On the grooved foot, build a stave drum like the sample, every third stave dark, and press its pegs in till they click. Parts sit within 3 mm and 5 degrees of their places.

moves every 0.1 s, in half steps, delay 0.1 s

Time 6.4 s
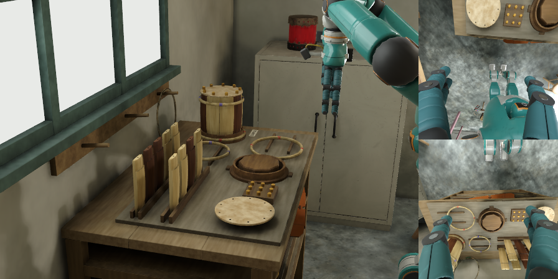C519 R593592658501600500474500403126t500425646i512574647m488574647e637548716 L576589580499600500526500597126t500575645i512426647m488426647e590550509

hold
R500494500e491510503 L500494500e492506501
R502480499e477518506 L502480499e479512506
R502464499501500502500e472514504 L503462501501500502500e474506510
R502450499e472504499 L503450501e475498513
R502442499e475494494 L502442499e480490516
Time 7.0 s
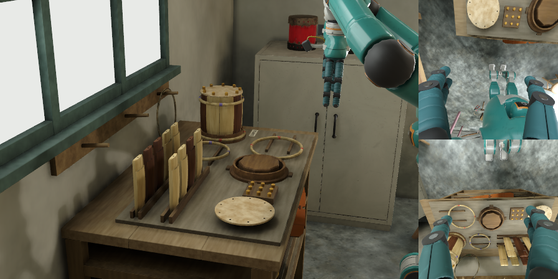C519 R593584658500600500474500403126t500425646i512574647m488574647e632551717 L577581580498600501526500597126t500575645i512426647m488426647e585551511

R500446500e482486492 L502446499500500500500e486484514
R500456500500500500500e489484493 L500456500e491480512
R500462500e491486493 L500464500e493482511
R498468501e488492491 L498470501e493486511
R496484501499500498500e494492494 L496482501499500498500e501482502
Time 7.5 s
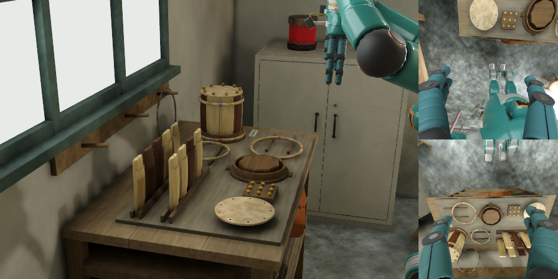C519 R593572658499600500474500403126t500425646i512574647m488574647e628547715 L577569580498600501526500597126t500575645i512426647m488426647e582547515

R496500501e500500500 L494498502
R498508501501500497500 L498508501499500498500
L500504500
R500496500500500500500
hold
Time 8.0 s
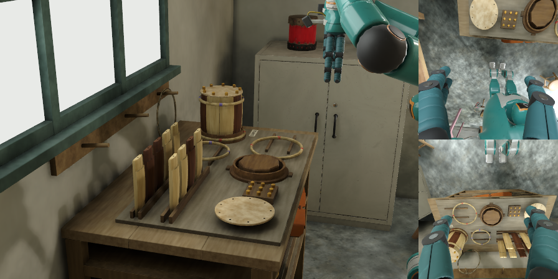C519 R593572658501600500474501403126t500425646i512574647m488574647e627547714 L576569580499600500525500597126t500575645i512426647m488426647e583545514

B501499500
B508496499
B519491498
B531485497
B541480496
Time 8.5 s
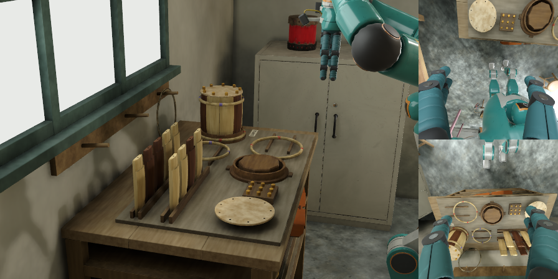C519 R588572663500600500474501404126t500425646i512574647m488574647e622547720 L571568585499600501526500597126t500575645i512426647m488426647e577545520

R495502504 B549476495
B554473495
B556472495
B556472495
B553473495
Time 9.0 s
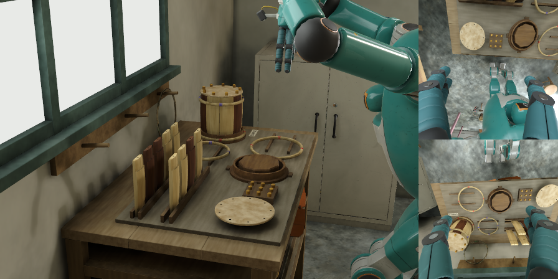C519 R564572687501600500472500404126t500425646i512574647m488574647e600547743 L546569609499600500528500596126t500575645i512426647m488426647e551545544

B547476495
B539481496
B529486497
B517491498
B506497499
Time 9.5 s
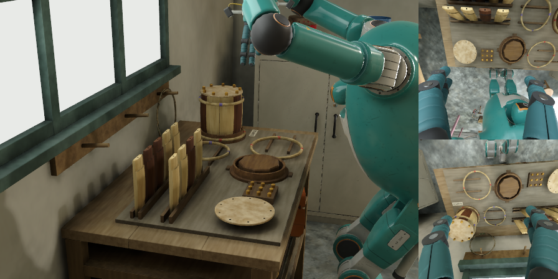C519 R549572704501600500470500404126t500425646i512574647m488574647e586547758 L529569626499600500529500596126t500575645i512426647m488426647e534545560

hold
hold
hold
hold
hold
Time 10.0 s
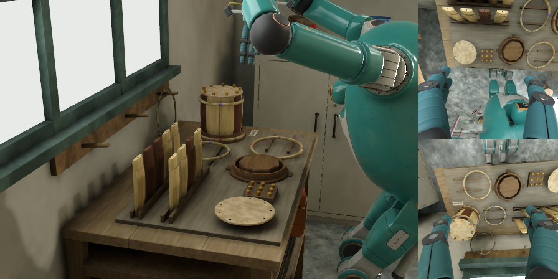C519 R549572703501600500470500404126t500425646i512574647m488574647e586547758 L530568626499600500529500596126t500575645i512426647m488426647e534545560

hold
hold
hold
hold
E508509
E525530
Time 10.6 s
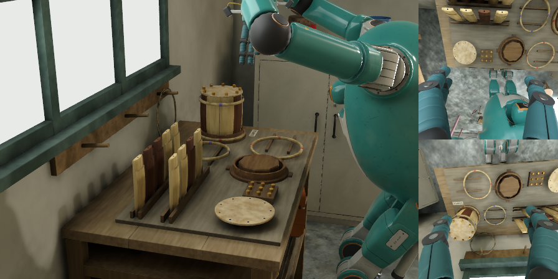C519 R549572703501600500470500404126t500425646i512574647m488574647e586547758 L530568626499600500529500596126t500575645i512426647m488426647e534545560

E543550
E548556
E535541
hold
hold
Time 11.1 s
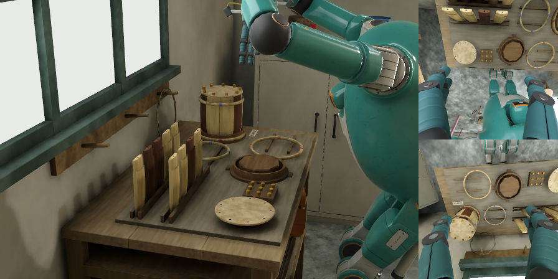C519 R549572703501600500470500404126t500425646i512574647m488574647e586547758 L530568626499600500529500596126t500575645i512426647m488426647e534545560

hold
hold
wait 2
R503508506t500503500i500498500m500498500 Lt500498500i500501500m500501500
R509520515502500500500t500506502i500495501m500495501e519498517 Lt500493503i500505502m500505502
R518538529t500503500i500497500m500497500e540492531 Lt500497500i500503500m500503500
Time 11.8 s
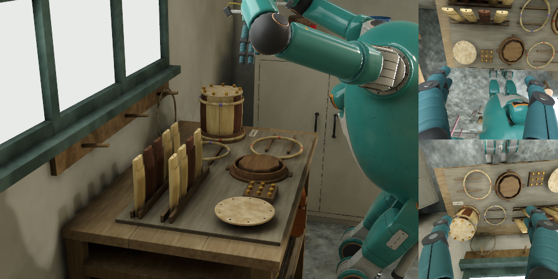C519 R550573704501600500470500404126t500427646i512572647m488572647e588547760 L530568625499600500529500596126t500574646i512427647m488427647e534545560

R524550542502500500500t500504501i500497501m500497501e557490543 Lt500496501i500503501m500503501
R527562550502500500500t500514503i500490503m500490503e567494543 Lt500487503i500510503m500510503
R528566552502498500500t500502499i500497499m500497499e564502541 Lt500498499i500503499m500503499
R530568553502498500500t500500498 Lt500500498
R530568553504500499500t500497498i500501498m500501498 Lt500502497i500502498m500502498
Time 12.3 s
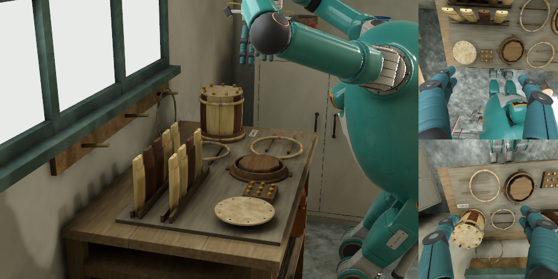C519 R557589716501600502471503404111t500436647i512564648m488564648e604548771 L530569626499600500529500596112t500564648i512435648m488435648e534545560

R530568553t500501499i500498499m500498499 Li500502499m500502499
R530568552502500498500t500503500i500496500m500496500 Lt500497500i500504500m500504500
R530568552504500497500t500504500i500496500m500496500 Lt500496500i500504500m500504500
R530570552t500504500i500496500m500496500 Lt500496500i500504500m500504500
R527572546502500500500i500496500m500496500 Lt500497500i500504500m500504500
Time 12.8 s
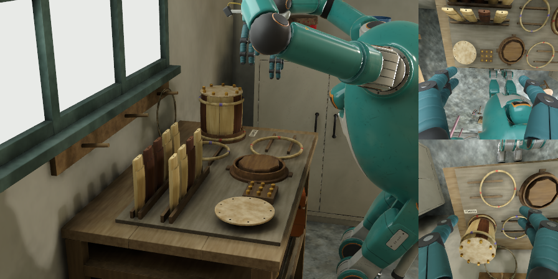C519 R565607730503600505471506404107t500438646i512561647m488561647e620554779 L530568626499600500529500596107t500563646i512439647m488439647e534545560

R522576541t500506500i500495500m500495500 Lt500494500i500504500m500504500
R516576532502498500500t500508500i500495500m500495500 Lt500492500i500504500m500504500
R512574520t500509500i500495500m500495500 Lt500494500i500504500m500504500
R506574513i500495500m500495500 Lt500494500i500504500m500504500
R503576508t500506500i500495500m500495500e496520503 Li500504500m500504500
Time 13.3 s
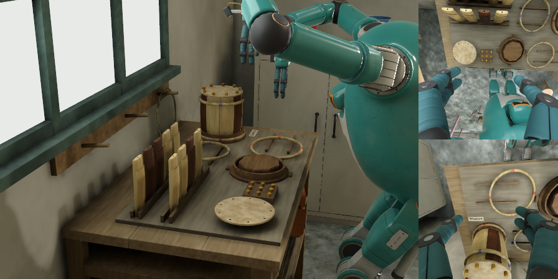C519 R570628739503600506472507404090t500448646i512554647m488554647e627560781 L530568626499600500529500596092t500554646i512445647m488445647e534545560

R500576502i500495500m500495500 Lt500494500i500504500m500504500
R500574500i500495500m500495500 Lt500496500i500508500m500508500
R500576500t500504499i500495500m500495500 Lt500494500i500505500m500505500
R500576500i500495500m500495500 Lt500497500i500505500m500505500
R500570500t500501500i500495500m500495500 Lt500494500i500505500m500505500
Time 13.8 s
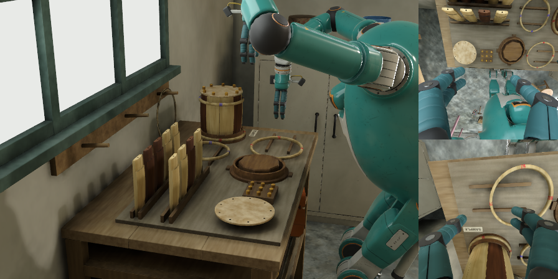C519 R570649739503600506472507404076t500454646i512547647m488547647e623569781 L530568626499600500529500596077t500547646i512452647m488452647e534545560

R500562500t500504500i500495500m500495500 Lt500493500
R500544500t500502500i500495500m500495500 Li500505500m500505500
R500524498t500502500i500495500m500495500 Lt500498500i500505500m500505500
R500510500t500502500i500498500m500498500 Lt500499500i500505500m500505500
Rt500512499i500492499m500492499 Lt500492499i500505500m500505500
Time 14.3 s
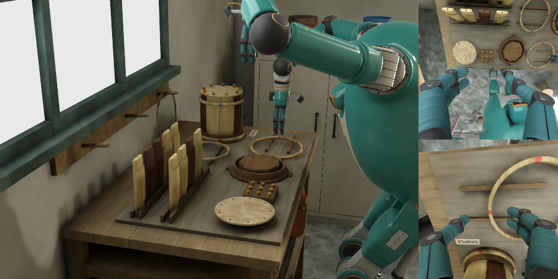C519 R570661739503600506472507404066t500457645i512540647m488540647e621574781 L530568626499600500529500596064t500540646i512459647m488459647e534545560

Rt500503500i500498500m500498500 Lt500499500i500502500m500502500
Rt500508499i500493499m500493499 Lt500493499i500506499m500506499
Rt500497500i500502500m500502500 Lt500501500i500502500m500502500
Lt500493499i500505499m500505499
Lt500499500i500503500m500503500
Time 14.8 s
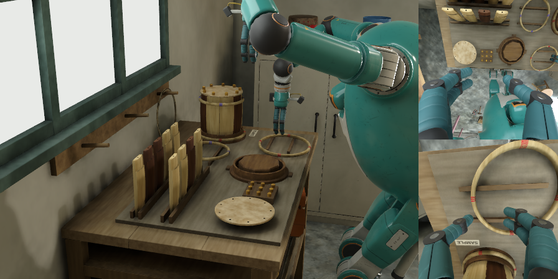C519 R570661739503600506472507404055t500463645i512536646m488536646e621574781 L530568626499600500529500596053t500535645i512465646m488465646e534545560

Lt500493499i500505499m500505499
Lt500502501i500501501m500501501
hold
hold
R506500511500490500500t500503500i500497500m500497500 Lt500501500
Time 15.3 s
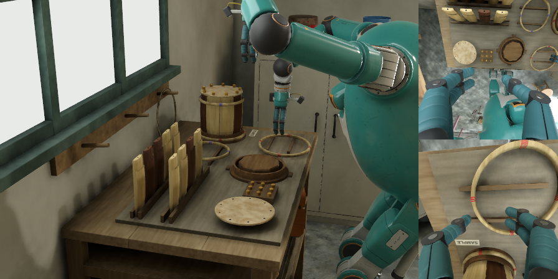C519 R570661739503600506472507404060t500461645i512538646m488538646e621574781 L530568626499600500529500596049t500534646i512467647m488467647e534545560

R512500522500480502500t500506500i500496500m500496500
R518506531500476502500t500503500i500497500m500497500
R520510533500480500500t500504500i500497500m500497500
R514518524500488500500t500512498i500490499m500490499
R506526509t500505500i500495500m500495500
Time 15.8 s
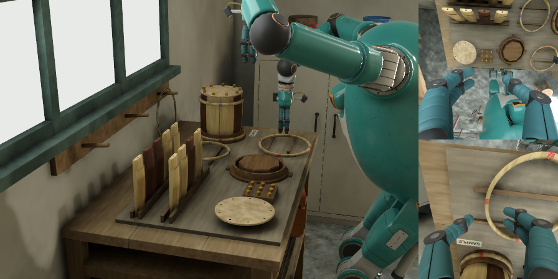C519 R574663746501600506488506401047t500468645i512532646m488532646e628572782 L530568626499600500529500596049t500534646i512467647m488467647e534545560

R500528500t500504501i500496501m500496501
R500528500t500502500i500498500m500498500
R500524500t500512497i500491498m500491498e489508498
R500520500t500501500i500498500m500498500
R498510500t500508498i500493499m500493499
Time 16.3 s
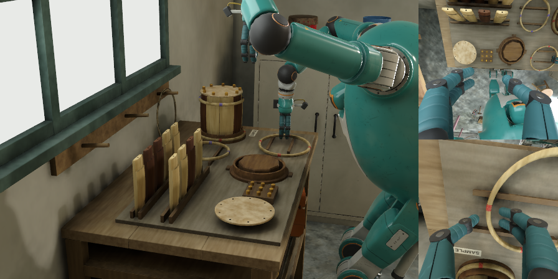C519 R574670747501600506489506401029t500478644i512524645m488524645e626575782 L530568626499600500529500596049t500534646i512467647m488467647e534545560

R500504500t500497502i500500501m500500501
Rt500505499i500496499m500496499
Rt500499502i500499501m500499501
Rt500502501i500497501m500497501
Rt500502501
Rt500504500i500496500m500496500
Rt500504500i500495500m500495500
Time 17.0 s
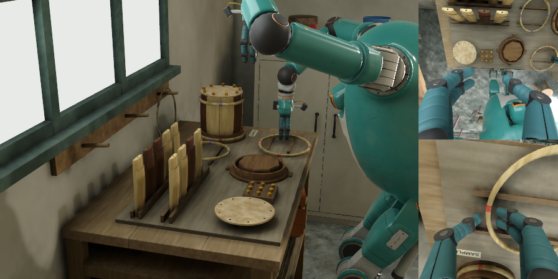C519 R574671746501600506488506401022t500481645i512520647m488520647e626575782 L530568626499600500529500596049t500534646i512467647m488467647e534545560

Rt500504500i500495500m500495500
Rt500504500i500495500m500495500
Rt500504500i500495500m500495500
Rt500504500i500495500m500495500
Rt500504500i500495500m500495500
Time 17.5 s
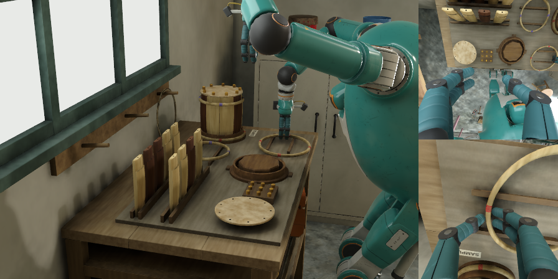C519 R574670747501600506488506401009t500487645i512513647m488513647e626575782 L530568626499600500529500596049t500534646i512467647m488467647e534545560

Rt500504500i500495500m500495500
Rt500504498i500496498m500496498
Rt500514493i500489495m500489495
Rt500523487i500483491m500483491
Rt500524486i500481491m500481491
Rt500524486i500481491m500481491
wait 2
R500486500
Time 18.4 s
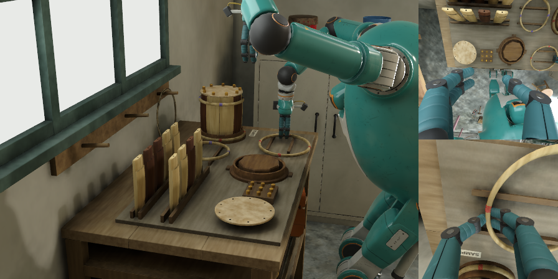C519 R574670747501600506488506401003t500490644i512510646m488510646e626575782 L530568626499600500529500596049t500534646i512467647m488467647e534545560

R500472500498500500500
R500458500496500501500
R502450498496500501500
R497448494496500501500
R491452485
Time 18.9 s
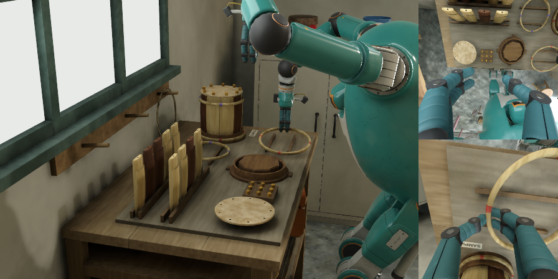C519 R574661746500600504488504401002t500491644i512510646m488510646e629569782 L530568626499600500529500596049t500534646i512467647m488467647e534545560

R481466461
R468482437498500500500
R459494422t500522488i500480490m500480490
R457498418e417528479
R458500416
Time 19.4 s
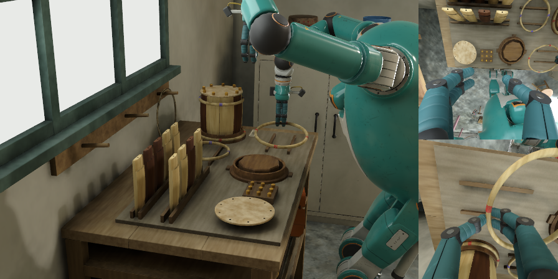C519 R567654732500600502488502401003t500491644i512510646m488510646e615573779 L530568626499600500529500596049t500534646i512467647m488467647e534545560

R458500416
R457500418
R457500418
R457500418
R459500418
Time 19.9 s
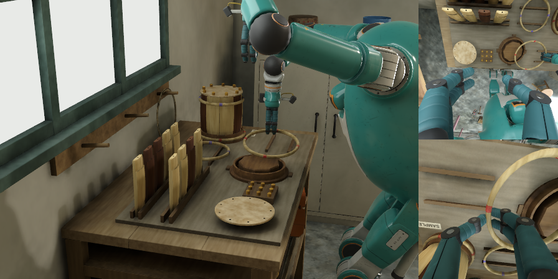C519 R555654709500600503488503401003t500491644i512510646m488510646e593581768 L530568626499600500529500596049t500534646i512467647m488467647e534545560

R459500418
R462502424e438512440
R472512446
R484520470
R496516489
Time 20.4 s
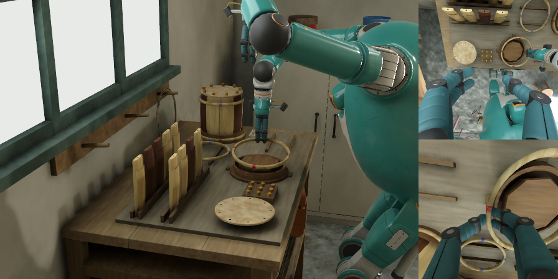C519 R546656691500600503488503401003t500491644i512510646m488510646e579586754 L530568625499600500529500596049t500534646i512467647m488467647e534545560

R499506496
hold
hold
hold
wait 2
R500506500498500500500
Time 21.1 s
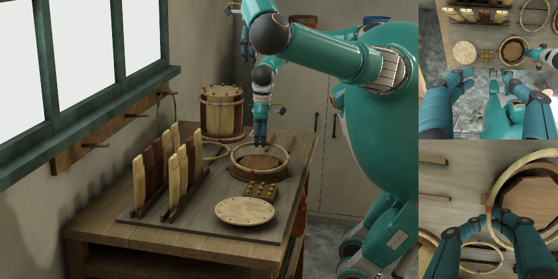C519 R546658690500600503488503401003t500491644i512510646m488510646e579586754 L530568626499600500529500596049t500534646i512467647m488467647e534545560

R500514502496500501500
R500516502496500501500
R500516502
R498516500
R500516498
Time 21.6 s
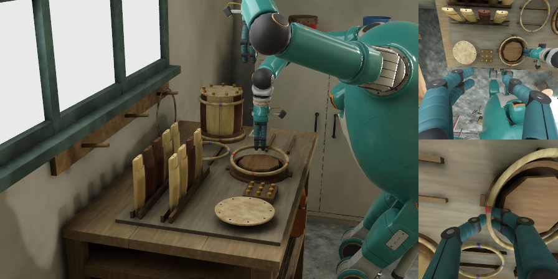C519 R545662690500600500488500401003t500491644i512510646m488510646e580589755 L530568626499600500529500596049t500534646i512467647m488467647e534545560

R500516500
R500514502t500516492i500484493m500484493
R500510502t500506498i500494498m500494498
R500504502t500499500i500501500m500501500
Rt500498500i500502500m500502500
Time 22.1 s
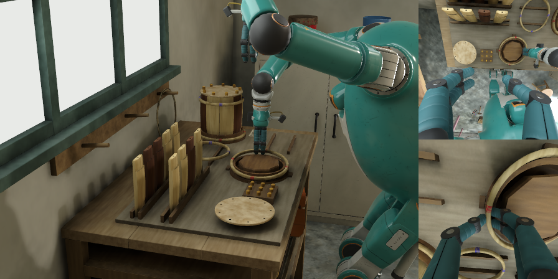C519 R545665690499600500489500401005t500489645i512511647m488511647e580591755 L530568626499600500529500596049t500534646i512467647m488467647e534545560

Rt500497500i500503500m500503500
Rt500497500i500504500m500503500
Rm500503500
R500500500i500503500m500503500
hold
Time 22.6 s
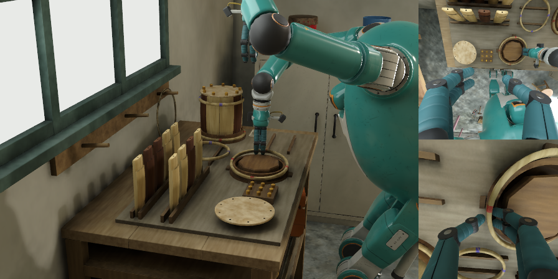C519 R546665691500600500489500401012t500486645i512515646m488515647e580591755 L530568626499600500529500596049t500534646i512467647m488467647e534545560

hold
Rt500499500i500501500
R500498500t500497501i500502500m500502500 L498502500500502500500t500499500i500501500m500501500
R500486500t500496501 L493512505500514500500t500496499i500504499m500504499e502498498
R500470500t500495501i500502500m500503500 L484526511500530500500t500497500i500503500m500503500e502496500
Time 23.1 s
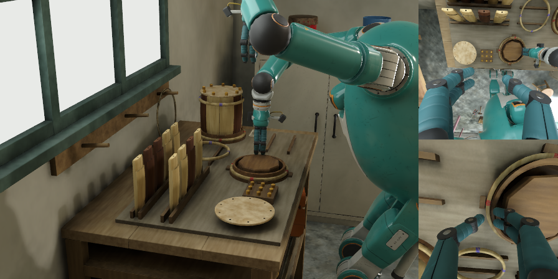C519 R546663691500600500489500401017t500483645i512517646m488517647e580590755 L529570626499600500533500594047t500533645i512469647m488469647e534545560

R500444500i500502500m500502500e501486504 L469548520500550500500t500494499i500505499m500505499e500500500
R502424502t500497500i500503500m500502500e497456509 L456570526500564500500t500498500i500502500m500502500e495506507
R506408511t500498500i500502500 L449578532500570500500t500494499i500505499m500505499e485524517
R510402523500502500500t500498500i500502500m500502500 L445580532502572500500t500499500i500502500m500502500e478540524
R524420544500518498500t500498500 L445584534502572500500t500494499i500505499m500505499e476548527
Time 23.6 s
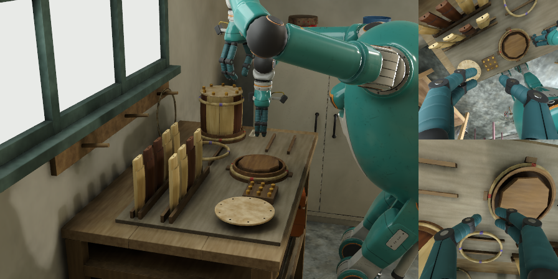C519 R547643693499600500488500401024t500479646i512520647m488520647e582578759 L518587633500600500579500561035t500526645i512474646m488474646e531550563

R531438561500534498500t500498500i500502500m500502500 L447582534502570502500t500499501i500502501m500502501
R532456565500546500500 L447582534500570502500t500495499i500504499m500504499
R529468560500552500500t500498500i500502500m500502500 L447582534500572502500t500500501i500501501m500501501
R529474558498554498500 L447584534502572502500t500495499i500504499m500504499
R529474558498554498500t500498500i500502500m500502500 L447582532502568500500t500500501i500501501m500501501
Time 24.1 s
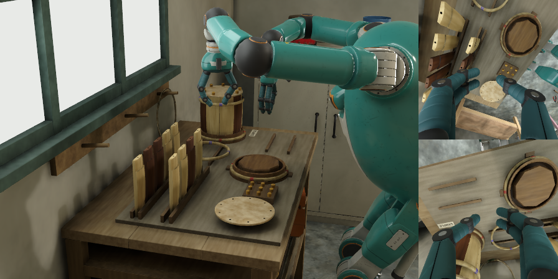C519 R555631709500600500448500414029t500476646i512523647m488522647e597569771 L503610642500600500600500500028t500523645i512478646m488478646e526563573

R529472558500554500500 L447574532500552500500t500495499i500504499m500504499
R529472558500554500500m500502500 L451566531500532502500t500501501i500499501m500499501
R531474557500554500500t500499500i500501500 L460548526500516502500i500499500m500499500
R530474555500554500500t500499500i500502500e566464518 L469530520m500499501
R528472556500554498500t500499500m500501500 L482514511
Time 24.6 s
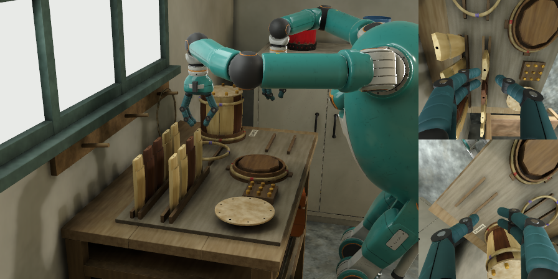C519 R563623725499600500413499451033t500475646i512524647m488525647e615561779 L491625650501600499596499472027t500522645i512478646m488478646e524571584

R529472558500554498500t500498500m500502500
R529474558500554500500i500501500
R528472556500554500500t500498500i500501500
R525474550498554500500i500501500
R522478545500554500500t500498500i500502500m500502500
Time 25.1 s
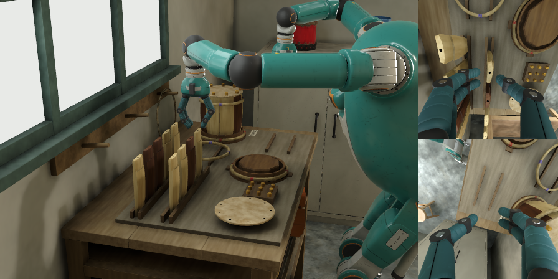C519 R571616740499600499400499500037t500472646i512526647m488526647e634554781 L490626650500600500596500472027t500522646i512478646m488478647e524571585

R516484534500548498500
R510490521500538498500
R504496509500522500500
hold
hold
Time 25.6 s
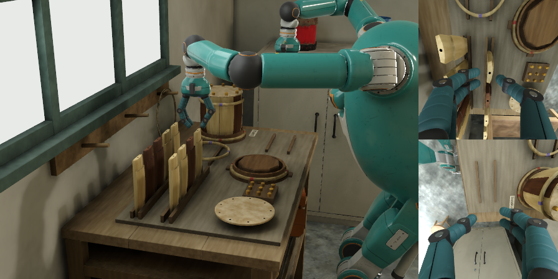C519 R573613745500600499404500529040t500471646i512528647m488528647e639552780 L490626650500600500596500472027t500522646i512478646m488478647e524571584

L504510501500500502500i500501501m500501500
L507522503t500499500i500499501
L504530501500502502500t500496499i500502500m500504499
L500530502t500496500i500505500m500505500
L500526502t500495500i500506500m500505500
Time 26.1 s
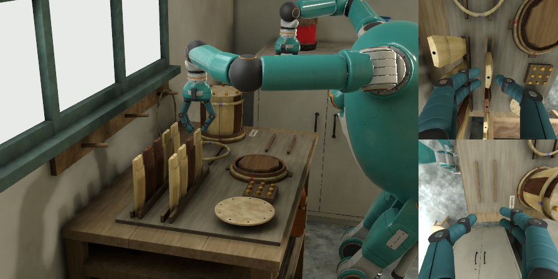C519 R573613745500600500404500529040t500471646i512528647m488528647e639552781 L491631651499600500596501471022t500519645i512480647m488481647e524574584

L502518500t500496500i500506500m500505500
L500510500t500495500i500506500m500505500
Lt500495500i500506500m500505500
Lt500496500i500506500m500505500
Lt500499499i500502499m500501499
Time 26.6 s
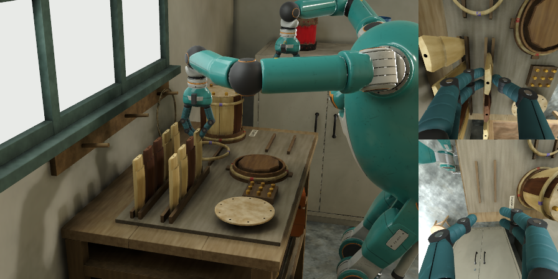C519 R573613745500600500404500528040t500471646i512528647m488528647e639552781 L491634651499600500596501471010t500514646i512487648m488487647e524575584

Lt500492496i500507497m500506497
Lt500483492i500512494m500512494
L500498498t500479490i500516493m500516493
L500484500
L502470502m500516493
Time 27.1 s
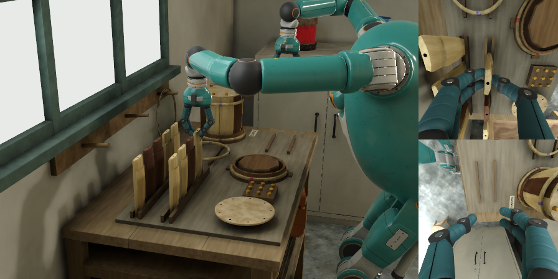C519 R573613745500600500404500528040t500471646i512528647m488528647e639552781 L491633651499600500596501471007t500512645i512488646m488488646e524575584

L511452504500498500500
L524444508500496500500
L551458521500484500500
L577480531500470498500
L590494535500460498500
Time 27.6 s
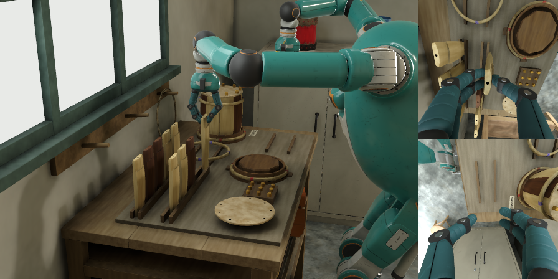C519 R573613745500600500404500528040t500471646i512528647m488528647e639552781 L501622655499600500599501483007t500512645i512488646m488488646e524570584

L594496536500454500500
L594496538498452500500e499490527
L594494538498452500500
L594496536500452500500
L594496536500450500500
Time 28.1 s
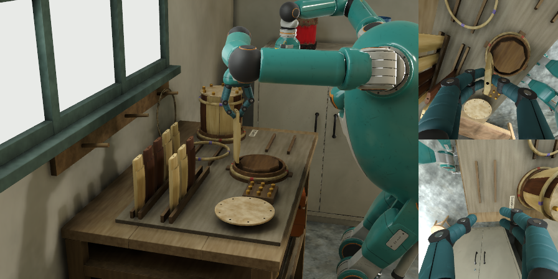C519 R573613745500600500404500528040t500471646i512528647m488528647e639552781 L526621665497600499596503526007t500512645i512488646m488488646e524568592

L592496536500452500500
L592496536500458500500
L588498535500472500500
L579502530500486498500
L557504522500494498500
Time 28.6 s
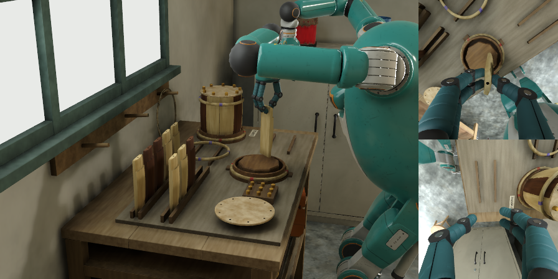C519 R573613745500600500404500528040t500471646i512528647m488528647e639552781 L550621675497600498584503555007t500512645i512488646m488488646e525568606

L535504514
R500500500 L515502505
L504500501
hold
hold
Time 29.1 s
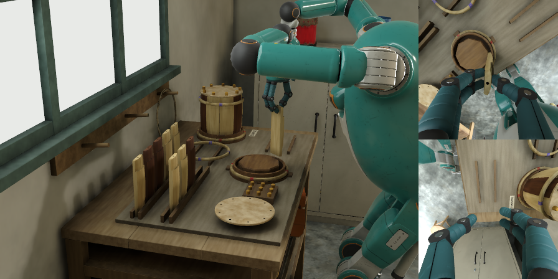C519 R573613745500600500404500528040t500471646i512528647m488528647e639552781 L555622677497600498583503555007t500512645i512488646m488488646e526568610

hold
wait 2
L500510502500498502500
L503518504
L503522504
L502524502
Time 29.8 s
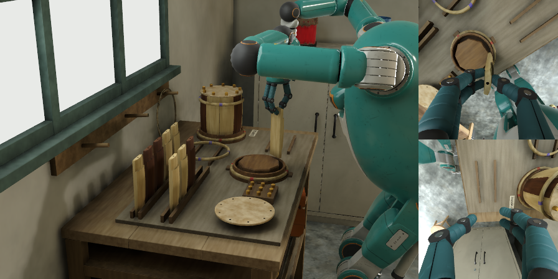C519 R573613745500600500404500528040t500471646i512528647m488528647e639552781 L555624677497600498583504556007t500512645i512488646m488488646e526570611

L500528502
L500530500
L500526500
L500520500t500485493i500512495m500512495
L500512500t500495498i500504499m500504499
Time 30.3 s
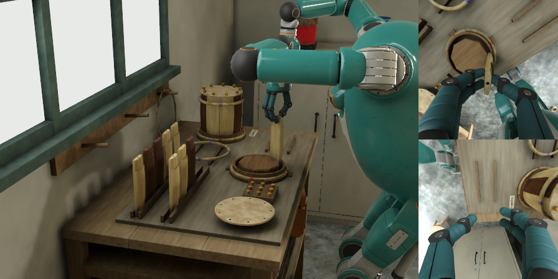C519 R573613745500600500404500528040t500471646i512528647m488528647e639552781 L555631677497600498583504556007t500512645i512488646m488488646e526574611

L500504500t500501500i500499500m500499500
Lt500502500i500498500m500498500
Lt500503500i500497500m500497500
Lt500504500i500496500m500496500
Lt500505500i500495500m500496500
Lt500503500
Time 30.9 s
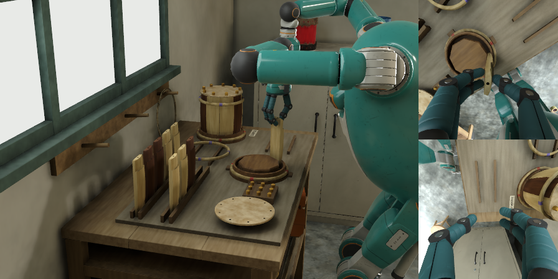C519 R573613745500600500404500528040t500471646i512528647m488528647e639552781 L555633677497600498583504556016t500517645i512484647m488484646e526574611

Lt500502500m500498500
hold
hold
hold
L500484500t500501500i500499500m500498500
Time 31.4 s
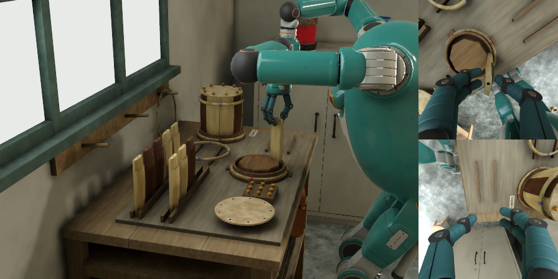C519 R573613745500600500404500528040t500471646i512528647m488528647e639552781 L555632677497600498583504556022t500520645i512481647m488481647e526574611

L498466500t500503500i500497500m500497500
L495446497
L486436492
L463454476500508500500
L436480461500518500500
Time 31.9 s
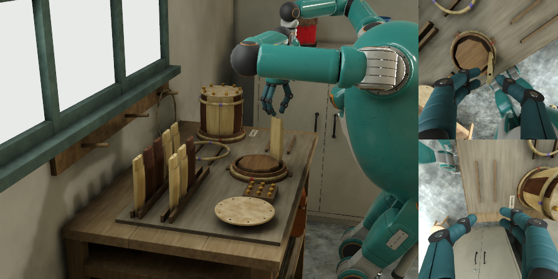C519 R573613745500600500404500528040t500471646i512528647m488528647e639552781 L553620676497600499583504555027t500523645i512478647m488479647e526567607

L420498450500528498500
L411502445500536498500
L410504443500540498500
L411504445500540500500
L409504445500540500500
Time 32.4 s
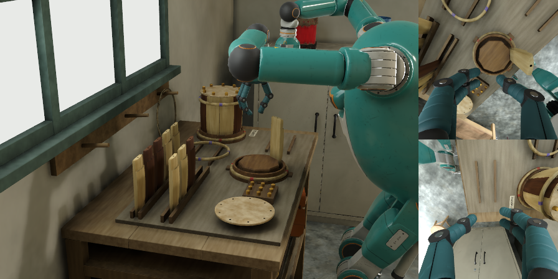C519 R573613745500600500404500528040t500471646i512528647m488528647e639552781 L531620662498600499596502528028t500523645i512478647m488478647e524569587

L409504445500540498500
L410506443502540498500e507496448
L410506443502542500500
L408504443500542500500
L411504445500538500500
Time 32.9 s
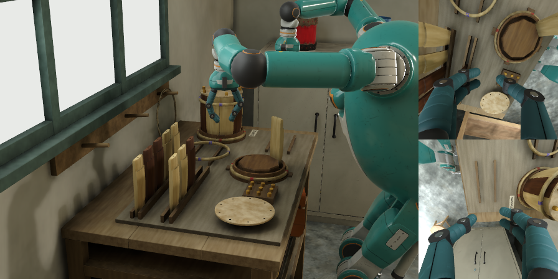C519 R573613745499600500404500528040t500471646i512528647m488528647e639552781 L506621646500600500600500491028t500523645i512478647m488478647e525569574

L415508448500530500500
L424512453500520502500
L443514464500510502500
L461516477
L480512489
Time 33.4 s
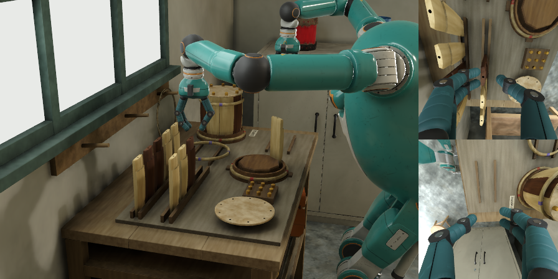C519 R573613745500600500404500528040t500471646i512528647m488528647e639552781 L487624634500600500596500472028t500523645i512478647m488478647e526570571

hold
L500500500
hold
hold
L502512500500500502500t500498500i500502500m500502500
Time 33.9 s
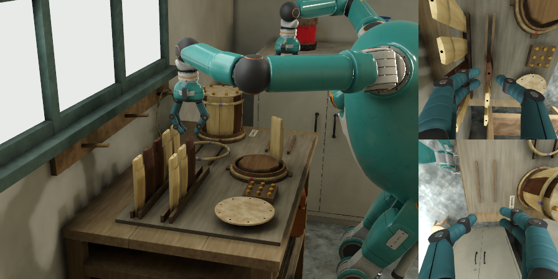C519 R573613745500600500404500528040t500471646i512528647m488528647e639552781 L485625633500600500596500472028t500523645i512478647m488478647e526571571

L502526500499500504500t500495499i500505499m500504499
L500532500t500498499i500503499m500502499
L500532502t500494498i500506498m500506498
L500528500t500497501i500504501m500503501
L502520500i500503501
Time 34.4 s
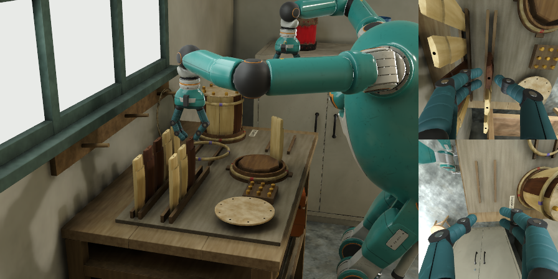C519 R573613745500600500404500528040t500471646i512528647m488528647e639552781 L485632633498600500596502472018t500518644i512483645m488483645e526574570

L500510500t500498501i500503501m500502501
Lt500496500i500505500m500505500
Lt500496500i500505500m500505500
Lt500498500i500502500m500505500
Li500502499m500501499
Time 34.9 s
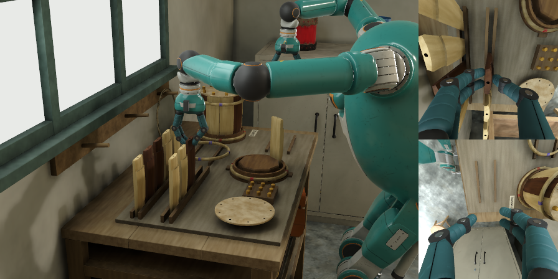C519 R573613745500600500404500528040t500471646i512528647m488528647e639552781 L485634633498600500596502472011t500515646i512488647m488487647e526575570

Lt500491496i500508497m500506497
L500498500t500483492i500513494m500512494
L500486500t500479489i500517492m500516493
L502470502t500480490i500516493
L507450507
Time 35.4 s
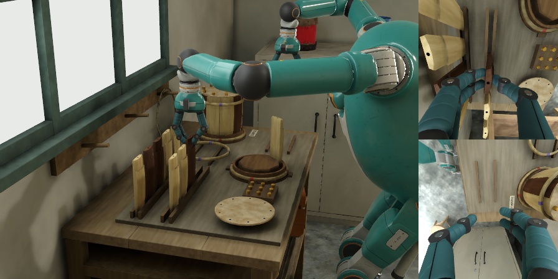C519 R573613745500600500404500528040t500471646i512528647m488528647e639552781 L485631633498600500596502472007t500513645i512489646m488488646e526573570

L517440515500496500500
L537456536500478498500
L559478554500458498500
L570492562500442500500
L573496564500430500500
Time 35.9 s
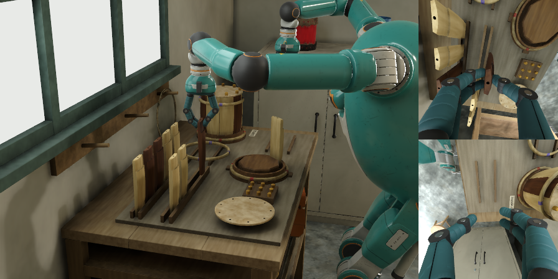C519 R573613745500600500404500528040t500471646i512528647m488528647e639552781 L497621643498600500600502499007t500513645i512489646m488488646e525569575

L573498564500426498500
L573498564500426498500
L573496566500426500500e495492552
L573496566498426500500
L573496564500426500500
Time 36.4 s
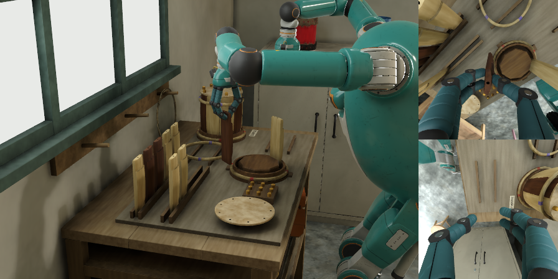C519 R573613745500600500404500528040t500471646i512528647m488528647e639553781 L517621661498600498578502563007t500513645i512489646m488488646e524569589

L573496564500426500500
L573496564500428500500
L573498566500436500500
L571500564500456500500
L565502557500478500500
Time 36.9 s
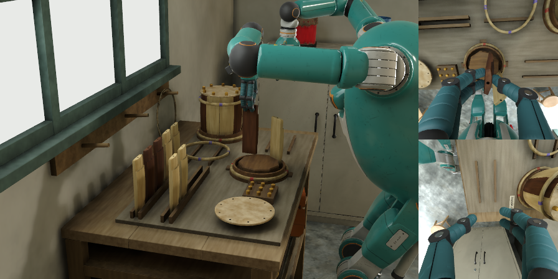C519 R573613745500600500404500528040t500471646i512528647m488528647e639552781 L536620679499600498530502595007t500513645i512489646m488488646e526568607

L548502540500492500500
L529504525
hold
L503500504
hold
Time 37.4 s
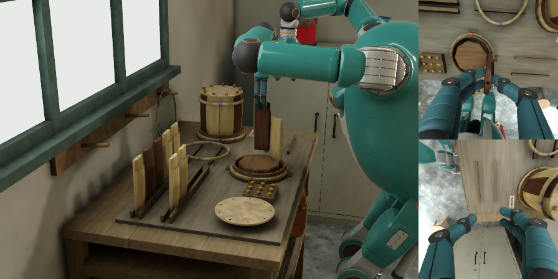C519 R573613745500600500404500528040t500471646i512528647m488528647e639552781 L544621686499600498527503596007t500513645i512489646m488488646e528568615

hold
hold
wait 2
L507508495498498502500
L512516490498496502500
L511522492
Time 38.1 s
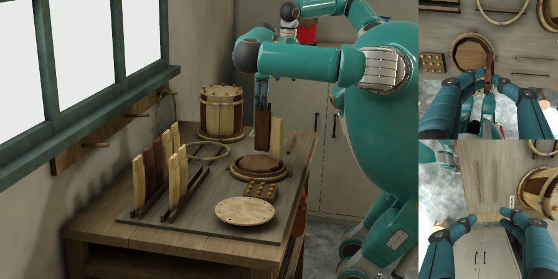C519 R573613745500600500404500528040t500471646i512528647m488528647e639552781 L545623685498600497526503597007t500513645i512489646m488488646e527569614

L506524497
L502528500
L500532500
L500530500
L500524500t500485493i500512495m500512495
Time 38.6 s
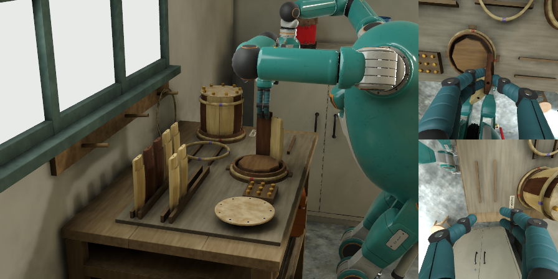C519 R573613745500600500404500528040t500471646i512528647m488528647e639552781 L546630684498600497525503597007t500513645i512489646m488488646e527573614

L500514500t500495498i500504499m500504499
L500504500t500501500i500499500m500499500
Lt500502500i500498500m500498500
Lt500503500i500497500m500497500
Lt500504500i500496500m500496500
hold
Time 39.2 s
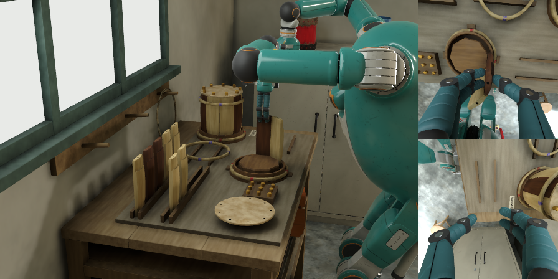C519 R573613745500600500404500528040t500471646i512528647m488528647e639552781 L545632684498600497525503597014t500516645i512486647m488485646e527574614

Li500496500m500497500
Li500497500m500498500
Lt500501500
Lm500499500
hold
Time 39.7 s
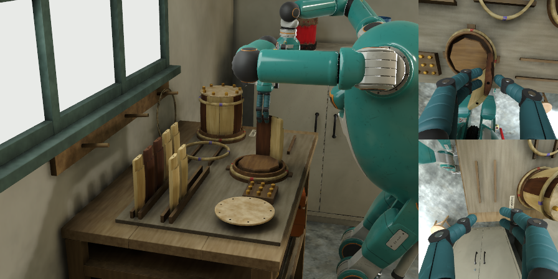C519 R573613745500600500404500528040t500471646i512528647m488528647e639552781 L545632684498600497525503597021t500519645i512482647m488482646e527574614

hold
hold
hold
hold
hold
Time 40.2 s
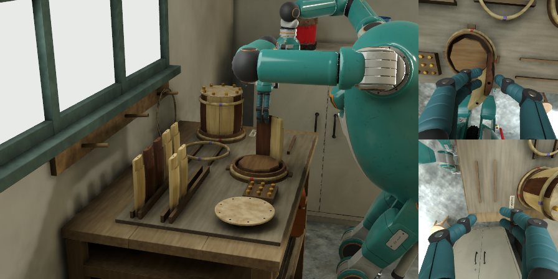C519 R573613745500600500404500528040t500471646i512528647m488528647e639552781 L545632684498600497525503597021t500520645i512481647m488481646e527574614

hold
hold
L500498500t500501500i500498500m500499500
L500484500t500502500m500498500
L498466498t500503500i500497500m500497500
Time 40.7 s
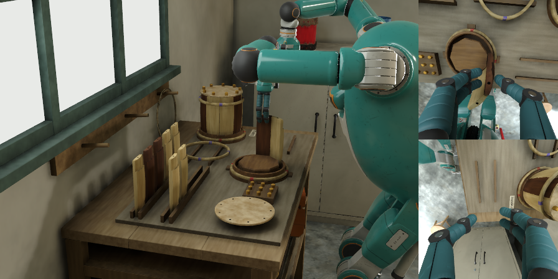C519 R573613745500600500404500528040t500471646i512528647m488528647e639552781 L545632684498600497525503597022t500520645i512481647m488481646e527574614

L495446497
L490436490498502500500i500499500
L468454467498512500500
L447482445500524498500
L432498429502542498500
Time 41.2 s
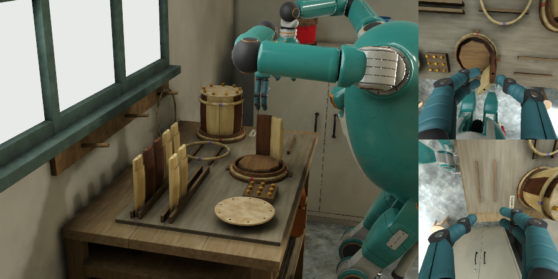C519 R573613745499600500404500528040t500471646i512528647m488528647e639552781 L541619679497600497531504595027t500523645i512479647m488478646e525567607

L427502424502556498500
L427504424500562498500
L427506424500564498500
L425504424502564498500
L425504424502564500500
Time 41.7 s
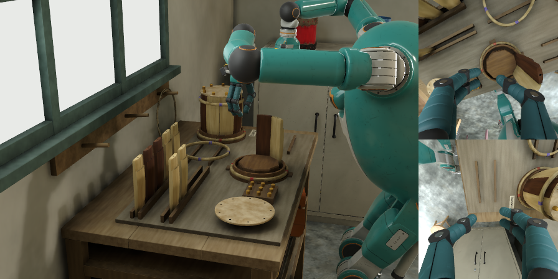C519 R573613745500600500404500528040t500471646i512528647m488528647e639552781 L521620658499600498575502566027t500523645i512479647m488478646e524569583

L425504422500564500500
L425504422500564500500
L425504424502564500500e514494441
L425504424502564500500
L425504424502562500500
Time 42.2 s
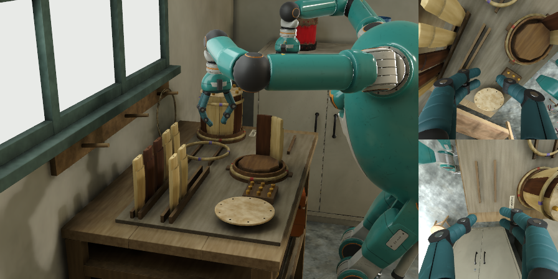C519 R573613745500600500404500528040t500471646i512528647m488528647e639552781 L501621637499600500599501513027t500523645i512479647m488478646e527569566

L427506424500558500500
L430508427500544500500
L437510434500528500500
L452514450500514502500
L468516467
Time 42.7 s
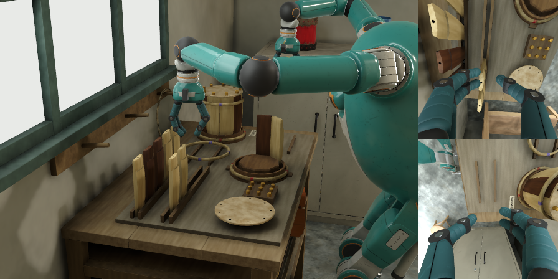C519 R573613745500600500404500528040t500471646i512528647m488528647e639552781 L483623618501600501596500473027t500523645i512479647m488478646e529570560

L485512482
hold
L500500500
hold
hold
L502512502498502500500t500499500i500502500m500501500
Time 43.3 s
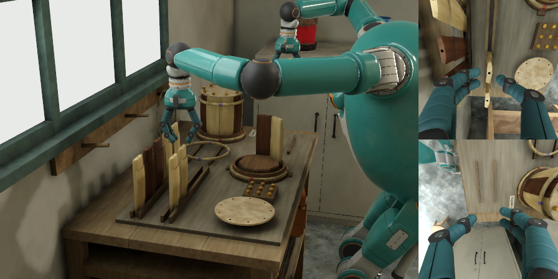C519 R573613745500600500404500528040t500471646i512528647m488528647e639552781 L480625615500600501596500473027t500523645i512479647m488478646e530571559

L502526502t500495499i500505499m500504499
L502534500498502500500t500498500i500502500m500502500
L500532500t500493498i500506498m500506498
L502526500t500497501i500504500m500504501
L502520500
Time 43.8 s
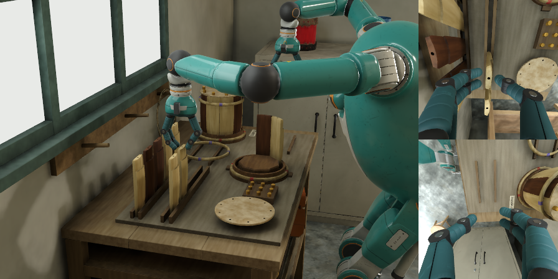C519 R573613745500600500404500528040t500471646i512528647m488528647e639552781 L480632615499600499596500471018t500518644i512483646m488483645e529574559

L500510500t500498501i500503501m500503501
Lt500496500i500504500m500505500
Lt500495500i500504500m500505500
Lt500498500i500505500m500505500
Lt500496499i500503499m500504499
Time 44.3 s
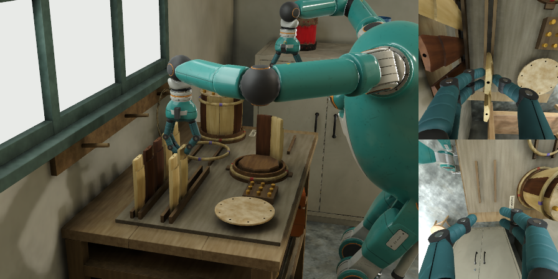C519 R573613745500600500404500528040t500471646i512528647m488528647e639552781 L480634615499600499596500471010t500515646i512487647m488487647e530574559

L500502500t500488494i500509496m500509496
Lt500480490i500514493m500514493
Lt500479489i500515493m500515493
L500492500i500515493m500516493
L500476500
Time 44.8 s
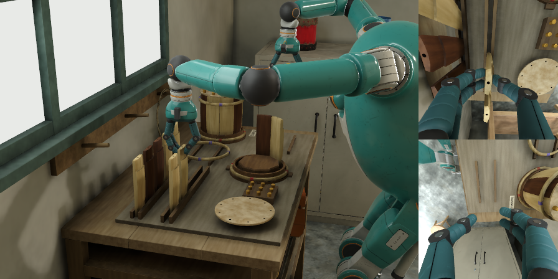C519 R573613745500600500404500528040t500471646i512528647m488528647e639552781 L480633615499600499596500471007t500513645i512489646m488489646e529574559

L503456506
L508440513500498500500
L522444531500484500500
L540468554500460500500
L551490566500440498500
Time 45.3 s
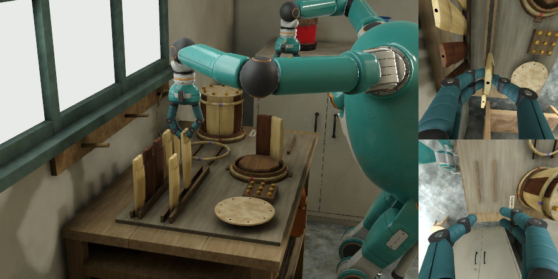C519 R573613745500600500404500528040t500471646i512528647m488528647e639552781 L485622621499600499599501485007t500513645i512489646m488489646e529570561

L548496564500430498500e489494530
L546496561500424498500
L548496560500424498500
L548498560498424500500
L546498561498422500500
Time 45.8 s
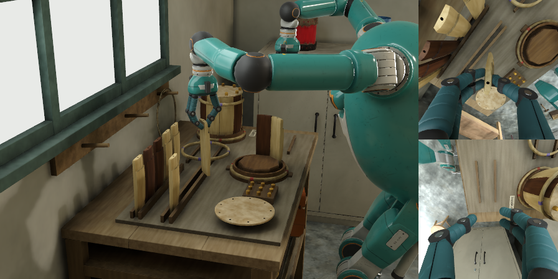C519 R573613745500600500404500528040t500471646i512528647m488528647e639553781 L498621638500600499586501551007t500513645i512489646m488489646e526569571

L546498561500422500500
L546498561500424500500
L546498561498424500500
L546496561498422500500
L546498561498422500500
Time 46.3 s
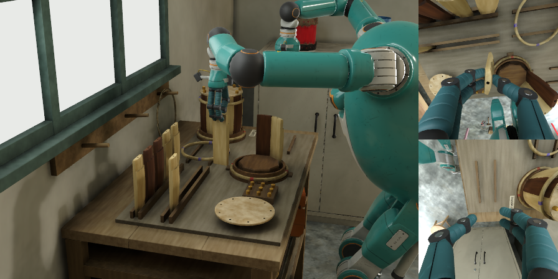C519 R573613745500600500404500528040t500471646i512528647m488528647e639553781 L510620655500600498531502595007t500513645i512489646m488489646e524569583

L546498561500424500500
L548498560500424500500
L548496564498424500500
L551498568498438500500
L556502571498462500500
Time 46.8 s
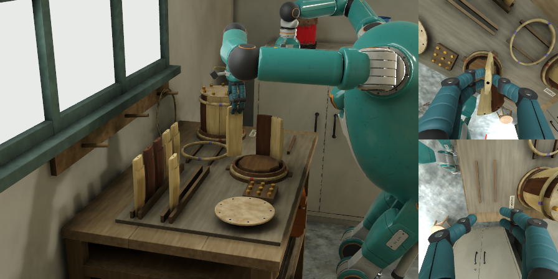C519 R573613745500600500404500528040t500471646i512528647m488528647e639553781 L523620673501600498466502594007t500513645i512489646m488489646e524569600

L548502562500482500500e511492563
L535502545
L518502523502498500500
hold
hold
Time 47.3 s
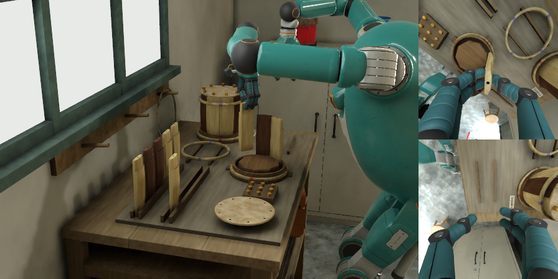C519 R573613745500600500404500528040t500471646i512528647m488528647e639553781 L531621683501600498458502591007t500513645i512489646m488489646e526568610

hold
hold
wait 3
L507506503498500500500
L515512503496502501500
L515516503
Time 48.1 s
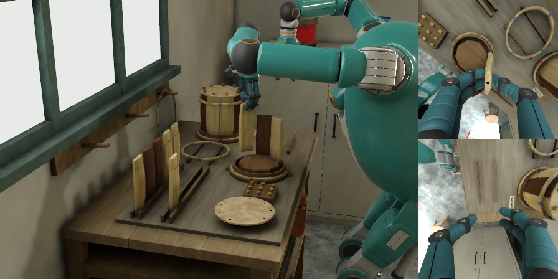C519 R573613745500600500404500528040t500471646i512528647m488528647e639553781 L533622683501600497458503591007t500513645i512489646m488489646e526568611

L511518502
L504522499
L500524500
L500526500
L500528500
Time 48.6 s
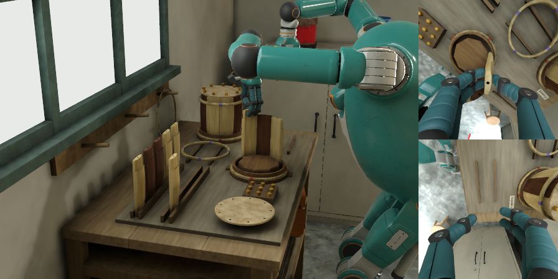C519 R573613745500600500404500528040t500471646i512528647m488528647e639553781 L534628683501600496459504591007t500513645i512489646m488489646e526572612

L500524500
L500518500t500485493i500512495m500513494
L500510500t500495498i500504498m500504498
Lt500501500i500499500m500499500
Lt500502500i500498500m500498500
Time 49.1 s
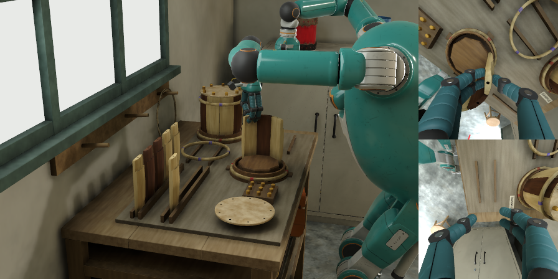C519 R573613745500600500404500528040t500471646i512528647m488528647e639553781 L534632683501600496459503591011t500515645i512487646m488487647e527574612

Lt500503500i500497500m500497500
Lt500504500i500496500m500496500
Lt500505500i500495500m500495500
Lt500503500
hold
hold
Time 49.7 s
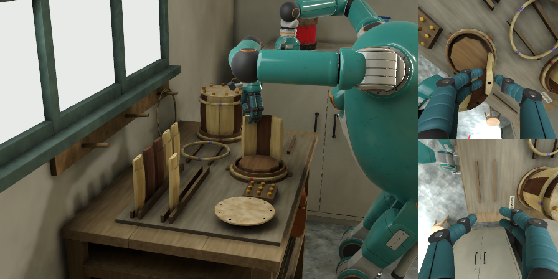C519 R573613745500600500404500528040t500471646i512528647m488528647e639553781 L534632683501600496459504591021t500520645i512482646m488482647e527574612

hold
L500486500t500501500i500498500m500498500
L498470500t500503500i500497500m500497500
L496448499
L489438498
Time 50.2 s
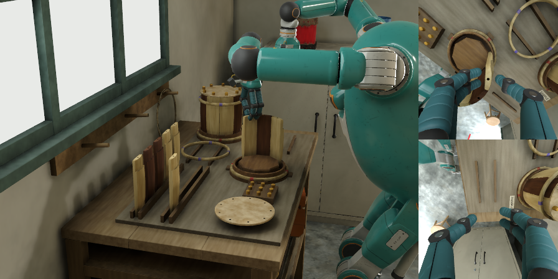C519 R573613745500600500404500528040t500471646i512528647m488528647e639553781 L533626683501600496459503591026t500522645i512479646m488479647e526571611

L466452492500492502500
L440478484500480502500
L421494478500468500500
R500500500 L408502476500458500500
L404506475500452502500
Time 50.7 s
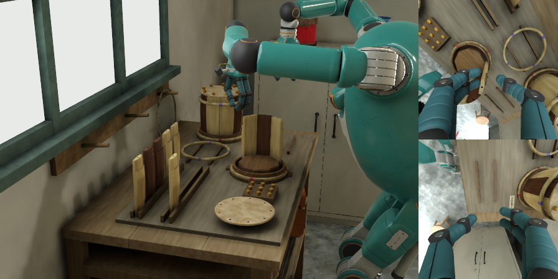C519 R573613745500600500404500528040t500471646i512528647m488528647e639553781 L517619679501600497439503579027t500523645i512479646m488478647e526567607

L404508475501452504500
L404508475502454502500
L404506475502454502500
L404506475500452502500
L406506476500456502500
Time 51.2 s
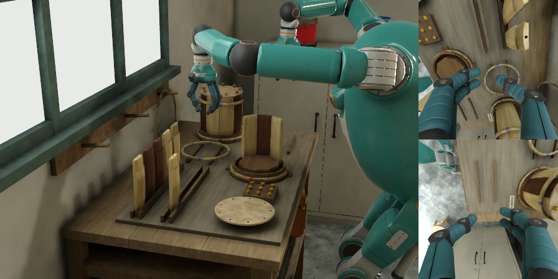C519 R573613745500600500404500528040t500471646i512528647m488528647e639553781 L491621672501600499411502545027t500523645i512479646m488478647e525568607

L413508477500466502500
L421512478501478504500
L438516483501490504500
L457516489
L479510496
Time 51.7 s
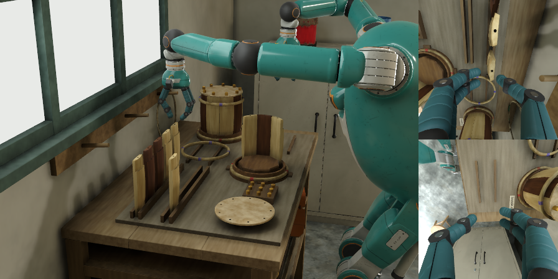C519 R573613745500600500404500528040t500471646i512528647m488528647e639553781 L473625667500600500404501528027t500523645i512479646m488478647e528570618

hold
hold
hold
hold
L502512500t500499500i500501500m500502500
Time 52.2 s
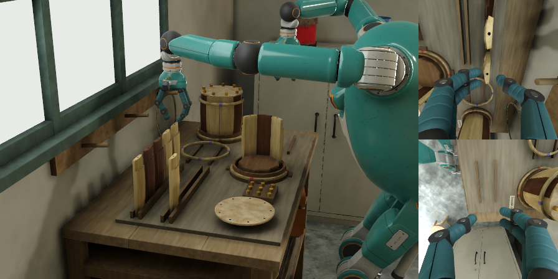C519 R573613745500600500404500528040t500471646i512528647m488528647e639553781 L472625666500600500404500528027t500523645i512479646m488478647e529570618

L502524500t500495499i500504499m500505499
L502530500t500498500i500502500m500503500
L502530500t500493498i500506498m500506498
L500528500t500497501i500504501m500504500
L500520500i500503501m500504501
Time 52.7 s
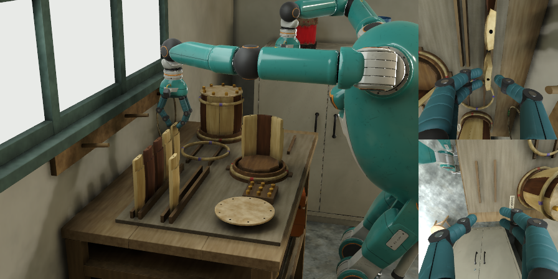C519 R573613745500600500404500528040t500471646i512528647m488528647e639553781 L472632666500600500404500528016t500517644i512484646m488484646e528574618

L500510500t500498501i500503501m500503501
L500504500t500496500i500505500m500504500
Lt500495500i500505500m500505500
Lt500496500i500505500m500505500
Lt500497499i500503499m500503499
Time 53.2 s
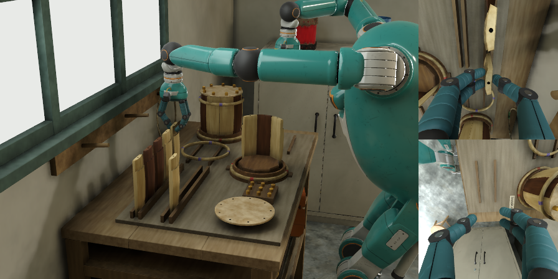C519 R573613745500600500404500528040t500471646i512528647m488528647e639553781 L472633666500600500404500528009t500514646i512488647m488488647e528574618

Lt500489495i500509496m500508496
L500498500t500481490i500514493m500514493
L500484500t500480490i500515493m500515493
L502466500t500480490i500515493m500516493
L514448497
L531442494500498500500
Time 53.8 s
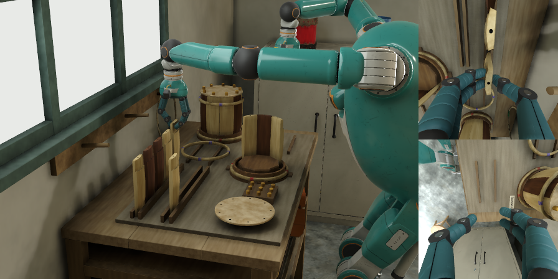C519 R573613745500600500404500528040t500471646i512528647m488528647e639553781 L473629666500600500404500528006t500513645i512489646m488489646e528571615

L553458490500496500500
L572482485500496498500
L586494482500496498500
L596494482500494498500
L604494481500492498500
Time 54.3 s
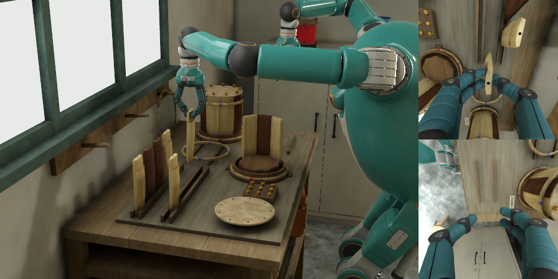C519 R573613745500600500404500528040t500471646i512528647m488528647e639553781 L490621663499600499403499525006t500513645i512489646m488489646e524568595

L608494478501492496500
L608492480501492496500
L609494482499492496500
L608496489499492496500
L609498498500492498500
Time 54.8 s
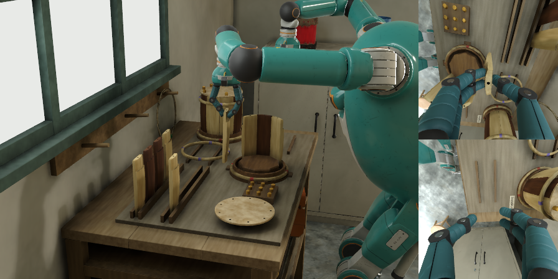C519 R573613745500600500404500528040t500471646i512528647m488528647e639553781 L519620658500600499402500518006t500513645i512489646m488489646e524567584

L609500507500492498500
L608500515499494496500
L605502518499494496500
L601504516
L584506513
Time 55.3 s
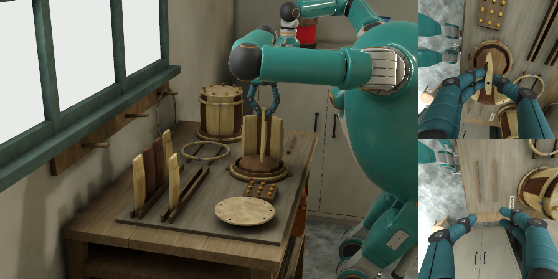C519 R573613745500600500404500528040t500471646i512528647m488528647e639553781 L548620661501600500401501511006t500513645i512489646m488489646e524567592

L557506510e502496532
L532504506
L513500502
hold
hold
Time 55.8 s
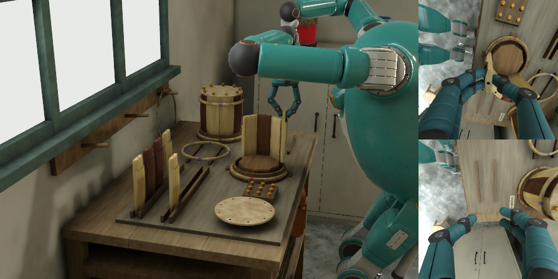C519 R573613745500600500404500528040t500471646i512528647m488528647e639553781 L559621663501600500401501511006t500513645i512489646m488489646e524566597

hold
L500500500
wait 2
L497508509
L495516515500502500500
L496522513
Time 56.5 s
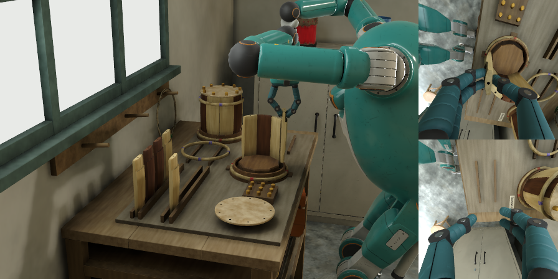C519 R573613745500600500404500528040t500471646i512528647m488528647e639553781 L559622664501600500401501511006t500513645i512489646m488489646e524568598

L499526506
L500530502
L500532500
L500530500
L502524500t500485493i500512495m500512495
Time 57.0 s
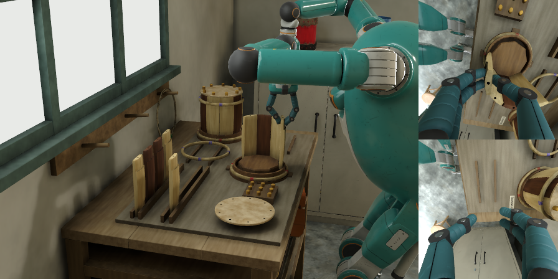C519 R573613745500600500404500528040t500471646i512528647m488528647e639553781 L558630665501600499401501512006t500513645i512489646m488489646e524573599

L500512500t500495498i500504499m500504499
L500504498t500501500i500499500m500499500
Lt500502500i500498500m500498500
Lt500503500i500497500m500497500
L500502500t500504500i500496500m500496500
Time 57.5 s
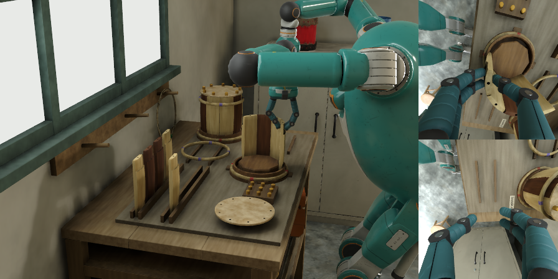C519 R573613745500600500404500528040t500471646i512528647m488528647e639553781 L558633665501600500401501512011t500515645i512487647m488487647e524574599

Lt500505500i500494500m500494500
Lt500503500
hold
hold
hold
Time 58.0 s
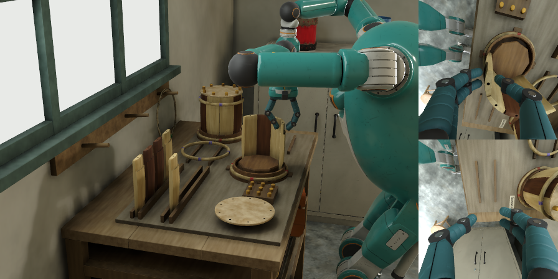C519 R573613745500600500404500528040t500471646i512528647m488528647e639553781 L558633665501600500401501512021t500519645i512481647m488481647e524574599

hold
L500484500t500502500i500499500m500499500
L498466500t500503500i500498500m500498500
L495444497i500498500m500498500
L486434490
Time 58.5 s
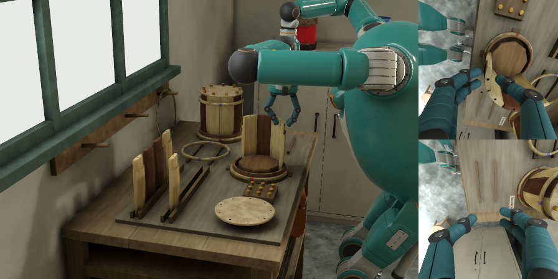C519 R573613745500600500404500528040t500471646i512528647m488528647e639553781 L558626665501600500401501512025t500522645i512480647m488480647e524570598

L464454470500502500500i500499500m500499500
L440482452
L424498439500504500500
L417502434500506502500
L416504432500506502500
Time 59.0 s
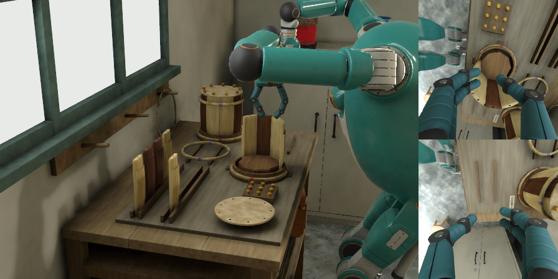C519 R573613745500600500404500528040t500471646i512528647m488528647e639553781 L542620652501600500401501515027t500522645i512479647m488479647e524567580

L417502434500504500500e517492416
L417502434500504500500
L416504432500506502500
L416506432500506502500
L417504434498506502500
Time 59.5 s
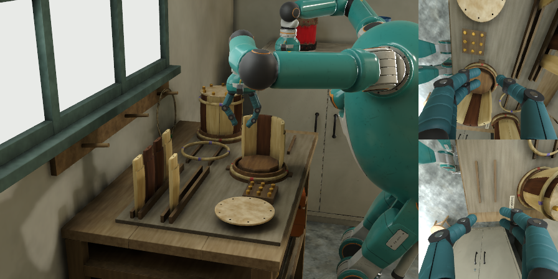C519 R573613745500600500404500528040t500471646i512528647m488528647e639552781 L519621633501600500402501520027t500522645i512479647m488479647e530566559

L417502434498506502500
L417502434500506502500
L416502432500506502500
L416504432
L417504434498504502500
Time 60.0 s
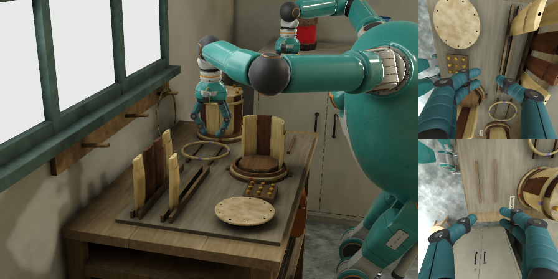C519 R573613745500600500404500528040t500471646i512528647m488528647e639552781 L497621614500600500403500525027t500522645i512479647m488479647e534566550

L417504434498506502500
L421506437
L428510442
L445516455500502500500
L464516470
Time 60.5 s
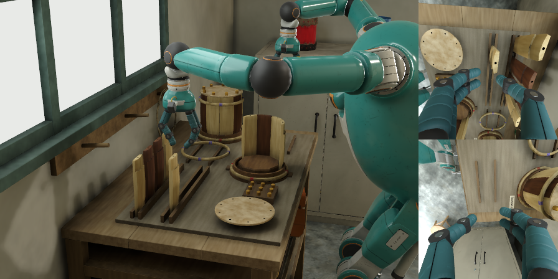C519 R573613745500600500404500528040t500471646i512528647m488528647e639552781 L477623598501600500404501528027t500522645i512479647m488479647e534568550

L481510485
hold
hold
hold
hold
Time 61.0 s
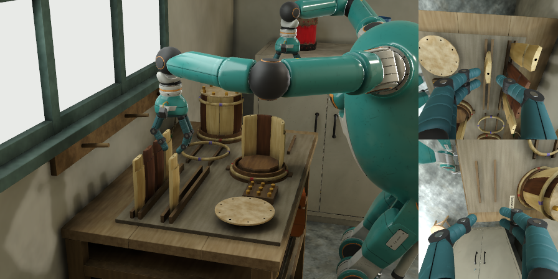C519 R573613745500600500404500528040t500471646i512528647m488528647e639552781 L475625596500600500404500528027t500522645i512479647m488479647e534569551

L500514502498500502500
L500526502499500504500m500501500
L500534500t500497499i500503499m500503499
L500532500t500497500i500503500m500504500e502506498
L502528500t500496500i500505500m500505500
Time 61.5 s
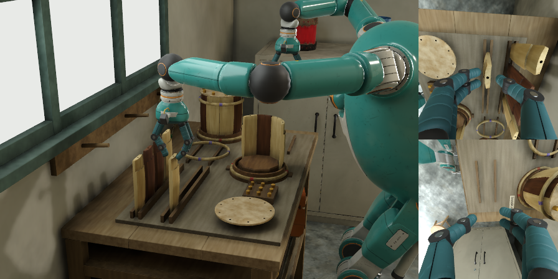C519 R573613745500600500404500528040t500471646i512528647m488528647e639552781 L475631596499600499404499528023t500520645i512480646m488481646e534571550

L500518500t500497501m500504500
L500512500t500496501i500505500m500505500
Lt500496500i500505500m500505500
Lt500495500i500505500m500505500
Lt500495500i500505500m500505500
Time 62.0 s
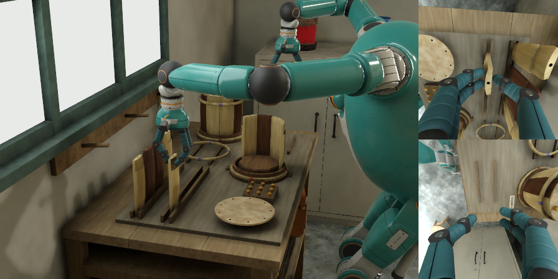C519 R573613745500600500404500528040t500471646i512528647m488528647e639552781 L475634597499600499404499528011t500515645i512487647m488487647e534572550

Lt500499500i500505500m500501500
Lt500495498i500503499m500504499
L500498500t500487494i500509496m500510496
L500484500t500480490i500514493m500515493
L500466502t500479489i500515492m500516492
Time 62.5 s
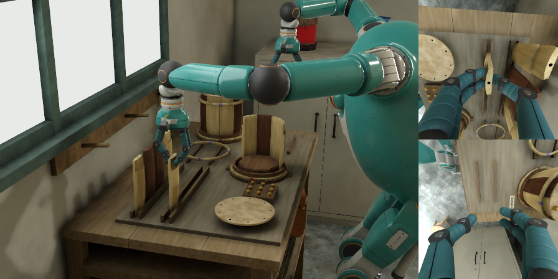C519 R573613745500600500404500528040t500471646i512528647m488528647e639552781 L475633596499600499404499528007t500513645i512489646m488489647e534571550

L506448511500504500500i500516493m500517493
L517442525500510500500i500515493m500516493
L529458546500534500500
L537482558500560500500t500480490m500517492
L537496560500574500500
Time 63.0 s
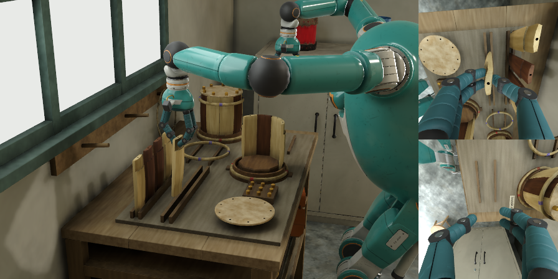C519 R573613745500600500404500528040t500471646i512528647m488528647e639552781 L481622605498600500414499551006t500512645i512489646m488489647e533567552

L534498553500576500500
L531498549500578500500
L531498549500578500500
L531498549500578500500
L531498547500578500500e491496520
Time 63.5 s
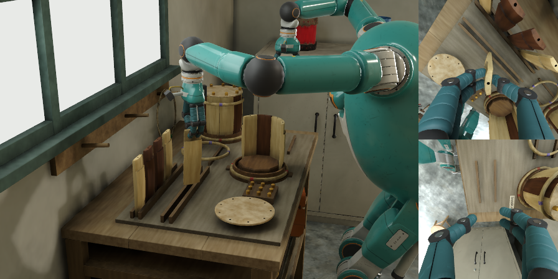C519 R573613745500600500404500528040t500471646i512528647m488528647e639552781 L489621619498600500470499595006t500512645i512489646m488489647e531568557

L531498549500578500500
L531498549500578502500
L533498549500578502500
L531498547500576500500
L531498549498578500500
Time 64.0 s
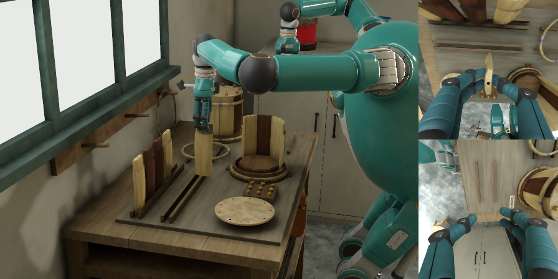C519 R573613745500600500404500528040t500471646i512528647m488528647e639552781 L498621633498600501542500591006t500512645i512489646m488489647e528569564

L531498549498578500500
L531498549500578500500
L531498547500578500500
L531498547500578502500
L531498549498578502500
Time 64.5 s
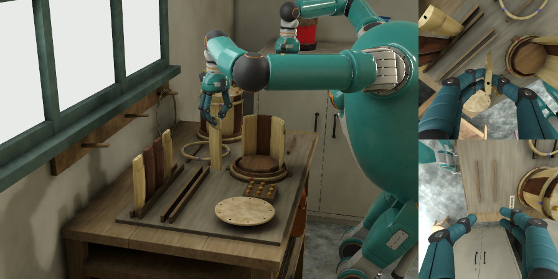C519 R573613745500600500404500528040t500471646i512528647m488528647e639552781 L506621646497600501592502539006t500512645i512489646m488489647e525570574

L531498549498576500500e493494542
L531498549498576500500
L532498551498578502500
L537500556498574500500
L543500569500556500500
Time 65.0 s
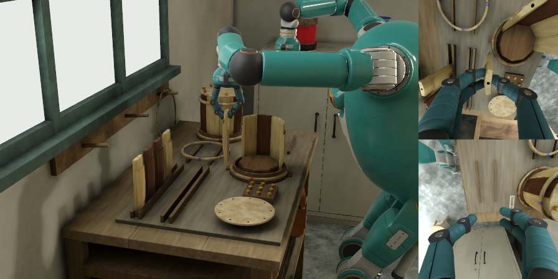C519 R573613745500600500404500528040t500471646i512528647m488528647e639552781 L515620660497600500595503469006t500512645i512489646m488489647e524569587

L548502575500534500500
L539504558500516500500
L525502536
L511502516
hold
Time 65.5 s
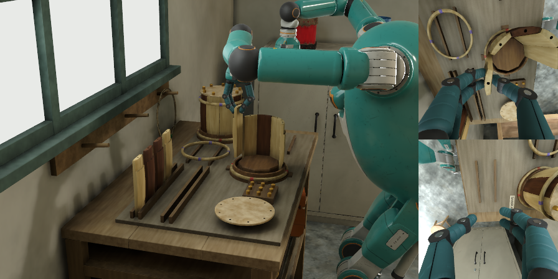C519 R573613745500600500404500528040t500471646i512528647m488528647e639552781 L524621674497600500589503454006t500512645i512489646m488489647e524570599

hold
hold
hold
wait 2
L505508505500500502500
L510516510498498502500
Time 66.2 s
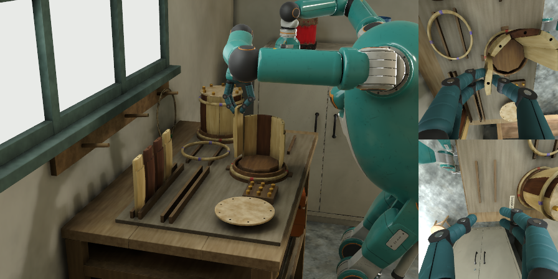C519 R573613745500600500404500528040t500471646i512528647m488528647e639552781 L524622674496600501589504454006t500512645i512489646m488489647e524570599

L510522508
L505524503
L500528500
L500532500
L500530500
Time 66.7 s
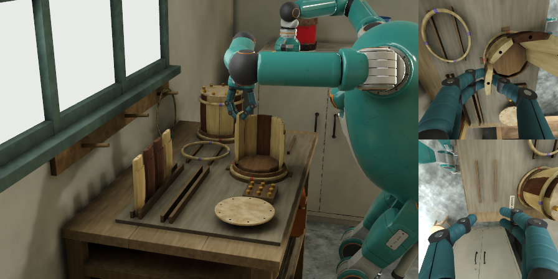C519 R573613745500600500404500528040t500471646i512528647m488528647e639552781 L525629675496600500589504455006t500512645i512489646m488489647e524574601

L500524500t500485494i500512495m500513494
L500512502t500495498i500504498m500505498
Lt500501500i500499500m500499500
Lt500502500i500498500m500498500
L500502500t500503500i500497500m500497500
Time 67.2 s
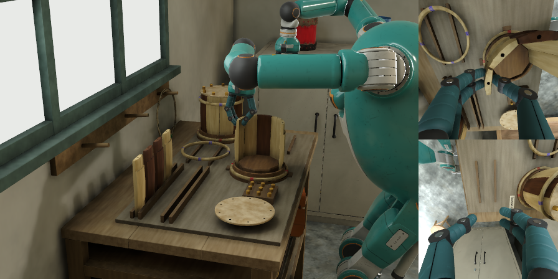C519 R573613745500600500404500528040t500471646i512528647m488528647e639552781 L525632675496600500589504455010t500515645i512487646m488487647e524576601

Lt500504500i500496500m500496500
Lt500505500i500494500m500494500
Lt500503500
hold
hold
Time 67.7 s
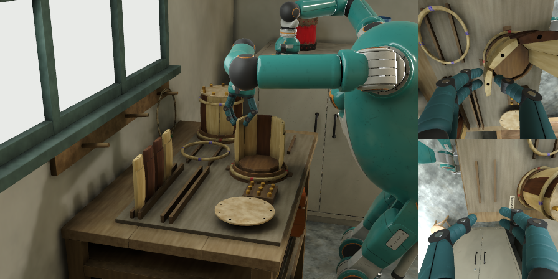C519 R573613745500600500404500528040t500471646i512528647m488528647e639552781 L525633675496600500589504455021t500520645i512481646m488481647e524576601

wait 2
L500484500t500502500i500499500m500499500
L498464498t500503500i500498500m500497500
L495442495i500498500
L488436488500496500500
L466454472500476500500i500499500
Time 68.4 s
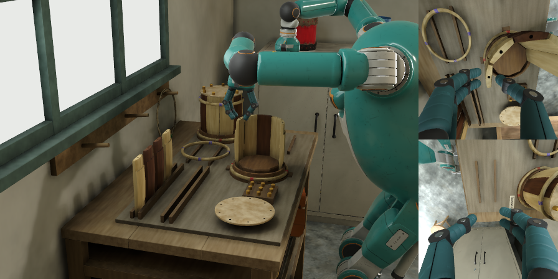C519 R573613745500600500404500528040t500471646i512528647m488528647e639552781 L524623674496600500589504455026t500522645i512479646m488479647e524570600

L447482455502452500500
L444498449502434500500
L449502454502426498500
L454502460502424498500
L454502460502422500500
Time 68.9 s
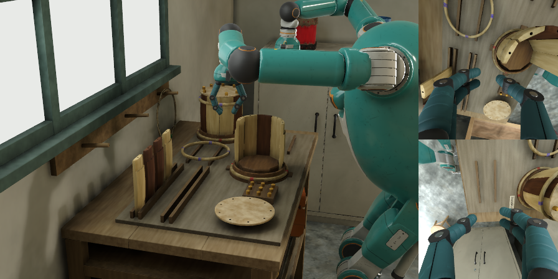C519 R573613745500600500404500528040t500471646i512528647m488528647e639552781 L511619663497600500600503507027t500522645i512479646m488478647e524569589

L454502458502422500500
L454502458502422500500
L454502460500422498500
L454504460500422498500
L454504458502422500500
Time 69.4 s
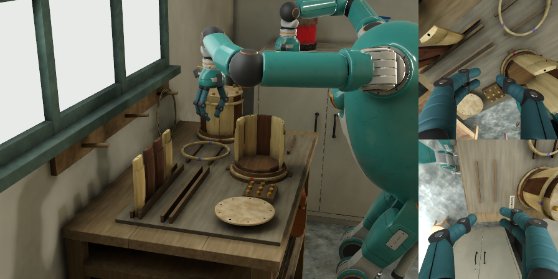C519 R573613745500600500404500528040t500471646i512528647m488528647e639552781 L499620652498600500569502572027t500522645i512479646m488478647e524570581

L454502458502422500500
L454500460500424500500
L454502460500424500500e501492486
L452502460500422500500
L452502458500422498500
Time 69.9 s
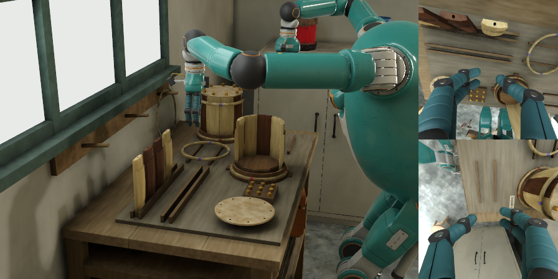C519 R573613745500600500404500528040t500471646i512528647m488528647e639553781 L487621640499600500504500600027t500522645i512479646m488478647e525569576

L454502458500422498500
L454502458500422500500
L454502460500422500500
L454502460500424500500
L454502458500424500500
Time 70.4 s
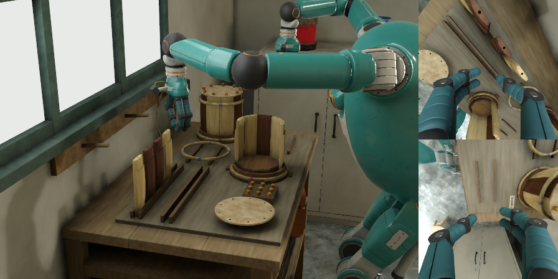C519 R573613745500600500404500528040t500471646i512528647m488528647e639553781 L474621629500600500436500576027t500522645i512479646m488478647e525569575

L449502456500424500500
L442506450498436500500
L439510446498452500500
L449514454500474500500
L466516468
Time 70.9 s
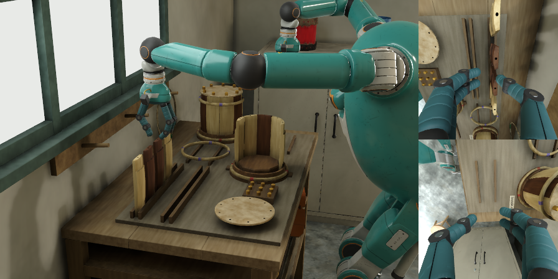C519 R573613745500600500404500528040t500471646i512528647m488528647e639553781 L460623615501600500404500529027t500522645i512479646m488478647e524570580

L483512483
hold
hold
hold
hold
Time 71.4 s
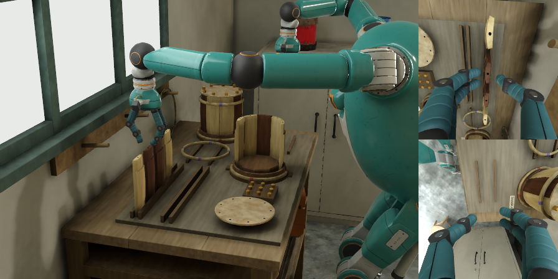C519 R573613745500600500404500528040t500471646i512528647m488528647e639553781 L456625612500600501404500528027t500522645i512479646m488478647e524571581

L500512500498500502500m500501500
L500526500496500503500
L500534500t500496499i500503499m500504499
L500532502t500497500i500503500m500504500
L500528500t500496500i500504500m500505500
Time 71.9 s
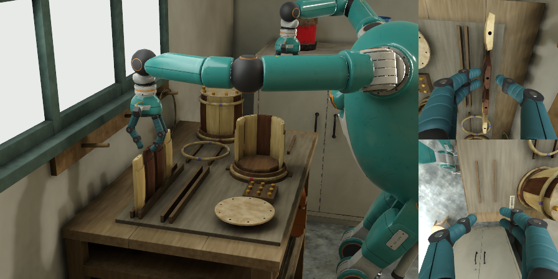C519 R573613745500600500404500528040t500471646i512528647m488528647e639553781 L456631612499600499404500528022t500520645i512480646m488481646e524574581

L500520500t500496500i500504500m500504500
L500510500t500496500i500504500m500505500
L500504500t500496500i500504500m500505500
Lt500496500i500504500m500505500
Lt500496500i500504500m500505500
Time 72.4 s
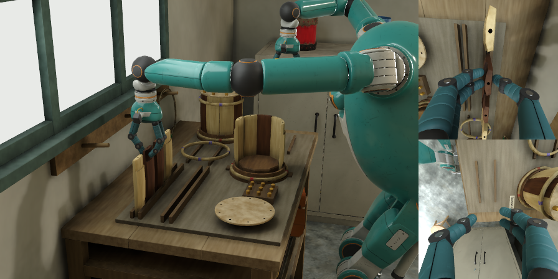C519 R573613745500600500404500528040t500471646i512528647m488528647e639553781 L456634612499600499404500528011t500515645i512486646m488487647e524575581

Lt500501500i500504500m500501500
Li500501500
L500498500t500492497i500505498m500507497
L500486500t500483493i500509496m500512495
L502470502t500478490i500514494m500517493
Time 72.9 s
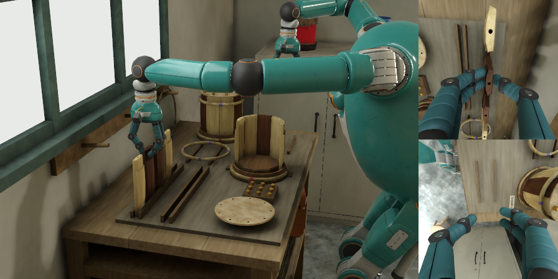C519 R573613745500600500404500528040t500471646i512528647m488528647e639553781 L456633612499600499404500528008t500513645i512488646m488489647e524575581

L511450504m500517492
L526442508i500515493
L553456515500504500500
L582480524500510498500
L596494525500514498500
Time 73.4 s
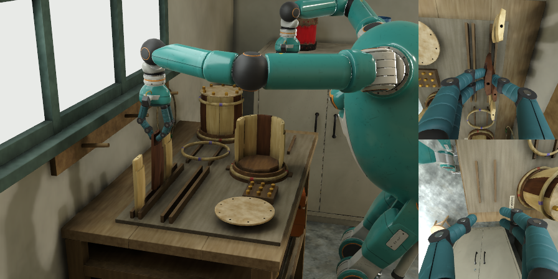C519 R573613745500600500404500528040t500471646i512528647m488528647e639553781 L467622616499600499405499532006t500512645i512489646m488489646e526569570

L600496526502518498500
L603494528502520498500
L601496528499518496500
L601496528499518496500
L598496527502520498500
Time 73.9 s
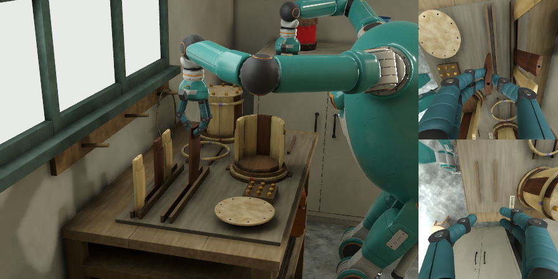C519 R573613745500600500404500528040t500471646i512528647m488528647e639553781 L494621623499600498412500547006t500512645i512489646m488489646e530568559

L598494527502520498500e506490489
L599496529499518496500e502492498
L596496537499518496500e495494515
L593500544500518498500
L590500549502518498500
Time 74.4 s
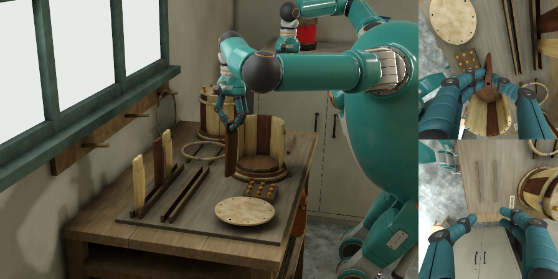C519 R573613745500600500404500528040t500471646i512528647m488528647e639552781 L520620632499600498422501562006t500512645i512489646m488489646e530566560

L589502551502518498500
L587500553500518498500
L585502556500514498500
L581504552500508498500
L573506546500504498500
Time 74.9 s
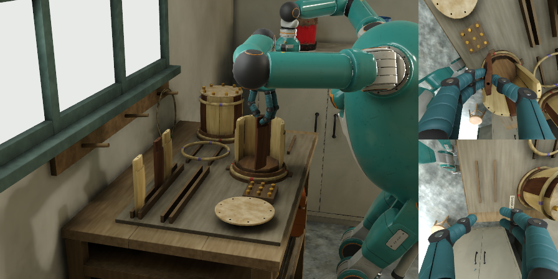C519 R573613745500600500404500528040t500471646i512528647m488528647e639552781 L544621647500600498431501572006t500512645i512489646m488489646e525569576

L553504533
L532502521
L514502510
hold
L500500500
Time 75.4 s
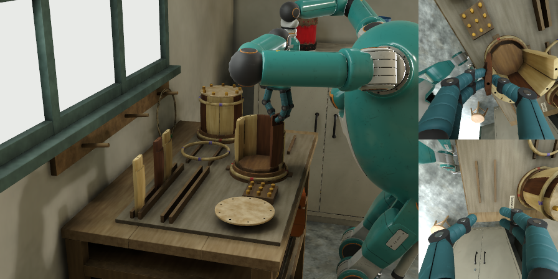C519 R573613745500600500404500528040t500471646i512528647m488528647e639552780 L552622652501600498431502572006t500512645i512489646m488489646e524569584

hold
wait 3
L503508506500504502500
L506516511500508502500
L506520509
L501522504
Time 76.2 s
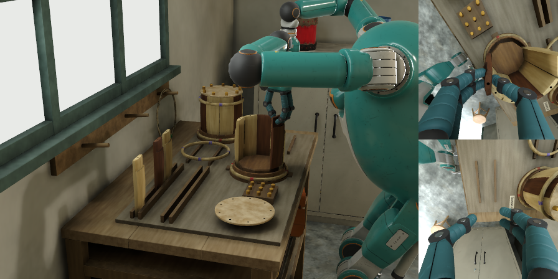C519 R573613745500600500404500528040t500471646i512528647m488528647e639552781 L552625654500600498434501575006t500512645i512489646m488489646e524571586

L500528500
L500532500e500512500
L502528500
L500520500t500486493i500511495m500513494
L500512500t500495498i500504499m500505499
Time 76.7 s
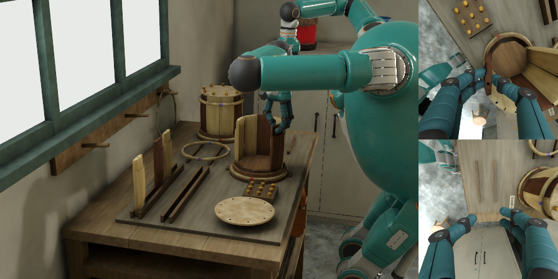C519 R573613745500600500404500528040t500471646i512528647m488528647e639552781 L552632654500600498434501575006t500512645i512489646m488489646e524575586

Lt500501500i500499500m500499500
Lt500502500i500498500m500498500
Lt500503500i500497500m500497500
Lt500504500i500496500m500496500
Lt500505500i500495500m500494500
hold
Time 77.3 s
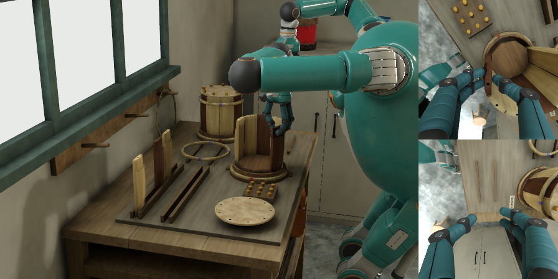C519 R573613745500600500404500528040t500471646i512528647m488528647e639552781 L552633654500600498434501575015t500517645i512484646m488485647e524575586

hold
hold
hold
hold
L500484500t500501500i500498500m500499499
L500466500t500503500i500497500m500498499
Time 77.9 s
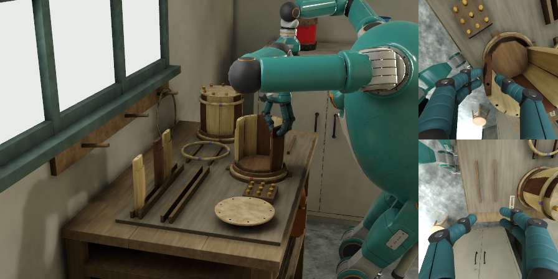C519 R573613745500600500404500528040t500471646i512528647m488528647e639552781 L552631654500600498434501575022t500520645i512481646m488481647e524574586

L496446499m500498500
L486436492
L459454477500498500500
L434480463500494500500
L418498452500490500500
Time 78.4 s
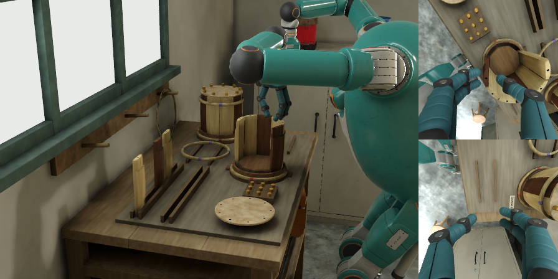C519 R573613745500600500404500528040t500471646i512528647m488528647e639552781 L544620649500600499432501573027t500523645i512479646m488479647e524568579

L409502449500486500500
L407504448500484502500
L407504448500482502500
L409504447500482500500
L409502447500482500500
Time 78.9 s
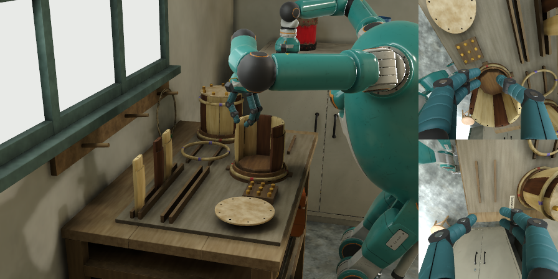C519 R573613745500600500404500528040t500471646i512528647m488528647e639552781 L520620635500600499422501562027t500523645i512479646m488479647e529568562

L407502448500482502500e513492469
L407504446500482502500
L409504445500482502500
L409504447500482502500
L407502448498484502500
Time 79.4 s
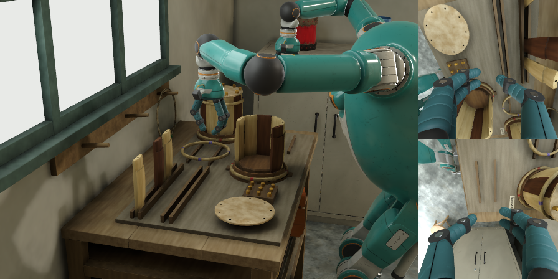C519 R573613745500600500404500528040t500471646i512528647m488528647e639552781 L495621620500600500412500548027t500523645i512479646m488479647e531567555

L407504448498484502500
L409504447500482502500
L409504447500482502500
L407502448500484502500
L407502448498486502500
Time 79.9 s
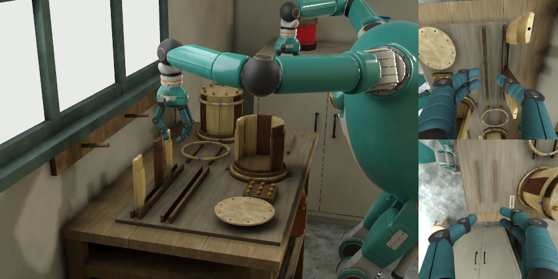C519 R573613745500600500404500528040t500471646i512528647m488528647e639552781 L470621605500600500406500534027t500523645i512479646m488479647e529569560

L416506452498490500500
L425508459498494502500
L441512466498496502500
L457516475
L475512486
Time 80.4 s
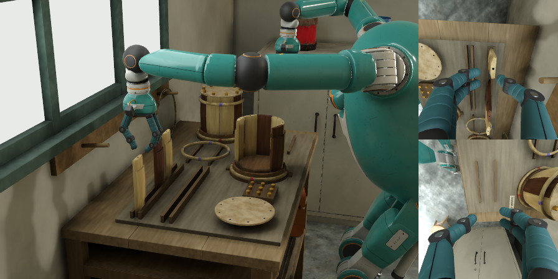C519 R573613745500600500404500528040t500471646i512528647m488528647e639553781 L452624595501600500404501528027t500523645i512479646m488479647e524570577

hold
hold
hold
hold
L498512502500500502500t500499500i500501500
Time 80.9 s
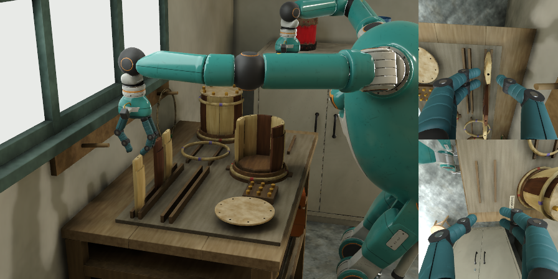C519 R573613745500600500404500528040t500471646i512528647m488528647e639553781 L451625594500600500404500528027t500523645i512479646m488479647e524571579

L501524504t500497499i500502499m500503499
L500532502t500498500i500501500m500501500
L500532500t500496499i500503499m500504499
L500526502t500499501i500502501m500502501
L500520502t500497501i500503501m500504501
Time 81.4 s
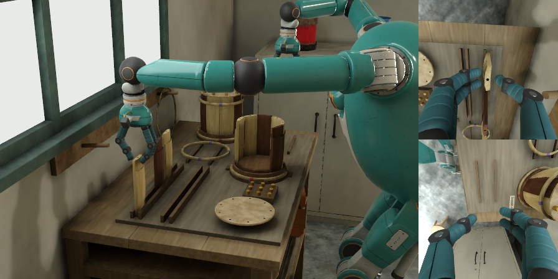C519 R573613745500600500404500528040t500471646i512528647m488528647e639553781 L451632595499600500404499528021t500519645i512481646m488482646e524574578

Lt500497501i500503501m500504501
L500504500t500495500i500505500m500506500
Lt500495500i500505500m500506500
Lt500495500i500505500m500506500
Lt500495500i500505500m500506500
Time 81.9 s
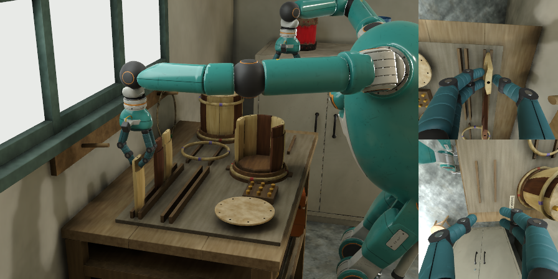C519 R573613745500600500404500528040t500471646i512528647m488528647e639552781 L451634595499600500404499528010t500514646i512486647m488488648e524575578

Lt500500499i500506500m500501499
L500498500t500492496i500506497m500508496
L500486500t500483492i500511495m500513494
L500470502t500477489i500514493m500517492
L509452506
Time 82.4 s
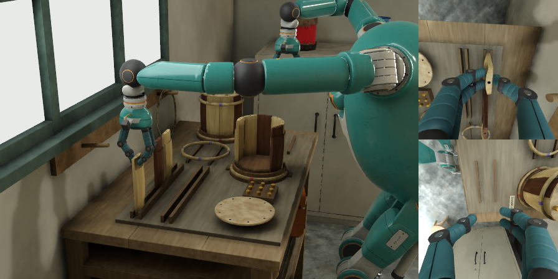C519 R573613745500600500404500528040t500471646i512528647m488528647e639553781 L451630595499600500404499528007t500513645i512489647m488489647e524573578

L521444513500502500500i500515493m500517492
L541458525500510500500
L564482537500518500500
L577496545500528498500
L584496550500538498500
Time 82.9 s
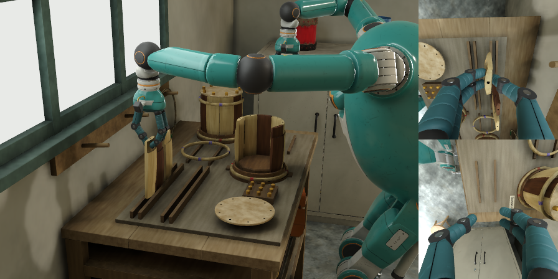C519 R573613745500600500404500528040t500471646i512528647m488528647e639553781 L464622602499600499409499541006t500512645i512489647m488489647e528569564

L587498553500544498500
L587498555502544498500
L587498555502546498500
L587496553500546498500e506490489
L589496551500544498500
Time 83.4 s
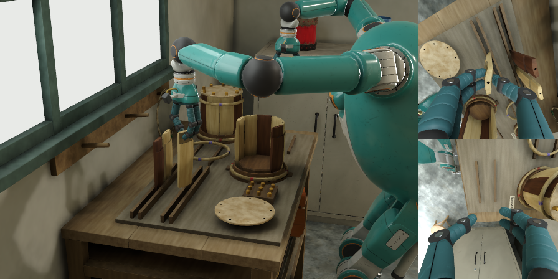C519 R573613745500600500404500528040t500471646i512528647m488528647e639552781 L487621617499600499433500574006t500512645i512489647m488489647e531568557

L587496553500544498500
L587498553500546498500
L587496553500546498500
L587496553500544498500
L587498553500544498500
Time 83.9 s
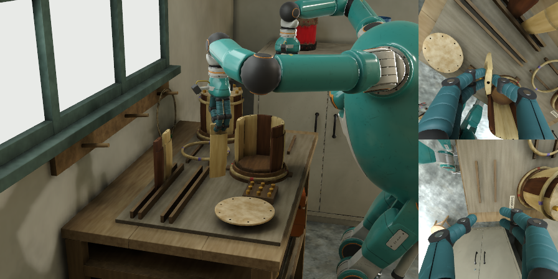C519 R573613745500600500404500528040t500471646i512528647m488528647e639552781 L511621632498600498470501595006t500512645i512489647m488489647e529568561

L587498553500542498500
L587496551500536498500
L582498550500524498500
L576502547500512498500
L559504536e491498542
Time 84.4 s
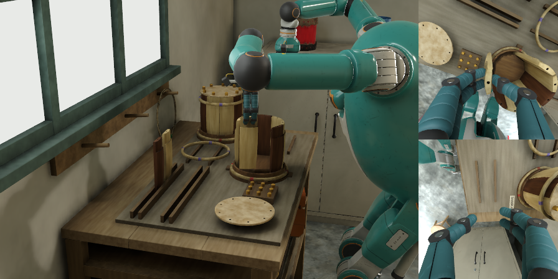C519 R573613745500600500404500528040t500471646i512528647m488528647e639552781 L533621646499600498497502600006t500512645i512489647m488489647e525569573

L539504523
L518502511
L507502503
hold
hold
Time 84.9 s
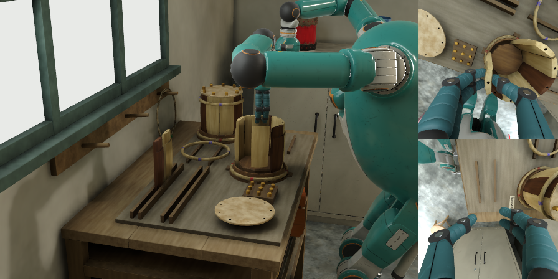C519 R573613745500600500404500528040t500471646i512528647m488528647e639552780 L539621649499600498497502600006t500512645i512489647m488489647e525569577

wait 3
L509506503
L517514505500498500500
L517520503
L508524501
L502530500
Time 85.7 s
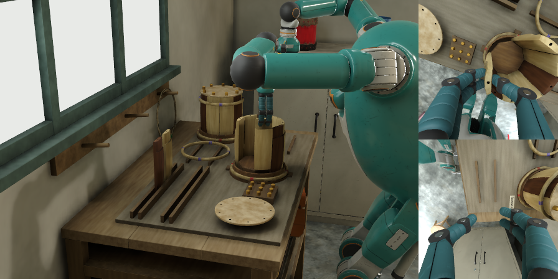C519 R573613745500600500404500528040t500471646i512528647m488528647e639552781 L542625649499600498496502600006t500512645i512489647m488489647e524571579

L500532500
L500530500
L500526500t500485493i500512495m500513495
L500514500t500495498i500504499m500504499
Lt500501500i500499500m500499500
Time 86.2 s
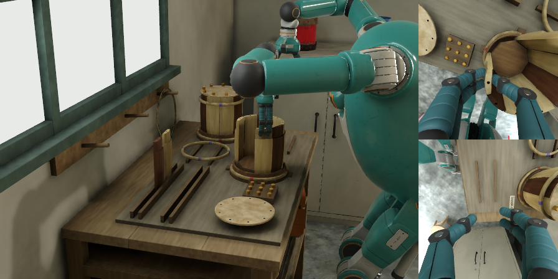C519 R573613745500600500404500528040t500471646i512528647m488528647e639552781 L542632650499600498496502600007t500513645i512489647m488489647e524575579

Lt500502500i500498500m500498500
Lt500503500i500497500m500497500
Lt500504500i500496500m500496500
Lt500506500i500494500m500494500
Lt500504500
Lt500502500i500497500
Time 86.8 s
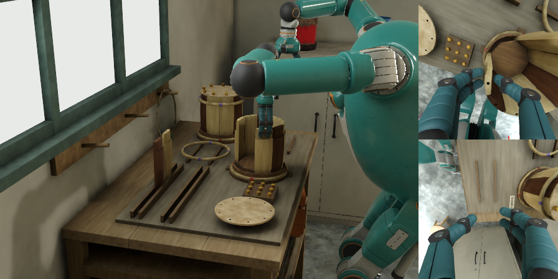C519 R573613745500600500404500528040t500471646i512528647m488528647e639552781 L541632649499600498496502600021t500520646i512482647m488482647e524575579

hold
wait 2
L500484500t500501500i500499500m500499500
L498466500t500502500i500498500m500498500
L492444499
L482436499500498500500
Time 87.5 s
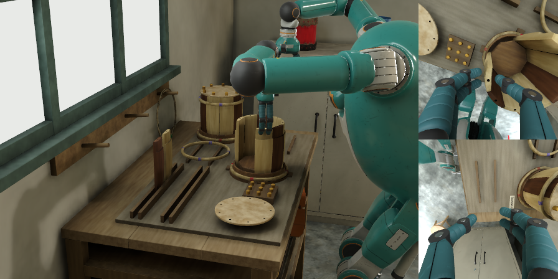C519 R573613745500600500404500528040t500471646i512528647m488528647e639552781 L541627649499600498496502600025t500521646i512480647m488480647e524572578

L451454501500482500500t500501500
L421484500500466500500
L398500500500450500500
L392504499500440502500
L390504500500436502500
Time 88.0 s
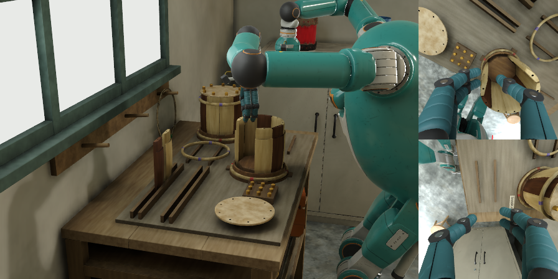C519 R573613745500600500404500528040t500471646i512528647m488528647e639552780 L523620649500600498467502595027t500523646i512479647m488479647e525569576

L390504500500436502500
L390506500500436502500e497496519
L390506500502434502500
L391504502502434502500
L391504502501438504500
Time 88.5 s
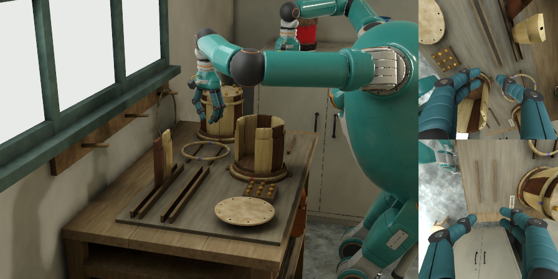C519 R573613745500600500404500528040t500471646i512528647m488528647e639552781 L493621649501600500419501558027t500523646i512479647m488479647e524569583

L396508501500452502500
L405510501500466502500
L427514501498482502500
L451516501
L476512500
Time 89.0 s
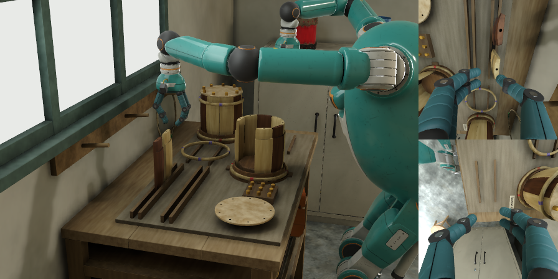C519 R573613745500600500404500528040t500471646i512528647m488528647e639552781 L469623649501600500404501528027t500523646i512479647m488479647e524570600

hold
L498500500
L498500500500500502500
hold
hold
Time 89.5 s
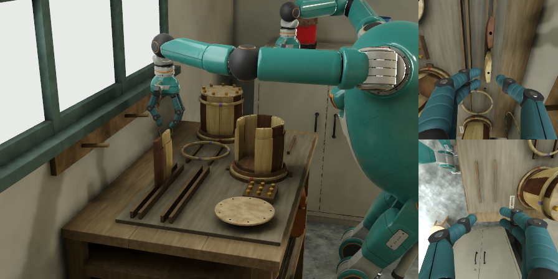C519 R573613745500600500404500528040t500471646i512528647m488528647e639552781 L467624649500600500404500528027t500523646i512479647m488479647e524570601

hold
L500514500t500499500
L500528500i500501500m500501500
L500534500
L500532498500500502500t500496500i500505500m500506500
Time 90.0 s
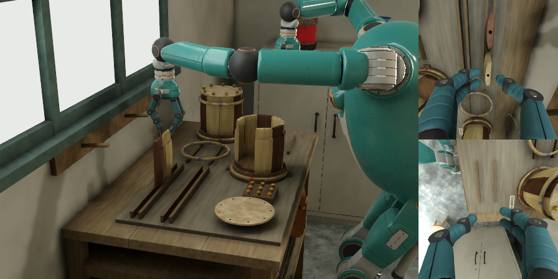C519 R573613745500600500404500528040t500471646i512528647m488528647e639552781 L467629649500600500404500528025t500522646i512479647m488480647e524573601

L500528500t500495500i500506500m500506500
L500522500t500495500i500506500m500507500
L500512500t500495500i500506500m500507499
Lt500495500i500506500m500507499
Lt500495500i500506500m500506500
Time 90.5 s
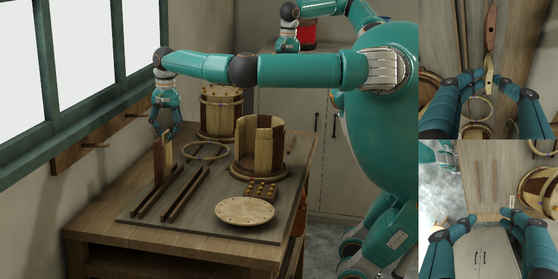C519 R573613745500600500404500528040t500471646i512528647m488528647e639552781 L467634648499600500404499528010t500515646i512488647m488488647e524575600

Lt500500499i500506500m500501500
Lt500492496i500506497m500506497
Lt500483492i500511494m500512494
Lt500477489i500515492m500516492
L500500500
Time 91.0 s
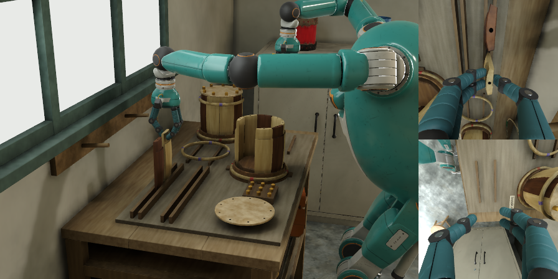C519 R573613745500600500404500528040t500471646i512528647m488528647e639552781 L467634648499600500404499528007t500514645i512490647m488490647e524575600

hold
L500498500
L500486500
L500470500
L509450503
L523442502500506500500
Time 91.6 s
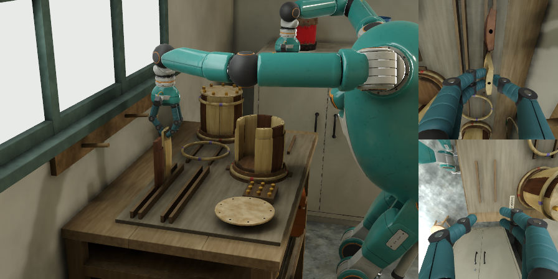C519 R573613745500600500404500528040t500471646i512528647m488528647e639552781 L467629648499600500404499528006t500513645i512490647m488490647e524572599

L543458504500530500500
L560480505500554498500
L564494505500568498500
L560496505498570498500
L560498505498570498500
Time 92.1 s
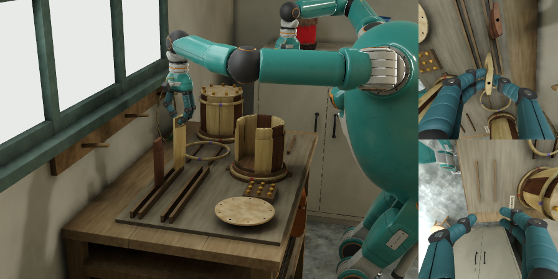C519 R573613745500600500404500528040t500471646i512528647m488528647e639552781 L480622650498600500424499565006t500513645i512490647m488490647e524569588

L560498505500572498500
L560498503500572498500
L558498504498570500500
L558498506498570500500
L560496505500572498500
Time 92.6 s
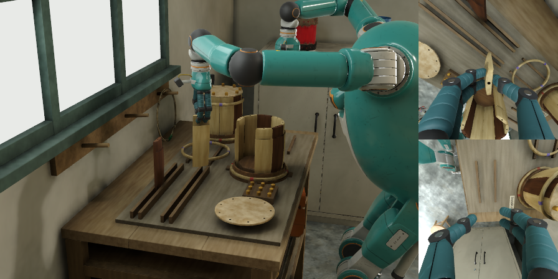C519 R573613745500600500404500528040t500471646i512528647m488528647e639552781 L496621651498600498480501598006t500513645i512490647m488490647e524569582

L560496503500572498500
L558498504498570498500
L560498505498570498500
L566498506498568498500
L574498505498548498500
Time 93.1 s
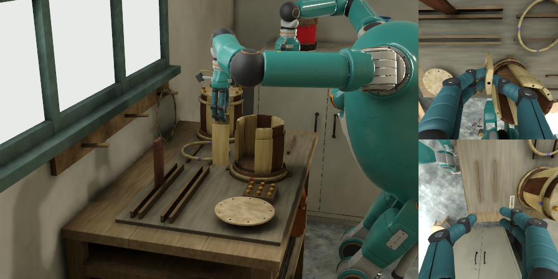C519 R573613745500600500404500528040t500471646i512528647m488528647e639552781 L513621652497600498546503589006t500513645i512490647m488490647e524569580

L576500506500526498500
L560502505500512498500
L539504503
hold
L504502499
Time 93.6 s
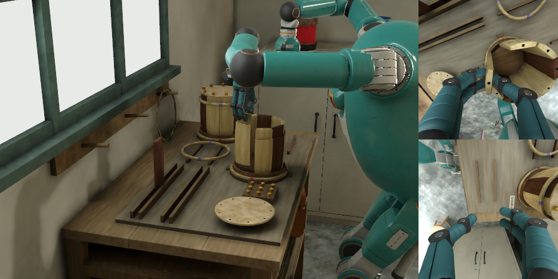C519 R573613745500600500404500528040t500471646i512528647m488528647e639552781 L528621654497600497562504579006t500513645i512490647m488490647e524569581

hold
hold
hold
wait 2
L508506497502498500500
L513516494502496498500e500502490
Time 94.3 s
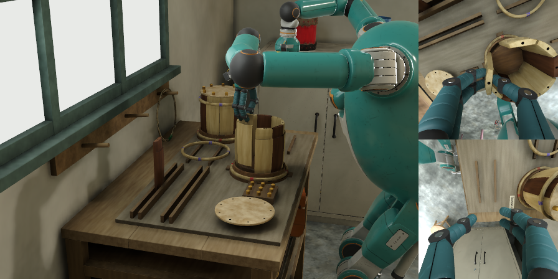C519 R573613745500600500404500528040t500471646i512528647m488528647e639552781 L528622654498600498561503579006t500513645i512490647m488490647e524570581

L511522494
L504524497
L500528500
L500532500
L500528500t500480490m500517492
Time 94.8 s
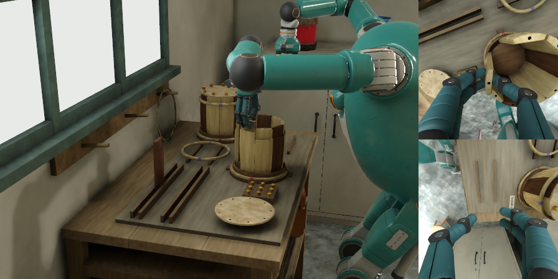C519 R573613745500600500404500528040t500471646i512528647m488528647e639553781 L530628653499600498560502580006t500513645i512490647m488490647e524573580

L500522500t500485493i500512495m500513494
L500512500t500495498i500504498m500504498
Lt500501500i500499500m500499500
Lt500502500i500498500m500498500
L500502500t500503500i500497500m500497500
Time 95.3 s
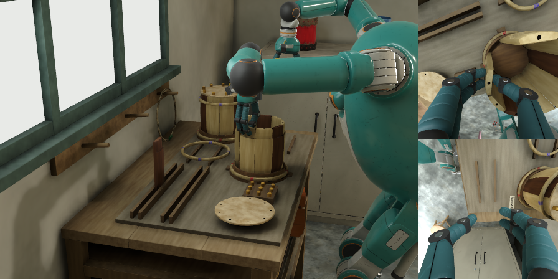C519 R573613745500600500404500528040t500471646i512528647m488528647e639553781 L530632653499600498560502580010t500515645i512488647m488488647e524575580

Lt500504500i500496500m500496500
Lt500506500i500493500m500493500
Lt500503500
Lt500501500
Li500499500m500499500
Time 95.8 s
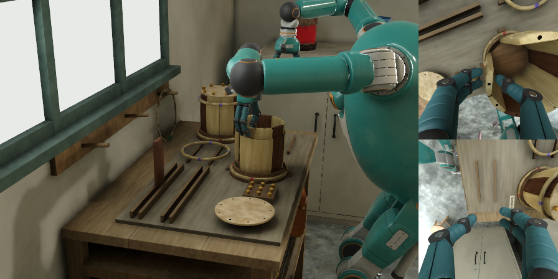C519 R573613745500600500404500528040t500471646i512528647m488528647e639553781 L530633653499600498560502580022t500521645i512481647m488481647e524575580

hold
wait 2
L500486500t500501500i500499500m500499500
L500468500t500502500i500498500m500498500
L496446499
L487436496500496500500m500498500
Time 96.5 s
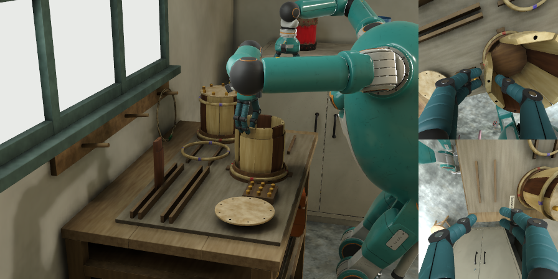C519 R573613745500600500404500528040t500471646i512528647m488528647e639553781 L530628653499600498560502580025t500521645i512480647m488480647e524571580

L464452490500482500500t500501500
L440478482500464502500
L429496476500446500500
L427502477500434500500
L427504477500428502500
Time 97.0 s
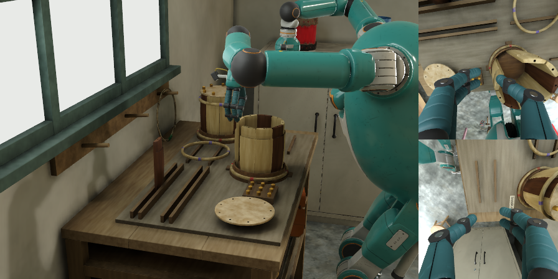C519 R573613745500600500404500528040t500471646i512528647m488528647e639553781 L517619648499600498532502595027t500523645i512479647m488478647e525568575

L427504477500426502500
L429504476502428502500
L429504478500428502500
L427504479500428500500e501494504
L427502479500428500500
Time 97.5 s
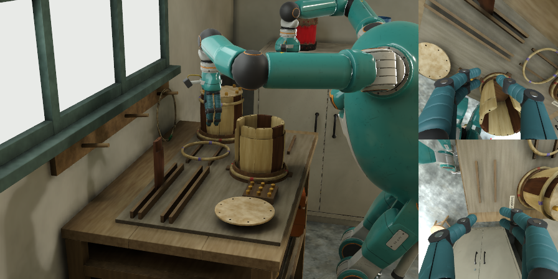C519 R573613745500600500404500528040t500471646i512528647m488528647e639552781 L497620642500600499465501594027t500523645i512479647m488478647e525568574

L427502477500428502500
L429506476500428502500
L427504477500428502500
L427502477500432500500
L425506477500446500500
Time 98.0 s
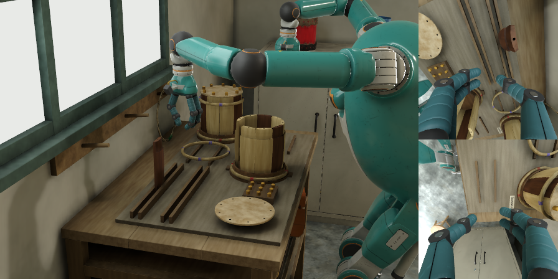C519 R573613745500600500404500528040t500471646i512528647m488528647e639552780 L477621636500600500414500550027t500523645i512479647m488478647e524568579

L425510477500462502500
L440514481498480502500
L459516485
L479512494
hold
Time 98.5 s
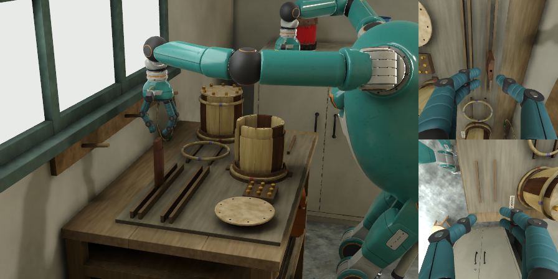C519 R573613745500600500404500528040t500471646i512528647m488528647e639552781 L462624631500600500404500528027t500523645i512479647m488478647e524570590

hold
hold
hold
L500512498t500499500m500501500
L498526498i500501500
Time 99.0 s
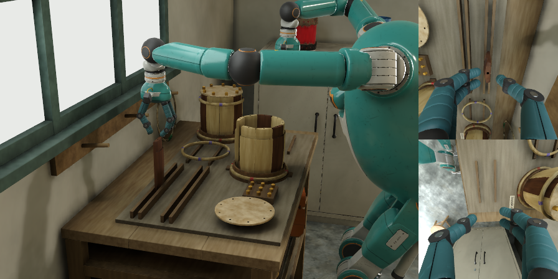C519 R573613745500600500404500528040t500471646i512528647m488528647e639552781 L462625630500600500404500528027t500523645i512479647m488479647e524570589

L500534500t500496499i500504499m500504499
L500532502t500496500i500505500m500505500
L500528500t500496500i500505500m500505500
L500522500t500496500i500505500m500505500
L500512500t500496500i500505500m500505500
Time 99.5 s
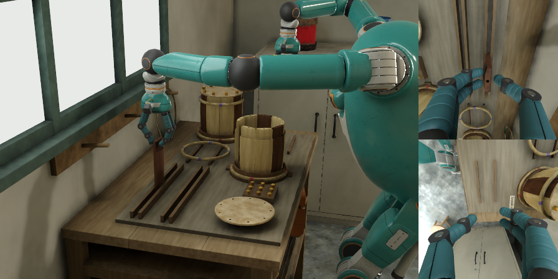C519 R573613745500600500404500528040t500471646i512528647m488528647e639552781 L461633630500600499404500528016t500517645i512485647m488484647e524575590

Lt500496500i500505500m500505500
Lt500496500i500505500m500505500
Lt500501500i500506500m500505500
Lt500496499i500504499m500503499
Lt500488495i500508496m500508496
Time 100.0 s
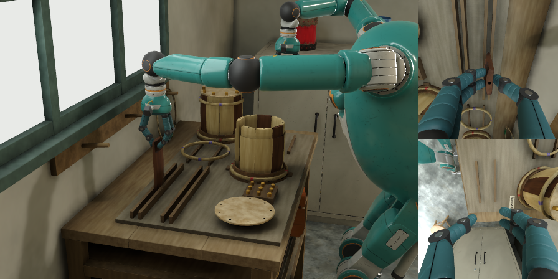C519 R573613745500600500404500528040t500471646i512528647m488528647e639552781 L461634630500600500404500528009t500516646i512490647m488489647e524575589

L500498500t500479490i500513493m500513493
L500484500t500479489i500515492m500514493
L500468500t500479490i500516493m500515493
L507450505500502502500t500480490
L521442513500508502500
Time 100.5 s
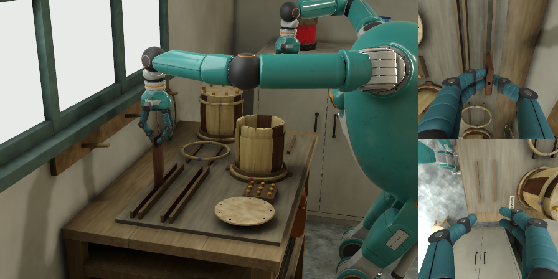C519 R573613745500600500404500528040t500471646i512528647m488528647e639552781 L462628631499600500404499529006t500513645i512490646m488490646e524572588

L536456520500532500500
L549480526500558498500
L549496526500572498500
L547498524500574500500
L545498524500574500500
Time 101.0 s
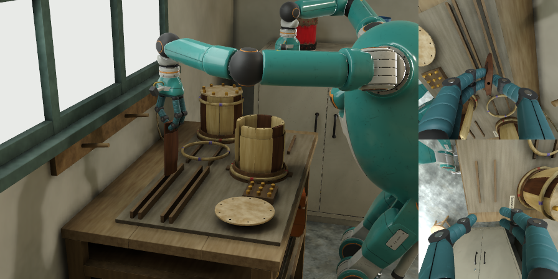C519 R573613745500600500404500528040t500471646i512528647m488528647e639552781 L474622637499600499431500572006t500513645i512490647m488490646e524569582

L543498525500574500500
L543498523500574498500
L543496523500574498500
L543498523500574500500
L543498523500574500500
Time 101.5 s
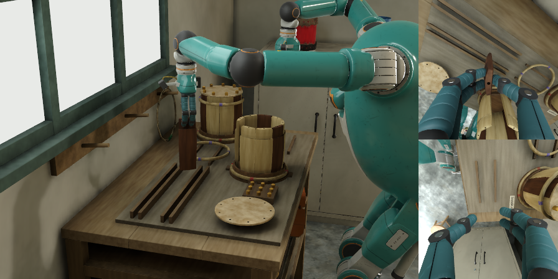C519 R573613745500600500404500528040t500471646i512528647m488528647e639552781 L485621644498600499493500600006t500513645i512490647m488490646e524569580

L543498523498574500500
L543498523498574498500
L543498523500572498500
L545498522500572498500
L545498522500574500500
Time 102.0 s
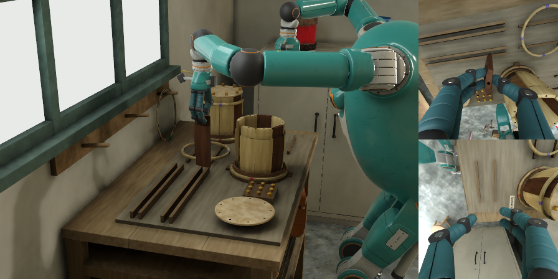C519 R573613745500600500404500528040t500471646i512528647m488528647e639552781 L497621650498600499559502581006t500513645i512490647m488490646e524569581

L543498525500574500500
L543498527500574500500
L550498528498570498500
L561498532498554498500
L568500536500534500500e498494525
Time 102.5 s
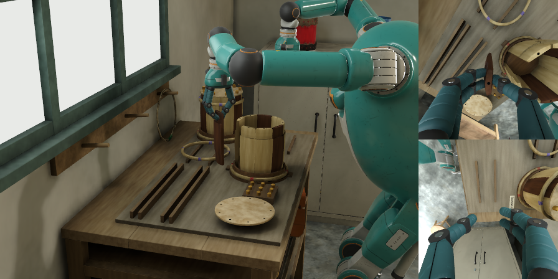C519 R573613745500600500404500528040t500471646i512528647m488528647e639552781 L510621657498600498595502530006t500513645i512490647m488490646e524569585

L556502528500516500500
L536504518
L518502509
hold
hold
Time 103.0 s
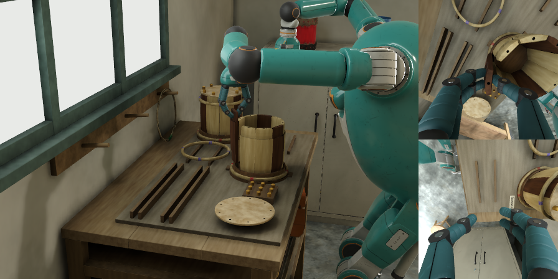C519 R573613745500600500404500528040t500471646i512528647m488528647e639552781 L519621662498600498597503523006t500513645i512490647m488490646e524569589

hold
hold
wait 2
L509504503502500502500
L517510503
L519514505502500502500
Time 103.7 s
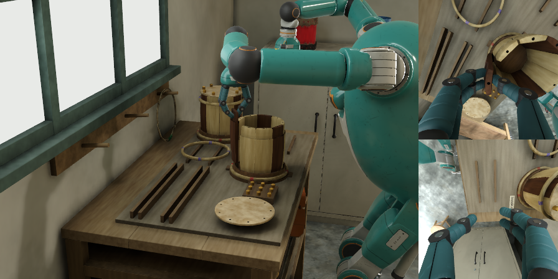C519 R573613745500600500404500528040t500471646i512528647m488528647e639552781 L520622662497600499597503523006t500513645i512490647m488490646e524569588

L517516505502500502500
L511520502
L504524499
L500528500
L500530500
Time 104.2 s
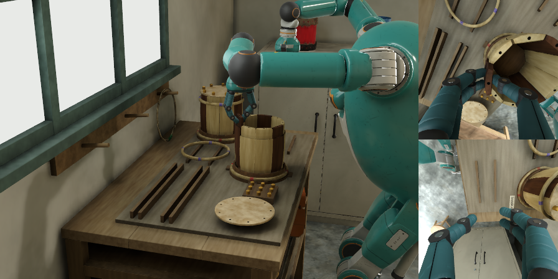C519 R573613745500600500404500528040t500471646i512528647m488528647e639552781 L523627663496600500597504523006t500513645i512490647m488490646e524573588

L500528500
L500520500t500485493i500513494m500511495
L500510500t500495498i500504498m500504498
Lt500501500i500499500m500499500
Lt500502500i500498500m500498500
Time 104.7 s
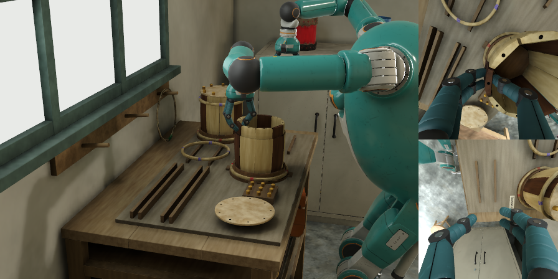C519 R573613745500600500404500528040t500471646i512528647m488528647e639552781 L523633663496600501597504523008t500514645i512489647m488489646e524575588

L500502500t500503500i500497500m500497500
Lt500504500i500496500m500496500
Lt500505500i500494500m500494500
Lt500503500
hold
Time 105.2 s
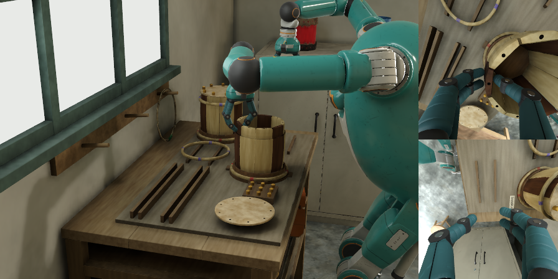C519 R573613745500600500404500528040t500471646i512528647m488528647e639552781 L523633663496600500597504523019t500519645i512483647m488483646e524575588

hold
Lt500500501
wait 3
L500484500t500502500i500498500m500498500
R498500498 L500466498t500503500i500497500m500497500
R490500492 L501446492
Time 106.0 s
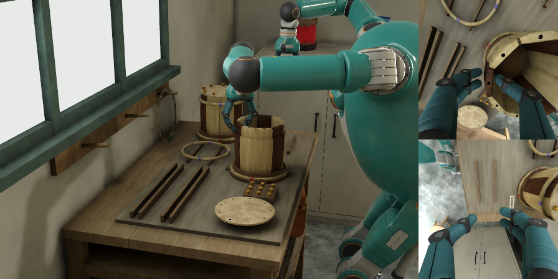C519 R573613745500600500404500528040t500471646i512528647m488528647e639553781 L523630663496600501597503523023t500521646i512480647m488480646e524573588

R476502480 L500440480500496500500t500501500i500499500m500499500
R452504462 L503456451500480498500
R433506447e407522493 L508482423500462498500t500498499i500501499
R424508439e393520483 L509498407502452498500t500499500i500501500m500501500
R421508437500500498500 L509500403501448496500t500499500m500499500
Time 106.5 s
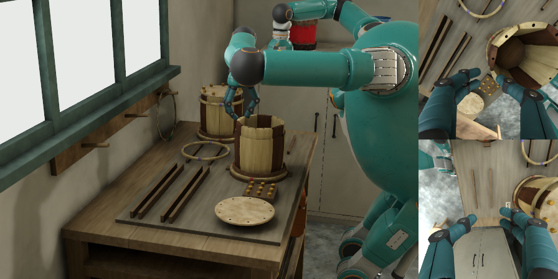C519 R562614736500600500404500528040t500471646i512528647m488528647e619557779 L525620650497600500591503541026t500522645i512479646m488479646e525568573

R423508437 L511500403499446496500t500496499i500502499m500502499
R421508437 L511500404499446496500t500499500i500501500m500502500
R421506437 L507502405499446496500t500497499i500503499
R421506435 L504506402499448496500t500500501i500501501
R421508435 L500512398504462497500t500497499i500502500m500501500e567476400
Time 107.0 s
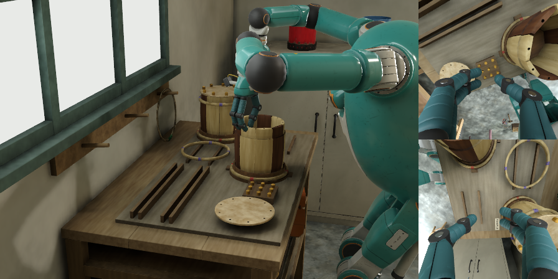C519 R540616719501600499404501528040t500471646i512528647m488528647e593563767 L527621624499600501559500580021t500519645i512481646m488481646e536565547

R421512437500500500500 L495518395511478496500t500500501i500500501m500501500e588470392
R428524442 L492524398527484491500t500501500e611462394
R436540449e445516443 L488526403541486489500t500501500m500499500
R454560462 L483528408548484487500i500501500m500501500
R472572479 L479530408548482487500m500499500
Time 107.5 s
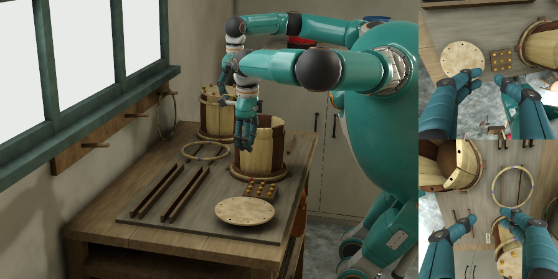C519 R521624703502600499404502528040t500471646i512528647m488528647e576568752 L526627597506597524541476588021t500519645i512482647m488481646e566554521

R486584492 L477534409548482485500t500496499i500504499m500502500
R496586499 L477536409548484483500t500499500i500501499
R500584500 L480538410548486483500t500497499i500504499m500503499
R500584500 L480538412548488483500t500500501i500500501m500502500
R500582500e499536492 L480542414547490481500t500498500i500502500m500502500
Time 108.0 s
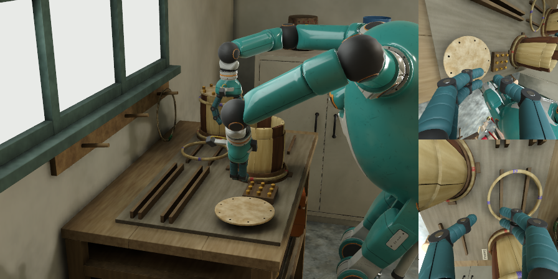C519 R518646701501600499404501528040t500471646i512528647m488528647e574581749 L521636573513575565521434572016t500517645i512485646m488483646e572553518

R500574500 L481550420541490482500t500493498i500506498m500505499
R498552502 L487556439525494489500t500501501i500499500m500500501
R500532500 L493562461509498496500t500503501m500499501
R500512500 L496564480
L498564490
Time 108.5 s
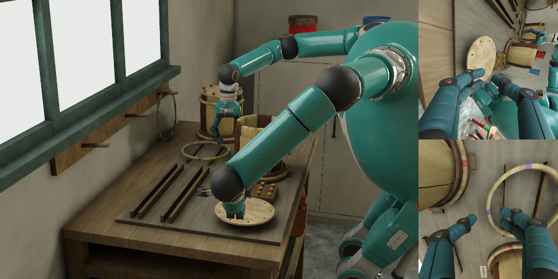C519 R518661701501600499404501528040t500471646i512528647m488528647e574586748 L517650557515554583510416553014t500516645i512485646m488485647e562571520

L499550496e482530511
L500534500
L498516502
hold
hold
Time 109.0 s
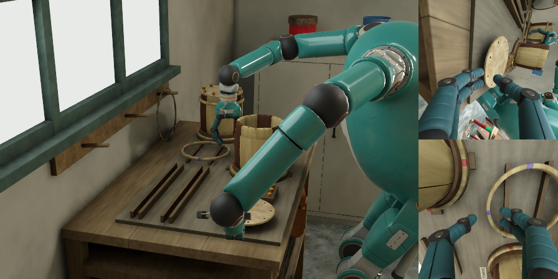C519 R518661701501600499404501528040t500471646i512528647m488528647e574586748 L517659557515554583510416553016t500517646i512484647m488484647e559576522

R500516502502500500500t500502500i500499500m500498500
R498530502502500502500t500501500m500499500
R500536502t500506499i500496499m500495499
R500532500t500503500i500497500m500497500
R500528500t500507498i500495499m500494499
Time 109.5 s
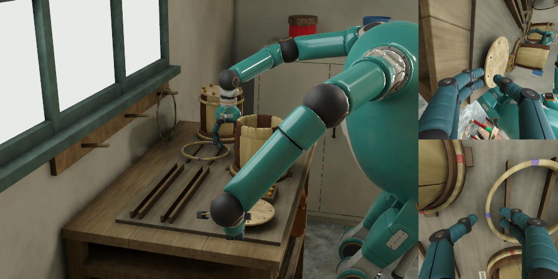C519 R518667702500600500404500528035t500474645i512526646m488525647e574590747 L517659557515555582510416554016t500517646i512484647m488484647e560576522

R500522500t500500501i500499500m500499500
R500514500t500499500
hold
Rt500499500
Rt500504500i500497500m500496500
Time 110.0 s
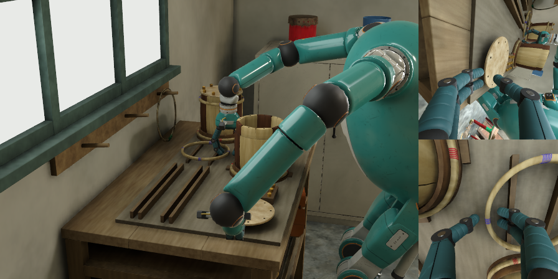C519 R518671701500600500404500528032t500475645i512524646m488523646e574592746 L517659557515555582510416554016t500517646i512484647m488484647e560576522

Ri500496500m500495500
Rt500505500i500496500m500495500
Rt500505500i500496500m500495500
Rt500505500i500496500m500495500
Rt500505500i500496500m500495500
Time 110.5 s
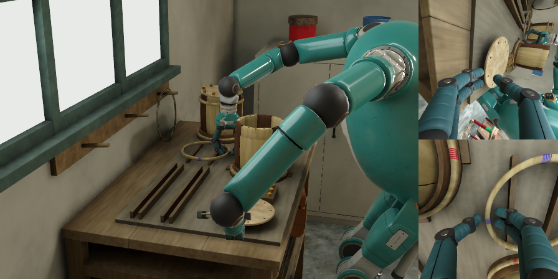C519 R518671701500600500404500528018t500482645i512518646m488517647e574592746 L517659557515555582510416554016t500517646i512484647m488484647e560576522

Rt500505500i500496500m500495500
Rt500505500i500496500m500495500
Rt500505500i500496500m500495500
Rt500502500i500496500m500495500
Rt500499500i500496501m500500499
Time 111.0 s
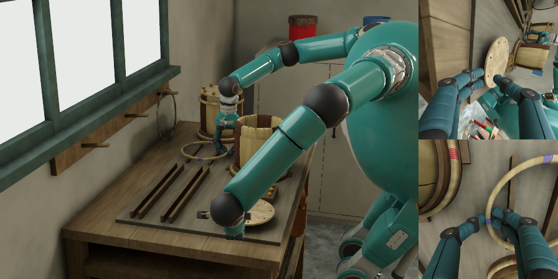C519 R518670701500600500404500528008t500487646i512513646m488512647e574592746 L517659557515555582510416554016t500517646i512484647m488484647e560576522

Ri500496500m500500499
Ri500495500
Rt500507497i500496498m500495498
Rt500517493i500490496m500488496
Rt500521490i500487493m500485494
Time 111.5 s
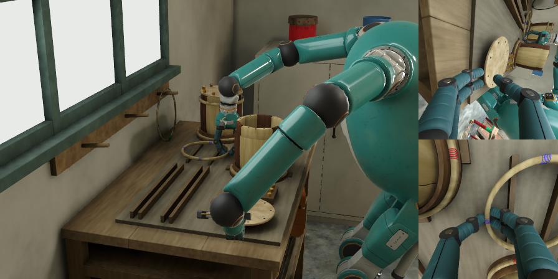C519 R518670701500600500404500528006t500488645i512510647m488510646e574592746 L517659557515555582510416554016t500517646i512484647m488484647e560576522

hold
Ri500486493m500485493
Rt500519490i500485493
Rm500484493
Rt500520490
R500498500i500484493
R500484500t500521489i500483492m500483492
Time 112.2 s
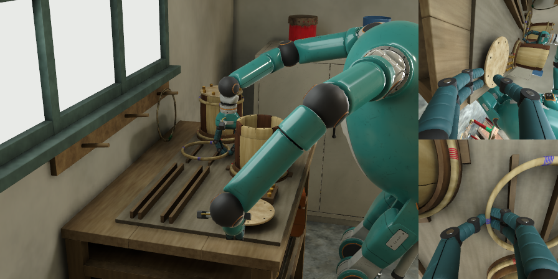C519 R518670701500600500404500528004t500489645i512510646m488509646e574592746 L517659557515555582510416554016t500517646i512484647m488484647e560576522

R500468500
R498452500500500498500t500522488
R498438500i500482492m500482492
R500420500500500498500e498452511
R502406500500500498500t500523488i500481491m500481491e498446511
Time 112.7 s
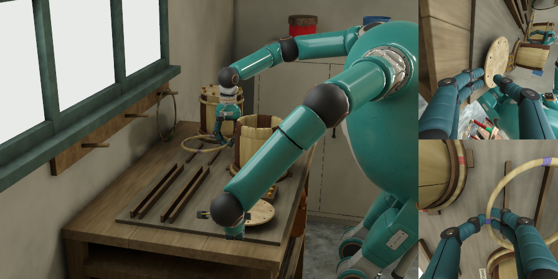C519 R518658701501600500404501528004t500489645i512510646m488510646e574584748 L517659557515555582510416554016t500517646i512484647m488484647e560576522

R500400500500500498500e499446508
R500402500498500498500t500523487i500480490m500480490e499450504
R500402500e501450504
R502402500499500496500
R509406492
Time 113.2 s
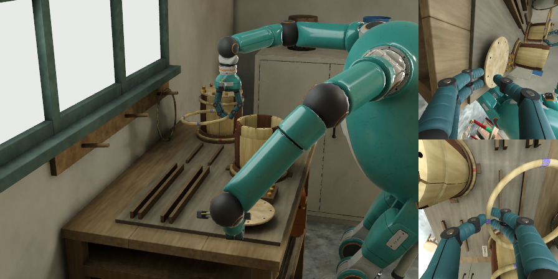C519 R518632701502600499404503528004t500489645i512510647m488510646e574570750 L517659557515555582510416554016t500517646i512484647m488484647e560576522

R517416483
R540444462
R561474446
R572494436e502490502
R573502434e497492494
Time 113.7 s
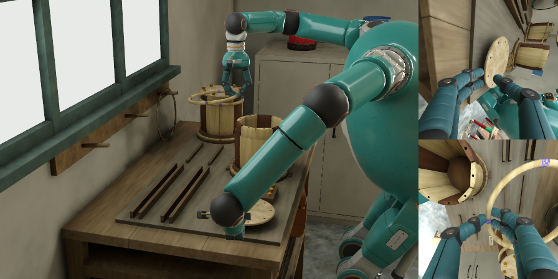C519 R529616692503600499404503528004t500489645i512510647m488510646e574564750 L517659557515555582510416554016t500517646i512484647m488484647e560576522

R573506434e492496487
R573504434
R573504434
R573504434
R571504434
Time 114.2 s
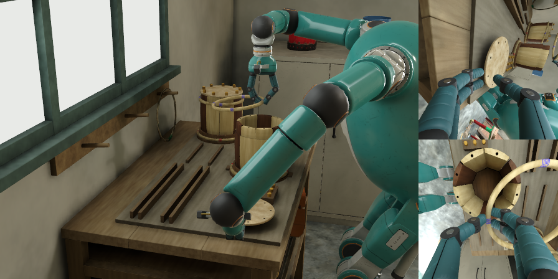C519 R549617674503600499404503528004t500489644i512510647m488510646e571563744 L517659557515555582510416554016t500517646i512484647m488484647e560576522

R568504439
R551514454
R530522472
R512516490
R504506497
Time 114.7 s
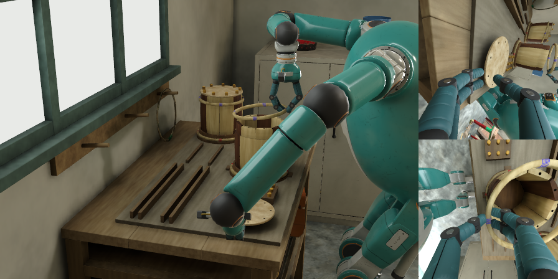C519 R562621662504600499404504528004t500489644i512510647m488510646e567564737 L517659557515555582510416554016t500517646i512484647m488484647e560576522

R500500500498500500500
hold
Rt500522488i500479489m500479489
hold
hold
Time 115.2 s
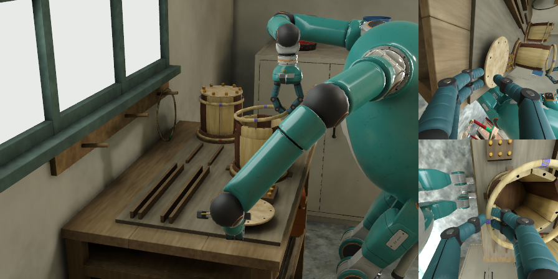C519 R562621662504600499404504528004t500489645i512510646m488510646e567565737 L517659557515555582510416554016t500517646i512484647m488484647e560576522

R498508498504500499500
R497514494
R499516494504500499500
R500514500
R500514502500500498500
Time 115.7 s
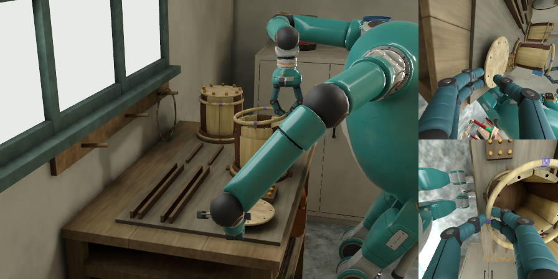C519 R562624661504600501404504528004t500489645i512510646m488509646e566566735 L517659557515555582510416554016t500517646i512484647m488484647e560576522

R498516500
R498518500499500496500
R500516500499500494500t500517492i500484492m500484492
Rt500506498i500494498m500494498
R502502500t500499500i500501500m500501500
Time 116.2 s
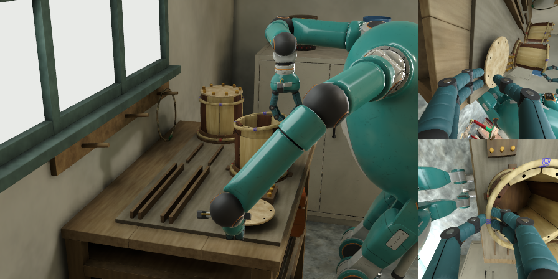C519 R562628662508600500404507529004t500489645i512510646m488510646e566569736 L517659557515555582510416554016t500517646i512484647m488484647e560576522

Rt500498500i500502500m500502500
Rt500497500i500503500m500503500
Rt500497500i500504500m500503500
hold
Rt500499499i500503500
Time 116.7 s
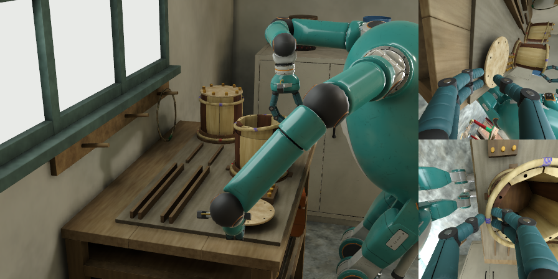C519 R562628662508600500404507528012t500485645i512513646m488513647e566569736 L517659557515555582510416554016t500517646i512484647m488484647e560576522

Ri500503500
hold
hold
R500486500 L503510506
R500468498 L506520511
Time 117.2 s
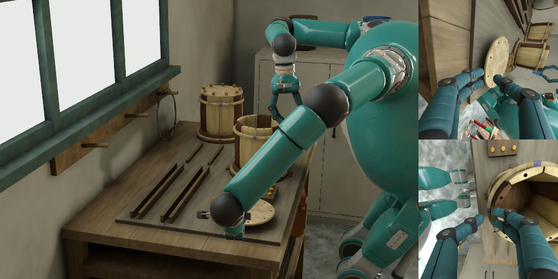C519 R562627662508600500404507528014t500484644i512516646m488514647e566568736 L517660557515555582510416554016t500517646i512484647m488484647e559576522

R500444498t500500501m500502500e502460500 L507526515
R500424502t500499501e506446501 L507526517
R496412509500498500500 L508524519500500502500
R491416518498494500500t500499500 L508518521
R485448529498476500500t500499500 L506512521
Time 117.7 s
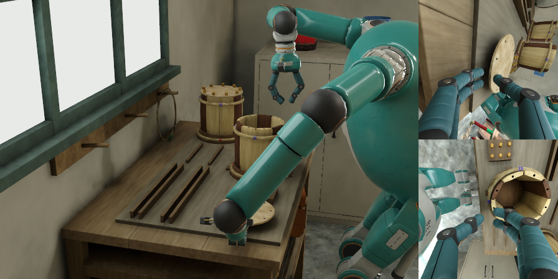C519 R561607663507600500404507527016t500483645i512516646m488516647e568556737 L519667562515554583510416553016t500517646i512484647m488484647e559579522

R478478536498456500500 L504502522
R477494539498446502500 L504500520
R478498536496444503500 L503498518
R480502536496446503500 L502500510
R480502536498446502500 Lt500496500i500504500m500505500
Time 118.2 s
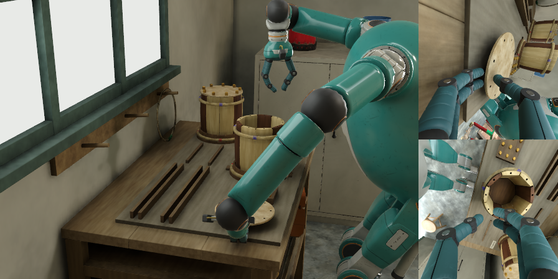C519 R555604673506600499402505480017t500483645i512516646m488516647e571559744 L520667566515554583510416553016t500517646i512484647m488484647e559578522

R480500536499444504500e514502522 Lt500495500i500505500
R480500534499444504500e518486523 Lt500495500i500505500m500506500
R482500534498444502500e518488523 Lt500499500i500505500m500506500
R481500532498444502500 Li500505500m500506500
R483500530498446502500 L500500500i500506500m500501500
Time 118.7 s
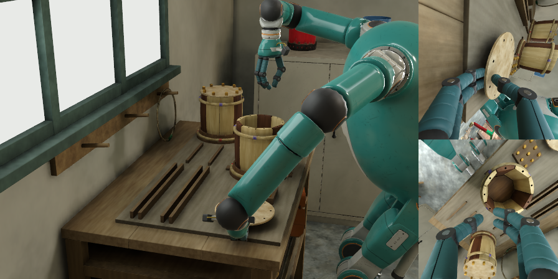C519 R550604682503600500425502434017t500483645i512516646m488516647e576559751 L520667566515554583510416553007t500515646i512490647m488491648e559579522

R485498527501446504500 Lt500497499i500501499m500502499
R489500520501444504500 Lt500486494i500508496m500510495
R491500516500444502500 Lt500476487i500516491m500519490
R494500511500446502500 Lt500470483i500523488m500524487
R495500507500450502500 Lt500472484i500522488m500524487
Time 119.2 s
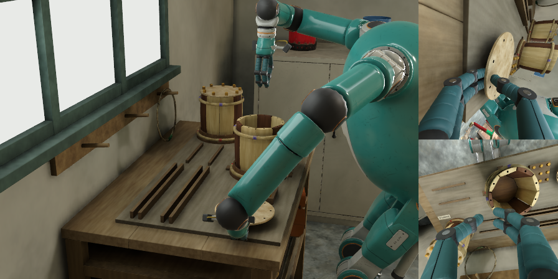C519 R547604688501600500467500406017t500483645i512516646m488516647e578562754 L520667567515554583510416553002t500511644i512492646m488492647e559579522

R499500504500468502500
Lt500474485i500522488
R500502500500498500500
hold
hold
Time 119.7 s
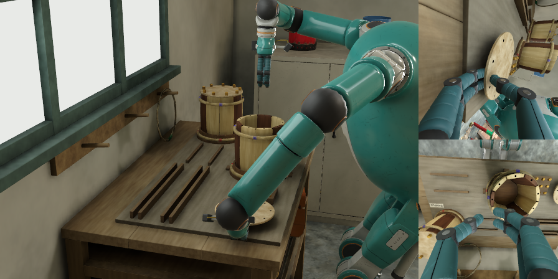C519 R547604688500600500481500402017t500483645i512516646m488516647e578563754 L520667567515554583510416553002t500511644i512492646m488492647e559579522

L500492498510500498500
L500482498520500496500
L500476498526500495500
L498470500528500495500
L498466500526500495500
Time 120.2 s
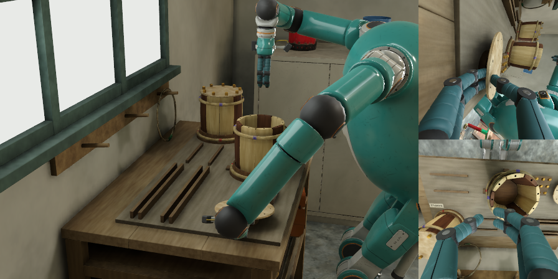C519 R547604688500600500481500402017t500483645i512516646m488516647e578563754 L520662566517539591508408538001t500511645i512492646m488494646e558584523

L498462500524500496500t500473484m500521489
L500454502520500496500
L501444506514500497500
L503434516
L505428528
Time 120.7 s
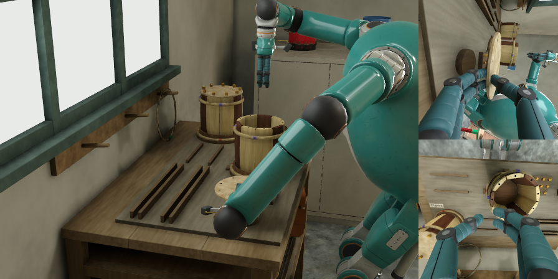C519 R547604688500600500481500402017t500483645i512516646m488516647e578562754 L520648568517525595505403524001t500511645i512492646m488494646e560579521

L506426535502500500500
L507424539
L508422543
L508424545
L510432553
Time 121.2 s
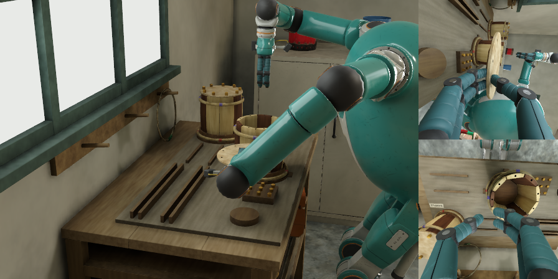C519 R547604688500600500481500402017t500483645i512516646m488516647e578562754 L522627579517525595505403524001t500511645i512492646m488494646e567563518

L511442561
L515456570502500498500
L516468576
L517482582502500500500
L517492584
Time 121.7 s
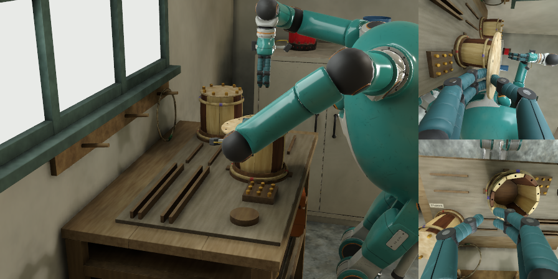C519 R547604688500600500481500402017t500483645i512516646m488516647e578562754 L526617599518524595505403524001t500511645i512492646m488494646e569557518

L517498584
L517500584e475512511
L518500586502500500500i500522488m500520490e472520511
L518498586e470524514
R500500500 L519502584
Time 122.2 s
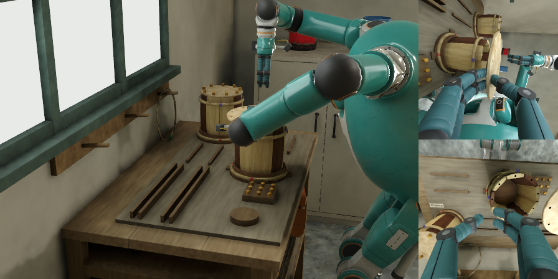C519 R547604688500600500481500402017t500483645i512516646m488516647e578562754 L531617622518523596504403523001t500511645i512492646m488494646e563562521

L517498584
L517498584
L517500580
L515504569
L511510551
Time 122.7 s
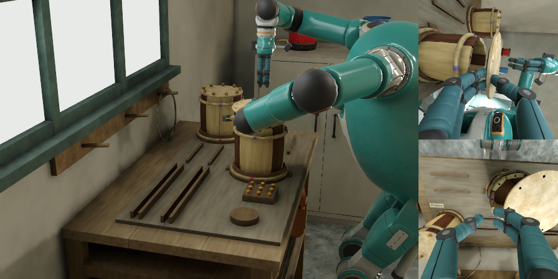C519 R547604688500600500481500402017t500483645i512516646m488516647e578562754 L536617644518523596504403523001t500511645i512492646m488494646e552571527

L507520529
L504524511e488518512
L500516502e495508505
L500504500e498502502
L500500500502500500500
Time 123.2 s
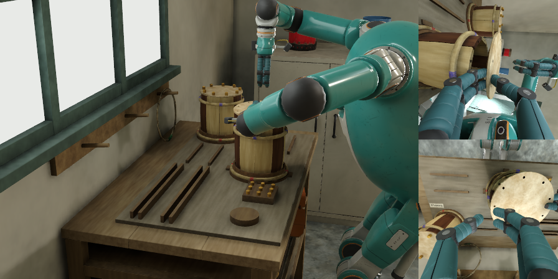C519 R547604688500600500481500402017t500483645i512516646m488516647e578562754 L536621648518523596504403523001t500511645i512492646m488494646e549575530

hold
hold
hold
L502500500496500503500
R500502500 L504502501491500504500
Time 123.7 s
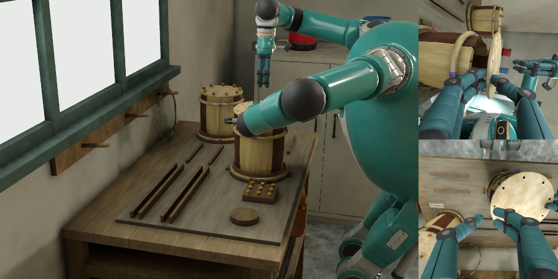C519 R547604688500600500481500402017t500483645i512516646m488516647e578562754 L537621648517524596505403523001t500511645i512492646m488494646e549574530

R500514500 L505502503489502504500
R500526500 L503502504489502504500
R500538500 L502502502489500504500
R500544500 L504502501489500504500
R500548500 L504502501489502504500
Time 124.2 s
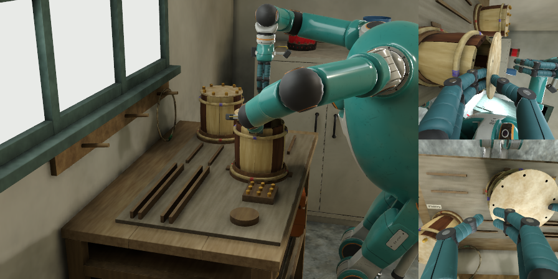C519 R547612688500600500481500402017t500483645i512516646m488516647e578567755 L538622649517535592509406534001t500511645i512492646m488494646e548569532

R498548500 L502502502491500504500
R498546500e503518504 L500506502496500503500
R500544502 L500508502
R500532500 L502508500
R500520500 L502506500
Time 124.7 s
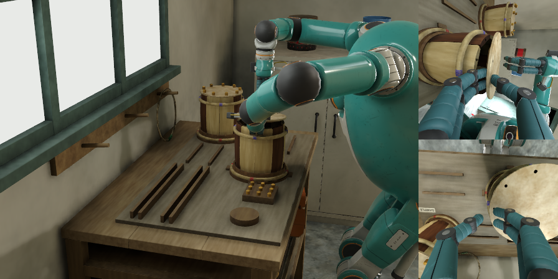C519 R547624688500600500481500402017t500483645i512516646m488516647e579572755 L538624649516539590511408538001t500511645i512492646m488494646e547567533

R500512500 L500504500
R500512500
R500512500
R500512500 L500498500500500500500t500479489i500518491m500515493
Lt500493497i500506497m500505498
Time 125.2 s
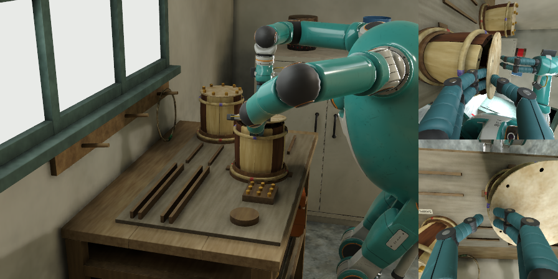C519 R547626688500600500481500402016t500483645i512516646m488515646e579574756 L538625649516539590511408538001t500511645i512492646m488494646e547567533

L500498500t500501500i500499500m500499500
Ri500501501m500502501 Lt500502500i500498500m500498500
Lt500503500i500497500m500497500
Ri500502502 Lt500504500i500496500m500497500
Rm500503501 Lt500505500i500492500m500491500
Li500491500m500490499
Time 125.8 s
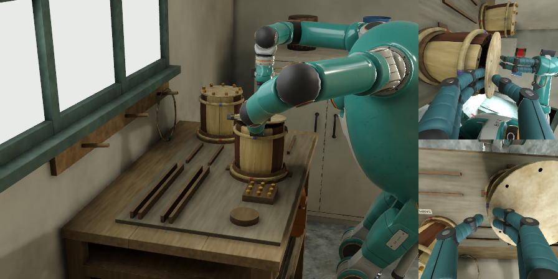C519 R547626688499600500481499402016t500483645i512515646m488515646e579574756 L538625649516539590511408538012t500517645i512487646m488488647e547567533

Rm500503501 Li500492500m500491499
Ri500503501m500503501 Li500493501m500492501
Li500493501m500493501
L500502502m500493502
Ri500503502 L500498502i500494502
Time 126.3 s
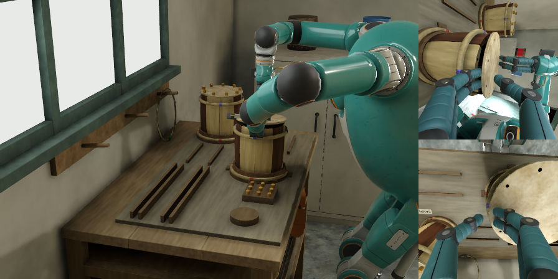C519 R547626688500600500481499402017t500483645i512516646m488516646e579574756 L538624649516539591511408538020t500519645i512482645m488482645e547567533

L501498504m500494502
Rm500503502 L501498504m500495502
L500500498
L499502492m500497502
L496506489i500499501m500498501
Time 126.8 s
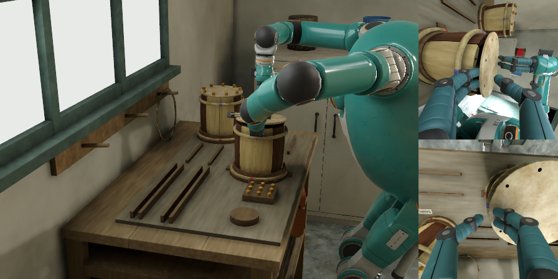C519 R547626688499600499481499402017t500483645i512516647m488517647e579574756 L538623649516539590511408538023t500519645i512479647m488479647e547566532

Ri500503501 L496508489i500500501m500499502
L498508490i500500501m500499501
Ri500503501 L499510492
L497512494
Rm500502500 L497510496i500501500
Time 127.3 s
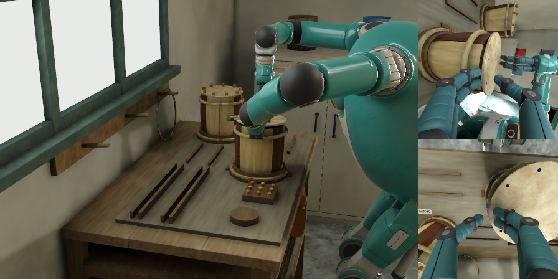C519 R547626688499600499481499402017t500483645i512517647m488517647e579574756 L538625646516539590511408538023t500519645i512479648m488479648e548567531

L500508498
R500504502 L500508498i500503499m500502500
R500496502 L499508494i500503499m500503499
R500484500m500501500 L498506488
R500470500i500501500m500499500 L493500473
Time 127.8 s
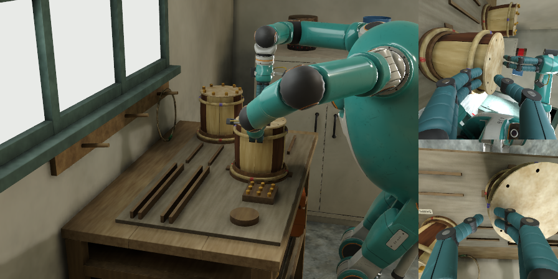C519 R547625688500600500481500402019t500483645i512519648m488519647e579573756 L537627645516539590511408538020t500519645i512481647m488481647e549568530

R500464500i500498499m500498500 L492496459
R500470500 L492496457
R500480500 L493496463
R500490500 L496498478
hold
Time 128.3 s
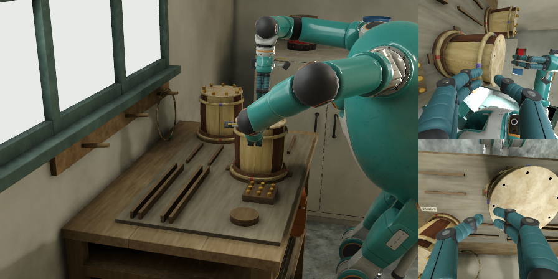C519 R547618688500600500481500402017t500483645i512517647m488517647e578570755 L536626635516539590511408538020t500519645i512482647m488481647e555565526

hold
Lt500501501
Lt500509503i500492502m500493502
Lt500524506i500474505m500475505
Lt500540503i500458502m500461502
Lt500544498i500458498m500454497
Lt500532495i500468494
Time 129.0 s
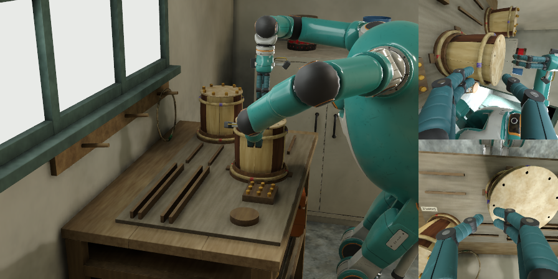C519 R547618688500600500481500402017t500483645i512517647m488517647e578570755 L536626635516539590511408538081t500549651i512451652m488453651e555565526

Lt500518496i500482496m500481496
Lt500509497
hold
R500498500t500498501i500501500m500501500 L500500498498500500500t500498500i500503500m500502500
R503484504 L497500492494506501500t500493503i500506502m500505502
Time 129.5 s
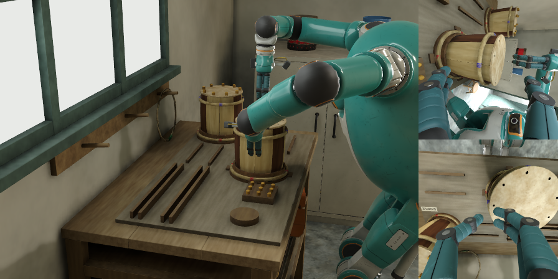C519 R547618688500600500481500402017t500483645i512517647m488517647e578570755 L536626635516540590511408538126t500575645i512426647m488426647e555565526

R506472511t500496500i500503500m500503500 L491500485489510504500t500497500i500502500m500502500
R516476534 L490500479485514505500t500497499i500503499m500503499
R527486558i500503500m500503500 L489500475484516503500
R537494579t500498500m500503500 L487500476482516503500t500497499i500503499m500503499
R540500586t500497500i500504500m500504500 L487500476483516505500t500497500i500504500m500504500
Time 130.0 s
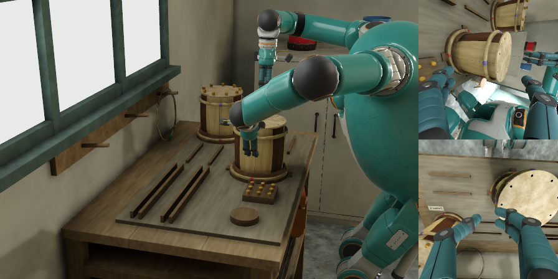C519 R551613698500600500481500402025t500479645i512520647m488520647e588567764 L533627630525551583518414547120t500569646i512433647m488432647e554561527

R540500588t500497500e586486558 L489502475484516503500t500496500i500505500m500505500
R542500588t500497500i500503500m500503500e593482554 L489504474484518503500t500497500i500505500m500505500e486488511
R542500588t500497500i500502500e598480545 L491508473486518503500t500497500i500504500m500505500
R542500588t500496500i500503500m500503500 L495512474486516501500t500494500i500504500m500505500
R540500588i500503500 L504520479486506499500t500492500i500504500m500505500
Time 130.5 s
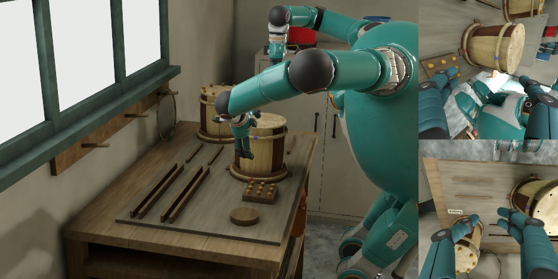C519 R562613722500600500481500402033t500474646i512524647m488524647e614562778 L531628623535563570529422556107t500564646i512439647m488439647e552559530

R540502588t500497500i500503500m500504500 L510528488483494497500i500504500m500505500
R539500580t500498500i500503500 L513524496481488495500t500494500i500504500m500505500
R533498571t500497500i500503500m500504500 L513518502479486494500i500505500m500505500
R521498549t500497500i500503500 L511514504477484496500t500494500i500505500m500505500
R511500526 L513514506477484496500t500496500i500505500m500505500
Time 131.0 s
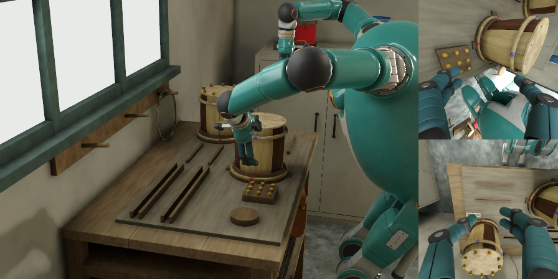C519 R572613743500600500481500402042t500470646i512529647m488529647e637556781 L533634620533573560521432570091t500554646i512446647m488447647e551558530

L511512506477484496500t500494500i500505500m500505500
R500500502 L511514506477482496500t500493498i500505500m500505500
R500500500 L511514506479482496500t500493498i500505500m500505500
L511514506479482498500t500493495i500508496m500505499
L511512506477482498500t500495495i500505499m500505497
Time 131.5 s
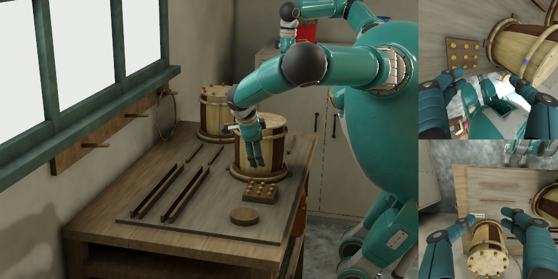C519 R573613745500600500481500402045t500468646i512530647m488530647e639555781 L536638622527583549506448585074t500544644i512453647m488454647e548556534

L513512506477480498500t500499498i500506494m500505495
L513514506480480500500t500496494i500505493m500505493
L512514508480480500500t500496494i500505493m500504493
L512514508480480500500i500504493m500504493
L511514506480480500500t500496494i500505493m500504493
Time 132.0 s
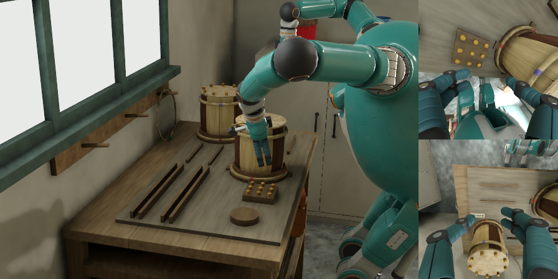C519 R573613745500600500481500402045t500468646i512530647m488530647e639555781 L539642623519592535489466593057t500537636i512463638m488463638e544554539

L513514506480480502500t500494494i500505494m500505494
L513514506480478502500t500493496i500505497m500505496
L511514506482478503500t500495498i500504498m500505498
L511514506482478503500t500495499i500504499m500504499e477492539
L513516506480478504500t500495500i500505500m500505500
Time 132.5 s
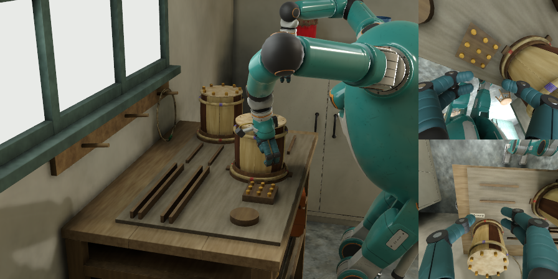C519 R573613745500600500481500402045t500468646i512530647m488530647e639555781 L542646625511597522471482594042t500529629i512470631m488470631e538553548

L513514506480478504500t500493501i500505500m500505500
L511514506483478505500t500496501i500505500m500505500
L511514506483478505500i500505500m500505500
L514518508483478507500i500505500m500505500
L514520508485478507500t500499500i500505500m500505500
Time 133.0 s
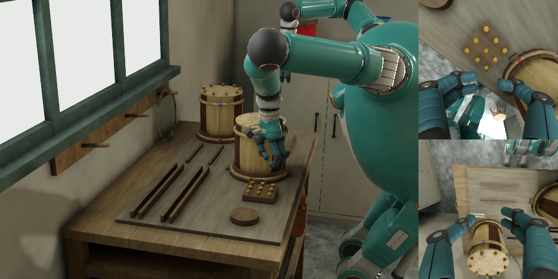C519 R573613745500600500481500402045t500468646i512530647m488530647e639555781 L545650626504600507452496588028t500523630i512478631m488477631e531554561

L513526506489484504500t500498500i500505500m500505500
L511532504492492503500t500497500m500504500
R500500500 L509534503t500496499
L506532501t500499498i500502499m500502499
L502532502t500495497i500506498m500506498e494518511
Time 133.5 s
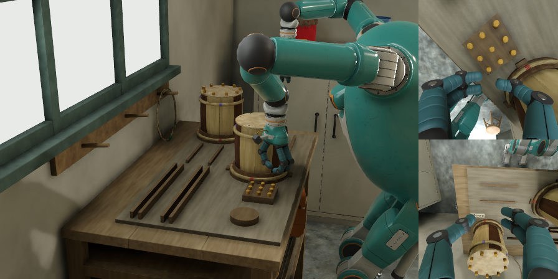C519 R573613745500600500481500402045t500468646i512530647m488530647e639555781 L548658627500600499444500583019t500519630i512483631m488483631e527560569

L500532500t500500499i500501500m500501500e494516513
L500528500t500496499i500503499m500504499
L502522500t500501502i500497501m500497501
hold
L500504500m500497501
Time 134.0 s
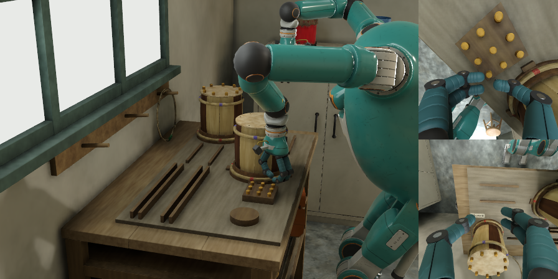C519 R573613745500600500481500402045t500468646i512530647m488530647e639555781 L548665627500600500444500583014t500517629i512485630m488485630e526564571

hold
L500500500
hold
hold
L502510502
L503522504502498500500
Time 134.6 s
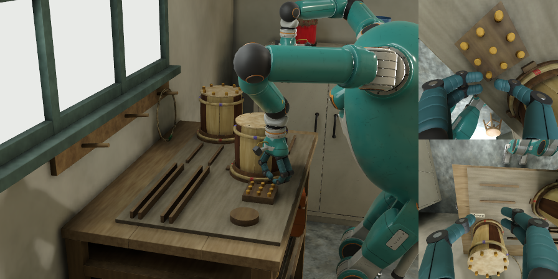C519 R573613745500600500481500402045t500468646i512530647m488530647e639555781 L548666627500600500444500583017t500518630i512483630m488484631e526565572

L502526502
L500520500
L500512500
hold
hold
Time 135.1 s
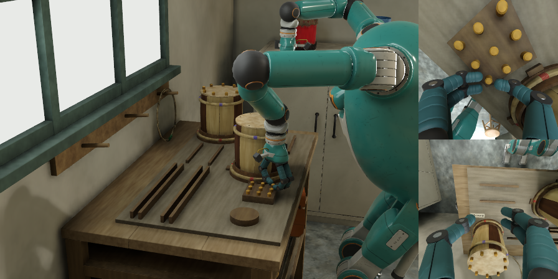C519 R573613745500600500481500402045t500468646i512530647m488530647e639555781 L548671628500600500444500583017t500518630i512483630m488484631e525568572

Lt500495500i500504500m500504500
Lt500494500i500505500m500505500
Lm500505500
Lt500496500i500505500m500505500
Lt500497500i500505500m500505500
Lt500502500i500499500m500505500
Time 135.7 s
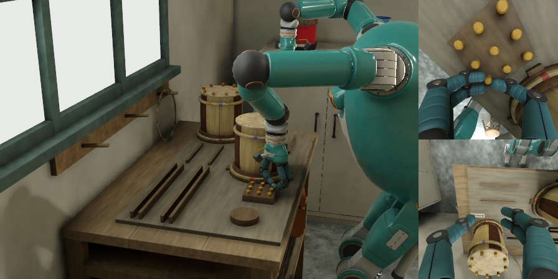C519 R573613745500600500481500402045t500468646i512530647m488530647e639555781 L548671628500600500444500583006t500512630i512488631m488490631e525568572

Li500499500m500505500
Lt500499499i500502499m500500499
Lt500496498i500504499m500500499
Lt500495498m500500499
Li500504498m500501499
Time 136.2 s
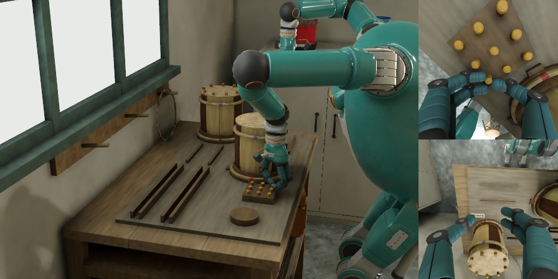C519 R573613745500600500481500402045t500468646i512530647m488530647e639555781 L548671628500600500444500583004t500512629i512489631m488493630e525568572

hold
hold
L500490500
L500480500
L500472500
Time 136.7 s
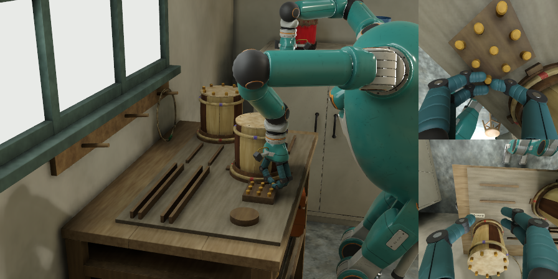C519 R573613745500600500481500402045t500468646i512530647m488530647e639555781 L548668628500600500444500583003t500512629i512489631m488494629e526567572

L500464502
L500442502498502500500e507452495
L498420500e514436485
L498398500e522426476
L498388500e527424471
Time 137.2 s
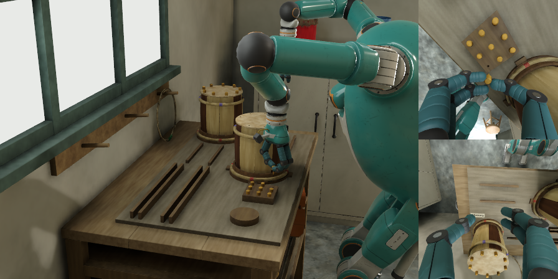C519 R573613745500600500481500402045t500468646i512530647m488530647e639555781 L548650628500600500444500583003t500512629i512489631m488494629e529553568

Re500504500 L498382500e533426468
L498382502e537432469
L491394518
L482418536
L469452567
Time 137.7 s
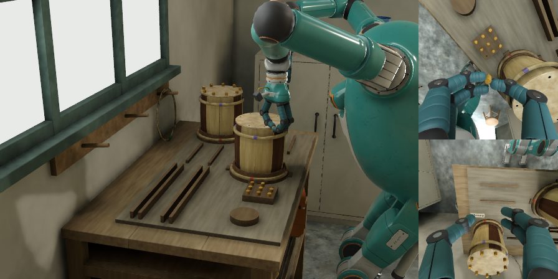C519 R573613745500600500481500402045t500468646i512530647m488530647e639555781 L547621632500600500444500583003t500512629i512489631m488494629e536537563

L458480591
L452498604e475500598
L450504607
L450504605500502502500
L452504602
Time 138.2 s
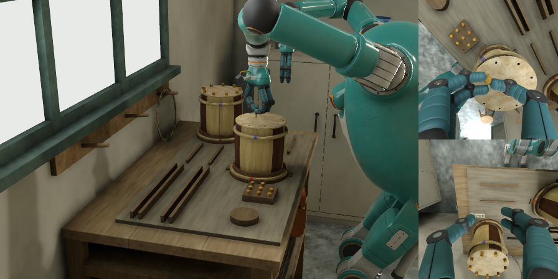C519 R573613745500600500481500402045t500468646i512530647m488530647e639556781 L534619658501600499445501583003t500512629i512489631m488494629e531538588

L458506593
L464510580
L477518551
L490524522
L495518505
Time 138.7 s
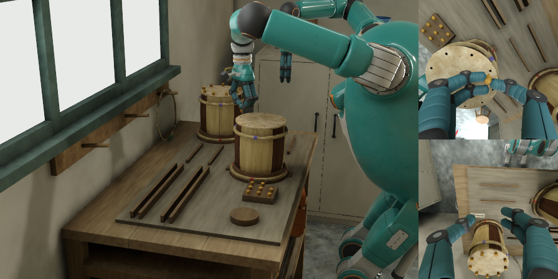C519 R573613745500600500481500402045t500468646i512530647m488530647e639556781 L526622676501600499445501584003t500512629i512489631m488494629e530544605

hold
hold
hold
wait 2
L500500500500502500500
hold
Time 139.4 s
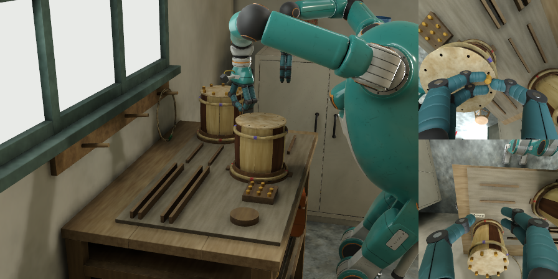C519 R573613745500600500481500402045t500468646i512530647m488530647e639556781 L526623676500600500446500584003t500512629i512489631m488494629e529545605

hold
L502504502496500499500
L502508502493500495500t500498499
L502510502
L500510500m500499500
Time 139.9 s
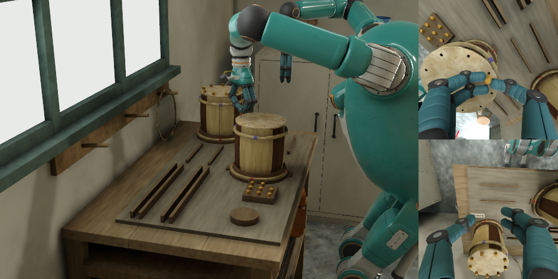C519 R573613745500600500481500402045t500468646i512530647m488530647e639556781 L526625676502600497446504584003t500512629i512489631m488494629e529546607

L500510500t500499500m500499501
L500510500
hold
Li500503499
hold
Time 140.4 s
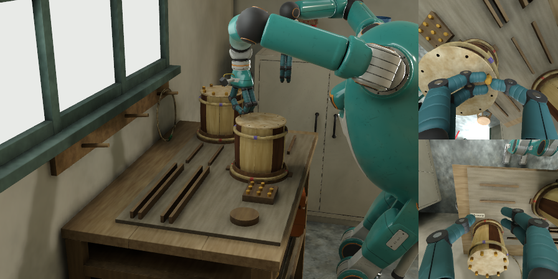C519 R573613745500600500481500402045t500468646i512530647m488530647e639555781 L526626676502600497446504584004t500512629i512489630m488493630e529547607

hold
hold
hold
L498502500
L498504498
hold
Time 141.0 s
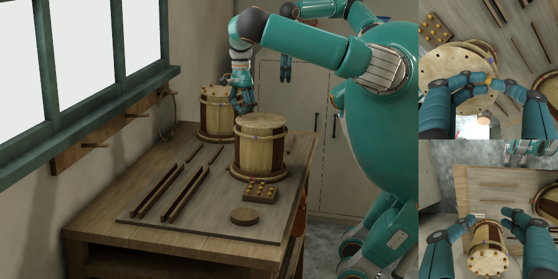C519 R573613745500600500481500402045t500468646i512530647m488530647e639556781 L526626676502600497446504584004t500512629i512489631m488493630e529547607

L498504500
L498504500
L500504500
hold
hold
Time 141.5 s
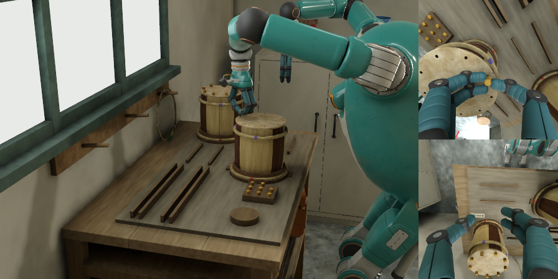C519 R573613745500600500481500402045t500468646i512530647m488530647e639556781 L526627676502600497446504584003t500512629i512490630m488493630e529547607

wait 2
L498502502t500496498i500505498m500502499
L496504503t500491495i500508496m500506497
L496506503t500487491i500512493m500509494
L496508503t500489492
L498510502t500490494i500513493m500505497
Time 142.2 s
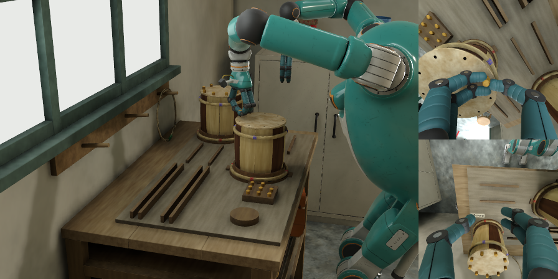C519 R573613745500600500481500402045t500468646i512530647m488530647e639555781 L525627676502600497446504584000t500508627i512489630m488499626e529548608

L500510500t500491496i500514493
L500510500
hold
hold
hold
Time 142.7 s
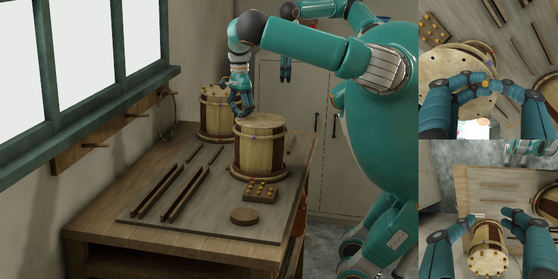C519 R573613745500600500481500402045t500468646i512530647m488530647e639556781 L525629676502600497446504584000t500507627i512490630m488500627e529549608

Li500515492m500504498
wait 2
Lt500496498i500508496m500502499
Lt500500499i500501500m500499500
Lt500501500i500499500m500498500
Lt500502500i500498500m500497500
Lt500503500i500497500m500496500
Lt500507501i500494500m500489502
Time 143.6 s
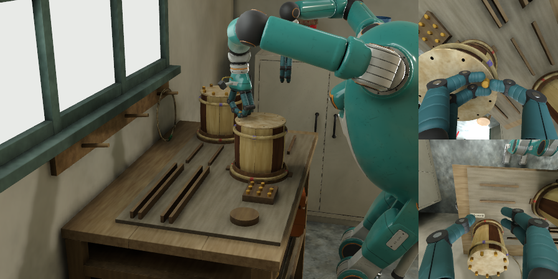C519 R573613745500600500481500402045t500468646i512530647m488530647e639556781 L525629677502600497446504584001t500510627i512487631m488497627e529549608

Lt500508502i500493500m500488503
Lt500505502m500490503
Li500498500
Lt500501501i500501500m500497501
L500494500t500501501i500503500
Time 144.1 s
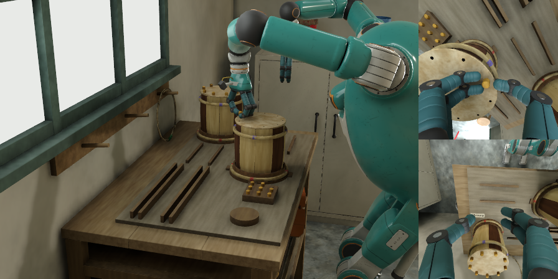C519 R573613745500600500481500402045t500468646i512530647m488530647e639555781 L525629676502600497446504584017t500517629i512481631m488485630e529549608

L500488500500500502500
L500478500502500502500
L500472500504500501500e504480489
L500474500504500501500e504480491
L500480500502500502500
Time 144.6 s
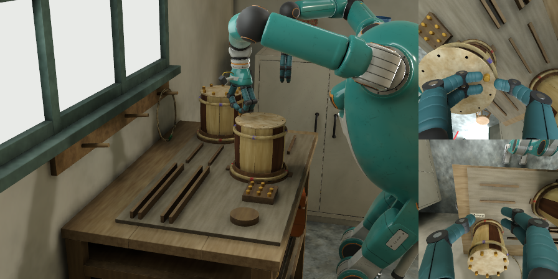C519 R573613745500600500481500402045t500468646i512530647m488530647e639555781 L525623677501600499446501584017t500518630i512483630m488484630e530545606

L500492500502500502500
L500494500
hold
hold
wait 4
L503504491
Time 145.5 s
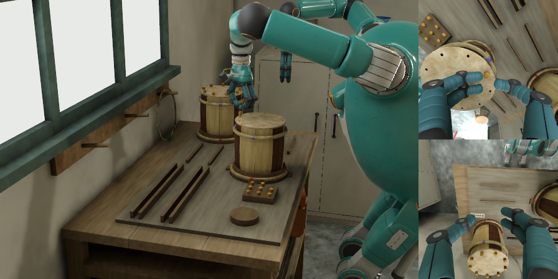C519 R573613745500600500481500402045t500468646i512530647m488530647e639555781 L526622676500600500446500584017t500518630i512483630m488484630e530544605

L507508482
L509512480498500500500
L507512484
L504510489
L501510494
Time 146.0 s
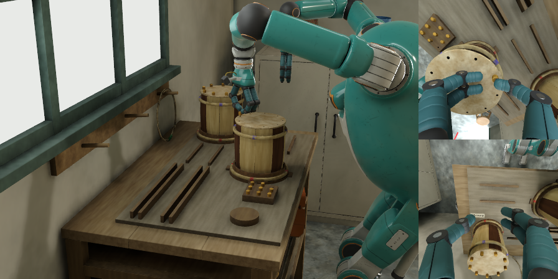C519 R573613745500600500481500402045t500468646i512530647m488530647e639555781 L527624673500600500446500584017t500518630i512483630m488484630e529544602

L500514498
L500520500
L500524500
L500526498
Lt500503504
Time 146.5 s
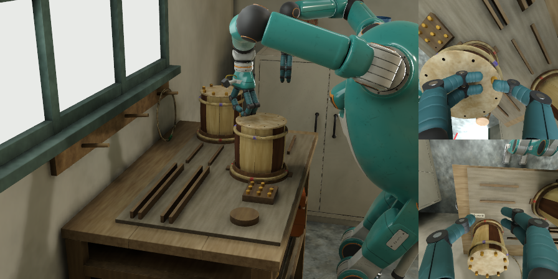C519 R573613745500600500481500402045t500468646i512530647m488530647e639555781 L527627673499600500446499584014t500515626i512483630m488484630e529546602

Lt500504505
Lt500505506
Lt500505506
Lt500506507
Lt500506507
Lt500507508
L501502496t500507508
L501486494t500507508
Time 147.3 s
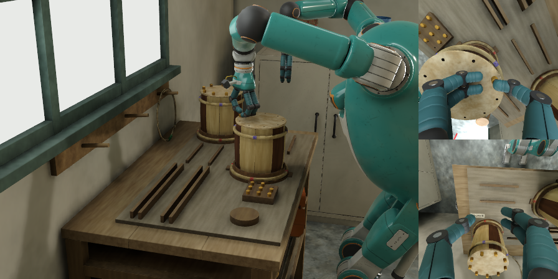C519 R573613745500600500481500402045t500468646i512530647m488530647e639556781 L527626673499600500446499584016t500517629i512483630m488484630e529545602

L502474487498502498500t500506506
L504466479500510498500
L514474457500536498500t500498497
L523490435500560500500t500495495e499488437
L526498422500572500500e501494427
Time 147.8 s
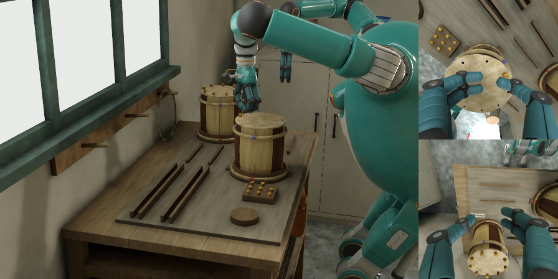C519 R573613745500600500481500402045t500468646i512530647m488530647e639555781 L530621663500600500468500595019t500520632i512483630m488484630e529542592

L528498418500574500500e504498422
L527500416500574500500t500499499e508502419
L527500416500574498500e513500414
L527500416500574498500
L527502416500570500500
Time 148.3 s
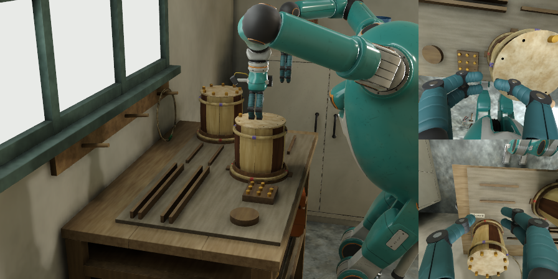C519 R573613745500600500481500402045t500468646i512530647m488530647e639556781 L538621640499600500537500593017t500518630i512483630m488484630e532542569

L527516412500558500500
L527538412500544498500
L519570427500524498500e517532438
L510596445e502544467
L505610458e494552481
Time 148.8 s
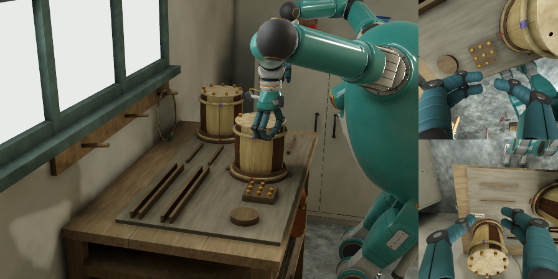C519 R573613745500600500481500402045t500468646i512530647m488530647e639555781 L543635620500600500565500576017t500518630i512483630m488484630e537549551

L503612461e492556487
L503608463e492558491
L504602467e493556493
L502578479
L503552491
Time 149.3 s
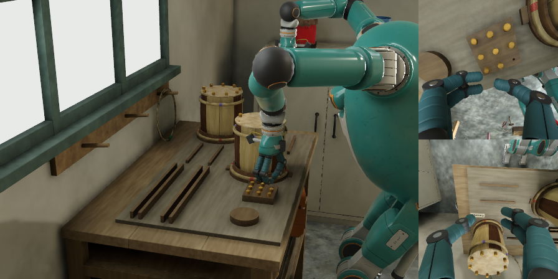C519 R573613745500600500481500402045t500468646i512530647m488530647e639555781 L544662611500600499565501576017t500518630i512483630m488484630e535564549

L500524498
L500508500
hold
hold
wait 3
L500510498502502500500
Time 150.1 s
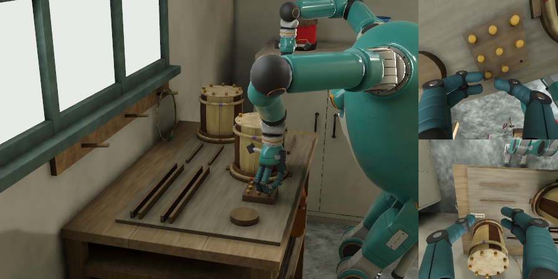C519 R573613745500600500481500402045t500468646i512530647m488530647e639555781 L544666611499600499565501576017t500518630i512483630m488484630e534566550

L500520498
L500524498
L500520500
hold
L500504500
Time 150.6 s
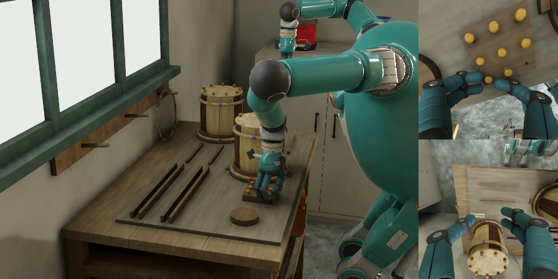C519 R573613745500600500481500402045t500468646i512530647m488530647e639555781 L544670610500600500566500575017t500518630i512483630m488484630e534570550

hold
L500500500t500495500i500505500m500505500
hold
Li500505500
Lt500496500i500505500m500505500
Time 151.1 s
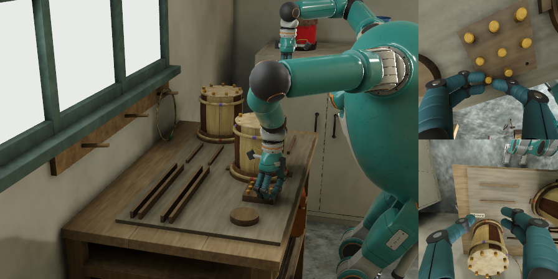C519 R573613745500600500481500402045t500468646i512530647m488530647e639555781 L544670610500600500566500575008t500513630i512488631m488488630e534570550

L500500500500500498500i500505500m500505500
Lt500502500i500500499
Li500499499m500505500
Lt500498499i500502499m500500499
Lt500495498i500504499m500501499
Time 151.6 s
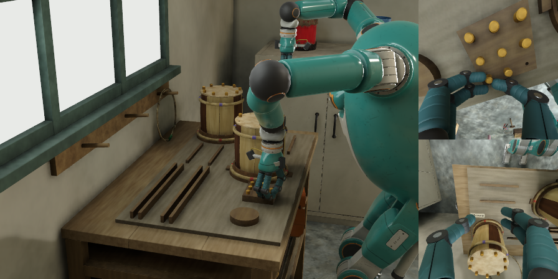C519 R573613745500600500481500402045t500468646i512530647m488530647e639555781 L544670610500600500566500575005t500514630i512489630m488494630e534570550

hold
Lt500496498i500505498
hold
hold
L500490500
L500480500
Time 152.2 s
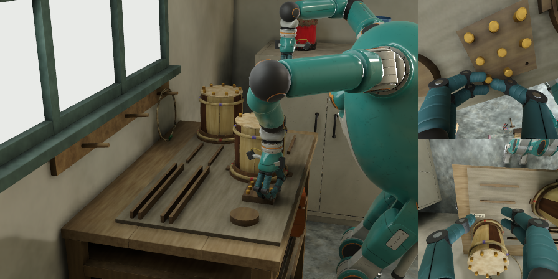C519 R573613745500600500481500402045t500468646i512530647m488530647e639555781 L544670610501600500566500575003t500512630i512489631m488494629e534569550

L498472500
L498466500
L499448506e507462493
L499426514500500502500e508452501
L496406525e509448504
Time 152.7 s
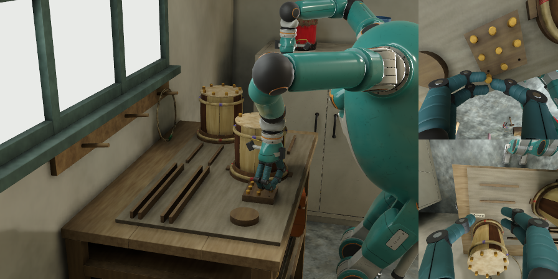C519 R573613745500600500481500402045t500468646i512530647m488530647e639555781 L544659611500600500566500575003t500512630i512489631m488494629e536561548

L498394533e509444504
L497390537e506444511
Re500502500 L497390539e507444517
L496396545e503448528
L498408557e494454546
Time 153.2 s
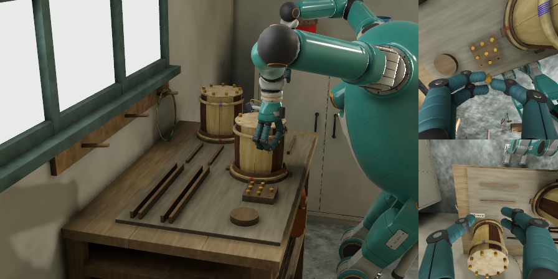C519 R573613745500600500481500402045t500468646i512530647m488530647e639556781 L543630621499600501566500575003t500512630i512489631m488494629e538546552

L500438579498500500500
L501472597496500503500
L501496597496502503500
L501508583498502502500e477500596
L501520551e487504561
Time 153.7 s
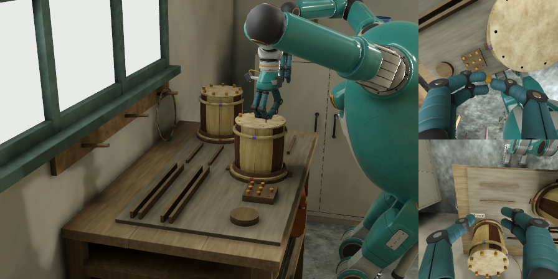C519 R573613745500600500481500402045t500468646i512530647m488530647e638556781 L543619644498600498566503575003t500512630i512489631m488494629e531541577

L502526522
L501518506
L500508500500500500500
hold
hold
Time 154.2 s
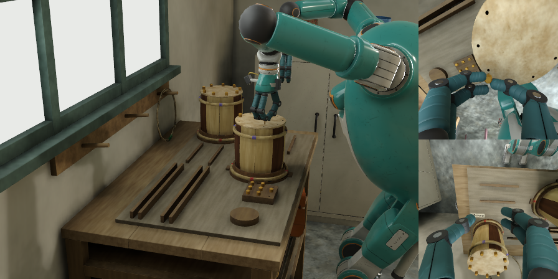C519 R573613745500600500481500402045t500468646i512530647m488530647e639556781 L543623648498600498567503575003t500512630i512489631m488494629e529542581

hold
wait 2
L496502501t500498499
L494506503
L496508503m500499500
L498508500
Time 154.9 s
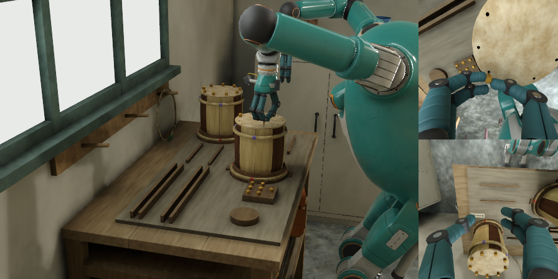C519 R573613745500600500481500402045t500468646i512530647m488530647e639556781 L543624649498600498567503575003t500512630i512489631m488494629e529543581

L500508500t500498499
L500510500i500504498
L500510500
L500508500
hold
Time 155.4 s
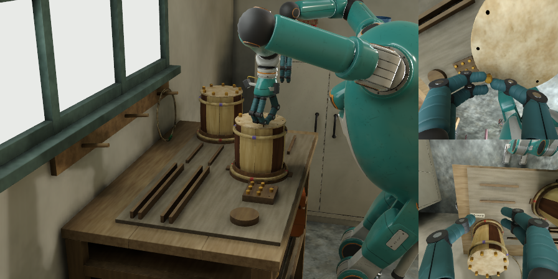C519 R573613745500600500481500402045t500468646i512530647m488530647e639556781 L542627649498600498566503575004t500512630i512489631m488493630e529544581

Lt500499499
hold
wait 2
Lt500496499i500505497m500501500
L500502502t500494497i500507496m500503499
L500504502t500493496i500508495m500504498
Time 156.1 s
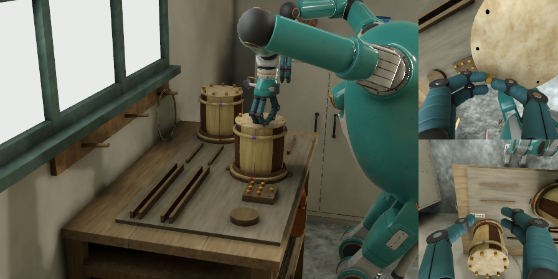C519 R573613745500600500481500402045t500468646i512530647m488530647e639556781 L543627649498600498567503575004t500512630i512490631m488494629e529544581

L500504500
L500506500t500493496i500509495
L500506500
hold
hold
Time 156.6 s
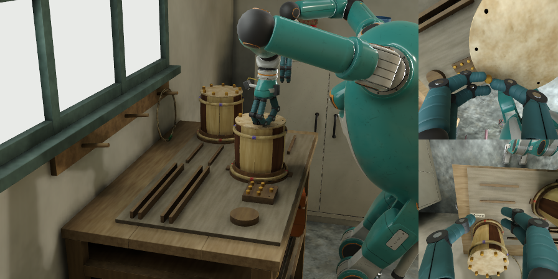C519 R573613745500600500481500402045t500468646i512530647m488530647e639556781 L543628649498600498567503575002t500512629i512489631m488497628e528545582

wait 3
Lt500497499i500505498
Lt500500499i500501500
Lt500502500i500499500m500498500
Lt500503500i500497500m500497500
Lt500504500i500495500m500495500
Lt500506501i500494500m500490501
Lt500504500i500497500m500490502
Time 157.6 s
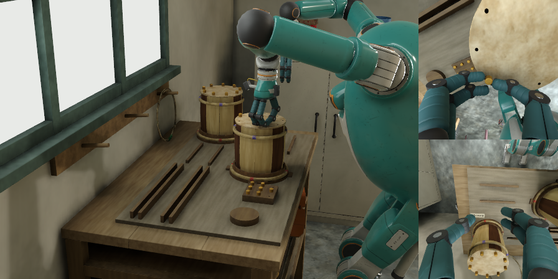C519 R573613745500600500481500402045t500468646i512530647m488530647e639556781 L543628649498600498567503575011t500516630i512485631m488492628e528545582

Lt500501500m500492502
Lm500496502
Lm500498501
L500494500
L500482500502500498500
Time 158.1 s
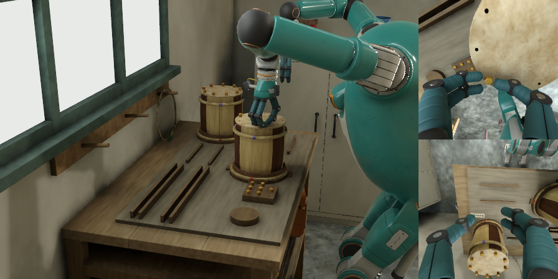C519 R573613745500600500481500402045t500468646i512530647m488530647e639556781 L543628649498600498567503575017t500517629i512483631m488484630e528545582

L498472500
L498472500504500497500
L500480500
hold
hold
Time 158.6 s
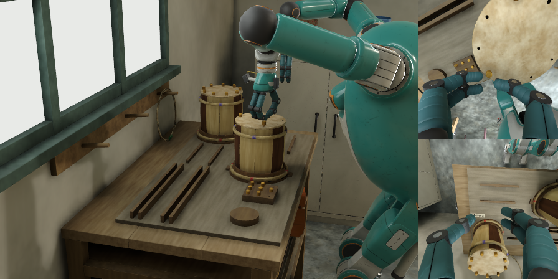C519 R573613745500600500481500402045t500468646i512530647m488530647e639556781 L543622649499600500567500575017t500517630i512483631m488484630e529543579

hold
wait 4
L493506495500500498500
L484512493
L484512493
L487510494
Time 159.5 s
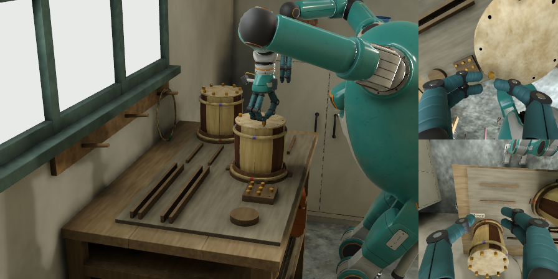C519 R573613745500600500481500402045t500468646i512530647m488530647e639556781 L541624648500600500567500575017t500517630i512483631m488484630e529545578

L493510495
L497510496
L500514498
L500520498t500501501
L502524498e497506505
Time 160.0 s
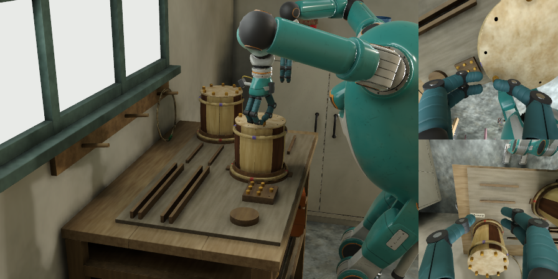C519 R573613745500600500481500402045t500468646i512530647m488530647e639556781 L539626647500600500567499575015t500516627i512483631m488484630e529546577

L500526498e497504509
L499522496t500504505e497506507
Lt500505507
Lt500506507
Lt500506508
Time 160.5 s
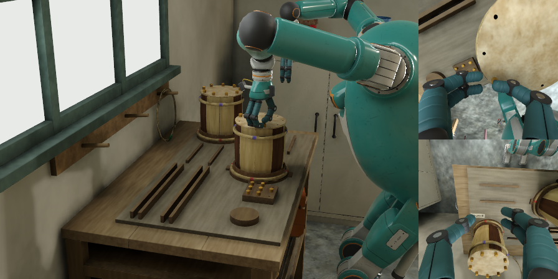C519 R573613745500600500481500402045t500468646i512530647m488530647e639555781 L540628647501600501567499575014t500515625i512483631m488484630e529546577

L500514498t500507509
Lt500508509
L499512496t500509509
L499502496t500509510
L499488496t500509509
L503474491498498500500t500509508
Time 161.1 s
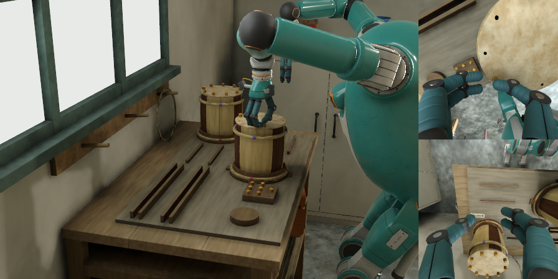C519 R573613745500600500481500402045t500468646i512530647m488530647e639555781 L539626647501600501567499575016t500517630i512483631m488484630e529545576

L507466481498496500500t500507504
L514474453498484500500t500498497
L521492423498472500500t500494494
L522514411500472500500t500494494
L523536413500478500500e528512422
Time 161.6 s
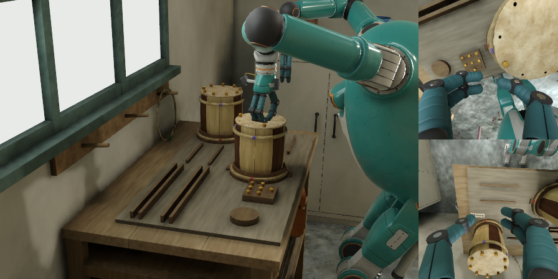C519 R573613745500600500481500402045t500468646i512530647m488530647e639555781 L543621635500600500555500583019t500520632i512483631m488484630e534543561

L517568436500488498500e512528455
L509596462e491546483
L504610477e482556501
L505616481e477566510
L503608483500500502500e480562514
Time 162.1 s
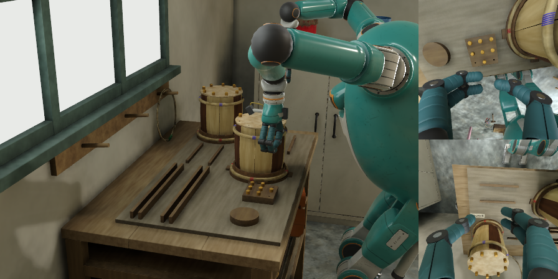C519 R573613745500600500481500402045t500468646i512530647m488530647e639556781 L546644621501600500549500587017t500518629i512483631m488484630e533555556

L505602483
L502576489
L501550496
L500524500
hold
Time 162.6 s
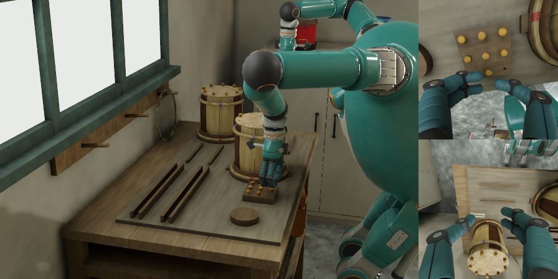C519 R573613745500600500481500402045t500468646i512530647m488530647e639556781 L546665618501600500549500587017t500518629i512483631m488484630e530567558

hold
hold
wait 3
L500512500
L500522500
L500524500
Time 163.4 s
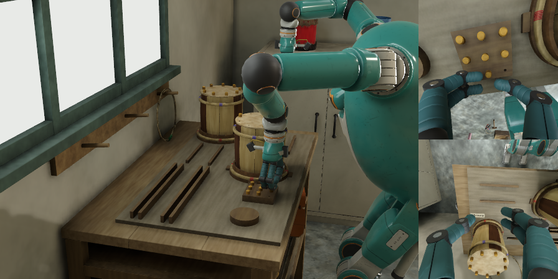C519 R573613745500600500481500402045t500468646i512530647m488530647e639556781 L546667618500600500549500587017t500518629i512483631m488484630e530569559

L500520500
L500512500
hold
hold
Lt500497500i500504500m500504501
Lt500496500i500505500
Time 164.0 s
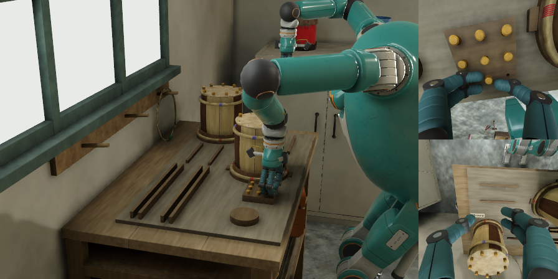C519 R573613745500600500481500402045t500468646i512530647m488530647e639556781 L546670618500600500549500587017t500518629i512484631m488484630e529571559

Lt500496500i500505500m500505500
Lt500496500i500505500m500505500
Lt500496500i500505500m500505500
Lt500501500i500501500m500505500
Lm500505500
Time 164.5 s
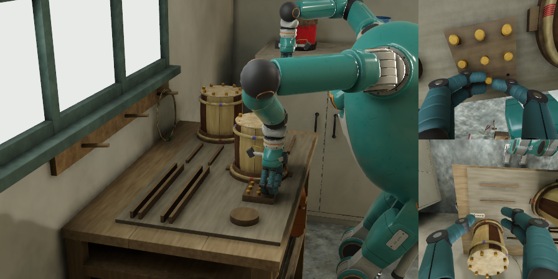C519 R573613745500600500481500402045t500468646i512530647m488530647e639556781 L546670618500600500549500587006t500513630i512489631m488491631e529571559

Lt500498499i500502499m500501499
Lt500495497i500503498m500501498
hold
Lt500496498i500504498m500501499
Lt500497499i500505498
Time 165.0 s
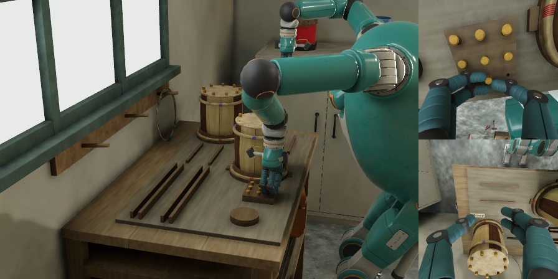C519 R573613745500600500481500402045t500468646i512530647m488530647e639556781 L546671618500600500549500587003t500512629i512489631m488494629e529571559

hold
hold
L500490500
L500478500
L500468500
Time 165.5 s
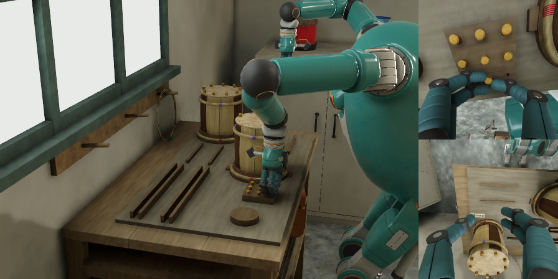C519 R573613745500600500481500402045t500468646i512530647m488530647e639556781 L546669618500600500549500587003t500512629i512489631m488495629e530569559

L500460502
L499436504500498500500e509450492
L497412509
L497392515
L497382517
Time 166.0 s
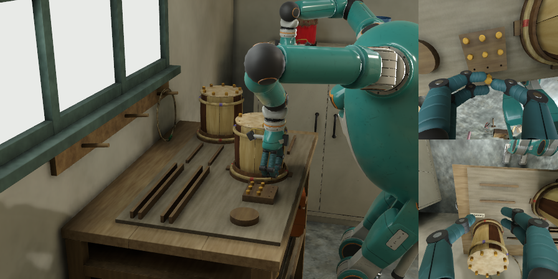C519 R573613745500600500481500402045t500468646i512530647m488530647e639555781 L546652620500600500548500588003t500512629i512489631m488495629e533556555

Re500502500 L495376519e525430489
L496380525e522432498
L492402546498498500500e503450530
L487428572498494500500e485464564
L483464597498486500500e471478599
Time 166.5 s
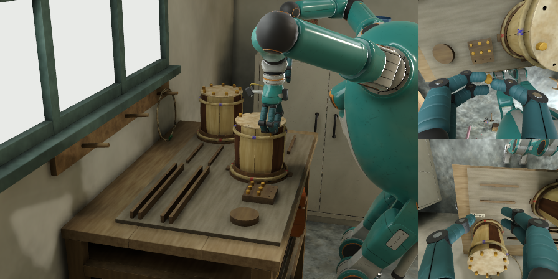C519 R573613745500600500481500402045t500468646i512530647m488530647e639556781 L545621629500600500547500588003t500512629i512489631m488495629e535541561

L480490613498480500500e469486621
L481504619496476501500
L481504619498474500500
L479504620498474502500
L479504618498474502500
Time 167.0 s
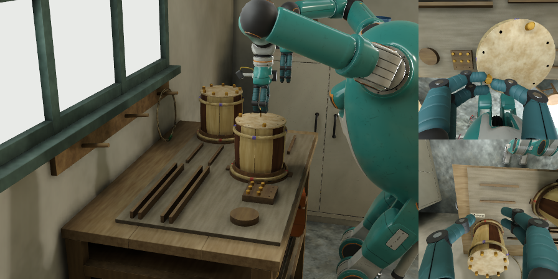C519 R573613745500600500481500402045t500468646i512530647m488530647e639556781 L539619660500600497528502596003t500512629i512489631m488495629e530540594

L481504609498476502500e511508608
L485508594498480502500
L491518561
L495524527502496502500
L497520507
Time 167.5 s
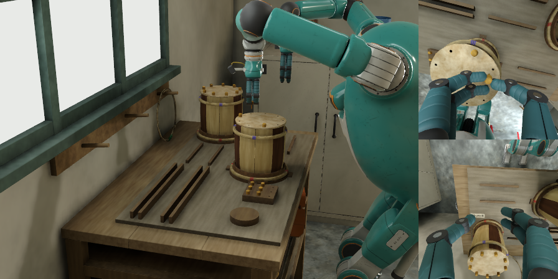C519 R573613745500600500481500402045t500468646i512530647m488530647e639556781 L536621683500600495512505599003t500512629i512489631m488495629e532545614

hold
hold
hold
hold
hold
hold
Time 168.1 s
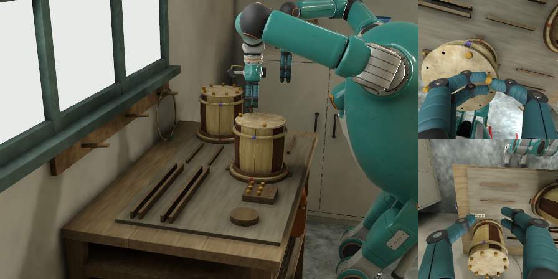C519 R573613745500600500481500402045t500468646i512530647m488530647e639556781 L536623683499600496511504599003t500512629i512489631m488495629e532545614

L500504500t500498499i500505497
L500508500498500500500t500499500m500499500
L502512500m500499501
L500510500
L500510500i500504498
L500510500
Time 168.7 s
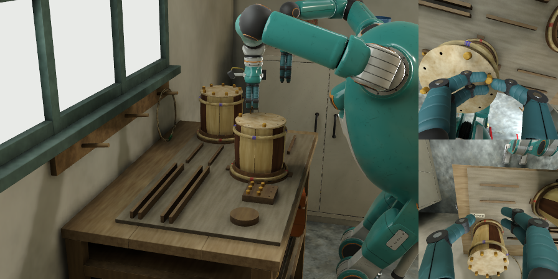C519 R573613745500600500481500402045t500468646i512530647m488530647e639556781 L536625684499600495511505599004t500513630i512490631m488494630e532546615

hold
hold
hold
hold
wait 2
L498502500
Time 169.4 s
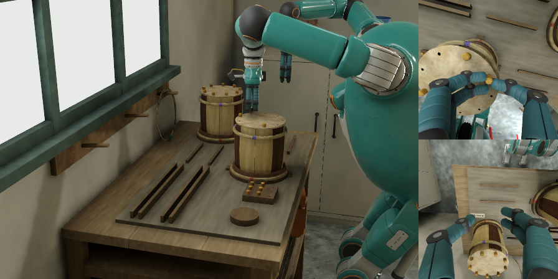C519 R573613745500600500481500402045t500468646i512530647m488530647e639556781 L536626683499600495511505599004t500513630i512490630m488494630e532547615

L498504500
hold
L500504500
L500506500
hold
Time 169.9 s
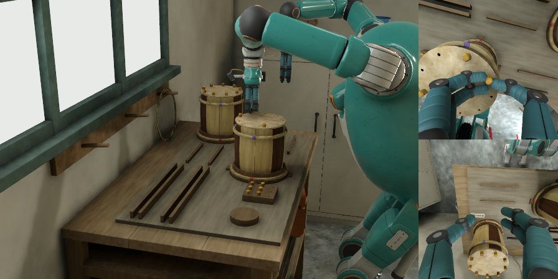C519 R573613745500600500481500402045t500468646i512530647m488530647e639556781 L535626684499600495511505599004t500513630i512490630m488494630e532547615

hold
hold
hold
hold
L500502502t500496498i500505498m500502499
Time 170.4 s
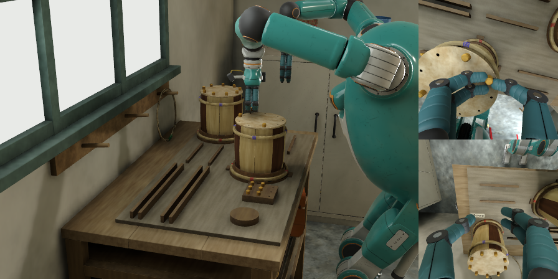C519 R573613745500600500481500402045t500468646i512530647m488530647e639556781 L535627684499600495511505599003t500513630i512491630m488494630e531547616

L501502504t500491495i500508496m500505497
L501504504t500487491i500512494m500509494
L502508502t500488492
L502510500t500488493i500513493m500505497
L500508502t500489494i500514493
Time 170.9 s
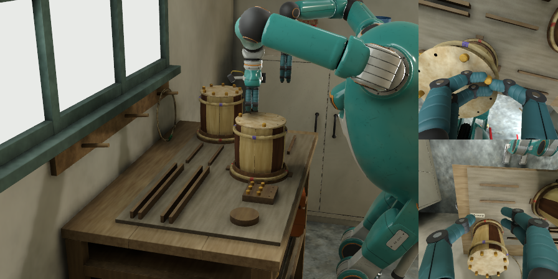C519 R573613745500600500481500402045t500468646i512530647m488530647e639556781 L536628684499600495511505599000t500509628i512490630m488500626e531548616

hold
L500504500
L500502500
hold
hold
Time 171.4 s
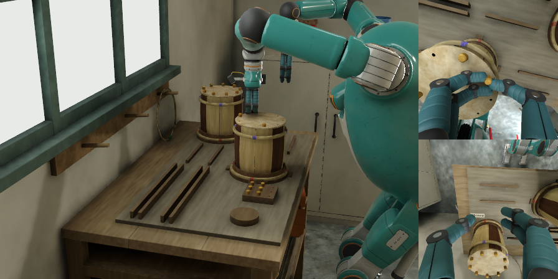C519 R573613745500600500481500402045t500468646i512530647m488530647e639556781 L536629684499600495511505599000t500509628i512490630m488500627e531548616

Lt500495497i500508497m500502499
Lt500500499i500501500m500500501
Lt500501500i500499500m500498500
Lt500502500i500498500m500497500
Lt500503500i500497500m500495500
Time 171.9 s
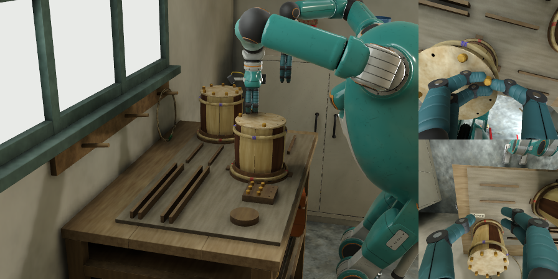C519 R573613745500600500481500402045t500468646i512530647m488530647e639556781 L536629684499600495511505599001t500511629i512488631m488499627e531548616

Lt500507500i500494500m500488501
Lt500507500i500493499m500488502
Lt500504501i500496500m500490503
Li500500501
Lt500499500i500502500m500497501
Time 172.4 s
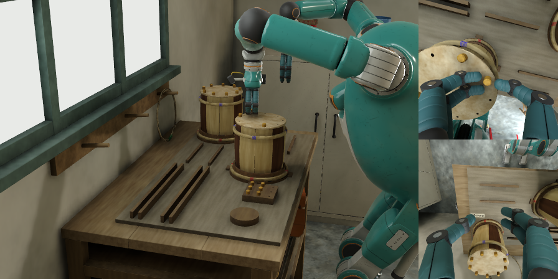C519 R573613745500600500481500402045t500468646i512530647m488530647e639556781 L536629684499600495511505599017t500518629i512482631m488486630e531548616

L500496500m500498501
L500488500502500500500
L500478500504500499500
L500472500506500499500
L500474498
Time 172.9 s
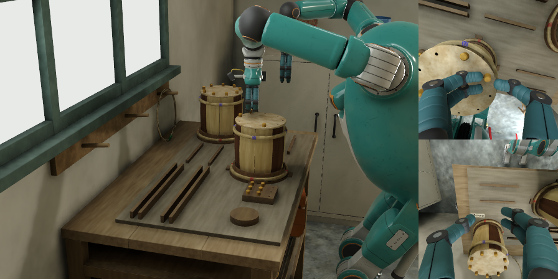C519 R573613745500600500481500402045t500468646i512530647m488530647e639556781 L536625684499600498511502599017t500517629i512484630m488484630e531546614

L498482500504500499500
L500490500
L500496500
hold
hold
hold
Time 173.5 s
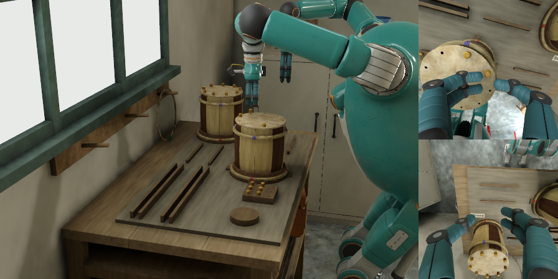C519 R573613745500600500481500402045t500468646i512530647m488530647e639556781 L536622684500600500511500599017t500517629i512484630m488484630e531545613

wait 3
L497506492
L493510485
L491512481502500498500
L493512483
L494510489
L497510494
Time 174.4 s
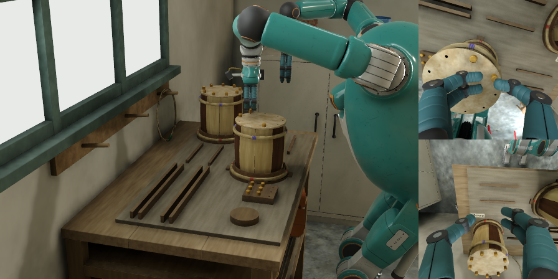C519 R573613745500600500481500402045t500468646i512530647m488530647e639556781 L534625680501600500511500599017t500517629i512484630m488484630e530547609

L500512500
L500516500t500501501
L500520500
L500524498t500503503
L500522498t500503504
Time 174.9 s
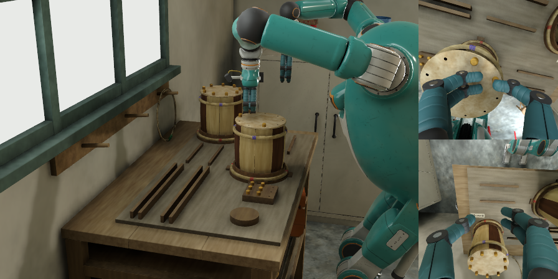C519 R573613745500600500481500402045t500468646i512530647m488530647e639556781 L533627681500600501511499599015t500515626i512484630m488484630e529548609

Lt500504505
Lt500505506
Lt500506507
hold
Lt500507508
Lt500507508
L501514496t500508508
L501502496t500508508
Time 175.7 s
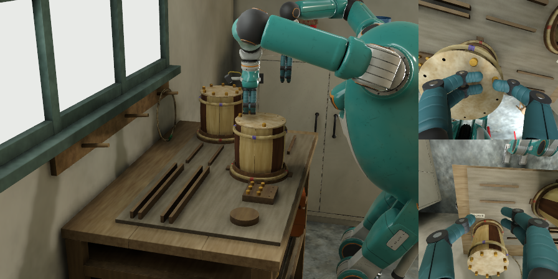C519 R573613745500600500481500402045t500468646i512530647m488530647e639556781 L533627681500600502511498599015t500516627i512484630m488484630e529548609

L499486494t500508508
L500472488498502500500
L503466473498508500500t500505503e504474475
L505476438498520500500t500497496e499472441
L505490406500534500500t500495494
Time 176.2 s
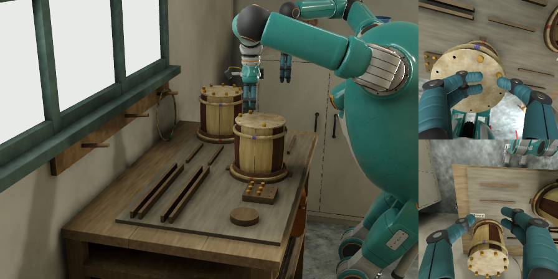C519 R573613745500600500481500402045t500468646i512530647m488530647e639555781 L534621676500600500516500599023t500523635i512484630m488484630e530543602

L506502385500540500500t500495495
L507500381500542500500
L507498381500542498500
L507500381500542498500e524502384
L507510381498536500500e532502386
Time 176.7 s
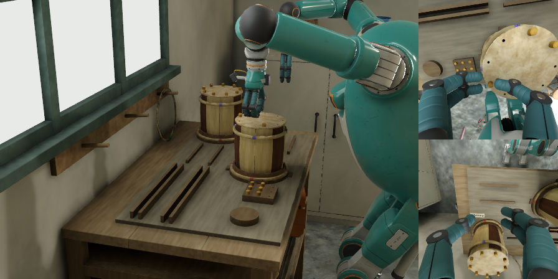C519 R573613745500600500481500402045t500468646i512530647m488530647e639555781 L536621645500600501551499586017t500518630i512484630m488484630e532543569

L506524389498528500500e535512392
L502556412500516498500e524530422
L501592437500506498500e508542454
L500612453
L497618464
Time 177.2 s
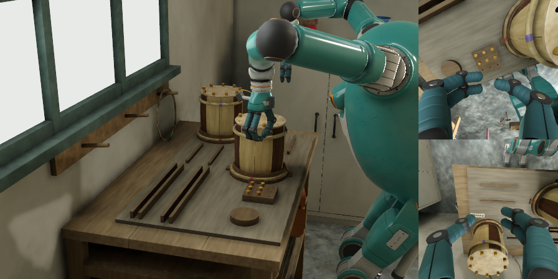C519 R573613745500600500481500402045t500468646i512530647m488530647e639555781 L537636620501600500566499575017t500518630i512484630m488484630e536551551

L498616468
L499608470e489554498
L500584480e491540504
L501556492e491528508
L500526498
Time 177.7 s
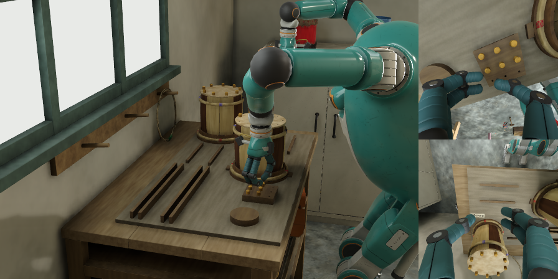C519 R573613745500600500481500402045t500468646i512530647m488530647e639556781 L536663613501600500566500575017t500518630i512484630m488484630e534564551

L500508500
L500500500
hold
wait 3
L500512500
L502522500
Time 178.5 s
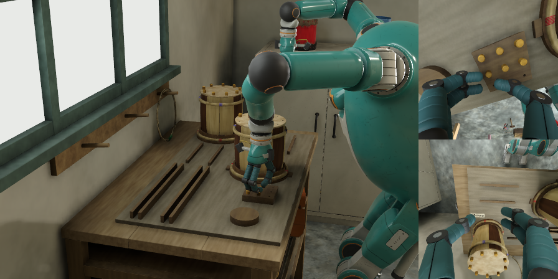C519 R573613745500600500481500402045t500468646i512530647m488530647e639556781 L536665613500600500566500575017t500518630i512484630m488484630e533566552

L502524500
L500520500
L500512500
hold
hold
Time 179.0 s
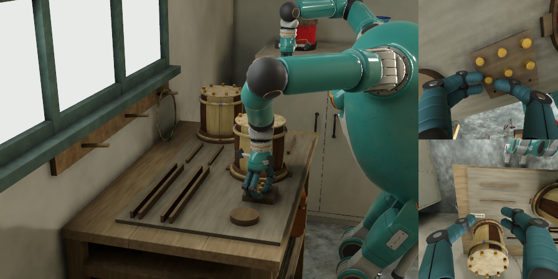C519 R573613745500600500481500402045t500468646i512530647m488530647e639556781 L536670613500600500566500575017t500518630i512484630m488484630e532568553

L500500500t500496500i500504500m500504500
Li500505500m500505500
Lt500496500m500505500
Lt500496500i500505500m500505500
Lt500496500i500505500m500505500
Lt500499500i500502500m500505500
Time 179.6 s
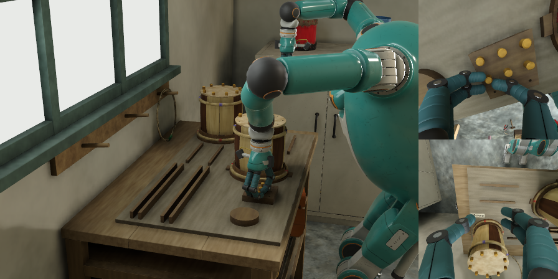C519 R573613745500600500481500402045t500468646i512530647m488530647e639556781 L536670613500600500566500575007t500513630i512489631m488490631e532568553

Lt500502500i500499500m500505500
Lt500499499i500502499m500500499
Lt500496497i500504498m500500498
hold
Lt500496498m500501499
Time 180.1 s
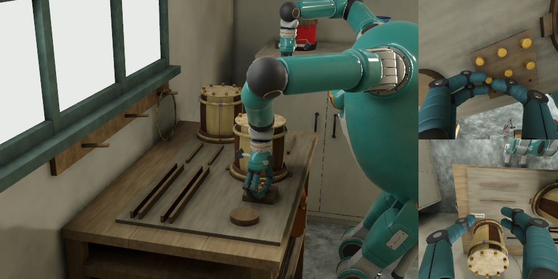C519 R573613745500600500481500402045t500468646i512530647m488530647e639556781 L536670613500600500566500575004t500512629i512489631m488494629e532568553

Lm500501500
hold
hold
L500490500
L500478500
L500468500
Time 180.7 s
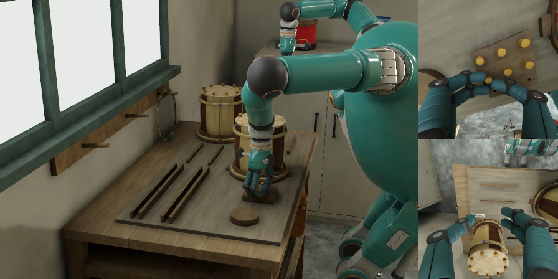C519 R573613745500600500481500402045t500468646i512530647m488530647e639556781 L536668613500600500565500576003t500512629i512489631m488495629e533567552

L500460502t500498499
L499436508500500502500m500499501
L499410516t500499499e513448492
L501392526e512438498
L502384534e510438508
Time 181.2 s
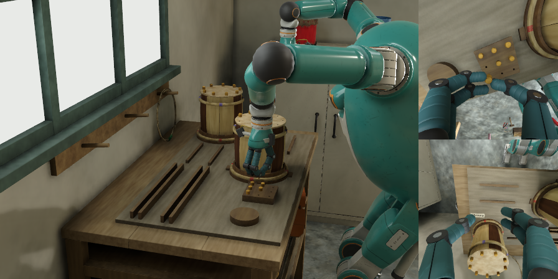C519 R573613745500600500481500402045t500468646i512530647m488530647e639556781 L536648616499600500565500576004t500512629i512489631m488494630e536556550

L502382534t500498499e514442508
L501382538t500497499e510444512
L506402558i500504498m500501500e493456542
L511426581t500496499e479462573
L515462603498500500500i500505497m500501499e467474608
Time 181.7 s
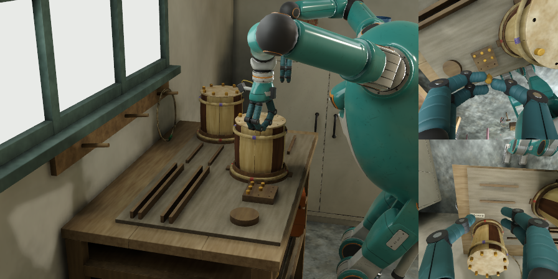C519 R573613745500600500481500402045t500468646i512530647m488530647e639555781 L538620631499600500566500575003t500512630i512489631m488494630e536542559

L519490614496502501500e464486626
L522500620498502502500e473492633
L522504620498500502500
L522506620498500502500
L521502618498502502500
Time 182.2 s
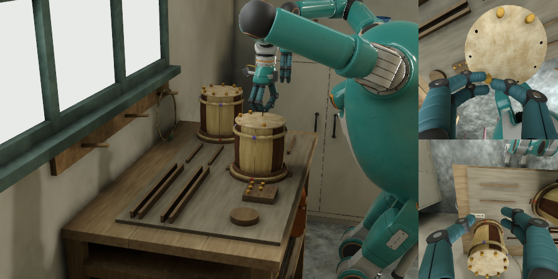C519 R573613745500600500481500402045t500468646i512530647m488530647e638556781 L544619663498600497566503575003t500512630i512489631m488495629e530541595

L520504608498502502500e515508613
L517508594e520508596
L511518561500500502500
L505526528
L501520508
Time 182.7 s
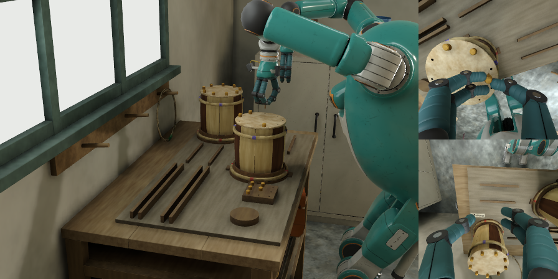C519 R573613745500600500481500402045t500468646i512530647m488530647e639555781 L547622683497600496567506574003t500512630i512489631m488495629e533544616

hold
hold
hold
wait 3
L500504500502500500500t500498499m500500501
L500508500m500499501
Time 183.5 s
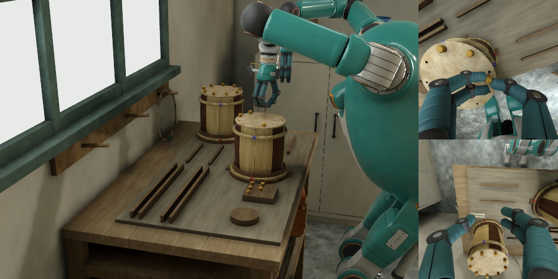C519 R573613745500600500481500402045t500468646i512530647m488530647e639555781 L547623684496600496567505574003t500512630i512489631m488495629e533545616

L500512500502500498500
L500512500
L500510500t500499499i500504497
L500508500
Li500504498
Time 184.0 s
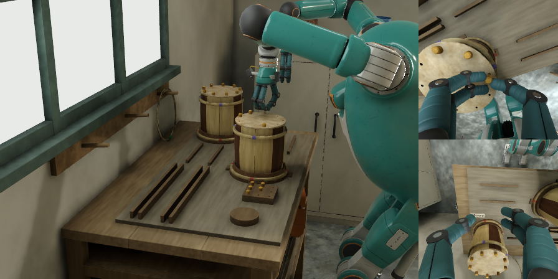C519 R573613745500600500481500402045t500468646i512530647m488530647e639555781 L547626684497600497567504574004t500512630i512489631m488494630e532546616

L500504500
hold
hold
hold
hold
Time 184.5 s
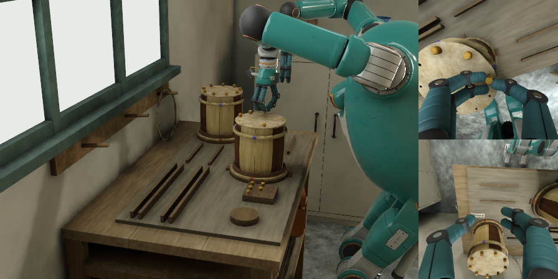C519 R573613745500600500481500402045t500468646i512530647m488530647e639555781 L547626684497600498567504574003t500512629i512490630m488494630e532546616

hold
L500502500
L500504500
hold
L500506500
hold
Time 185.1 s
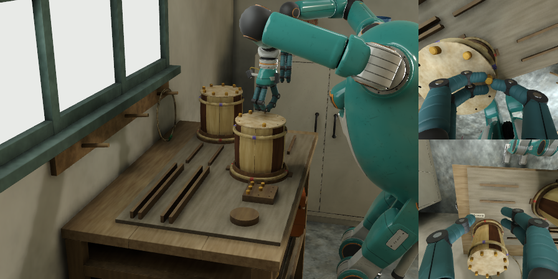C519 R573613745500600500481500402045t500468646i512530647m488530647e639555781 L547627684497600498567503574003t500512629i512490630m488494630e532547616

hold
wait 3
Lt500495498i500505498m500502499
L502502500t500491495i500509496m500505497
L502504500t500487492i500512494m500509495
L502506500
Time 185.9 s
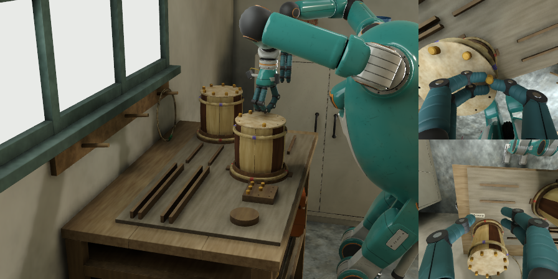C519 R573613745500600500481500402045t500468646i512530647m488530647e639555781 L547627684497600498567504574000t500510629i512490630m488497628e532547616

L502508500t500489494i500514493
L502508500
hold
Li500515492m500504498
hold
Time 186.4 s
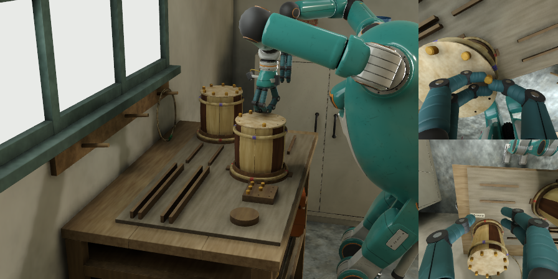C519 R573613745500600500481500402045t500468646i512530647m488530647e639555781 L547628684497600498567504574000t500508628i512490630m488500627e532548616

hold
hold
Lt500495498i500508496m500502499
Lt500500499i500501500m500500499
Lt500501500i500499500m500498500
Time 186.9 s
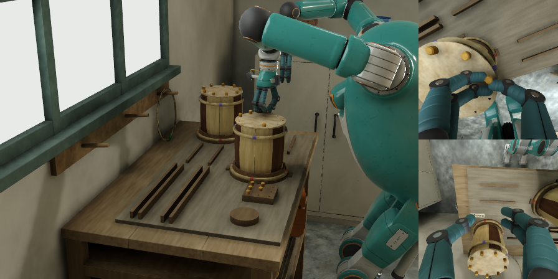C519 R573613745500600500481500402045t500468646i512530647m488530647e639555781 L547628684497600498567504574000t500508628i512489630m488500627e532548616

Lt500503500i500498500m500497500
Lt500504500i500497500m500496501
Lt500508500i500493499m500488501
Lt500507501i500494500m500488502
L500500500t500504501i500498500m500490502
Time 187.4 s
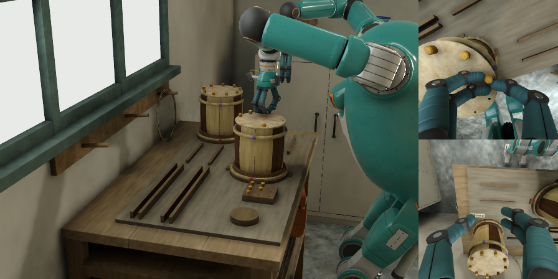C519 R573613745500600500481500402045t500468646i512530647m488530647e639555781 L547629683497600497567504574010t500515628i512484630m488492628e532548617

Lt500501501m500494502
hold
L500496500m500498501
L500488500502500500500
L500480500
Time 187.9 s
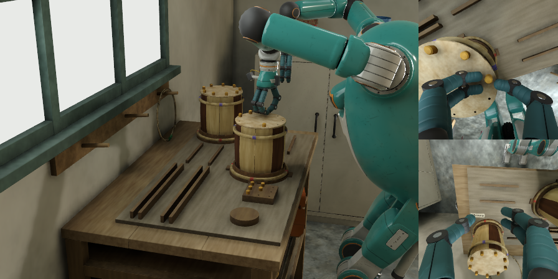C519 R573613745500600500481500402045t500468646i512530647m488530647e639555781 L548628683498600498567503574017t500518629i512483631m488484630e532547616

L500472500502500498500
L498474500504500497500
L498482500504500497500
L500490500
hold
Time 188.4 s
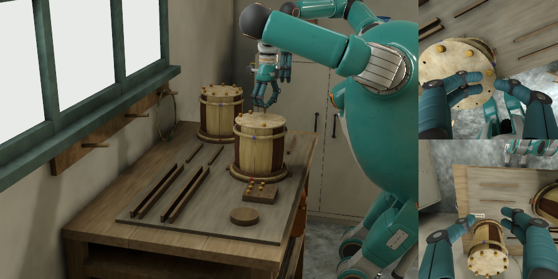C519 R573613745500600500481500402045t500468646i512530647m488530647e639555781 L547622683499600500567500574017t500517629i512483630m488484630e532545613

hold
hold
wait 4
L489504498
L479510494500500498500
L479512494
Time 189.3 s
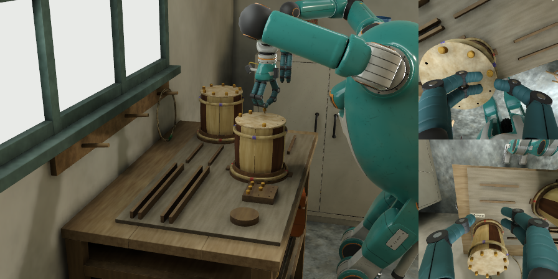C519 R573613745500600500481500402045t500468646i512530647m488530647e639555781 L545623683500600500567500574017t500517629i512483630m488484630e531546613

L485510497
L495506497
L501506494
L501512496
L502518498
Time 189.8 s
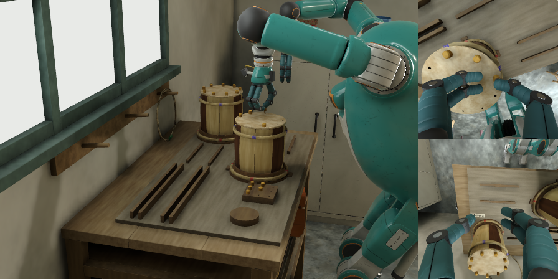C519 R573613745500600500481500402045t500468646i512530647m488530647e639555781 L544625682500600500567500574016t500517628i512483630m488484630e530547611

L502524500t500501501
L500526498t500502503
L499522496
Lt500503505
Lt500504506
Lt500505507
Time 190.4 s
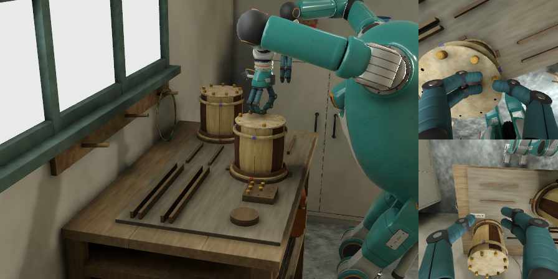C519 R573613745500600500481500402045t500468646i512530647m488530647e639555781 L544627682500600501567499574015t500515627i512483630m488484630e530549612

hold
Lt500506507
L498512498t500506507
L497500496t500507508
L497486494t500507508
L496472489498496500500
L496464476498488500500e503468473
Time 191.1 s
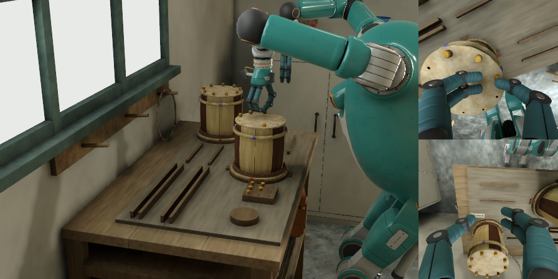C519 R573613745500600500481500402045t500468646i512530647m488530647e639556781 L543624681501600500566499575021t500522635i512483630m488484630e530547610

L489474449498464500500t500498497
L482492424498440500500t500496495
L478500411500428500500t500496495
L477500407500424500500
L477500407498424500500e507482407
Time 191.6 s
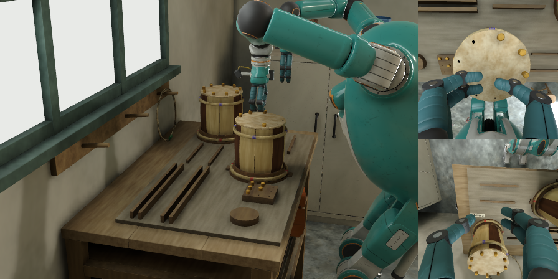C519 R573613745500600500481500402045t500468646i512530647m488530647e639556781 L539621661500600501519499598017t500518630i512483630m488484630e529541590

L477500407498424500500e514482410
L479500406498424498500e518488409
L477500407498426498500e524488408
L476512403498434498500
L479524404498446500500
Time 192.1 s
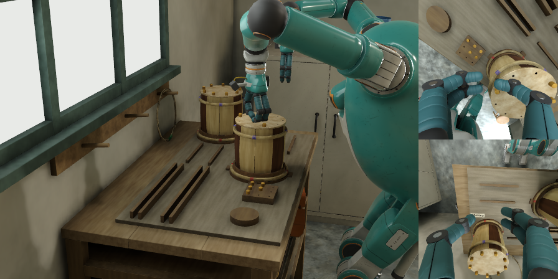C519 R573613745500600500481500402045t500468646i512530647m488530647e639556781 L533622635500600501452499588017t500518630i512483630m488484630e535538565

L484558424498468500500
L488592445
L491612463500498500500e485548495
L493616471
L495614474
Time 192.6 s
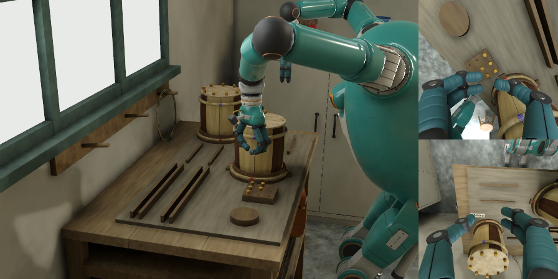C519 R573613745500600500481500402045t500468646i512530647m488530647e639555781 L529646620500600501440500580017t500518630i512483630m488484630e534549556

L498610476
L497584486
L499554494e488526514
L500526500
hold
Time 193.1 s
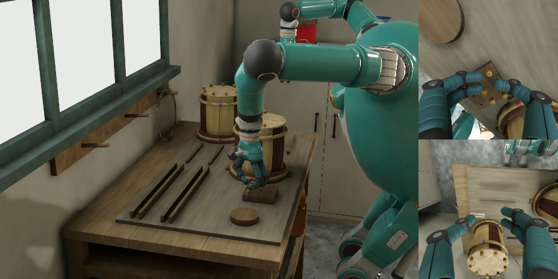C519 R573613745500600500481500402045t500468646i512530647m488530647e639556781 L529665617500600500440500580017t500518630i512483630m488484630e530560559

hold
hold
hold
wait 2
L500512500
L500522500
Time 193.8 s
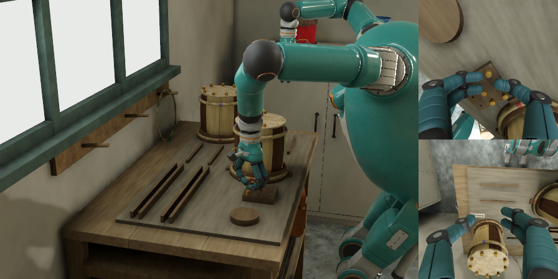C519 R573613745500600500481500402045t500468646i512530647m488530647e639556781 L529666617500600500440500580017t500518630i512483630m488484630e530560559

L500524500
L500520500
L500512500
hold
hold
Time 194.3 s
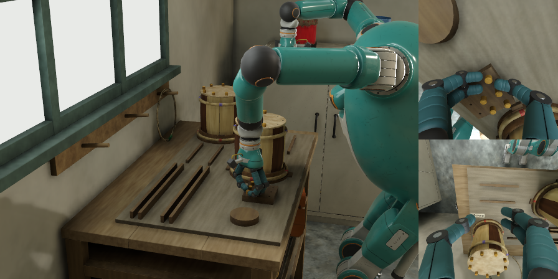C519 R573613745500600500481500402045t500468646i512530647m488530647e639556781 L528670617500600500440500580017t500518630i512483630m488484630e529563561

Lt500496500i500504500m500504500
Li500505500m500505500
Lt500496500i500505500
Lt500496500i500505500m500505500
Li500505500m500505500
Lt500501500i500501500m500505500
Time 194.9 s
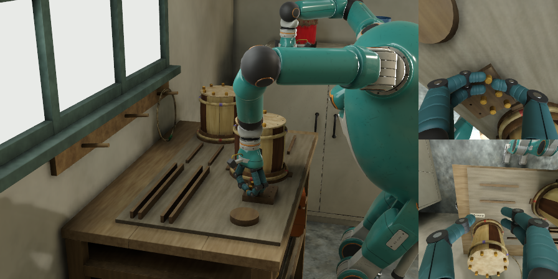C519 R573613745500600500481500402045t500468646i512530647m488530647e639556781 L529670617500600500440500580006t500513630i512489631m488491630e529563560

Li500499499m500505500
Lt500499499i500502499m500500499
Lt500496498i500503499m500500499
Lt500495498i500504499m500500499
Li500504498
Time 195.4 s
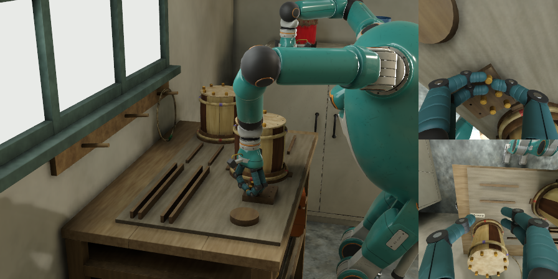C519 R573613745500600500481500402045t500468646i512530647m488530647e639556781 L528670617500600500440500580004t500512629i512489631m488493630e529563560

Li500505498
hold
Lm500501500
hold
L500500500
L500490500
L500478500
L500470500
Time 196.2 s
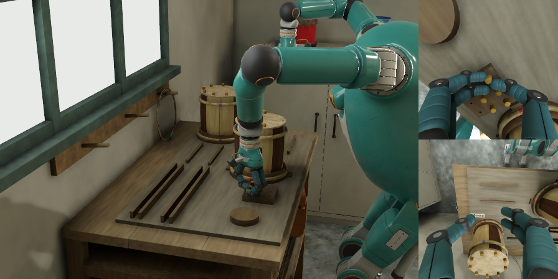C519 R573613745500600500481500402045t500468646i512530647m488530647e639556781 L529668617500600500440500580003t500512629i512489631m488495629e530562560

L500460500498500500500
L501438506
L502412512e516446489
L503392518e519438494
L504382524e523440492
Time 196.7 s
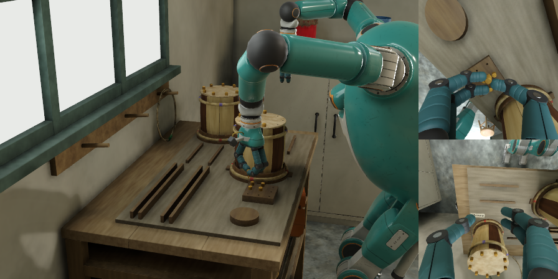C519 R573613745500600500481500402045t500468646i512530647m488530647e639556781 L529648619499600500440500580003t500512629i512489631m488495629e534550557

L505380528e522446496
L505382530e521446502
L516402546498500498500
L529428568
L541460590498500498500
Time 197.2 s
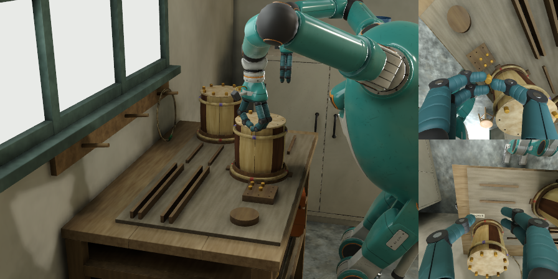C519 R573613745500600500481500402045t500468646i512530647m488530647e639556781 L533620631500600499440500580003t500512629i512489631m488495629e537537561

L549488603e475480610
L554502608497498496500e479484622
L554504608e488492622
L554504606e500494622
L554504606500500498500i500506497
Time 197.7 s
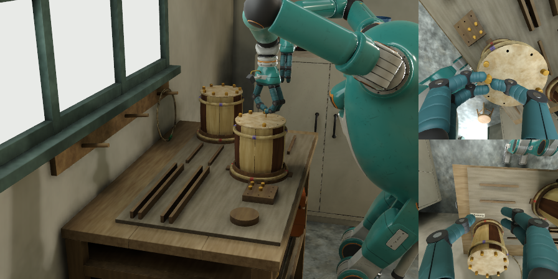C519 R573613745500600500481500402045t500468646i512530647m488530647e638556781 L548619660502600497439503579003t500512629i512489631m488495629e533533594

L550504599498498498500
L541508582
L526516552
L513524524
L503520508
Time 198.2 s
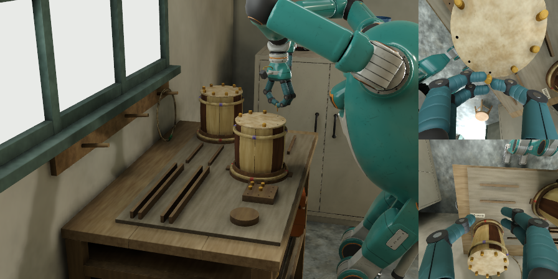C519 R573613745500600500481500402045t500468646i512530647m488530647e639556781 L557622678502600496439505579003t500512629i512489631m488495629e535536615

hold
hold
hold
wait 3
L500504500t500498500i500505497
L502508500t500499500m500499500
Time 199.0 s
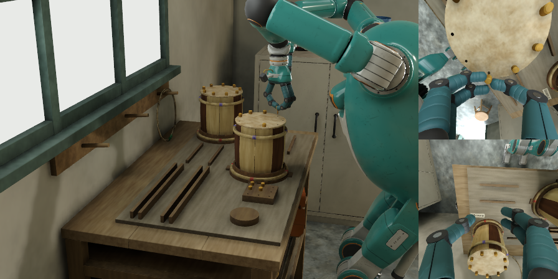C519 R573613745500600500481500402045t500468646i512530647m488530647e639555781 L557624678502600496439504579003t500512630i512489631m488495629e535537615

L502510500
L500510500
L500510500i500504497
L500510500i500504498
hold
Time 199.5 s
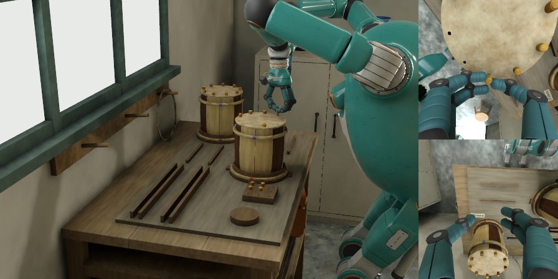C519 R573613745500600500481500402045t500468646i512530647m488530647e639555781 L557626678502600496439504579004t500512630i512490630m488494629e535538616

hold
Li500503499
hold
hold
L496502501t500495497i500505497m500502499
L494504503t500491494i500508495m500505497
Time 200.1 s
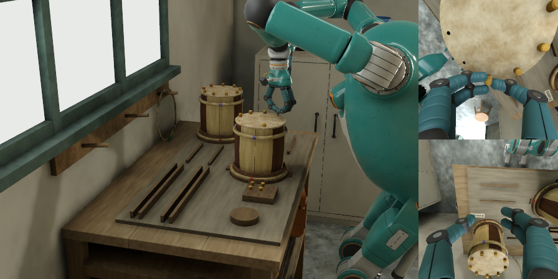C519 R573613745500600500481500402045t500468646i512530647m488530647e639555781 L557626678502600496439504579003t500512630i512490630m488494629e535539616

L494506503t500487492i500512493m500509495
L496508501m500507496
L498508500i500513494m500505498
L500510500
Lt500490495
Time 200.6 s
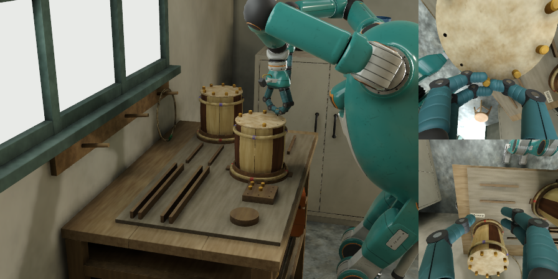C519 R573613745500600500481500402045t500468646i512530647m488530647e639555781 L556627678502600496439504579000t500509627i512490629m488500627e534539616

Li500514493
L500504502
hold
hold
hold
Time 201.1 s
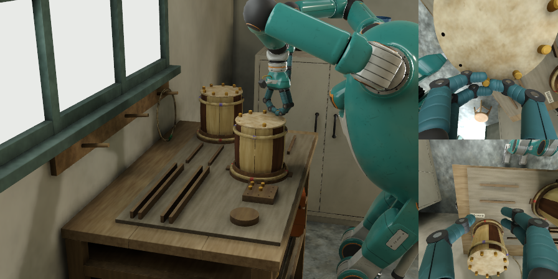C519 R573613745500600500481500402045t500468646i512530647m488530647e639555781 L556628678502600496439505579000t500508628i512490630m488500627e534540616

Lt500495498i500508497m500502499
Lt500501500i500501500m500501500
Lt500501500i500499500m500498500
Lt500502500i500498500m500497500
Lt500503500i500497500m500495500
Lt500507500i500493500m500488501
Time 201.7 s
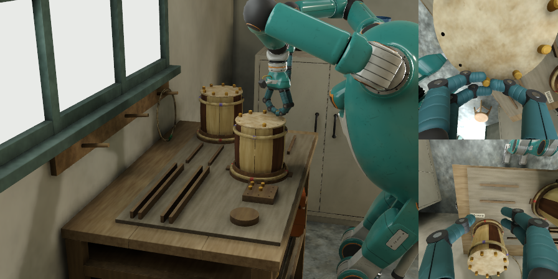C519 R573613745500600500481500402045t500468646i512530647m488530647e639555781 L556628679502600496439505579001t500511628i512488630m488498627e534540616

Lt500508501i500493500m500488503
Lt500504501i500496500m500490503
Li500501500m500494502
Li500502500
L500496500
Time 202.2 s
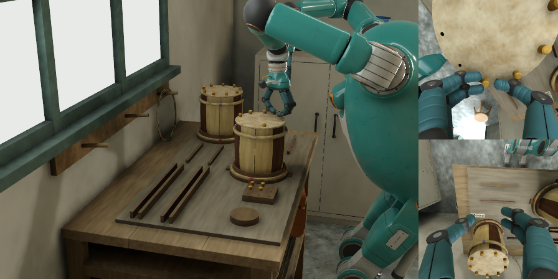C519 R573613745500600500481500402045t500468646i512530647m488530647e639555781 L556629679502600496439505579017t500517629i512483630m488485630e534540616

L500488500502500500500
L500480500504500501500
L500474498
L500474498502500502500
L500482500502500502500
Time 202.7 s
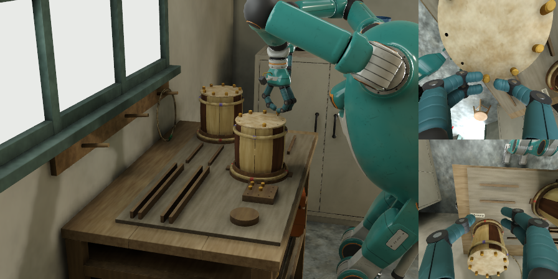C519 R573613745500600500481500402045t500468646i512530647m488530647e639555781 L556624678502600498439502579016t500517629i512484630m488484630e535537614

L500490500502500502500
hold
hold
hold
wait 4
L505504493
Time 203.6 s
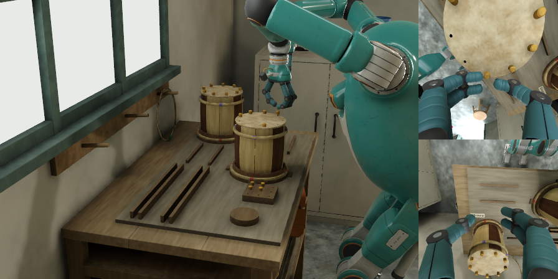C519 R573613745500600500481500402045t500468646i512530647m488530647e639555781 L556622678501600500439501579016t500517629i512484630m488484630e535536613

L509510484
L511512482500500502500
L507510484
L504508491
L499510496e500500500
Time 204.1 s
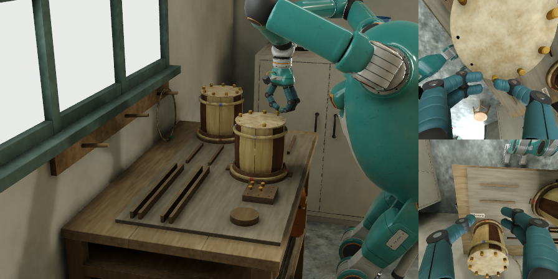C519 R573613745500600500481500402045t500468646i512530647m488530647e639555781 L558625675500600500439500579016t500517629i512484630m488484630e535536611

L498514498e500498500
L500518498t500501501
L502522498t500502502
L502526498t500503503
hold
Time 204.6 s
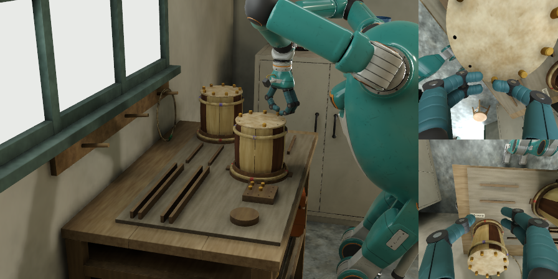C519 R573613745500600500481500402045t500468646i512530647m488530647e639556781 L558627675499600501439499579014t500515626i512484630m488484630e535536612

Lt500504505
L501514496t500505506
Lt500506507
Lt500506508
Lt500507508
L501512496t500507509
L501500496t500508509
L499488494t500508509
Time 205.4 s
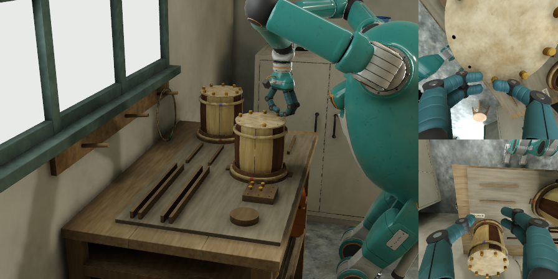C519 R573613745500600500481500402045t500468646i512530647m488530647e639556781 L558627675499600501439499579015t500516628i512484630m488484630e535536612

L496474491
L491466481
L482474455500498500500t500498497
L470490426500494500500t500495494
L462498405500492500500
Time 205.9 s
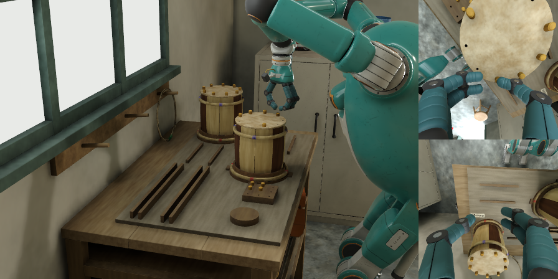C519 R573613745500600500481500402045t500468646i512530647m488530647e639556781 L555621667499600500438499578021t500522634i512484630m488484630e534533600

L461500397500494498500e498494387
L459500396500494500500t500499499
L461502397498494500500
L464516405498494500500
L469536420
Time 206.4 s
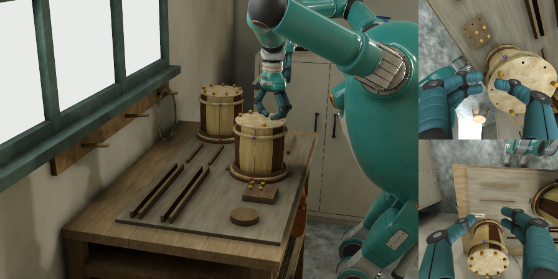C519 R573613745500600500481500402045t500468646i512530647m488530647e639555781 L545621640500600501433499574017t500518630i512484630m488484630e535534569

L480568449
L492596477e478542504
L499610494e467554530
L500614500500498500500e468560534
L500612500e470566538
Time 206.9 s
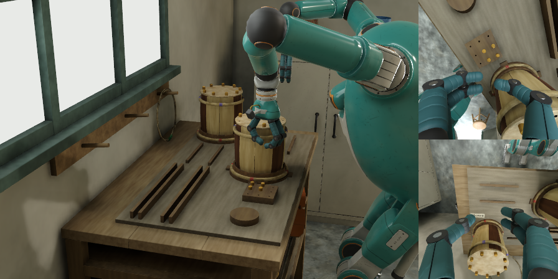C519 R573613745500600500481500402045t500468646i512530647m488530647e639555781 L541644630500600500432500573017t500518630i512484630m488484630e530548569

L502604500e476566533
L504578499
L500546502
L502526500
hold
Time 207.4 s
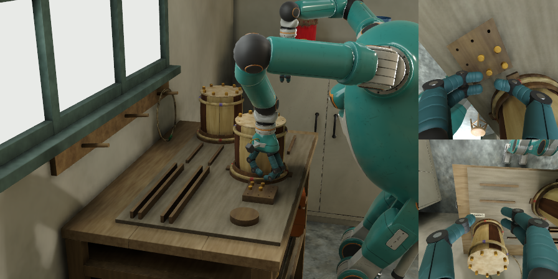C519 R573613745500600500481500402045t500468646i512530647m488530647e639555781 L541665630500600500432500573017t500518630i512484630m488484630e526560575

hold
hold
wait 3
L498512500
L498522502500502498500
L498524502
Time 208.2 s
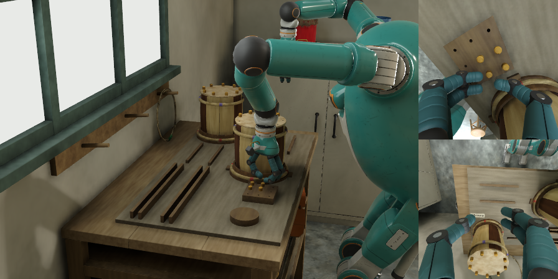C519 R573613745500600500481500402045t500468646i512530647m488530647e639555781 L541667630500600500432500573017t500518630i512484630m488484630e526562575

L498520500
L500512500
L500504500
hold
Lt500496500i500504500m500504500
Lt500495500i500505500
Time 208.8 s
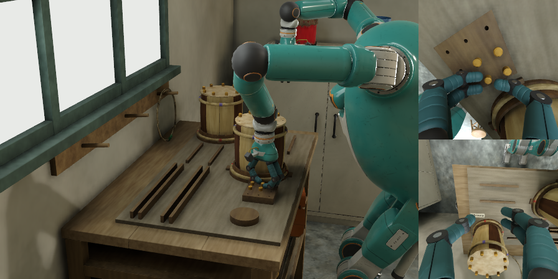C519 R573613745500600500481500402045t500468646i512530647m488530647e639555781 L540670630500600500432500574017t500518629i512484630m488484630e525564576

Li500505500m500505500
Lt500496500i500505500m500505500
Lt500497500i500505500m500505500
Lt500502500i500499500m500505500
Li500499500m500505501
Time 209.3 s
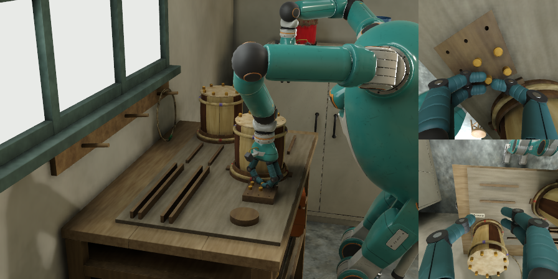C519 R573613745500600500481500402045t500468646i512530647m488530647e639555781 L540670630500600500432500573005t500512630i512489631m488491630e525564576

L500502500t500499499i500501499m500499500
Lt500496499i500504499m500500499
Lt500495498i500504498m500500498
hold
Li500504498
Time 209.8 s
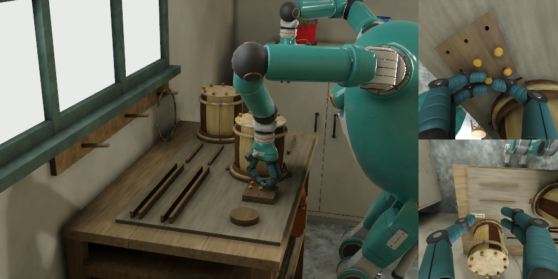C519 R573613745500600500481500402045t500468646i512530647m488530647e639555781 L540670630500600500432500573004t500512629i512489631m488493629e525564576

Lm500501500
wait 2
L500490500
L500480500
L500472500e504474497
L500464500
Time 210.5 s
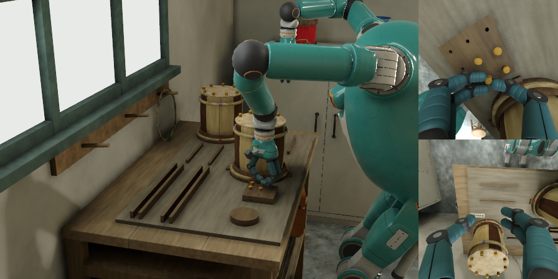C519 R573613745500600500481500402045t500468646i512530647m488530647e639555781 L541667630500600500432500574003t500512629i512489631m488494629e526561575

L500444500t500498499m500499500
L500424500500498500500t500499500i500503499m500499501
L500402500
L500388500e529426468
Re500500500 L498382500e535426469
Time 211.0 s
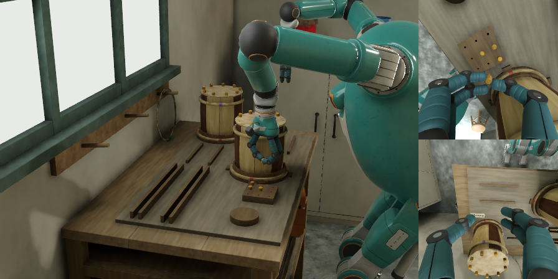C519 R573613745500600500481500402045t500468646i512530647m488530647e639555781 L541644630500600500432500573004t500512629i512489631m488493630e531546568

L496384503498500500500e535434469
L494398513498500500500t500497499i500504499
L485410531i500504498m500501499
L472444560498500498500t500497498i500505498
L459478587497500496500t500496498
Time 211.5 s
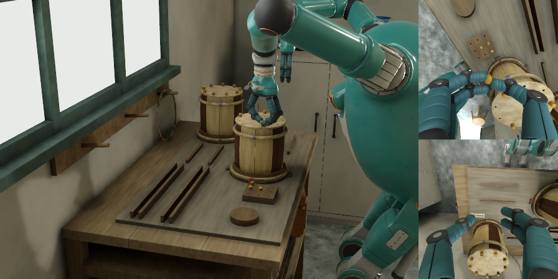C519 R573613745500600500481500402045t500468646i512530647m488530647e639556781 L538619637500600500432500573003t500512630i512489631m488494629e536534568

L454498602495500497500m500501500e474504604
L454504602495500497500e479512608
L458506593e485520594
L465512577500500498500e490522581
L476518547t500497498e496516554
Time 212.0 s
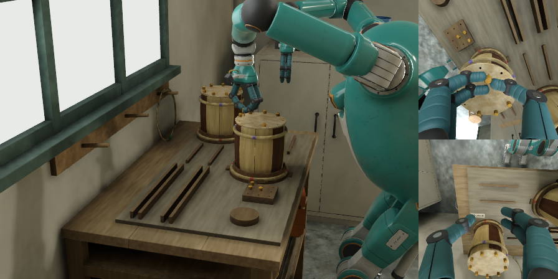C519 R573613745500600500481500402045t500468646i512530647m488530647e639556781 L526620662504600496432506573003t500512630i512489631m488495629e531538594

L487524521t500498499i500504498m500499500e494516523
L497522505
hold
hold
hold
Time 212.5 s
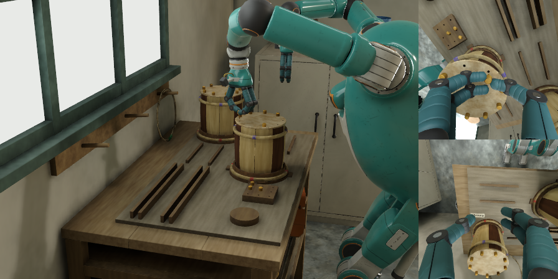C519 R573613745500600500481500402045t500468646i512530647m488530647e639555781 L525623665504600497432505573003t500512630i512489631m488494629e530540598

hold
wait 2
L500504498
L499508496
L499512496
L500512498
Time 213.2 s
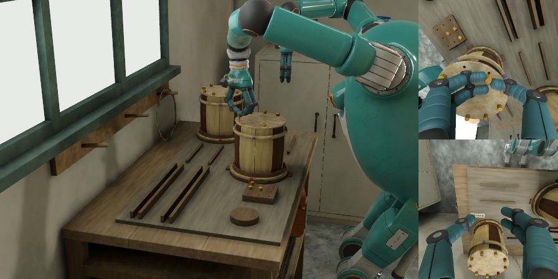C519 R573613745500600500481500402045t500468646i512530647m488530647e639555781 L525624664503600497432505573003t500512630i512489631m488494629e530541597

L500512500
L500512502
hold
L500502500
Lt500499499
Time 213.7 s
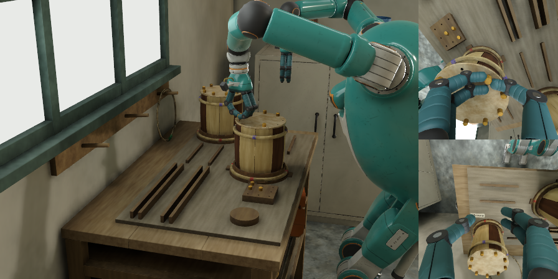C519 R573613745500600500481500402045t500468646i512530647m488530647e639555781 L525626665503600497432505573003t500512629i512489631m488494629e529542598

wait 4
L500502500
hold
L500504498
hold
L500504500
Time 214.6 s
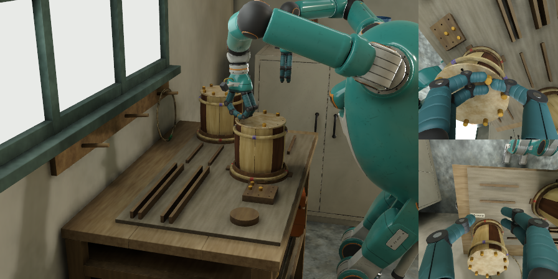C519 R573613745500600500481500402045t500468646i512530647m488530647e639555781 L525627664503600497432505573003t500512629i512490631m488494629e529542597

hold
hold
hold
hold
L500504502t500496498i500506497m500502499
L499504504t500491496i500509495m500506497
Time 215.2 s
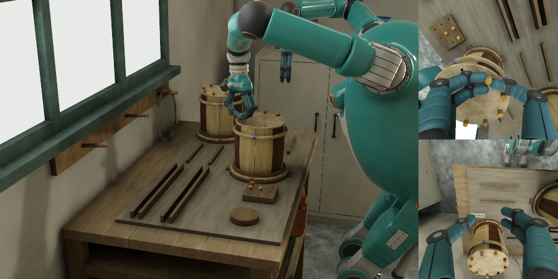C519 R573613745500600500481500402045t500468646i512530647m488530647e639555781 L525627664503600497432505573003t500512629i512490631m488494629e529542598

L499506504t500487493i500513493m500509495
L500508502
L500510502i500514493
L500510502
L500508500
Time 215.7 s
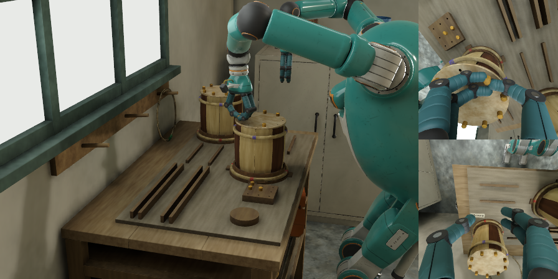C519 R573613745500600500481500402045t500468646i512530647m488530647e639555781 L524628665503600497432505573000t500509628i512490630m488500627e529543598

hold
hold
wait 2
Lt500495497i500508496m500502499
Lt500500501i500501500m500501500
Lt500502500i500499500m500498500
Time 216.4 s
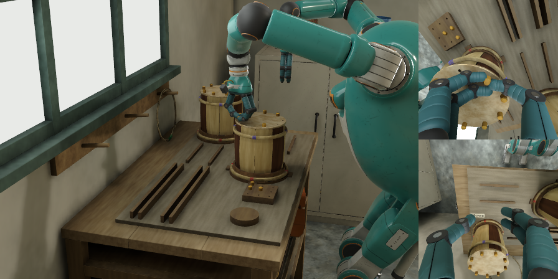C519 R573613745500600500481500402045t500468646i512530647m488530647e639555781 L524628665503600497432505573000t500509628i512489630m488500627e529543598

Lt500503500i500498500m500497500
Lt500504500i500497500m500495500
Lt500507500i500494500m500489501
Lt500506501i500494500m500488503
L500500502t500503501i500497500m500490503
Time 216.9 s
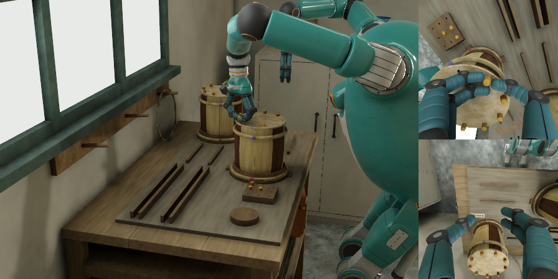C519 R573613745500600500481500402045t500468646i512530647m488530647e639555781 L524629665503600497432505573010t500515628i512484630m488492627e529543598

Lt500501501i500501500
Lm500497501
L500496500t500501501m500498501
L500490500500500502500
L500480500503500504500
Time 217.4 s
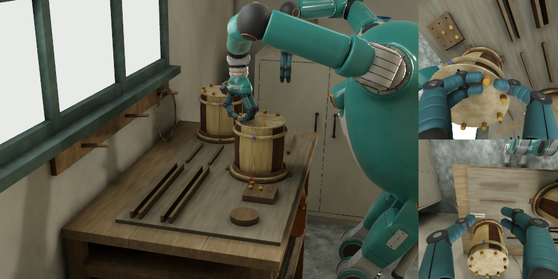C519 R573613745500600500481500402045t500468646i512530647m488530647e639555781 L524628665503600497432505573017t500518629i512484630m488484630e529543598

L500472500503500504500
L500472498503500504500
L500480498503500504500
L500490500
hold
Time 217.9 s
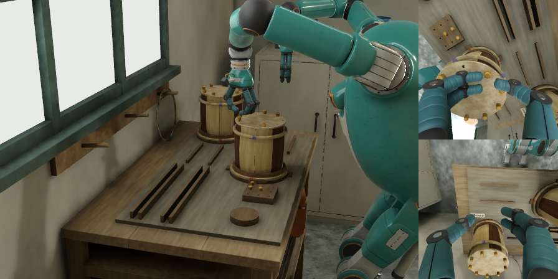C519 R573613745500600500481500402045t500468646i512530647m488530647e639555781 L524622665500600499432500573017t500518630i512484630m488484630e530539596

hold
hold
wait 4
L504504491
L507508482502500500500
L509512480
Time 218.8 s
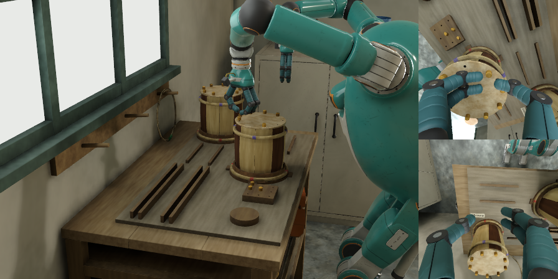C519 R573613745500600500481500402045t500468646i512530647m488530647e639555781 L525623663500600500432500573017t500518630i512484630m488484630e530539594

L507512482
L504510487
L501510494
L500512498
L500516500
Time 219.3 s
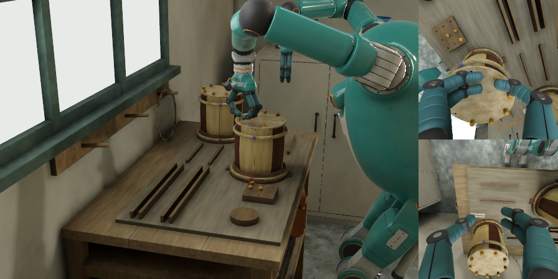C519 R573613745500600500481500402045t500468646i512530647m488530647e639555781 L526625661500600500432499573016t500517628i512484630m488484630e530540592

L500522500
L500524498
L500518498t500502503
L501516496
Lt500503505
Lt500504506
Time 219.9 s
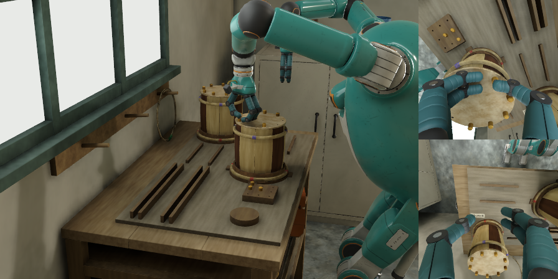C519 R573613745500600500481500402045t500468646i512530647m488530647e639555781 L526627661499600501432498573014t500515626i512484630m488484630e529541592

Lt500505507
hold
L503512495t500506508
L501502496
L503486493t500507508
L504474489498502498500
L506464479500508498500t500503502e509478474
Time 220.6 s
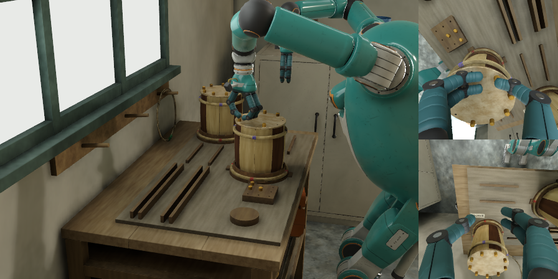C519 R573613745500600500481500402045t500468646i512530647m488530647e639555781 L526624660500600500432499573021t500521634i512484630m488484630e530539590

L517474448500524498500t500497496e511480449
L528490420500540500500t500496495e512488423
L535498400500548500500e517496401
L536500396500550500500e524498396
L536514398500544498500
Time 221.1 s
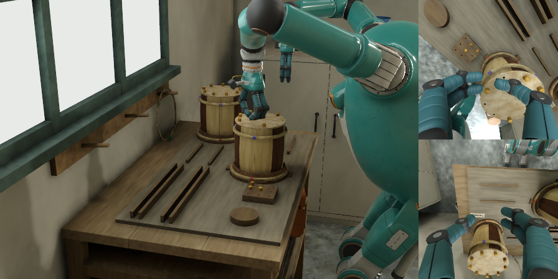C519 R573613745500600500481500402045t500468646i512530647m488530647e639555781 L534621638500600501462499592017t500518630i512484630m488484630e534536569

L532528409500534498500
L523562435500520500500
L512594465
L503612485498500498500e471548518
Re500502500 L501618492e469554530
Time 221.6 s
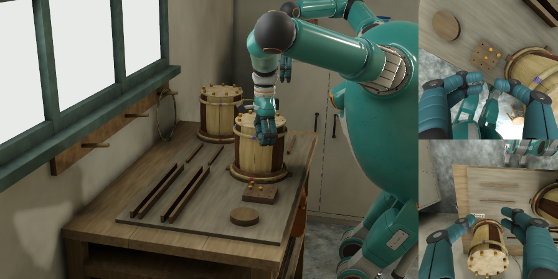C519 R573613745500600500481500402045t500468646i512530647m488530647e639555781 L539640623500600500478500597017t500518630i512484630m488484630e534546558

L501614492500500500500e471564530
L503606493e475566521
L501580496e483550519
L502554498
L500524500
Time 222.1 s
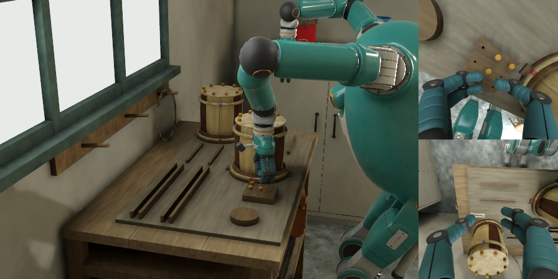C519 R573613745500600500481500402045t500468646i512530647m488530647e639555781 L539664622500600500478500597017t500518630i512484630m488484630e529560564

hold
L500500500
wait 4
L500512500
L500522498
L500524498
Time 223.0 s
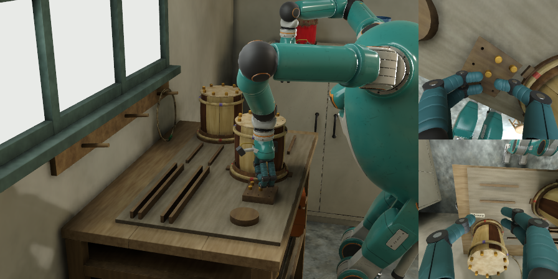C519 R573613745500600500481500402045t500468646i512530647m488530647e639555781 L539667622500600500478500597017t500518630i512484630m488484630e528563565

L498520500
L500512500
L500504500
hold
Lt500496499i500504500m500504500
Lt500495500i500505500m500505500
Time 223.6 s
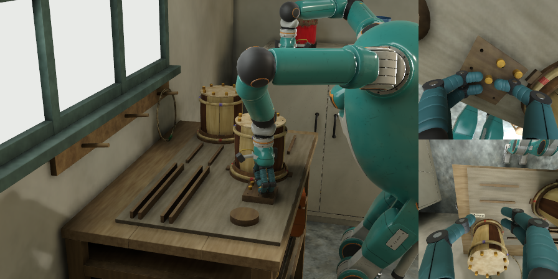C519 R573613745500600500481500402045t500468646i512530647m488530647e639555781 L539670622500600500478500597017t500518630i512484630m488484630e528565566

Li500505500
Lt500496500i500505500m500505500
Lt500497500i500505500m500505500
Lt500501500i500499500m500505500
Li500499499m500505500
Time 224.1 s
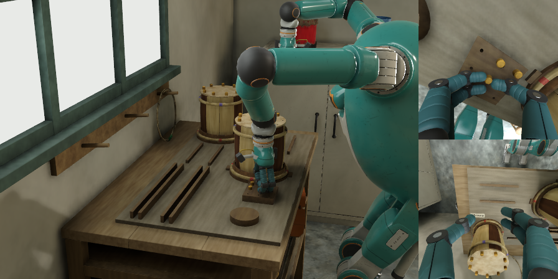C519 R573613745500600500481500402045t500468646i512530647m488530647e639555781 L539670622500600500478500597005t500513630i512489631m488491631e528565566

Lt500499499i500502499m500500499
Lt500496498i500504499m500500499
Lt500495498i500505499m500500499
hold
Li500505498
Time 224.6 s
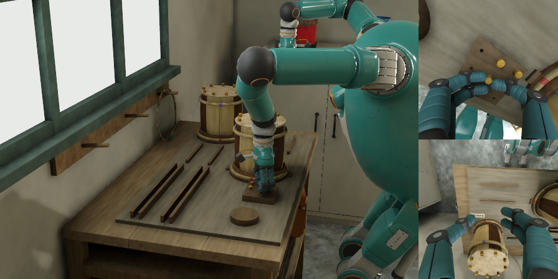C519 R573613745500600500481500402045t500468646i512530647m488530647e639555781 L539670622500600500478500597004t500512629i512489631m488493630e528565566

hold
hold
L500490500
L500480500
L500470500
L500462500t500498499i500504498e506470491
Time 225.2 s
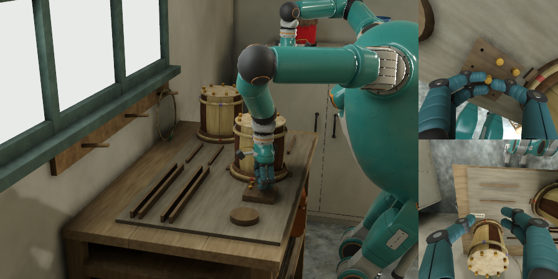C519 R573613745500600500481500402045t500468646i512530647m488530647e639555781 L539667622500600500478500597004t500512630i512489631m488494630e528562564

L498440502t500499499m500499500e511452492
L501416504e518444485
L499396506e524438477
L499384506e530438472
L499378508e534438475
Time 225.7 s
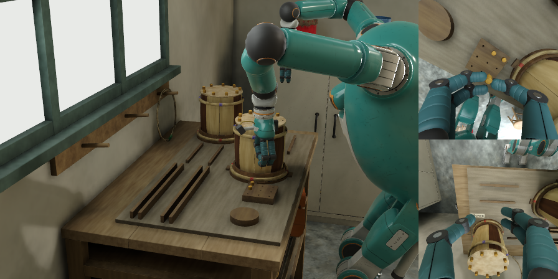C519 R573613745500600500481500402045t500468646i512530647m488530647e639555781 L539643623500600500477500597004t500513630i512490631m488493630e534547559

L498382513498500500500t500497499m500501500e530440486
L495406529i500504498e514456512
L486422555
L479460585496500499500t500496498i500505497m500501499
L474488604494500499500
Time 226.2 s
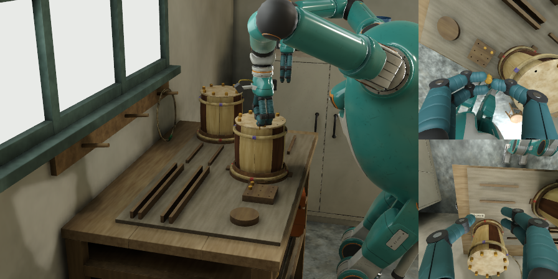C519 R573613745500600500481500402045t500468646i512530647m488530647e639555781 L536619635500600499478501597004t500512630i512489631m488494629e536536566

L474506604493500497500m500501500
L478510589496498499500e481506599
L488520555
L494526525
L497520507
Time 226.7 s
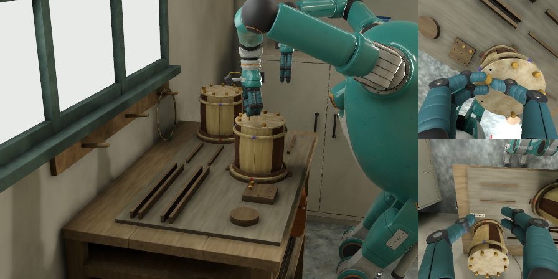C519 R573613745500600500481500402045t500468646i512530647m488530647e639555781 L532623654501600495477505597003t500512630i512489631m488495629e531538588

Lt500498499m500499500
L500500500500500500500i500504497
Lt500499499
hold
Li500504498
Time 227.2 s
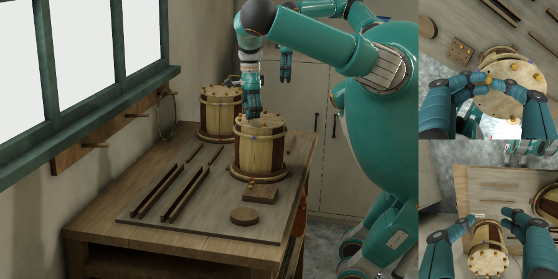C519 R573613745500600500481500402045t500468646i512530647m488530647e639555781 L532623654501600495477505597004t500513630i512490631m488494629e530539588

hold
hold
L498504498
L497508496
L497510496
L500510498
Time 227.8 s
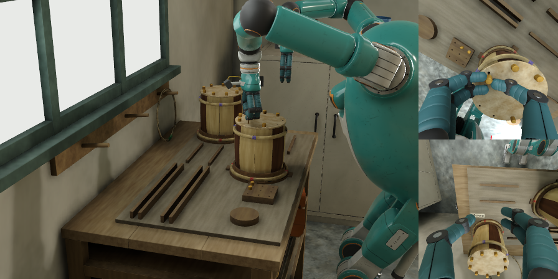C519 R573613745500600500481500402045t500468646i512530647m488530647e639555781 L531625654501600495477505597004t500513630i512490631m488494629e530539588

L500510500
L500510500
hold
hold
hold
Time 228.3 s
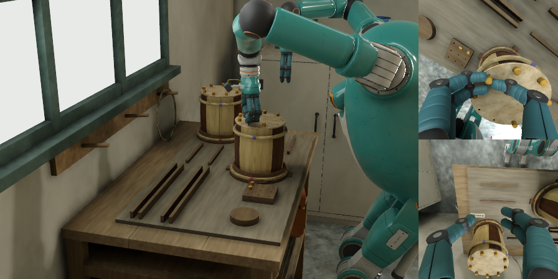C519 R573613745500600500481500402045t500468646i512530647m488530647e639555781 L531626654501600495477505597003t500512629i512490630m488494629e530540588

hold
hold
L502502502t500496499i500505498m500501500
L504502501t500493497i500507496m500504498
L504506501t500489494i500510494m500507496
L502508502t500488493i500512493m500508495
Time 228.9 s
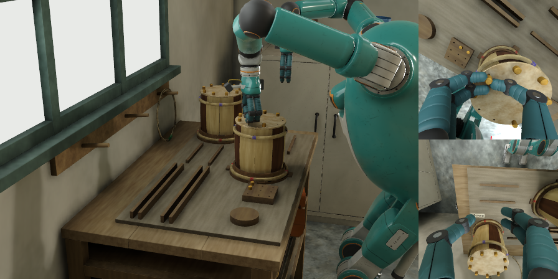C519 R573613745500600500481500402045t500468646i512530647m488530647e639555781 L532627654501600495477505597000t500510629i512490630m488497628e530540588

L502510500i500513493
L500512500i500514493m500504498
hold
hold
hold
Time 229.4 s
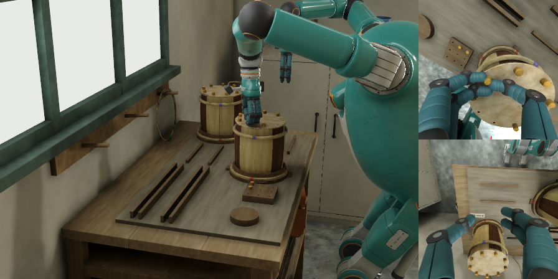C519 R573613745500600500481500402045t500468646i512530647m488530647e639555781 L532628654501600495477505597000t500509628i512490630m488500626e529541589

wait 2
Lt500495497i500508496m500501499
Lt500501500i500501500m500501500
Lt500502500i500499500m500498500
Lt500502500i500498500m500497500
Lt500503500i500497500m500495500
Lt500506500i500494500m500488501
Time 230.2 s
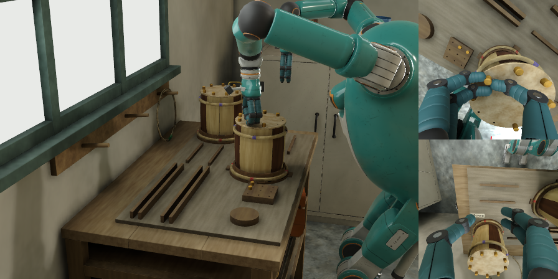C519 R573613745500600500481500402045t500468646i512530647m488530647e639555781 L532628654501600495477505597003t500512628i512487630m488497626e529541589

Lt500508501i500493500m500488503
Lt500504501i500497500m500490503
Lt500501501m500494503
hold
L500496500i500501500
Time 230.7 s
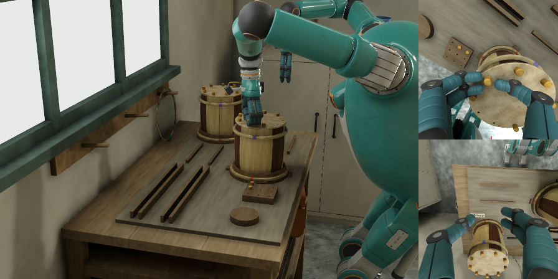C519 R573613745500600500481500402045t500468646i512530647m488530647e639555781 L532629654501600495477505597018t500518629i512482630m488485630e529541589

L500488500502500502500
L500480500504500501500
L500474500506500501500
L500474500506500501500
L500482500
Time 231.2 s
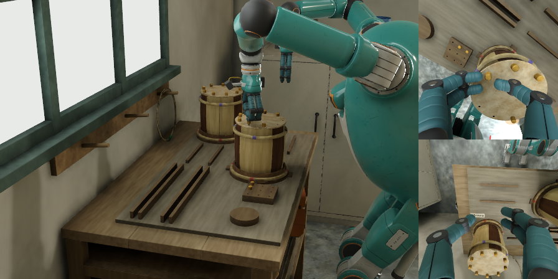C519 R573613745500600500481500402045t500468646i512530647m488530647e639555781 L532623654500600499477501597017t500518629i512483630m488484630e530539585

L500492500502500500500
hold
hold
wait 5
L500504490
L498508480
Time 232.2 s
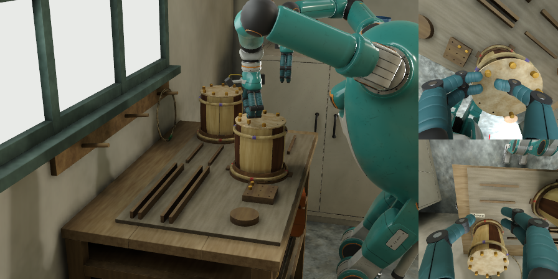C519 R573613745500600500481500402045t500468646i512530647m488530647e639555781 L532622654500600500477500597017t500518629i512483630m488484630e531539584

L498510478502500500500
L497510482
L498510488
L499508494e502496500
L500512498
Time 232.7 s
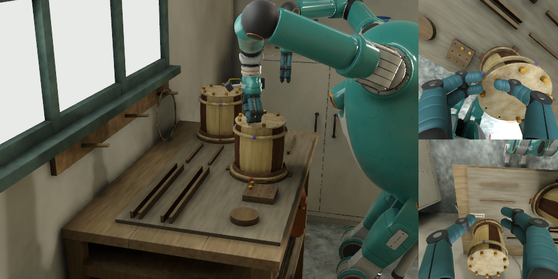C519 R573613745500600500481500402045t500468646i512530647m488530647e639555781 L531625649500600501477499597017t500518629i512483630m488484630e531539580

L500518500
L500522500
L500524498t500502503
L502522498
L502514498t500504505
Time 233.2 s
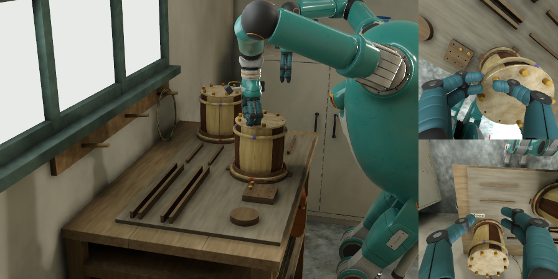C519 R573613745500600500481500402045t500468646i512530647m488530647e639556781 L531628650500600501477498597014t500515626i512483630m488484630e530540581

Lt500505506
Lt500505507
Lt500506507
Lt500506508
L502512498t500507508
L502500498t500507508
L501486496t500508508
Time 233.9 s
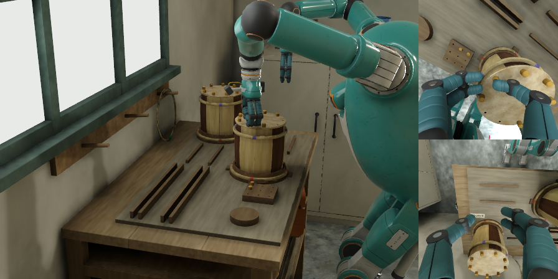C519 R573613745500600500481500402045t500468646i512530647m488530647e639556781 L531627649500600501477499597016t500516629i512483630m488484630e530540580

L500472490498498500500
L500464480498490500500
L499474449498470500500t500497497
L497492419498452500500t500495495
L497514407500448500500e527498416
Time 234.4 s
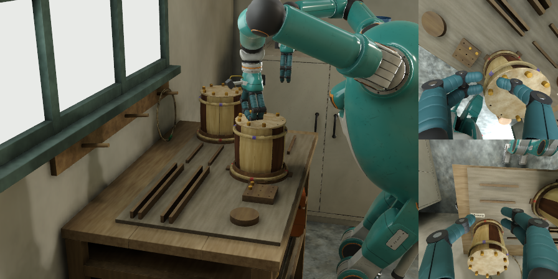C519 R573613745500600500481500402045t500468646i512530647m488530647e639555781 L531621639499600500457500590019t500520632i512483630m488484630e534537569

L498532413500458500500
L501564441500476498500
L501594469
L500612488t500500499
L499616496e467550532
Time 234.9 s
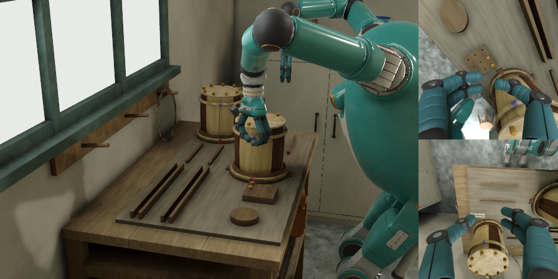C519 R573613745500600500481500402045t500468646i512530647m488530647e639556781 L531640625500600500440500580017t500518630i512483630m488484630e534546560

Re500492498 L502612498
L502602498
L500576500
L504554497
L500524500
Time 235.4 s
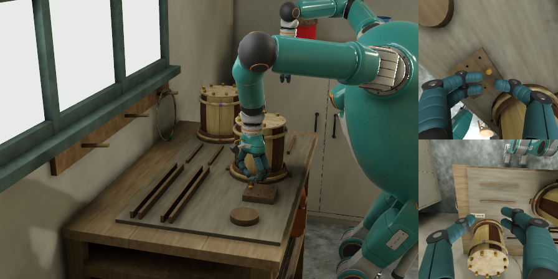C519 R573613745500600500481500402045t500468646i512530647m488530647e639555781 L531664624500600500440500580017t500518629i512483630m488484630e528558568

hold
hold
hold
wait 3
L500512502
L500522502
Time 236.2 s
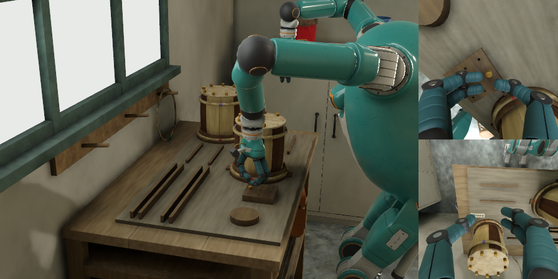C519 R573613745500600500481500402045t500468646i512530647m488530647e639555781 L531666625500600500440500580017t500518629i512483630m488484630e527559568

L500526500
L500520500
L502512500
L500504500
hold
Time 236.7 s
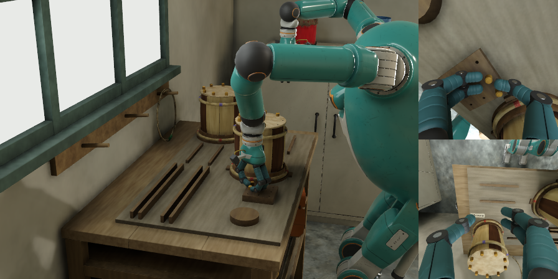C519 R573613745500600500481500402045t500468646i512530647m488530647e639555781 L531670625500600500440500580017t500518629i512483630m488484630e527562569

Lt500496500i500504500m500504500
Lt500495500m500505500
Li500504500m500505500
Lt500496500i500504500m500505500
Li500504500m500505500
Lt500499500i500505500m500505500
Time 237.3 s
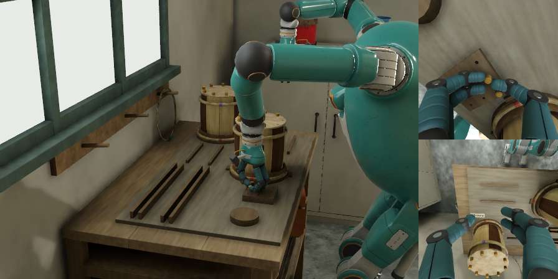C519 R573613745500600500481500402045t500468646i512530647m488530647e639555781 L531670625500600500440500580006t500512629i512488630m488490631e527562569

Lt500502500i500499500m500505500
Lt500499499i500501499m500500499
Lt500496498i500502499m500500499
Lt500496498i500503499
Lm500501499
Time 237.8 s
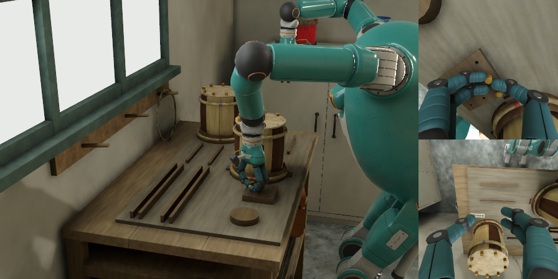C519 R573613745500600500481500402045t500468646i512530647m488530647e639555781 L531670625500600500440500580004t500512629i512488631m488494630e527562569

Lt500497499i500504498
hold
Lm500501500
hold
L500498500
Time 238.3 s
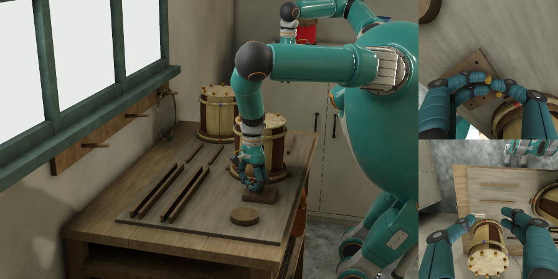C519 R573613745500600500481500402045t500468646i512530647m488530647e639555781 L531670625500600500440500580003t500511629i512488631m488495629e527562569

L500490500
L500480500
L500474500
L500468500
L500448500498498498500
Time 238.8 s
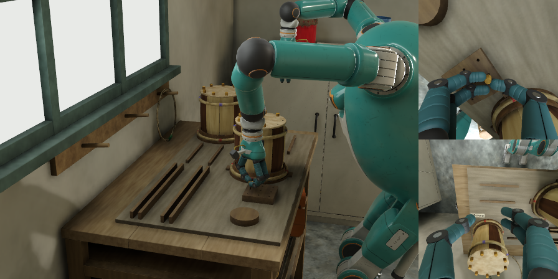C519 R573613745500600500481500402045t500468646i512530647m488530647e639555781 L531665625500600500440500580002t500511629i512488631m488495629e528559567

L500424500
L500404502500500500500e523438480
L498392502
L499384504
L501386506
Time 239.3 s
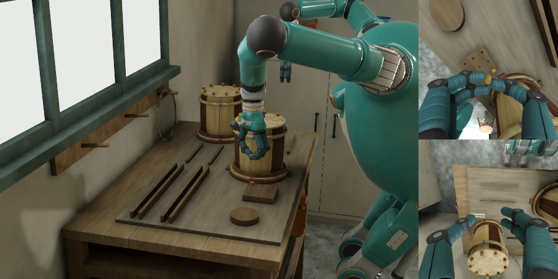C519 R573613745500600500481500402045t500468646i512530647m488530647e639555781 L531638625500600500439500580002t500511629i512488631m488495629e534544560

L507396515
L518412529e516454511
L536444552498498498500
L552474576496494499500
L561496589495492497500
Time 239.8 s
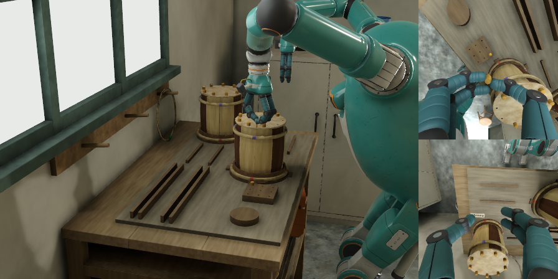C519 R573613745500600500481500402045t500468646i512530647m488530647e639555781 L539619636500600499438501578002t500511629i512488631m488495629e536533568

L564502592497492496500e485480608
L565502590497492496500
L565502590498492498500i500505498
L557506581498494498500
L547510567500494498500
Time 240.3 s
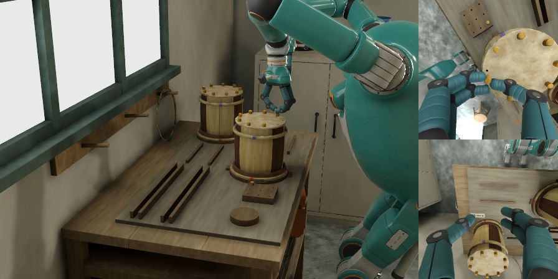C519 R573613745500600500481500402045t500468646i512530647m488530647e639555781 L556620660503600496433505574002t500511629i512488631m488495629e535530598

L530518541
L513524518
L503518504
hold
hold
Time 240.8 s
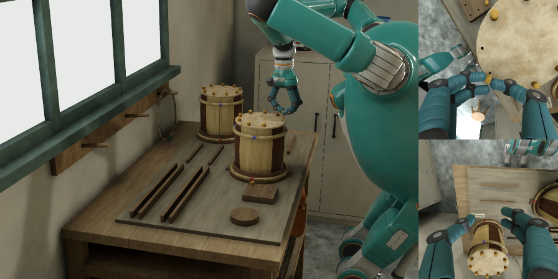C519 R573613745500600500481500402045t500468646i512530647m488530647e639555781 L560624666503600496431505573002t500511629i512488631m488495629e535532606

hold
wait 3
L498504502t500498499
L497508505
L499510504t500499500
L500510502i500504498m500499501
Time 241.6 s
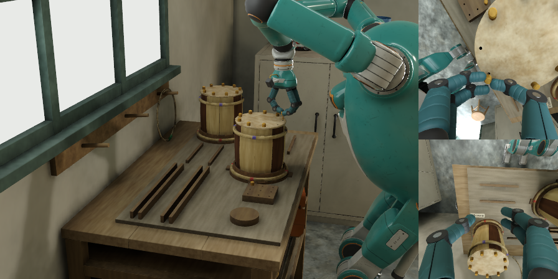C519 R573613745500600500481500402045t500468646i512530647m488530647e639555781 L559625667503600496432505573003t500511630i512489631m488495629e535533607

L500510500
L500510498
hold
hold
hold
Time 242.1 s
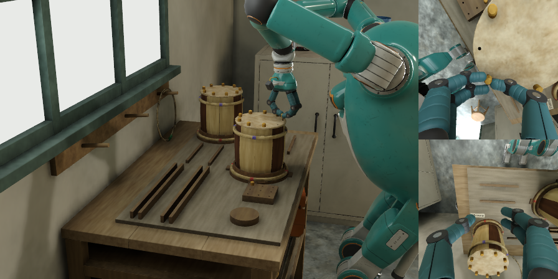C519 R573613745500600500481500402045t500468646i512530647m488530647e639555781 L559627667503600496431505573003t500512630i512489630m488494630e534534607

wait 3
L500502500i500503499
L500504500
hold
L500506500e503496504
hold
hold
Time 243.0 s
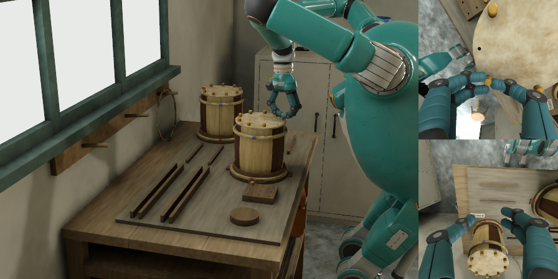C519 R573613745500600500481500402045t500468646i512530647m488530647e639555781 L559627667503600496431505573002t500511630i512490630m488494630e535534608

hold
hold
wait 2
L496502503t500496498i500504498m500502499
L494504503t500491495i500508496m500506497
L494504501t500489493i500510494m500507495
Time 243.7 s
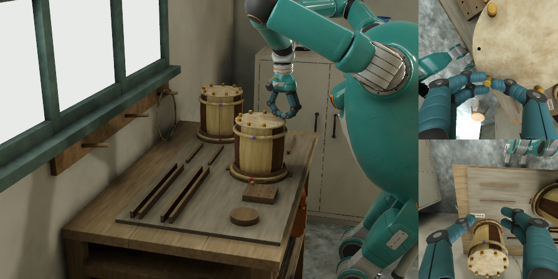C519 R573613745500600500481500402045t500468646i512530647m488530647e639555781 L559627667503600496431505573001t500511629i512490630m488495630e535534608

L496506501t500494496i500507496m500503498
L498508500i500508496m500501499
L500508502t500497498i500507497
L500506502t500495498i500508497
L500504500t500494497i500509496m500502499
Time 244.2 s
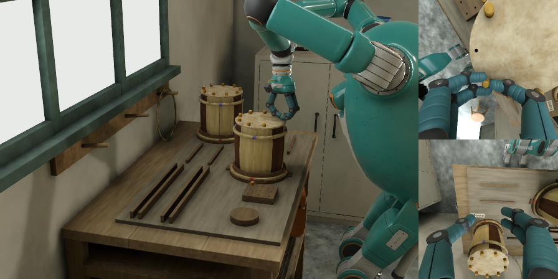C519 R573613745500600500481500402045t500468646i512530647m488530647e639555781 L558629667503600496431505573000t500509628i512490629m488499627e534535608

Lt500492495i500510495m500503498
Lt500491494i500512494m500504497
hold
Lt500490495i500513494m500505498
hold
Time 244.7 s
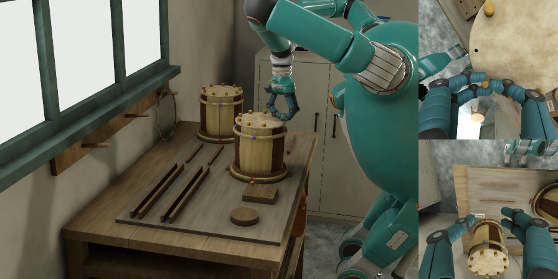C519 R573613745500600500481500402045t500468646i512530647m488530647e639555781 L558629667503600496431505573000t500508627i512490629m488500627e534535608

hold
Lt500493496i500510495m500504498
Lt500498498i500504498m500501499
Lt500501500i500499500m500499500
Lt500502500i500498500m500497500
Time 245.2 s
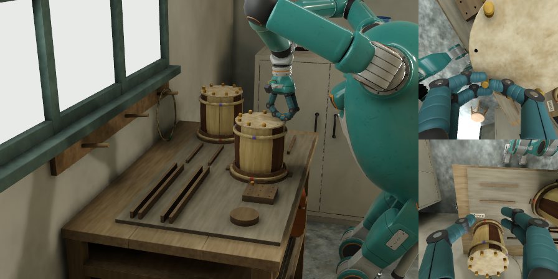C519 R573613745500600500481500402045t500468646i512530647m488530647e639555781 L558629667503600496431505573000t500508628i512490630m488500627e534535608

Lt500503500i500497500m500496500
Lt500504500i500496500m500495500
Lt500507501i500492501m500486502
Lt500506501i500492501m500483503
Li500495501m500487503
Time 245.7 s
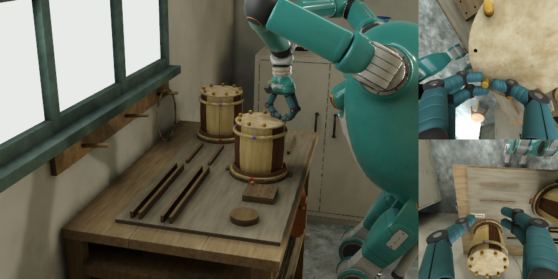C519 R573613745500600500481500402045t500468646i512530647m488530647e639555781 L558629667503600496432505573014t500515629i512481630m488488629e534535608

Lt500503501i500501500m500495502
Li500504500m500500501
L500492500t500502501
L500482500502500502500i500502500
L500474500505500503500
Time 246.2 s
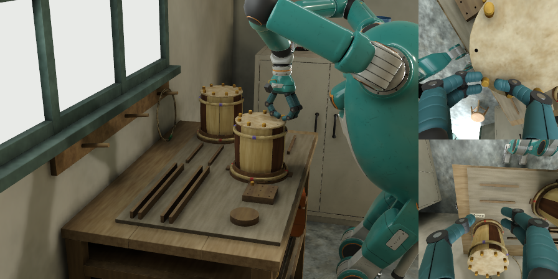C519 R573613745500600500481500402045t500468646i512530647m488530647e639555781 L558627667503600497431504573018t500518629i512483630m488483631e534534607

L500470500
L500476500502500502500t500499500
L500484500503500504500
L500492500
hold
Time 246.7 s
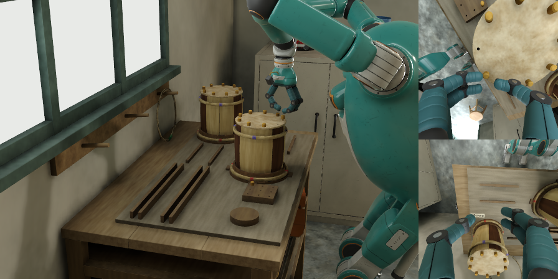C519 R573613745500600500481500402045t500468646i512530647m488530647e639555781 L558622667500600500431500573017t500517630i512483630m488483631e536530605

hold
hold
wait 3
L506504491
L511510482
L513512479502500500500
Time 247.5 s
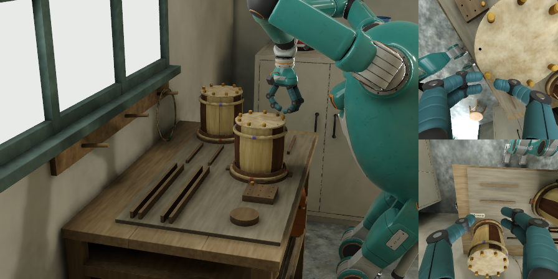C519 R573613745500600500481500402045t500468646i512530647m488530647e639555781 L559623665500600499432501573017t500517630i512483630m488483631e536530604

L511510484
L506510489
L501512496
L500514500
L500518500
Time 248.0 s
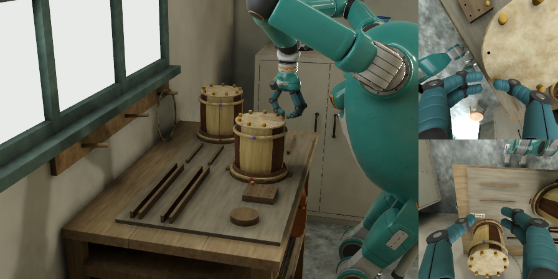C519 R573613745500600500481500402045t500468646i512530647m488530647e639555781 L561626663500600501431500573016t500516628i512483630m488483631e535531603

L500524498t500502502
L500526498
hold
L501516496t500505505
Lt500506507
hold
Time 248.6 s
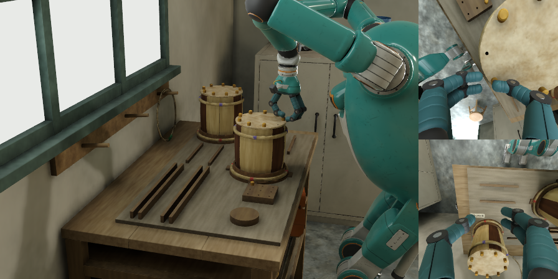C519 R573613745500600500481500402045t500468646i512530647m488530647e639555781 L561628663500600502431499573015t500515625i512483630m488483631e535532604

Lt500507508
Lt500508509
L501512496
L501500496t500509510
L499486496t500509510
L492474491t500508508e507482482
L480466481498502500500
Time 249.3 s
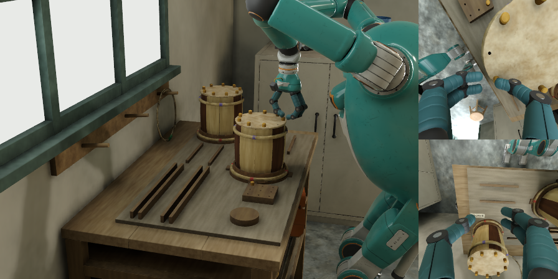C519 R573613745500600500481500402045t500468646i512530647m488530647e639555781 L560624662500600501431500573022t500523635i512483630m488483631e535530602

L460474459500506500500t500498497
L440490436500508500500t500494494
L426500418500510500500
L421502415500510500500e503516394
L424510418500508500500
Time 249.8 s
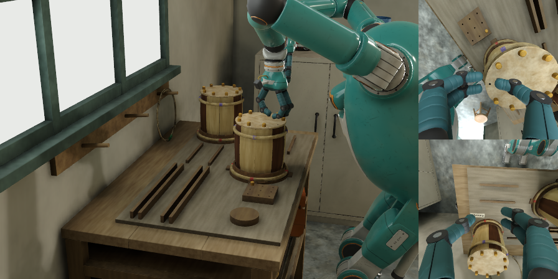C519 R573613745500600500481500402045t500468646i512530647m488530647e639555781 L544621644500600501437499578018t500518630i512483630m488483631e535532577

L431524425498508500500t500499499
L452558448
L475590472
L492610489e471550521
Re500500500 L500618498e470556534
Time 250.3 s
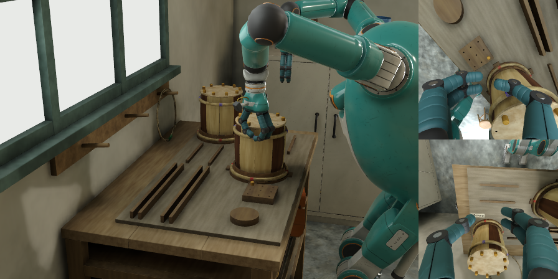C519 R573613745500600500481500402045t500468646i512530647m488530647e639555781 L533639632500600500440501580017t500517629i512483630m488483631e532543568

L502618502e470560536
L502610500502500500500e476566533
L500580500
L502556500
L500526500
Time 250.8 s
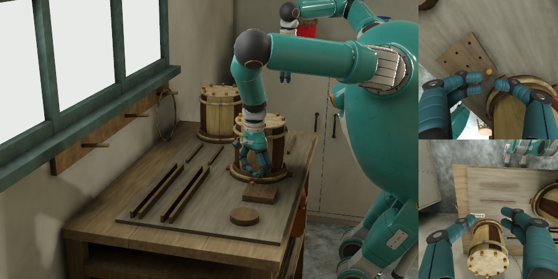C519 R573613745500600500481500402045t500468646i512530647m488530647e639554781 L533664632501600500440500580017t500517629i512483630m488483631e526558576

hold
L500500500
hold
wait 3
L500510502
L501520504498500500500
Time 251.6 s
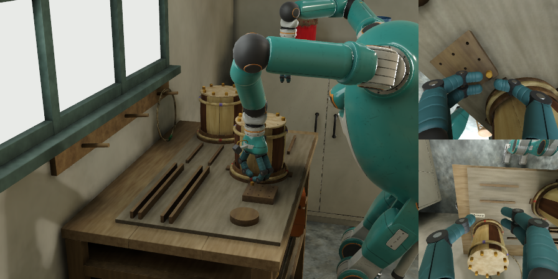C519 R573613745500600500481500402045t500468646i512530647m488530647e639554781 L533666632500600500440500580017t500517629i512483630m488483631e526559576

L500524502
L500522500
hold
hold
hold
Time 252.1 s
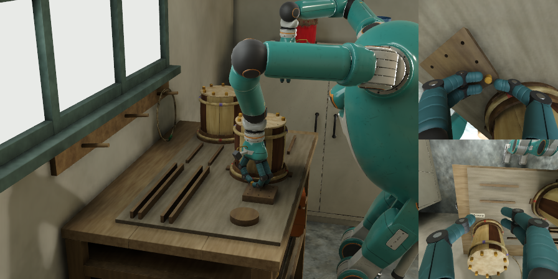C519 R573613745500600500481500402045t500468646i512530647m488530647e639554781 L533670633500600500440500580017t500517629i512483630m488483631e525562578

Lt500496500i500505500m500505500
hold
Lt500496500i500505500m500505500
Lt500496500i500505500m500505500
Li500505500m500505500
Lt500502500i500500499m500505500
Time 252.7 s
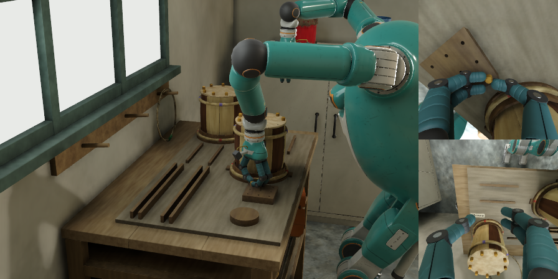C519 R573613745500600500481500402045t500468646i512530647m488530647e639554781 L533670633500600500440500580006t500512630i512489631m488490631e525562578

Li500499500m500505500
L500502500t500499499i500502499m500500499
Lt500495498i500504498m500501498
Li500505498
hold
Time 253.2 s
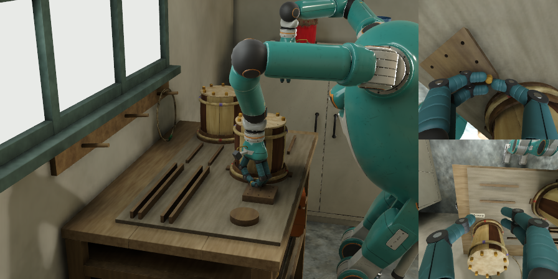C519 R573613745500600500481500402045t500468646i512530647m488530647e639554781 L533670633500600500440500580004t500512629i512489631m488494629e525562578

hold
L500490500
L500478500
L500468500
L500462500e506468489
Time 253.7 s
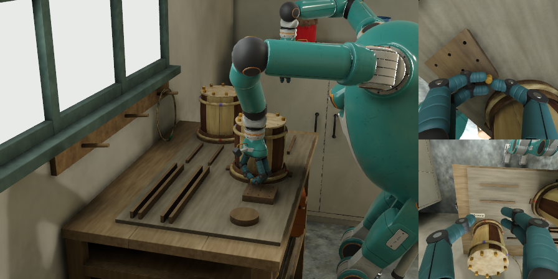C519 R573613745500600500481500402045t500468646i512530647m488530647e639554781 L533666633500600500440500580004t500512629i512489631m488494629e526560577

L500438498e511452484
L500414498e517438472
L500394500500500500500e524434463
L498380500e530432464
Re498504500 L498378500e534434465
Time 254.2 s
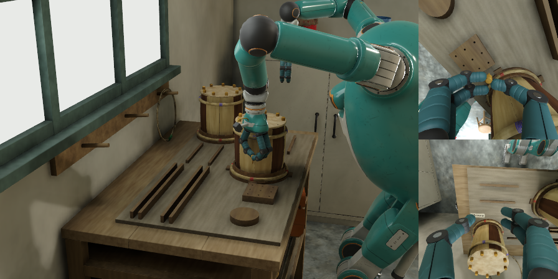C519 R573613745500600500481500402045t500468646i512530647m488530647e639554781 L533642632500600500440500580004t500512629i512489631m488494629e531544569

L501382504e534440474
L520404519
L534422543498500500500
L558464563496498499500
L571490579495498497500
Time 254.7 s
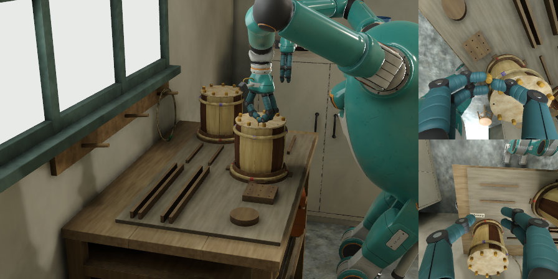C519 R573613745500600500481500402045t500468646i512530647m488530647e639555781 L541619640500600499439501580004t500512629i512489631m488494629e536532573

L571504579495498497500e495480609
L561510568495498497500e500488600
L540518543
L520526519
L505518505
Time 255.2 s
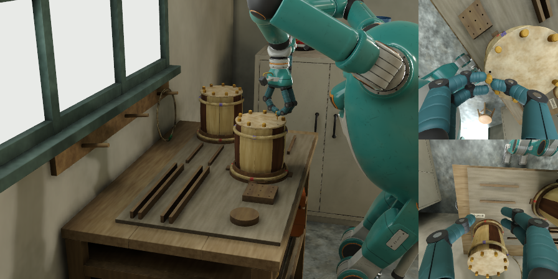C519 R573613745500600500481500402045t500468646i512530647m488530647e639555781 L554622655502600496439504579004t500512629i512489631m488494629e535530594

hold
L500502500500500500500
hold
L500500500
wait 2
L498504500502500500500t500498499
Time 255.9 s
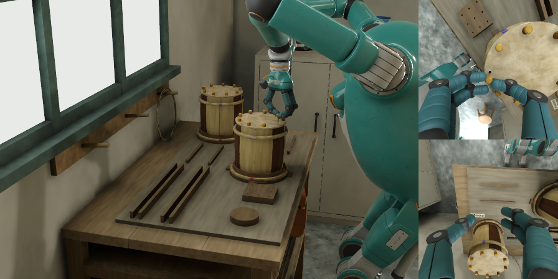C519 R573613745500600500481500402045t500468646i512530647m488530647e639555781 L554623655502600496438504579004t500512629i512489631m488494629e534531595

L498508502i500504498
L500510502502500500500m500499500
L500510500m500499501
L500510500
L500508500t500499500i500503499
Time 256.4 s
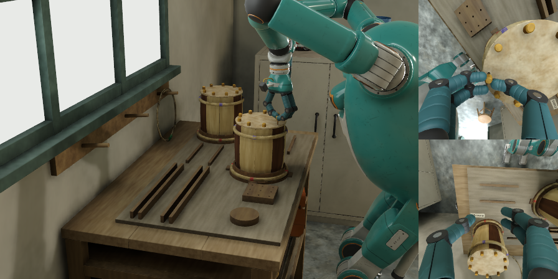C519 R573613745500600500481500402045t500468646i512530647m488530647e639555781 L554626656502600497439503579004t500512629i512489631m488493630e534532595

L500508500
L500508500
L500506500t500499499
hold
hold
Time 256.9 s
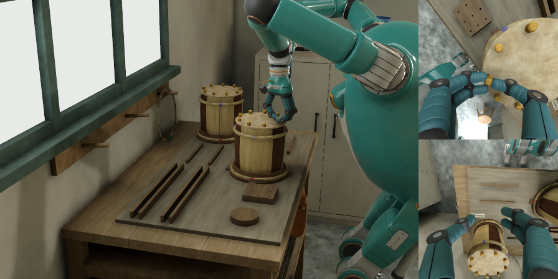C519 R573613745500600500481500402045t500468646i512530647m488530647e639555781 L554627656502600497439503579004t500513629i512490631m488493630e533533596

hold
hold
L498502500t500496498i500505498m500502499
L496504501t500491495i500508495m500506496
L496506501t500487492i500512493m500509494
L498508500
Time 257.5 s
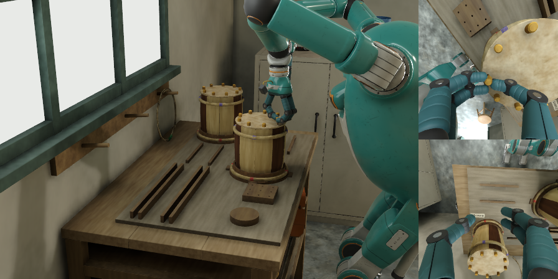C519 R573613745500600500481500402045t500468646i512530647m488530647e639555781 L554627656502600497438503579000t500510628i512490630m488496628e533533596

L498510500t500490494i500513493m500505498
L500510502t500491496i500514493m500503499
L500508502
hold
hold
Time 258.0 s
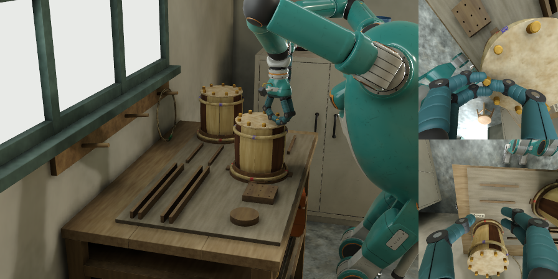C519 R573613745500600500481500402045t500468646i512530647m488530647e639555781 L554629656502600497438504579000t500509627i512489630m488500626e533534596

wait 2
Lt500495498i500508497m500501499
Lt500501500i500501500m500501500
Lt500502500i500499500m500498500
Lt500503500i500498500m500497500
Lt500503500i500497500m500495500
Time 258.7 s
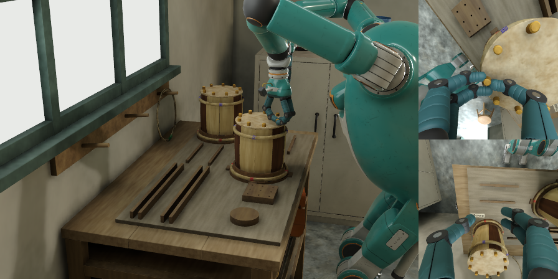C519 R573613745500600500481500402045t500468646i512530647m488530647e639555781 L554629656502600497438504579000t500511628i512488631m488499627e533534596

Lt500506501i500494500m500489502
Lt500507501i500494500m500488503
L500500500t500504501i500498500m500490503
Lm500494502
Lt500500501
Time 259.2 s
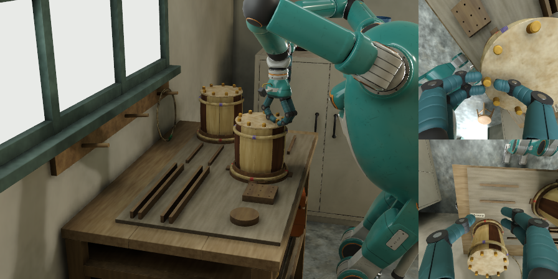C519 R573613745500600500481500402045t500468646i512530647m488530647e639555781 L554629656502600497438503579017t500518629i512482631m488486629e533534596

L500496500
L500488500
L500478500502500502500
L500470500505500503500
L500472500
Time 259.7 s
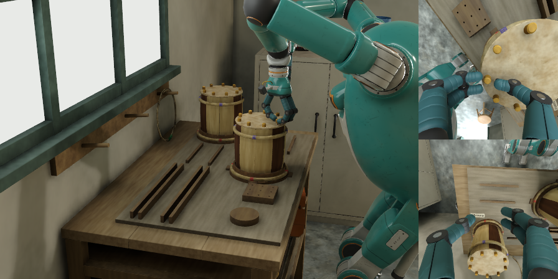C519 R573613745500600500481500402045t500468646i512530647m488530647e639555781 L554626656501600498438502579017t500518630i512483631m488484630e534532594

L500480500502500502500
L500490500
hold
L500500500
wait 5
L503506491
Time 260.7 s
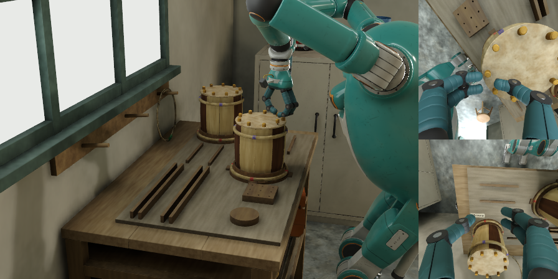C519 R573613745500600500481500402045t500468646i512530647m488530647e639555781 L554622656500600500438500579017t500518630i512483631m488484630e534530592

L507510482
L509512480
L505512485
L504510489e502498500
L501508494
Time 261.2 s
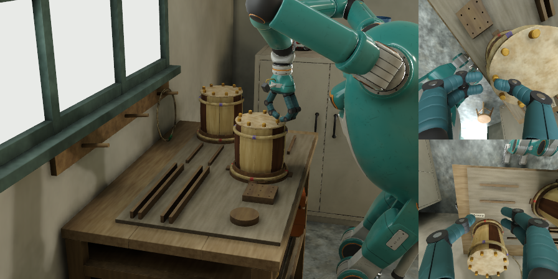C519 R573613745500600500481500402045t500468646i512530647m488530647e639555781 L555625652500600500438500579017t500518629i512483631m488484630e534531590

L500512498
L500520498
L502524498
L502524498t500502503
L501522496t500504505
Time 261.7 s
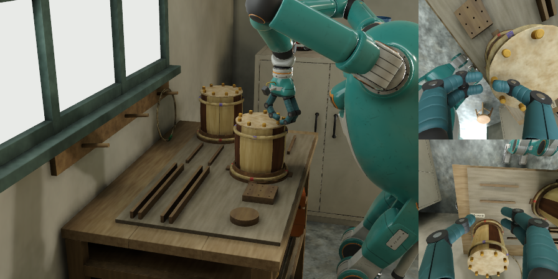C519 R573613745500600500481500402045t500468646i512530647m488530647e639555781 L555627652499600501439499579014t500515625i512483631m488484630e534532591

Lt500504506
Lt500505507
Lt500506508
hold
Lt500507509
L501516494t500508509
L501520494
L501526496t500509509
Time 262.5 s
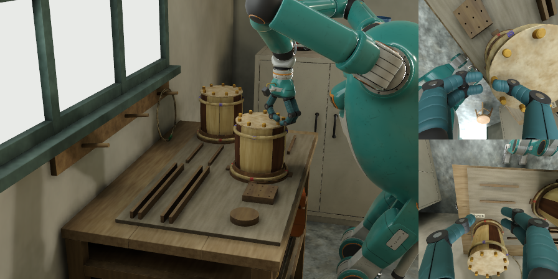C519 R573613745500600500481500402045t500468646i512530647m488530647e639555781 L555627652499600502439498579014t500515627i512483631m488484630e534532591

Lt500510510
hold
Lt500512511
Lt500513511
Lt500514512
hold
L501526494t500515512
L501530494t500515512
L501534494t500516513
Lt500516513
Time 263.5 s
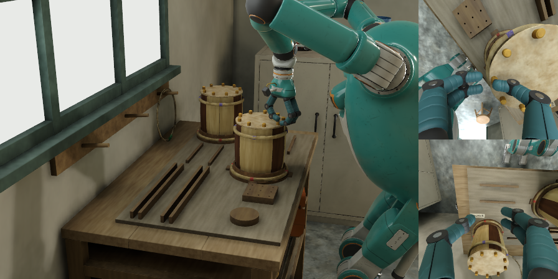C519 R574613745500600500481500402045t500468646i512530647m488530647e639555781 L555627652498600502439497579014t500515627i512483631m488484630e534532591

Lt500517513
hold
Lt500517512
Lt500518513
hold
L501530494t500521513i500499500m500497501
L501520494
L499506496t500523512i500497500m500496500
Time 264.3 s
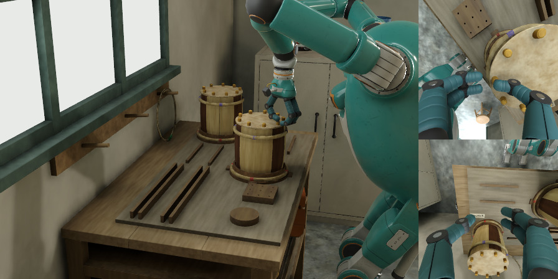C519 R574613745500600500481500402045t500468646i512530647m488530647e639555781 L555627652498600502439497579019t500518628i512483631m488482631e534532591

L498490498t500522511
L494476499t500522509i500496500m500497500
L483466487t500512503
L472456470498500500500t500502496m500498500e515478448
L458454451t500489493i500502498m500502498
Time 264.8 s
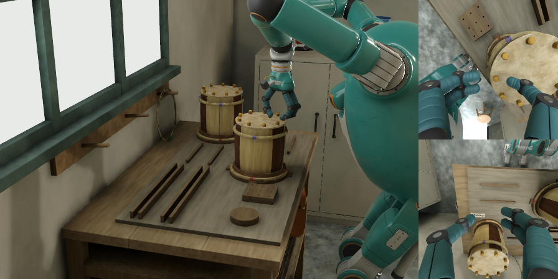C519 R573613745500600500481500402045t500468646i512530647m488530647e639555781 L552619648499600500438499579044t500540637i512478631m488479631e536528584

L446456441t500490493i500496500m500496500
L440460436
L440460436t500496497i500494501m500494501
L441458435
L444458437t500500499i500496500m500496500e530504431
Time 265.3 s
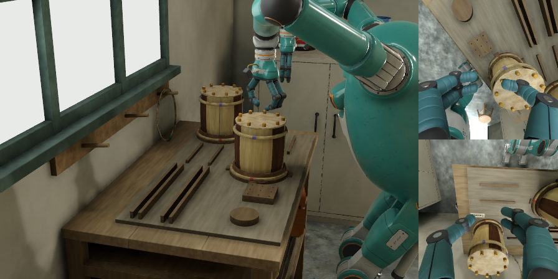C519 R573613745500600500481500402045t500468646i512530647m488530647e639555781 L537607631500600500438500579038t500529630i512474631m488474630e542530559

L447462443t500501500e528504444
L452468450t500503500i500497500m500496500e522506455
L467480465
L482488481i500498500
L493498493i500499500
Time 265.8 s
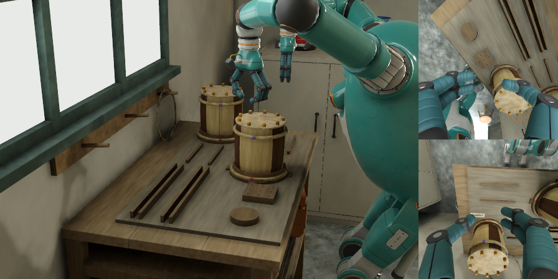C519 R573613745500600500481500402045t500468646i512530647m488530647e639555781 L527600619500600500438500579044t500531629i512470631m488470630e547531549

L498498498
hold
hold
hold
hold
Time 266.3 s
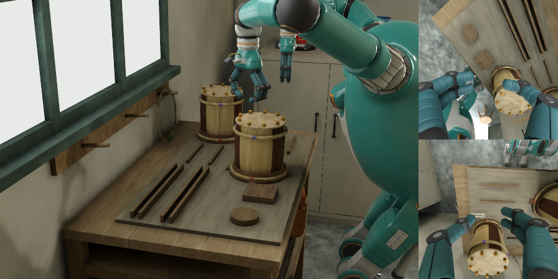C519 R573613745500600500481500402045t500468646i512530647m488530647e639555781 L527599619500600500438500579045t500532629i512470631m488470630e547531549

hold
hold
hold
hold
hold
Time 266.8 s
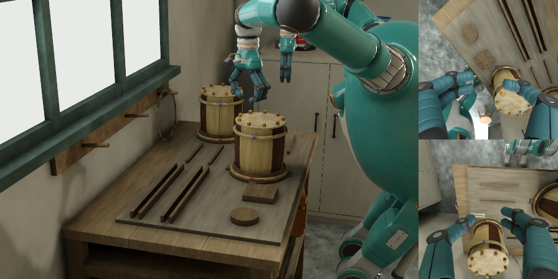C519 R573613745500600500481500402045t500468646i512530647m488530647e639555781 L527599619500600500438500579045t500532629i512470631m488470630e547531549

done
